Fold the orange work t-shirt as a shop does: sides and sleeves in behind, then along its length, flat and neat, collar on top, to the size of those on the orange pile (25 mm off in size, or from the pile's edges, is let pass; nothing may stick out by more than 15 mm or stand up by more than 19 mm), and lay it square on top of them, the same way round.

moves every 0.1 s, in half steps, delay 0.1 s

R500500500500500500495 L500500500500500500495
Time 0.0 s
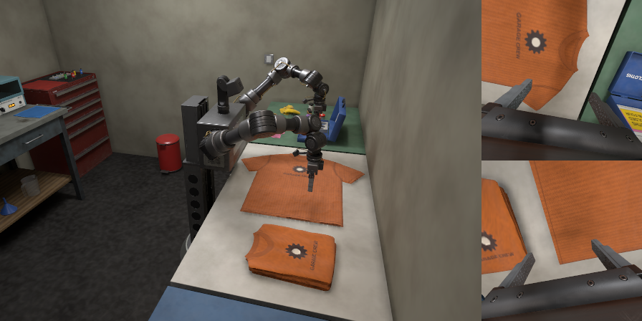C528 R580707575500600500525500597110e520625558 L613688712500600500525500597110e565613754

R503506497500490500500 L506512502500510500500
R511518490500476500490 L516530502500524500491
R516528486500466500500 L526544505500536500500
R517530484500462500494 L528548505500538500495
R516528486500460500500 L526548505500538500500
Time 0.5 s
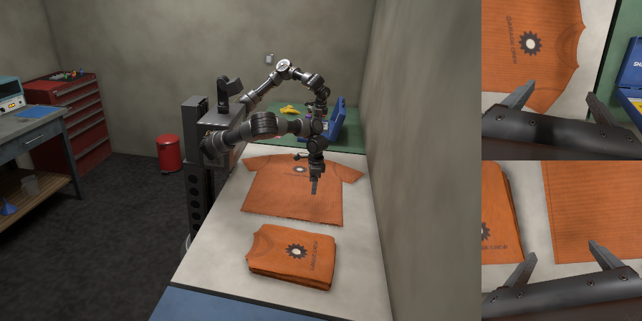C528 R582711572500600500508500600094e522627559 L617694713500600500543500590094e568616754

R514528487500460500495e513522497 L522544504500538500495e523530500
R511528489500462500500e514524495 L520542503500538500500e523532500
R514528487500462500495 L522544504500538500495e522530502
R514528487500462500500 L522544504500538500500e521528499
R511526489501462498495e510524492 L520544503500538500495e518530501
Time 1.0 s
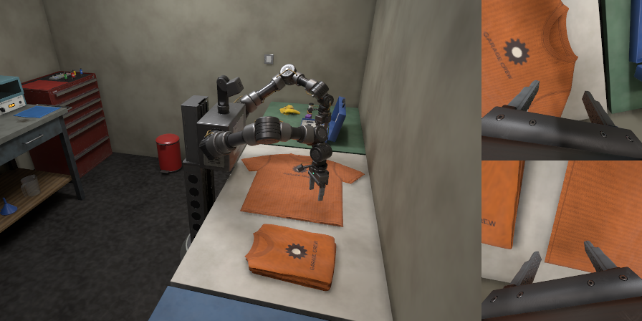C528 R586719569499600500473500596084e526632558 L623706714500600500571500570084e574623753

R509526490499462498500e511528490 L518542503499538498500e520534501
R511526489500462500495e512526495 L516540502501538498494e520534503
R511528490500462500500e513526497 L515540504500538500500e518532501
R510528492500462500494e510528492 L515542504500540500495e517532498
R508528492500462500500e510524494 L514542502500538500500e516532500
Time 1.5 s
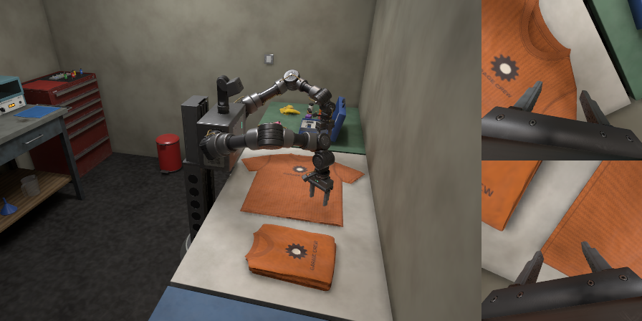C528 R589726566500600500441500581068e529638557 L627717715500600500591500542068e579632753

R506526491500462500495 L512540501500538500495e516534502
R506526493500462500500 L512540503500538500500e514532502
R505528495500462500495e507524496 L509540505500538500495e512530501
R507528496499462498500e506526493 L508538502500538500500e512526501
R506528493501462498500e506524493 L506538500500538500500e510526501
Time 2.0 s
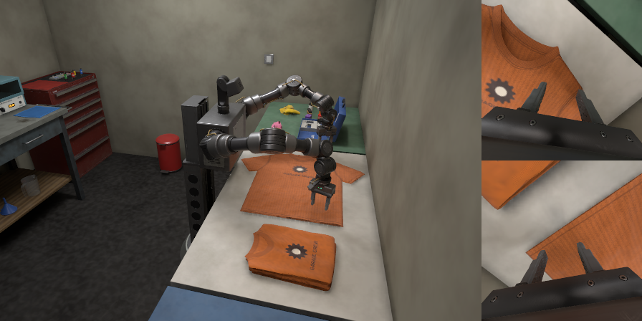C528 R591733565500600500417500556058e531644557 L630728716500600500600500508058e583640753

R503526495500468500500e507520498 L506538500500532500500e512530503
R503526497500478500500 L506538502500522500500e510536509
R502526499500486500500 L505538503500514500500e511536507
R503526497500488500497 L503538503500512500497e508526502
R503526497500488500500e505524495 L504536501500512500500
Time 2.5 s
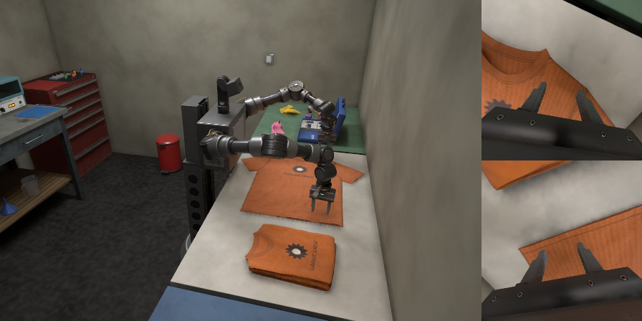C528 R592740564500600500407500536058e533649556 L632738716500600500599500486058e586648753

R501528496500488500500e504528493 L502534501500512500500
R501528496500488500500e503524495 L502534501501512498500
R501526498498488499500 L502534501500512500500e507532506
R502518501 L502524501498508499500e507530506
R499508502500496500500 L499512502e502514507
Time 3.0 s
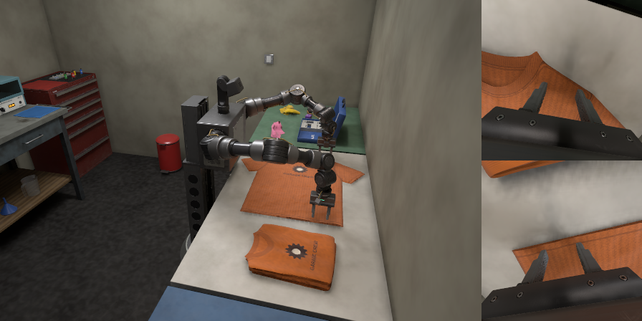C528 R592747563500600500403500526055e535654555 L633747716500600500597500475055e588654753

R500502500 Le501504504
hold
hold
R500504500 L501508498
R501510502500502500500 L501512498502500501500
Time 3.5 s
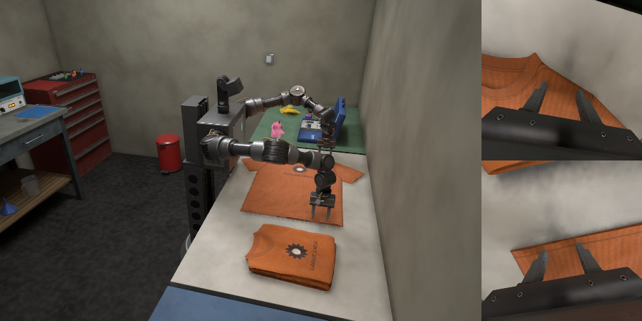C528 R592748563500600500403500525055e535655555 L633748716500600500597500475055e588656754

R501514502 L499514496
R499514502e498516493 L499512496
L499508498
hold
hold
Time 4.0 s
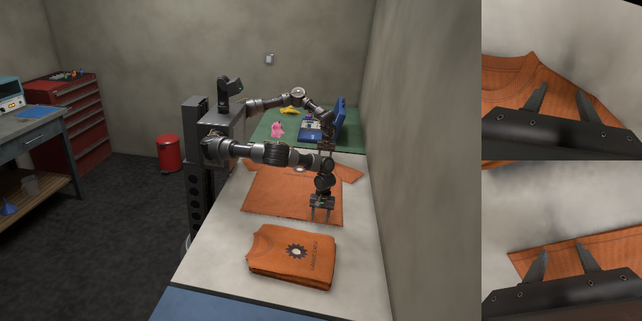C528 R592751563500600500403500526055e535658555 L633751715500600501597500475055e589658752

R500500500
hold
R500502500 L500502500
R500504500 L500504500
R500506500 L500506500
R500506500 L500506500
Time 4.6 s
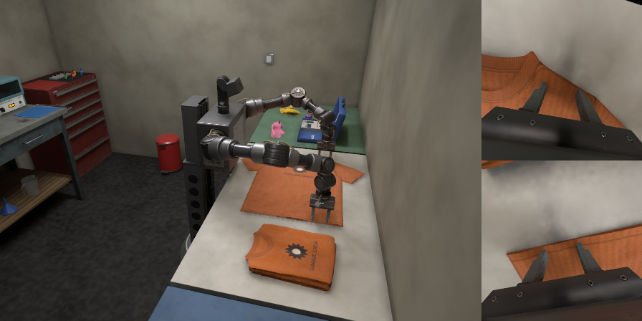C528 R592751563500600500403500526055e535658555 L633751715500600500597500475055e589659752

R500506500 L500506500
R500506500 L500506500
R500506500 L500508500
R500508500
hold
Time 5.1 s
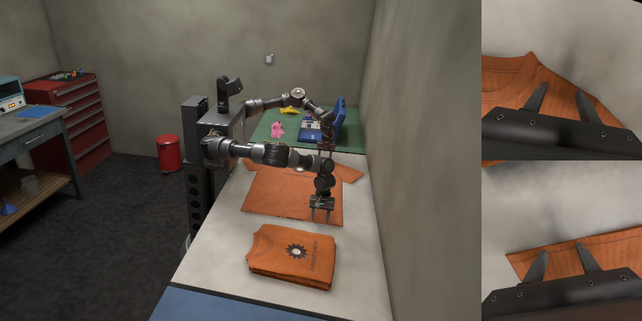C528 R592752563500600500403500526055e536659555 L633752715500600500597500475055e589659752

R500506500500500500500
hold
R500508500
R500508500500500500495 L500506500500500500495
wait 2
R500506500
L500508500
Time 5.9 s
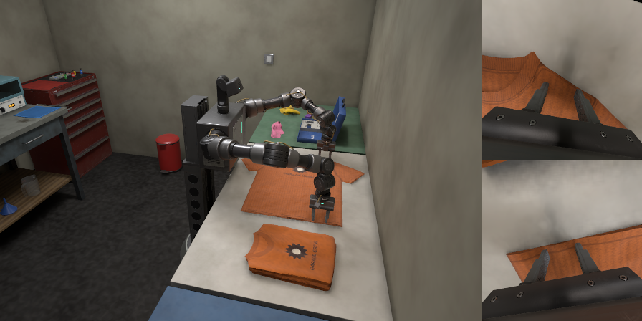C528 R592752563500600500403500526050e536659555 L632752715500600500597500475050e589659752

R500508500
R500508500500500500495 L500506500500500500495
hold
L502508501500500500497
R502508501500500500497
hold
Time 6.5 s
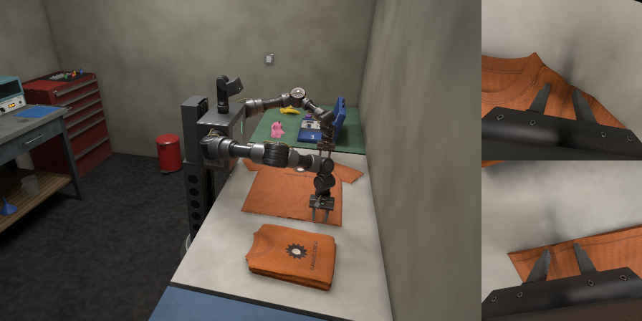C528 R592752563500600500403500526043e535659555 L632752715500600500597500475043e589659752

hold
R501508498500500500497 L500506500500500500497
hold
L502508501
hold
R500506500500500500495 L500508500502500501495
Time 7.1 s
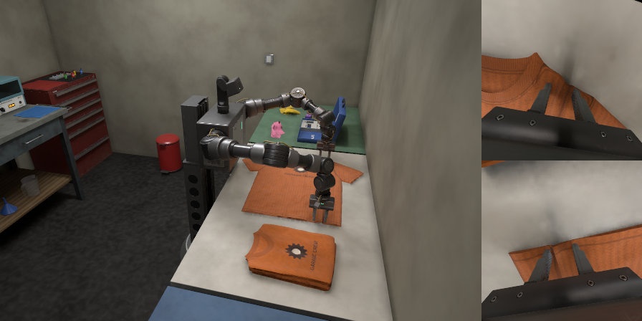C528 R592752563500600500403501526040e536659555 L632752715500600500597500474040e589659753

R502508501
R502508499
hold
R500508500502500501495 L502506501500500500495
hold
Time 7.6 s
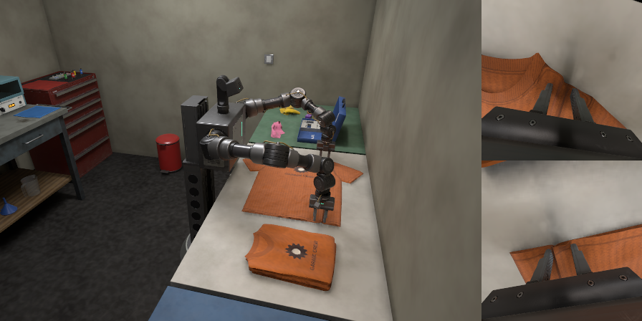C528 R592752563500600500403501526035e536659555 L632752715500600501597500475035e589659752

R501508498500500500500 L502508501500500500497
L499508502500500500490
R500508500500500500495 L499508502500500500497
hold
R502508499500500500497
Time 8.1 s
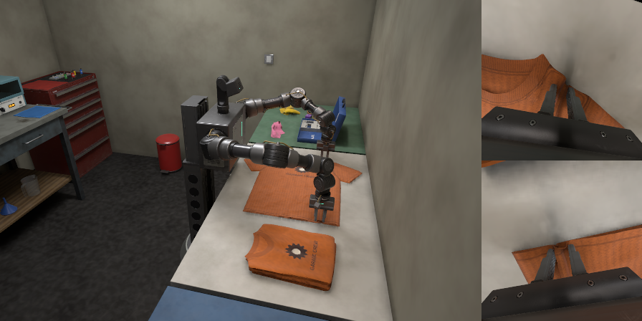C528 R592752563501600500404501526026e535659554 L632752715501600500597499474020e589659753

hold
R500508500500500500497 L502508501499500502495
hold
hold
hold
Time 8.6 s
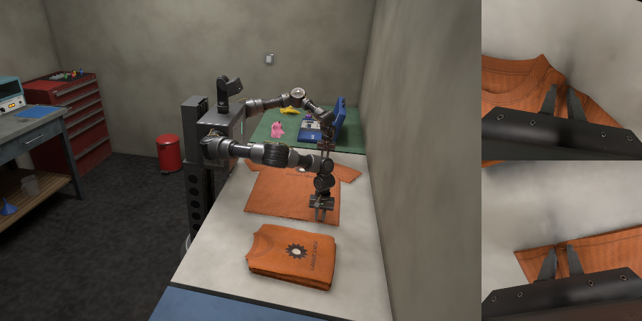C528 R592752563501600500404501526020e535659554 L632752715500600500597500474020e589660753

R500508500500500500495 L499508502502500501495
hold
hold
hold
R502508499501500502494 L502506501500500500495
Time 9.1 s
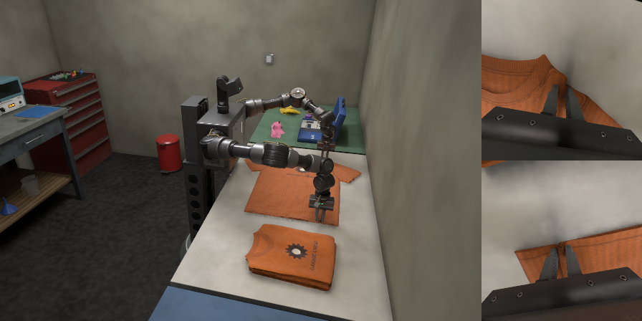C528 R592752563501600500404501526016e535659554 L632752715500600500597500474015e589659752

hold
L502508501
R500508500
R500508500500500500497 L500508500502500501497
R500508500500500500504 L499508502502500501497
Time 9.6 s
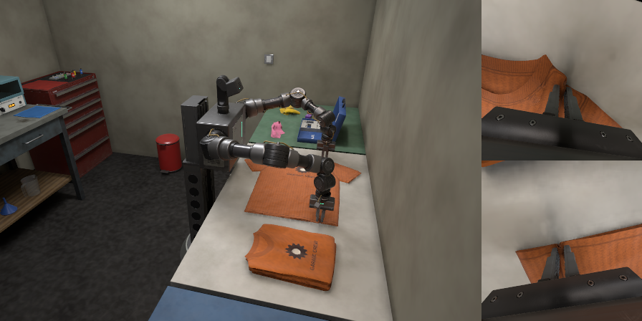C528 R592752563500600500404500526011e536659555 L632752715500600500597500474011e589659752

L501508502500500500500
hold
R500508500500498500490
hold
hold
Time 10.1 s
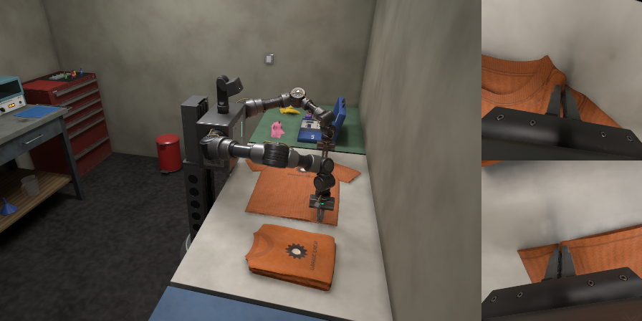C528 R592752563501600500403501526004e535659555 L632752715500600500597500474006e589659753

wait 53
R501506498 L502506501
R501506498499500502500
R501504498 L502504501
R500500500499500502500 L502500501
R501496498 L502496501502500501495
R501490498 L500492500
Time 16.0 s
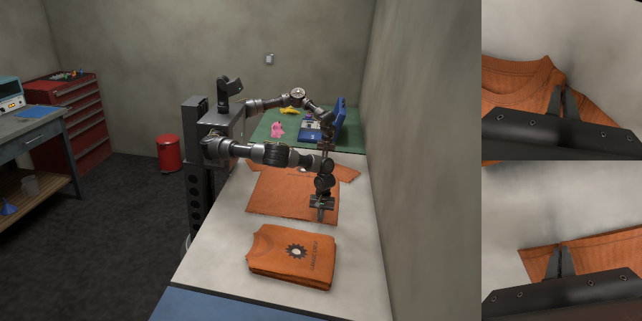C528 R592752563500600500403500526004e536659555 L632752715500600500597500474006e589659752

R501484498 L500484500
R500478500 L499478502
R500472500 L501472502
R500466500 L501468502
R501462498 L502462501
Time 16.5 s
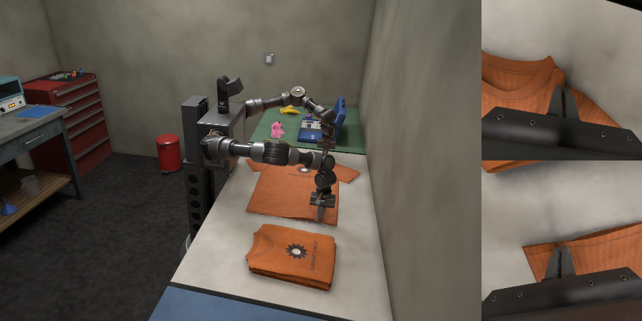C528 R593747563500600500403500526004e535656555 L633747715500600501597500474004e588657752

R501458498 L500458500
R501454498 L500452500
R501448498 L499448502
R501444498 L501444502
R498446499 L501446502
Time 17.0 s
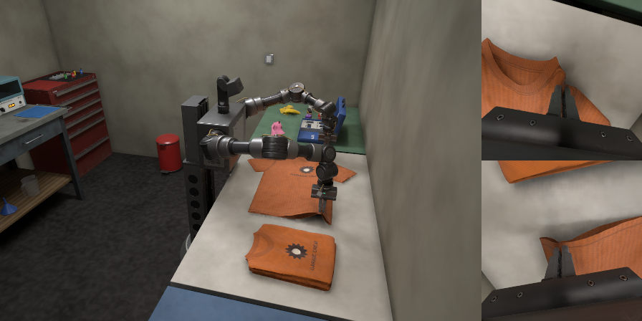C528 R593736563500600500403500526004e534650556 L633736715500600501597500474004e587650752

R498466499 L502464501
R500486500
L500500500
hold
hold
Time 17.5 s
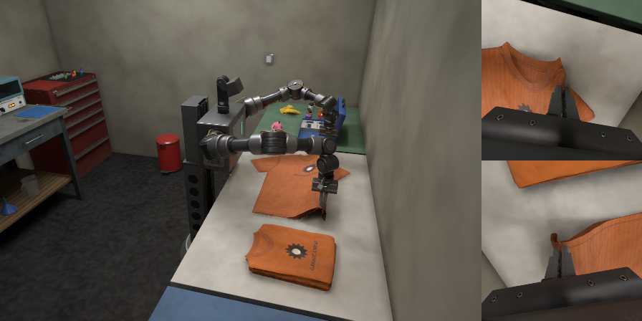C528 R593728563500600500403500526004e533646557 L633728716500600501597500474004e585646752

hold
hold
hold
hold
hold
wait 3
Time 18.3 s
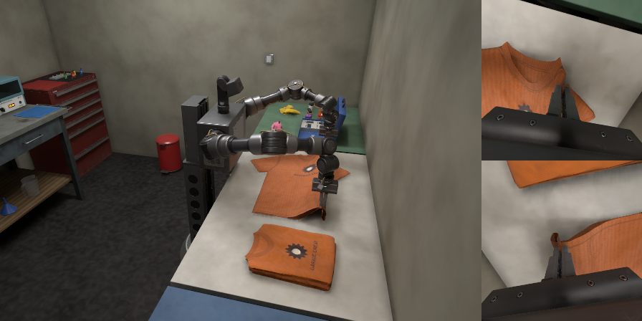C528 R593729563500600500403500526004e533646557 L633729716500600501597500474004e585646752

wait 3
L500498500
R501492498e501488504 L500492500e498488499
R501482498e501476504 L500482500e498476501
R500468500e499468502 L499470502e499468502
R498460501e500462500 L499460502e499462502
R498452499e500456500 L500452500e498454501
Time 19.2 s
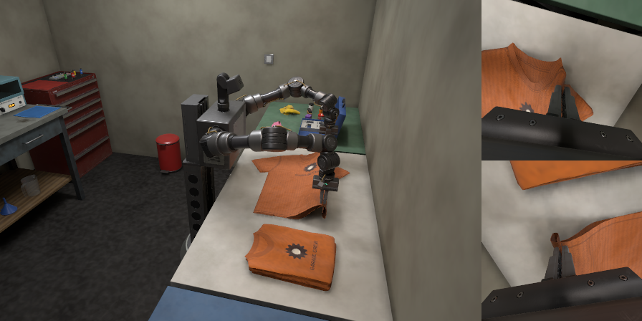C528 R593724563500600500403500526004e533642558 L633724716500600501597500474004e585642752

R500444500e499448502 L500444500e498448499
R500446500e499450502 L500446500e498450499
R500452500e499454502 L500452500e499454502
R498456499e500456500 L499456502e499454502
R500456500e500456500 L499456502e499454502
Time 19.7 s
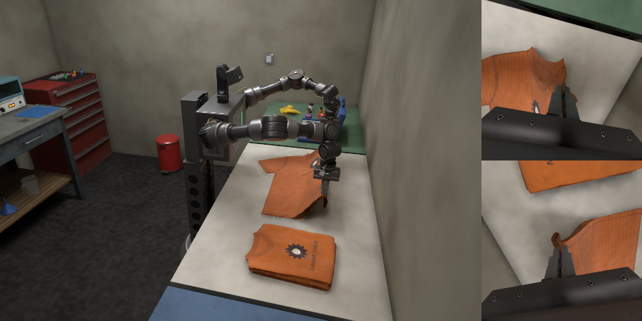C528 R593711563500600500403500526004e533629558 L633711715500600501597500474004e585630751

R500456500e500456500 L500454500e499456502
R500454500e499454502 L500454500e500454500
R498452499e499454502 L500454500e500454500
R498456499e500458500 L498456499e499456502
R500458500e500458500 L500456500e499456502
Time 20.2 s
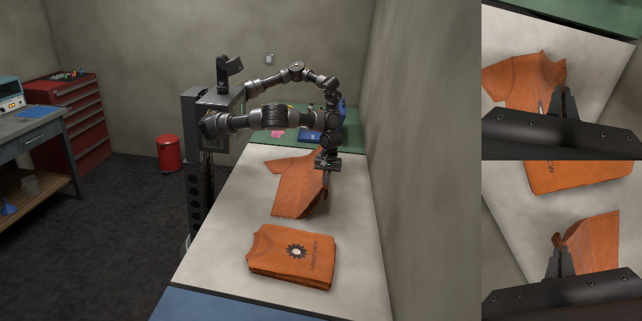C528 R593699563500600500403500526004e533618558 L633699716500600501597500474004e585618751

R500458500e502456501 L499456502e499456502
R500454500e500454500 L499456502e499454502
R498452499e500454500 L500454500e499454502
R498454499e500454500 L500452500e500454500
R500452500e499452502 L500450500e500452500
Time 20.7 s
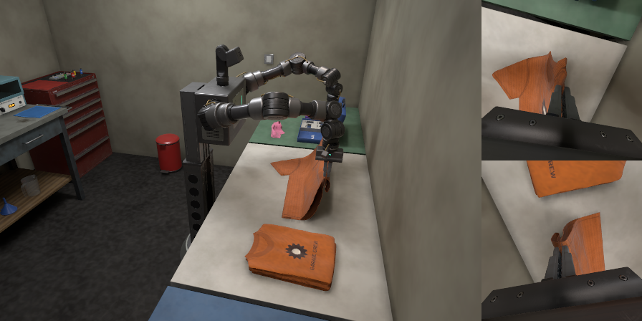C528 R593687563500600500403500526004e533606558 L633688716500600501597500474004e585606752

R500452500e501452502 L500454500e499452502
R500454500e500454500 L500454500e499454502
R498458499e500456500 L499458502e499456502
R498466499e501462498 L499464502e501460502
R498476499e502472499 L498476499e501472502
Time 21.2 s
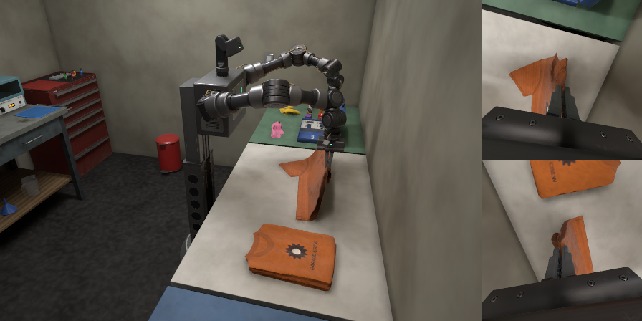C528 R593676563500600500403500526004e533594558 L633676716500600501597500474004e585594751

R500486500 Le500484500
R501496498 L500498500
hold
hold
hold
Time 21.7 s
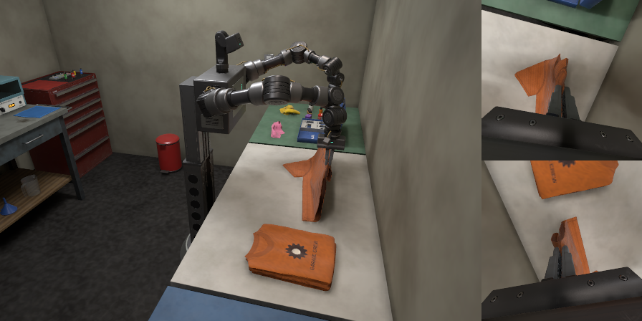C528 R593674562500600500403500526004e533590557 L633674716500600501597501474004e585590751

hold
hold
hold
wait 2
R509478498499500496500 L509478498498500493500
R518458494497500489500 L519458497497500489500
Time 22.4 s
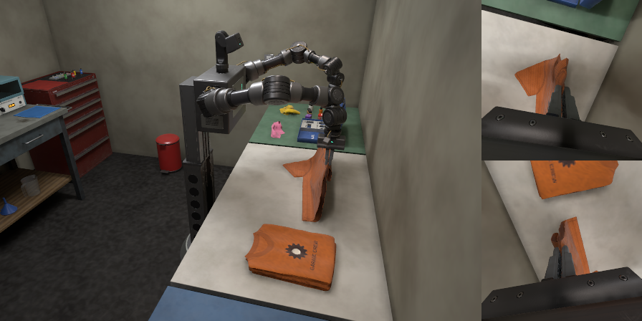C528 R593674562500600500403500526004e533590557 L633674715500600501597500474004e585590751

R522448494495500486500 L524448496495500486500
R522450494495500486500 L524450496497500487500
R527450493497500487500 L524450494497500487500
R527454493497500487500 L526452495497498487500
R525456492495500486500 L526456495495498486500
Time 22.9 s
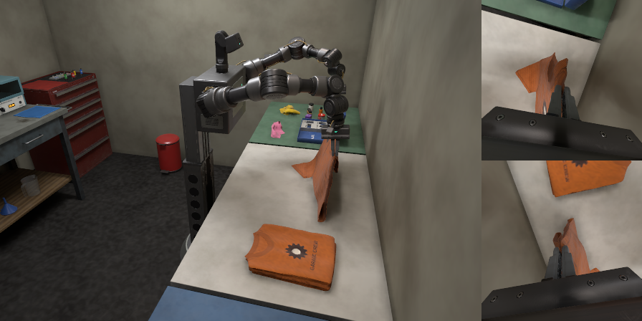C528 R599661561511599497404512526004e530585558 L640661714511599497596488474004e583585753

R525456492495500486500 L526454495496500484500
R525454492496500484500 L524456496496500484500
R524456494496500484500 L526456497495500486500
R525458492495500486500 L526458497497500487500
R525460492497500487500 L526460495497500487500
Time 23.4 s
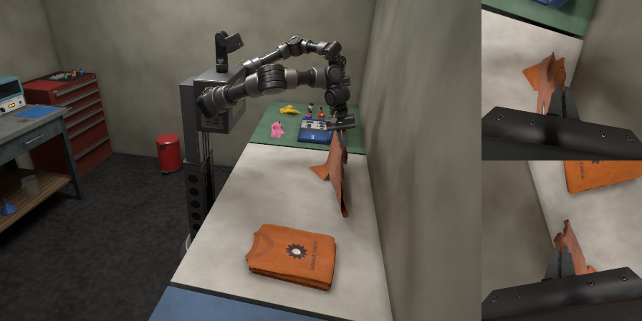C528 R606650559524597494406524525004e528580558 L647650713524597493594476476004e581580754

R527462493497500487500 L527462493498500485500
R525464492495500486500 L527464493496500484500
R525464492495500486500 L524464494497500487500
R525464492497500487500 L526464497497500489500
R527464493497500489500e497484512 L526464495497500489500
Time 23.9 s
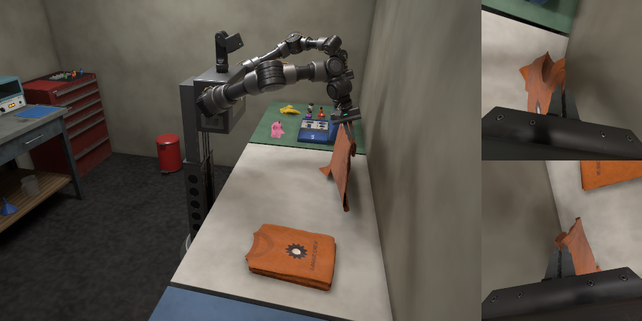C528 R613640557534593491410536524004e527577560 L653640711535593491590464476004e579577753

R527466491497500489500 L526466495497500489500
R527468493497500489500 L526466495497500489500
R525468492497500489500 L526468495497500489500
R525468492497500489500 L526468495499500489500
R525468492497500489500 L526468495499500489500
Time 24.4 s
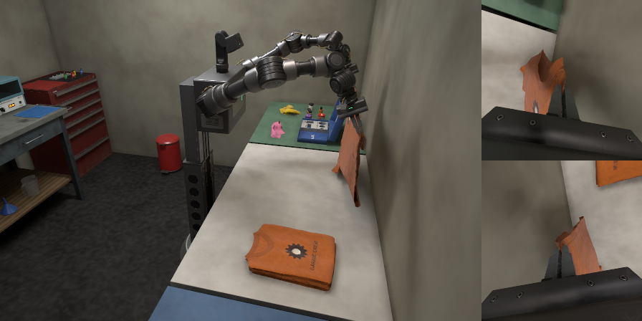C528 R620632555543590489413545523004e527575562 L660632709543589488586455477004e578575751

R525468492497500489500 L527470493497500489500
R527470493497500489500 L526472495497498489500
R527470493497502489500 L526472495497498489500
R527472493497502489500 L526472495499500489500
R527472491497500489500 L528472495499500489500
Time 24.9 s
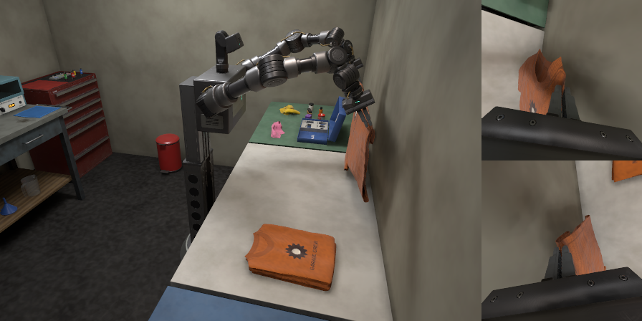C528 R627625553551585487418553522004e529574565 L667624708551585486582447479004e578574748

R527474491497500489500 L529472493497500487500
R527476491495500488500 L527474493497500487500
R527476493495500488500 L526476495497500489500
R527476493497500489500 L528478495497500489500
R525478492498500491500 L526480495499500489500
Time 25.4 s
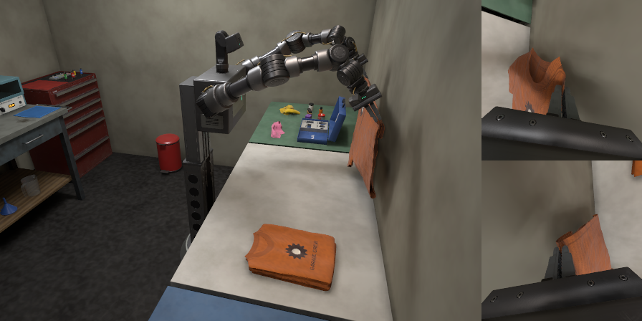C528 R634618551559579485423561520004e531574568 L674618706559579484577439480004e578574744

R516488494498500493500 L516486496
hold
hold
hold
hold
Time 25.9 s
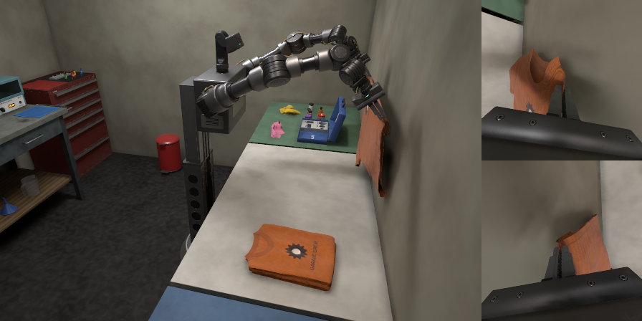C528 R637616550562577484426564519004e532575569 L677616705562577484574436480004e579575742

hold
hold
hold
R498498499
hold
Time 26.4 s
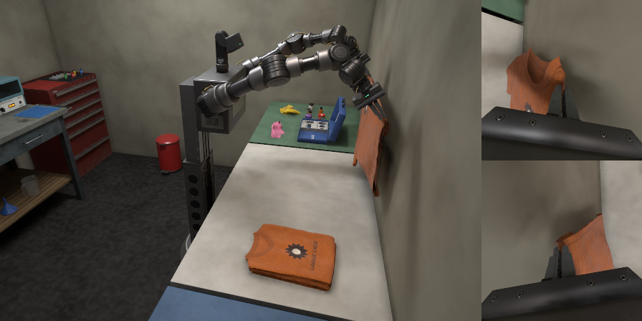C528 R637616550562577484426564519004e532575569 L677616705562577484574436480004e579575742

L499498502
hold
hold
hold
hold
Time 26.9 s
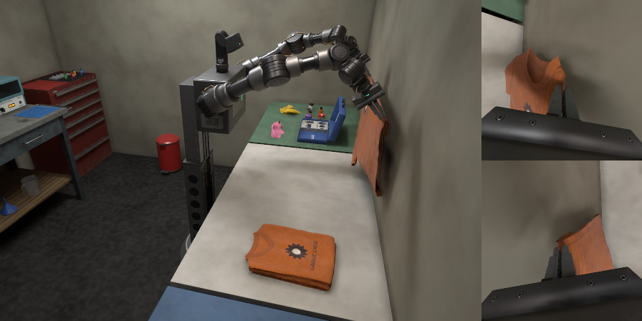C528 R637616550562577484426564519004e532575569 L677616705562577484574436480004e579575742

hold
hold
hold
hold
hold
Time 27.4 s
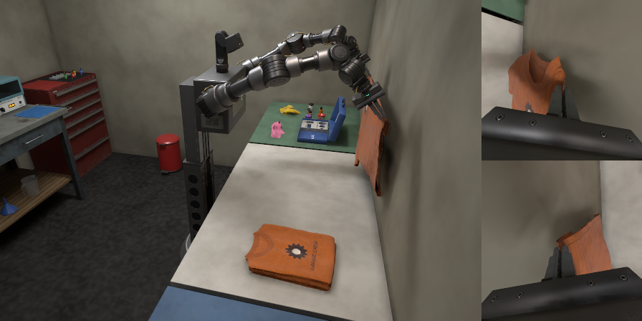C528 R637616550562577484426564519004e532575569 L677616705562577484574436480004e579575742

hold
hold
hold
hold
hold
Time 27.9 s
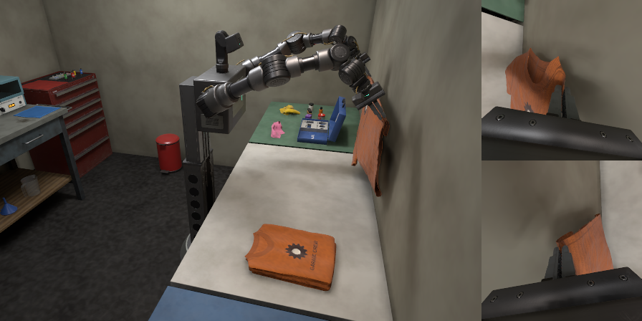C528 R637616550562577484426564519004e532575569 L677616705562577484574436480004e579575742

R498502499 L499500502
R496514501 L496514501e495498519
R491526502 L491528502499498498500
R487532503 L487534503
R482532504 L484534506498500499500
R480532505 L481534507
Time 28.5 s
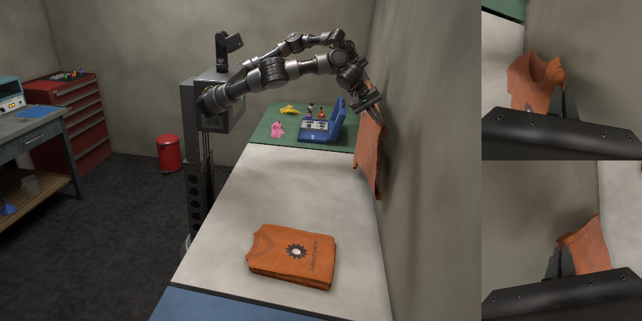C528 R635622551562577484426564519004e530576565 L676622705563576484574435481004e579575747

R478532504 L480532507
R474532505500502500500 L476532506
R469530506e475502470 L471530507
R464528509e471500469 L464530509
R458526510e468500466 L458528511
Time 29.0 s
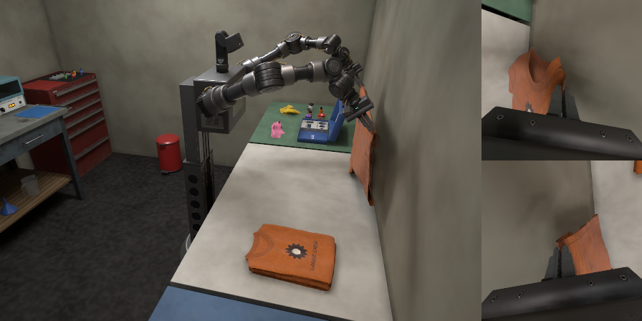C528 R628630553562577483426564520004e525578557 L670630707563576483574435481004e579578757

R454526510 L453526514
R451526512 L451526514
R449528513 L449528513
R449528513 L449528513
R449530511 L449530513e486502536
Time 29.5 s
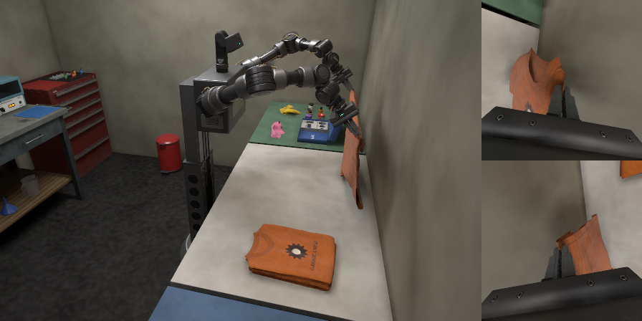C528 R616637556562577483426564520004e516579548 L657638710563576483574435481004e576579768

R449532511 L451532514
R449534511 L451534514
R451534512e475508479 L453534512
R453538512e476508481 L453538512
R453538512e477512479 L453540514
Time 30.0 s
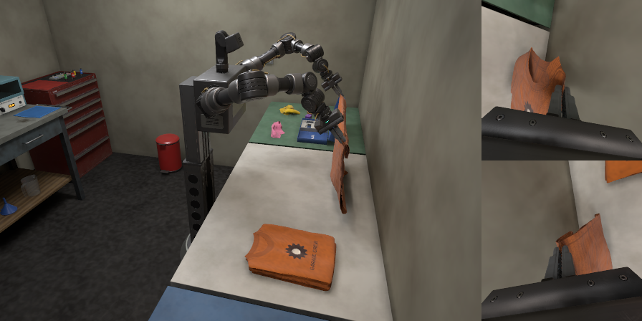C528 R604646559562577483426564520004e509582541 L645646713563576483574435481004e574581777

R451540512e478516480 L451540514
R449540511e480516480 L449540511
R449544511e484516483 L449542511
R451544512 L451544512
R451544514 L451546514
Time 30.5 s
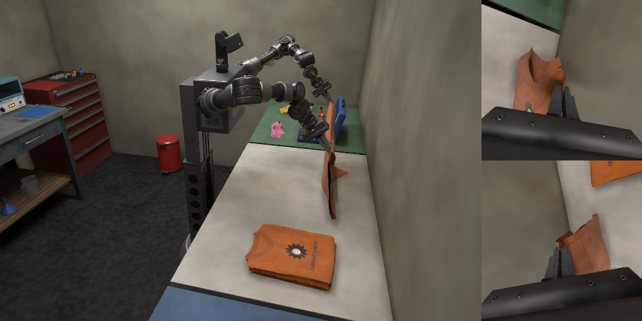C528 R591657562562577483426564520004e504585536 L632657716563576483574435481004e572585784

R451544514 L451544514
R451544514 L451544514
R451544512 L451544514e502516507
R451542512 L451544512e503512505
R451544512 L453544512
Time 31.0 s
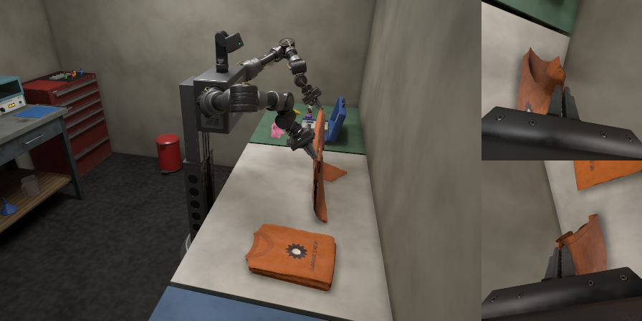C528 R579668566562577483426564520004e501591533 L620669720563576483574435481004e572590787

R454542510e497538487 L453544512
R456542511 L455540513
R456540511 L456540511e510532501
R456540511 L456540511e512538501
R456538511 L456540511e514534495
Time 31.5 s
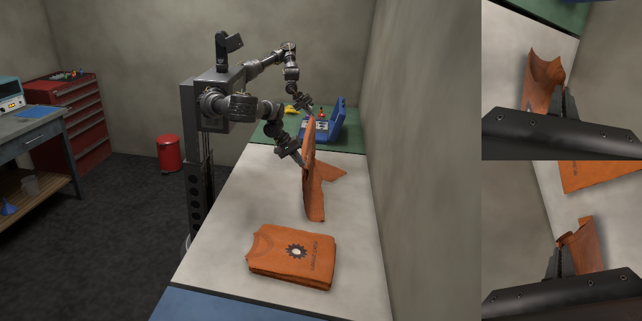C528 R567680569562577483426564520004e501599530 L608680723562576483574435481004e574596788

R458538511 L458538511e514520487
R464532509e508514500 L464534509e514506479
R472528511500498500500e516488510 L470528502e515480467
R475526510e527442530 L475526502e512440447
R481520503500500500500e525438531 L486516507e504438453
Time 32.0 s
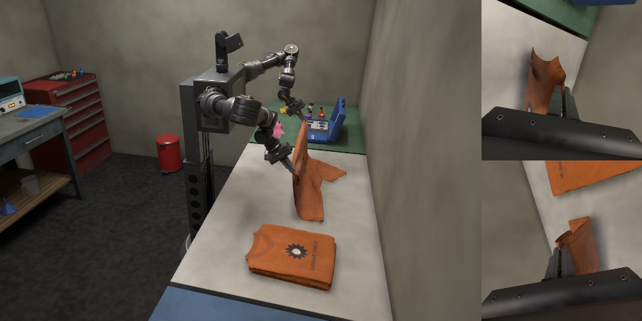C528 R557688572562577484426564520004e503602530 L598689725562576483574435481004e577599784

R488508497 Le499470481
hold
hold
R501500498
hold
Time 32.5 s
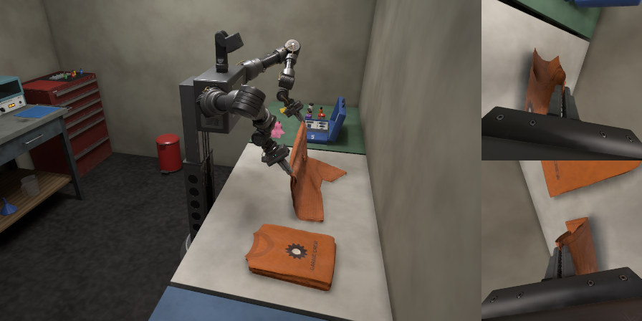C528 R555690572562577484426564520004e506594534 L597690725562576483574435481004e578592778

hold
hold
hold
hold
hold
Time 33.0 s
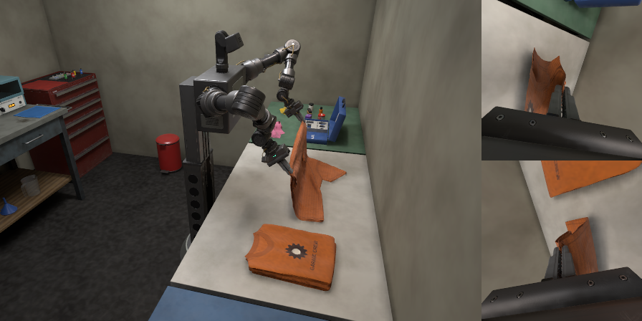C528 R555690572562577484426564520004e506594533 L597690725562576483574435481004e578592778

hold
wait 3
L499500502
R500500500
Re507500498 Le506500502
Re508502494 L500500500e509502505
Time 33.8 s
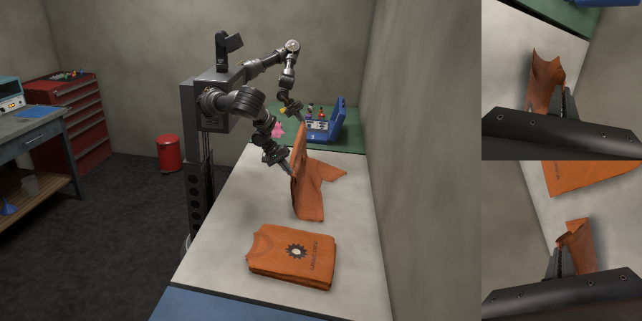C528 R555690572562577484426564520004e506594533 L597691726562576483574435481004e578592778

Re503508488 Le510506509
R498504499e497512487 Le507512512
Re495510486 Le504510516
R498498499e493510488 Le502510517
Re491508487 Le500508516
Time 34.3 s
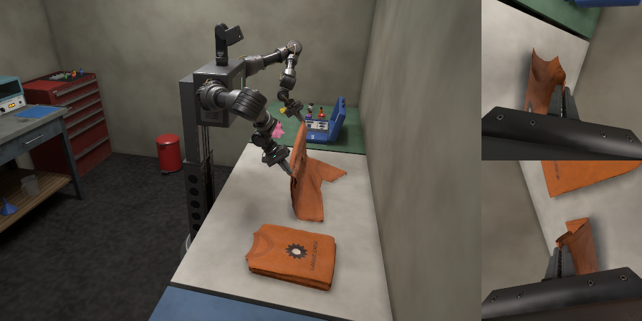C528 R555691572562577484426564520004e506595531 L597690725562576483574435481004e580593780

Re492506490 L499498502e498506514
Le499504510
hold
hold
hold
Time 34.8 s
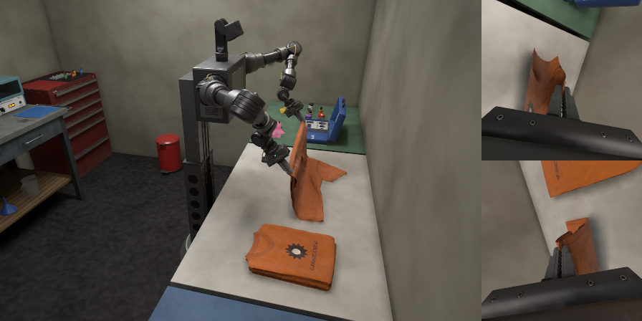C528 R555690572562577484426564520004e504597529 L597690726562576483574435481004e580595783

R500498500
hold
R498500499 L498500501
R491506502501500504500 L489508503501500504500
R482514504502500509500e511502505 L480514507504500509500e503504495
R476518504501500513500e513508506 L475518508505500512500e502506492
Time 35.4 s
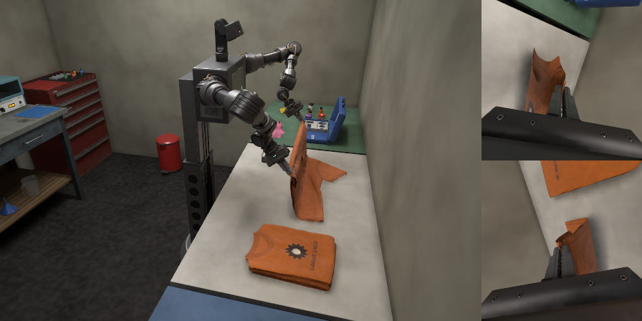C528 R555691572561577484425563520004e505597529 L596691726562577483575436481004e580595783

R476518504503502513500 L475518510505500512500e501510496
R476518504503502511500 L475520510503500513500e503514505
R476520504501500511500e502512501 L475520510503500513500e500520508
R476522506503500513500e501518498 L475522508503500511500e496526507
R476522504503500513500e500520500 L473522507505500512500e500532506
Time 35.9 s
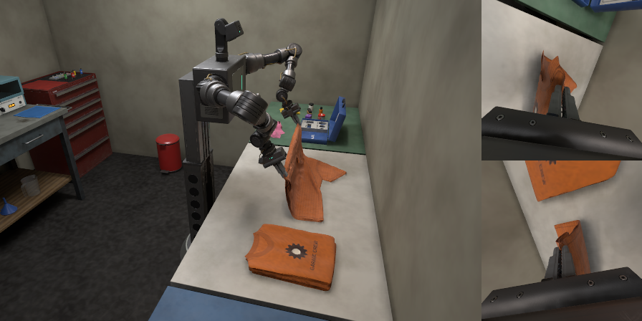C528 R549696573553584486419555522004e507599530 L590696728552584486581446479004e580598784

R476522504503500513500e499520498 L475522508505500512500e498532506
R476524504501500511500e495526497 L475522508503500511500e495532509
R476524506502500507500e492532492 L475524508502500509500e494534515
R476526506501500504500e486542492 L473526507e493544512
R473526507e482548491 L473526507501500502500e493550511
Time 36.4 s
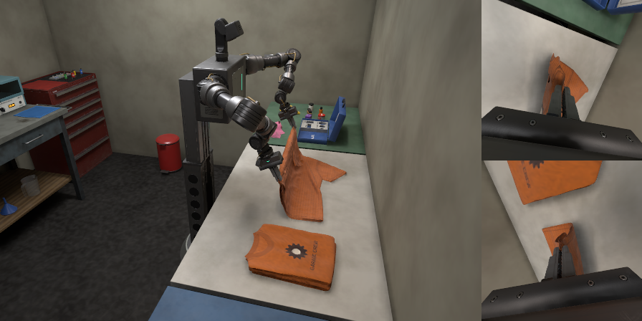C528 R543702575544589488414546523004e506605529 L583702730544589488586454477004e579607786

R474528505e477550492 L475526508e491550512
R474528505499500502500e475548491 L475528508e494542509
R474530505e473548493 L473532507e494538509
R474530505 L475530508501500502500e491534510
R474532505499500502500 L475532508e488536513
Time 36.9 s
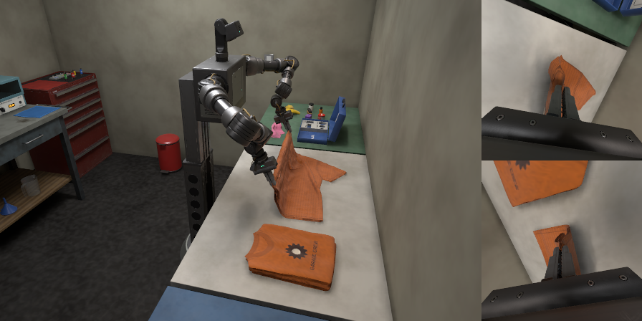C528 R536709577542590488413544523004e500618527 L577710731543590489587456477004e577619789

R476532506 L475532508e486534513
R476532506501500502500 L473532507499500502500
R474532505 L473530507
R474530505 L475530508501500502500
R474528505 L476530506
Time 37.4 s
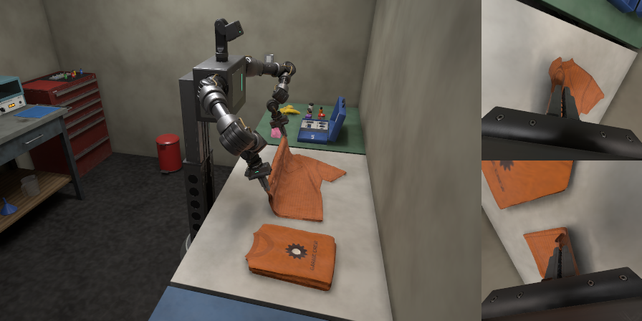C528 R530718578541591489412542523003e493627526 L570718733541591489587457477004e573628793

R476528506501500502500 L476530506499500502500
R476528506 L475528508499500502500
R477528508 L475528508
R477526508 L476526504
R475526508501500498500 L474524503499500498500
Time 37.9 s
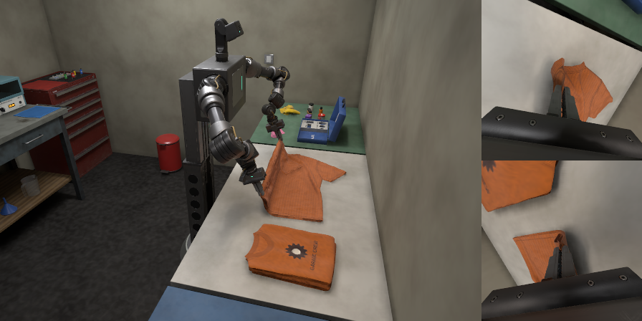C528 R523726580540591489412541523003e483635525 L564726735540591490588459476004e564637800

R476526506499500496500 L475524502497500495500
R476524506 L478522506
R478522504498500493500 L481518507498500493500
R481522503 L484520506
R479522501499500496500 L485520510500500494500
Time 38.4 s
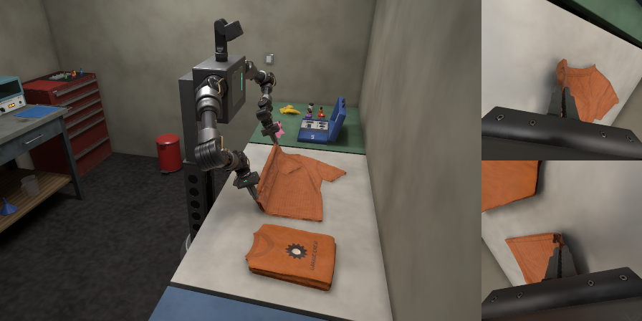C528 R517733582542590489413543523003e468644526 L557733736541590489587457477004e542650812

R483522502499500496500 L488520507500500494500
R484522504499500496500 L486522507500500494500
R482520504497500495500 L486522507
R484520504498500493500 L486520507500500494500
R485520500498502493500 L488518505498500493500
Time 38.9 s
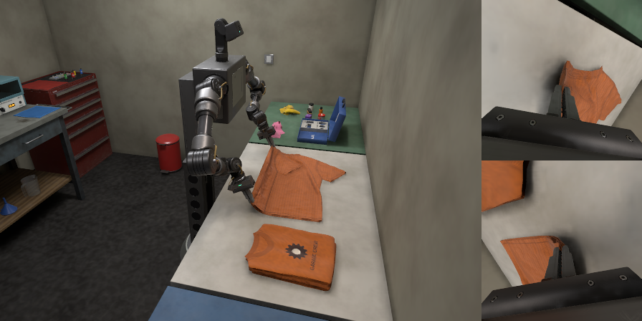C528 R512738583545589488414546522004e460654531 L552738738545589488586454477004e528661812

R487518501498502493500 L486518505498500493500
R487518501497500495500 L488518505500498494500
R489516503497500495500 L489516503500498494500
R489516503498500493500 L491514504500500494500
R491514502498500493500 L493514504500500494500
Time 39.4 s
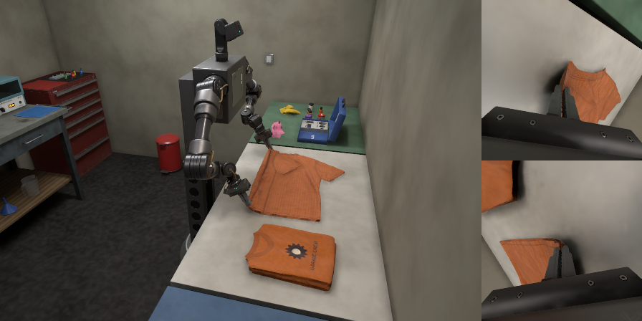C528 R508743584549586486417551522004e455661535 L549743739550586487583449478004e521667810

R492512500499500496500 L493512502500500494500
R496506499499500498500 L496508501
R498502499
L499500502
hold
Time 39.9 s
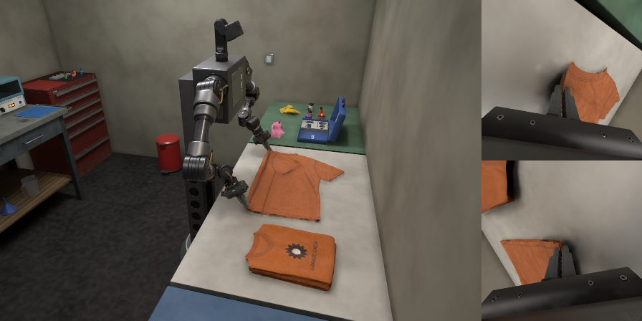C528 R507745584553584486419555521004e453664537 L547746739553584487581445478004e518669809

hold
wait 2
R496504501501500498500 L498504501498500499500
R491508502 L493508502
R489510503 L491510502499500498500
R489510503499502498500 L489508501
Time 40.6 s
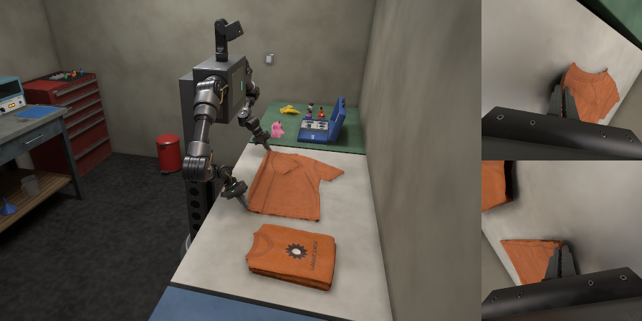C528 R506746585553583486419555521004e453664538 L547746740553584486581445479004e518669810

R491510504499500496500 L489508503499500498500
R491508502 L491508504
R489508501501500498500 L491510504499500498500
R489508503 L491510502
R493506502
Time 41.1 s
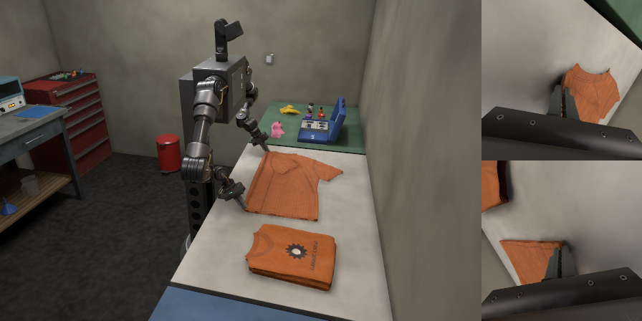C528 R503749585555582486421557521004e451666540 L544749740555582485580443479004e515670809

hold
hold
R501500498499500498510 L498500499500500500510
R501498498499500498518 L498498499501500498518
hold
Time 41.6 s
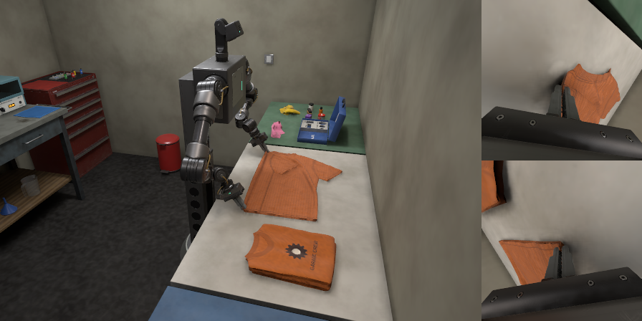C528 R503749586556582486421558521004e451667540 L543749740555582485579443479004e515670809

L500498500502498499500
hold
hold
R498498501499500502500 L498498501499500502500
R493494502 L493496502
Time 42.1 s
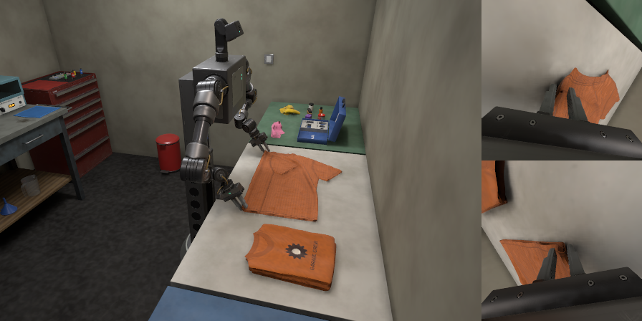C528 R503749585556582485421558521022e450667540 L543749740556582486579443479022e514672808

R487490503499500502500 L488492505501500502500
R483488502501500502503 L485488508
R481486501 L483484510501500502500
R481484501501500502500 L481484507
R483484502 L486484507499500502500
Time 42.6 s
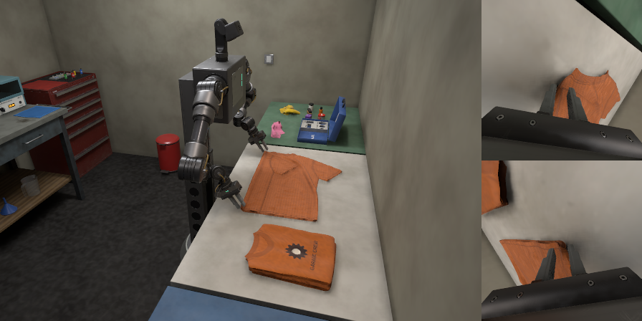C528 R499746586554583486420556521025e448666540 L540746742554583487580444479022e512670810

R487484501499500504500e480494499 L488484505499500504503
R492484500500500506500 L493482504502500507500
R494482498503500511500 L495482503504500509505
R497480497503500511503 L498482501503500511500
R499480498503500513504 L499482502503500513500
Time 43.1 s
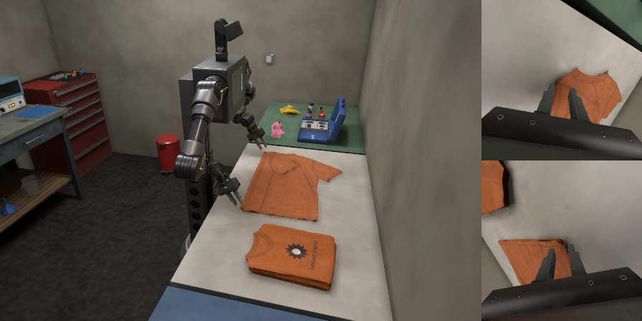C528 R496742586549586487417551522025e445663538 L537742743549586488583449478027e511668812

R498480499505500514500 L499480502503500513500
R498480499505500514500 L499478504503500513503
R498478499503500511500 L499478504503500513500
R499478498503500511500 L499478504503500513500
R499486498 L499486502
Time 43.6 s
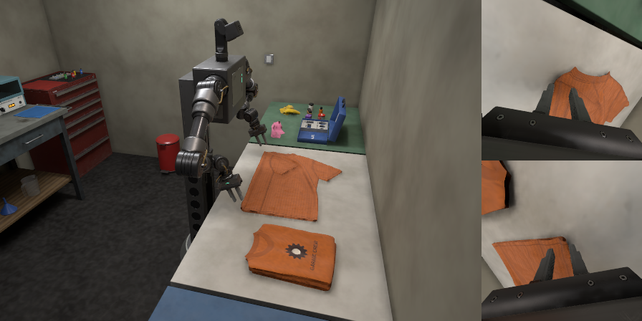C528 R495736586539591490412541523029e448657534 L537736744539592490589460477030e516664814

R498494499501500504500 L500494500501500502500
hold
L498500499
hold
hold
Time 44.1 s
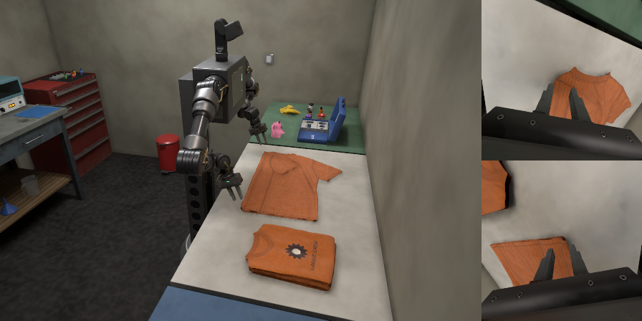C528 R495735586536593490410538524029e450654531 L537735744537593491590462477030e517663815

R512498509504498501503 L505498495499500504500
R518496511505498503500 L510496492500502506500
R516496502504500509500 L516494488500502508500e588446503
R506496491501502511500 L511496490501500511503e606432497
R505494491500502508500 L504496486499500510500e612438482
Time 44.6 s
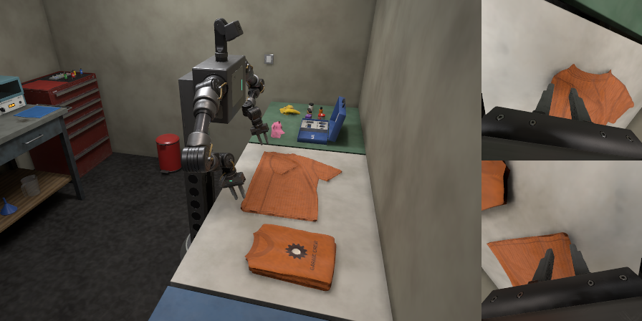C528 R498734586533594492409534524032e456649528 L539734742533594490591466476030e527657815

R502496501502500507500 L497496487500500508500e615448466
R501496498500500506500 L499494502502500507500e612442460
R503496497500500506500 L504494509504500507500e604442453
R506496502502500507500 L501498504502500507500e589456447
R506496500502500507500 L503498503502500507500e580464441
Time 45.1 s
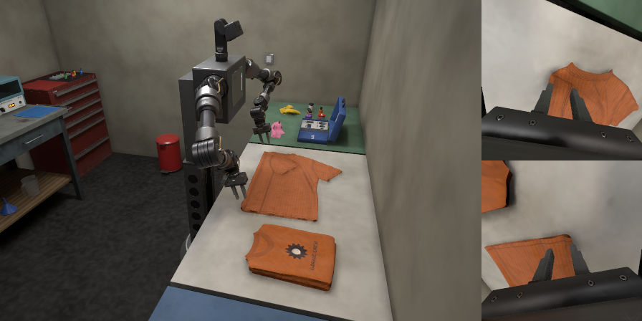C528 R499733585528596493408529525032e467641525 L541733741528596491593471475033e554643807

R507496496502500509500 L510496503504500509500e589460424
R514494495503500511500 L521492499505500512500e597452402
R523490492504500516503e606466516 L530488498506500516500e590444396
R527490491504500518500e588470517 L535488495507500519500e568448417
R529488491502500517500e562478515 L534488490506500516500e543460447
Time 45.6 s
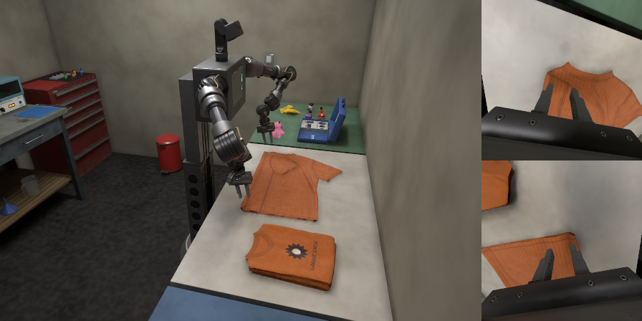C528 R504731584520598496405520525035e488634526 L546731740518598494595481475033e574632789

R529486493501500511500e537486510 L535486486504498509500e520470470
R528484495500500506500e519488505 L533484484e511484489
R530484496 L536484483501500502500e506486493
R535486495501500502500 L538486481e503490497
R537486493501500502500 L543486478501500502500e504492501
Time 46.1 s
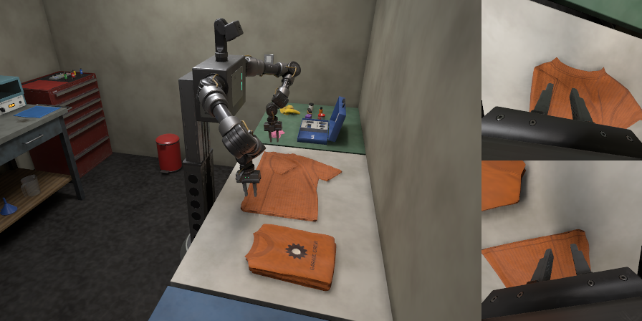C528 R511727582513599497404513525035e497629528 L555728736512599497596488475033e580625782

R537484493 L543486478501500502503e502496501
R537484493499500502500 L541484478501500502500e503496497
R537484493501500502500 L542484476e506494493
R537484491501500504500 L545484473499500502500
R539482492 L547484471
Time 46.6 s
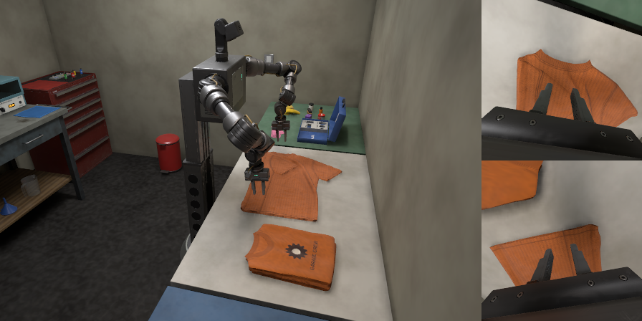C528 R521723580510599498404511525035e502624528 L566724730510599497596490475036e581623781

R541482492 L549482472501500502500
R541482492499500502500 L549482470
R541482492501500502500 L550482468499500502500
R544482491501500502503 L552482468499500502500
R544482491 L552482466501500502500
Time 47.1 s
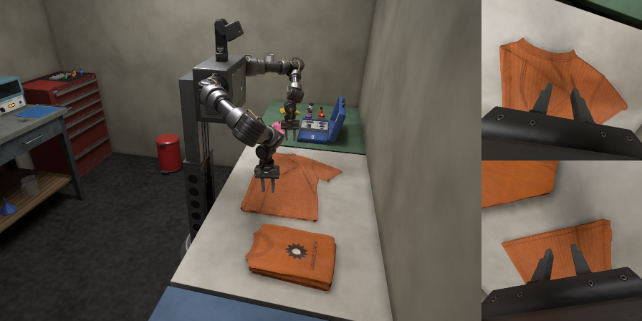C528 R532719578508600498404508525035e506619530 L579719722507600498596492475036e584618775

R546480492499500502500 L555480465501500502500
R548480492e524476511 L555480463e514478462
R548480490501500502500 L558480462499500502500e514474462
R548480490501500502500 L558482462
R548480490 L560480460501500502500
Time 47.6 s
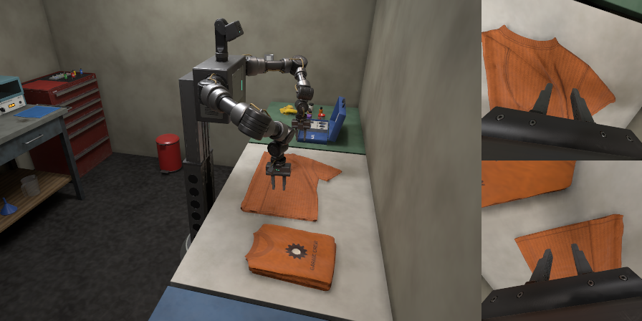C528 R544714575506600499404506526038e511614532 L593714713505600498597495475036e588613767

R550480491499500502500 L561480458
R550480491 L563480459499500502503
R553478489501500502500 L563478457499500502500
R555478490 L566478455
R555478490499500502500 L566478454501500502500
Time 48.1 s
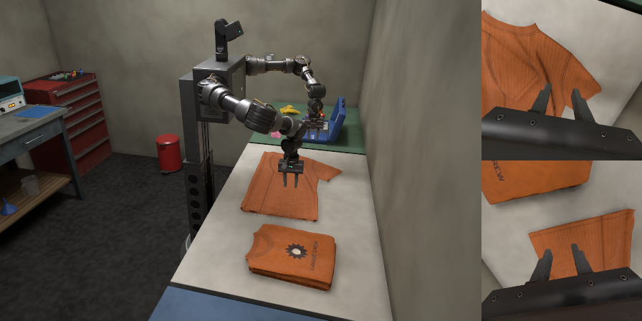C528 R558708573504600500403504526038e517610535 L609709702503600499597497474039e590610754

R555478490499500502500 L569478452
R557476488499500502500e531482525 L571476451
R559476487499500502500e534478528 L571476451500500500500e499490411
R559476489501500502500 L571478451501500502500
R556476490501500502503 L571478453
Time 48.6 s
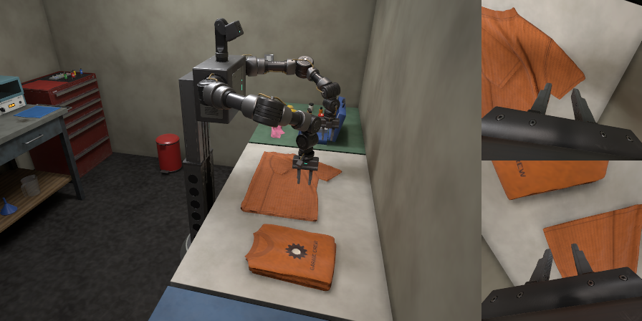C528 R572702570502600500403502526038e524606541 L628703689501600500597499474039e591608735

R546484490 L559486458
R544482491 L555484463500500500500e472526389
R533486494 L545486471e469532399
R518492496 L526488482e479522440
R504496499
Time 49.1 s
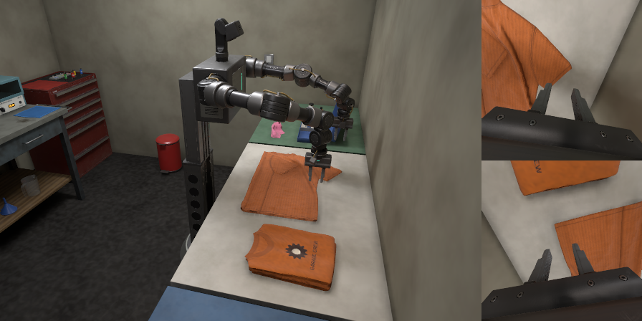C528 R584698567501600500403501525041e531604547 L641699679499600500597501474039e585613706

R499498502499500502500
hold
R499500502
hold
hold
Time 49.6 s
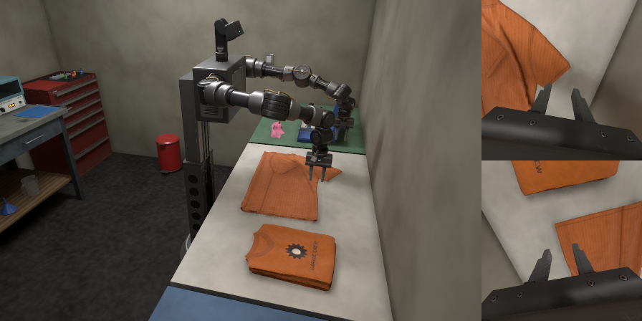C528 R584698568500600500403500525041e532603548 L642699679500600500597500474039e584613704

hold
hold
hold
hold
hold
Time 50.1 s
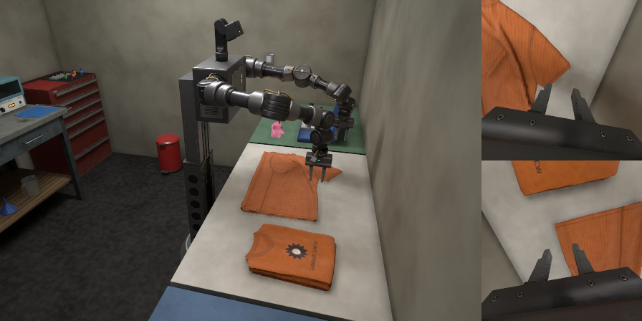C528 R584698568500600500403500525041e532603548 L642699679500600500597500474039e585613704

R500506500e500500500 L500504500e500506500
R500514500e500510500 L500514500e500516500
R500526500e498524499 L500526500e500528500
R500536500e499538498 L500538500e500538500
R500548500e499546498 L500548500e498546499
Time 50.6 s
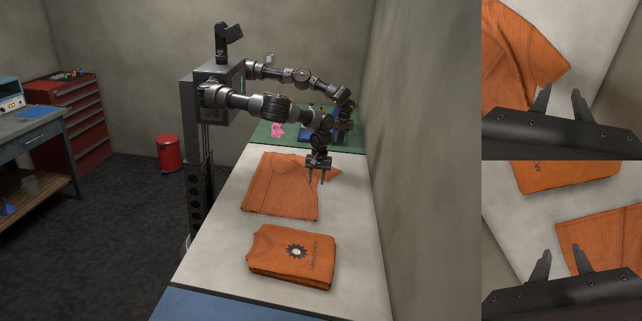C528 R584702568500600500403500525041e532606548 L642703679500600500597500474039e585617704

R500556500e500552500 L500556500e497554497
R500552500e500548500 L500552500e499550498
R500546500e500544500 L500544500e500546500
R500540500e498542499 L500540500e500542500
R499542502e498544499 L499542502e500544500
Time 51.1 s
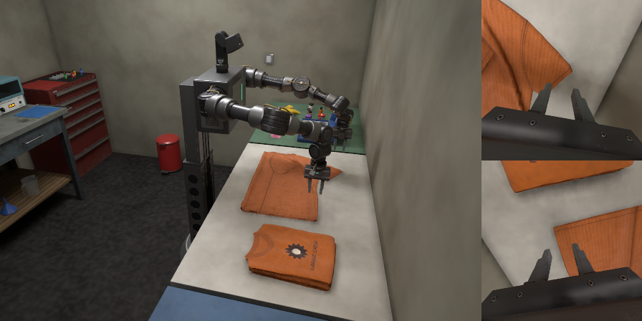C528 R584715567500600500403500525041e532618548 L642716679500600500597500474039e584629704

R499540502e499540498 L500540500e500542500
R500546500e498544499 L500544500e500544500
R500544500e498544499 L500544500e500544500
R500546500e498546499 L500546500e500546500
R500544500e498544499 L500544500e500544500
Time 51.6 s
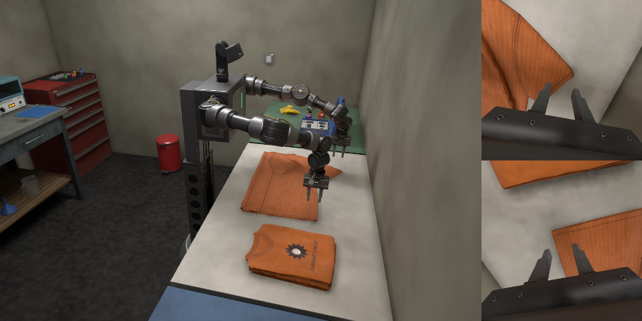C528 R584727568500600500403500525041e532630548 L642727679500600500597500474039e584641704

R500542500e498542499 L500542500e500542500
R500540500e498542499 L500542500e500542500
R500542500e498542499 L499542502e500544500
R500542500e498542499 L500542500e500542500
R500542500e498542499 L500542500e500544500
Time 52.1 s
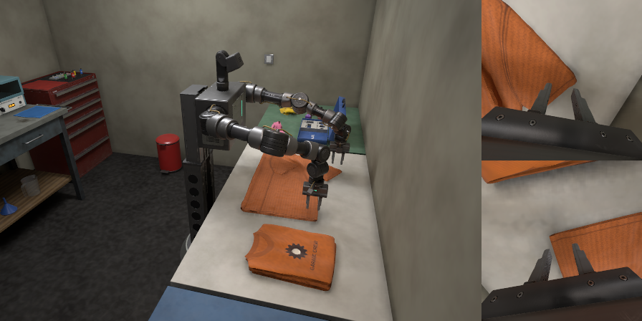C528 R584738567500600500403500525041e532641548 L642738679500600500597500474039e584652704

R499538502e499542498 L500540500e501540502
R499530502e497534497 L500528500e503530503
R498518499 L499516502
hold
hold
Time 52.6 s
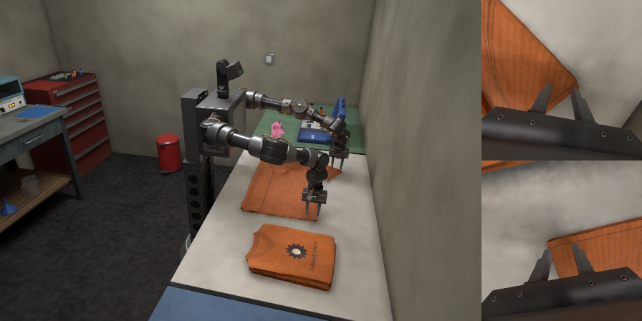C528 R584745568500600500403500525041e532650548 L642746679500600500597500474039e585661704

hold
hold
R502508501 L500508500
R502514501 L500514500
R502518501 L500516500
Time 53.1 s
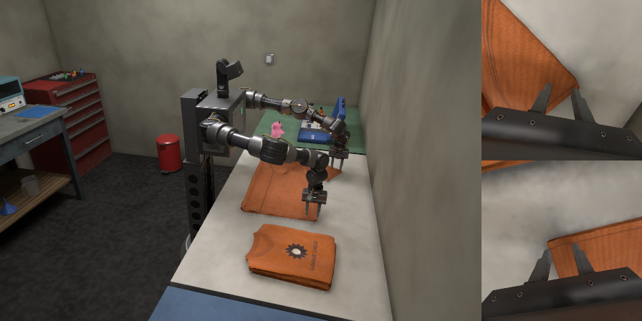C528 R584746568500600500403500526041e532651548 L642747679500600500597500474039e585661704

R502518499 L502514499
R502516499 L502514501
R501514498 L500516500
R500510500
hold
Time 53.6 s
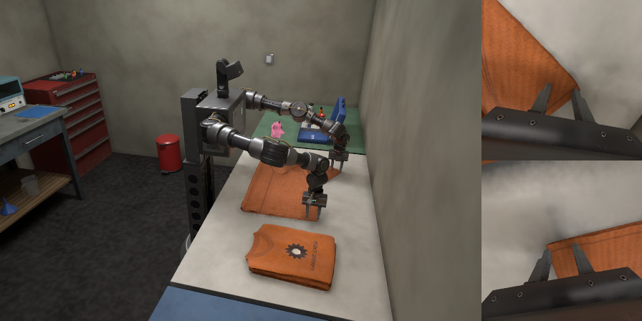C528 R584750567500600500403500525041e533653549 L642751679500600500597500474039e584665703

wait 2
L500502500
R500504500 L500504500
R500506500 L500506500
R500508500 L500506500
R499506502500500500497 L500508500
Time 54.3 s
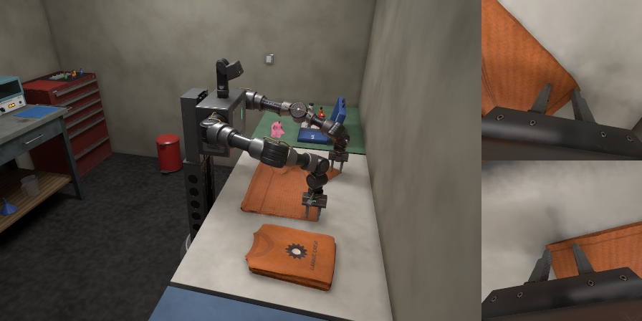C528 R584751567500600500403500525041e533654549 L642751679500600500597500474039e583666702

R499506502500500500509 L500508500
R500506500500500500510 L499510502
hold
R500508500500500500494 L500508500500500500496
hold
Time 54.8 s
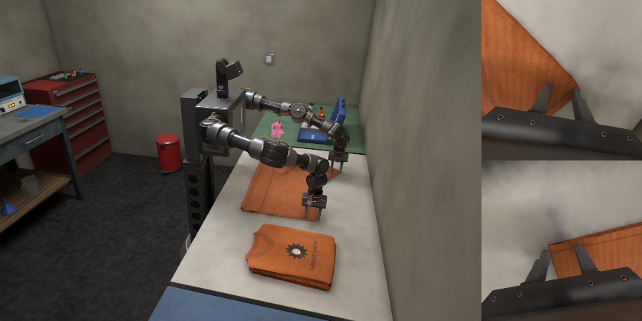C528 R584752567500600500403500525050e533655549 L642752679500600500597500474039e583667702

hold
R500506500
R502506499
hold
R502506499501500498495 L499508502502500501495
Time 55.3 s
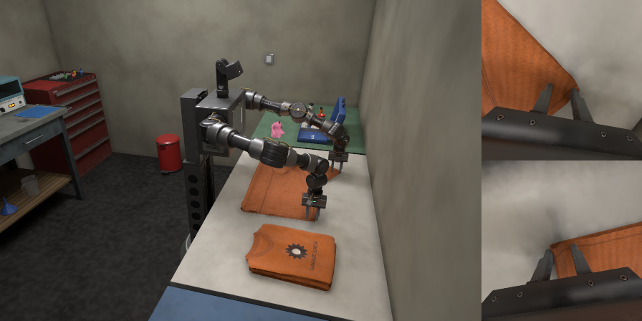C528 R584752567500600500403500525035e533655549 L642752679500600500597499474035e583667702

hold
hold
L500508500499500502500
R502508499500500500495 L500508500499500502495
R502506499
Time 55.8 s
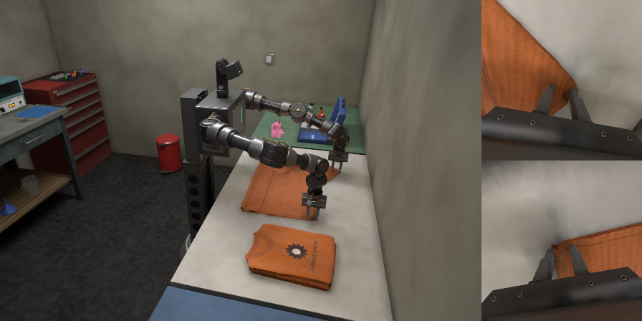C528 R584752567500600500403500525026e533655549 L642752679500600500597500474026e583667702

R502506499500500500497 L500508500500500500497
hold
R502506499500500500497 L500508500500500500497
hold
hold
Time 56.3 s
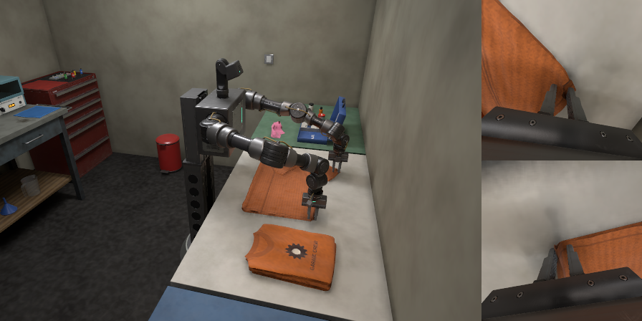C528 R584752567500600500403499525020e533655549 L642752679501600500597499474020e583666702

hold
R502508499499500498495 L500508500501500502495
hold
R501506498500500500497 L500508500500500500497
hold
R502506501500500500497 L500510500499500502497
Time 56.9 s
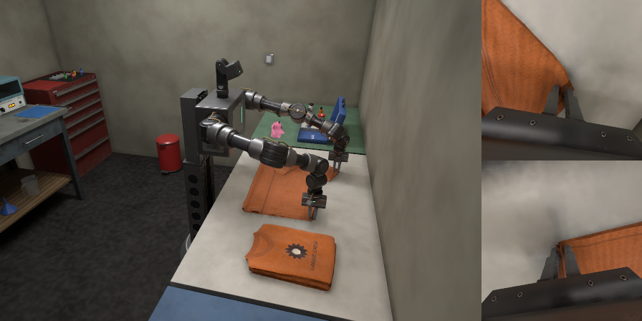C528 R584752567500600500403500525013e533655549 L642752679500600500597500474013e583667702

hold
R502508499
L499508502
R502506501500500500497 L500508500500500500497
hold
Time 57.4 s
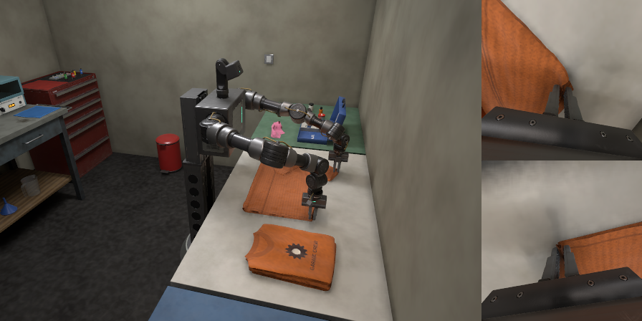C528 R584752567500600500403500525010e533655549 L642752679500600500597500474010e583667702

L500510500
R502508499
L500508500502500501495
hold
hold
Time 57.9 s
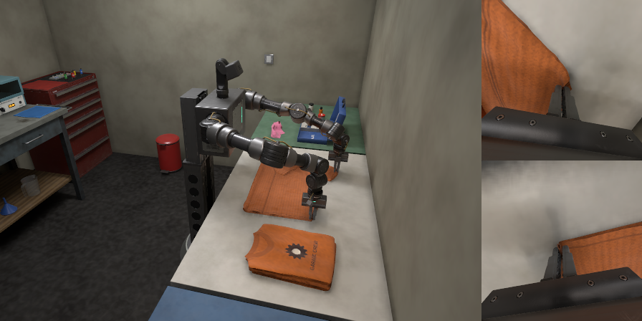C528 R584752567500600500403500525006e533655549 L642752679500600500597500474003e583667702

L500508500499500502500
R502506499
L500510500
hold
hold
R502508501 L500508500
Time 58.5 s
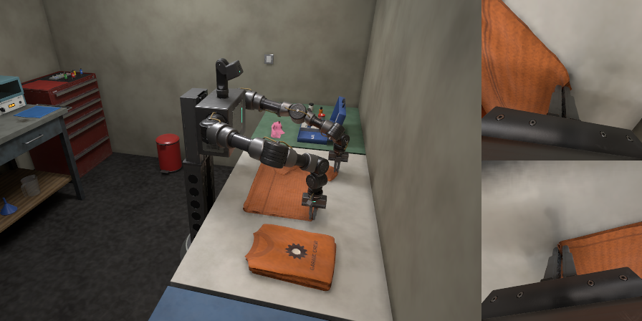C528 R584752567500600500403500525005e533655549 L642752679500600500597500474003e583667701

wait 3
R501506498 L500510500
hold
L498508499
R502508501
hold
hold
L500510500
hold
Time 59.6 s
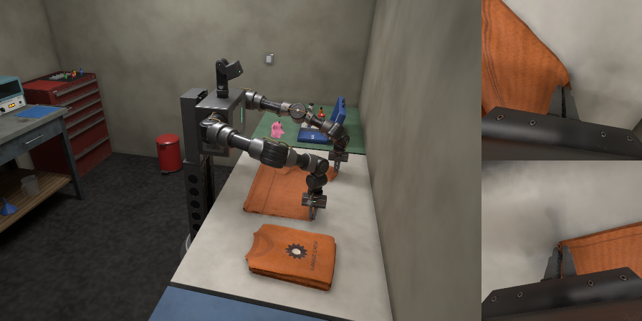C528 R584752567500600500403500525005e533655549 L642752679500600500597500475003e583667702

R502506499
L500508500
hold
R500508500
L500510500
hold
R502506499 L500508500
hold
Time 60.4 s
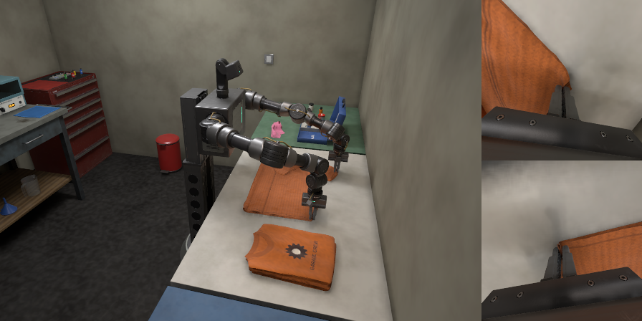C528 R584752567500600500403500525005e533655549 L642752679500600500597500474003e583667701

hold
R500508500
L500510500
hold
hold
L500508500
hold
hold
R502506499
L500510500
hold
R500508500 L500508500
hold
hold
L500510500
hold
L500508500
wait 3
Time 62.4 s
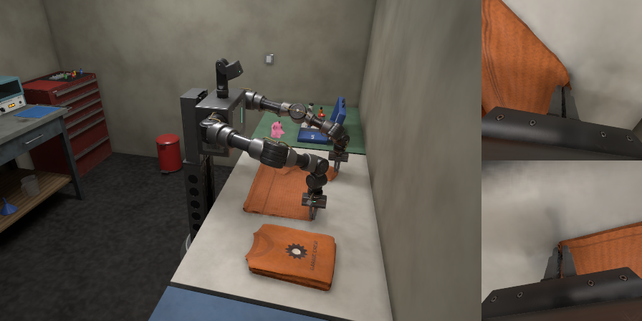C528 R584752567500600500403500525005e533655549 L642752679500600500597500474003e583667701

L500510500
R500506500
L500508500
hold
R502508499
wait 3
R500506500
R501504498
L499508502
R501502498 L499506502500500500500
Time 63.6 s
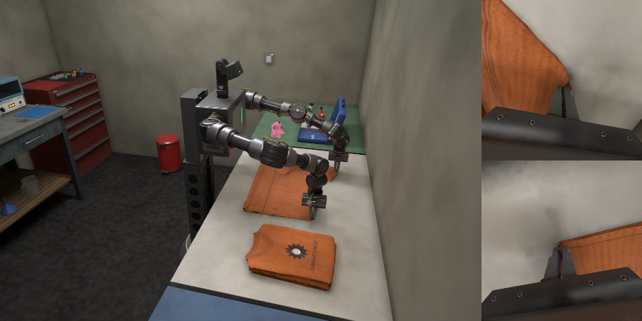C528 R584752567500600500403500525005e533655549 L642752679500600500597500474003e583667701

R501500498 L499506502499500498500
R501498498500502500495 L501502502499500496500
R502496501 L503500503499500496500
R502494501 L506498502499500496500
R501494498 L508494500500500494500
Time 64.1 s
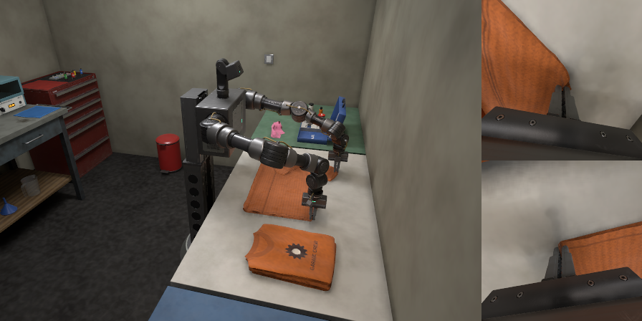C528 R584752567500600500404500526003e533655549 L642752679502600499597497475003e584665705

R501492498 L510490501498500493500
R500492500 L510488501498500493500
R502492501 L512488501497500495500
R502492499 L514486502499500496500
R501492498 L514486502500500494500
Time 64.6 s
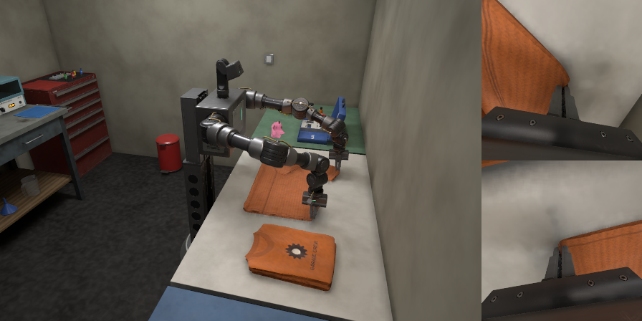C528 R584750567500600500403500526003e532654549 L645749679507600498596492475003e586662709

hold
R500498500
L500500500
hold
hold
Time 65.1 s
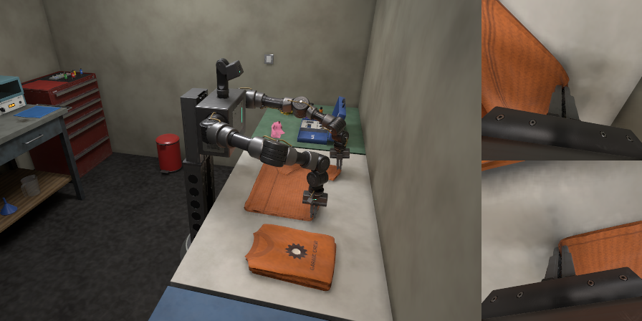C528 R585748567500600500403500526003e532653549 L647748680510599498596490475003e587660710

hold
hold
R498494499499498496500 L498482501499500498500
R498488501500498494500 L496466501
R496484501500500494500 L493454504497500495500
R495486503498500493500 L488456505
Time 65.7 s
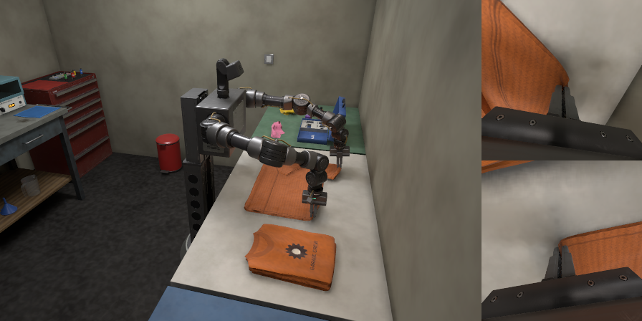C528 R584747567503600500403503525003e531652547 L646743679511599497596488475003e588657714

R495488503498500493500 L486458507499500496500
R496488501500500494500 L484460504499500496500
R494488500500500494500 L482460506499500496500
R491486502498500493500 L478460506499500496500
R489486503498500493500 L473460507497500495500
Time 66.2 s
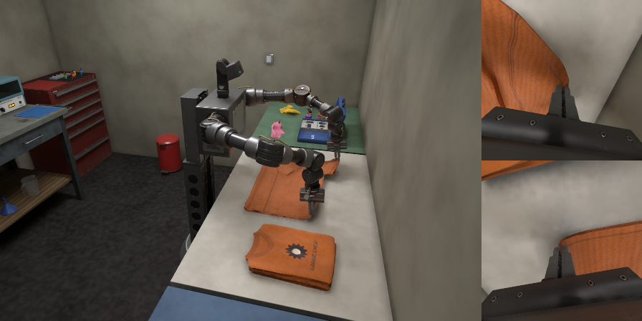C528 R583744567508600498404509525003e527650544 L642732681516599496595484475003e590647725

R488488505498500493500 L469462508497500495500
R486490505498500493500 L466466510499500496500
R487490503498500493500 L464468511499500496500
R485490502500500494500 L464468511499500496500
R485490502500500494500 L461470512
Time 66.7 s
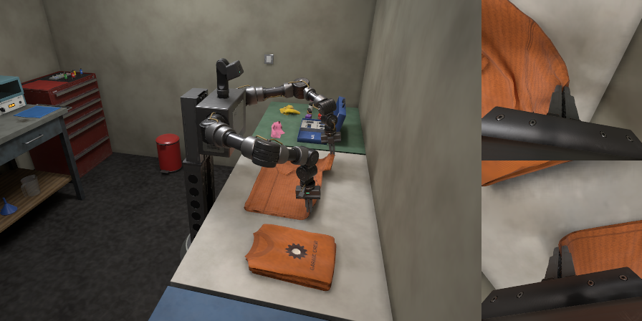C528 R580741568514599496404515525003e523649540 L634723683521598494595479475003e590640737

R484492504500500494500 L460474512499500496500
R484492506498500493500 L456476511499500496500e493476533
R482492506498500493500 L453478512499500496500e490468530
R482492506 L453480512499502496500e487460524
R482494504499500496500 L453484514
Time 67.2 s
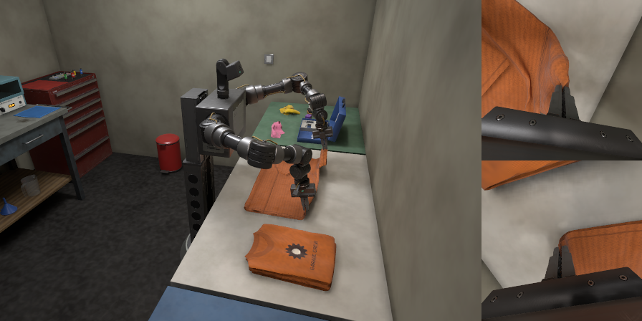C528 R575739569520598495405521525003e519648537 L623717687525597494594475476003e589633746

R482496504498500493500 L451486514499500498500
R482498506498500491500 L448490515499500496500
R480496507498500493500 L446490515499500496500
R478496506498500493500 L444490514499500496500e491478516
R480498505498500493500 L446494515499500496500e487464509
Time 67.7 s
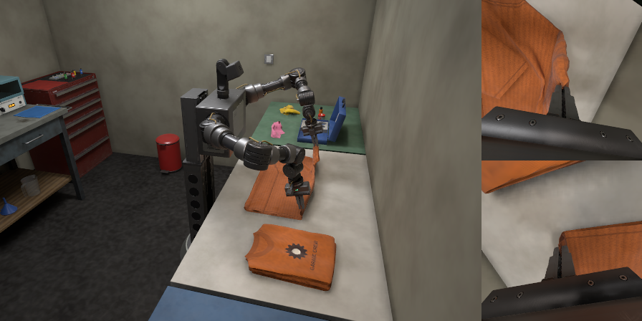C528 R571738570525596493407526525003e515648534 L609713690528596492592471475003e587628752

R487500503 L466498510e489470501
L487500503
hold
hold
hold
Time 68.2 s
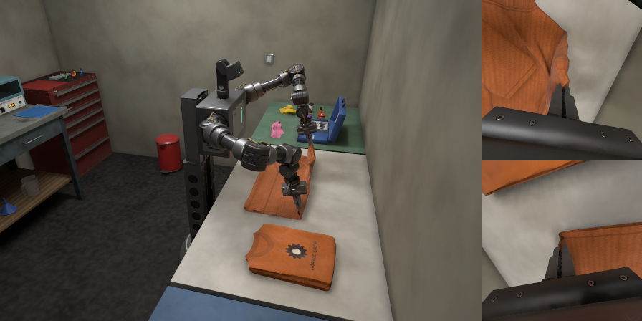C528 R568738571528596493407529524003e513648533 L604713692530595492592469475003e585623753

hold
R502500501 L500498500
R506500500 L504500499 B498500500
R511500497 L511500499 B495500500
R514498495 L513500497 B493500500
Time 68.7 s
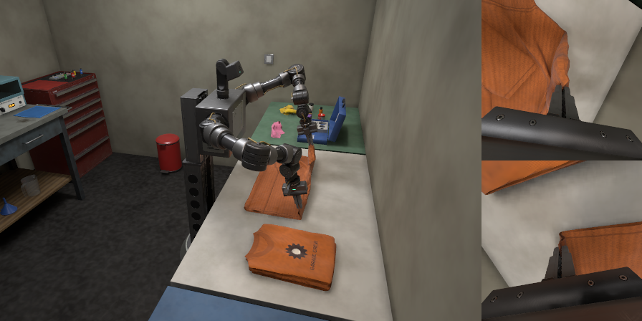C528 R569738571527596493407528524003e513648533 L604713692530595492592469476003e584623753

R514498495e505496503 L516498496 B491500500
R518498494e509492506 L520498493 B489500500
R524500494 L525500492 B487500500
R529500493 L527500493 B487500500
R529500493 L529500493 B486500500
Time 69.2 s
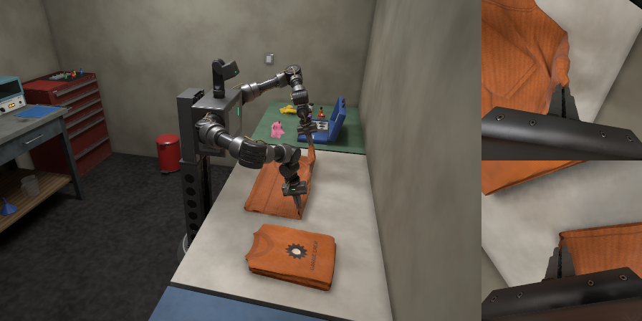C528 R568738571528596493407528524003e510647536 L604713692530595492592469476003e580624753

R529500491 L531498494 B485500500
R531500492 L531498492 B484500500
R531498492 L529498491 B484500500
R529498493 L529500493 B485500500
R529500493 L529500493 B486500500
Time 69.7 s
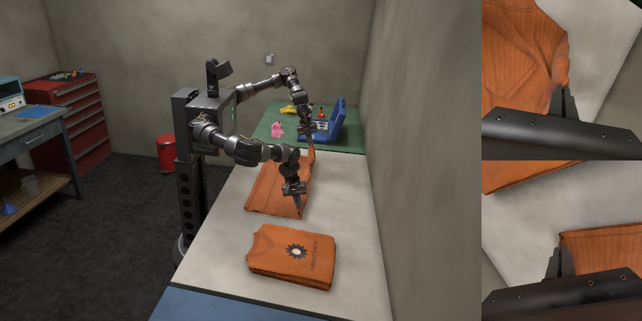C528 R568738571527596493407528524003e505648541 L603713692530595492592469475003e573626753

R529500493 L527500493 B487500500
R524500494 L524500494 B488500500
R520498495 L520500495 B490500500
R516498496 L518500496 B492500500
R513500497 L513500497 B494500500
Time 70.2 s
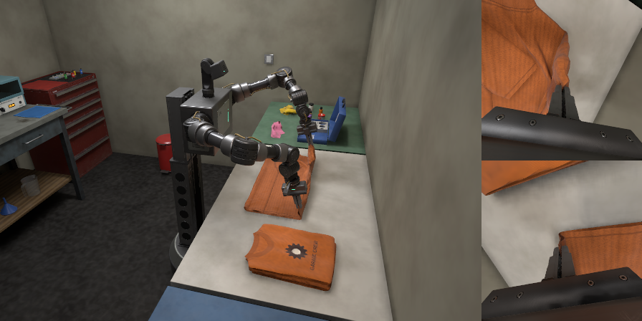C528 R568737571528596493407529524003e502649545 L603713692530595492592469475003e567627752

R509502498 L509500498 B496500500
hold
hold
hold
R500500500
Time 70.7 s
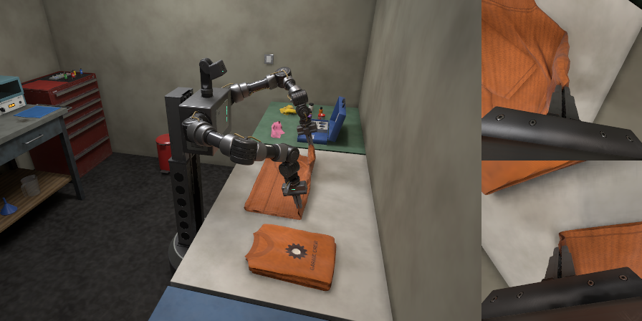C528 R568738571528596493407529524003e501649546 L603713692530595492592469475003e565627752

hold
R498500501 L491500502
R491500504499500496500 L471500509499500496500
R484500504498500493500 L455502513498500493500
R480498505498500493500 L448504515498500491500
R480500507500500494500 L446506515498500493500
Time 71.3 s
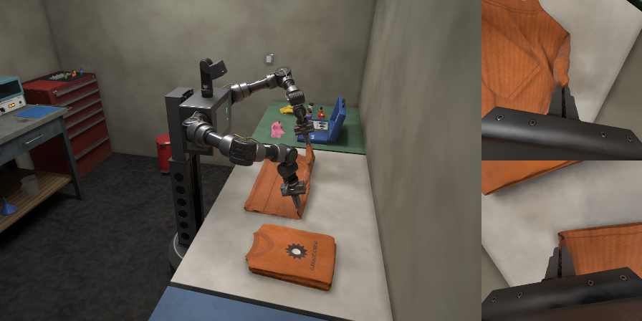C528 R567738572530595492408531524003e500649545 L599713693532594491591467476003e565627755

R482502506500500494500 L448510515498500493500
R484504504497500495500 L451512514498500493500
R484504506497500495500 L453514514500500494500
R482504506498500493500 L451516514499500496500e499496496
R480506505500500492500 L451520514499500496500
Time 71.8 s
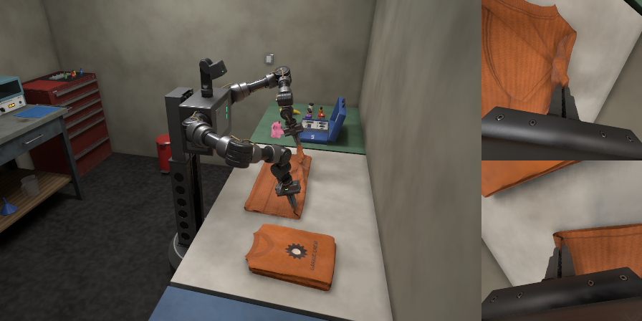C528 R562738573534593491410536524003e496650542 L585716697538592490589460476003e564627759

R482506504500500494500 L453522512499500496500
R482508504498500493500 L455526513499500496500
R486508505498500493500 L460530512499500496500
R486510505498500493500 L462530511499500496500
R487510503500500494500 L464530509500500494500e507512465
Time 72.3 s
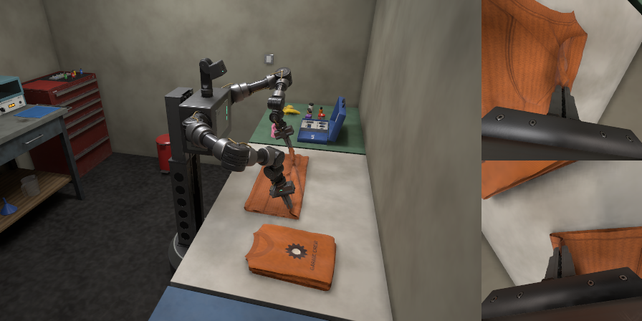C528 R558740574540591489412542523003e493652539 L574722700542590489587456477003e565629756

R487510503500500494500 L467532508500500494500e504504453
R489510503498500493500 L469534506499500496500e503504449
R491510504498500493500 L473534507499500496500e505514452
R493510504498500493500 L477536508499500496500e506526454
R493510502498500493500 L481536507499500496500
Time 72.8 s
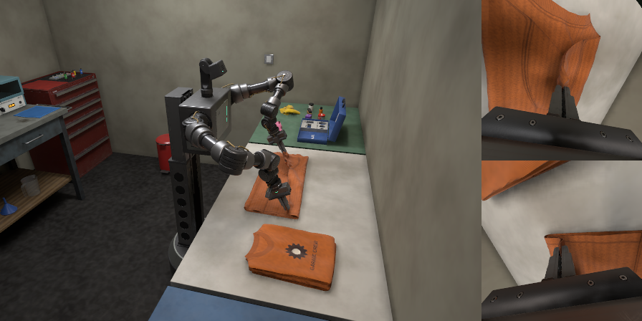C528 R555743575545588488415547523003e490655538 L565730702546588488585452477003e567632745

R494510500498500493500 L484534504500500494500
R494512500 L487534503498500493500
R496510501499500496500 L489530503e502524463
L495516503e498506477
hold
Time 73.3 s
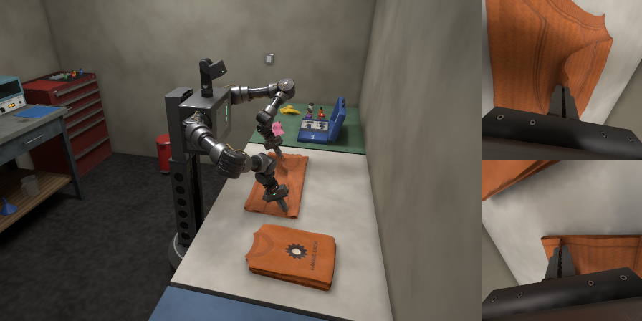C528 R553746575549586487417551522003e489658537 L561740704550585487583448478003e568640735

hold
hold
hold
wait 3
R498500499
R498502499499500498500 L499508502501500498500
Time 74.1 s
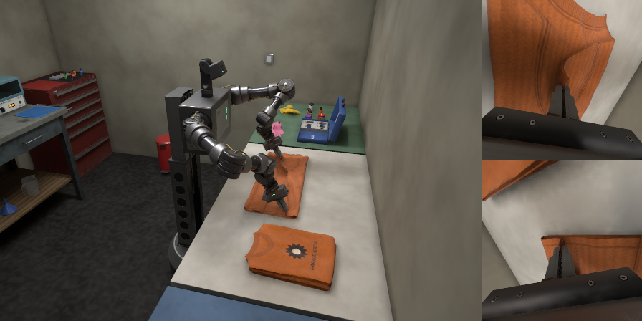C528 R553746575550586487417552522003e488658537 L561740704550585487583448478003e568640734

R498506499499500496500 L498514501499500498500
R498506499500500494500 L498518501499500498500
R498506501498500493500 L499518502499500496500
R499506502498498493500 L498520501
R499506502498498493500 L498518501
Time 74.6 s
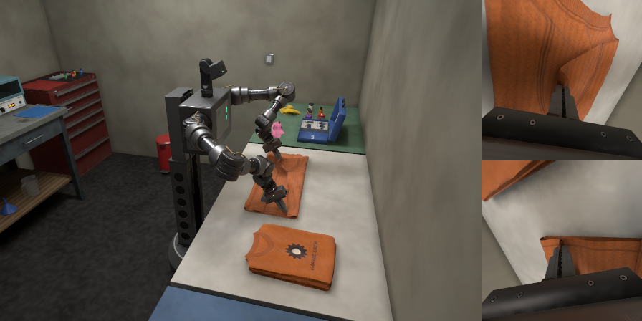C528 R553747576553583486419555521003e487660536 L561744704552584486581446478003e568644731

L499510502501500498500
R498500499
hold
hold
L500500500
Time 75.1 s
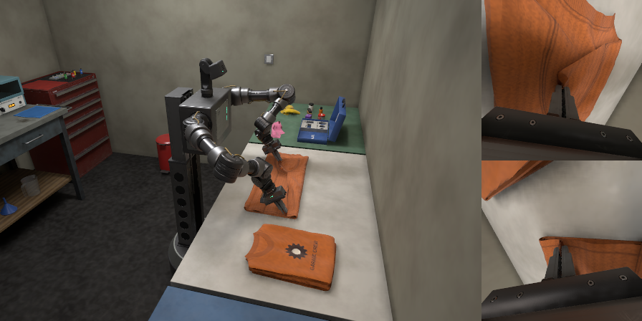C528 R553748575555582485421557520003e486662536 L561746704553584486581445478003e568647728

R502500501500500500510 L500500500500500500510
R502500501500500500508 L500500500500500500508
R501498502500502500516 L500500500500500500515
hold
hold
hold
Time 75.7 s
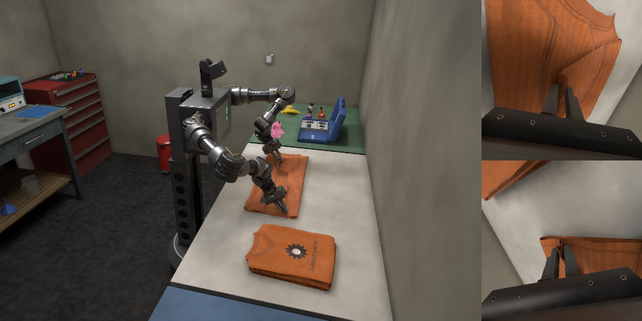C528 R553748576555582485421557521012e486662536 L561746704553584486581445478022e568647728

R498498499 L498498501499498502500
R496498501502500501500 L496496501501500504500
R491496502 L493494502500500506500
R485494502501500502500 L488494505500500506500
R482490504 L484492506500500506500
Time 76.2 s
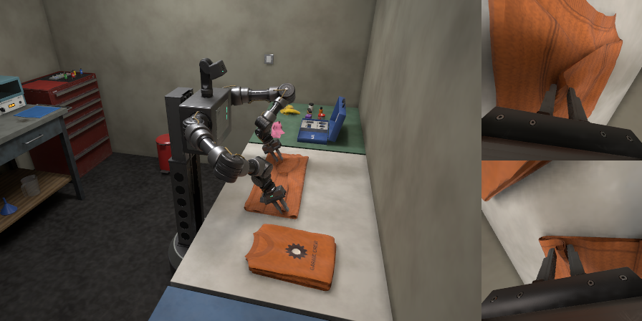C528 R552747576555582486421557522022e486662536 L560745705551585487582448478022e568646731

R481488503501500502500e498480499 L482490506503500505500
R481488503e498480499 L484488506503500505500
R482486504499500502500e500486500 L484488504502500507500
R484486504500500506503 L486488507502500509504
R489482503503500513500 L490488508503500513500
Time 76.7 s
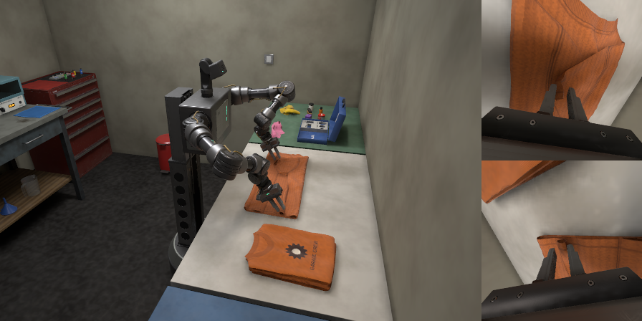C528 R547744577554583486420555522022e485658535 L556743706546588488585452478022e568642731

R489480501504500518505 L494484507504500518505
R489478501504500518500 L495480505505500520500
R487476501506500518500 L493478504505500520500
R488472497506500518500 L491476502506500518500
R491470495504500518503 L493474502504500518503
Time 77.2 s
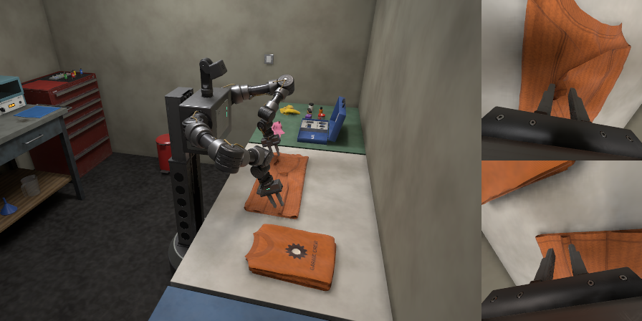C528 R544739577542590489413543523027e487651536 L554738708533594492591466476027e568636745

R492468498504500518500 L495472503503500519500
R494474500505500514500 L497476503502500515500
R496486501502500507500 L498488501502500509500
hold
hold
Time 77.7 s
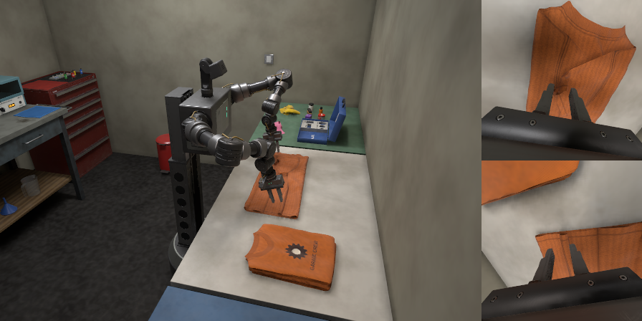C528 R542733577530595492408531525030e487645537 L553733708520598494595479475030e566630754

hold
hold
hold
L499500502
R500500500 L499502502
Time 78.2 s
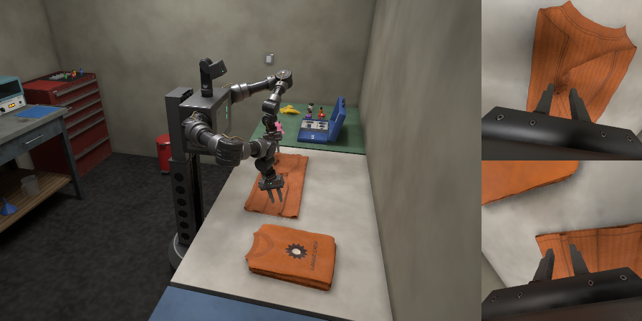C528 R542733576530595492408531525030e487645537 L553733708520598495595480475030e566630754

hold
L499500502
hold
hold
L517500490501500502500
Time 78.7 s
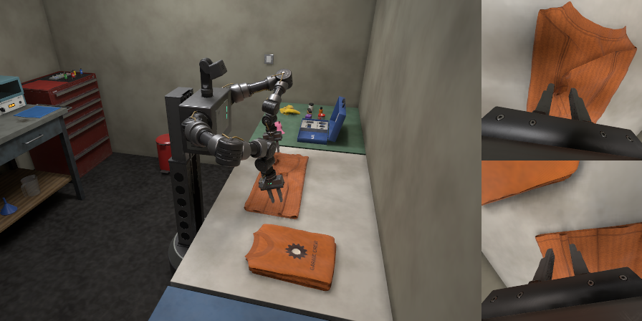C528 R542733577530595492408531525030e487645537 L553733708520598495595480475030e566630754

L537502479502500507500
L542506476502500509500
L539508477502500509500
L535508478502500509500
L532508480502500509500
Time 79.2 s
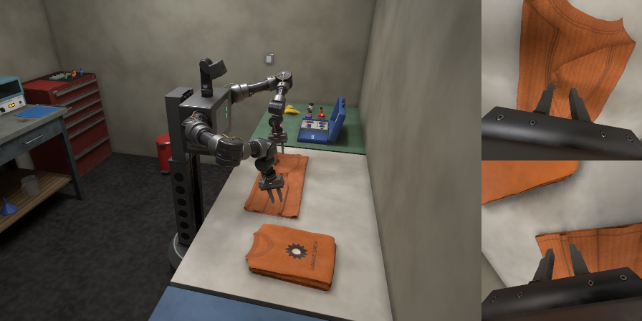C528 R542733576530595492408531525030e487645537 L560734704514599496596485475030e566632755

L527510482502502509500e502506486
L522514487502502509500
L520520489502500507500
L517526490502500507500
L515532492502500507500
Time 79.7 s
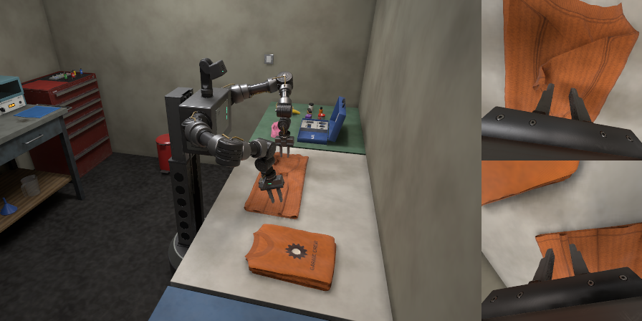C528 R542733576530595492408531525030e487645537 L567737700506600498596493474030e567635752

L512536493500500506500
L510534494501500504500
L505526497501500504500
L496516499
L489508503
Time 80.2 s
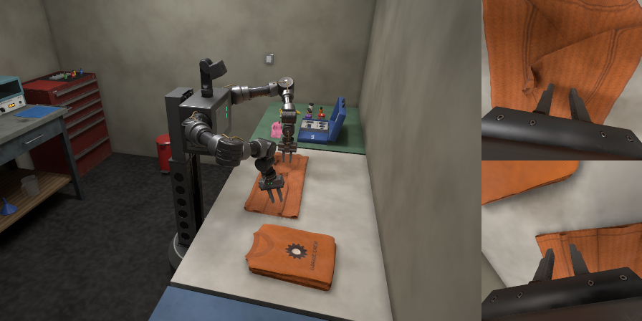C528 R542733576530595492408531525030e487645537 L570745698501600500597499474030e569642749

L478504506
L471502509
L464502509
L463502509
L464502509e499496496
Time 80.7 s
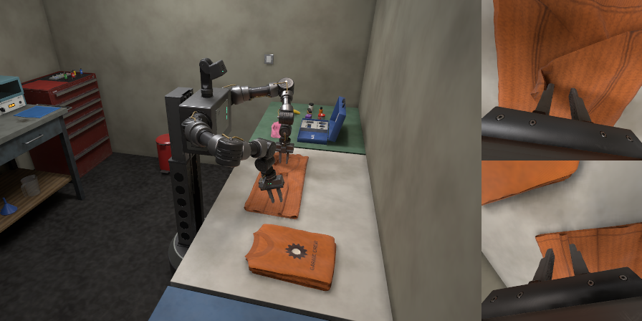C528 R542733576530595492408531525030e487645537 L564747699501600500597499474030e569643750

L466502510
L469502508
L473502507
L475502508
L476504506
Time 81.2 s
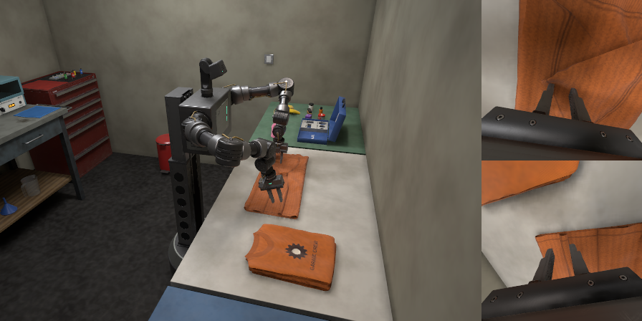C528 R542733576530595492408531525030e487645537 L556747702501600500597499474030e569643750

L476504506
L478502506
L480502507
L482502506
L484502504
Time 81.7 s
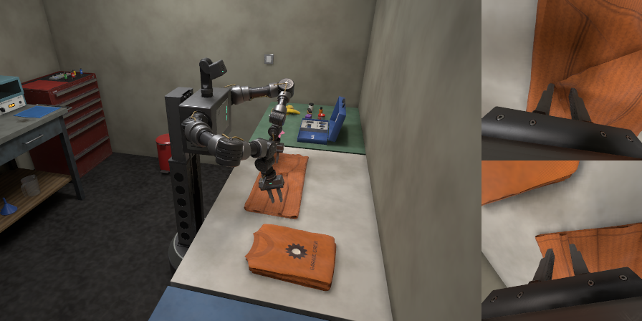C528 R542733576530595492408531525030e487645537 L550748703501600500597499474030e569644750

L489500503
L491496502
L493490502
L496482501
L496474499
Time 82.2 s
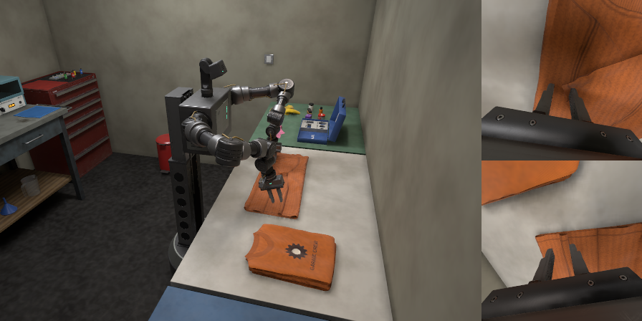C528 R542733576530595492408531525030e487645537 L547748704501600500597499474030e569644749

L494464498
L494460498
L497456497
L497458497e490456499
L499472498502500501500e494468498
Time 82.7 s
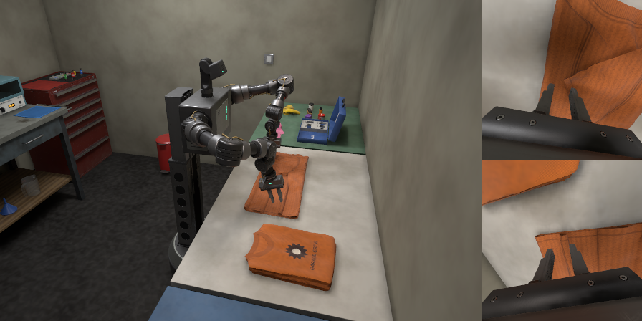C528 R542733576530595492408531525030e487645537 L546739704501600500597499474030e568637750

hold
L500498500
R501500502
hold
hold
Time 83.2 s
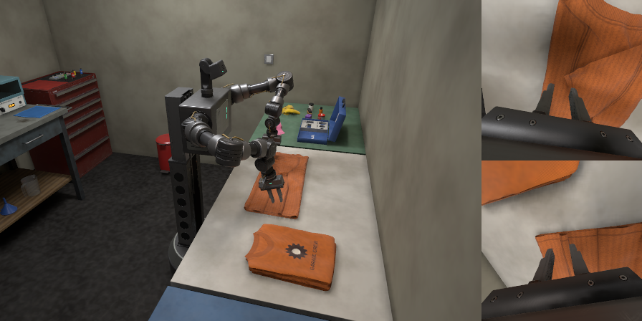C528 R542733577530595492408531525030e487645537 L546735703500600500597500474030e567633750

hold
L501500498
hold
hold
hold
B500500502
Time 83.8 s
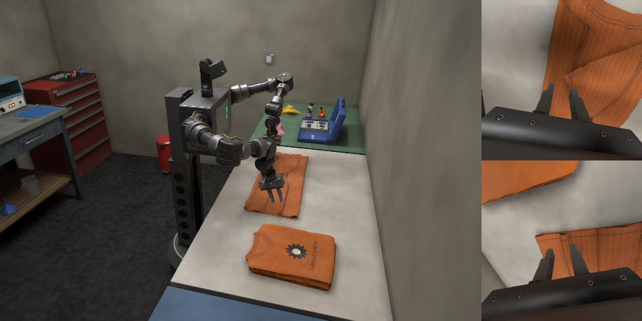C528 R543733577530595492408531525030e487645537 L546735703500600501597500474030e567633749

B500500506
B500500513
B500500520
B500500527
L499498502 B500500534
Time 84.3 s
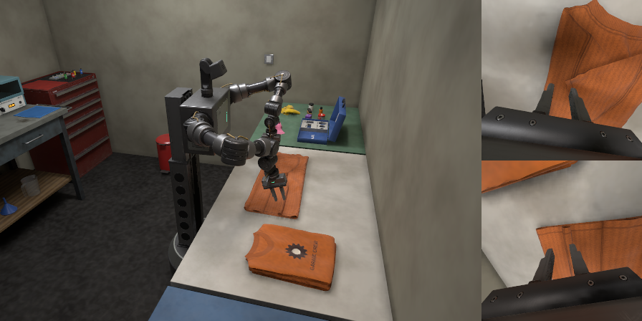C528 R547733581531595494407531520030e492645539 L545735708500600501598500479030e565633754

L499498502 B500500540
R501500502 B500500546
L499500502 B500500551
B500500557
B500500562
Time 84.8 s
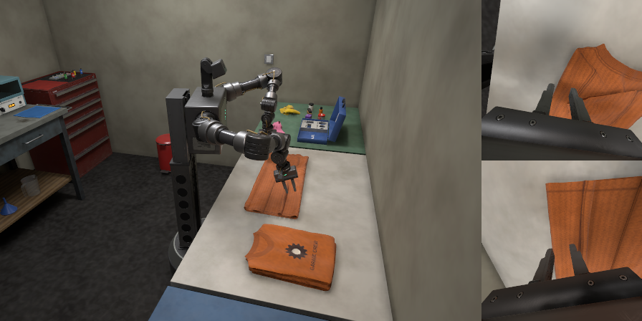C528 R564733601531595499405531504030e515645549 L540735725500600501600500495030e553632772

L499500502 B500500567
R499498502 B500500570
L499500502500498500500 B500500575
B500500576
B500500579
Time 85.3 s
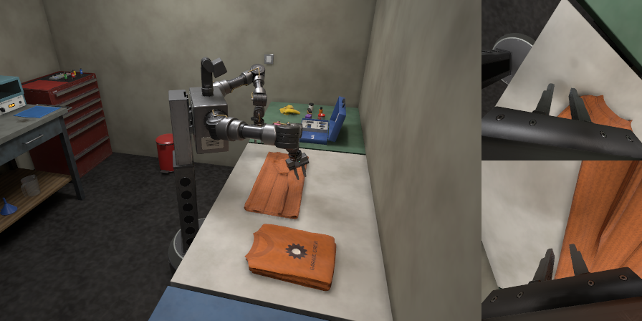C528 R582733636530595507407531479030e548645572 L526735750500600501597500523030e527632798

L498500499 B500500582
B500500584
B500500585
B500500585
B500500585
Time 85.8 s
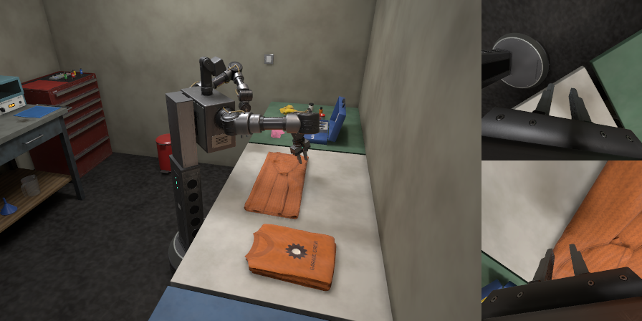C528 R591733682527595516418531452030e578645610 L503735773500600501586500552030e489633819

B500500584
B500500582
B500500580
B500500577
B500500575
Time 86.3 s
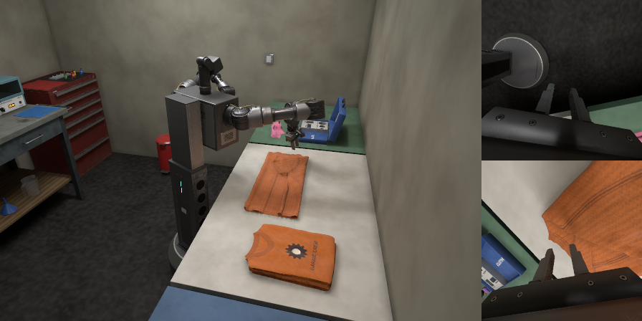C528 R585733728520595524437531429030e595645657 L473735788500600500566500575030e445633827

B500500572
B500500567
B500500562
B500500557
B500500552
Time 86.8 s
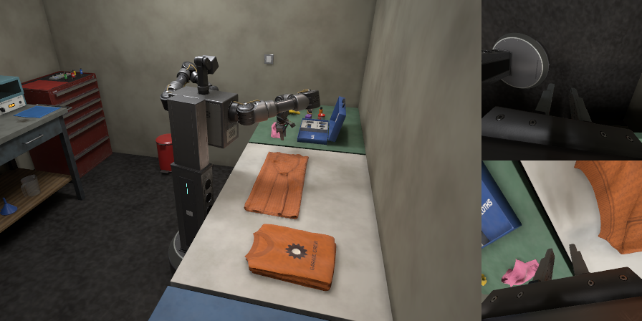C528 R570733764514595528457531415030e598645698 L446735792500600500544500590030e408633823

R502500499 B500500547
B500500541
L502500501 B500500535
B500500528
R501500498 B500500521
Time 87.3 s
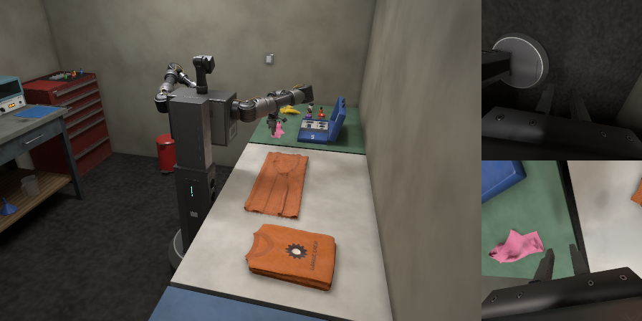C528 R556733783509595530471531409030e594645724 L430735792500600500529500596030e386633816

B500500514
R503500497 L502498499500502500500 B500500508
B498500502
B493500500
B485500499
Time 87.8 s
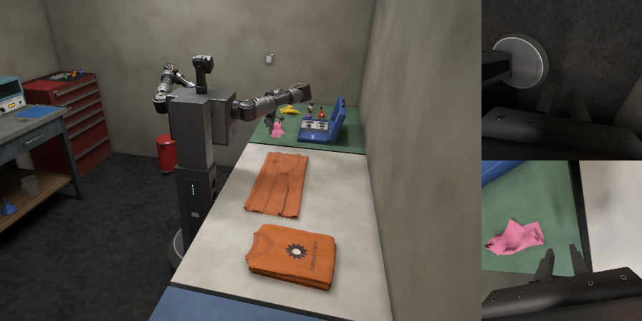C528 R553733787508595530475531408030e592645731 L426735791500600500527500596030e380633812

B476500500
B467500500
B460500500
B454500500
B448500500
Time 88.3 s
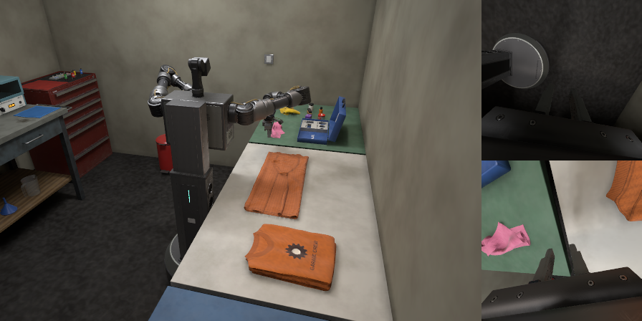C528 R548733771508595530475531408030e588645717 L422735775500600500527500596030e376633799

B443500500
B438500500
B434500501
B432500501
R498498499 B430500500
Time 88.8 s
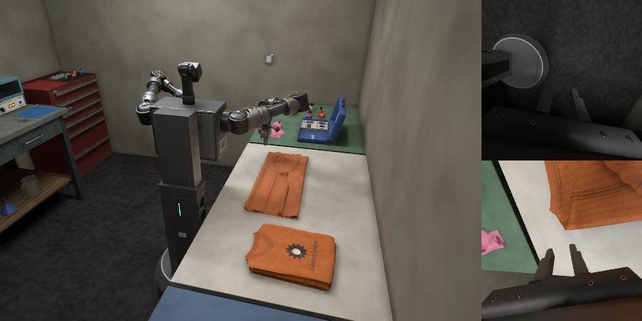C528 R539733739508595530475531408030e580645687 L413735743500600500526500596030e368633768

R499500502 B428500500
B429500500
B431500501
B434500500
B436500500
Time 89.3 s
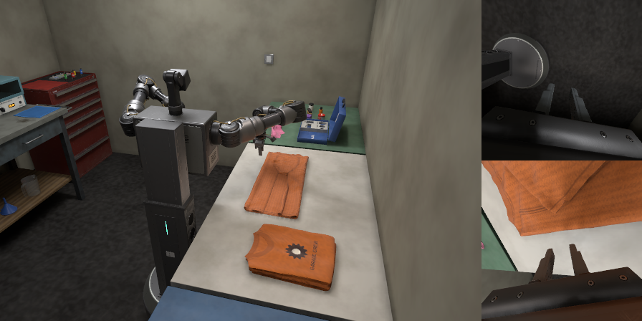C528 R529732702508595530475531408030e570645650 L403735706500600500526500596030e357632731

B441500500
B446500501
B452500501
B459500500
B465500500
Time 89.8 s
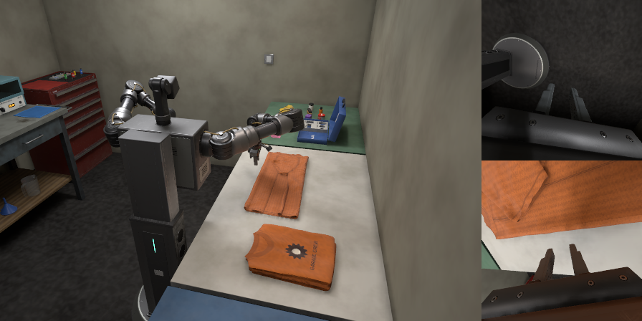C528 R521732673508595531475531408030e561645620 L395735677500600501526500597030e349633701

B473500500
B481500500
B489500500
B496500498
B500500492
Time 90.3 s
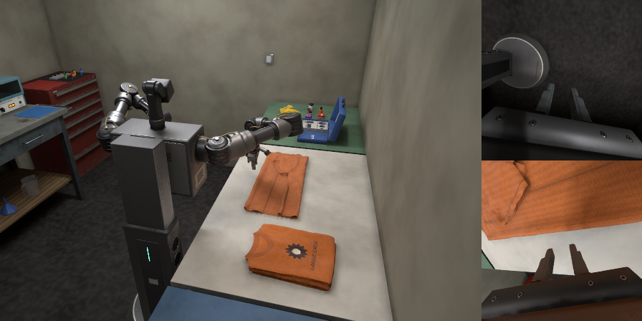C528 R518732662508595530475531408030e558645607 L392735666500600501526500597030e346632688

B501500482
B500500472
B500500462
R503498495 B500500452
L502500501 B500500444
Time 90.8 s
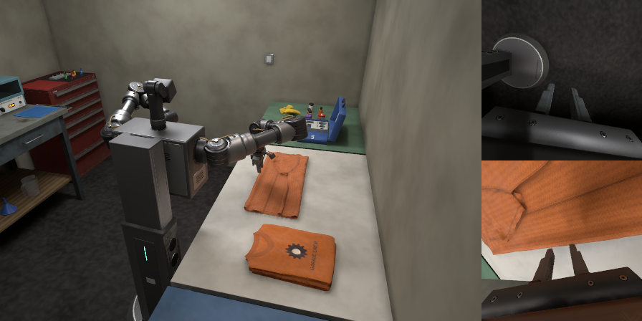C528 R528732651511595529466531411030e561645595 L402735667500600500535500593030e356633692

B500500437
L502500499 B500500432
R501500498 B500500427
B500500423
B500500420
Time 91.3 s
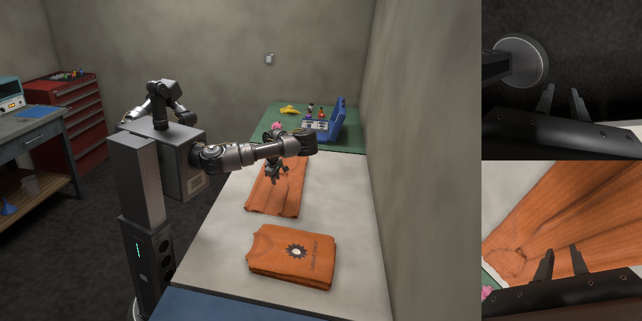C528 R547733618518595526445531423030e565645557 L429735665500600500558500582030e389633701

B500500421
B500500421
B500500423
B500500427
B500500433
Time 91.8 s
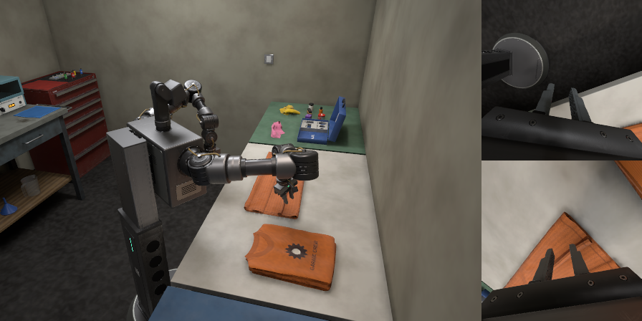C528 R557733574524595519424531442030e556645510 L459735654500600500579500561030e431633700

B500500439
B500500445
B500500453
R499500502 B500500463
B500500473
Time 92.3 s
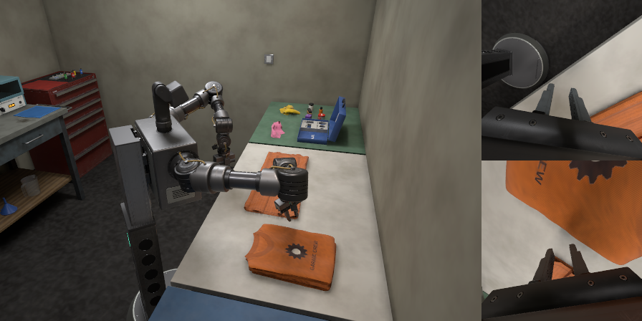C528 R556733543528595514414531459030e540645478 L477735641500600501590500543030e461633691

R499500504 L497500503 B500500483
R499498504
R499498504 B510500499
B525500501
B537500501
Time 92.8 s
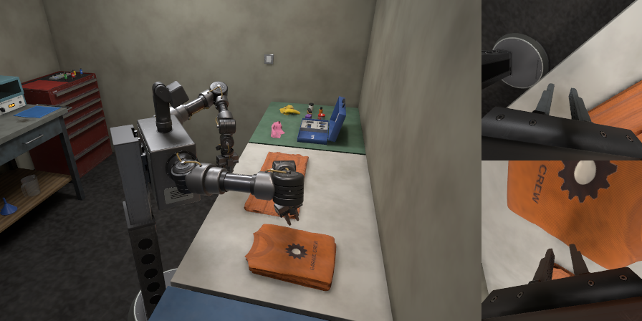C528 R557732538529595513413532463030e537645472 L482734640501600501592499539030e470633689

B540500501
B534500500
B519500500
hold
hold
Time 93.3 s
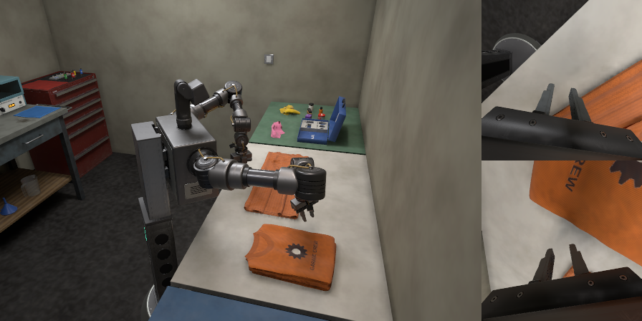C528 R574733545528595512412530463030e553645479 L499736647499600500592501539030e485633696

hold
hold
hold
hold
hold
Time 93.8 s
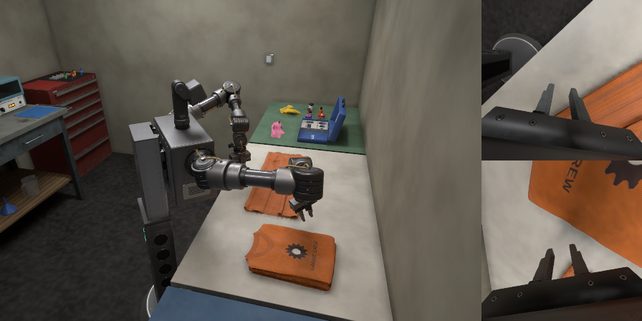C528 R573733545528595513412531463030e553645479 L497735646500600500592500539030e485633696

hold
hold
hold
R498500508498494501500 L504498485500516500500
R493498512495488503500 L502494468500532500500
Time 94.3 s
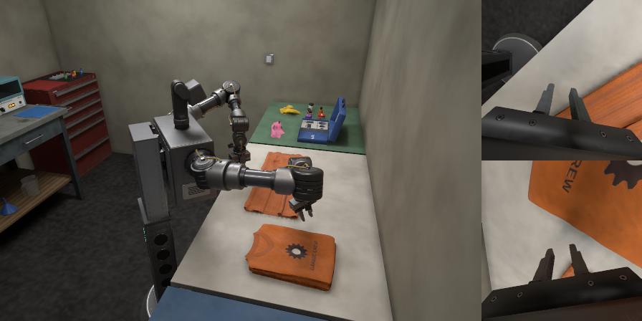C528 R572733545528595513413531463030e553645479 L497735646500600501592500538030e485633696

R490496516495484503500 L502494461500540500500
R492496514495484503500 L504496462500540500500
R491498516495484505500 L506496462500540500500
R491498516495484505500 L506496462500538500500
R491498516495486505500 L504496464498538499500
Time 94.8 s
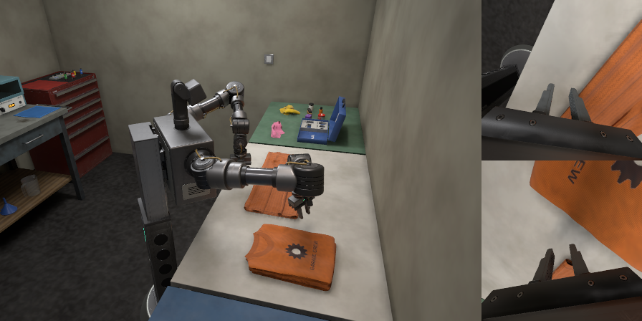C528 R570732549523597512418526449030e554644483 L498734636500600501600500504030e491632688

R491498516495486503500 L504496462498540499500e519496468
R491498516495484503500 L504498462500540500500e521490462
R491500516495484503500 L505498464500538500500
R491500516495484505500 L505498464500538500500
R491500516493484504500 L505498464500540500500
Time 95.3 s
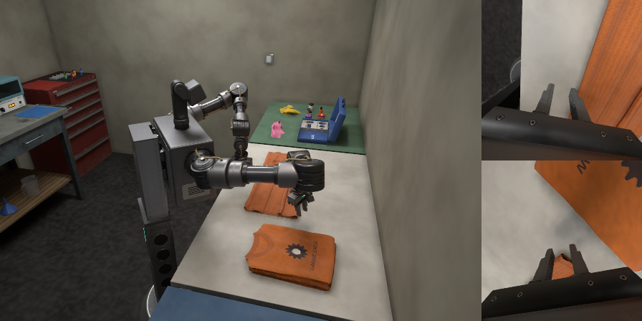C528 R568732553519598510425521437030e556643489 L499733626500600500595500469030e496631679

R491498518493484502500 L503500466500540500500
R491498518495486503500 L504500468498538499500
R491500516495486503500 L505498466498538499500
R491500516495484505500 L505498466500538500503
R491500516495484505500 L503500466500540500500
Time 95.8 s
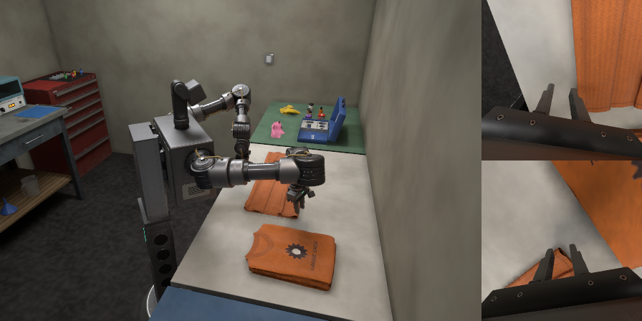C528 R566732557515599507434515427030e558642495 L501733618500600500579500438030e500631671

R491500516495486503500 L504500468500540500500
R491500518495486503500 L505502466500538500500
R490502520497486503503 L505502466500536500500e511496466
R490504520497486505500 L505504464500536500500e511496466
R490508522497486505500 L506504462500536500500e510498461
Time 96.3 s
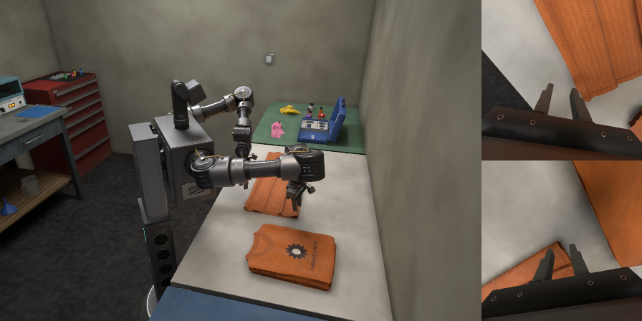C528 R563732562510599505444510418033e559641502 L502733609500600500553500415033e503631661

R492508523497486503500 L504508462500536500500
R492510523499486504500 L506508462498536499500
R490512522498486506500 L506510462498536499500
R490514522497486505500e502500530 L505512464500536500500
R490514522497486503500 L505512466500536500500
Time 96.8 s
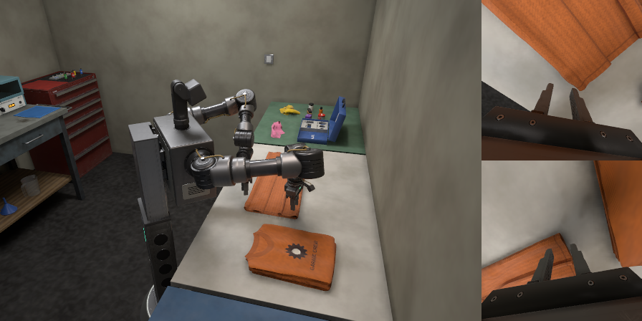C528 R561735568505600504454506411033e560643509 L503735599500600500522500403033e506632652

R492514521497488503500 L504512470500536500500
R493516517497486505500 L503512474500536500500
R494516513497486505500 L504514478500536500500
R495516511497486503500 L504514485498536499500
R495514509497488503500 L503514488498534499500
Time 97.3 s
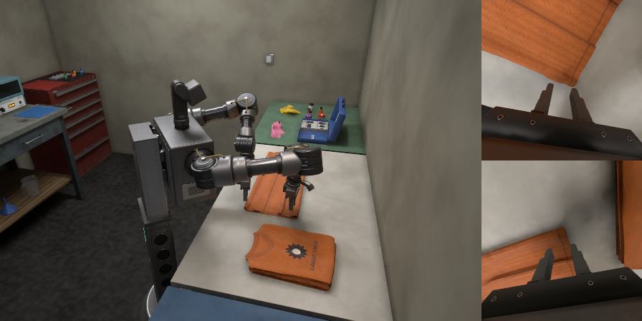C528 R559739572501600501465501406033e560644516 L504739592499600500489500401033e507635643

R497514505499492502500 L500514494501524498500
R497516503500496500500 L499516496501512498500
R499518502500498500500 L501516498500506500500
R499518502 L501516498500504500500
R499518502500498500500 L500518500500504500500
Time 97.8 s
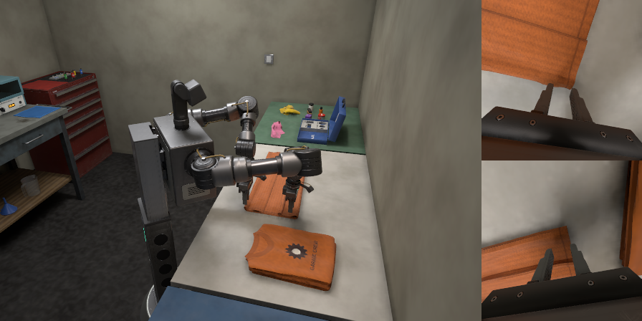C528 R559743574500600500471500404033e561647519 L505743590500600500474500403033e508638641

R498516501 L500518500500504500500
R499510502 L498512499
R500504500 Le501508502
hold
hold
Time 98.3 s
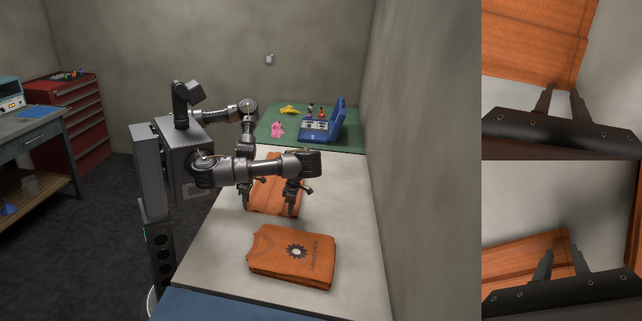C528 R559746574500600500472500404033e561650520 L504746590500600500472500404033e509641640

hold
R506504502 L505504497
R510508503500498500500 L507510496
R512512501 L508512494500498500500e503520497
R512512501500498500500 L507512496e503526503
R512512501 L507512496e503528505
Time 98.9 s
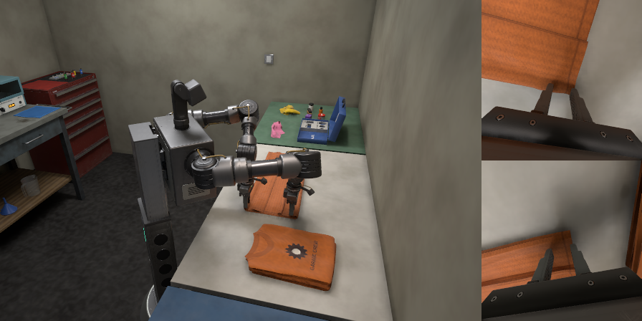C528 R560747574500600500472500404033e561650520 L506747590500600500472500404033e509643640

R512510503500498500500 L507512496e503526505
R508506502
L502502499
hold
L498500499500498500500
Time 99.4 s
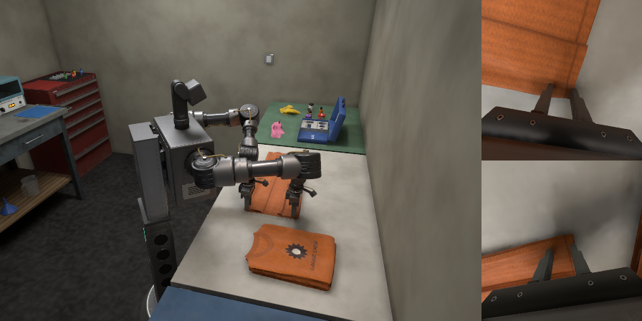C528 R563750574500600500474500404033e561652521 L507750589500600500473500404033e510648641

hold
L500500500
hold
R500500500
R500504500 L500502500
R500506500 L500504500
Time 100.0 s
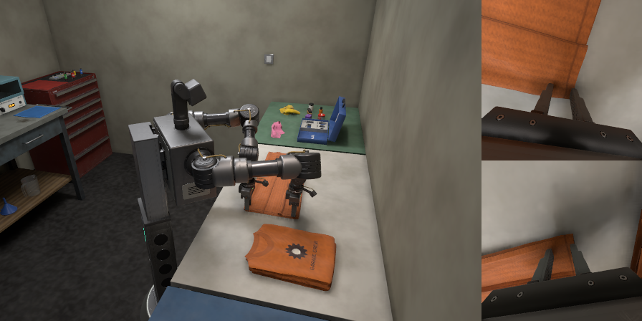C528 R563750574500600500474500404033e561652521 L507750589500600500473500404033e510648640

R500506500 L500506500
R500506500 L500506500
R498506499 L500506500
R498506499 L499506502
R500506500500500500496 L499506502500500500496
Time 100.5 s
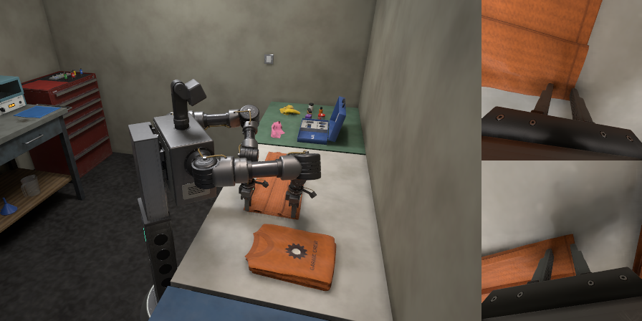C528 R563751574500600500474500404033e561653521 L507751589500600500473500404033e510649640

R500508500
L500504500
R500504500
R500506500500500500495 L500504500500500500495
hold
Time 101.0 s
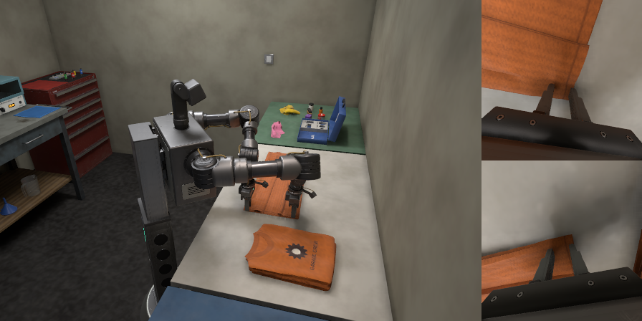C528 R563751574500600500474500404025e561653521 L507751589500600500474500404025e510650640

R498506499499500502495 L500506500500500500495
hold
R500504500500500500497 L499504502
R501506498
R501506498500500500496 L500504500500500500494
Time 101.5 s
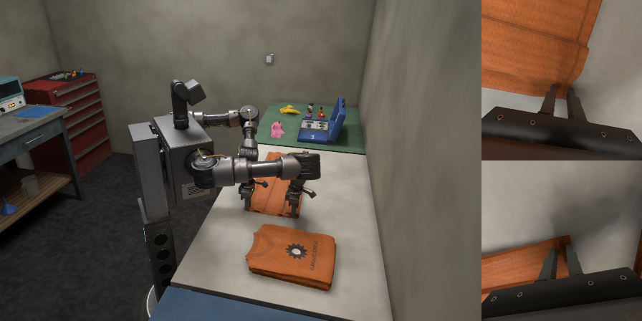C528 R563751574500600500474500404018e561653521 L507751589500600500474500404020e510650640

hold
R500506500499500502495 L501506502500500500495
hold
R500506500500500500497 L501504502502500501497
hold
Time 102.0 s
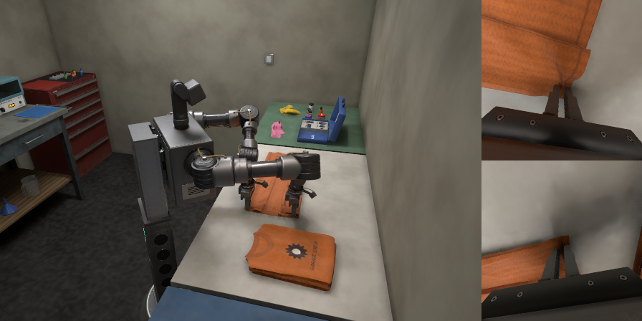C528 R563751574500600500474500404006e561653521 L507751589501600499474500404007e510650641

R500506500500500500497 L500506500500500500497
hold
L501504502
hold
hold
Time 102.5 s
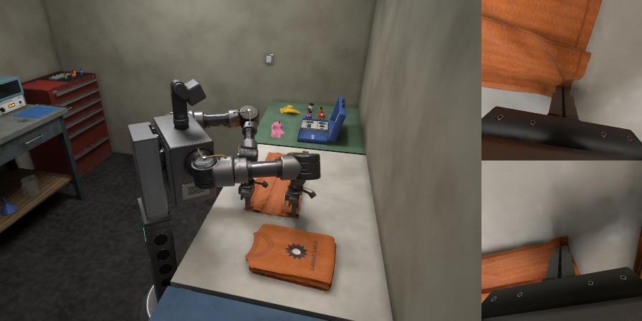C528 R563751574501600499474500404002e561653521 L507751589501600500474500404002e510650640

R500506500501500502490
hold
L500506500
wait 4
L501504502
hold
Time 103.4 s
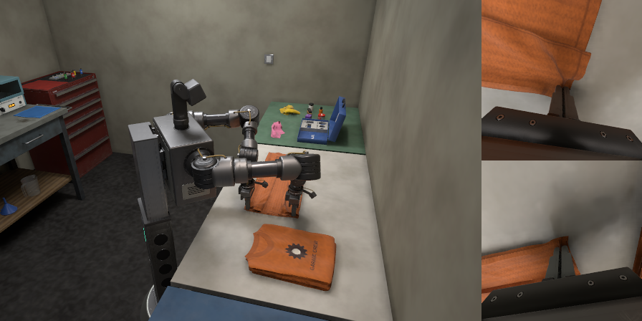C528 R563751574500600500474500403002e561653521 L507751589501600500474500404002e510650640

hold
L500506500
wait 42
R501506502 L501504502
R501506502500502500500 L501502502501502502500
hold
R500502500 L499500502
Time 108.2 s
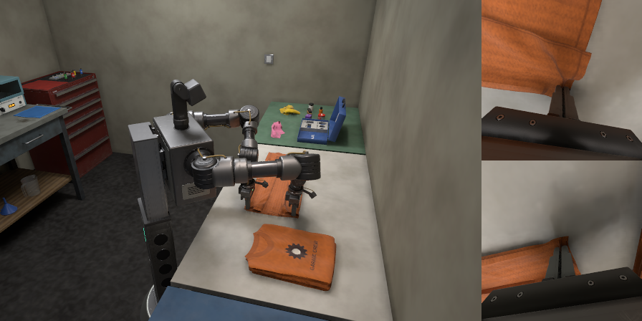C528 R563751574500600500473500404002e561653521 L507751589500600500473500404002e510650641

R500498500 L499496502
R500494500 L500492500
R500488500 L501486498
R501480498 L499480498
R501472498 L498472499
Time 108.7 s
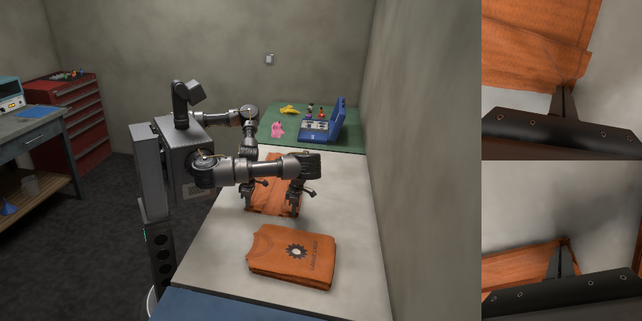C528 R563750574500600500473500404002e561653521 L507749589500600500473500404002e510648640

R500466500 L499468498
R498462499 L499462498
R499458498 L499458498
R499454496 L499454498
R499450496 L499450496
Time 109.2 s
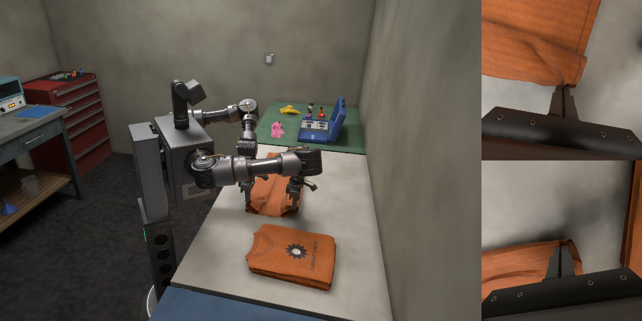C528 R563740574500600500473500404002e561647519 L507740588500600500473500404002e509641641

R499444496e492446492 L499444496
R499446496e489436495 L499446498
R499464498 L498464499
R498486499
L501500498
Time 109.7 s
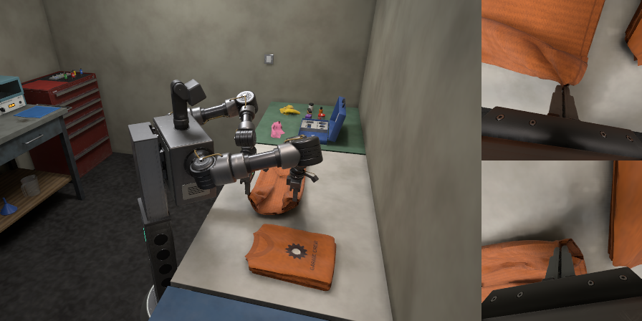C528 R562728573500600500473500404002e559635517 L506728588500600500473500404002e507632642

hold
hold
hold
hold
hold
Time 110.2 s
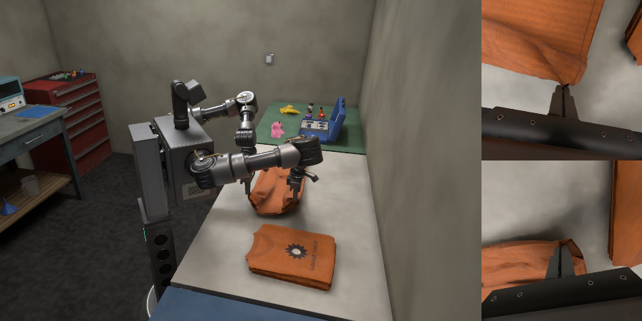C528 R562728573500600500473500404002e559635517 L507728587500600500473500404002e507632642

R501508498 L499510498
R502516494 L495518497
R502520492501500498500 L493522496
R502520494 L493520494
R500522494 L495522495500498500500
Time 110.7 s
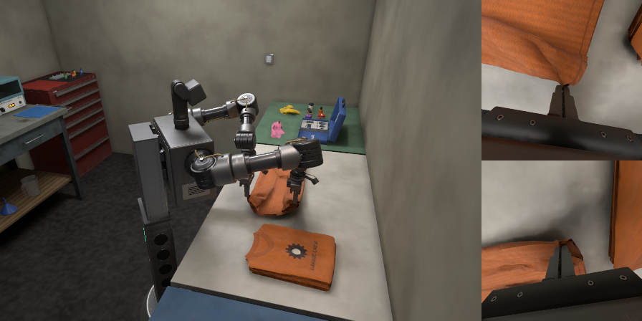C528 R563732572500600500473500404002e559637517 L506732587500600500473500404002e507634641

R498522493 L495524495
R500522494 L497524495
R499522496 L498522493
R498524493 L498524493
R498526493 L497526495
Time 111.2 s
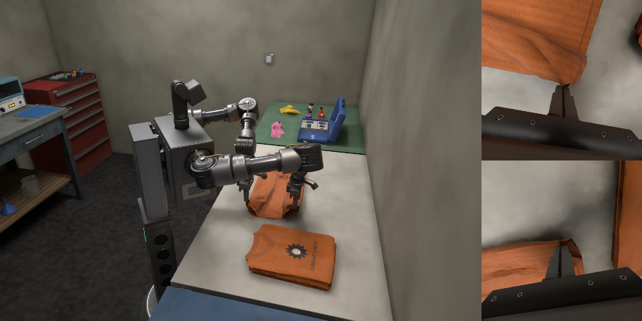C528 R563738570500600500473500404002e560641516 L505738585499600500474500404002e509639639

R498526493 L499526496
R497528495 L500526494
R497526495 L498526493
R497522495 L498524493
R497520495 L500520494499500498500
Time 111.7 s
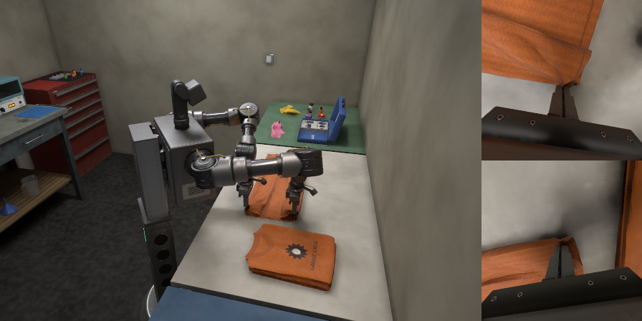C528 R562745569501600500473500404002e561646515 L504745584499600500474500404002e509645636

R497518497 L501516496
R497516497 L503516497
R496514499 L503514497
R496510499 L501512498e501524502
R496506499500500500510 L501508498500500500508e501528504
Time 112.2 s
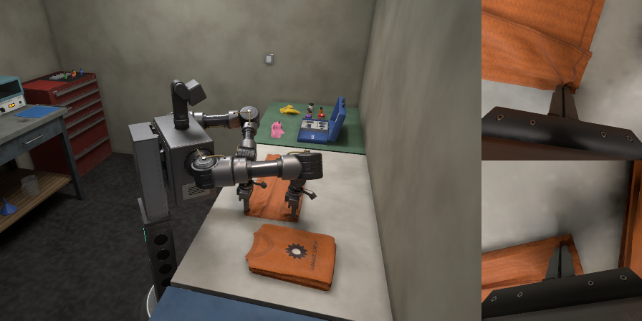C528 R561749568501600500473500404002e561649515 L505749582500600500474500404002e510649635

R498504499500500500508
hold
hold
R500500500500500500510 L500500500500500500510
hold
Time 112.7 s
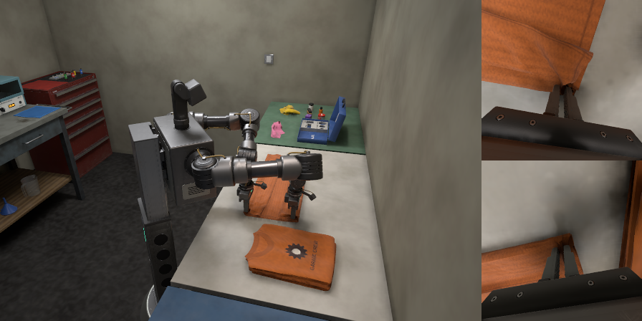C528 R561750568500600500473500404010e561650515 L505750582500600500474500404016e510652636

hold
hold
hold
hold
R500498500500500500510 L500500500500500500510
hold
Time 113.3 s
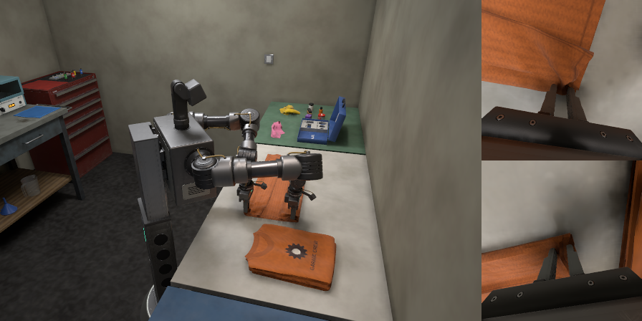C528 R561750568500600500473500404027e561650515 L505750582500600500474500404020e510652636

hold
hold
R500500500500500500510 L498500499500500500510
hold
R500500500500500500508 L500498500500500500508
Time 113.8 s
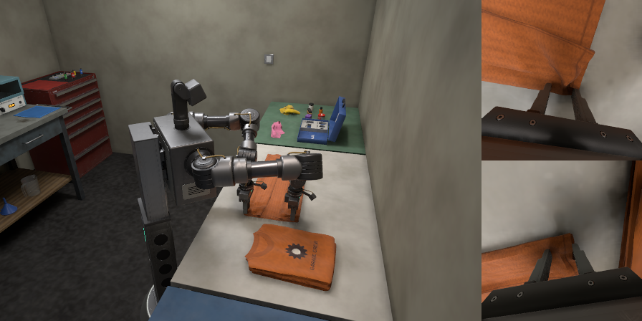C528 R561749568500600500473500404040e561650515 L505750582500600500474500404040e510652636

R498498501 L499496502
R498494501500500500508 L501492502500500500508
R497488503 L503488503
R497482503500500500508 L504484501500500500508
R497480505e498480506 L503480503
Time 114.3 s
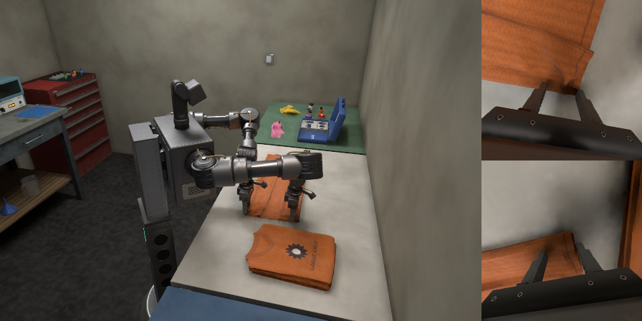C528 R561748568500600500473500404063e561649515 L505748583500600500474500404062e510651636

R497480505 L503480503
R499486504 L503486503
R499494502
hold
hold
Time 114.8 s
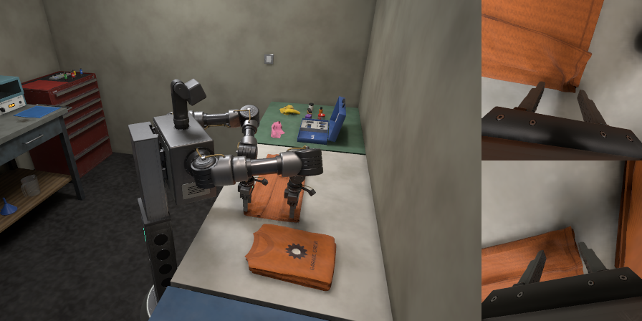C528 R560744569500600500473500404064e561646516 L506745583500600500474500404064e510648637

R503500513 L514500504
R506502524 L527502509500500500503
R505504526500498500500 L528502512
R505504520 L520504510
R503508511 L512508503502500501500
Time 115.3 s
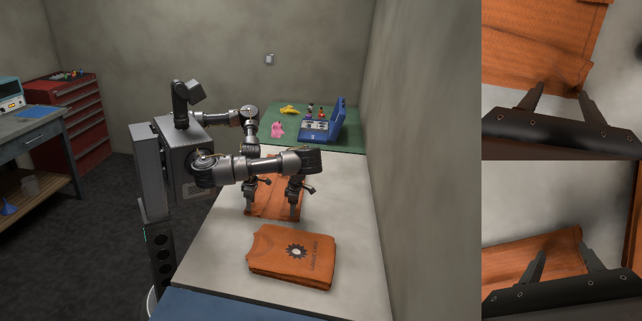C528 R561745573500600500474500403064e561646519 L511745585500600500474500404067e510648639

R500512506 L506514500
R499520502 L502520499
R500524500 L502524501
R500518500 L499516502
hold
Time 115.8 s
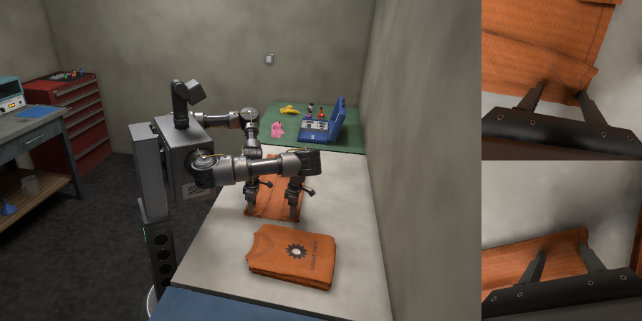C528 R562750574500600500474500403064e561649522 L512749585500600501474501404067e510651638

hold
hold
L500500500
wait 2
L502500501
hold
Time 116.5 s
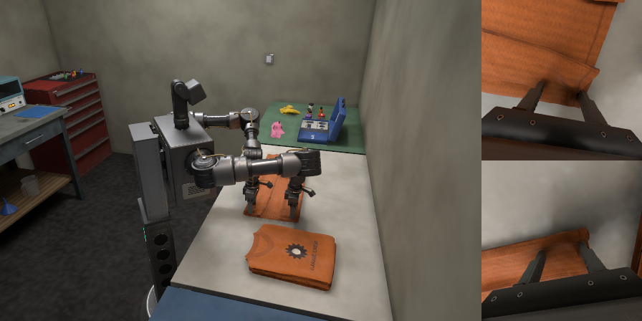C528 R562750575500600500474500403064e561650522 L512750585500600501474501404067e510652638

R502500501
hold
R500500500
hold
L498502499
R500504500 L500504500
R500508500 L500506500
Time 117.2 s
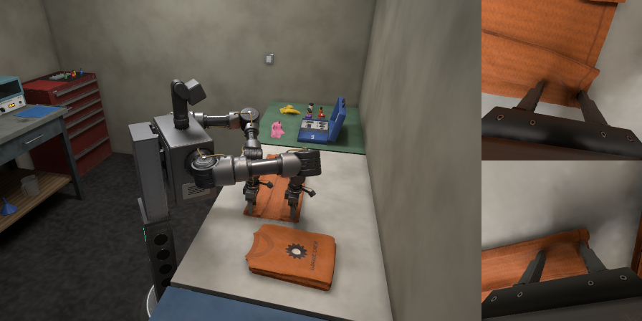C528 R562750575500600500474500403064e561650522 L512750585500600501474501404067e510652638

R500510500 L500508500500500500497
R500508500 L498508499500502500509
R500508500 L500508500
R500510500 L500508500
hold
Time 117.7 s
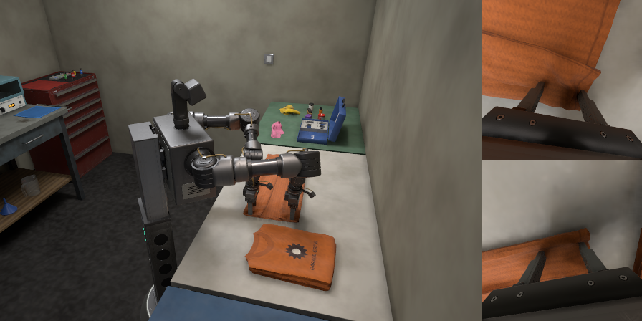C528 R562751574500600500474500403064e561651522 L512751585500600501473501404066e510653638

R500508500
hold
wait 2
R500508500501500502497 L500508500499500502495
hold
L500506500
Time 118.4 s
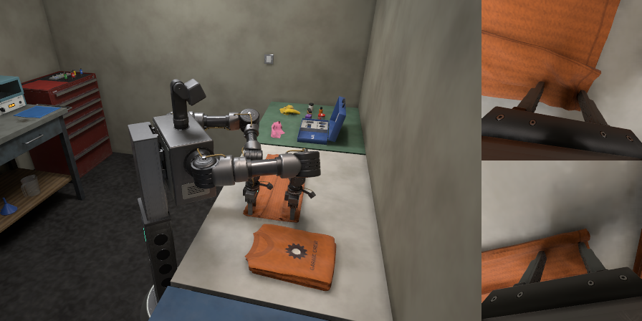C528 R562752575500600500474500403062e561651522 L512751585500600500473500404063e510653638

R500508500500500500497
hold
hold
R500508500500500500497 L500506500500500500495
hold
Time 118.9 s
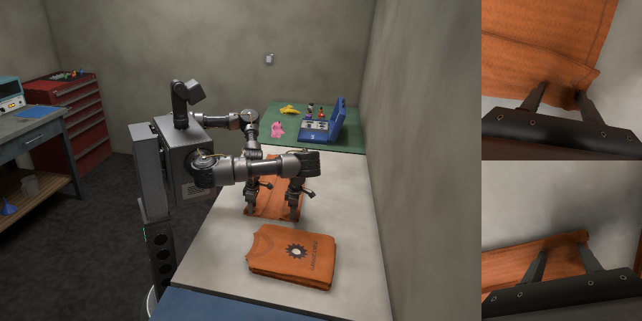C528 R562752575500600500474500403056e561651522 L512751585500600500473500404057e510653638

L501508502500500500497
hold
R500508500502500501494 L499506502500500500497
hold
L502508501501498502497
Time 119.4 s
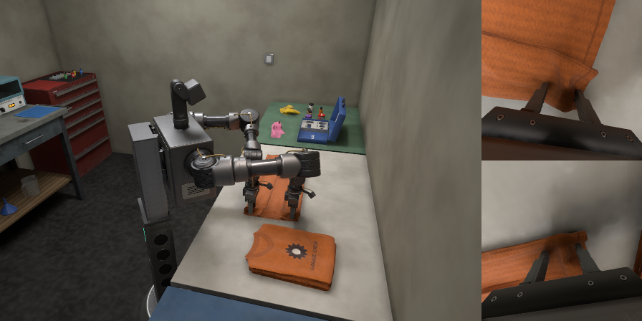C528 R562752575500600500474500403051e561651522 L512751585500600500473500404051e510653638

hold
R500510500500500500495 L499506502500500500497
hold
R500508500 L502508501500500500497
hold
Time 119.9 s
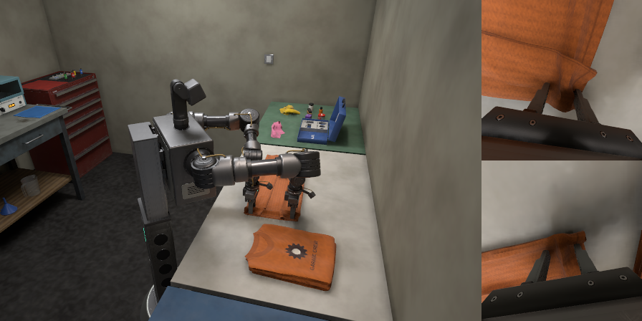C528 R562752575500600500474500403046e561651522 L512751585500600500473500404044e510653638

R500508500500500500494 L502508501499500502497
hold
L499506502500500500497
R500510500
R501510498501500502495 L500508500502500501497
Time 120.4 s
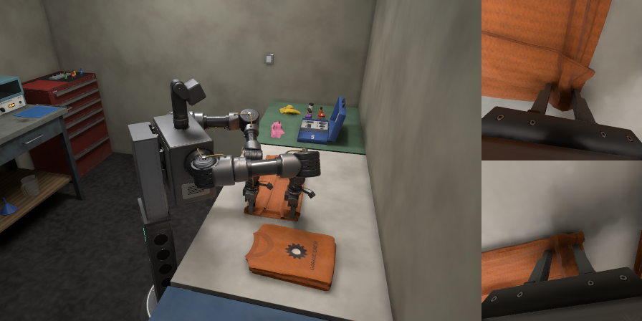C528 R562752575501600500474500403041e561651522 L512751585500600500473500404039e510653638

R501508498
L501508502499500502497
R500508500500500500500
R500510500500500500495 L501506502500500500496
hold
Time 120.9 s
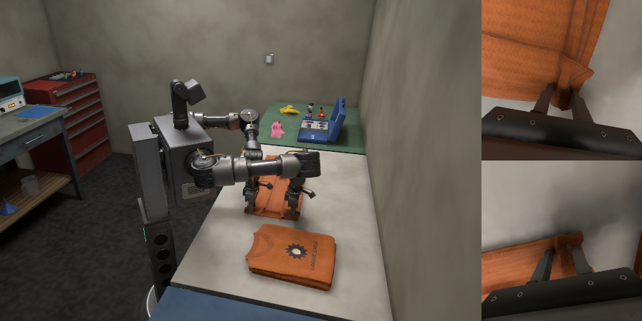C528 R562751575500600500474500403032e561651522 L512751585500600500473500404031e510653638

R501508498500500500497 L500508500
hold
R502510501500500500496 L502508501499500502494
hold
R500508500
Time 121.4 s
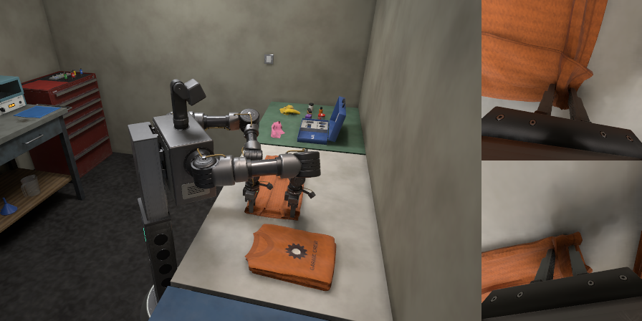C528 R562751575500600500474500403027e561651522 L512751585500600500473500404026e510653638

hold
R501510498500500500494 L499508502500500500494
hold
hold
R500508500
R500508500499500502493 L502508501501498502494
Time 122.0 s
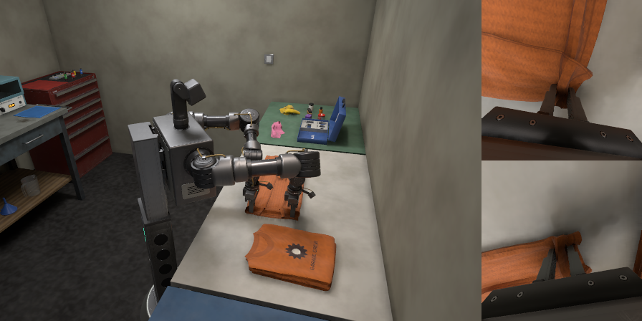C528 R562751575501600500474500403022e561651522 L512751585500600500473500404021e510653638

hold
R501510498 L500506500500500500500
L499508502
R501508498500500500493 L501508502500500500494
hold
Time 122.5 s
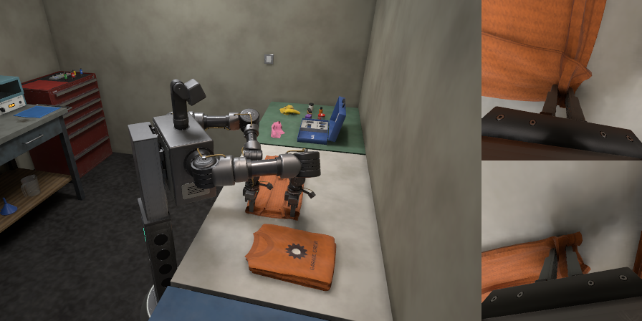C528 R562751575500600500474500403017e561651522 L512752585500600500473500404016e510653638

hold
hold
R502510501500502500496 L500508500499500502496
hold
hold
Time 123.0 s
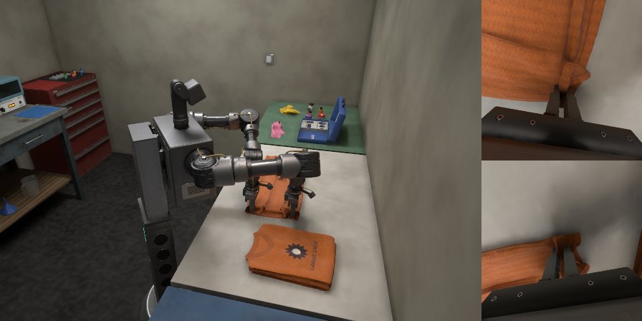C528 R562751575500600500474500404009e561652522 L512751585500600500473500404009e510653638

R502508501 L501508502
R502508501500500500495 L501506502500500500495
R502508501500500500495 L501508502500500500495
hold
hold
R501510498
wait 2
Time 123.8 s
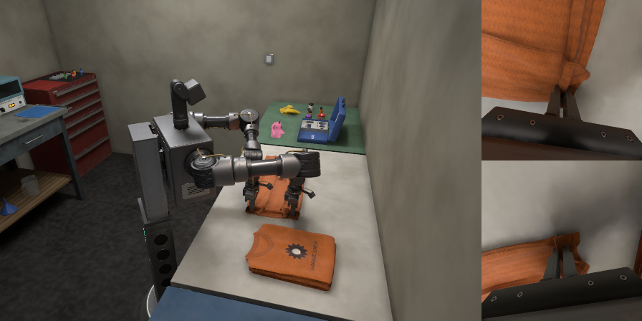C528 R562751575500600500474500404007e561652522 L512751585500600500473500404007e510653638

R502508501
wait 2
L499506502
R501506498499500502500 L499504502
R501504498 L501502502
R502502499 L499500502
R501496498 L499494502
R501490498 L499488502
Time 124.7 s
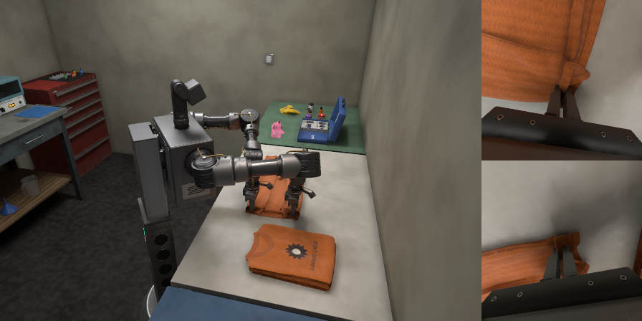C528 R562751575499600500474500404007e561651522 L512751585500600500473500404007e510653638

R501480498 L500480500
R501474498 L498472499
R499466498 L498466499
R499462498 L499462498
R499458498 L499458498
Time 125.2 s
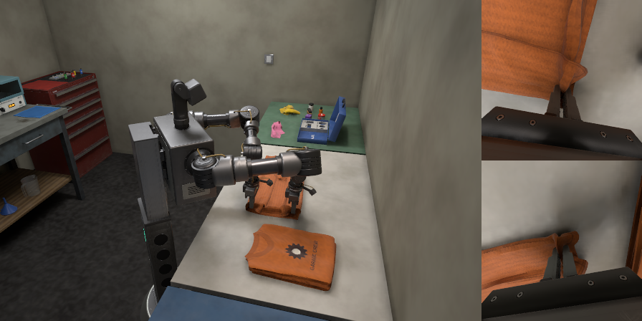C528 R562746574500600500474500404007e561648520 L512745585500600500473500404007e510649639

R499456496 L499456498
R497454495 L497456497
R499454496 L497454497
R499454498 L499454498
R499456498 L499456496
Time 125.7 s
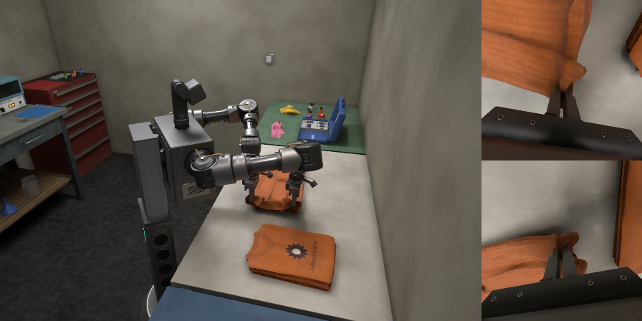C528 R562734573500600500474500404007e560640517 L512734584500600500473500404007e509641640

R499458496 L499460496
R499460496 L499460498e489456495
R499460496e491466495 L499460498e486444492
R499460496e488456497 L497460497e485450494
R497458497e486450498 L497460497
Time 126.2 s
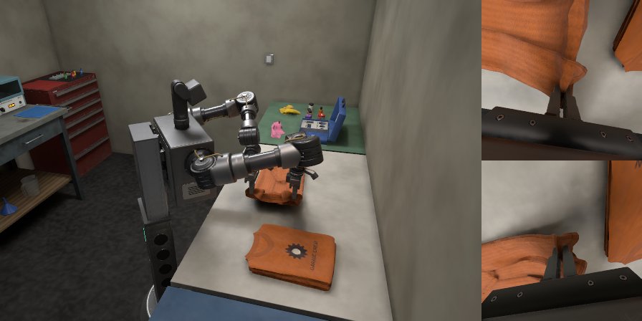C528 R561723572500600500474500404007e558633515 L512723583500600500473500404007e506630639

R497460497e486458496 L499458498
R499458498 L501458498
R499458496 L499458496
R499458496 L499460496
R499458496 L499458496
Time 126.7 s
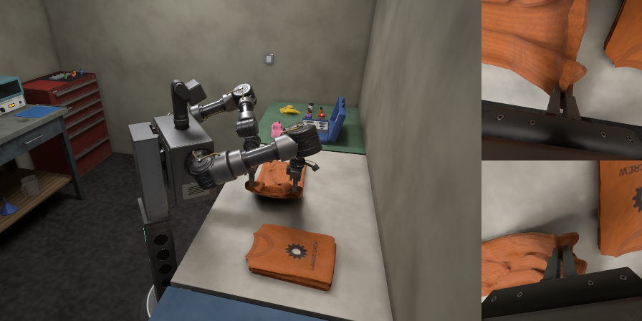C528 R561713571500600500474500404007e555623514 L511712583500600500473500404007e503621640

R499456496e483462493 L499458498
R499456496e478450496 L497456495
R499456496e478456496 L497456495e481458495
R499456496 L497456495e473448491
R499456496 L499456496e473452493
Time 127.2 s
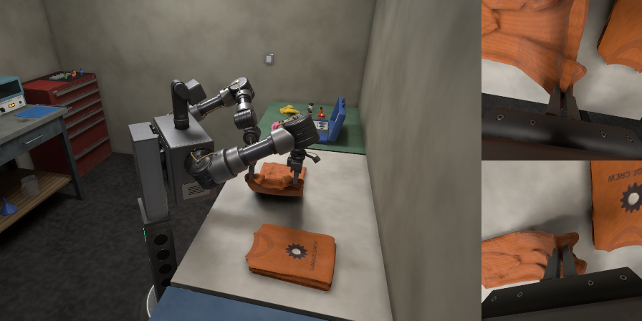C528 R561701570500600500474500404007e551613512 L511701581500600500473500404007e500613639

R499454496 L499454496
R499454496 L499454496
R497454495e477464494 L499454498
R497454495e471456499 L499454498
R497452495e471458499 L497452495
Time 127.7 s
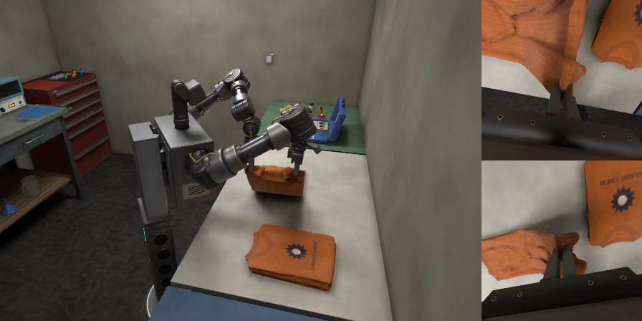C528 R561690569500600500474500404007e546605510 L511690580500600500473500404007e494603639

R497452495 L497452495
R499452496 L499454496e472464490
R499452496 L500452494e464456486
R499454496e475468500 L499454496e468460487
R499470498e481476501 L497472497
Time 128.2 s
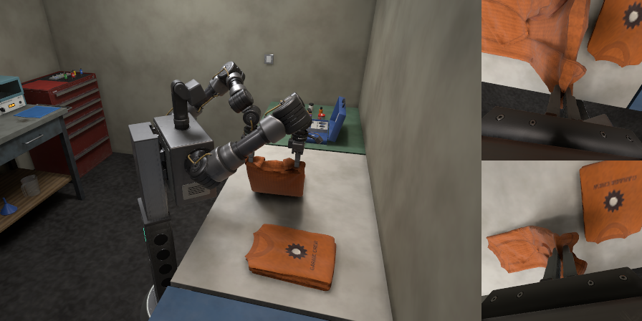C528 R560677568499600500474500404007e540597509 L510677579500600500473500404007e487594637

L498490499
hold
hold
hold
hold
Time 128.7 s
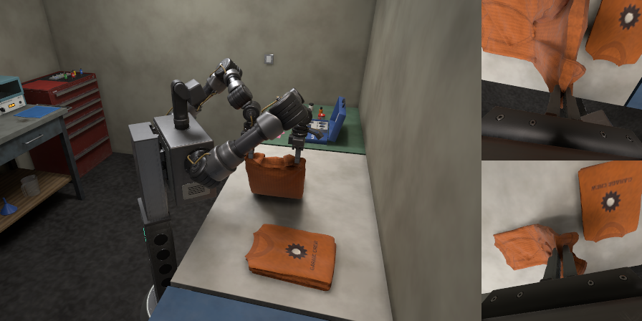C528 R560674567499600500474500404007e538594509 L510674579500600500473500404007e485591636

hold
hold
R500500500
hold
hold
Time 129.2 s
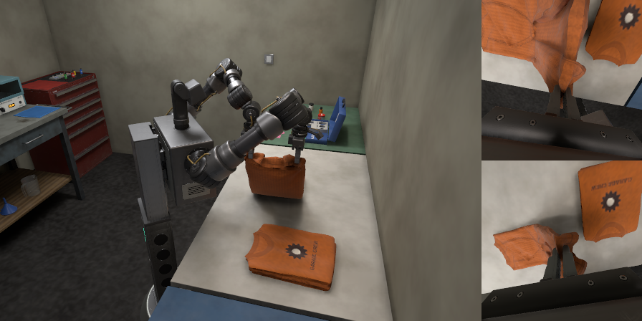C528 R560674567500600500474500404007e538594509 L510674579500600500473500404007e485591636

hold
hold
hold
R500514506 L500514506
R501530513 L501530513
R501538519 L503538519
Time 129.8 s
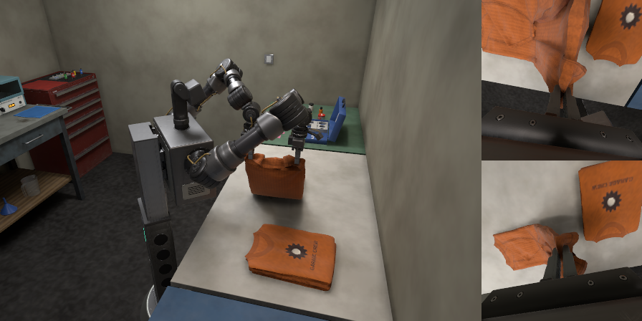C528 R560676568500600500474500404007e538594509 L510675579500600500473500404007e485592637

R503534521 L504534522
R502532523 L504532524
R502528523 L502528523500498500500
R502524523 L503526526
R504522524 L507522527
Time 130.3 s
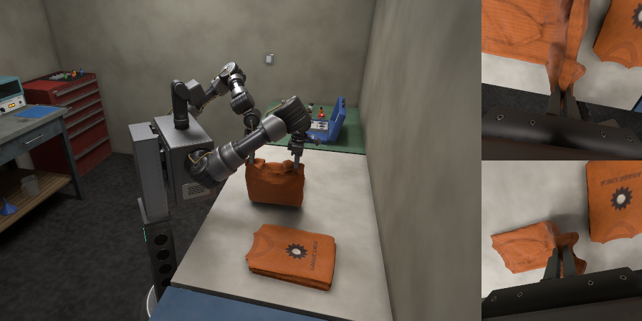C528 R561684573499600500473500404007e542599515 L511684585500600500474500403007e489597642

R507520527 L507520529
R509516529498500499500 L508518533498500499500
R506514531496500499500 L509514537496500501500
R508512533496500501500 L510512542
R509512536 L511512544498500501500
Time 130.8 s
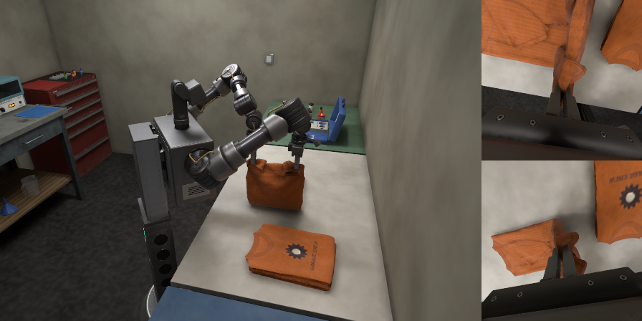C528 R563689581500600498474498404007e544602523 L514689593499600498474498403007e491601650

R509512536498500501500 L511512544498500501500
R509512536496502499500 L511512542496500501500
R509514536496500499500 L511514542496500501500
R510516540496500501500 L511516544
R510516540 L511516544498500501500
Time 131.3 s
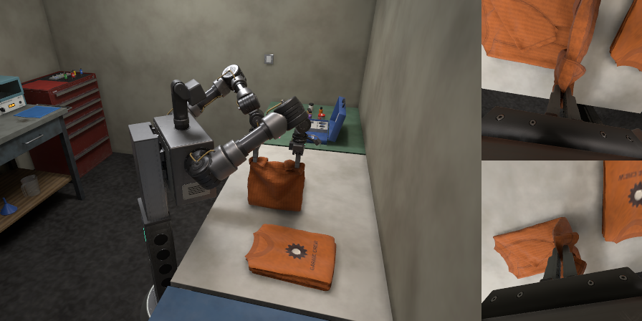C528 R565692590499600495474495404007e544605535 L517692605498600495474495404007e491604661

R510518540498500501500e489514555 L511516542496500501500e492510537
R512518540496500499500 L510518540
R511520544496500499500 L509520544498500501500
R511520544 L511520544496500501500
R512522547498500501500 L513522545
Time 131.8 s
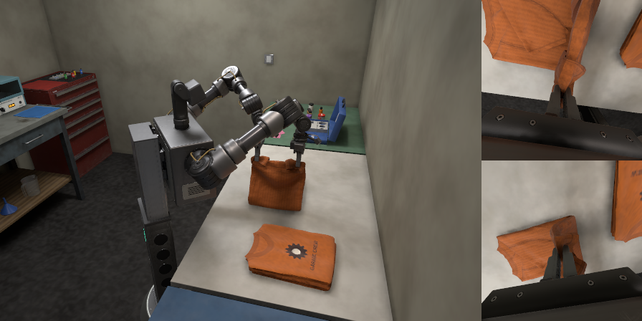C528 R568697601498600492473492404007e542610550 L519697616497600492474492404007e489608671

R513522545496500501500 L511520542496500499500
R507514529 L505514526
L502504509
hold
L499498496
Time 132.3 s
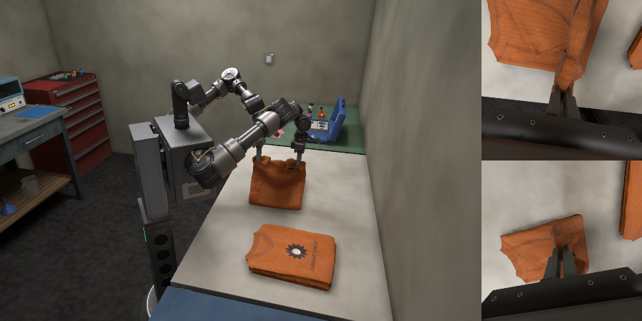C528 R570701609497599489474489404007e539616563 L521701623498599490474490404007e488611678

hold
L499500502499500502500
hold
R499500502
hold
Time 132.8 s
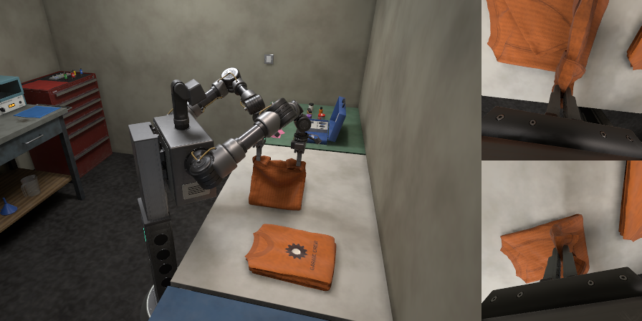C528 R570701608498599490474489404007e539616562 L521701623497599490474490404007e488611678

hold
hold
hold
hold
R501500498
R501500496 L501500498 B500500502
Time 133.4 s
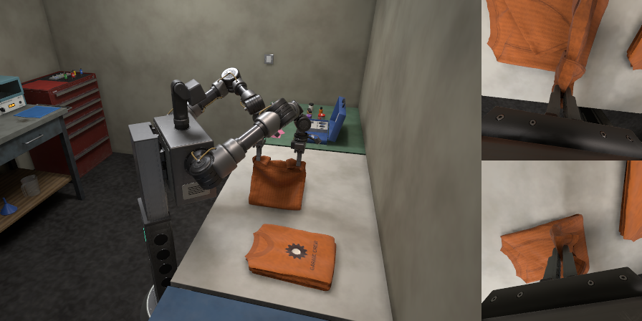C528 R570701609498599490474490404007e539616563 L521701623497599490474490404007e488611678

R500500494500502500500 L503500497500502500500 B500500504
R500498494 L503500497 B500500507
R502498492 L502498494 B500500509
R503500488499502502500 L502498492500502500500 B500500511
R505500483499504502500 L505500489500504500500 B500500512
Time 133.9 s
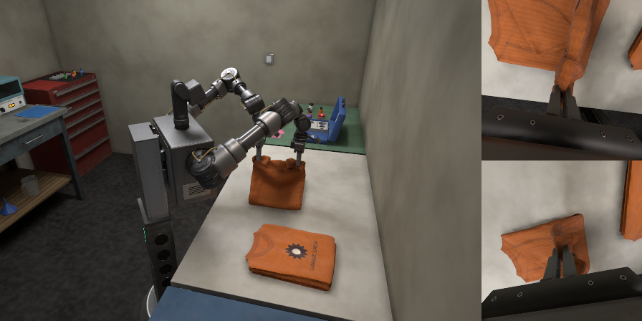C528 R570701610498599490474490404007e540615563 L521701624497599490475490404007e487611678

R506500479500504500500 L508500486500504500500 B500500514
R507500475500506500500 L511500482500506500500 B500500516
R508500471500506500500 L511498480498506499500 B500500517
R509498467500506500500 L510500478498506499500 B500500518
R509498465500506500500 L513500476500506500500 B500500520
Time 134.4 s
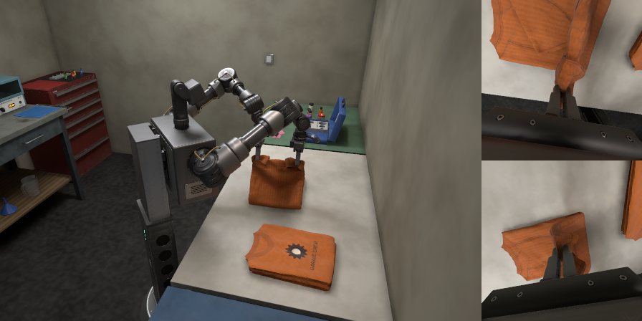C528 R569701612497599490476490404007e543615564 L520701625497599490476490403007e483612677

R510500461498508499500 L513500475500508500500 B500500521
R511500457498508499500 L515498473500508500500 B500500522
R512500456500508500500 L516500471500508500500 B500500523
R512500454500510500500 L517500469500508500500 B500500524
R512498454500510500500 L517500467500510500500 B500500524
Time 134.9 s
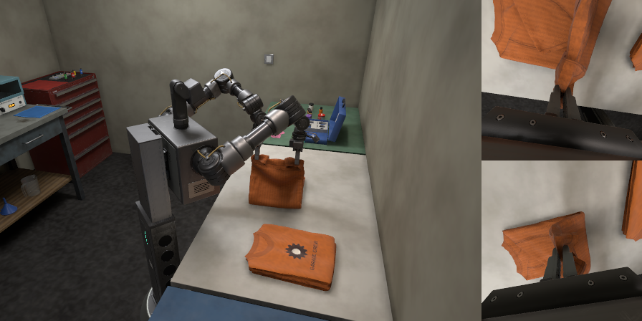C528 R569701614498599490477490403007e548613564 L519701626497599490478490403007e478612675

R513498452500510500500 L519498468500510500500 B500500524
R513498450500510500500e516490455 L519498468500510500500 B500500524
R514500448499510502500 L519500468498510499500 B500500524
R513500450499510502500 L519500468499510498500 B500500523
R515500450498510499500 L519500468501510498500 B500500522
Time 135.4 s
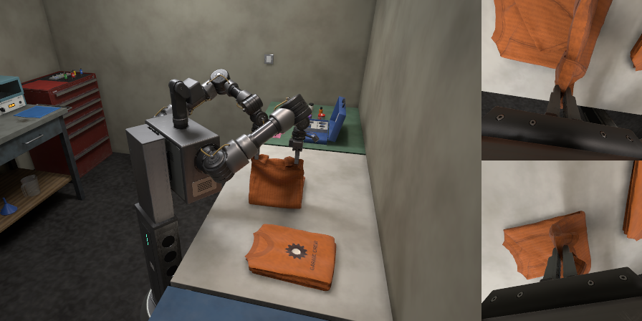C528 R569701614497599490477490403007e554612563 L519701627497599490478490403007e474612671

R515500452498510499500 L519500468500510500500 B500500522
R513498452500508500500 L517500467500508500500e517496461 B500500521
R512498454500508500500 L517500469500508500500 B500500520
R512500456500510500500 L516498471500508500500 B500500519
R511500457500508500500 L515498473500508500500 B500500518
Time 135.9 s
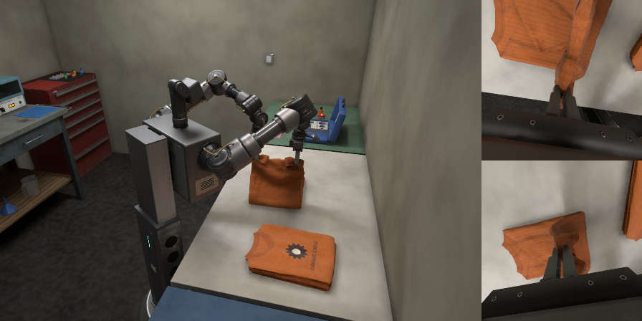C528 R569701613498599490477490403007e559611562 L519701626497599490478490403007e470612666

R510500461498508499500 L515500475500508500500 B500500516
R510500463498508499500 L515500475498508499500 B500500514
R509500465500508500500 L513500476498508499500 B500500512
R508498469500506500500 L511500480500506500500 B500500510
R507498473500504500500 L509500482500504500500 B500500508
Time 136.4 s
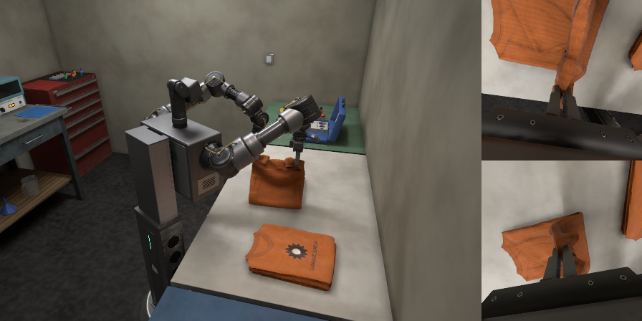C528 R569701612498599490475490404007e563612560 L520701625497599490476489403007e468612661

R506500477500504500500 L508498486500504500500 B500500506
R505500483e502494484 L506498487500504500500 B500500504
R504500486498502499500 L505500491
R503498490500502500500 L504500493500502500500
R502500492 L502500494
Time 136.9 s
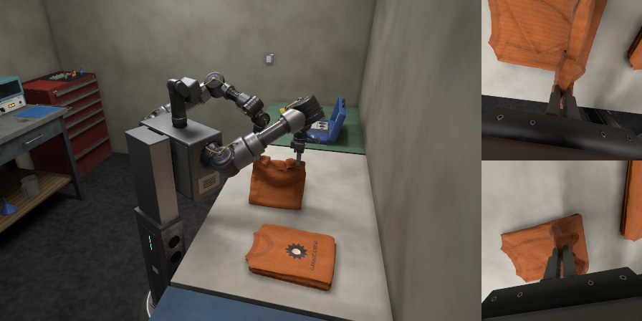C528 R570701609498599490475489404007e565611558 L521701623497599490475490404007e468612658

R502500494500502500500 L501500496
L501500498
hold
hold
hold
hold
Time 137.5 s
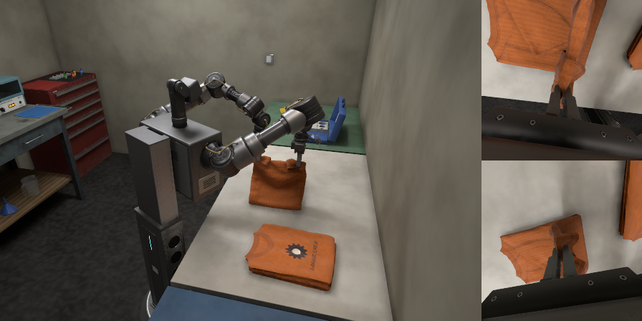C528 R570701608497599490473490404007e565611557 L522701623497599490474490404007e469613657

R503508511 L503508511
R508518523498500499500 L508518523498500499500
R511524530 L510524532
R508526531498500501500 L512526534498502501500
R509524529498502501500 L511526530498502501500
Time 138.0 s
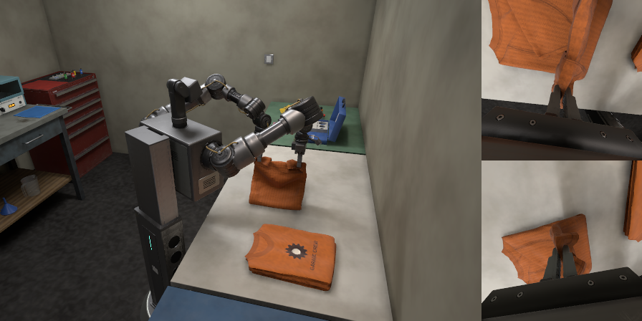C528 R572705613497599489473489404007e565613561 L523704627497599490474489404007e469615659

R508526525 L509526527498502499500
R508526525498500499500 L507526527
R507528527 L507528529498500499500
R509526529498500499500 L509528529496500499500
R507528529 L509530529
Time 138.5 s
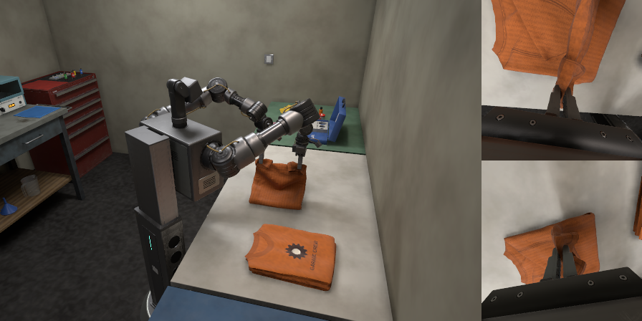C528 R574712619497599487473487405007e564619571 L526711635496599488473487405007e470620662

R507530527498500501500 L507530527498502499500
R508532525 L508530525498502501500
R508532525 L508532525498500501500
R507534527498500499500 L507534527
R507534527 L505536526498500499500
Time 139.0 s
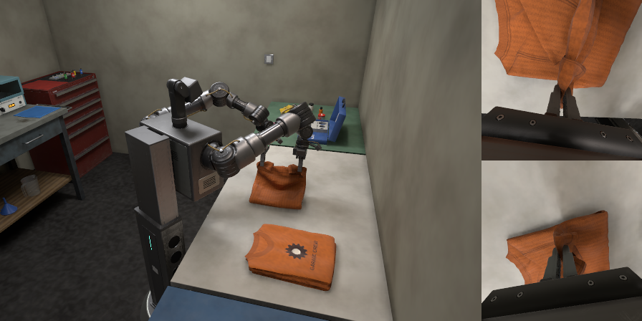C528 R576720626496599486473485405007e563625580 L528720642496599486473485405007e472627665

R505534526498500499500 L505534526
R506534524498500501500 L506534524498500501500
R504534522e488540536 L507532520498500501500
R505532520498500499500e489540532 L506532518
R506530518498500499500 L505530520498500499500
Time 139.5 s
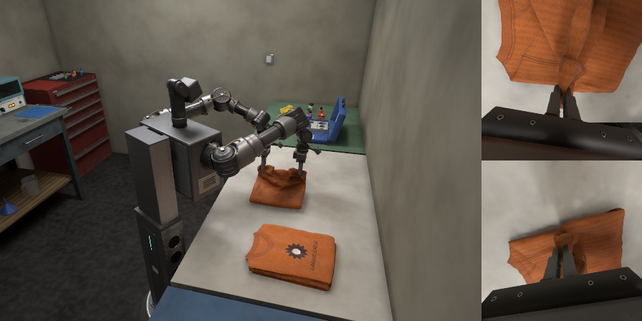C528 R578729633495599484473483405006e559634590 L530729648495599484473483405007e473634666

R504530516 L504530518
R504530516498500499500 L504530516498500499500e505538503
R504528516 L503530513
R503526513 L503526513498500499500
R502516507 L502516509
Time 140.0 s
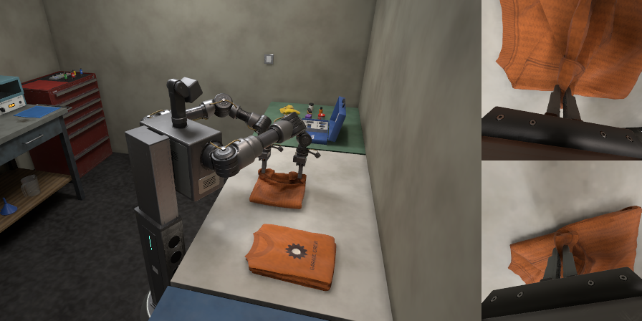C528 R579737637495598482473481406006e556643597 L531737652495598482473482406007e474642668

hold
R500498500500500500500
hold
hold
hold
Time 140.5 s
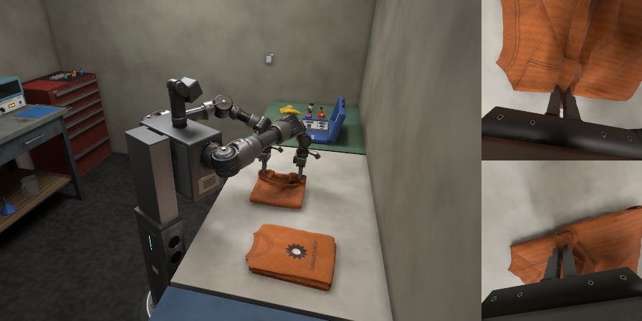C528 R580738638495598482473481405006e555645599 L531738653495598482472481406007e475644668

hold
hold
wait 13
R497502510498502501500 L497502510499500502500
R497506520 L497504518
R496508524 L496506522
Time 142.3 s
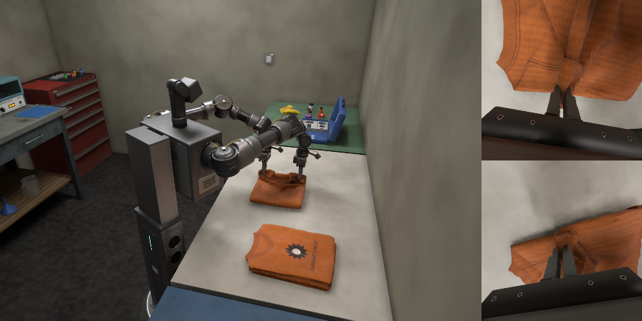C528 R580738638495598482473481406006e554646600 L531738653495598482473481406007e475644668

R497508520 L497508520
R498508514 L496508514
R499510510 L498508508
R498512506 L499510504
R499514502502500501500 L499514502
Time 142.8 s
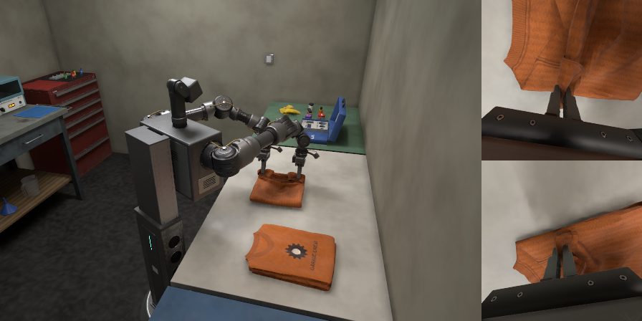C528 R579740643494598481472480406007e549650606 L530740657494598482473481406007e474646669

R500514500 L499516502e502520501
R500516500502500499500 L500516500502498501500e504522501
R500514500 L500514500
R500510500502500501506e503514497 L500510500502500499505
R500504500502500501500 L500506500
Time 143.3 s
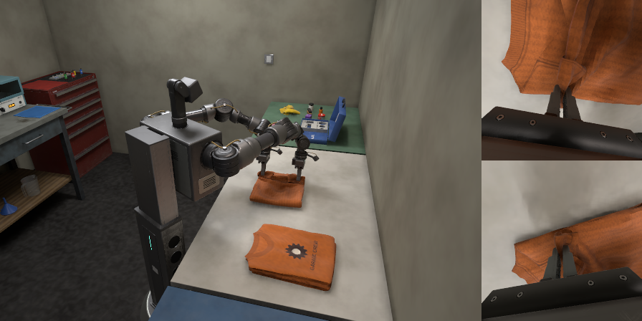C528 R579744643495598483472482406007e550653605 L530744658494598482474482405007e475650669

R500500500502500499516 L500502500502500499518
hold
R500500500502500499512 L500498500502500499512
hold
R500500500502500501513 L500498500502500501513
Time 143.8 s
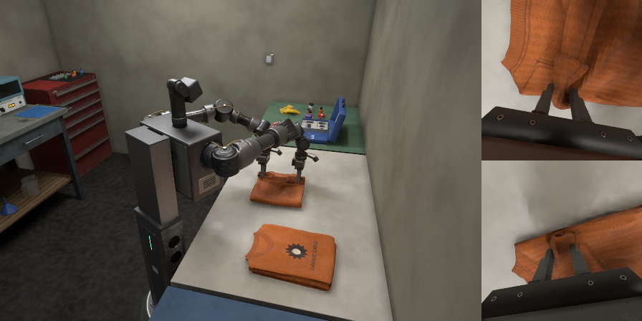C528 R579745643495599484473484405037e551653604 L530745658495599484473484405037e475650669

R500500500502500499500 L500500500504500501500
R501498498502500499507 L500500500504500499507
R499498498504500499500
R500500500504500499507 L498498499502500499507
R500500500504500499500 L498500499504500499500
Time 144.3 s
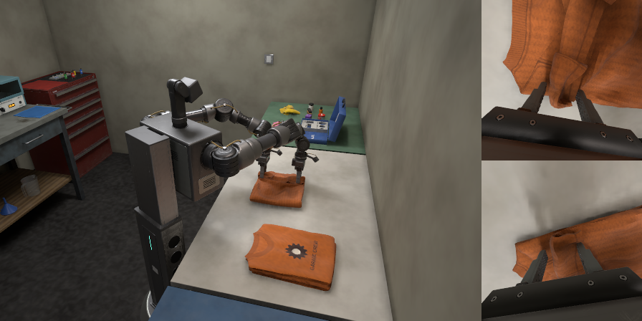C528 R579745643496599487472486405057e554652601 L531745658496599487473486405057e475649668

R498500499504500499500 L500500500504500499500
hold
L501500498502500499500
L498500499
L499500502500500500500
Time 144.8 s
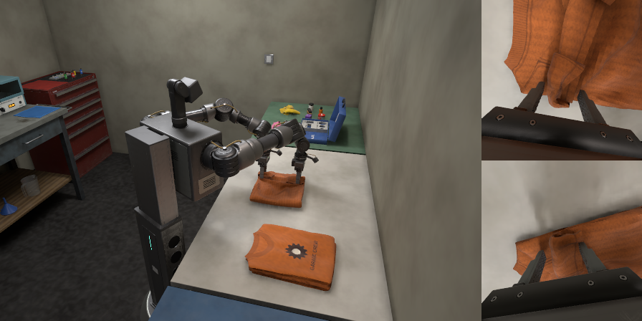C528 R579745643497599490472489405064e556651598 L531745658497599490473489404064e475649668

hold
hold
hold
hold
L498500499
R501500498 L498498499
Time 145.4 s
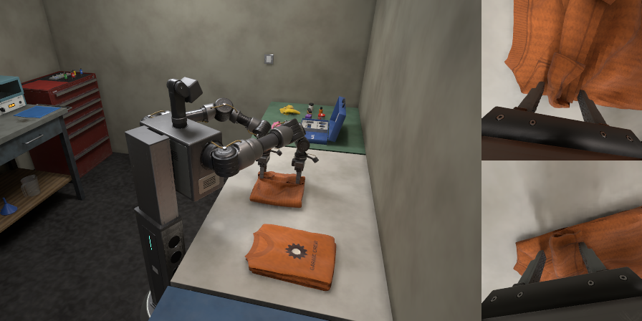C528 R579745643497599490472489405064e556651599 L530745658497599490473489404064e475649668

L498498499
hold
hold
R498498499
R498492493507500498500 L500494494507500498500
R497486487516500496500 L497488487516500496500
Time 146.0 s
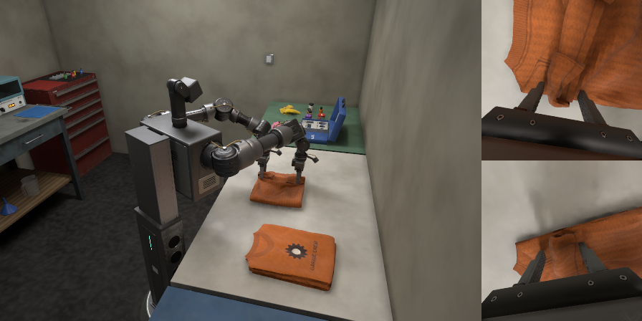C528 R579745643497599490472489405064e556651598 L530745658497599490473489404064e475648669

R498484485520500495500 L498484483520502495500e502484492
R496486484520500495500 L498486483520502495500e502490494
R495490488518500494500 L497492487518500494500e505500491
R496492493518502494500 L498494493518500494500e505498489
R497494495520502495500 L498496493518500494500
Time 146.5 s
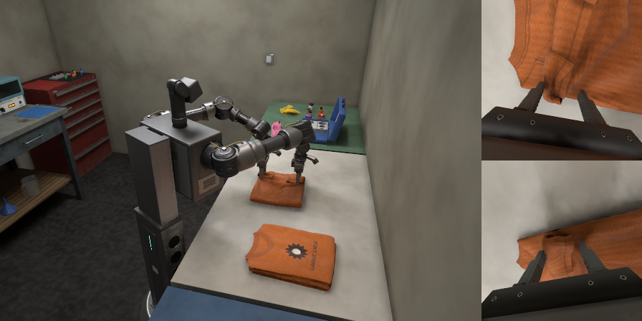C528 R578742640501600505472505404064e567646582 L530742654501600505472505404064e475645667

R497496495520500495500 L500498494518500494500
R500502494518498494500 L500502492518500494500
R499508496516500496500 L499506498518500496500
R498512499515500498500 L498510499516500496500
R498514499516500496500 L498514499516500496500
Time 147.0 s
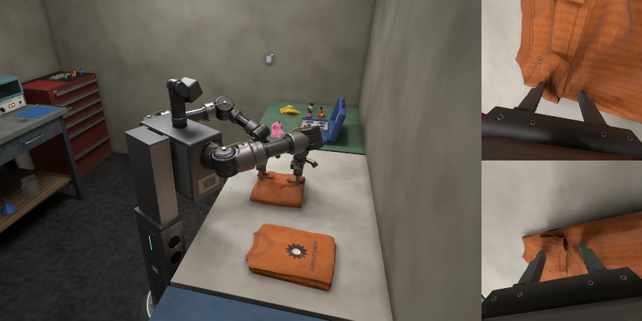C528 R578742638506598521473522406064e573646569 L530742653506598521473522406064e477645662

R501512498516500496500 L498512499516500496500
R501508498514500495500 L501508498514500495500e509516482
R499504502509500496500 L501504502509500496500e503514495
R500502508504500499500 L502502507
R502500515 L502500515
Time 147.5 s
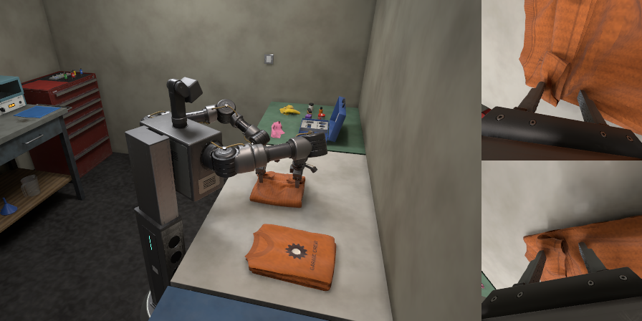C528 R578744638510594532474534410064e575650561 L530744653510594533474534410064e479648658

R506500518 L503500519
R507498520 L504500522
R508498525 L508500525
R507500529 L507500527
R507500529 L507500529
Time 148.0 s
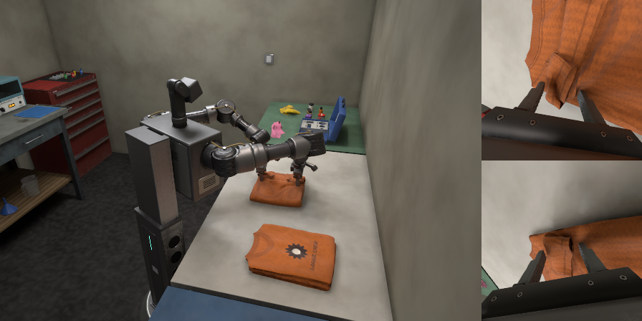C528 R579744643509594533474534410064e574651565 L531744658510594533474534410064e478648660

R505500526 L507500527
R506500522 L506500522
R505500520 L505500520
R505500520 L505500520
R505500520 L505500520e497514510
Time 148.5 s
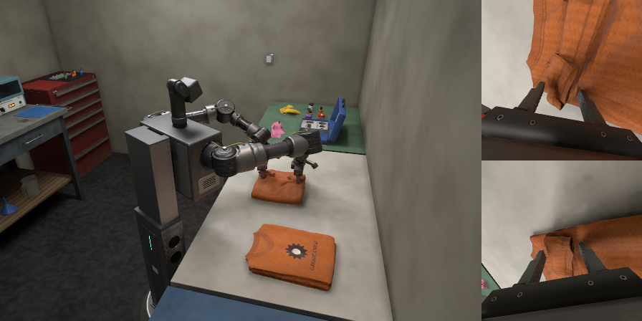C528 R581744650509594533474534410064e572652571 L533744664510594533474534410064e478648662

R505500520 L505500520e497514510
R507498520 L505500520e498512508
R506498518 L505498520
R506500518 L506498518
R506500518 L506498518
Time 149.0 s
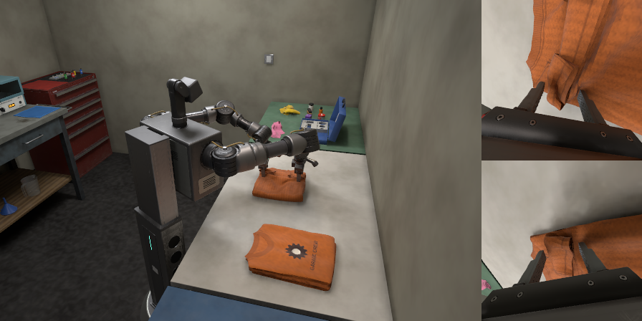C528 R582744655509594533473534410064e570652576 L534744669510594533474534410064e477651664

R506498518 L506500518
R504498518 L504500518
hold
hold
R500500500
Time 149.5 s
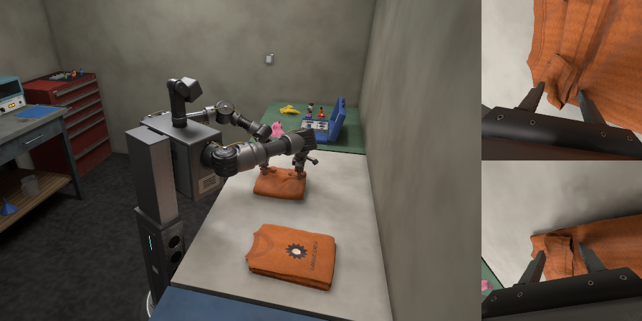C528 R583744659509594533474534410064e569653580 L535744673510594533474534410064e476651665

hold
hold
L499500502
R498492499 L502492501
R499480498 L502478499
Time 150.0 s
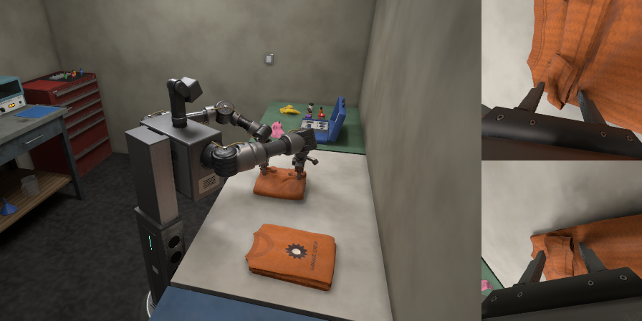C528 R583744659509594533474534410064e568653580 L535744673510594533474534410064e476651665

R499470498 L503470495
R497470495 L502470494
R495476495500498500497 L500476492499500502497
R496484493 L500482492
R496492491498500499486 L501490490500500500485
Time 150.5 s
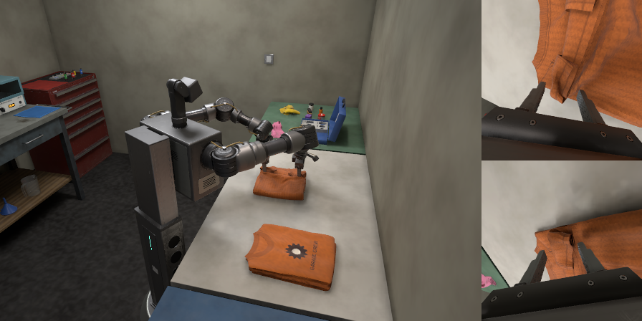C528 R583738658509594533474534410061e569649578 L536738672509594533474534410061e476647664

R497498487498500501500 L497498487498500499500
R494502482496500501483e502490494 L494504482496500501483
R492506477496500501500 L493506480495500503500
R492508475496500501482 L492508475495500503483
R494508476495500503500 L492508475496500501500
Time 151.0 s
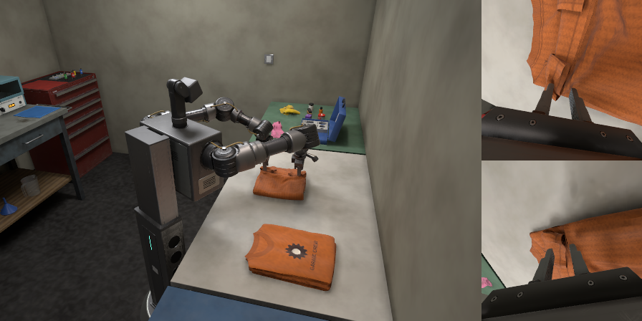C528 R581738653509595530474532409024e570647576 L535738668508595530473531409024e477646664

R496508478495500503483 L494508478496500501483
R494506484496500501500 L496506484496500501500
R496504491494500500500 L496504491493500502500
R499500498491500502500 L499502498491500502500
R499500502493500502500 L500502500493500502500
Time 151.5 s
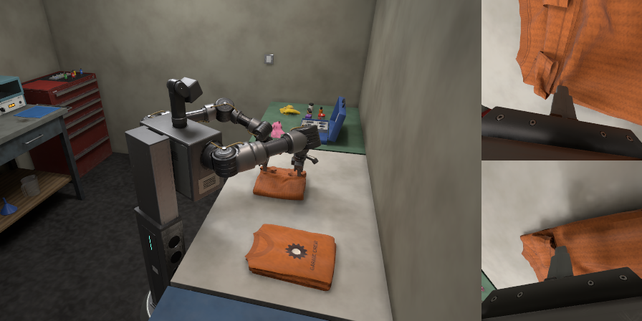C528 R580739649507596526473527407000e571647574 L534739663507596525473526407000e477647664

R498504501496500501500 L499504502496500501500
R500510500496500501500 L498508499498500501500
R501514498 L500514500498500501500
R500518500 L500520500
R500524500498500501500 L500524500498500499500
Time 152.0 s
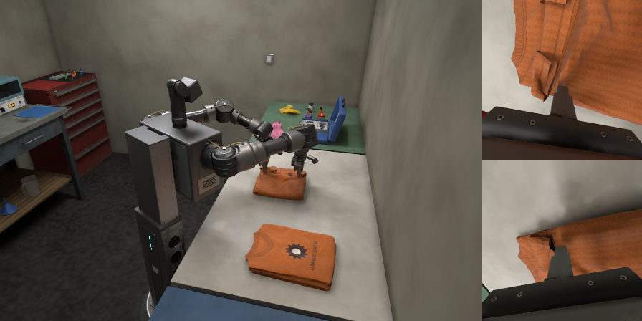C528 R580742649506597522473523406000e569648578 L534742663506597522473523406000e477649664

R500530500 L500528500498500499500
R498534499498500499500 L500534500
R498528499498500499500 L500528500498500501500
R500514500 L500514500
hold
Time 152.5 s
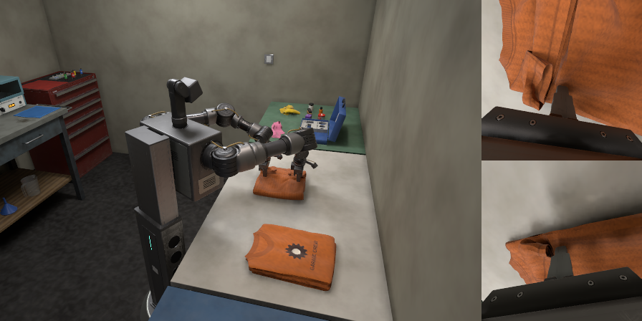C528 R580749649506598520473521406000e568653580 L534749663505598520473521406000e477654664

L498500499
hold
R500502500
hold
R500504500 L500504500
R499506502500500500510 L500506500499498498510
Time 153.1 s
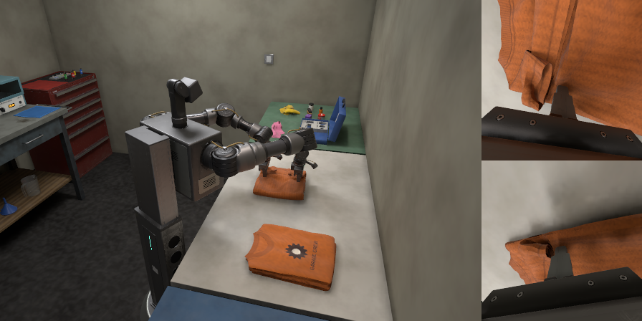C528 R580749649506598520473521406000e568653580 L534749663505598520473521406000e477655664

R501506504 L501504504
R502504509500500500520 L502500509500500500520
R501502511 L503500511
R501502511500500500518 L503500511500500500510
R504502509 L503500513
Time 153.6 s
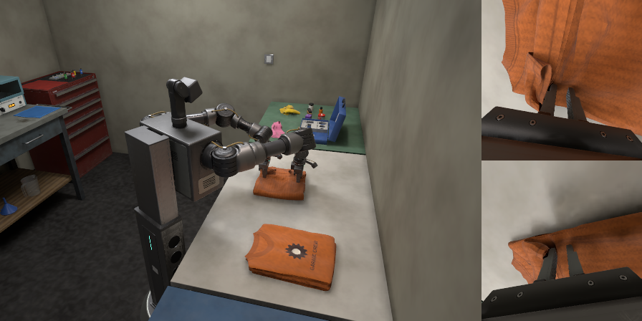C528 R581749651506598520473521406026e568654582 L534749665506598520473521406026e477655665

R504502509498500501510 L503500511500500500511
R505502512 L503500513
R503502511500500500510 L503500511500500500510
R503502513 L505500514
R503502511500500500511 L505500512500500500510
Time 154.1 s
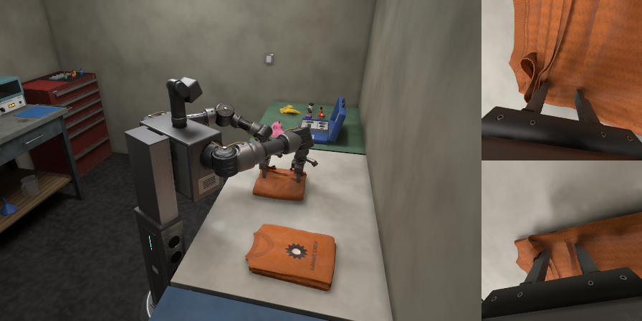C528 R581748654506598520473520406050e566654585 L535748668506598520473521406050e476655665

R505502514 L503500513
R505502512500500500510 L503500513500500500510
R503502513 L505500514
R503502511502500501510 L505500512500500500510
R505500514 L505500512
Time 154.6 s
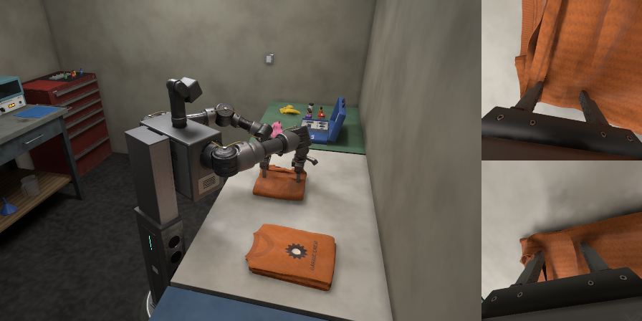C528 R582748657506598519473520406076e564654588 L536748671506598520473520406076e476655666

R505502512500500500510 L503500511500500500510
R503502513 L503500513
R503502511501500498511 L503500513502500501510
R505500514 L505500514
R505502512502500501510 L505500512500500500510
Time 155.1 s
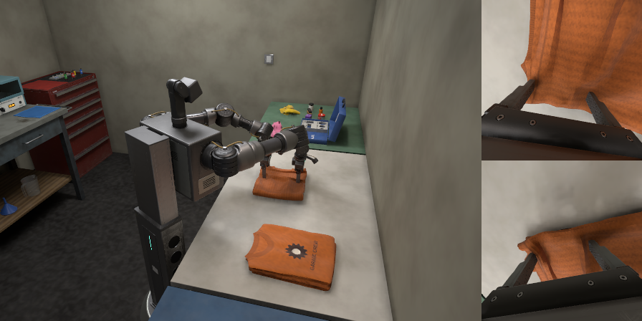C528 R583747659506598519473520406100e562655591 L536747674506598520473520406100e476655665

R505502514 L505500514
R503502511 L503500511
hold
R501502504 L501500504
R501502502
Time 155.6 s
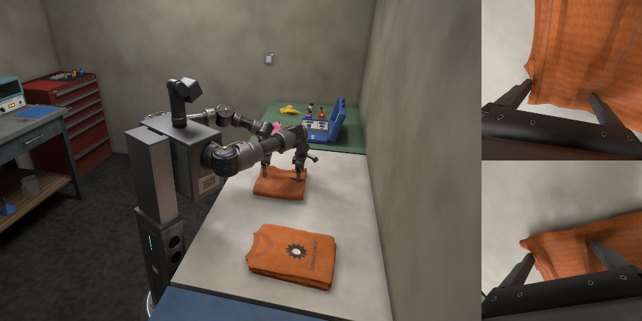C528 R584747662505598519473520406110e560655594 L537747676506598519473520406110e476655665

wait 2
R502488501500500500497 L500488500500500500497
R500474500498502501493 L501474498498502501494
R501464498496502501500 L499464496496502501500
R499464496496500501497 L498466493494500500497
R498466493494500500500 L498466493495500503500
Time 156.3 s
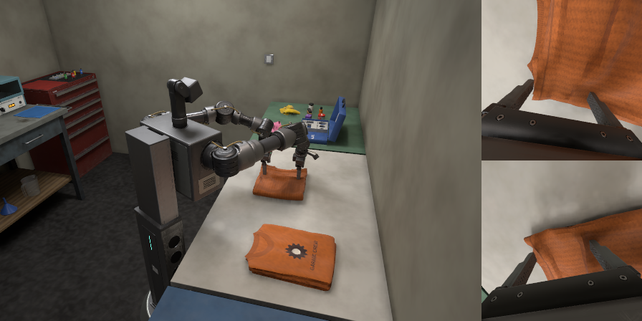C528 R584742661505598517472518406100e559653595 L537741676505598517473518405100e476652666

R498470493494500500496 L498472491495500503496
R497474489496500501500 L497472489496500501500
R497474487496500501497 L495474486496500501496
R495474480496500501500e505472489 L493476480495500503500
R492476475495500503496 L492476475495500503496
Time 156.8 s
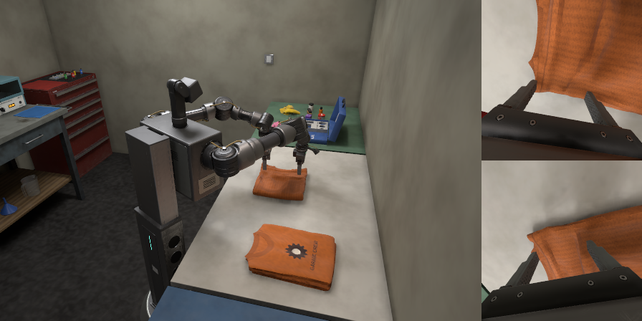C528 R583734659504599512472513405093e559647595 L536734673504599513472513405092e475646667

R492476469495500503500 L490476468496500501500
R491478463495500503496 L489476464494500500497
R490476458496500501500 L489478458
R488478453496500501496 L486478453495500503496
R487478449496500501500 L485480448495500503500
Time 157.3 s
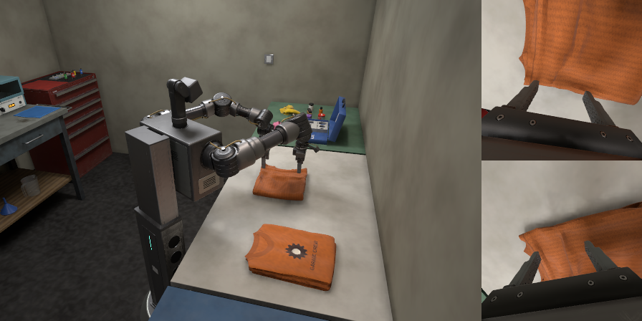C528 R581728650503600509472509404081e562640588 L534728664503600509472509404081e474641668

R486482444495500503497 L484480444496500501496e497476497
R483482440493500502500 L481482439496500501500e497476495
R482484435493500502496 L480482435493500502496e498476491
R481484431 L479484432e501480488
R482484429496500501496 L478486428496500501496
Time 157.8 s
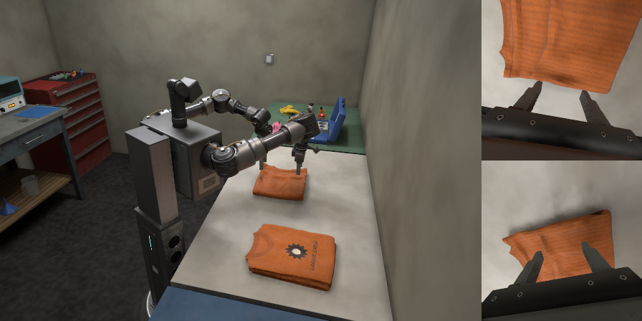C528 R577723634502600504472504404074e568635575 L529723648501600504472504404073e473636667

R479486424495500503500 L478488422496500501500
R480490428495500503500e513484443 L478488428495500503500e504478478
R488494453 L485494455e500478484
R494496482 L493498481
L498500499498500499500
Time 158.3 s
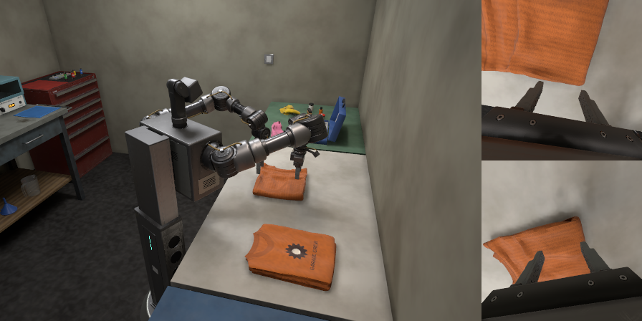C528 R573721618501600502472502404070e572631560 L524721632500600502472502404069e474631662

hold
hold
hold
R501500498 L501500498
R501500498 L501500498
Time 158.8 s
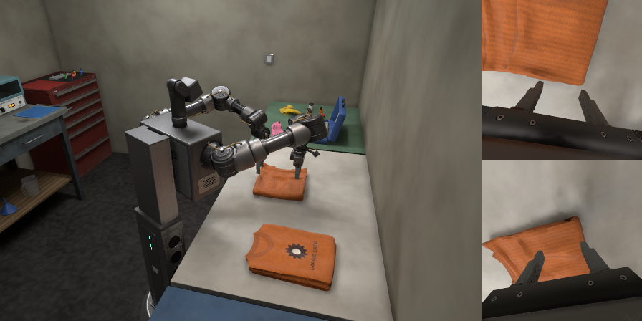C528 R573721618500600501472501404070e572631560 L524721632500600501472501404069e474631663

L501500498
hold
hold
B500500499
B500500489
B500500472
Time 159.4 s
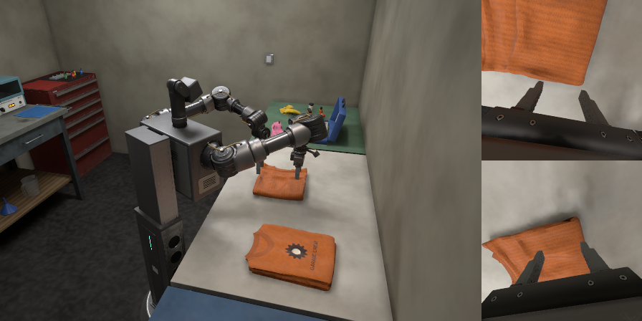C528 R573721618500600501472501404070e572631560 L524721632500600501472501404069e474631662

R501500496 B500500454
R502500492500500500500 L502500492 B500500446
B500500448
B500500461
B500500480
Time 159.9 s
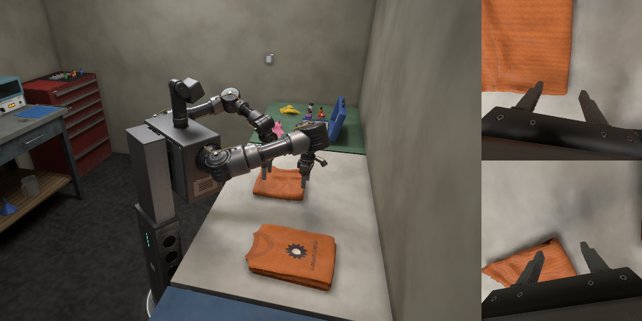C528 R579721594500600501457501410070e569631537 L533721615500600501457501409069e488631653

R498498508 L498500508
R498498508 L498500508
R499500504
hold
hold
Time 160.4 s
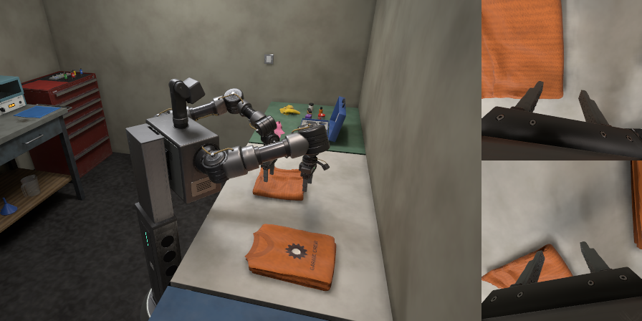C528 R579721589501600501454501411070e568631532 L534721612501600501454501411069e491631651

hold
hold
R487510524502494499495 L483510508502494499495
R476520543507488498490 L466520512507488498490
R471526552509484496500 L459524514509486496500
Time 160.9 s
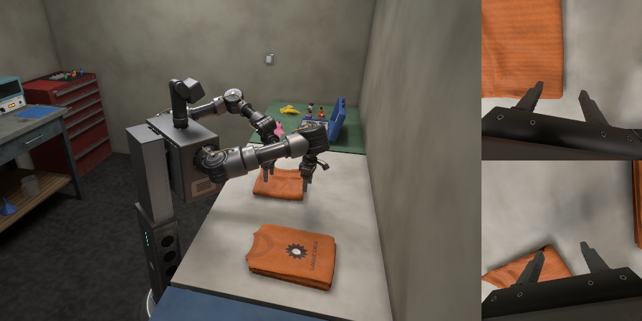C528 R579721591501600501455502411070e568631533 L533721612501600501456502410069e491632652

R474524551509486496495 L461524514509486496489
R476524543509486496500 L466524512509486498500
R479524538509486496494 L471524509509484498494e501502498
R483524533509484498500 L475524508509484498500
R485524527509484498495 L479524509509486496495
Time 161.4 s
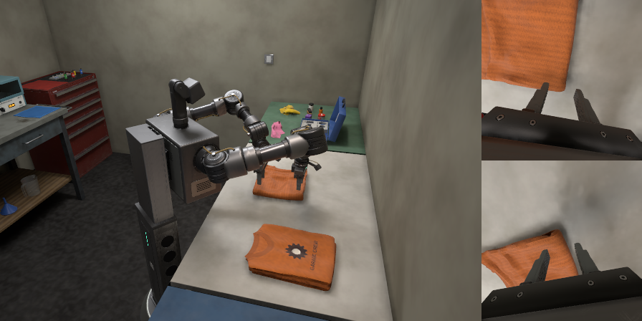C528 R572728603503600509467510406049e568636540 L524728616503600509468510406049e491634655

R489522520509486496500 L486524507509486496500
R493524512509486496500 L491524504509486498500
R498524506 L496524501
R499524502 L498524499
R501524502e501508504 L499524502
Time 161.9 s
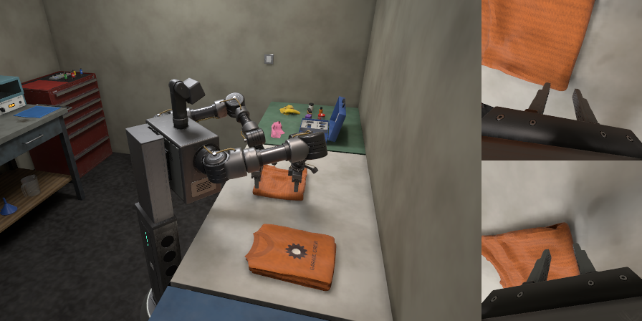C528 R570734607504599517480517404044e569641540 L521734617504598517479517404044e492638652

R499522502 L499524504500500500497
R499522502 L499522502500500500497
R500522500 L500520500
R500514500 L501514498
hold
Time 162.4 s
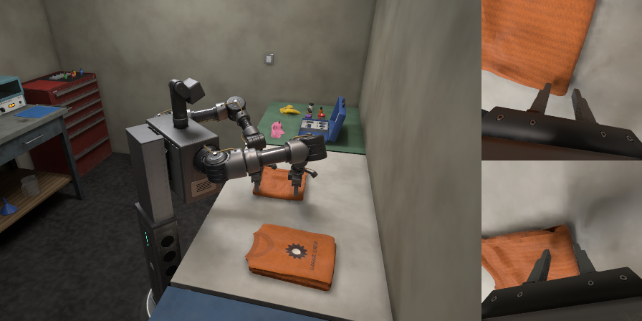C528 R570740608504599516479517404044e569644542 L521740617503598517479517404041e493642652

hold
hold
hold
R501500498
hold
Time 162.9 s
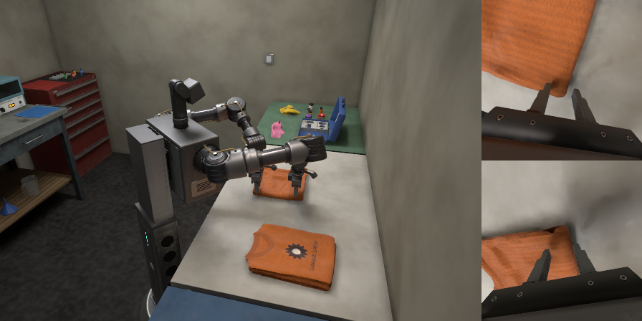C528 R570741608504599517479517404044e570645542 L521741617503598517479517404041e493643652

R500500500
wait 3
L499500502
hold
L499500502
hold
hold
R500506500 L500508500
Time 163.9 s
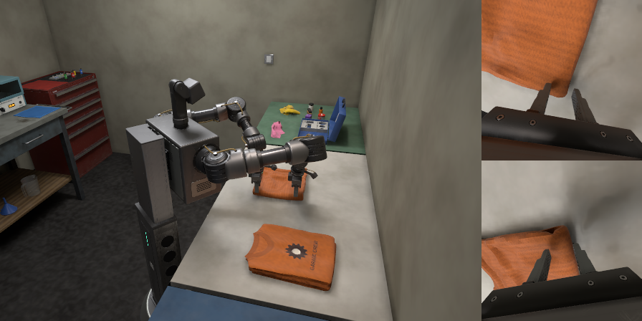C528 R570741608504599517479517404044e570645542 L521741617503598517479517404041e493643652

R500514500 L500514500
R500520500500498500500 L500518500
R500520500 L500518500
R499518498502500501500 L501518498
R499518498 L501518498
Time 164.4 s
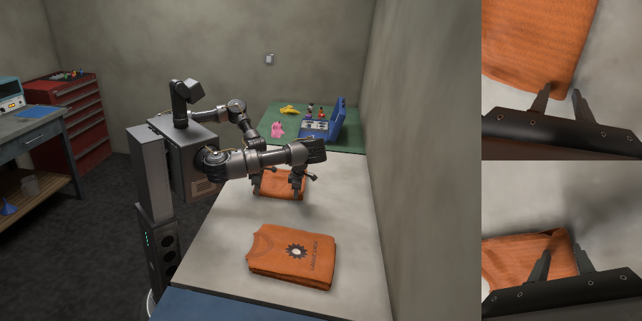C528 R570745608504599517480517403044e570647542 L521745618503598517479517404041e494645652

R498518499 L500518500501498498500
R500518500 L500518500
R500518500500500500497 L500520500
R500518500 L498518499
L498510499
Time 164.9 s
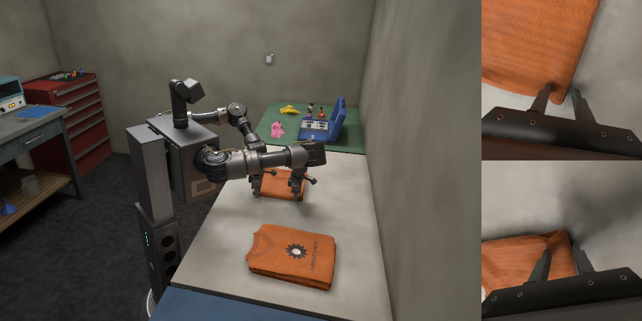C528 R570750607504598517480518404041e570651542 L521750617504598517480518404041e494649651

L500504500
hold
hold
hold
hold
hold
R500502500
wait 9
R500502500 L499502502
R499502502498498499497 L499502502499502502497
R501502502 L499502504
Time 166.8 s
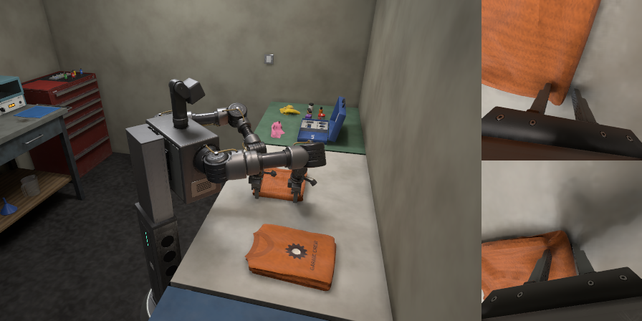C528 R570751607504598518480518404041e570652542 L521751617504598517480518404041e494650651

R501502502498500499496 L499502504498500499495
L499502504498500499500
R499502502500500500497
L501500502
R501502502500500500497 L501500502500500500496
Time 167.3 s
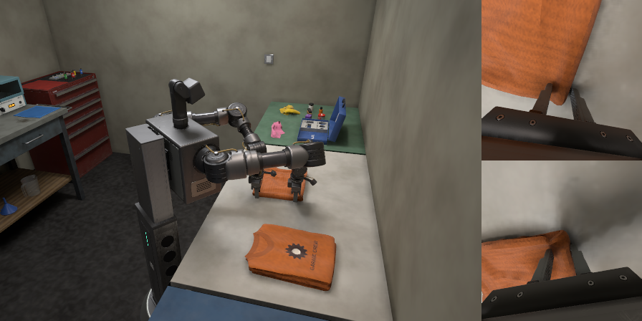C528 R570751608504598517481517403034e570652543 L521751618504599516479517404036e494650652

hold
R499500504500500500497 L499502502500500500497
hold
R501502502 L501500502499500502497
R501502502 L501500504
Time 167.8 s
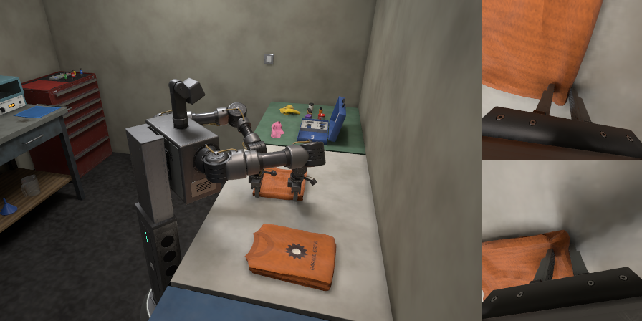C528 R570751609504598517481518404028e570652543 L521751619504599517479517404027e494650652

R501500504499500502497 L501502504500500500497
hold
R501502504500500500497 L499502502
L499500502
R501502502500500500497 L501500504500500500497
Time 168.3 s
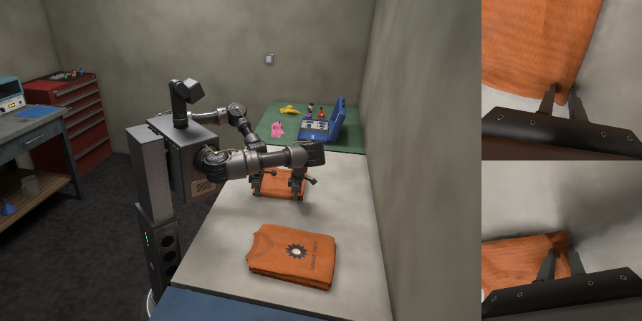C528 R570751609503598517480518404023e570652544 L521751619504599517479517404024e494650652

R501500504
L501502504500500500497
hold
R501502504498500499497 L501502504500500500497
hold
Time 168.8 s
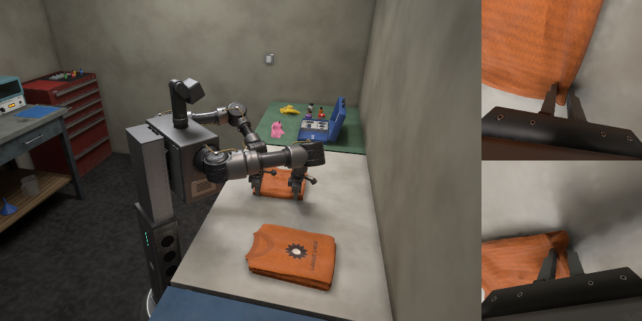C528 R570751610503598517480517403018e570652544 L521750620504599517479517404017e494650653

R501502504500500500497 L501502504
L501502504
R501502502500500500497 L501502504500500500497
L501502504
R501502504500500500497 L501502504500498500497
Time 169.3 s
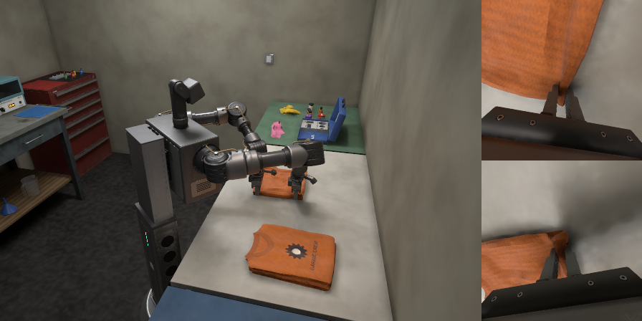C528 R570750610503599517480517403014e569652545 L521750620504599517479517404015e494649653

R501502504 L501502504
R501502504 L501502504
hold
R501502502500500500497 L501502502499500502497
L501502502
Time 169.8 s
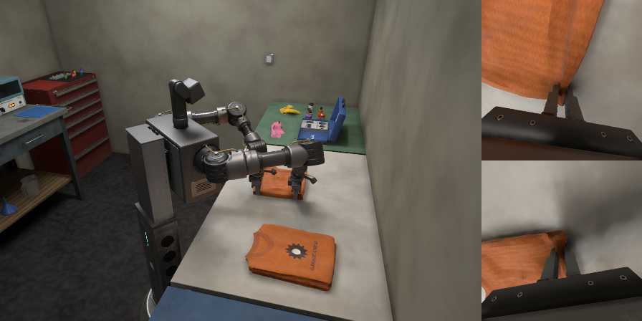C528 R570750611503599517480517403012e569652546 L521750621504599517480517404012e494649654

R501502502500500500494 L501502502500500500494
R501502502500500500494 L501502502500500500494
L499502502500500500495
L499502502500500500495
hold
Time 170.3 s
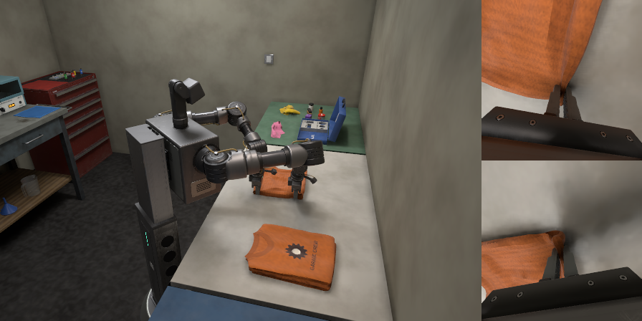C528 R570750611503599517480517403009e569652546 L521750621504599517480517404008e494649654

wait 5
R502498501 L501500502
R502494501501502498500 L499496502
R502490501 L499492502
R502486501 L500488500
R502482501 L500484500
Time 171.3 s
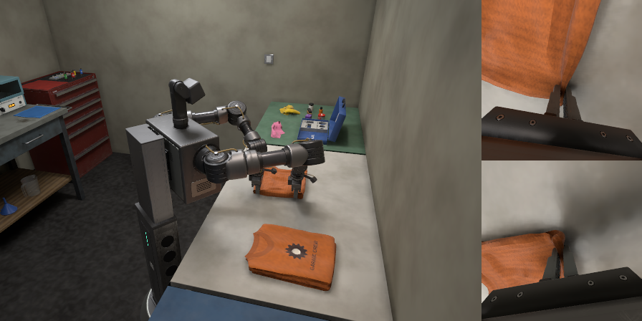C528 R571749611504598517480518404008e569651545 L521749621504599517479517404008e493648654

R500476500 L500478500
R500470500 L500472500
R499466502e498472499 L499466502
R499462502 L499462502
R499458502 L499458502
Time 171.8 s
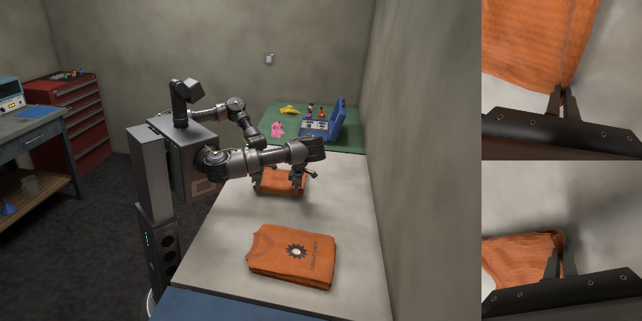C528 R571742611504598517480518404008e569646545 L521742622504599517480517404008e493644655

R499456502 L501456502502500501500
R501454502 L501454502e492460498
R501454502 L499454502e489450495
R499452504 L499452502e488444493
R499454504 L499454502e487450494
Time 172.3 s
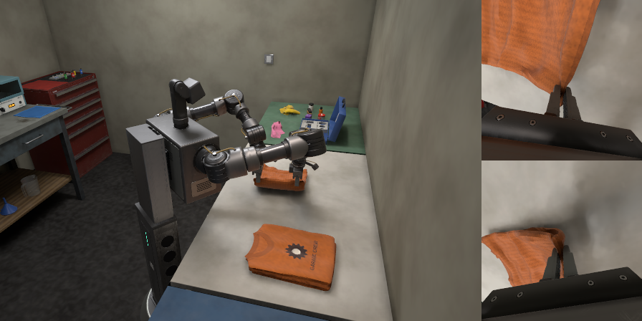C528 R571730612504598517480518404008e568639543 L522730622504598517479518404008e491634655

R499456502 L499456502
R501458502498500499500 L501458502498500501500
R501456502498500501500 L501456502
R501456504498500501500 L501458504498498501500
R499458502496500501500 L499458504498500499500
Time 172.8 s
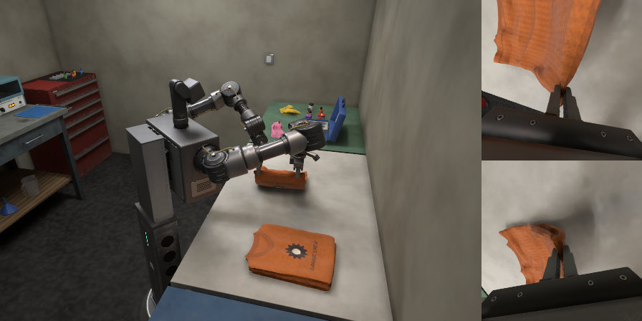C528 R571718613503599516480517404008e567632543 L522719623503599516479516404008e488624655

R499458504e487464509 L499456502496500501500
R501456504496500499500e488464507 L501456502
R501454502e488468507 L501456504498500501500e481460501
R499456502498500501500 L501458504498500499500e479454494
R499456502498500501500 L501456502498500499500e478458498
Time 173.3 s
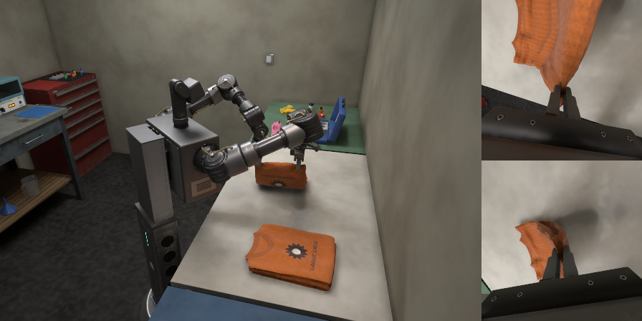C528 R571707614504599513480514403008e564624545 L522707624502599514479514403008e484615657

R501456504496500501500 L499456502496500501500e481468503
R501456504 L499456504
R499460504 L501458504498500501500
R499458502498500501500e481464507 L501458502498500501500
R500460500496500501500e476458512 L500460500498500501500
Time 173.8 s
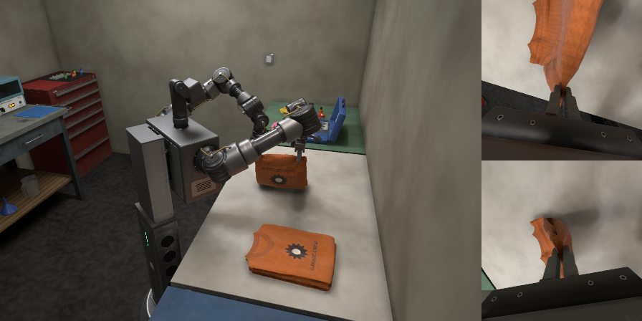C528 R571696615503599511480511403008e561617546 L522696624502599511479511403008e479607657

R501458502e476460512 L499460502496500501500
R499460504496500499500 L499460504
R499462504 L501462504
R499464502498500501500e480472511 L499464502498500501500
R502462501498500501500e475466510 L500464500
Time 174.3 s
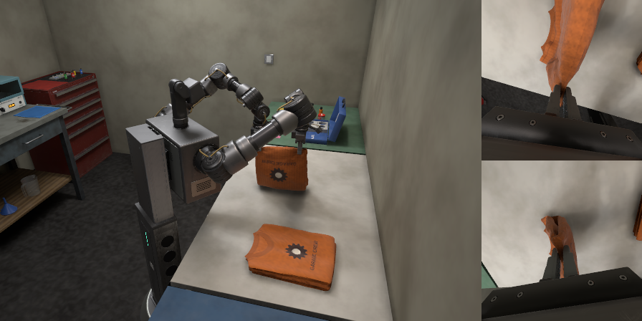C528 R571686615502600508480508402008e555608549 L523686625501600509479509403008e475601658

R502462501e474468512 L500462500496500501500e481472493
R499464502498500499500 L499464502e476466487
R499464502496500499500 L499464502
R498464501496500501500 L499466502498500499500
R499464502 L499464502496500501500
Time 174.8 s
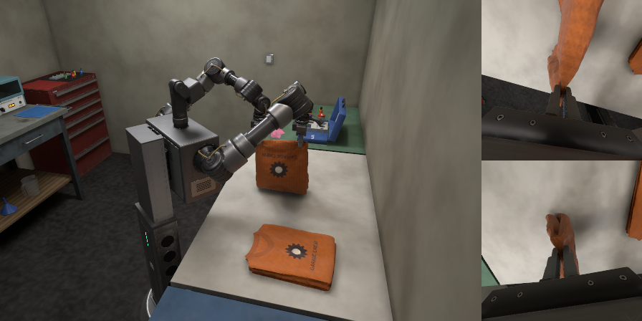C528 R572677615502600506480506402008e550601552 L523677625501600506479506402007e470594656

R499466502498500501500 L501466502
R499468502e475478516 L500466500498500501500
R499466502498500499500e469472515 L500466500
R500466500496500499500e469474516 L499466502498500499500
R500466500 L499468502496500499500
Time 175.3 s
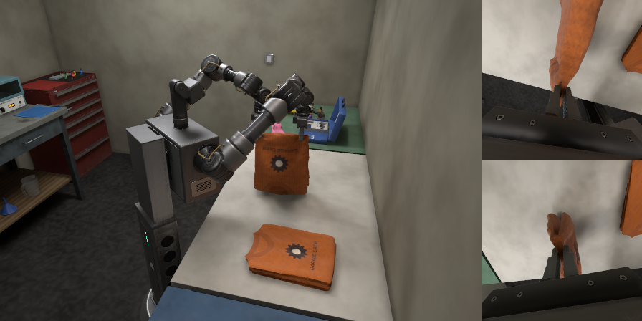C528 R572668616501600504479504402008e544596555 L523668626500600504479504402007e467590654

R499468502496500501500 L499468502
R499468502 L499470502498500501500
R500470500498500501500 L500470500498500501500
R501470498498500501500 L501470498498500501500
R498472499 L500472500498500501500e486484484
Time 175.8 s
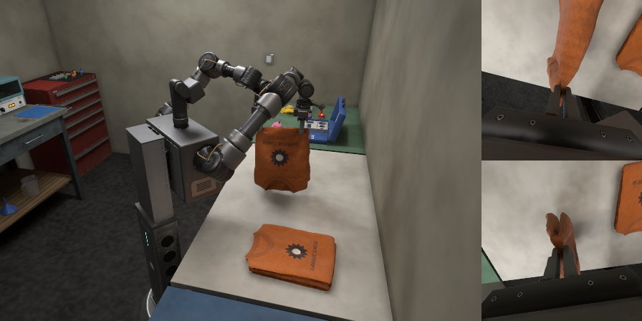C528 R572660616500600501479501402008e538591560 L523660626500600501479501402007e464587652

R498482501498500499500 L498482501e486486490
L498492499498500499500
hold
R502500499
hold
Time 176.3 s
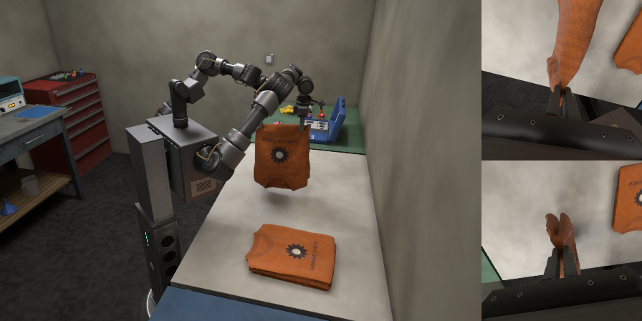C528 R572657616500600500479500402008e535590563 L523657626500600500479500402007e462585650

hold
hold
hold
hold
hold
hold
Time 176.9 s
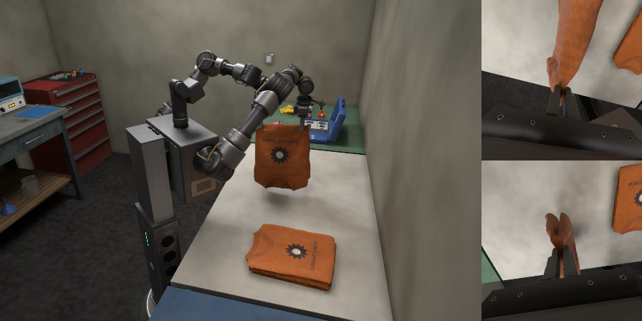C528 R572657616500600500479500402008e535590563 L523657626500600500479500402007e462585650

hold
L496498501
R497498497 L494498500
R491498495498502499500 L490496499500502500500
R486496492498504501500e492488492 L486496498498502501500
R482494489498504501500e489486487 L480496499498504501500
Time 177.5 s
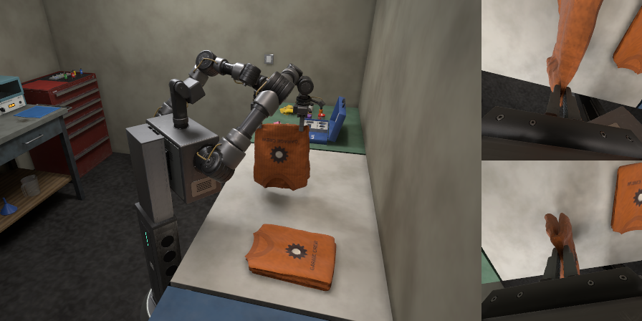C528 R571657616500600499479499402008e535590562 L522656626500600500478500402007e461584651

R476492487498506501500e490484483 L478494498498506501500
R471494486498506501500e491484481 L474492497498506501500
R467492485498508501500e491482479 L470492496495508503500
R463490482496508501500 L466492495495508503500
R460490481495508503500 L464490496495508503500
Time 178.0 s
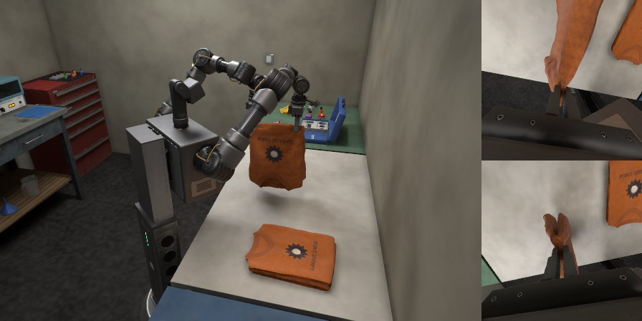C528 R564655612499600497473497404008e532585558 L515655625498600497473497404007e457583655

R456490478495510503500e488482474 L460490495495510503500
R452490477495512503500e482478473 L458490495495512503500
R449488474495512503500e482478473 L456488494495512503500
R447486473495512503500 L454488494495512503500
R445486475495512503500 L452488495495512503500
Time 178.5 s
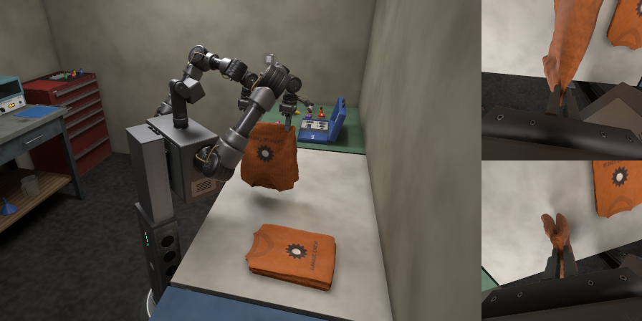C528 R552652606497600493464493407008e529581551 L505652624496600493464492407007e451581662

R443488474495512505500e480480474 L452488493495512505500
R441488472493512504500e478478473 L452486493495514505500
R441486472493514504500e484484473 L450486493495514503500
R439486471495514505500e493490473 L448486492493514502500
R439486473495514505500 L450488493493512504500
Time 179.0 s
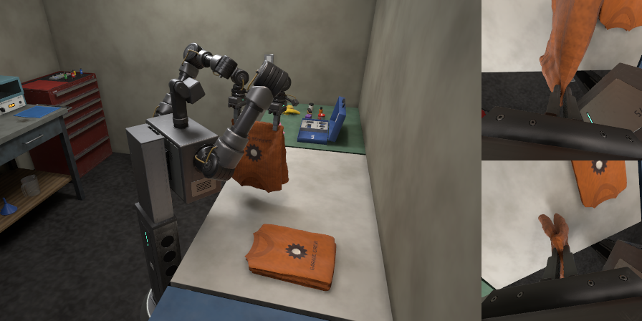C528 R537649599493599489454487412008e525576544 L492649623493599490454487412007e444579668

R441488474493512502500 L454488494493512504500
R443488474493512502500 L454488494495514505500
R443488474495512505500e484486473 L454488494495514503500
R443486474495512505500e483486471 L455486492495512503500
R445488475495512503500e490492475 L456488492495512503500
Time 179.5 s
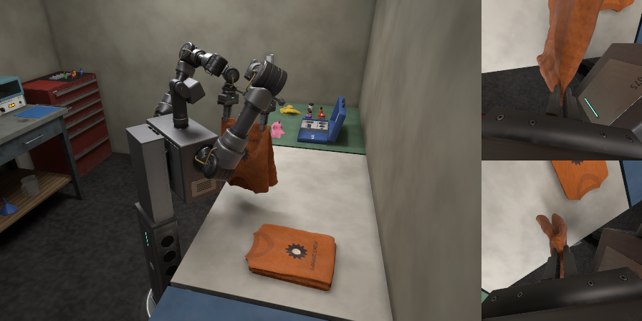C528 R522646593489598485445482419008e523574537 L480646621488598486445482419007e438579675

R448490478495512503500 L460490494495512503500
R454490479495512505500 L464490495495510503500
R458490480495510505500 L468490496495508503500
R461492483495508503500 L471492494495510503500
R463492484495508503500 L472492495497510503500
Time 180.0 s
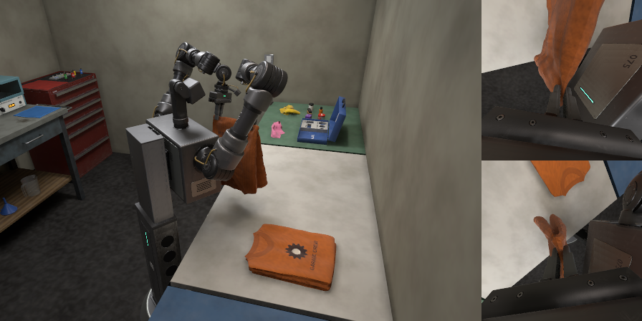C528 R509643587485597483438477425008e523573531 L470644619485597483438477425007e433580680

R466492487498508501500 L474492495498508501500
R472494488498506501500 L478494496498506501500
R478496490498504501500 L482496497498504501500
R483496493498504501500 L486496498498504501500
R488496497
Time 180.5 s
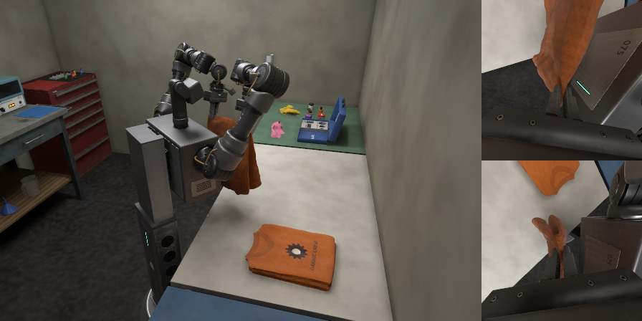C528 R502642584483597481434475429008e524574529 L465642618483597482434475429007e431580682

R492498498499502502500 L494498498
hold
R499500498
hold
hold
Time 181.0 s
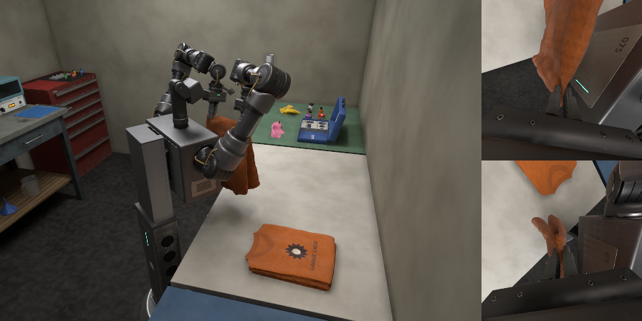C528 R500642584482597481433474430008e525574529 L464642618482597481434474430007e430581683

hold
hold
B500500498
L500500500500502500500 B500500491
B500500480
L501498498 B500500467
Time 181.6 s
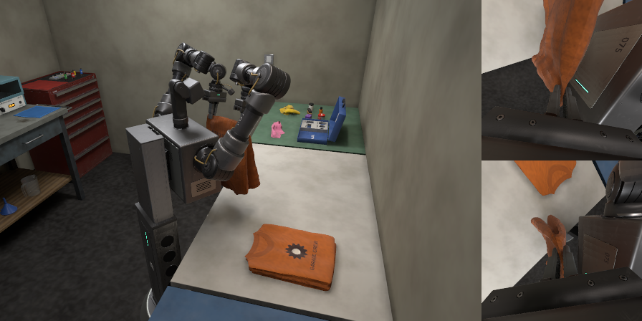C528 R500642583482597481433474431008e525574528 L464642618482597482433474430007e431581683

B500500457
B500500448
R501500496 B500500441
L501500498 B500500434
R501498498500502500500 B500500428
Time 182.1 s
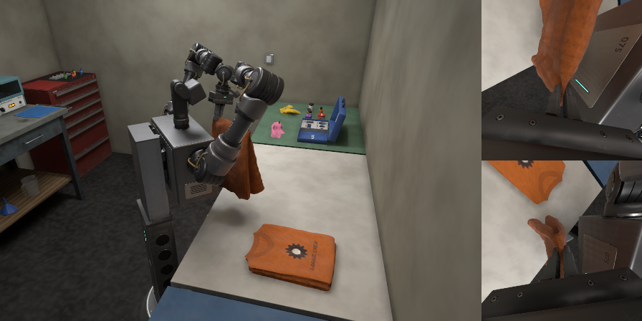C528 R502642570479597485422474443008e516574512 L472642611479597485422474443007e450581680

B500500424
B500500422
B500500422
B500500423
R498500501 B500500426
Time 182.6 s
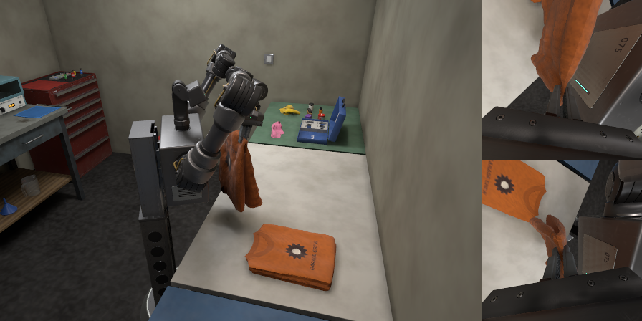C528 R499642548475597492409474468008e496574488 L482642595476597492409474467007e481581668

B500500431
B500500437
B500500444
B500500453
B500500462
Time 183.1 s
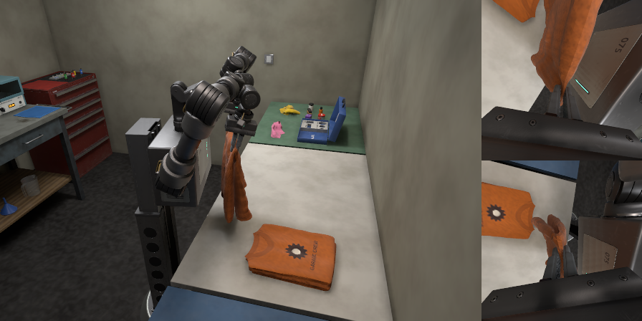C528 R491642530474597498404474492007e473574472 L486642580474597498404474491007e504581651

B500500473
B500500484
R501498502 L501500504 B501500492
B507500487
R501500502 B516500472
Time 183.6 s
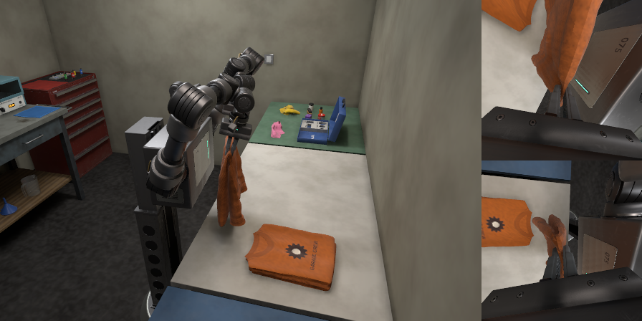C528 R487642524474597500403474501007e464574468 L487642574474597500403474500007e511581643

B525499454
B531498442
R505502489 L505500489 B534498436
L500500494 B534498438
B532498442
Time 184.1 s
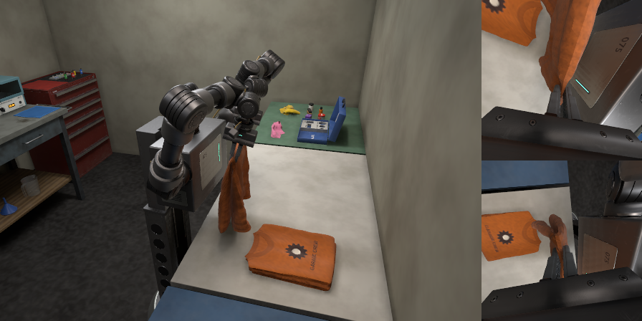C528 R492642510474597505405474518007e459574459 L501642559475597505405474517007e536581623

B526499451
B518499466
R499498504 B509500484
L496498507
hold
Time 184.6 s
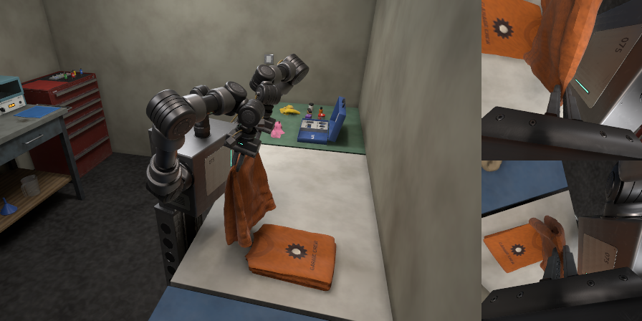C528 R493642496475596509409474532007e453574452 L510642544476597509409474532007e554581602

hold
hold
hold
L501500496
hold
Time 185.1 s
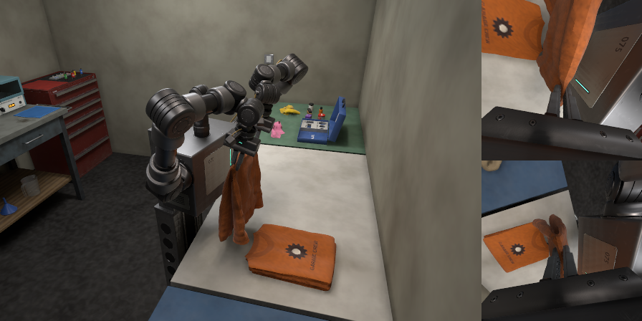C528 R493642497476597509409474532007e453574452 L509642545476597508409474531007e554581603

hold
hold
R500500500
hold
R500504500 L500504500
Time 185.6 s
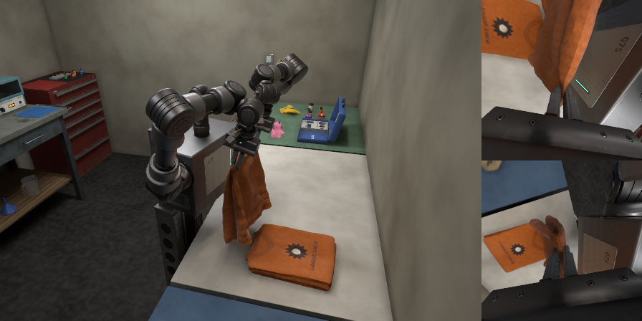C528 R493642498476597509409474532007e453574452 L509642545476597508409474531007e554581603

R500514500e500516500 L500516500e500516500
R500532500e498532501 L499532502e500534500
R500546500e501546498 L500546500e500546500
R500552500e503548495 L500552500e504548499
R500550500e504548493 L500552500e505548497
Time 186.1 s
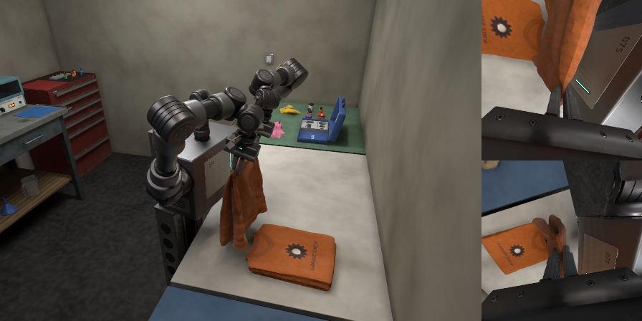C528 R493648498476597509409474532007e454580452 L509648545476597508409474532007e555587602

R500540500e500542500 L500540500e500542500
R500526500e493532511 L500524500e491532504
L499508502e490514506
hold
hold
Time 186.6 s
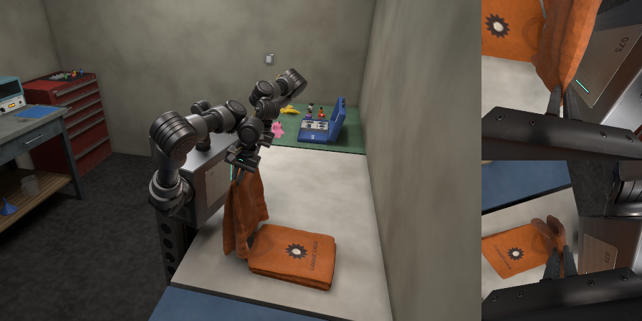C528 R493657497475597509409474532007e453590452 L509657545476597509409474531007e554596603

hold
hold
hold
hold
hold
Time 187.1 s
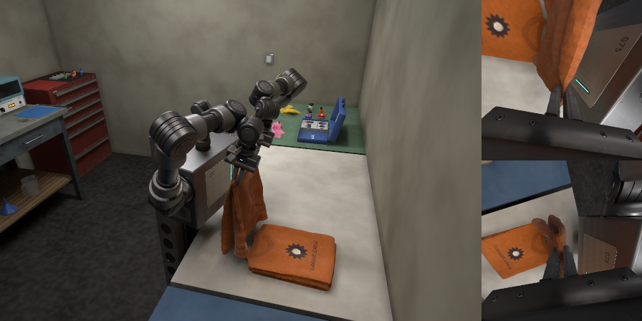C528 R493657497475597509409474532007e453589452 L509657545476597508409474531007e554596603

hold
hold
hold
hold
hold
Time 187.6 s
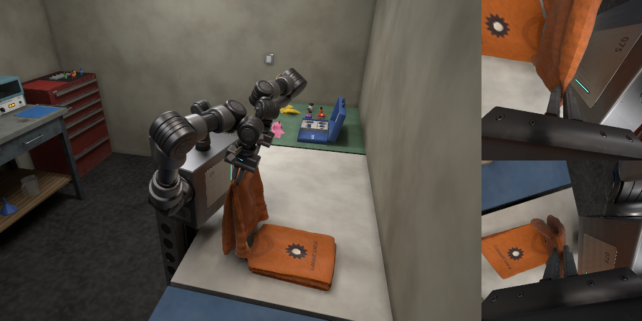C528 R493657497476597509409474532007e453589452 L509657545476597508409474531007e554596603

hold
hold
hold
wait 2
R494504507501500502500 L492504506501500502500
R488508513502500507500 L488510513502500507500
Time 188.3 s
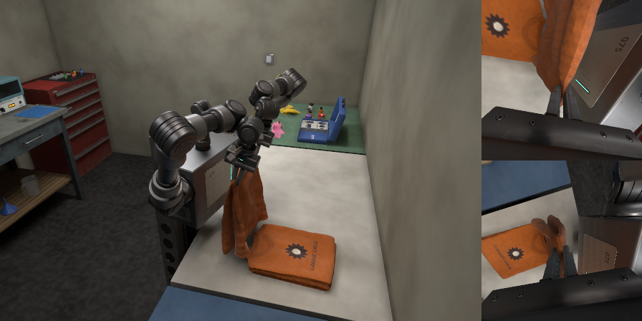C528 R493657498475597509409474532007e453589452 L509657545476597509409474531007e554596603

R488512515502498509500 L488512515502500509500
R492514514502498509500 L491514516502500509500
R494514513502500509500 L494514513502500509500
R495514509504500509500 L493514511504500509500
R497516505504500507500 L494514507504500509500
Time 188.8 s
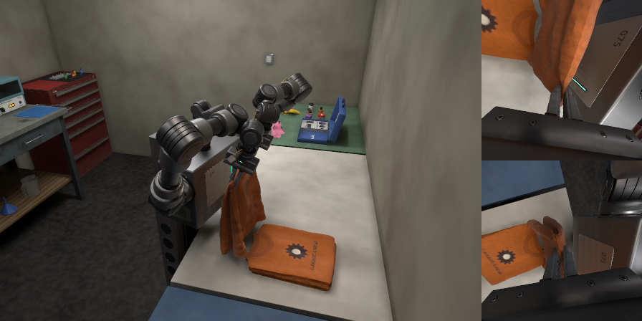C528 R490660501468594510411467531007e458592450 L507660549469594510411467530007e561601603

R499518504504498507500 L499516504504500509500
R502518501502500507500 L502518501502500507500
R506520500500500506500 L506520500501500504500
R511520499501500504500 L511522497501500504500
R514522495501500504500 L516522496501500504500
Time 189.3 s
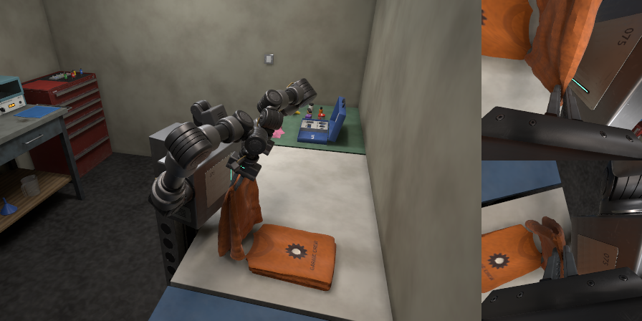C528 R491665502463592512413461529007e464595448 L507665549463592512413461529007e566607602

R519524493501500504500 L518524494501500504500
R523524492503500505500 L520524493501500504500
R522520494503500505500 L522522494501500504500
R522518494501502504500 L523518492501500504500
R523514492 L525514492
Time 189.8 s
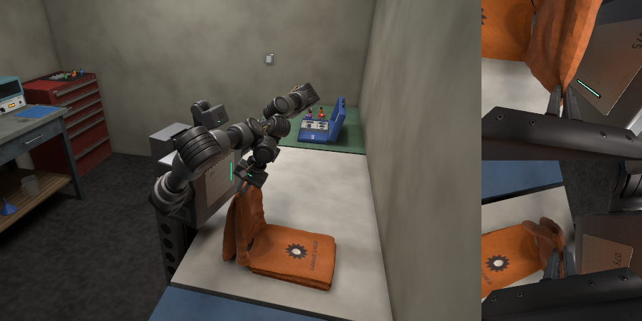C528 R496671500459590514414457528007e470598448 L512671548459590513414457528007e570611601

R525512490499500502500 L525512492501500502500
R529510491 L527510491
R532510490 L532510490
R534510490 L534508490
R534510490500500500500e516496525 L534508490
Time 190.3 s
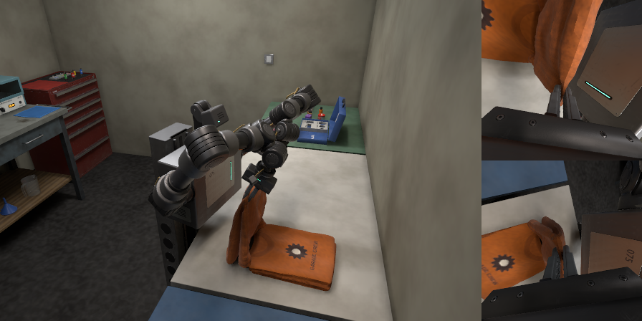C528 R504674497458590514415455529007e475599452 L520674545457589514415455528007e571613601

R532510488501500502500e518496527 L534510488499502502500
R532510488 L534512490
R534514490 L532516490
R534518490 L532518490
R532520490 L532520490
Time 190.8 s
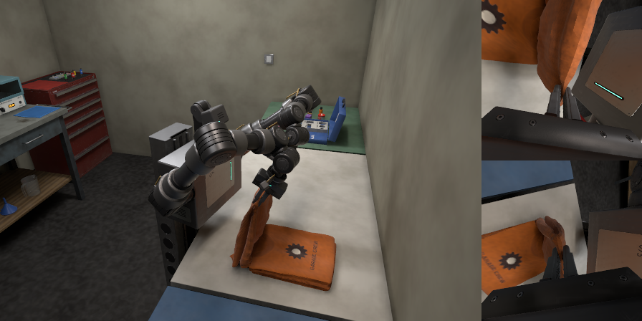C528 R513677495457589515416454528007e480599458 L528677542457589514416454529007e571613599

R530524489499500498500 L532522490
R530526489 L532526490501500498500e501502490
R532528490 L530530489e503504490
R532530490 L530530489
R532532490 L532532490
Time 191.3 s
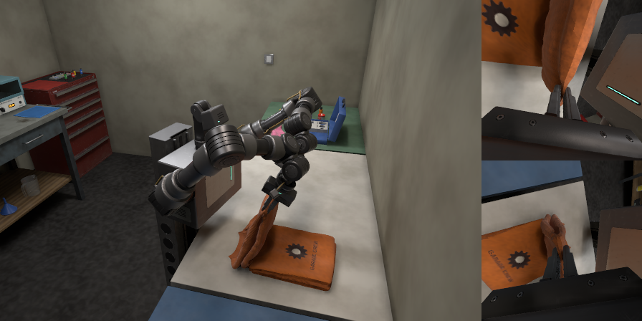C528 R521684492458589514415455528007e487602461 L536684540457589514415455528007e572614597

R532532490 L534532490
R532534490 L532534490
R532534490 L532534490499500498500
R532534490 L532534490
R532532490499500498500 L531532492
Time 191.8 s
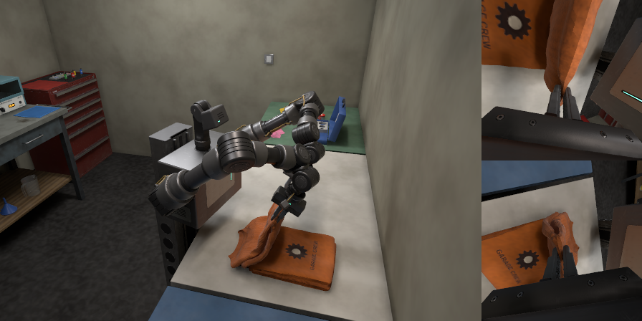C528 R529693489457589514415455528007e495608463 L545693537458590514415456528007e574618593

R532532490 L532532490
R532532488499500498500 L532532490499500498500
R534532488499500496500 L534532490499500496500
R534532488 L534532488499500496500
R534534488499500496500 L534532488497500495500
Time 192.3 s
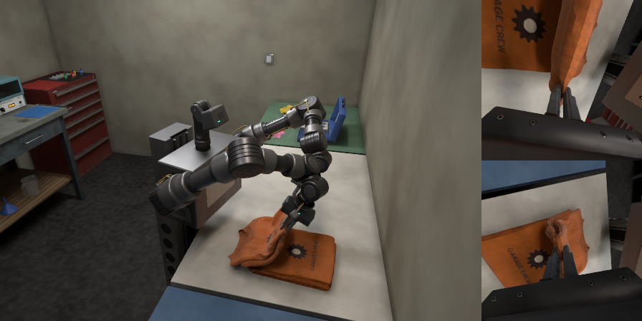C528 R538701486460591513414458528007e502614466 L554701534460591514414457528007e575622589

R534534488497502495500 L534534488497500495500
R536534489497500495500 L536534489497500495500
R536534489498500493500 L536536489499500496500
R534534488 L536534489499500496500
R534532488499500496500 L534534488499500496500
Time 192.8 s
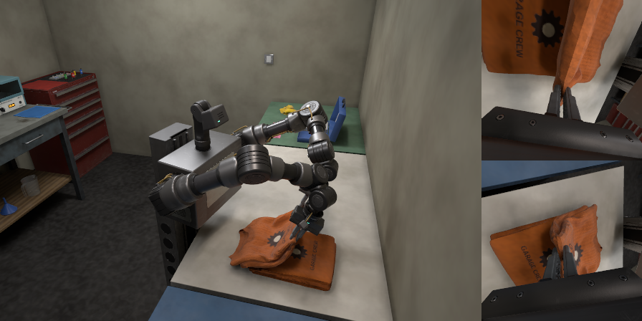C528 R547710483464592512412462529007e508622469 L563710531463592512413461529007e577626584

R534532488497500495500 L532532488498500493500
R532530490498500493500 L532530490498500493500
R531528492 L531528492497502495500
R530528489498500493500 L531528492498502493500
R530528489498500493500 L530526489498500493500
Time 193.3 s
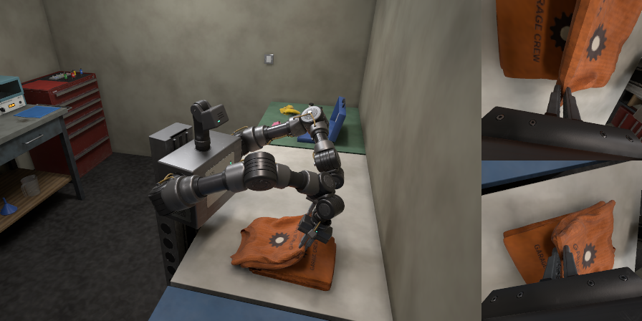C528 R555718481467594511411465529007e513629471 L571718528467594511411465530007e578630580

R528524489496502491500e513530497 L527524491498500493500
R527524491496502491500e515534498 L527524491498500491500
R527524491498500491500 L527524493496500491500
R527524491498500493500 L527522491496500491500
R525522492496500493500 L525522492498500493500
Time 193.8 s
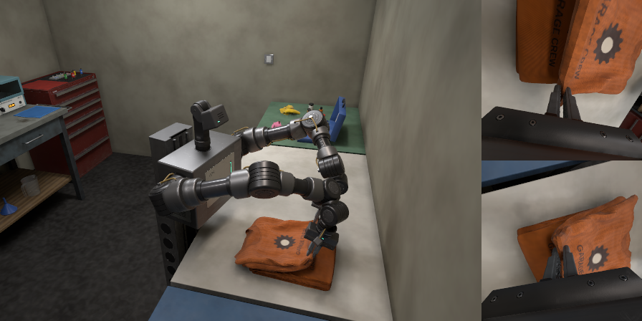C528 R563725478474596509409472530007e516637472 L579725526474596509409472530007e578634577

R527520493496500491500 L525522492498500493500
R525520492498500491500 L525520492496500493500
R521518491498500493500 L523518492498500491500
R514510495 L514512495
R506504500499500498500 L504504499499500498500
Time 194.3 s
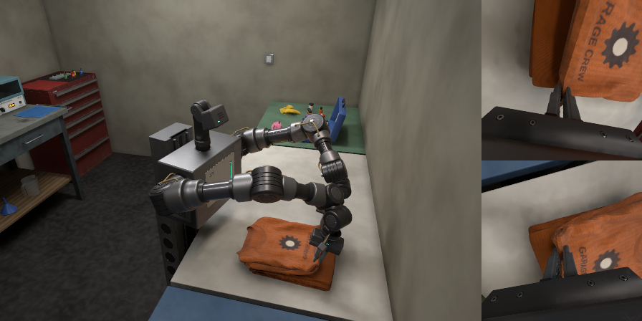C528 R569730476480598507407479531007e519642473 L585730524479598507407478531007e579637575

R500500500
hold
hold
hold
hold
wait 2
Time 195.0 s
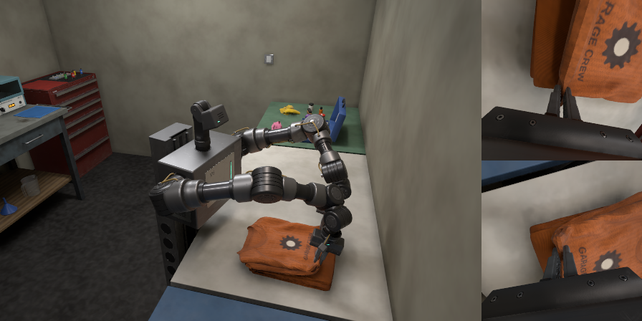C528 R569730476480598506407479531007e519643473 L585730524480598506407479531007e579638575

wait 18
R509504498501500498500 L507504498501500498500
R516508494 L514508495499500496500
R519512493499498496500 L516510494499500496500
R518510494 L516510494499500496500
R516510494499498496500 L514510495499500496500
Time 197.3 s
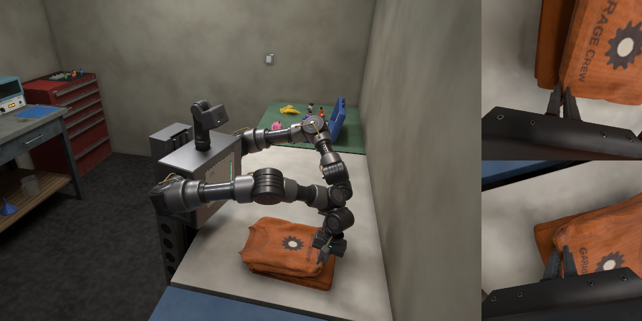C528 R572732475482598506407481530007e520645474 L588732523482598506407481530007e579639574

R516510494499500496500 L514510495499500496500
R516510494499500496500 L514510495499498496500
R516512494497500495500 L514510495499498496500
R516512496 L514512495
R516512496499498498500 L513512497499500496500
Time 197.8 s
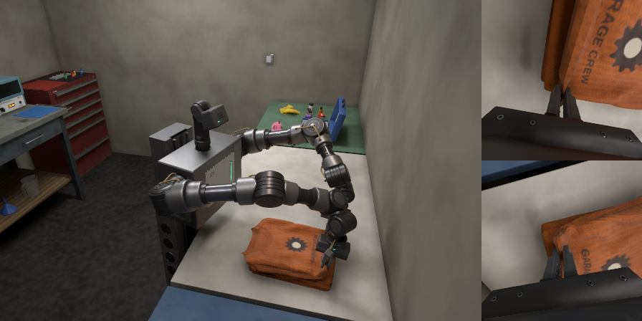C528 R576735473485599505406484530007e521649476 L591735522485599505406484529007e579640573

R516510496499498496500 L514510495
R514510495 L512508495497500495500e506516500
R509506496 L507506498
hold
L502500501
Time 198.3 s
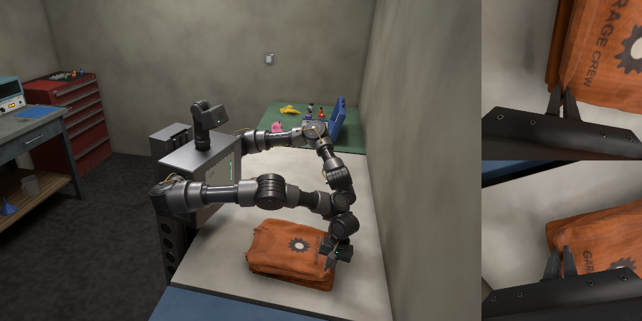C528 R579737472486599505405486529007e522653478 L594737521487599504405487529007e580644572

hold
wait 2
R500500500
L500500500
hold
hold
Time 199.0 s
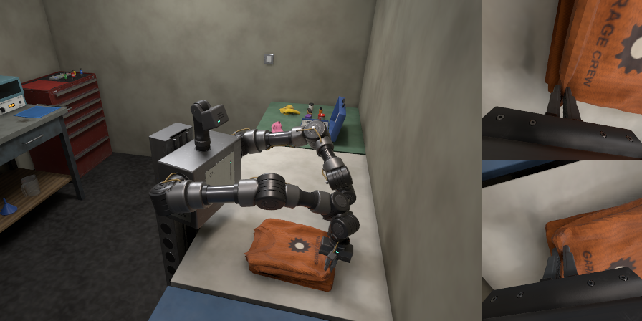C528 R579737473486599504405486529007e522652478 L594737521487599504405487529007e580644572

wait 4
R500502500
R502508501499500498500 L500508500501498498500
R502514499497500495500 L502514501
R502512499498500493500 L502514501499500498500
R504508499499498496511e499504489 L502510499499500498511
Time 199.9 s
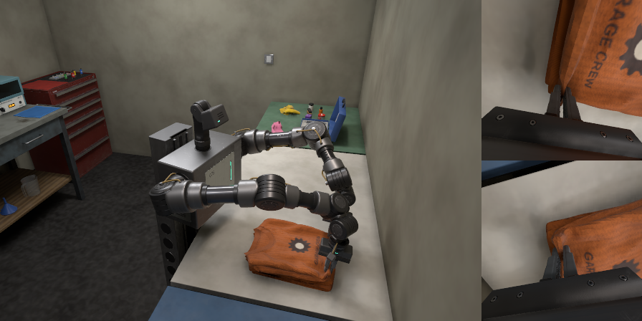C528 R579739473488599503405488529007e522653477 L594739521488599504405487529007e580644572

R504504499e502512499 L502506499
R504504499499500498518e502510501 L504502499499500498519
R507502498499502496500e500504494 L508500500499500496500
R509500498500500494512e499502496 L509500498498500493508
R511498499498500493500 L509500496498500493500
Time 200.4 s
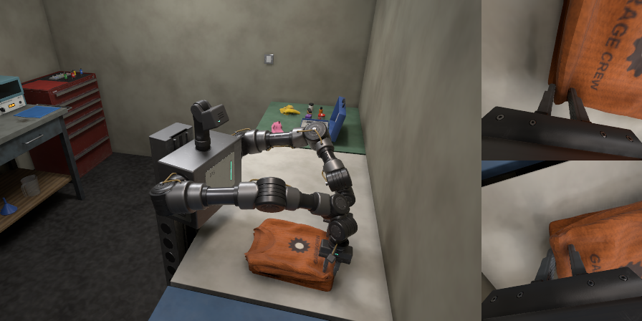C528 R581740472492600503405491529032e522654475 L595740521491600503405490529032e581645573

R511498499498500493500 L511500497498500493500
R509500498
hold
R500500500
L500498500
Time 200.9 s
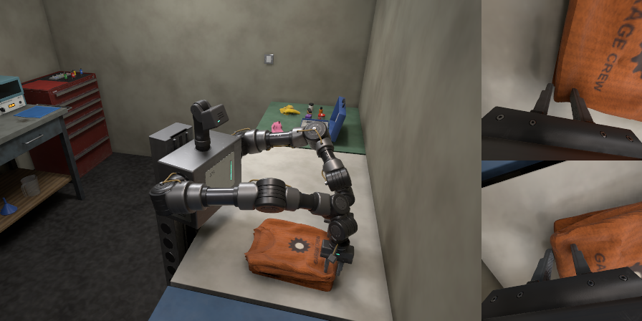C528 R583740472495600502404495529034e522654475 L597740520494600502404494529034e581645573

hold
hold
R500486500499500498500 L500486500499500496500
R500470500498500493500e492480483 L500470500500500494500
R498458499498500493500 L500458500498500493500
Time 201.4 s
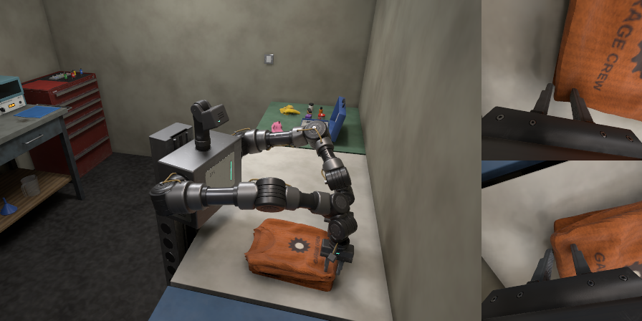C528 R583738472496600501404496529034e522653474 L597738520496600501404496529034e581644573

R494454500498500493495 L495456503498500493495
R483448502 L487448509
R467442506499500498490 L473440518501500498491
R444432508500500500500 L451432528
R426430513500500500496 L431430540500500500495
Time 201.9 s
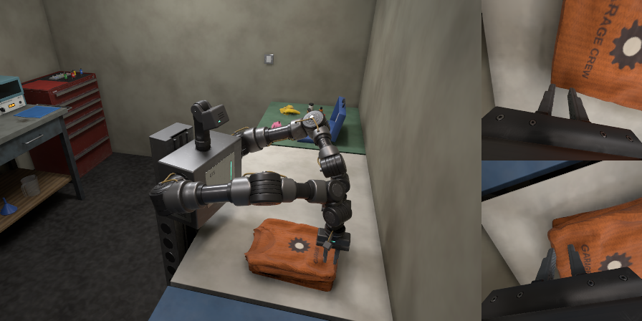C528 R578725473501600499404501529024e517643467 L593725523500600500404500529025e579635578

R418438513 L424438546
R416450513501500502496 L424450546500500500497
R422466512501500502500e451460452 L428466543e489464543
R425478511501500502497e455462461 L433476540501500502496
R427486509e458468464 L433484540
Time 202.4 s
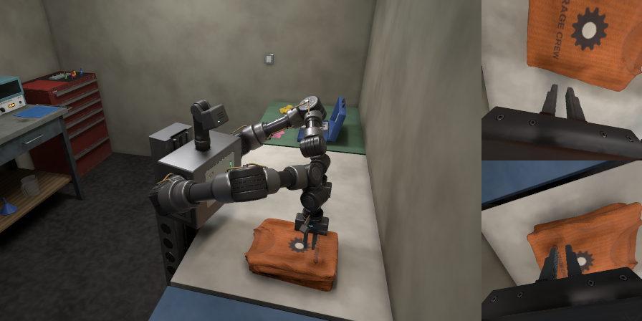C528 R558711476501600499404501529013e504628451 L575712534501600500404501529013e577623592

R425488509501500502497e460478464 L433486542501500502497
R427492509 L435490543
R430494508 L440494540
R455496505500500500500 L461498523500500500500
L483500508
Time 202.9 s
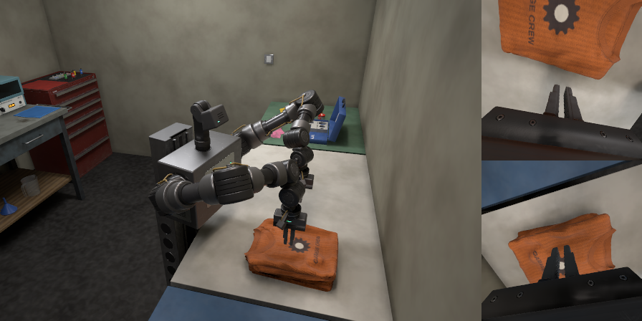C528 R540709478501600500404501529010e493623442 L559709544500600500404500529010e575619600

hold
hold
hold
B496500500
B483500500
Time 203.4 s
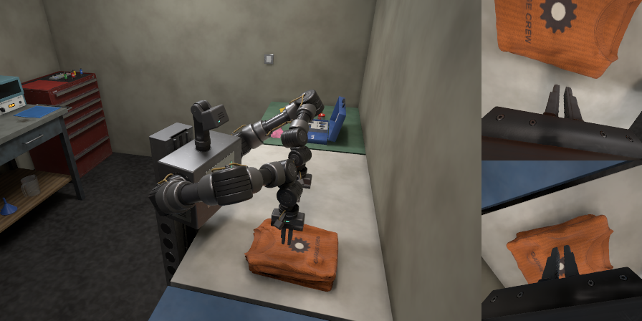C528 R539709478500600500404501529010e492622441 L558709544500600500404500529010e575618600

B469500501
B462500503
B467500503
B480500503
hold
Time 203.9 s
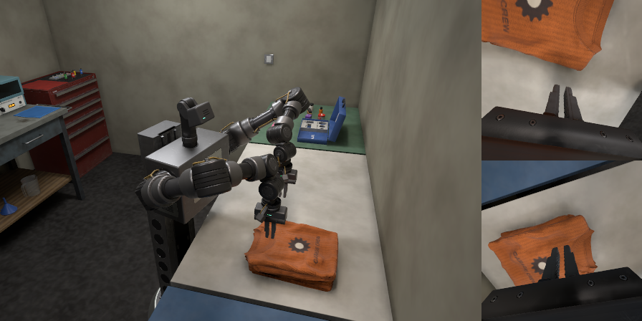C528 R524708487501600499404501529010e479622448 L543708553501600500404501529010e563618607

hold
hold
hold
hold
hold
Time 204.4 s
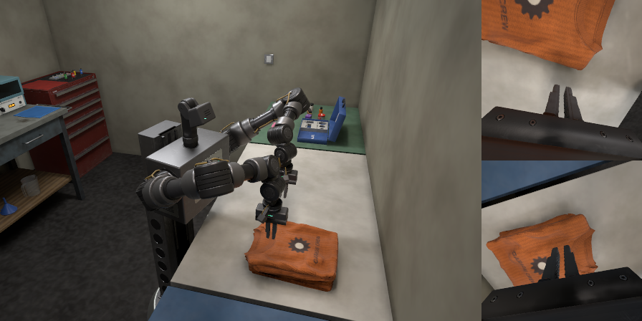C528 R525709487500600500404501528010e479622449 L544709553500600500404500528010e561618609

hold
L504502499
hold
hold
R496514482511500497508 L497510505498500501508
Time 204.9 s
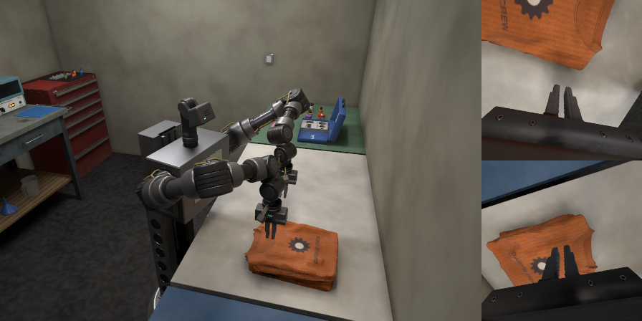C528 R525709486500600500404500529010e478622449 L544709553500600500404500529010e561618609

R495532464522500496516 L497524512493500502516
R494540451526500495500 L497530512493500502500
R493540450527500493516 L497528512494500500513
R492536454527500493500 L494528515491500502500
R493536457526500495508 L496526515491500502508
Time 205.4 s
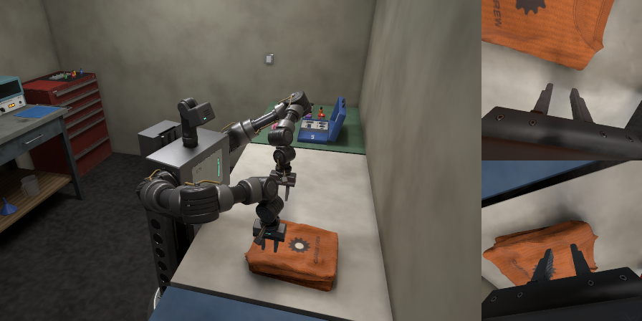C528 R524717477505598519404499528034e470632434 L543715555499600495404501529034e564623613

R495536457526500495500 L496528515493500502500
R493540455526502495508 L498528514493500502508
R492540454527502493500 L496528514491500502500
R493534457524500494500 L494526513493500502500
R497520474516500496500 L495516509496500501500
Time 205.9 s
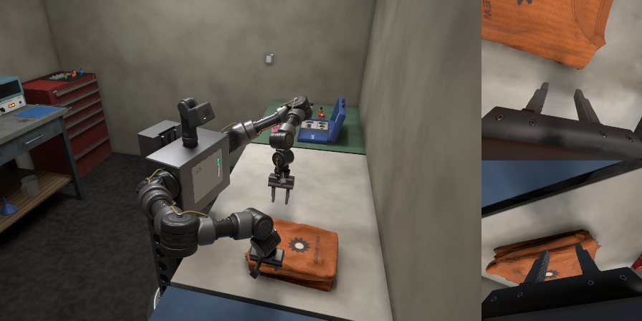C528 R522727465510590542404498529050e457647420 L542722559497599488404501529050e568630619

hold
hold
hold
R498500499 L500500500
hold
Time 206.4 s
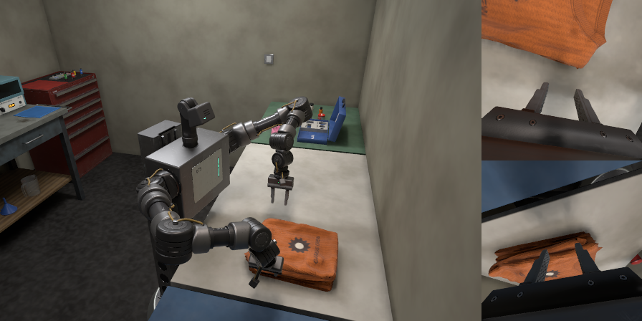C528 R522729463511588546404497528050e453651418 L542724560497599486404501529050e569632621

R500502500 L501506498
R503514503507500498500 L499532496502500499500
R505530503514498495500 L496560491504500499500e513532452
R505536503518498494500 L495570486506502500500
R505532505520498495500e494534492 L496562484507502498500
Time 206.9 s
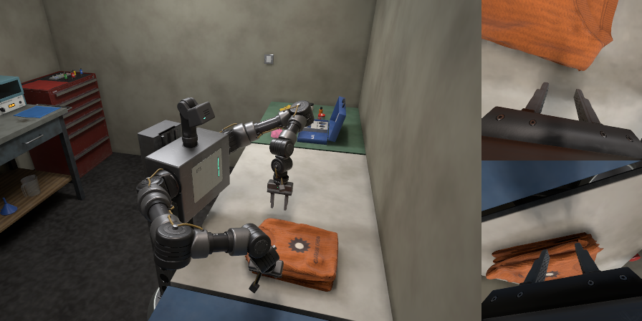C528 R522733464513585551404498528050e453655417 L542732559497599489404501529050e571636616

R503526511520500495500 L495548486507500498500
R503522513518500494500 L495534488
R502520515 L495522488502500499500
R504516516 L495514486
R505512520 L495508486
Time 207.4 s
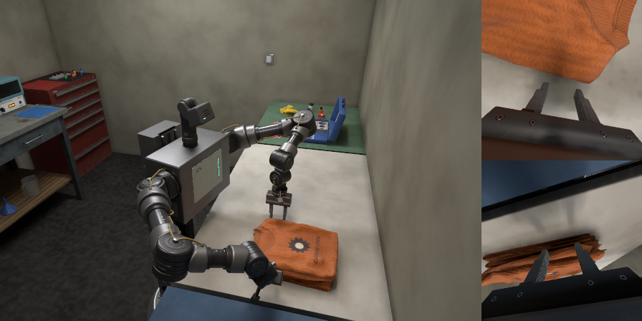C528 R523739467515577562404498527050e451663415 L541742555499600493404501529050e573644604

R505508520 L495504486
R503504519 L497500489
R504500518 L497500489
R504500516 L496500491
R504500516 L496500491
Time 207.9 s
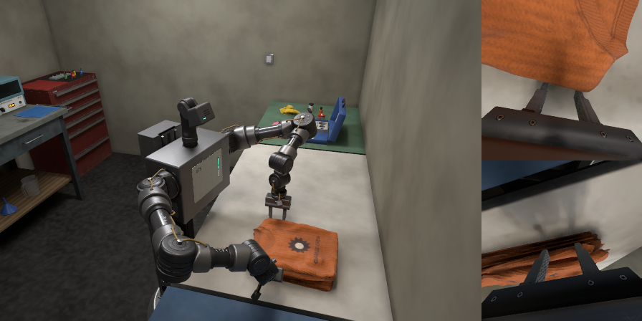C528 R524741471515577562404498527050e454665416 L540743552499600493404501529050e572645600

R504500516 L498500491
R504500516 L498500491
R504500516 L498500491
R502500515 L496500493
R503500513 L496500493
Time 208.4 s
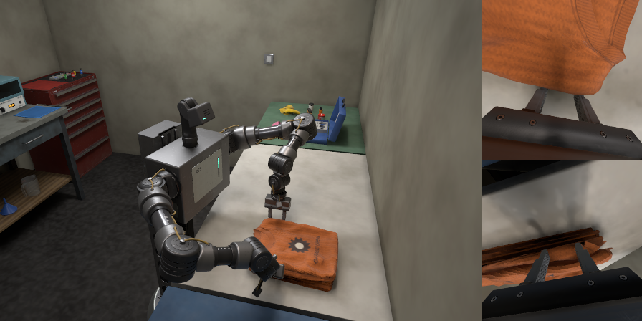C528 R526741475515577562404498527050e456666417 L539743549499600493404501530050e572645598

R503500513 L498500493
R505500514 L500498494
R503500511
R502500507 L499500498
hold
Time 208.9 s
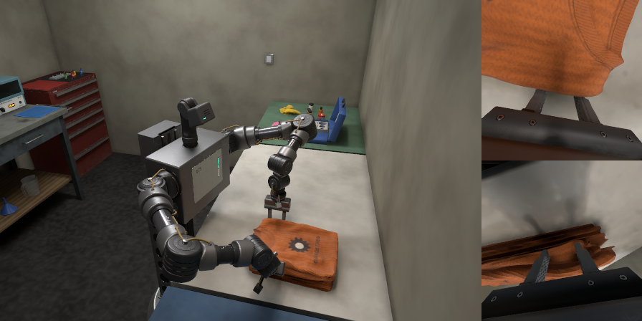C528 R526741478515577562404498527050e457666418 L539743548499600493404501530050e571645596

hold
hold
hold
R496498491 L502500509
R493498480502500499500 L504498518
R492498475 L504498522
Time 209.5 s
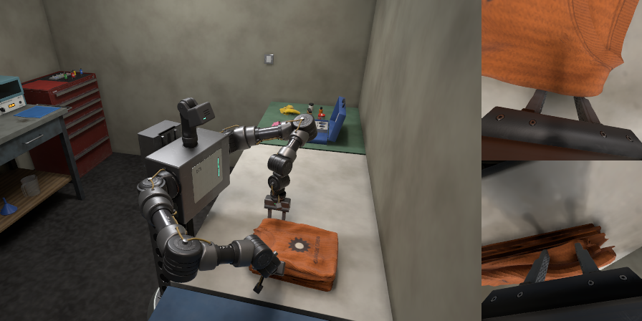C528 R526741478515577562404498527050e457666417 L539743548499600493404501530050e571645596

R492498475 L505496520
R494496476 L505496520502498501500
R494494478 L505494520
R494492478e490486497 L505486520498500501500
R496490478 L507474519493500502500
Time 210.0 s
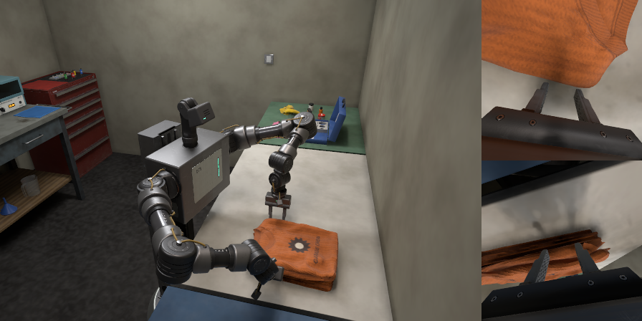C528 R524740472516576563404498527050e453666416 L540742554498600494404500529050e572644602

R496486478 L507458520493500502500e494468552
R495484480 L509444519494500500500e487456555
R494480478 L507428519496500501500e483450562
R493480480 L506426516495500503500e481454563
R497486489 L503450511
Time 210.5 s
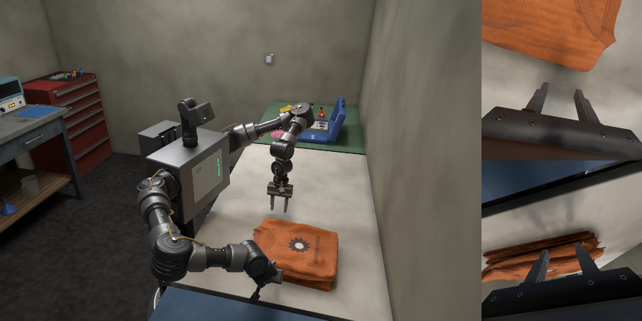C528 R523736466516576563404498527050e450662415 L542730558497599488404501529050e571636616

L503482505
L502500499500500500500
hold
hold
hold
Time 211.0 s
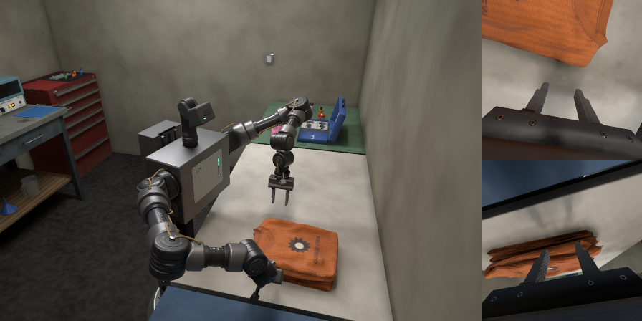C528 R523735464516576563404498527050e450661415 L543724560496599487404500529050e569632621

hold
R500498500
L500500500
hold
hold
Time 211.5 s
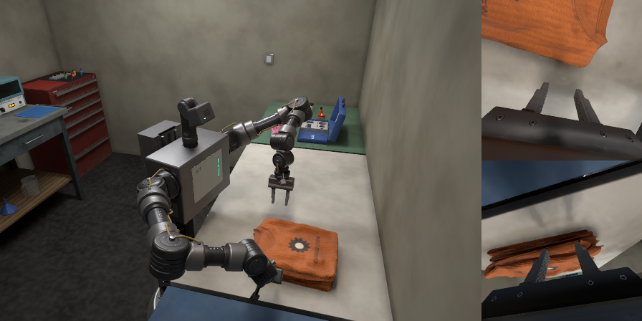C528 R523734464516576563404498527050e450661415 L543724560496599487404500529050e569632621

R504482509491500502503
R508466517482500504504
R512462524478500506500
R512470526478500506500
R512480526478500506500
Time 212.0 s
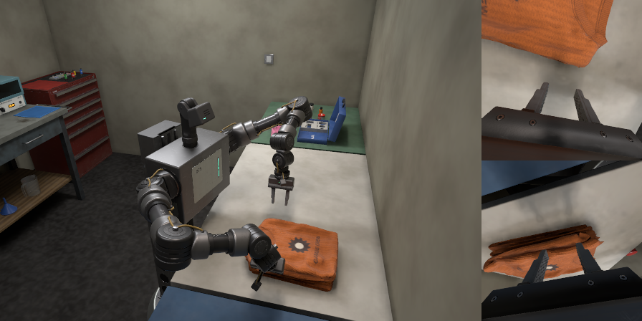C528 R524728468513584553404498527054e453655417 L543724560496599487404500529050e569632621

R509490527476500506500
R512498534474498505500
R512506540474498505503
R512512540473500507500
R510518532473502507500
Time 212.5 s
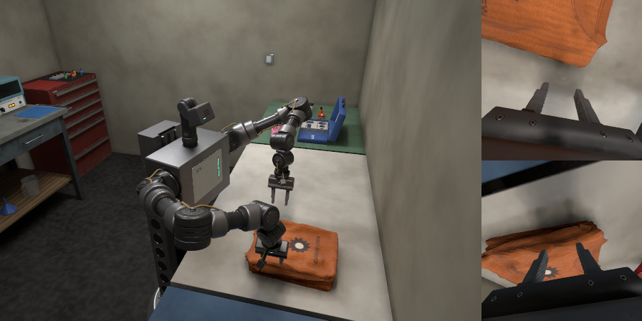C528 R527727476508594533404499527057e465646425 L543724560496599487404500529050e569632621

R506522518482500504500e539486533
R500524508
R499528502
R498532499
R501520498
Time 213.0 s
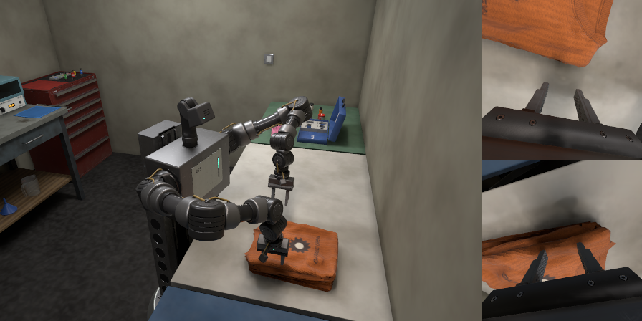C528 R528734480506597523404499527057e474645432 L543724560496599487404500529050e569632621

R500508500500500500497
hold
hold
R500498500
hold
hold
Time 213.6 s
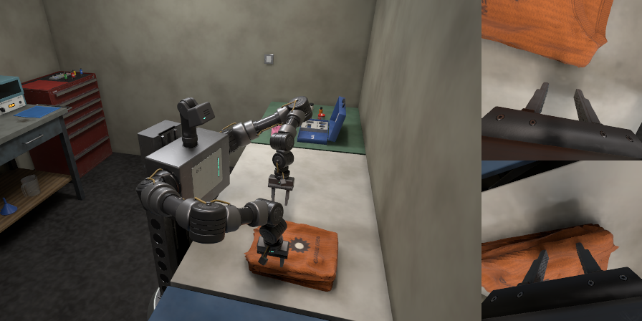C528 R528736480506597523404499527054e475647432 L543724560496599487404500529050e569632621

hold
R500502500
R500506500
R500510500
R500510500500500500503
R500510500
R499512502
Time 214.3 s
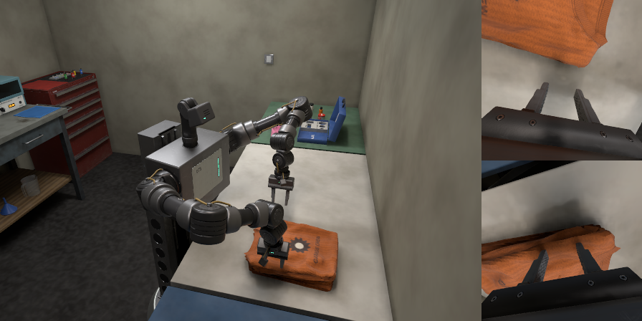C528 R529737480506597523404499527054e475648432 L543724560496599487404500529050e569632621

R499512502
R500510500500500500497
R500510500
R500510500
R500510500
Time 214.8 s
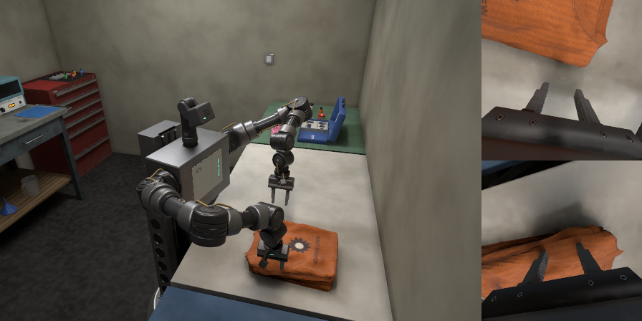C528 R529740480506597523404499527054e476650432 L543724560496599487404500529050e569632621

R500512500
R500510500
hold
R500502500501502502500
R500502500501502502503
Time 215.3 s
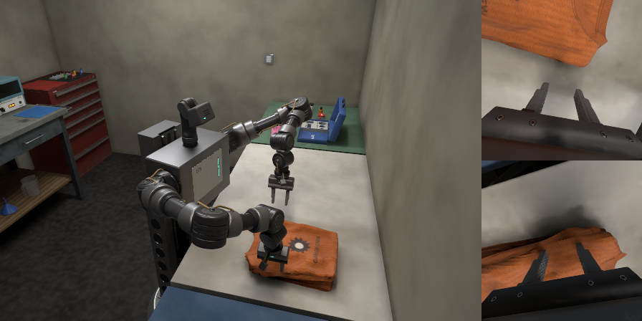C528 R529742480506597523404500527054e476651432 L543724560496599487404500529050e569632621

R500500500500500500500
hold
R500500500500500500497
hold
hold
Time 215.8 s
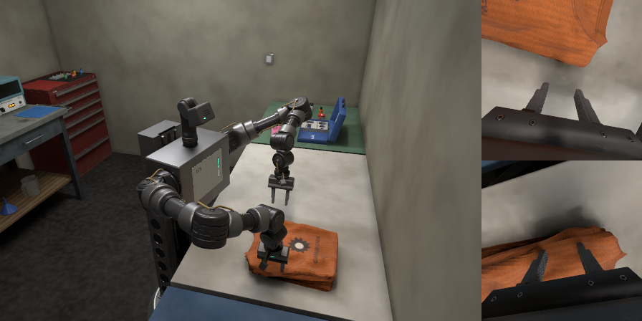C528 R529742480506597524404499527057e476651432 L543724560496599487404500529050e569632621

hold
hold
R500502500
hold
R500502500500500500503
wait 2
R500500500500500500497
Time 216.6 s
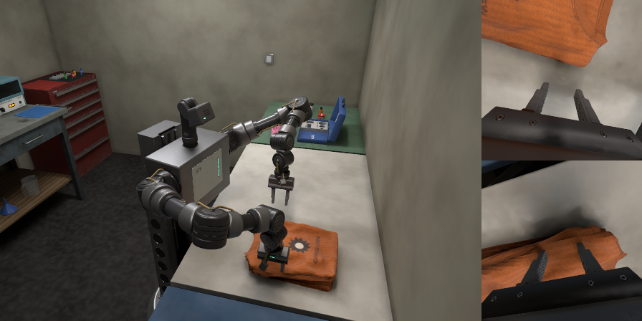C528 R529742480505597524404499527057e477652432 L543724560496599487404500529050e569632621

hold
hold
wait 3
R500500500500500500503
hold
hold
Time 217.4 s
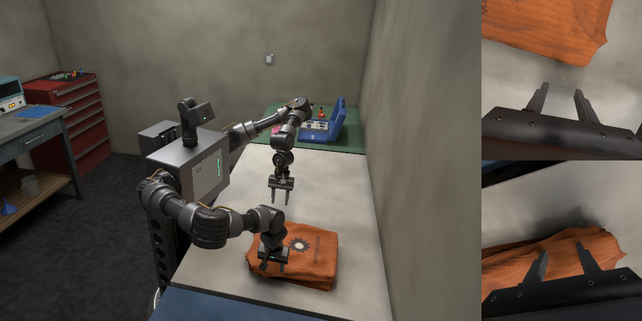C528 R529742480505597524404499527055e477652432 L543724560496599487404500529050e569632621

hold
R500502500500500500497
hold
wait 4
R498504499
R498506501500500500503
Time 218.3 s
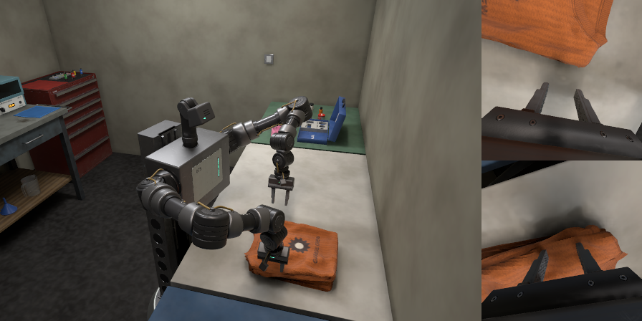C528 R529742480505597524404499527054e477652432 L543724560496599487404500529050e569632621

R499508502
R500508500
R500508500
R500508500498500499503
R499508502498500499503
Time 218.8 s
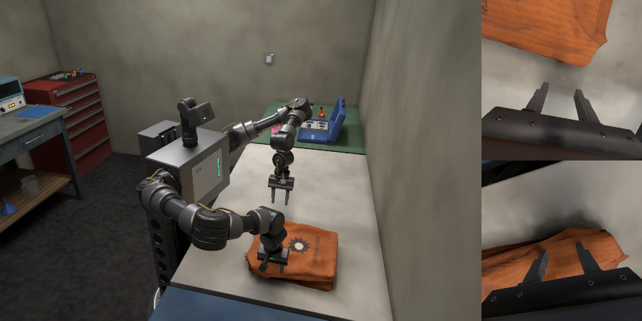C528 R529744480506597524404499527054e477653432 L543724560496599487404500529050e569632621

R499508502500500500497
hold
hold
hold
hold
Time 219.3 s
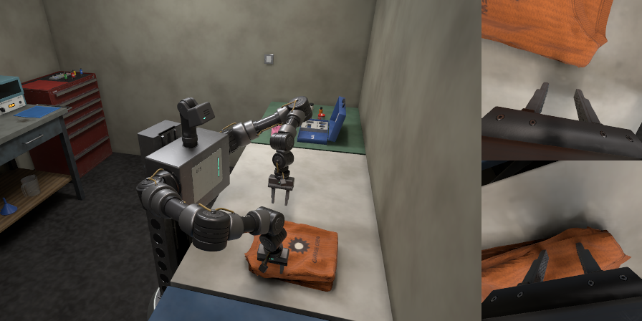C528 R529745480506597523404499527054e477653432 L543724560496599487404500529050e569632621

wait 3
R498504499500500500503
hold
R498502499500500500497
R500502500
hold
hold
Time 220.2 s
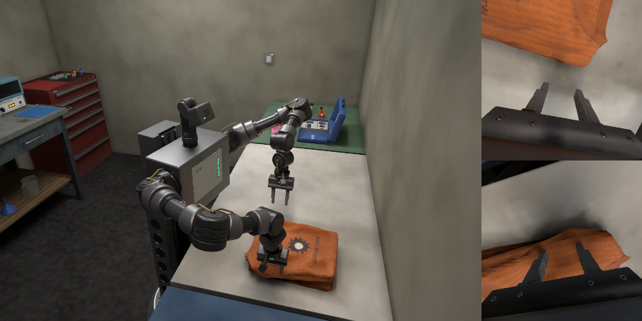C528 R529745480506597523404500527054e477653432 L543724560496599487404500529050e569632621

hold
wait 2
R500478500502500501503
R500452500
R499440498502500501500e485458500
R499446498502500501500e485462500
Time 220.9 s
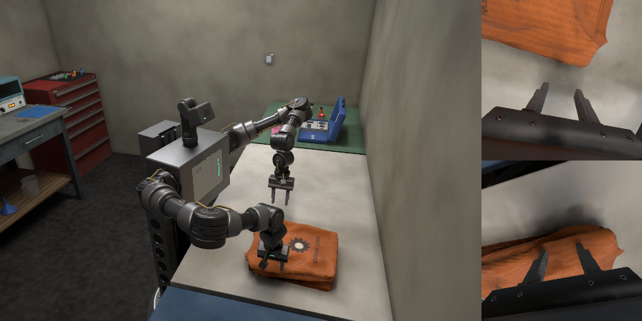C528 R529739480506597524404499527057e476651431 L543724560496599487404500529050e569632621

R499460496504500501500e485474496
R498470493506500500500
R494482482516500496500
R490488468525500492500
R485494457533500492500
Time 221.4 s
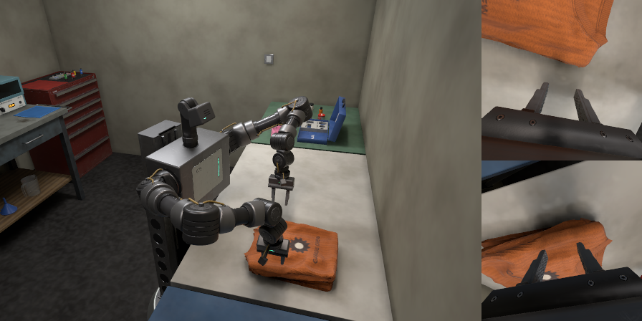C528 R528730477508594532404499527057e470646429 L543724560496599487404500529050e569632621

R482496452533500492500
R483504456529502493500
R486514467526500495500
R489526472524500494500
R490532475522500494500
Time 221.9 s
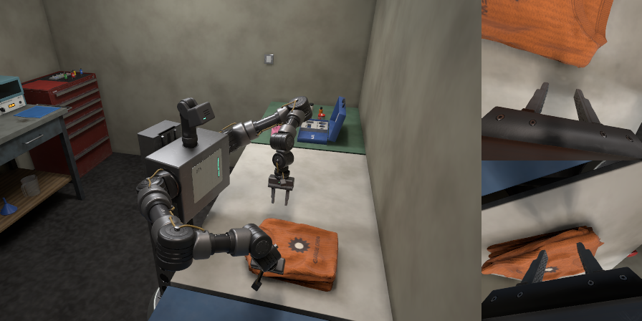C528 R524731467513582556404498527057e454655417 L543724560496599487404500529050e569632621

R492524483
R497508495504500499500
hold
hold
hold
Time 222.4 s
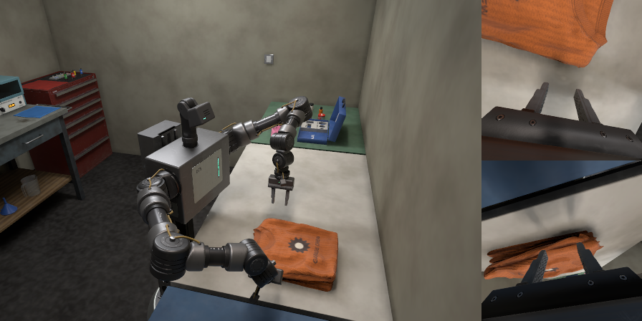C528 R523735464515577562404498527057e450661415 L543724560496599487404500529050e569632621

R502478507487500503500
R508456515474500505500
R514446524465500507500e543424532
R515450529464500509500e549424540
R517454529464500509500e554426547
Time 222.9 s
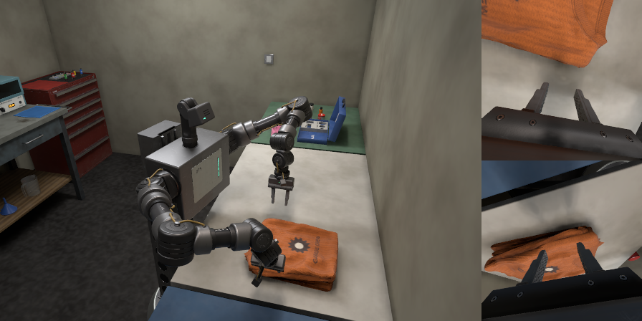C528 R525727468512588547404499527057e455652418 L543724560496599487404500529050e569632621

R519458530467500508500e558434555
R520462534469500508500e560438562
R523466539471500509500e564444569
R525468546471500507500e564448577
R528470551471500507500e566452588
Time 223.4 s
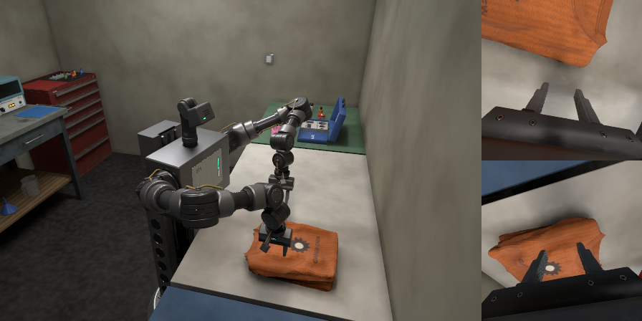C528 R530717476505598520404499528057e470635433 L543724560496599487404500529050e569632621

R531474556471500507500e567456599
R531478556475500508500
R519488536484500504500
R507496512
hold
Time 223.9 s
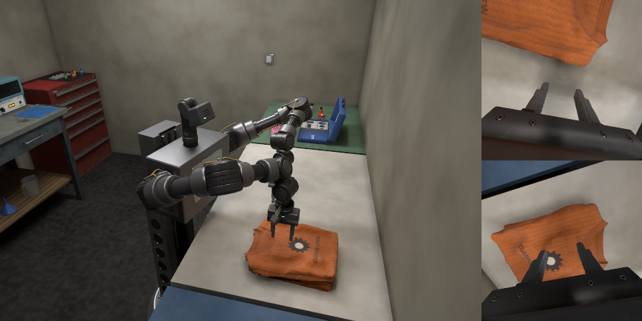C528 R537711488500600500404500528057e485626455 L543724560496599487404500529050e569632621

hold
R500500500500500500500
hold
hold
hold
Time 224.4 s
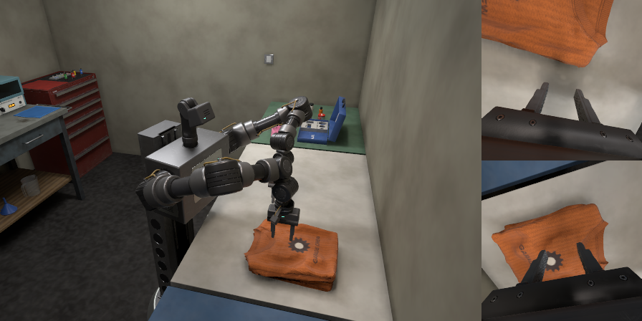C528 R536711488500600500404500528057e485626456 L543724560496599487404500529050e569632621

R499500498
R499498498
hold
hold
hold
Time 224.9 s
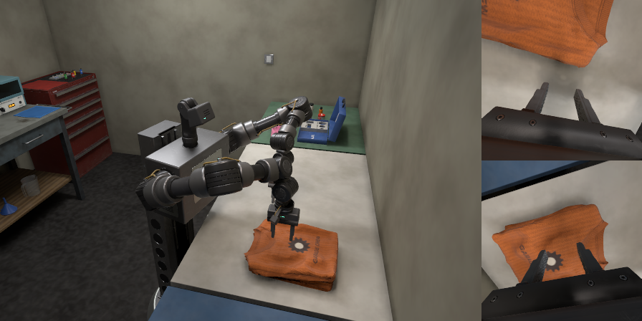C528 R536711488500600500404500528057e485625456 L543724560496599487404500529050e569632621

hold
R487508472513500497496
R475516448526500495493
R468524434533500492500
R469528438534500490500
R472532449534500490500
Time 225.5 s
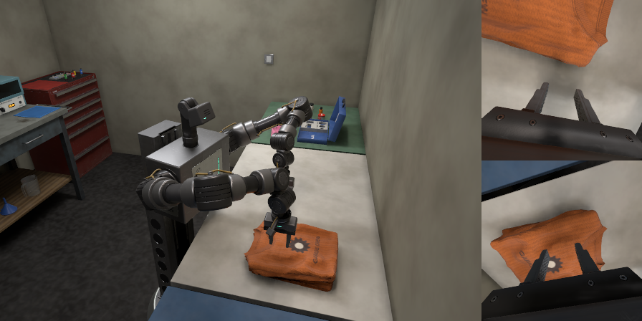C528 R532714480503599515404499528050e476631441 L543724560496599487404500529050e569632621

R475532460533498492495
R480536468531498492500
R483540471531500492500e445556450
R483548479531500494500
R484554483529500493500
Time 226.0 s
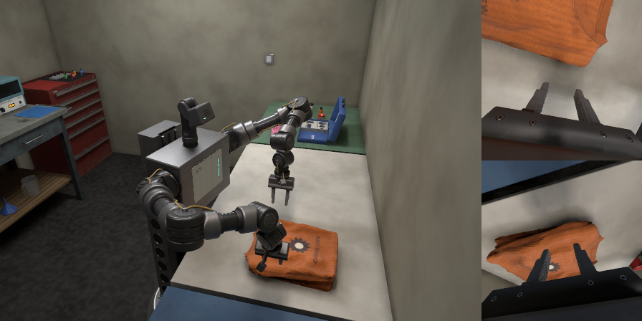C528 R526723469511590543404499527045e459647422 L543724560496599487404500529050e569632621

R488562491527500493500
R490566491527500493500
R491562494526500495500
R493554494524502494500
R497544503516502496500
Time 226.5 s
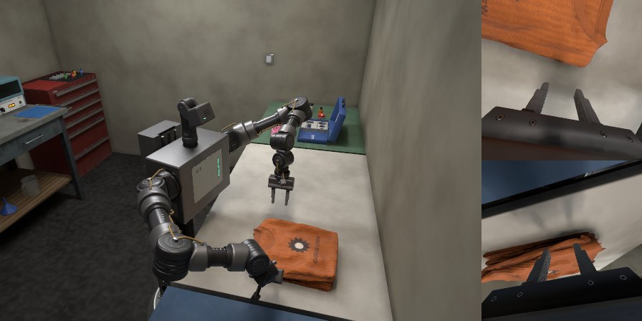C528 R523739466515576564403498526045e451664415 L543724560496599487404500529050e569632621

R499536510
R504524518
R505518520
R505510520
R504502518
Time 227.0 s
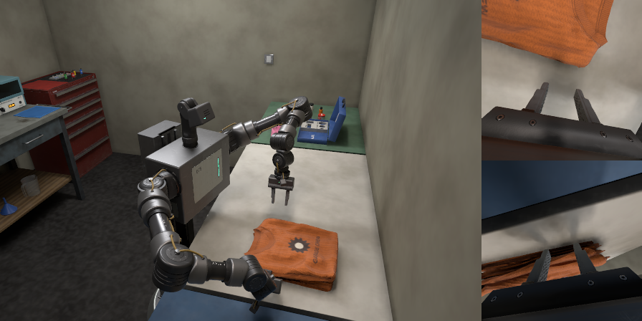C528 R523747469517571569404497526045e451672415 L543724560496599487404500529050e569632621

R504498518
R504498518e507494504
R503498511
hold
hold
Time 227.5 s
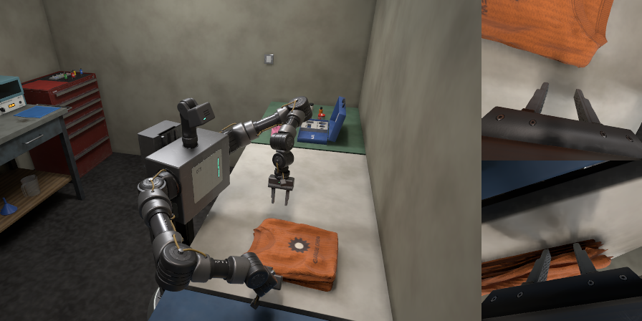C528 R524748473517571568404497526045e453672416 L543724560496599487404500529050e569632621

hold
R499496502
R501492504
R502490507
R502490507
R502490509
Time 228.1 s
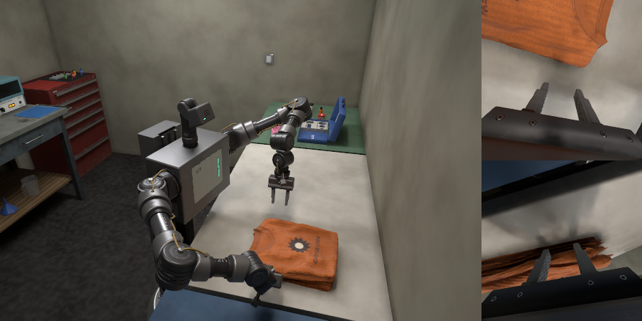C528 R525746473517571568404498526045e453671416 L543724560496599487404500529050e569632621

R502490509
R500490508
R500488508
R502488509
R502488509
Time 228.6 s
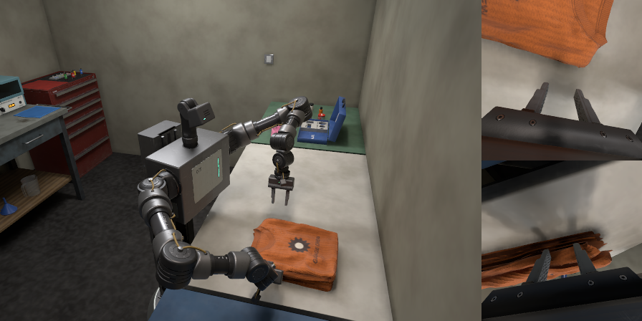C528 R525744476517571568404498526045e453670416 L543724560496599487404500529050e569632621

R502488509
R502490509
hold
R501498502
hold
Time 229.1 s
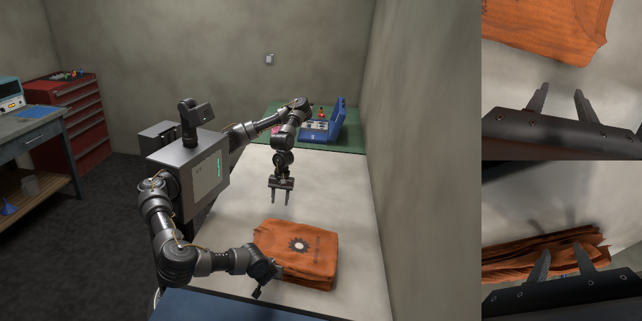C528 R525741478517571568404498526045e454669416 L543724560496599487404500529050e569632621

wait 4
R499500502
hold
hold
hold
R500494500504500499500
R500490500507500498500
R500488500507500498500
R499488502507500498500
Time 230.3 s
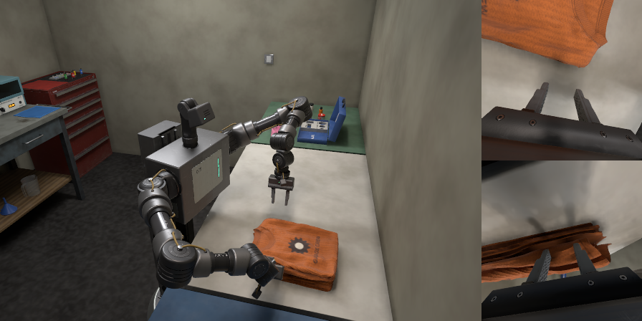C528 R526740478517569570404497526045e453670416 L543724560496599487404500529050e569632621

R499490502506500500500
R499492502506500500500
R501496502504500499500
R501498504505500497500
R502500509505500497500
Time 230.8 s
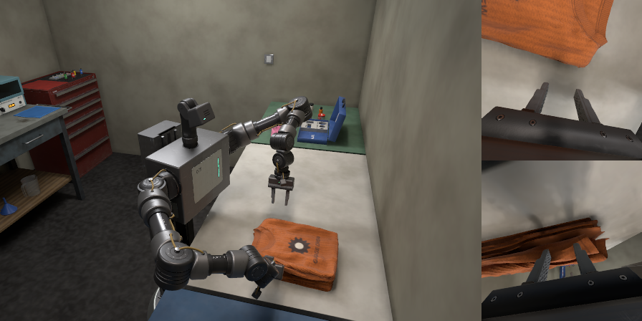C528 R526738478518565574404497526045e452671415 L543724560496599487404500529050e569632621

R503500513506500500500
R504498516
R504498516504500499500
hold
R499500504
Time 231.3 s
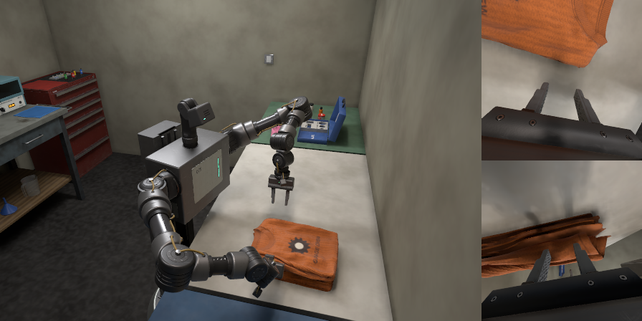C528 R527738481519562576404497526045e452673415 L543724560496599487404500529050e569632621

hold
hold
hold
R500504500502500499500
R500508500504500499500
R500510500504500499500
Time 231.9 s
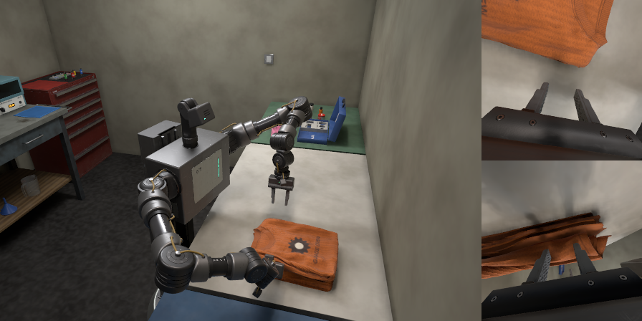C528 R526738482519561577404497526045e452674415 L543724560496599487404500529050e569632621

R502508501504498499500
R500510500504500499500
R500510500504500499500
R499508502
R501506504
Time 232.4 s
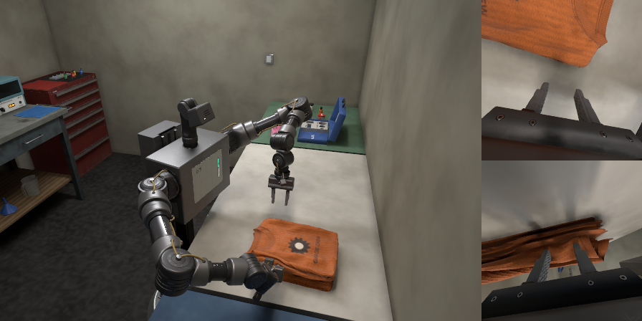C528 R527741481519557580403497526045e452677415 L543724560496599487404500529050e569632621

R502506509
R502506509
R500504506
hold
hold
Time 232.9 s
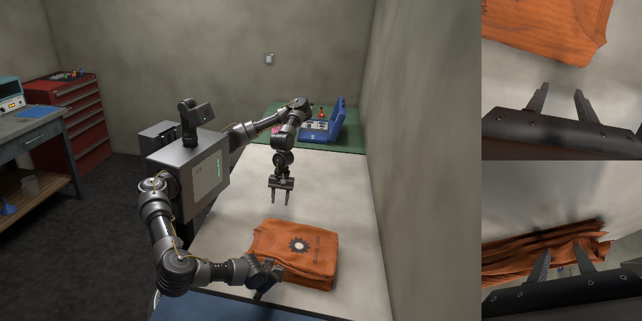C528 R527742483519557580403497526045e452678416 L543724560496599487404500529050e569632621

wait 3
R501498498
R499496496
R498494491
R497494489498502499500
R496494484496502501500
R494496482493500502500
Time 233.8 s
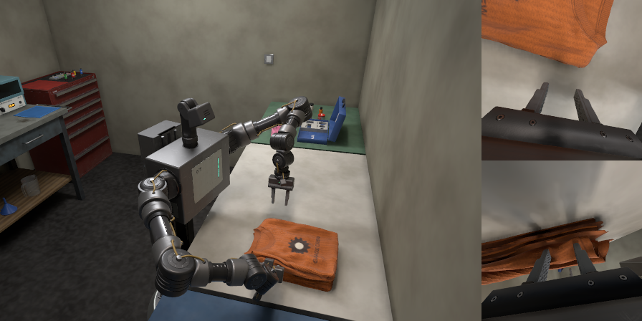C528 R527741481520558579404497526045e451677415 L543724560496599487404500529050e569632621

R496496478493500502500
R495494474493500502500
R493494471491500502500
R492494469489500501500e495472497
R492490467487500503500
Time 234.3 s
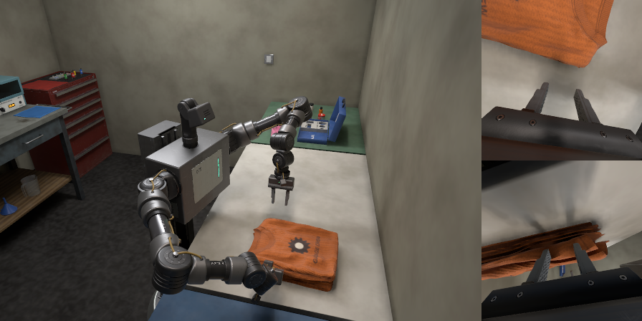C528 R525740475519563575404497527045e450673414 L543724560496599487404500529050e569632621

R491484463480500505500
R492478459478500506500
R494474461478500506500
R495482474484498504500
hold
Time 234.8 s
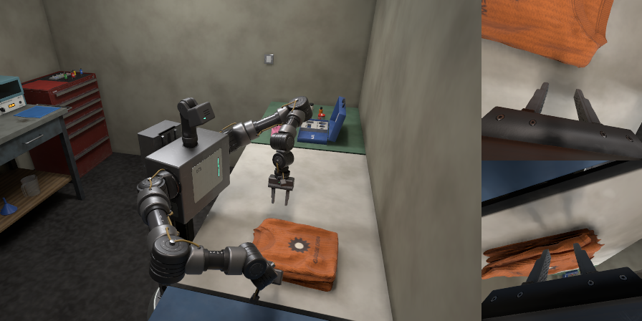C528 R523735465517575564404498527045e449663415 L543724560496599487404500529050e569632621

hold
hold
R514496493498500499496 L492490477501514498500
R528492489498500501492 L485482457501528496497
R533490484496500501500 L481478445501536496500
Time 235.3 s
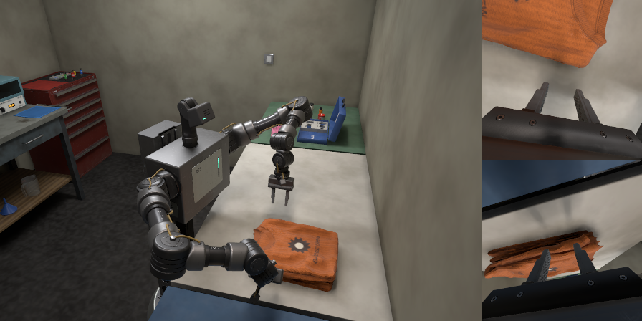C528 R524734464515577562404498526045e451661415 L542723558496599487405501532050e569631619

R532492482496502501493 L480480443499536496500
R531490485496500501500 L478480442499536496500
R528490487496500501496 L478482444499536496497
R526492488496500501500 L478486442499536496500e479480439
R524494488496500501496 L478490442500536494500
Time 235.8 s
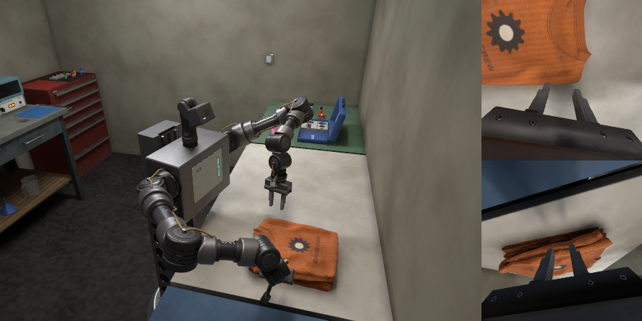C528 R532732460515579559404498527029e458658419 L537718544497599489420504560044e565627603

R521494491496500501500 L477492440502536494500
R519494493496500501500 L477494440501536496497
R516496494496500501500 L475498439499534498500
R514498493496502501495 L475500439497532497500
R514498495 L471500436497534497500
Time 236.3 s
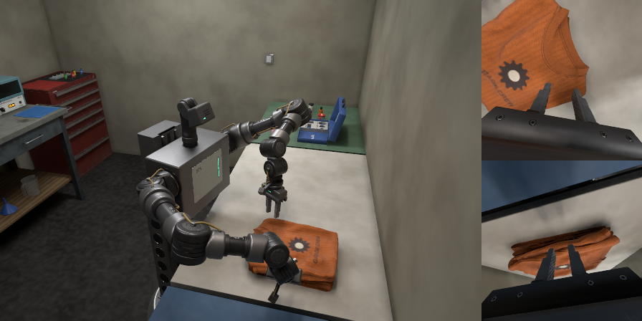C528 R537730457514582556404498527025e464656422 L531716528497599490444507583041e559624586

R512498493 L470500434497534495500
R512498495 L469502432497534495500
R512498495498498499495 L469504432497532497497
R511498497 L469504432495532497500
R511498497498500501500 L470504434495532497496e461500446
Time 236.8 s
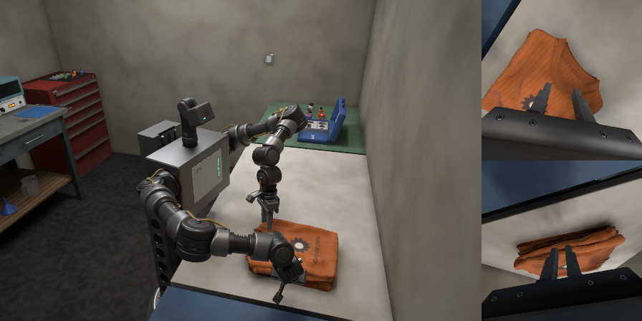C528 R540730456514582555404498527015e467655425 L523717511497599489471510595041e552625570

R507498498 L470504436497534497500
R505498497498500501495 L471504438497534495500
L473506445497534495500
R502500499 L477508448497532497500
R502500501 L477514455497526497500
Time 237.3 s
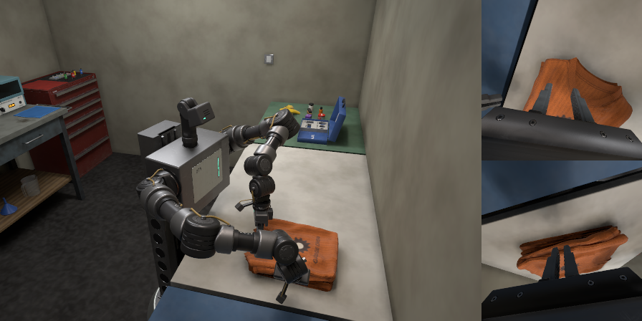C528 R542730455513584553404498527010e470654426 L515718495497599487502513599037e541626557

L478522459497522497500
L481534462499520498500
L484538467499518498500
L489526480
hold
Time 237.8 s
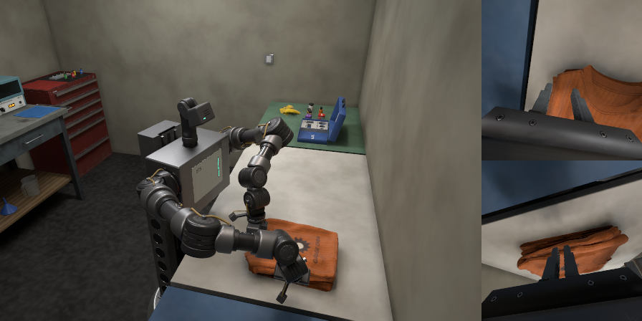C528 R542730455513584553404498527010e470654427 L510725484496599487522514596037e534631547

L500500500500500500500
hold
hold
L506516500504500499500
L511530497507500498500
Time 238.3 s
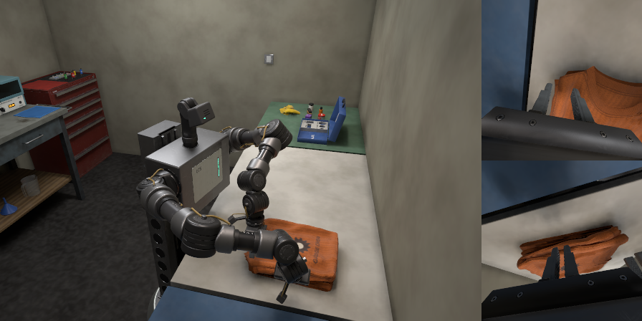C528 R543730455513584553404498527010e470654427 L509726483497599487524514596037e533632546

L509538496509500498500
L507536498509500498500
L504536499
L502534501
L500528500
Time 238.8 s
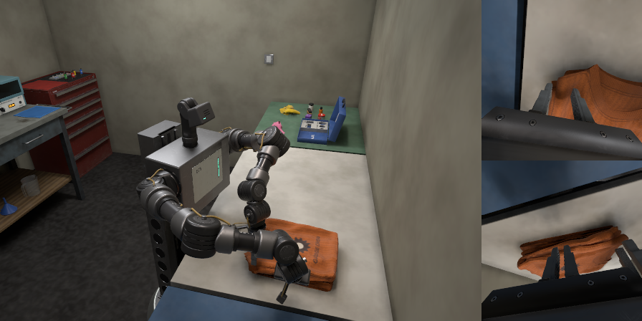C528 R542730455513584553404498527010e470654427 L511735482498600493524507597037e531638541

L499520502500500500493
L499512502
L499504502500500500487
L501500504
L502498507500500500494
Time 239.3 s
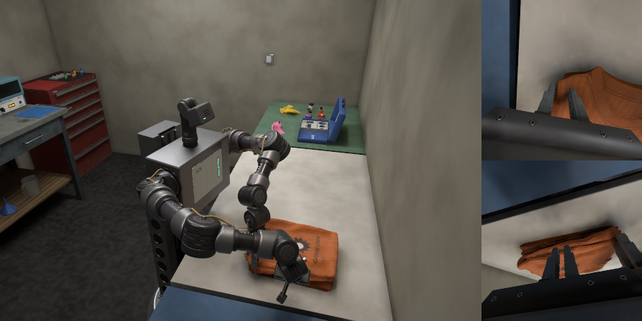C528 R542730455513584553404498527010e470654427 L511740482498600493524507597024e531641540

L502498507
L500500506500500500494
L500500506
L502500507500500500496
L502498507
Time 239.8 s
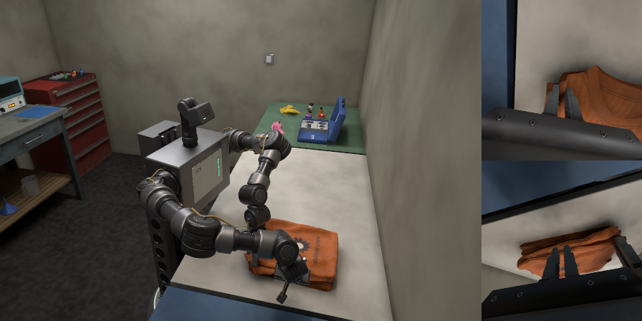C528 R542730455513584553404498527010e470654427 L512740484498600493524507597012e532641541

L502500507500500500495
L500500506
L501500504
hold
hold
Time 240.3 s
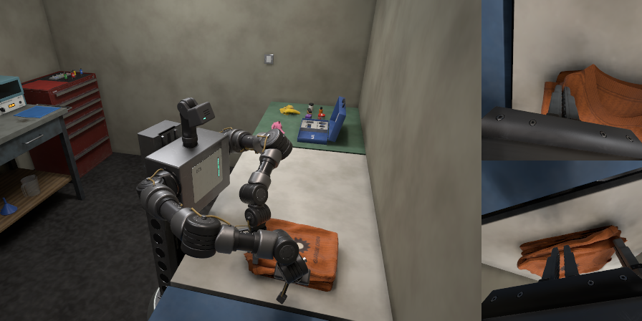C528 R542730455513584553404498527010e470654427 L512740486498600493524507597003e533640542

hold
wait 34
L501482502498500501500
L503466505497500505500
L506458508494498507500
L508460508494498507500
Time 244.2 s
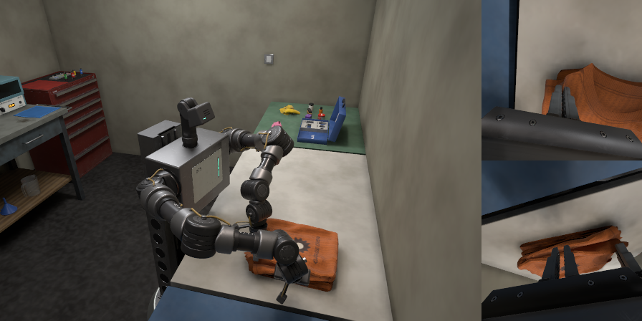C528 R542730455513583553404498527010e470654427 L513735486496600491524509597003e535638544

L510462509496500507500
L510464509495500509500
L511466511493500511500
L515466514491500510500
L520468518491500510500
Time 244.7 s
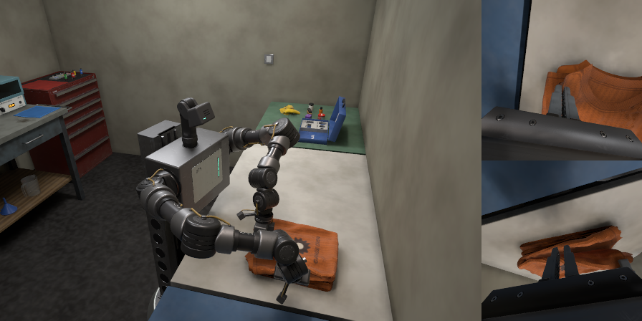C528 R542730455513583554404498527010e470654427 L515726489489598486522516596003e542633553

L522468518493502512500
L524472519493502512500
L525476521491500512500
L527482524490500514500
L529486524490500516500
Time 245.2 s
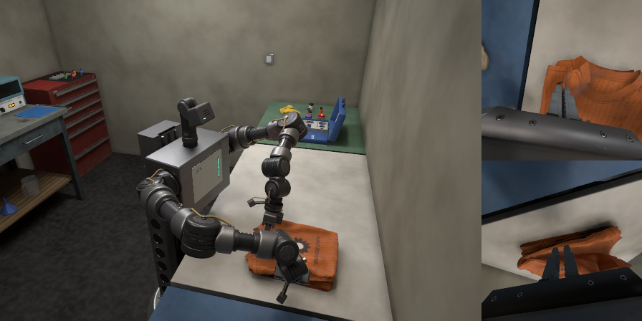C528 R542730455513583553404498527010e470654427 L521719493478595478521526594003e552631565

L531488525490500516500
L532490527490500514500
L536490528490500514500
L534494528490500514500
L522498520494500509500
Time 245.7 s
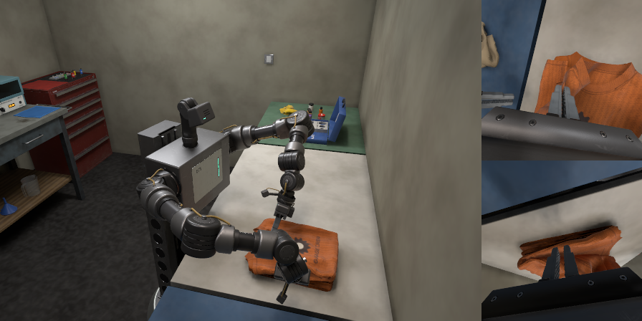C528 R542730455513584553404498527010e470654427 L530716500466589470517537591003e563635581

L508500508497500503500
hold
hold
hold
hold
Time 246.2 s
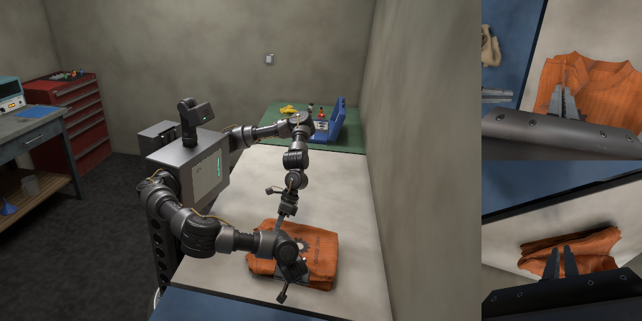C528 R542730455513583553404498527010e470654427 L532716502464588468516539591003e566637586

hold
hold
R479500515499498498507e475490485 L503500503
R458500532499496498513e459494475 L509502506498500501500
R451498543499496496500e452498471 L511502507497502503500
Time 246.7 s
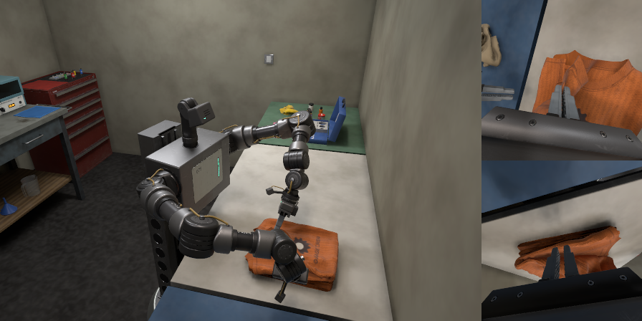C528 R540730457513584553403499526010e469653426 L533716502464588468516539591003e566637586

R455500546499494496518e463504478 L511502507
R460500547499494496500 L509502506497500503500
R464502550499494498503 L509504506
R467504560499494498500 L507504506498500501500
R471508571497494497504 L507502506499500502500
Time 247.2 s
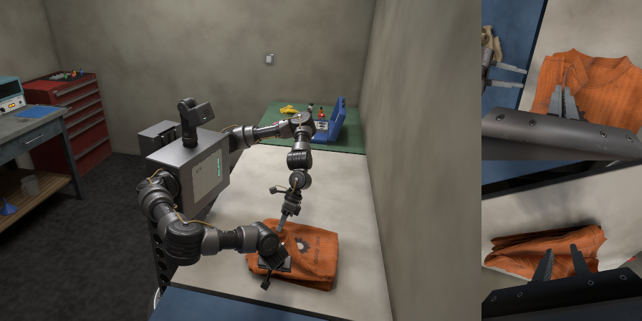C528 R529730469514584552402502521033e459654420 L535717504461586467515542590003e568639589

R475512578497494495500 L505502505499500504500
R479514579499492496503 L505502505497500503500
R486516569499492498500 L505502505
R491518556499494498500 L503502505498500501500
R496520538499496498500e520506510
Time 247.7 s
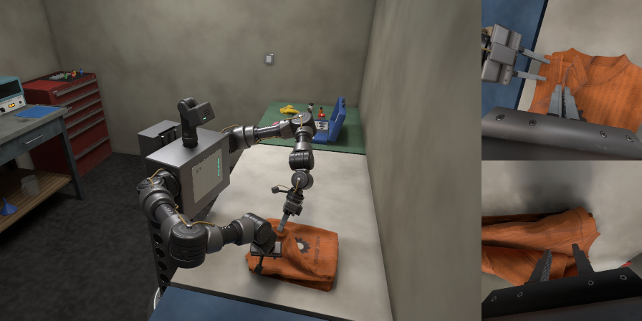C528 R524734488513585551401506515040e462657421 L536717505459585466515543589003e569641591

R496520522 L500500500
R499522512
R500524508
R501516504
hold
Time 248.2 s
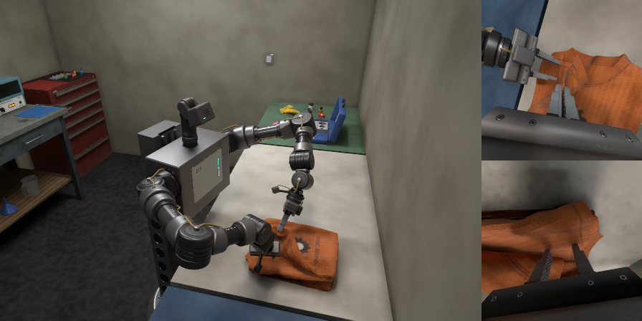C528 R524739493513585551401507514040e466660423 L536717505459584465515544589003e569641592

hold
hold
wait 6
R500504500
R501506498
R501508498
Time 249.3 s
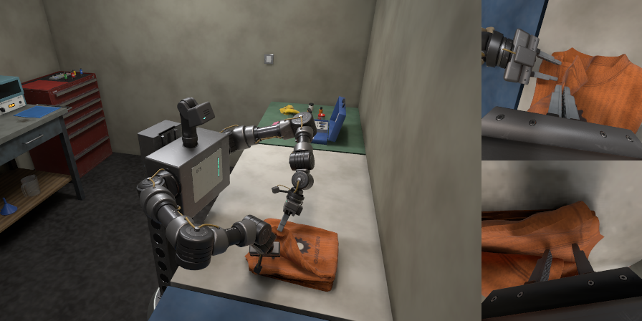C528 R524740493513585551401507514040e466660423 L536717505459584465515544589003e569641592

R500508500
R498508499
R498508499
hold
hold
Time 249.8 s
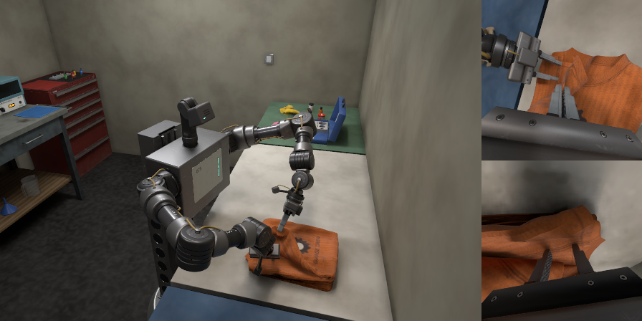C528 R523742493513585551401507514040e466662423 L536717505459584465515544589003e569641592

hold
R502500507501500502500
R505500512
R507500514
R506500516500502500500
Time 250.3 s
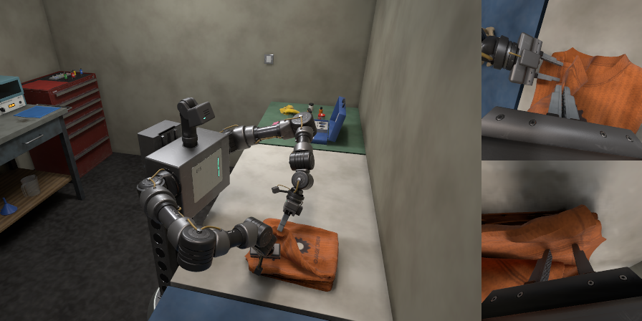C528 R524742494512585552401506514040e467662423 L536717505459584465515544589003e569641592

R506500516499504502500
R506500516
R506500516501502502500
R506500516
hold
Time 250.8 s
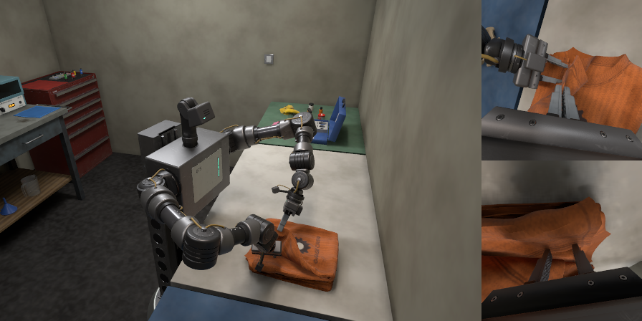C528 R526742498512585552401504516040e470663425 L536717505459584465515544589003e569641592

hold
hold
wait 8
R498500491
R494500482499498498500
R491500479
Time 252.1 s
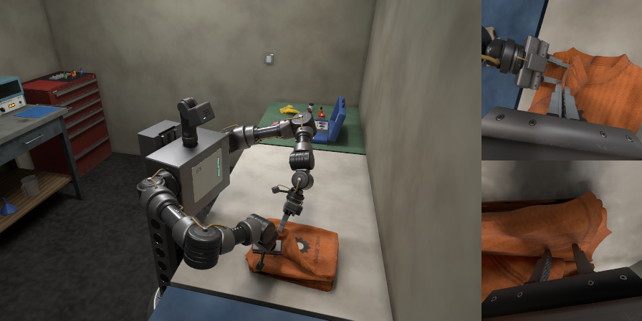C528 R526742498512585552401504516040e471663425 L536717505459584465515544589003e569641592

R491500481499498498500
R492500483501498498500
R493498486501498498500
R492494490
R494486492
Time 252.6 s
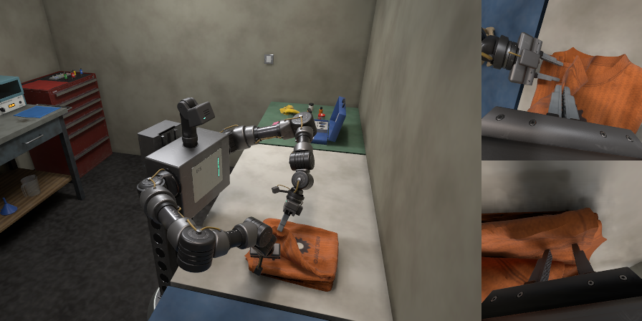C528 R524742494513585552401506514040e466663423 L536717505459584465515544589003e569641592

R493480494e489480495
R491480495498500499500
R480486499494500500500
R469492500491500502500
R462496502489500503500
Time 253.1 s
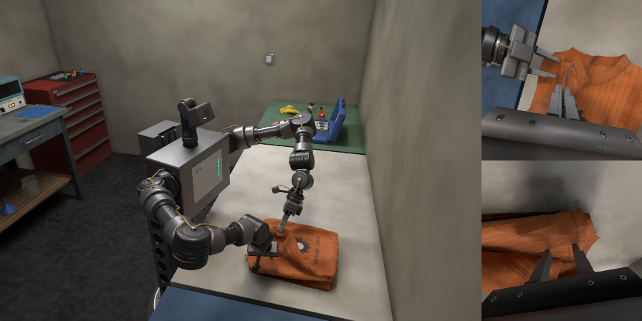C528 R521738492513586550401507514040e464659422 L536717505459584465515544589003e569641592

R464500503489500503500
R477504502
R489508501
R498516499
R500520500
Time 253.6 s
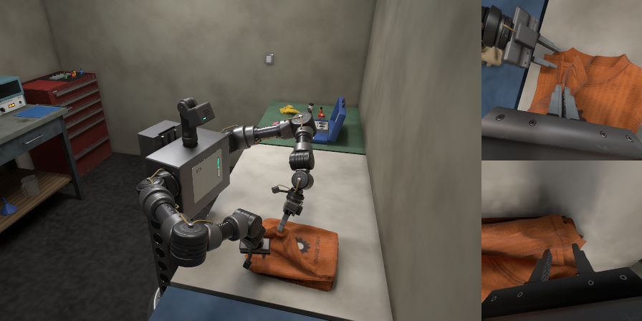C528 R514739492512589544401506514040e462657421 L536717505459584465515544589003e569641592

R500514500
hold
hold
hold
R500502500498498499500
R501504498498498501494
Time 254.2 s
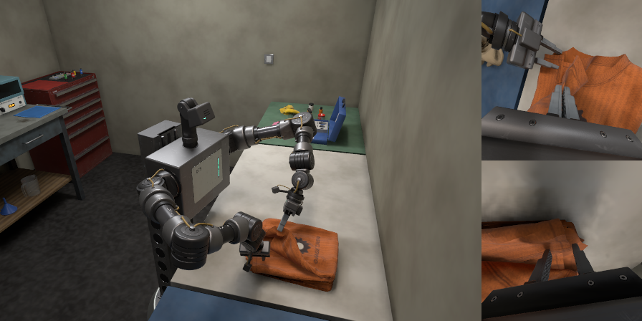C528 R514741492511589544401506514040e463659421 L536717505459584465515544589003e569641592

R501504498
R502502499500500500488
R502500499
R504500499500500500494
R506500502
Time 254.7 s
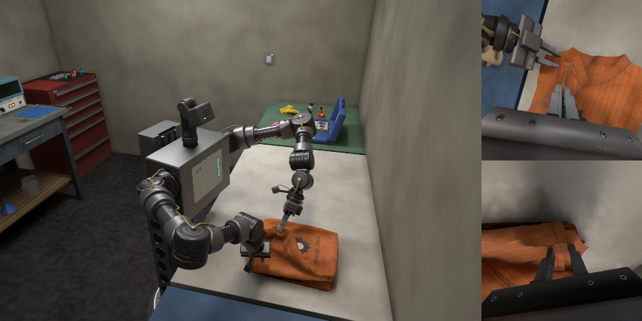C528 R514742492511589544401506513022e464659422 L536717505459584465515544589003e569641592

R506500502500500500495
R506498500
R506498500500500500494
R506500500
R504500499500500500497
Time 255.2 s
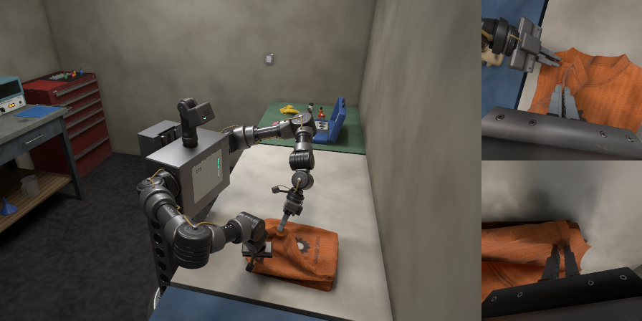C528 R516742492511589544401505513011e465659422 L536717505459584465515544589003e569641592

R504500499
hold
R502500501
R502500501500500500495
hold
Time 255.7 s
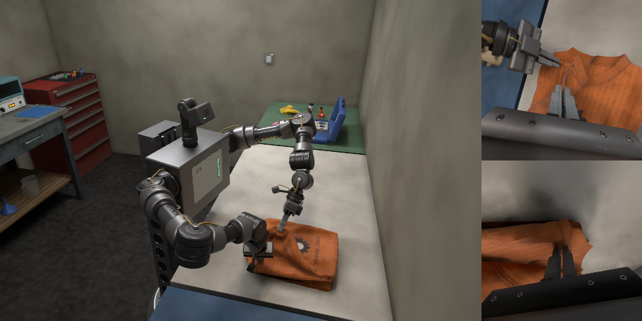C528 R517742492511589544401505513003e465659423 L536717505459584465515544589003e569641592

hold
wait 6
R499496502
R499494504
R497490505
R494488507
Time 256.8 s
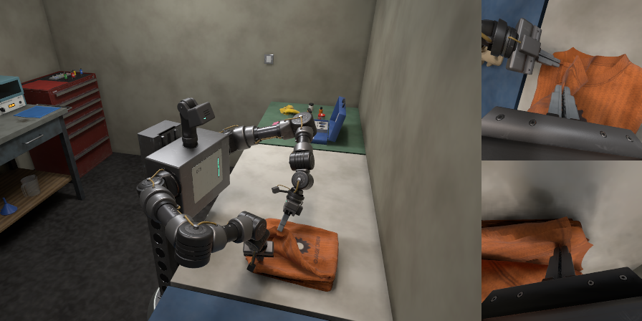C528 R517741492511589544401505513002e465659423 L536717505459584465515544589003e569641592

hold
hold
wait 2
R504498509504502499500 L501500502
R506498516510504501500 L503502505499500502500
R507500519513504499500 L505504505
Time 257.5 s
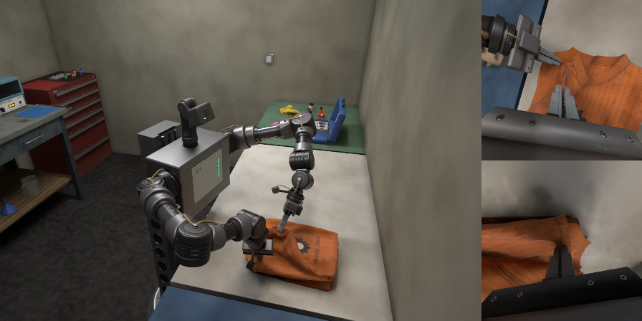C528 R517740493511589545401505513002e465658423 L536717506459584465515544589003e569641592

R507500519513504499500e495512495 L507504504
R505500520513504499500 L505502503498500501500
R505500520513504499500 L505502505
R507500520513504499500
R507500519510504501500 L503502503499500502500
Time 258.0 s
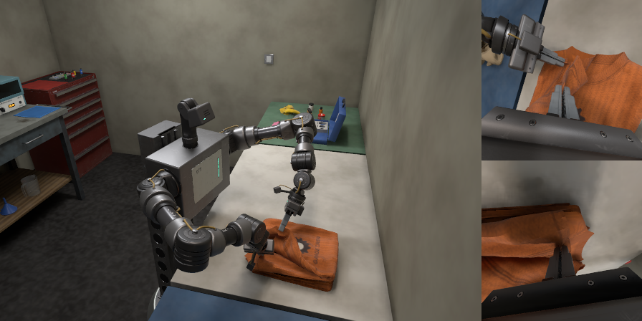C528 R518740498513583554402504518002e464662422 L538718507458583464514545588003e570643594

R506502518510504501500 L503502503
R507502520510504501500 L505502505499500502500
R507500520510504501500 L505502505
R507500519510504501500 L503502503498500501500
R503502511 L501500502
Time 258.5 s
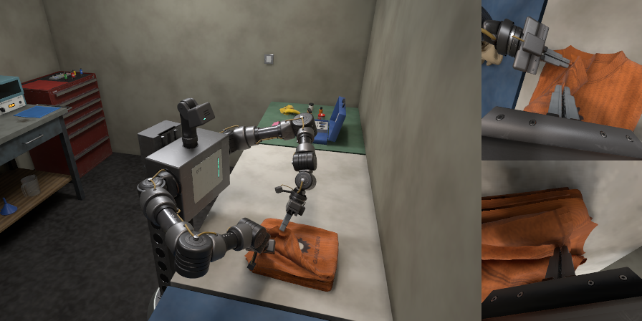C528 R520740503515578561402502521002e465667421 L539719508457583464514545588003e571643595

hold
hold
hold
hold
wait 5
R504502501499502502500
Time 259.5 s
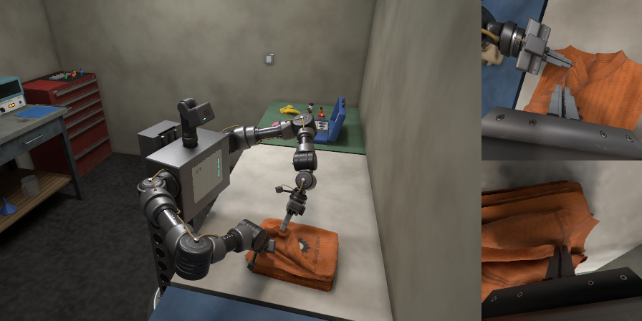C528 R521740505515576563403501522002e465668421 L539719508456582464513546588003e571644596

R508502500499504502514
R504502501499504502500
R498500501499502502520
R493500502
R495500503500500500506
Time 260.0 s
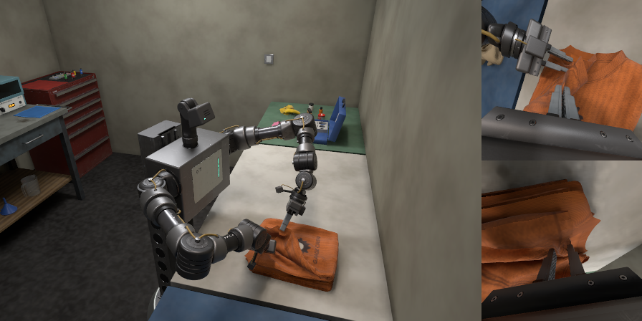C528 R521741505515577562403500524022e465668422 L539719508456582464513546588003e571644596

R496500501
R496496501
R495490497
R494482490
R492476483
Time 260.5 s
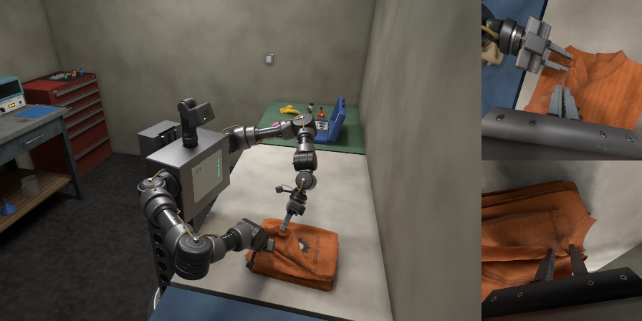C528 R520739504515577562403500524028e464668421 L539719508456582464513546588003e571644596

R492474477
R494476469
R494480459498502501500e474474489
R497484448
R498484437498502501500
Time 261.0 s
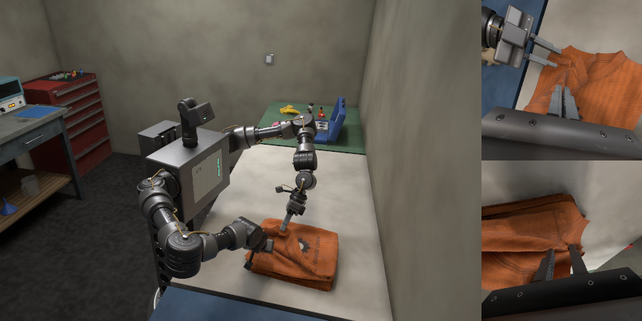C528 R518734496516578561403500525028e459663418 L539719508456582464513546588003e571644596

R499488425
R500488413499502504500
R503490404497502503500
R504490402
R503494435
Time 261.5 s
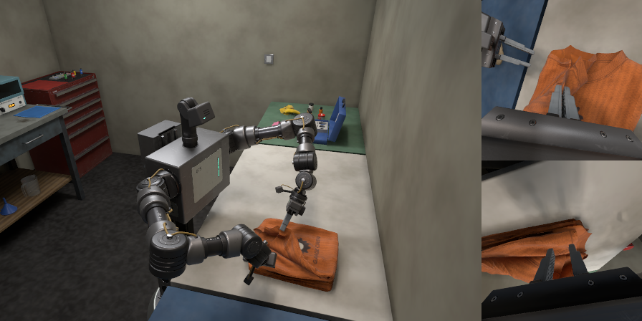C528 R518730475515579560404498527028e449659415 L539719508456582464513546588003e571644596

hold
hold
hold
hold
R528500481498500501500e526490511 L492492492503500497500
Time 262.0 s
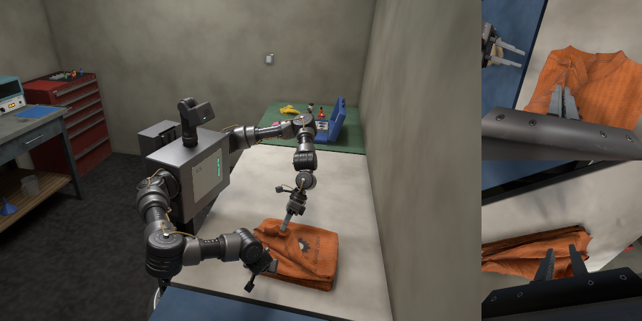C528 R519730469515579560404498527028e447658414 L539719508456582464513546588003e571644596

R556500459e548484521 L484484483506500493500
R570500455495502503500e561480529 L477482477507500489500
R563502459495502503500 L477488477507498489500
R552500468494500500500 L473490478507500489500
R542500474494500500500 L473492478507500489500
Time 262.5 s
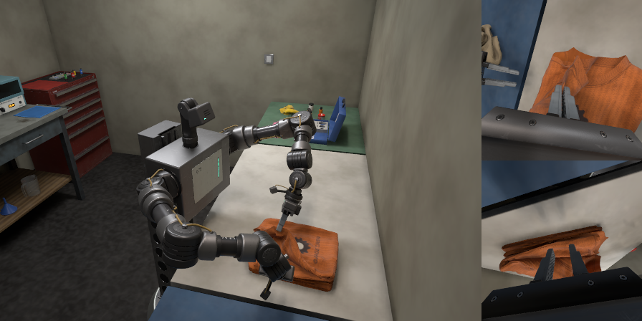C528 R532730460514581557404497527028e458655419 L534716504463587468516540590003e567639589

R534500480 L471498476507500489500
R531498485496500501500 L469502475507500489500
R525498490 L467508475509500488500
R520498493496500501500 L466508472509498488500
R514498493 L466510472507498488500
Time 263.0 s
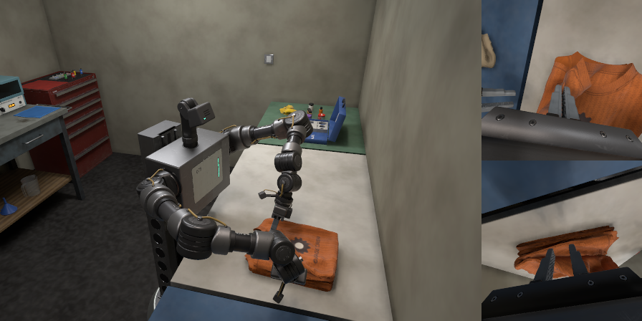C528 R541730456513583554404497527028e467654425 L527716497471592475520531593003e560634577

R509498496 L469514475507500488500
R505500497498502499500 L471518478509500488500
L475520479509500488500
R500500500 L475526479507500488500
L476530481507500488500
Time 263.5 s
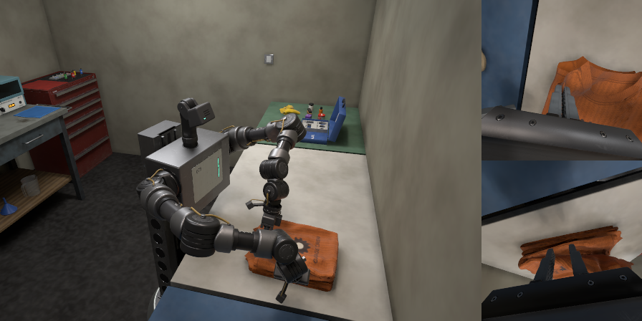C528 R542730455513584553404498528028e470653426 L519721491482597482522522595003e550632562

L479534484509500488500
L483534485509500488500
L485532488507500489500
L486532490505500491500
L489534493505500491500
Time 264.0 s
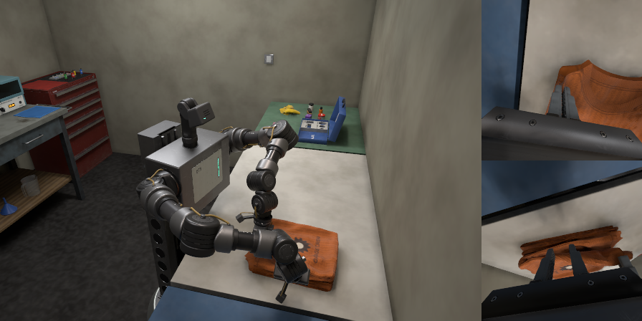C528 R542730455513584553404498528028e470653426 L514729487492599489524513596003e540634550

L491536494506500493500
L493536494506500493500
L495536497506500493500
L496522499
hold
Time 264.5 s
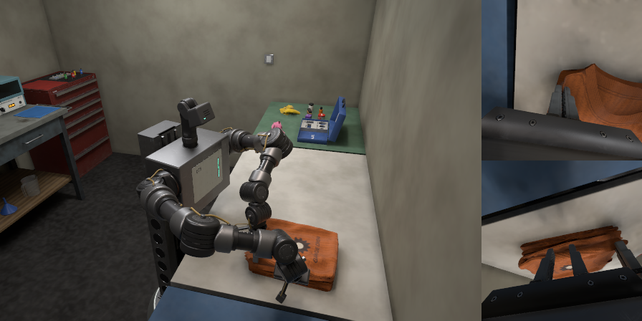C528 R542730455513584553404498528028e470653426 L512738485498600494524507597003e534639543

hold
L500500500
L500500500
hold
hold
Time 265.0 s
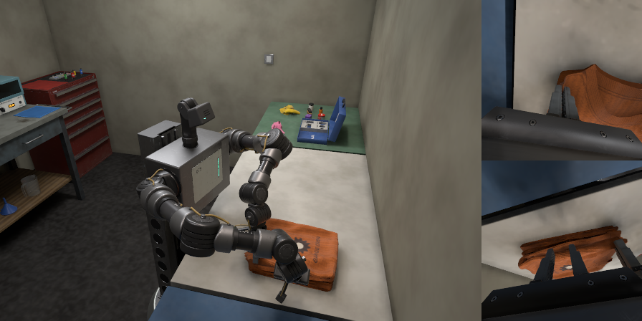C528 R542730455513584553404498528028e470653426 L512739485498600494524507597003e533640542

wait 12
L499502498501498498512
L497502495501498498522
L496502491
L497500489500500500525
L499500489
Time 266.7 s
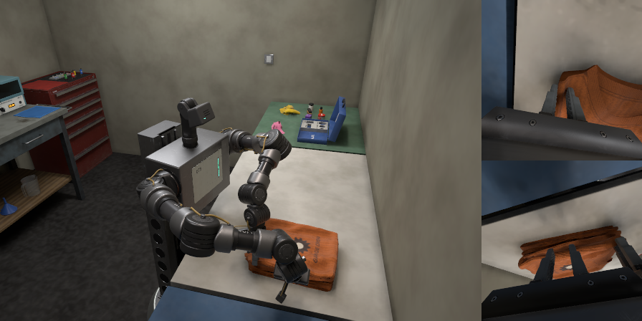C528 R542730455513584553404498528028e470653426 L512739484499600494523506597025e532641541

L498496491
L499482496498500501500
L500464500496500501500
L503448505494500500500
L504442507
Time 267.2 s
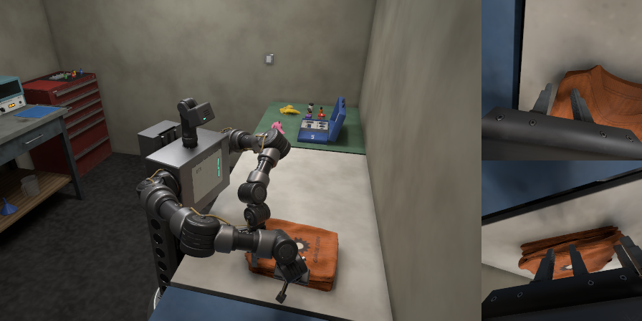C528 R542730455513584553404498528028e470653426 L512735482498600492523508597036e531639542

L508446515498496501500
L514458526500492500503
L521466545502492501500e523464539
L529468562502492501500
L536470576504490501500
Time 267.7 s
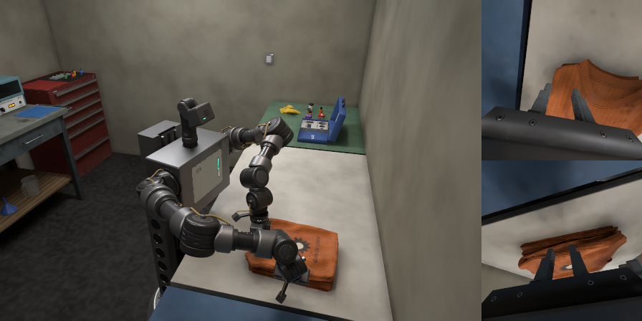C528 R542730455513584553404498528028e470653426 L514723488499600490520510598039e535629550

L539472585504490501500
L540476591502490501500
L539480593502490501500
L536486590504490501500
L535492586504490501500
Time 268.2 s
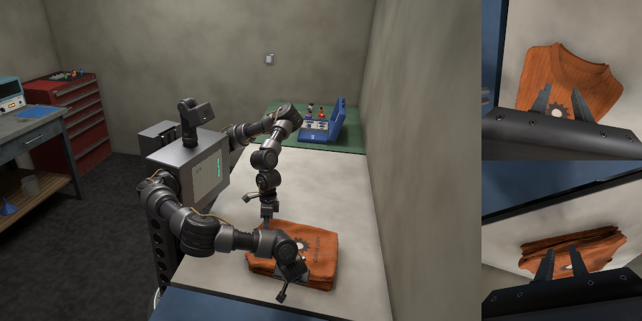C528 R542730455513584553404498528028e470653426 L524716510499600492511508599039e548621568

L531496577504492501500
L529498570504494499500
L527500569506494500500e517488552
L525500569506494500500
L525500569506494500500
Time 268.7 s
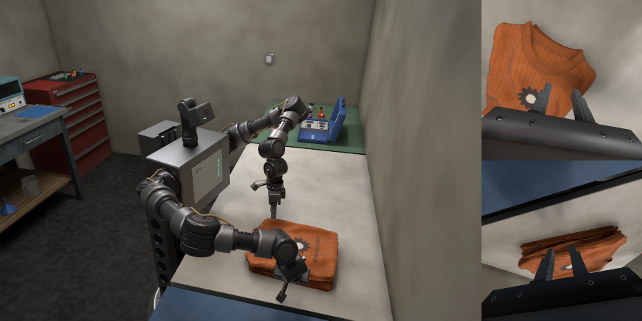C528 R542730455513584553404498528028e470653426 L533715530499600495504505600039e556619585

L526500567505494497500
L526500567505494497500
L523500562504494499500
L512500539504496501500
L504500516
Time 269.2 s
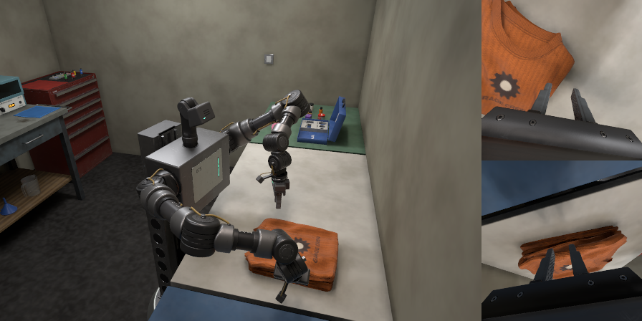C528 R542730455513584553404498528028e470653426 L539715547501600499498501600039e560618600

hold
hold
hold
R496484515489498503507
R492468531480498505514
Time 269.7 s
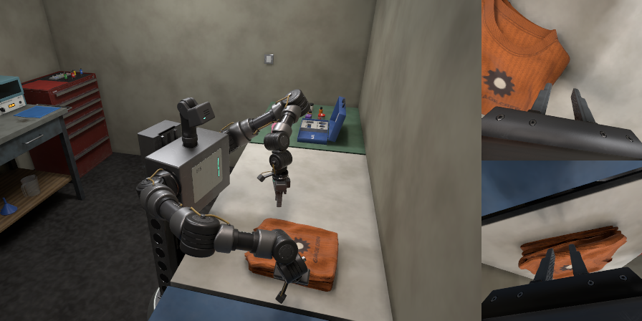C528 R542730455513584553404498528028e470653426 L540715549500600500498500600039e560618601

R489460541476498506500
R489464543476500506515
R488466544474500505500
R490470547474498505500
R490470551473498507500
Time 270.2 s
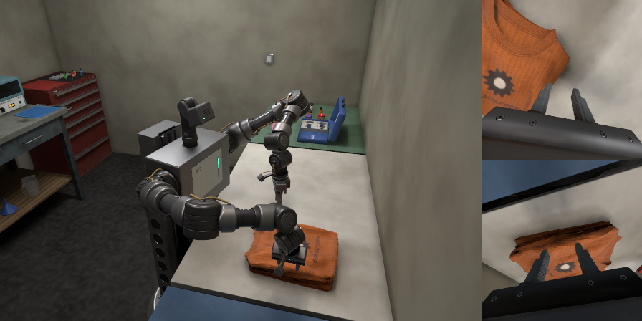C528 R540721464509593535404499527050e472642431 L540715549500600500498500600039e560618601

R491470556473500507504
R490472561473500507500
R489476563475500508500e536454568
R490478568475500508500
R491480566476500506500
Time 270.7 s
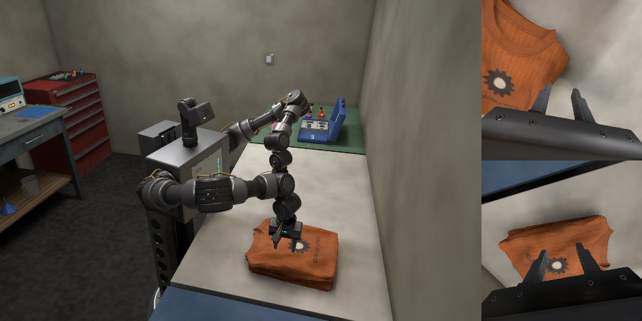C528 R537714479503599512404500527054e480630445 L540715549500600500498500600039e560618601

R494488544484500504500
R498494516494500500503
hold
hold
R500502500
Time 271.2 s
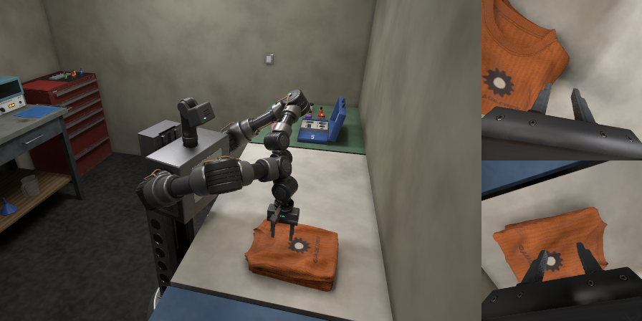C528 R536711488500600499404500527057e485625456 L540715549500600500498500600039e560618601

hold
hold
hold
hold
R528498495499500502494
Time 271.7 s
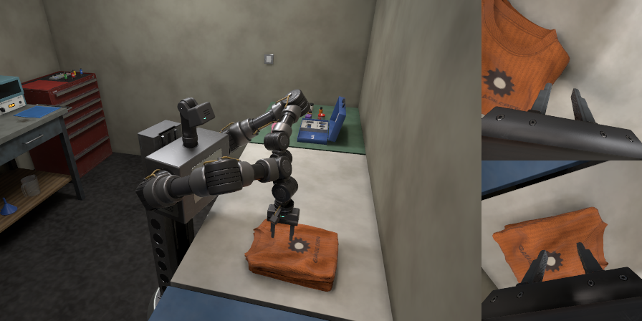C528 R536711488500600500404500527057e485625456 L540715549500600500498500600039e560618601

R557498495499500502489
R574500495
R576502493500500500485
R575500491
R567498491501500498500
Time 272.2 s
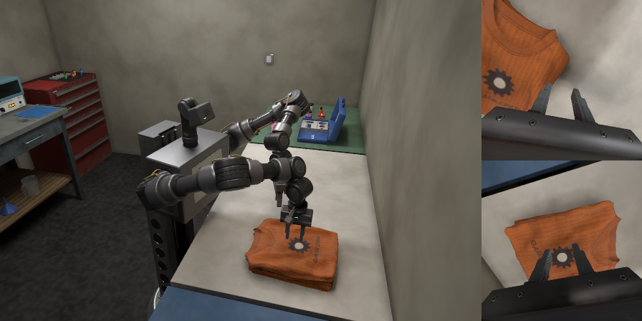C528 R550711487499600500404499527040e493628465 L540715549500600500498500600039e560618601

R540498496
R517500498
R502500499
hold
hold
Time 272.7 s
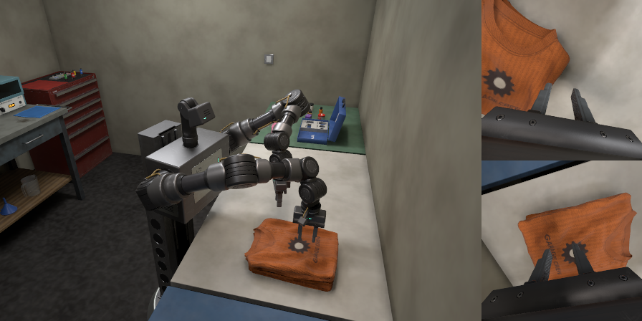C528 R559711485499600500404499527040e498631474 L540715549500600500498500600039e560618601

R505508497500486500500
R510516492500474500500
R513524489500468500500
R511526490500466500500
R510528492500466500500
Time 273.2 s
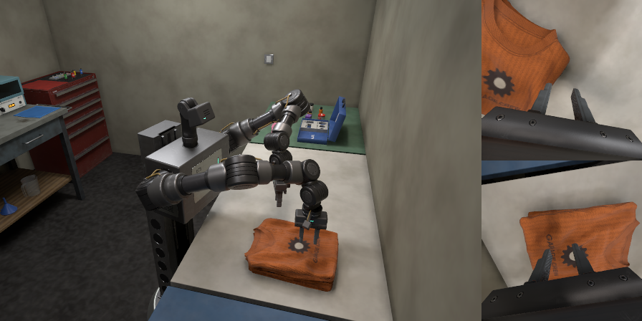C528 R561714484499600500401499513040e499632474 L540715549500600500498500600039e560618601

R510528492501468498500
R508530494501468498500
R505532495500466500500
R505534495498468499500
R505534497498470499500
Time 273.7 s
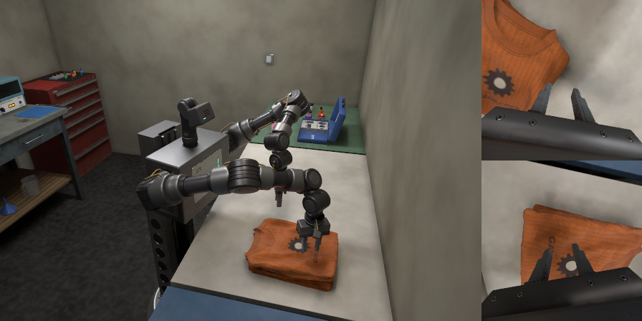C528 R563722482499600500402500483040e501636475 L540715549500600500498500600039e560618601

R502536499500480500500
R502540501e509536490
R500544500e509542484
R501542498
R501528498
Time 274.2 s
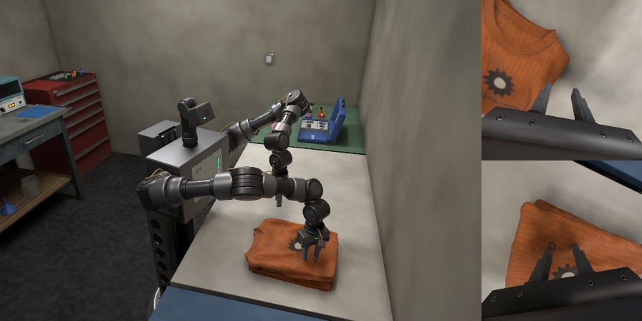C528 R564732482500600500405500468040e503644474 L540715549500600500498500600039e560618601

hold
hold
hold
R500500500
hold
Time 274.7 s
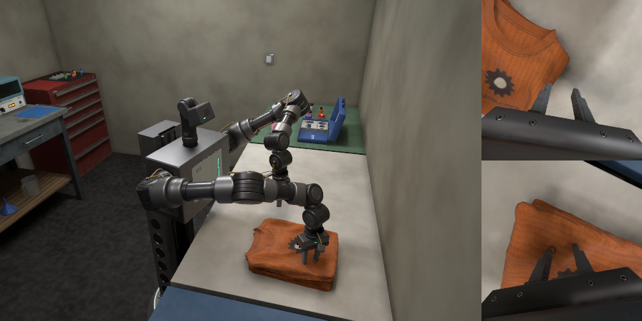C528 R564736482500600500405500469040e504646473 L540715549500600500498500600039e560618601

R500502500
R500506500
R500510500
R500512500
R500512500501500498500
R500512500
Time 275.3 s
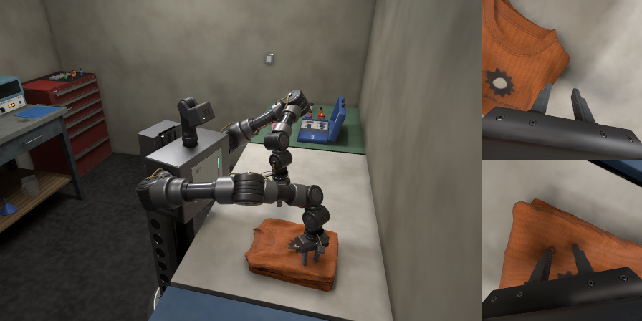C528 R564737482499600500405499469040e504648473 L540715549500600500498500600039e560618601

R500512500
R500512500
R500512500
R500512500
R500512500
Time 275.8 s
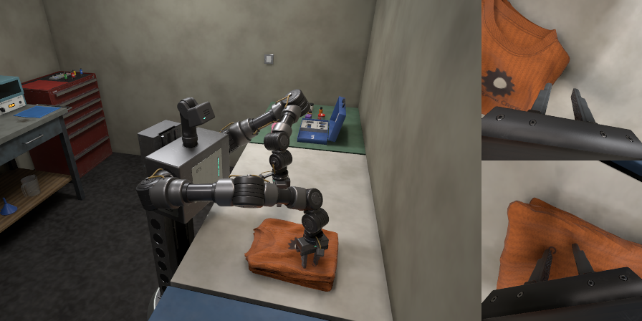C528 R564740482500600500405500469040e504649472 L540715549500600500498500600039e560618601

R500514500
R500512500
hold
hold
hold
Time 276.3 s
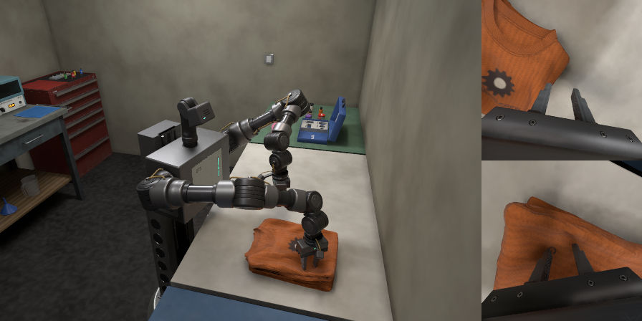C528 R564743482500600500405500469040e505651472 L540715549500600500498500600039e560618601

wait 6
R500498500500502500500
R500480500500506500500
R500460500500510500500
R498450501500510500500
R495448503500512500500
R495452503500512500500
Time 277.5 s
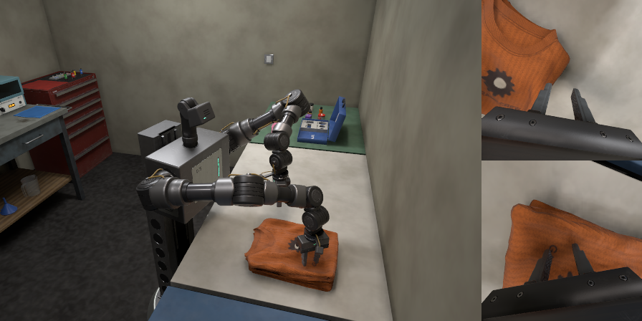C528 R564736482500600500403500474040e504647472 L540715549500600500498500600039e560618601

R498454501499512502500
R497454503499520502500
R495456505500528500500
R492458506500532500500
R490458506500532500500
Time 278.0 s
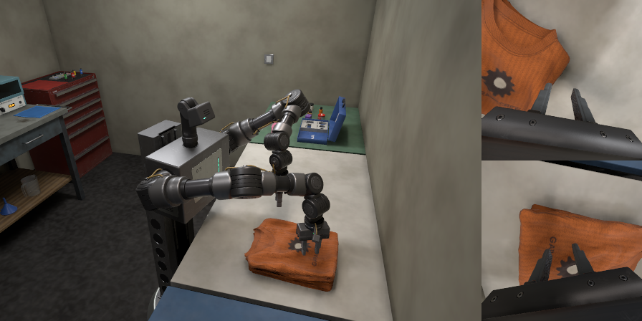C528 R563724483500600500400500490040e502640473 L540715549500600500498500600039e560618601

R490462508500532500500
R488462507500532500500e489472501
R487462511500532500500e484464504
R485466508500530500500e485466502
R490480506500520500500e491480502
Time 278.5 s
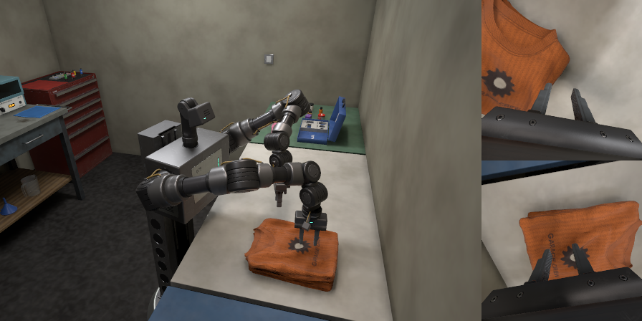C528 R560714485500600500402500520040e499634473 L540715549500600500498500600039e560618601

hold
hold
R500500500
hold
R493500488506500500506 L501494498500494500497
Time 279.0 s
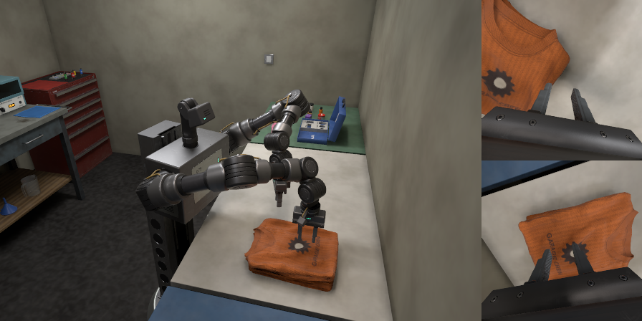C528 R559712485500600500404500528040e498631473 L540715549500600500498500600039e560618601

R485502465515500498500 L502486494500480500500
R480506445522498496509 L503480488500470500500
R477508440524498494500 L504478485502466501500e488484497
R476510444524500494506 L504480486500466500495e489484495
R477510453524500494500 L505482491500466500500
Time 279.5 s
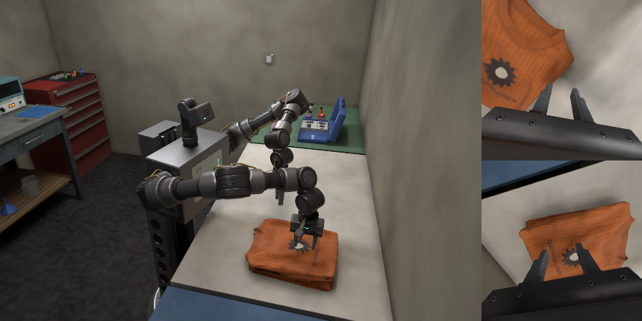C528 R555713476503599513404499527052e491633458 L540712547500600500479500598036e559616601

R479512455524500494506 L506482491500466500497
R480514459522500494500 L507484489500468500500
R481516462524500494506 L505486489500468500497
R482516468524500494500 L505488489500466500500
R484518475524500494506 L505488489500466500497
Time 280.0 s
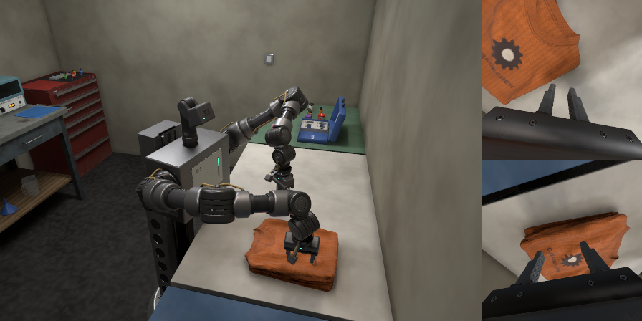C528 R550716465508594533404499527070e480640440 L542708544500600500451500587025e557614601

R485518479524500494500 L505490489500466500500
R486522482524500494506 L507490489500464500497
R486524482526500495500 L507490489501464498500
R486530484526500495506 L507490489501464498497
R485532486525500492500 L506492487500466500500
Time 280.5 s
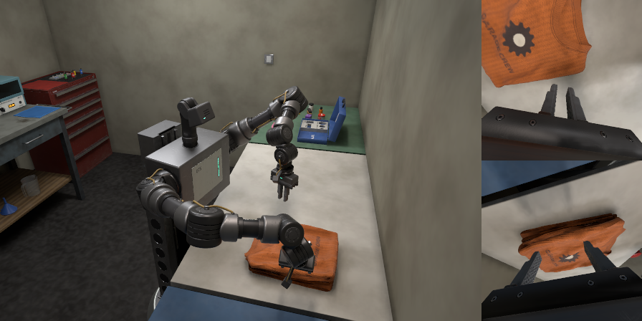C528 R546721459513584553404498527082e473650429 L543705541500600500426500568019e557614599

R487534488525500492506 L506494487500466500497e494496492
R486536490526500495500 L507494489500464500500
R488538493526500495506 L507494489500464500497
R489540495524500494500 L507496489500464500500
R492532498520500495500 L506496491500472500500
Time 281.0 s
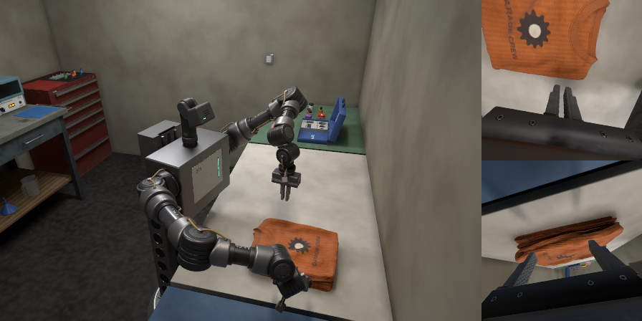C528 R542730456517568571403497526100e467664423 L545703538500600500409500541009e556614597

R496516501 L503498495
hold
L499500502
hold
hold
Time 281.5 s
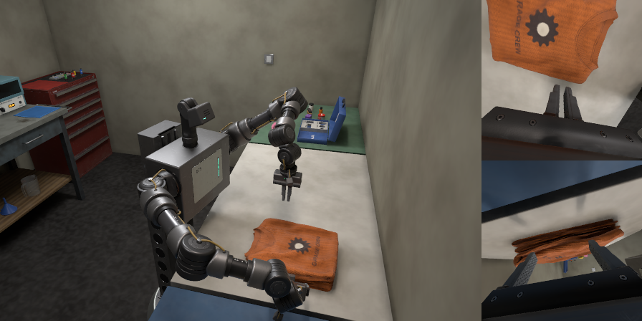C528 R541735456519561577403497526100e466670422 L546702537500600500404500529009e556614596

hold
R500500500 L531500492500500500512
L562500485500500500524
L577500481
L580502480500500500520
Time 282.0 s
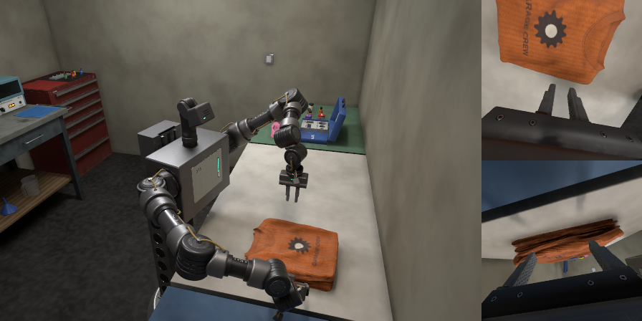C528 R541735456519561577403497526100e466669422 L554702535500600500404500529032e557615596

L579500482
L573500484
L546500490
hold
hold
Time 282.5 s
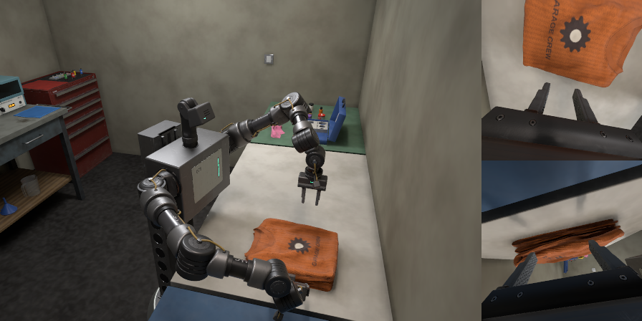C528 R541735456518561577403497526100e466669422 L570703531500600501404499529045e557618591

L498498501498500499500
L500498500
hold
L502516501498500499504
L502546501496500501500e517522505
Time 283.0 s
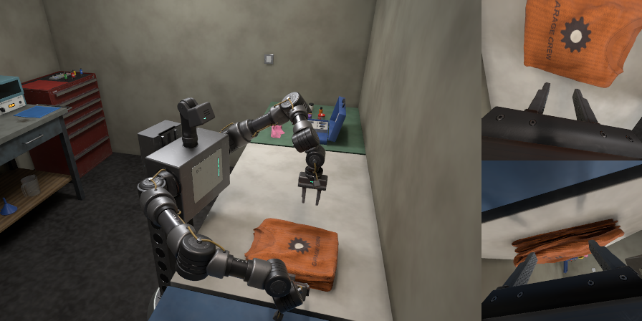C528 R541735456518561577403497526100e466669422 L570703531500600500404500529045e557618591

L504566501496500501507
L504570501494502500500
L504568501494502500503
L503564503493502502500
L502560501
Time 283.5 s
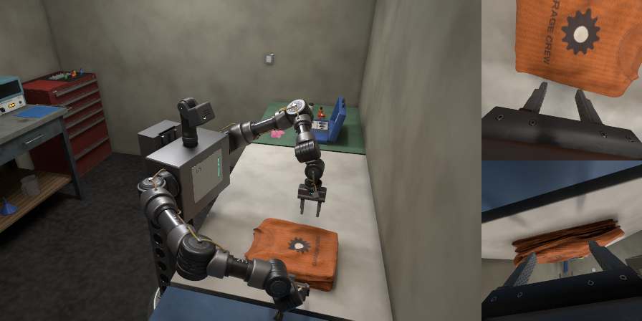C528 R541735456518561577403497526100e466669422 L571719531499600495405501530055e563627593

L502558501
L500552500498500499500
L500550500
L500538500
L500518500
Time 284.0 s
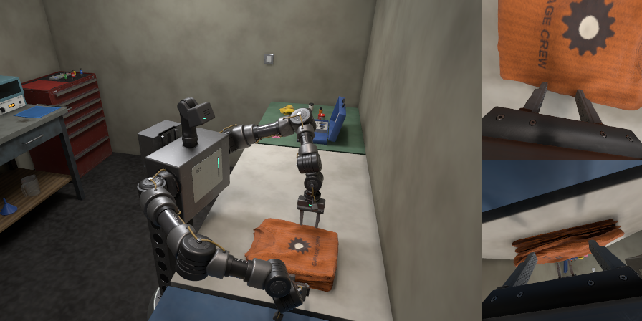C528 R541735456518561577403497526100e466669422 L572733531498600493405501531055e568637593

L500504500
hold
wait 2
L500502500
L500508500
L500510500
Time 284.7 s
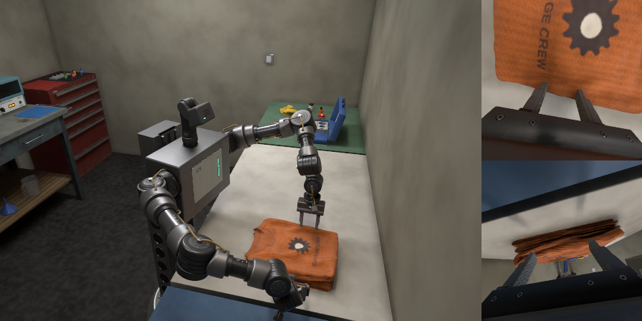C528 R541735456518561577403497526100e466669422 L572735531499600493405501531055e568639592

L499512502
L499512502
L500512500
L500512500
L498512499
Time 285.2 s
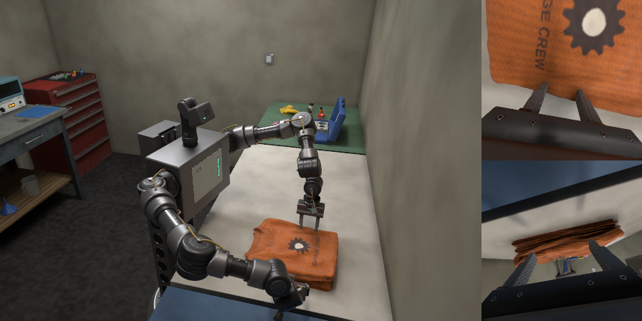C528 R541735456518561577403497526100e466669422 L572738531499600493405501531054e569641592

L498512499
L500512500
L500512500
L500512500
L500512500
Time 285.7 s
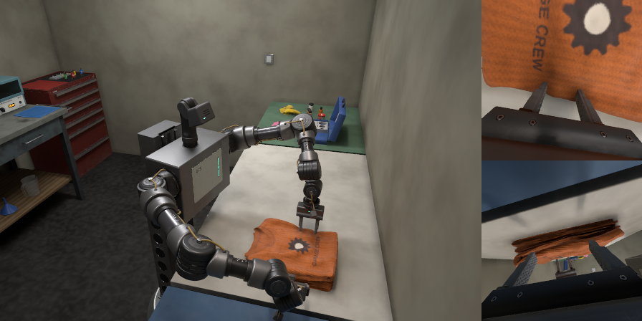C528 R541735456518561577403497526100e466669422 L572741531499600493405501531054e570643591

L500510500
hold
hold
L500500500
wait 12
L499486502
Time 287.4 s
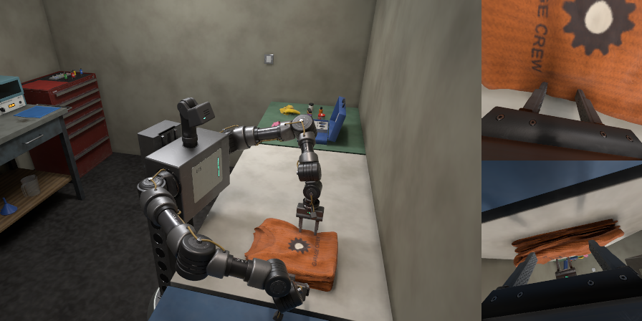C528 R541735456519561577403497526100e466669422 L571742531499600493405501531054e570644591

L499472502
L499460502
L499456502
L499452502502500501500
L498452506502500501505
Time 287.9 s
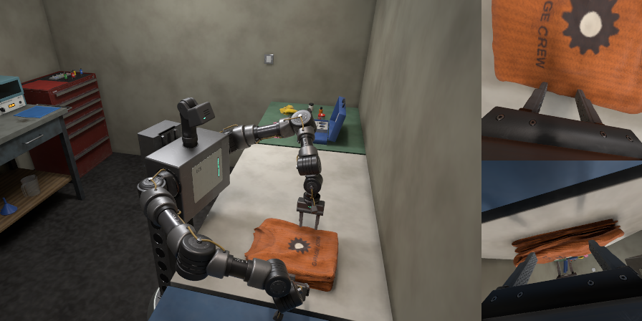C528 R541735456518561577403497526100e466669422 L571734531499600493405501531055e569639593

L496448514502500499500
L495444526504500499506
L491440541506498500500
L484438558506498500505
L481434570507498498500
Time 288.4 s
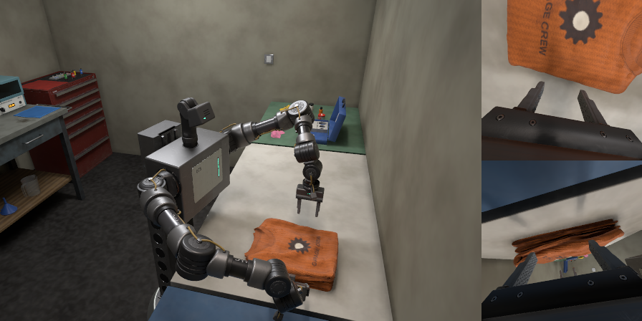C528 R541735456518561577403497526100e466669422 L570720538499600496405500530070e566630598

L482434574507498498500
L488456551e483464541
hold
L499500502
hold
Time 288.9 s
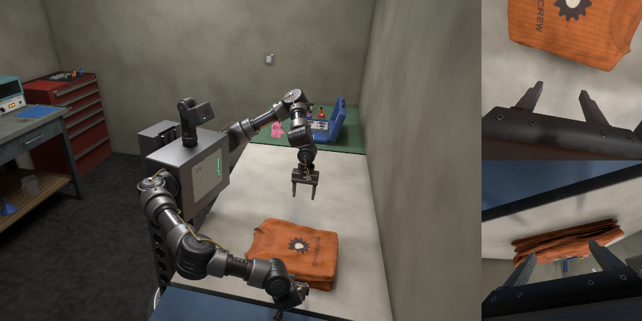C528 R541734456519561577403497526100e466669422 L567709550501600500404501529070e562620609

hold
L473510509502502501493
L446522515502502501486
L438532516
L442538516499500502488
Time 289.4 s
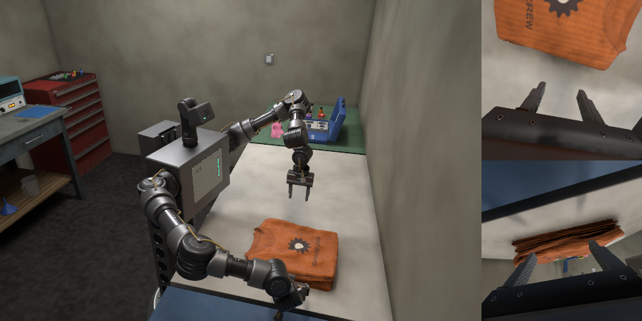C528 R541735456518561577403497526100e466669422 L560712552501600501405500530056e563621609

L446542515
L451544514499502502493
L453548512
L458550510500502500497e511524476
L463560509502500499500e510530461
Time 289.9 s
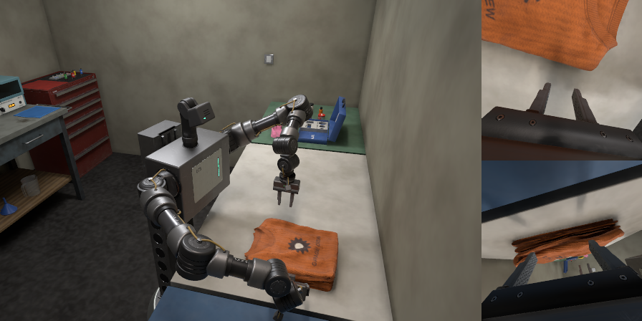C528 R541735456518561577403497526100e466669422 L547724555500600500405499531039e566626608

L465568505504500499497e510538449
L470570502506500500500
L477562500506500500500
L485542496504500499500
L490524491
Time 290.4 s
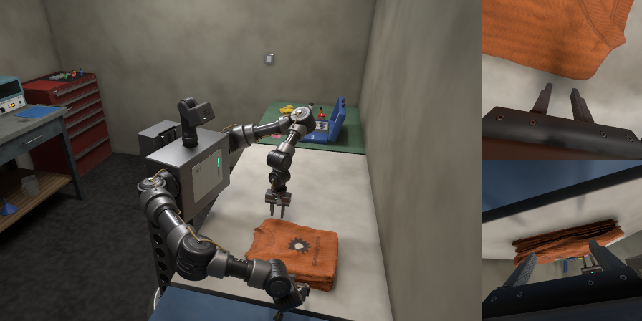C528 R541735456518561577403497526100e466669422 L540740556500600505405499531036e568636596

L495514488
L495508486
L496504484
L494500482
L494498482
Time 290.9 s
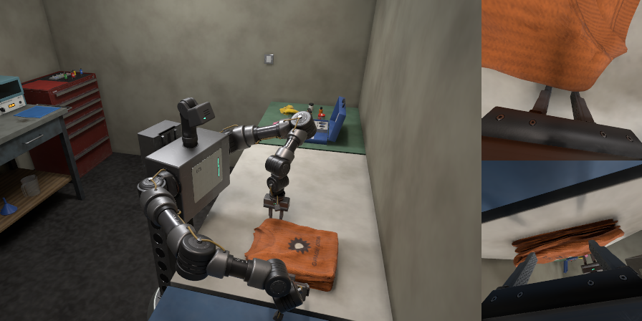C528 R541735456518561577403497526100e466669422 L538743552501600505405499531036e568640590

L494498482
L494500482
L496500484
L497500489
L498498493
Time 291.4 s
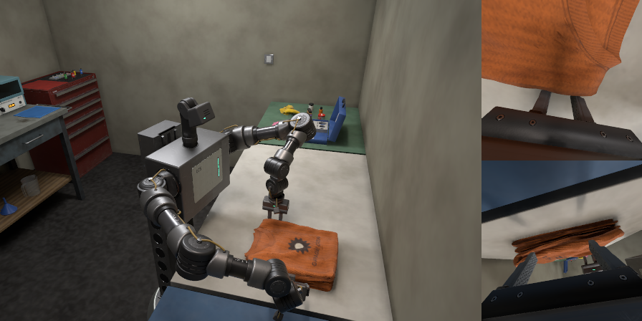C528 R541735456518561577403497526100e466669422 L537743548501600506405499531036e567640586

L499498496
hold
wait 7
L499500502
L502500509
L504500516
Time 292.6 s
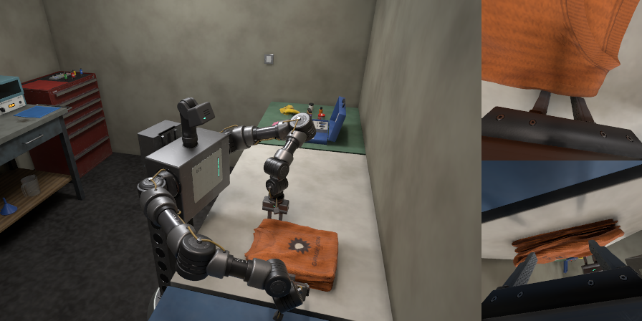C528 R541735456518561577403497526100e466669422 L537743547501600505405499531036e567640585

L506500518
L506500518
L504498518
L504498518501500498500
L506498518
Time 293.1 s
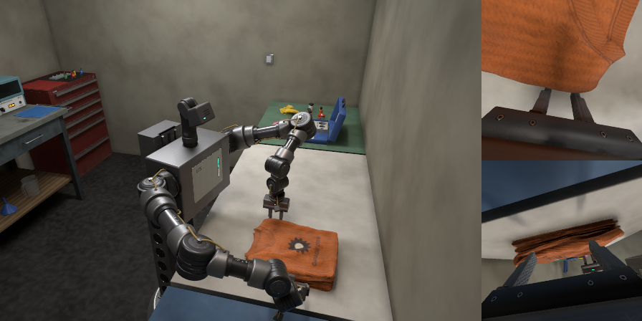C528 R541735456518561577403497526100e466669422 L538742552501600505405499531036e568640589

L506496518498500499508
L508484517493498502500
L508470515489498503516e504476555
L510452515487498503500
L512436516487498503508
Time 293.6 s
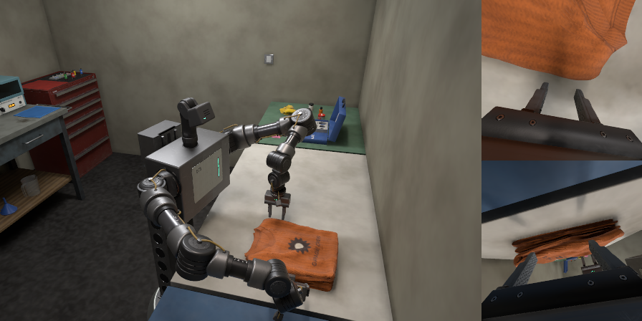C528 R541735456518561577403497526100e466669422 L540739556500600501405500530052e569637598

L513430512486498505500
L516432510487500503513
L520438510493500502500
L525444507502500501513
L528450503e478466519
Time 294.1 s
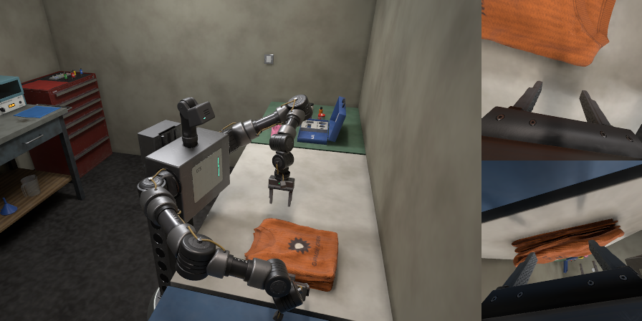C528 R541735456518561577403497526100e466669422 L544723559498600490404501529073e567628618

L533452501504500499514
L539454500505500497500
L541458501505500497500
L525474500504500499500
L510490501
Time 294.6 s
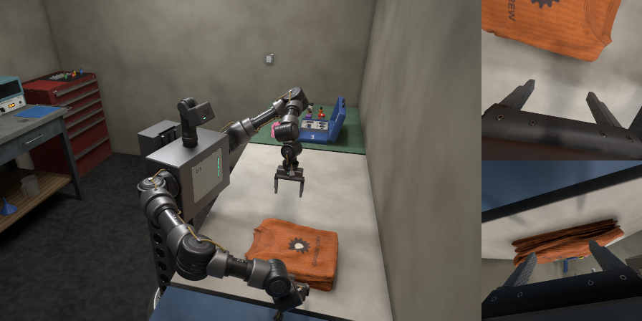C528 R541735456518561577403497526100e466669422 L553710559499600494404501529100e563621622

hold
L500500500
hold
R498490501493500502503 L499498502500500500503
R495470503482500504500 L502492509
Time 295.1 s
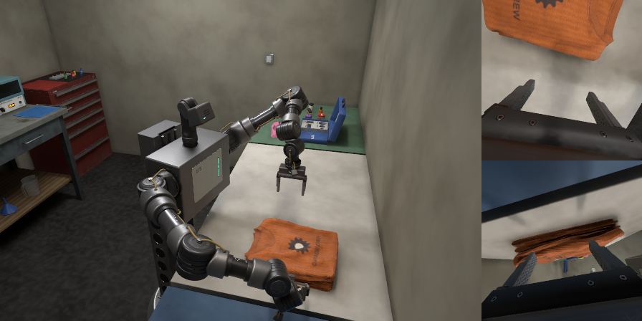C528 R541735456518562577403497526100e466669422 L554709560499600495404500529100e562620622

R493454504472500505505 L502488515500500500504
R488452505469500508500 L502488517
R488454507469500508500 L502488517500500500503
R490456506469500508500 L505488514
R488458505469500508505 L505488514502500501500
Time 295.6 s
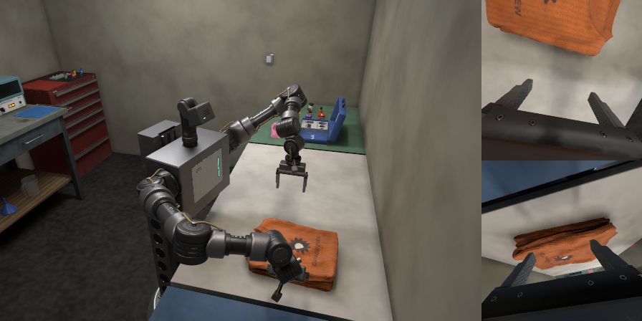C528 R539724457515579559404498527105e465656423 L555706563499600495404500529108e561619625

R486460505469500506500 L505488514
R487462509469500506500 L502488515
R489462511469500508500 L502490515502498499500
R488462515469500508500 L504490516
R487464517469500508500 L505490514502500499500
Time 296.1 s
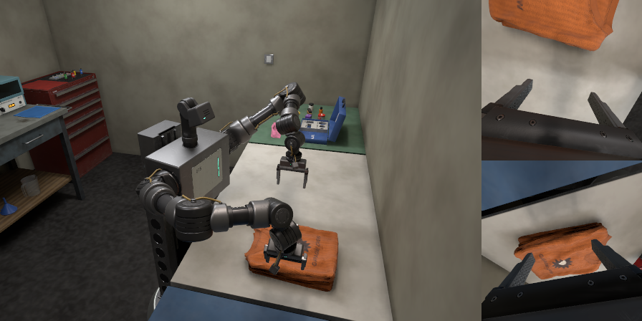C528 R536713459509593535404499527110e466641428 L556703567499600497404500529108e560618629

R486466521471500509500 L502490515
R487466524471498509500e521440551 L502492515502500499500
R486468527469498506500e521432560 L504492516504500499500
R486470529469500508500e519428567 L504492516
R488476522476500506500e516446558 L501492511
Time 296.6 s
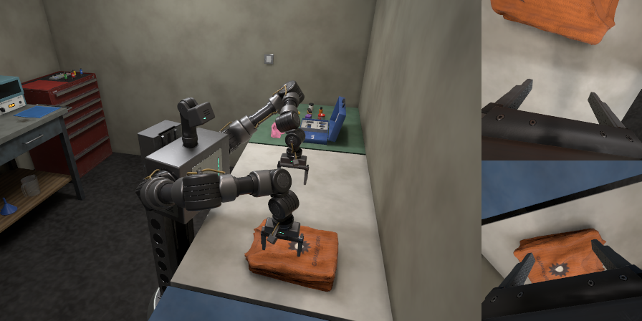C528 R532705465502600508404500527110e471626439 L557701571500600499404500529108e559617632

R495488511
R498498501498500501500 L500500500
hold
L501500498
hold
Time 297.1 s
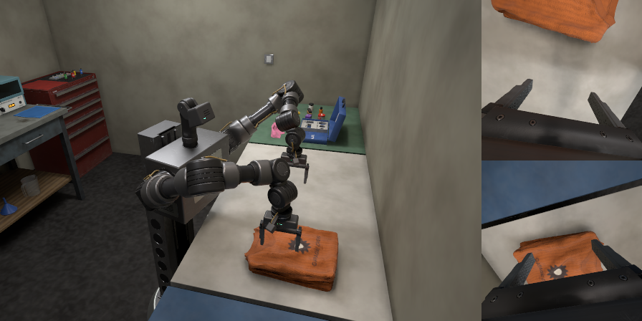C528 R531703467500600500404500527110e473619447 L557700571500600500404500529108e558616633

hold
hold
R500500500
hold
hold
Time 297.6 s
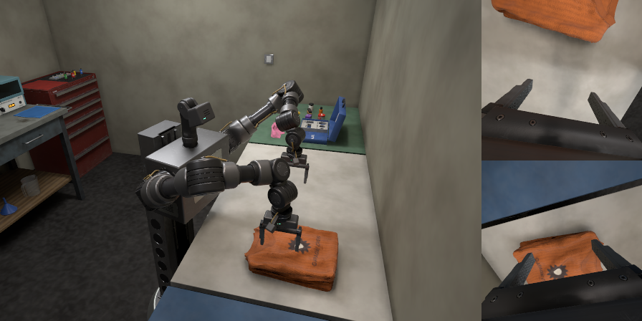C528 R531703467500600500404500527110e473619447 L557700572500600500404500529108e558616633

hold
hold
hold
hold
hold
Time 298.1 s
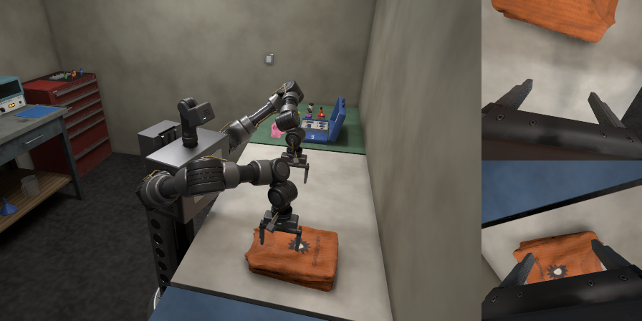C528 R531703467500600500404500527110e473619447 L557700572500600499404500529108e558616633

hold
hold
hold
hold
hold
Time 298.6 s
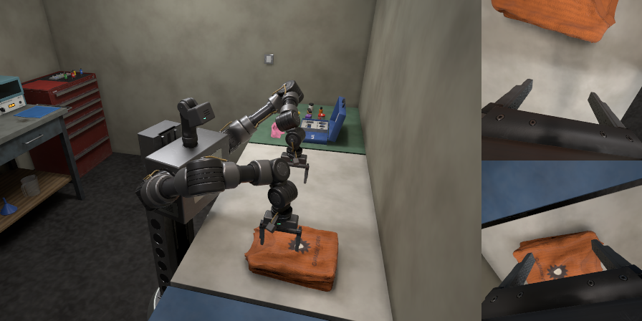C528 R531703467500600500404500527110e473619447 L557700572500600499404500529108e558616633

done
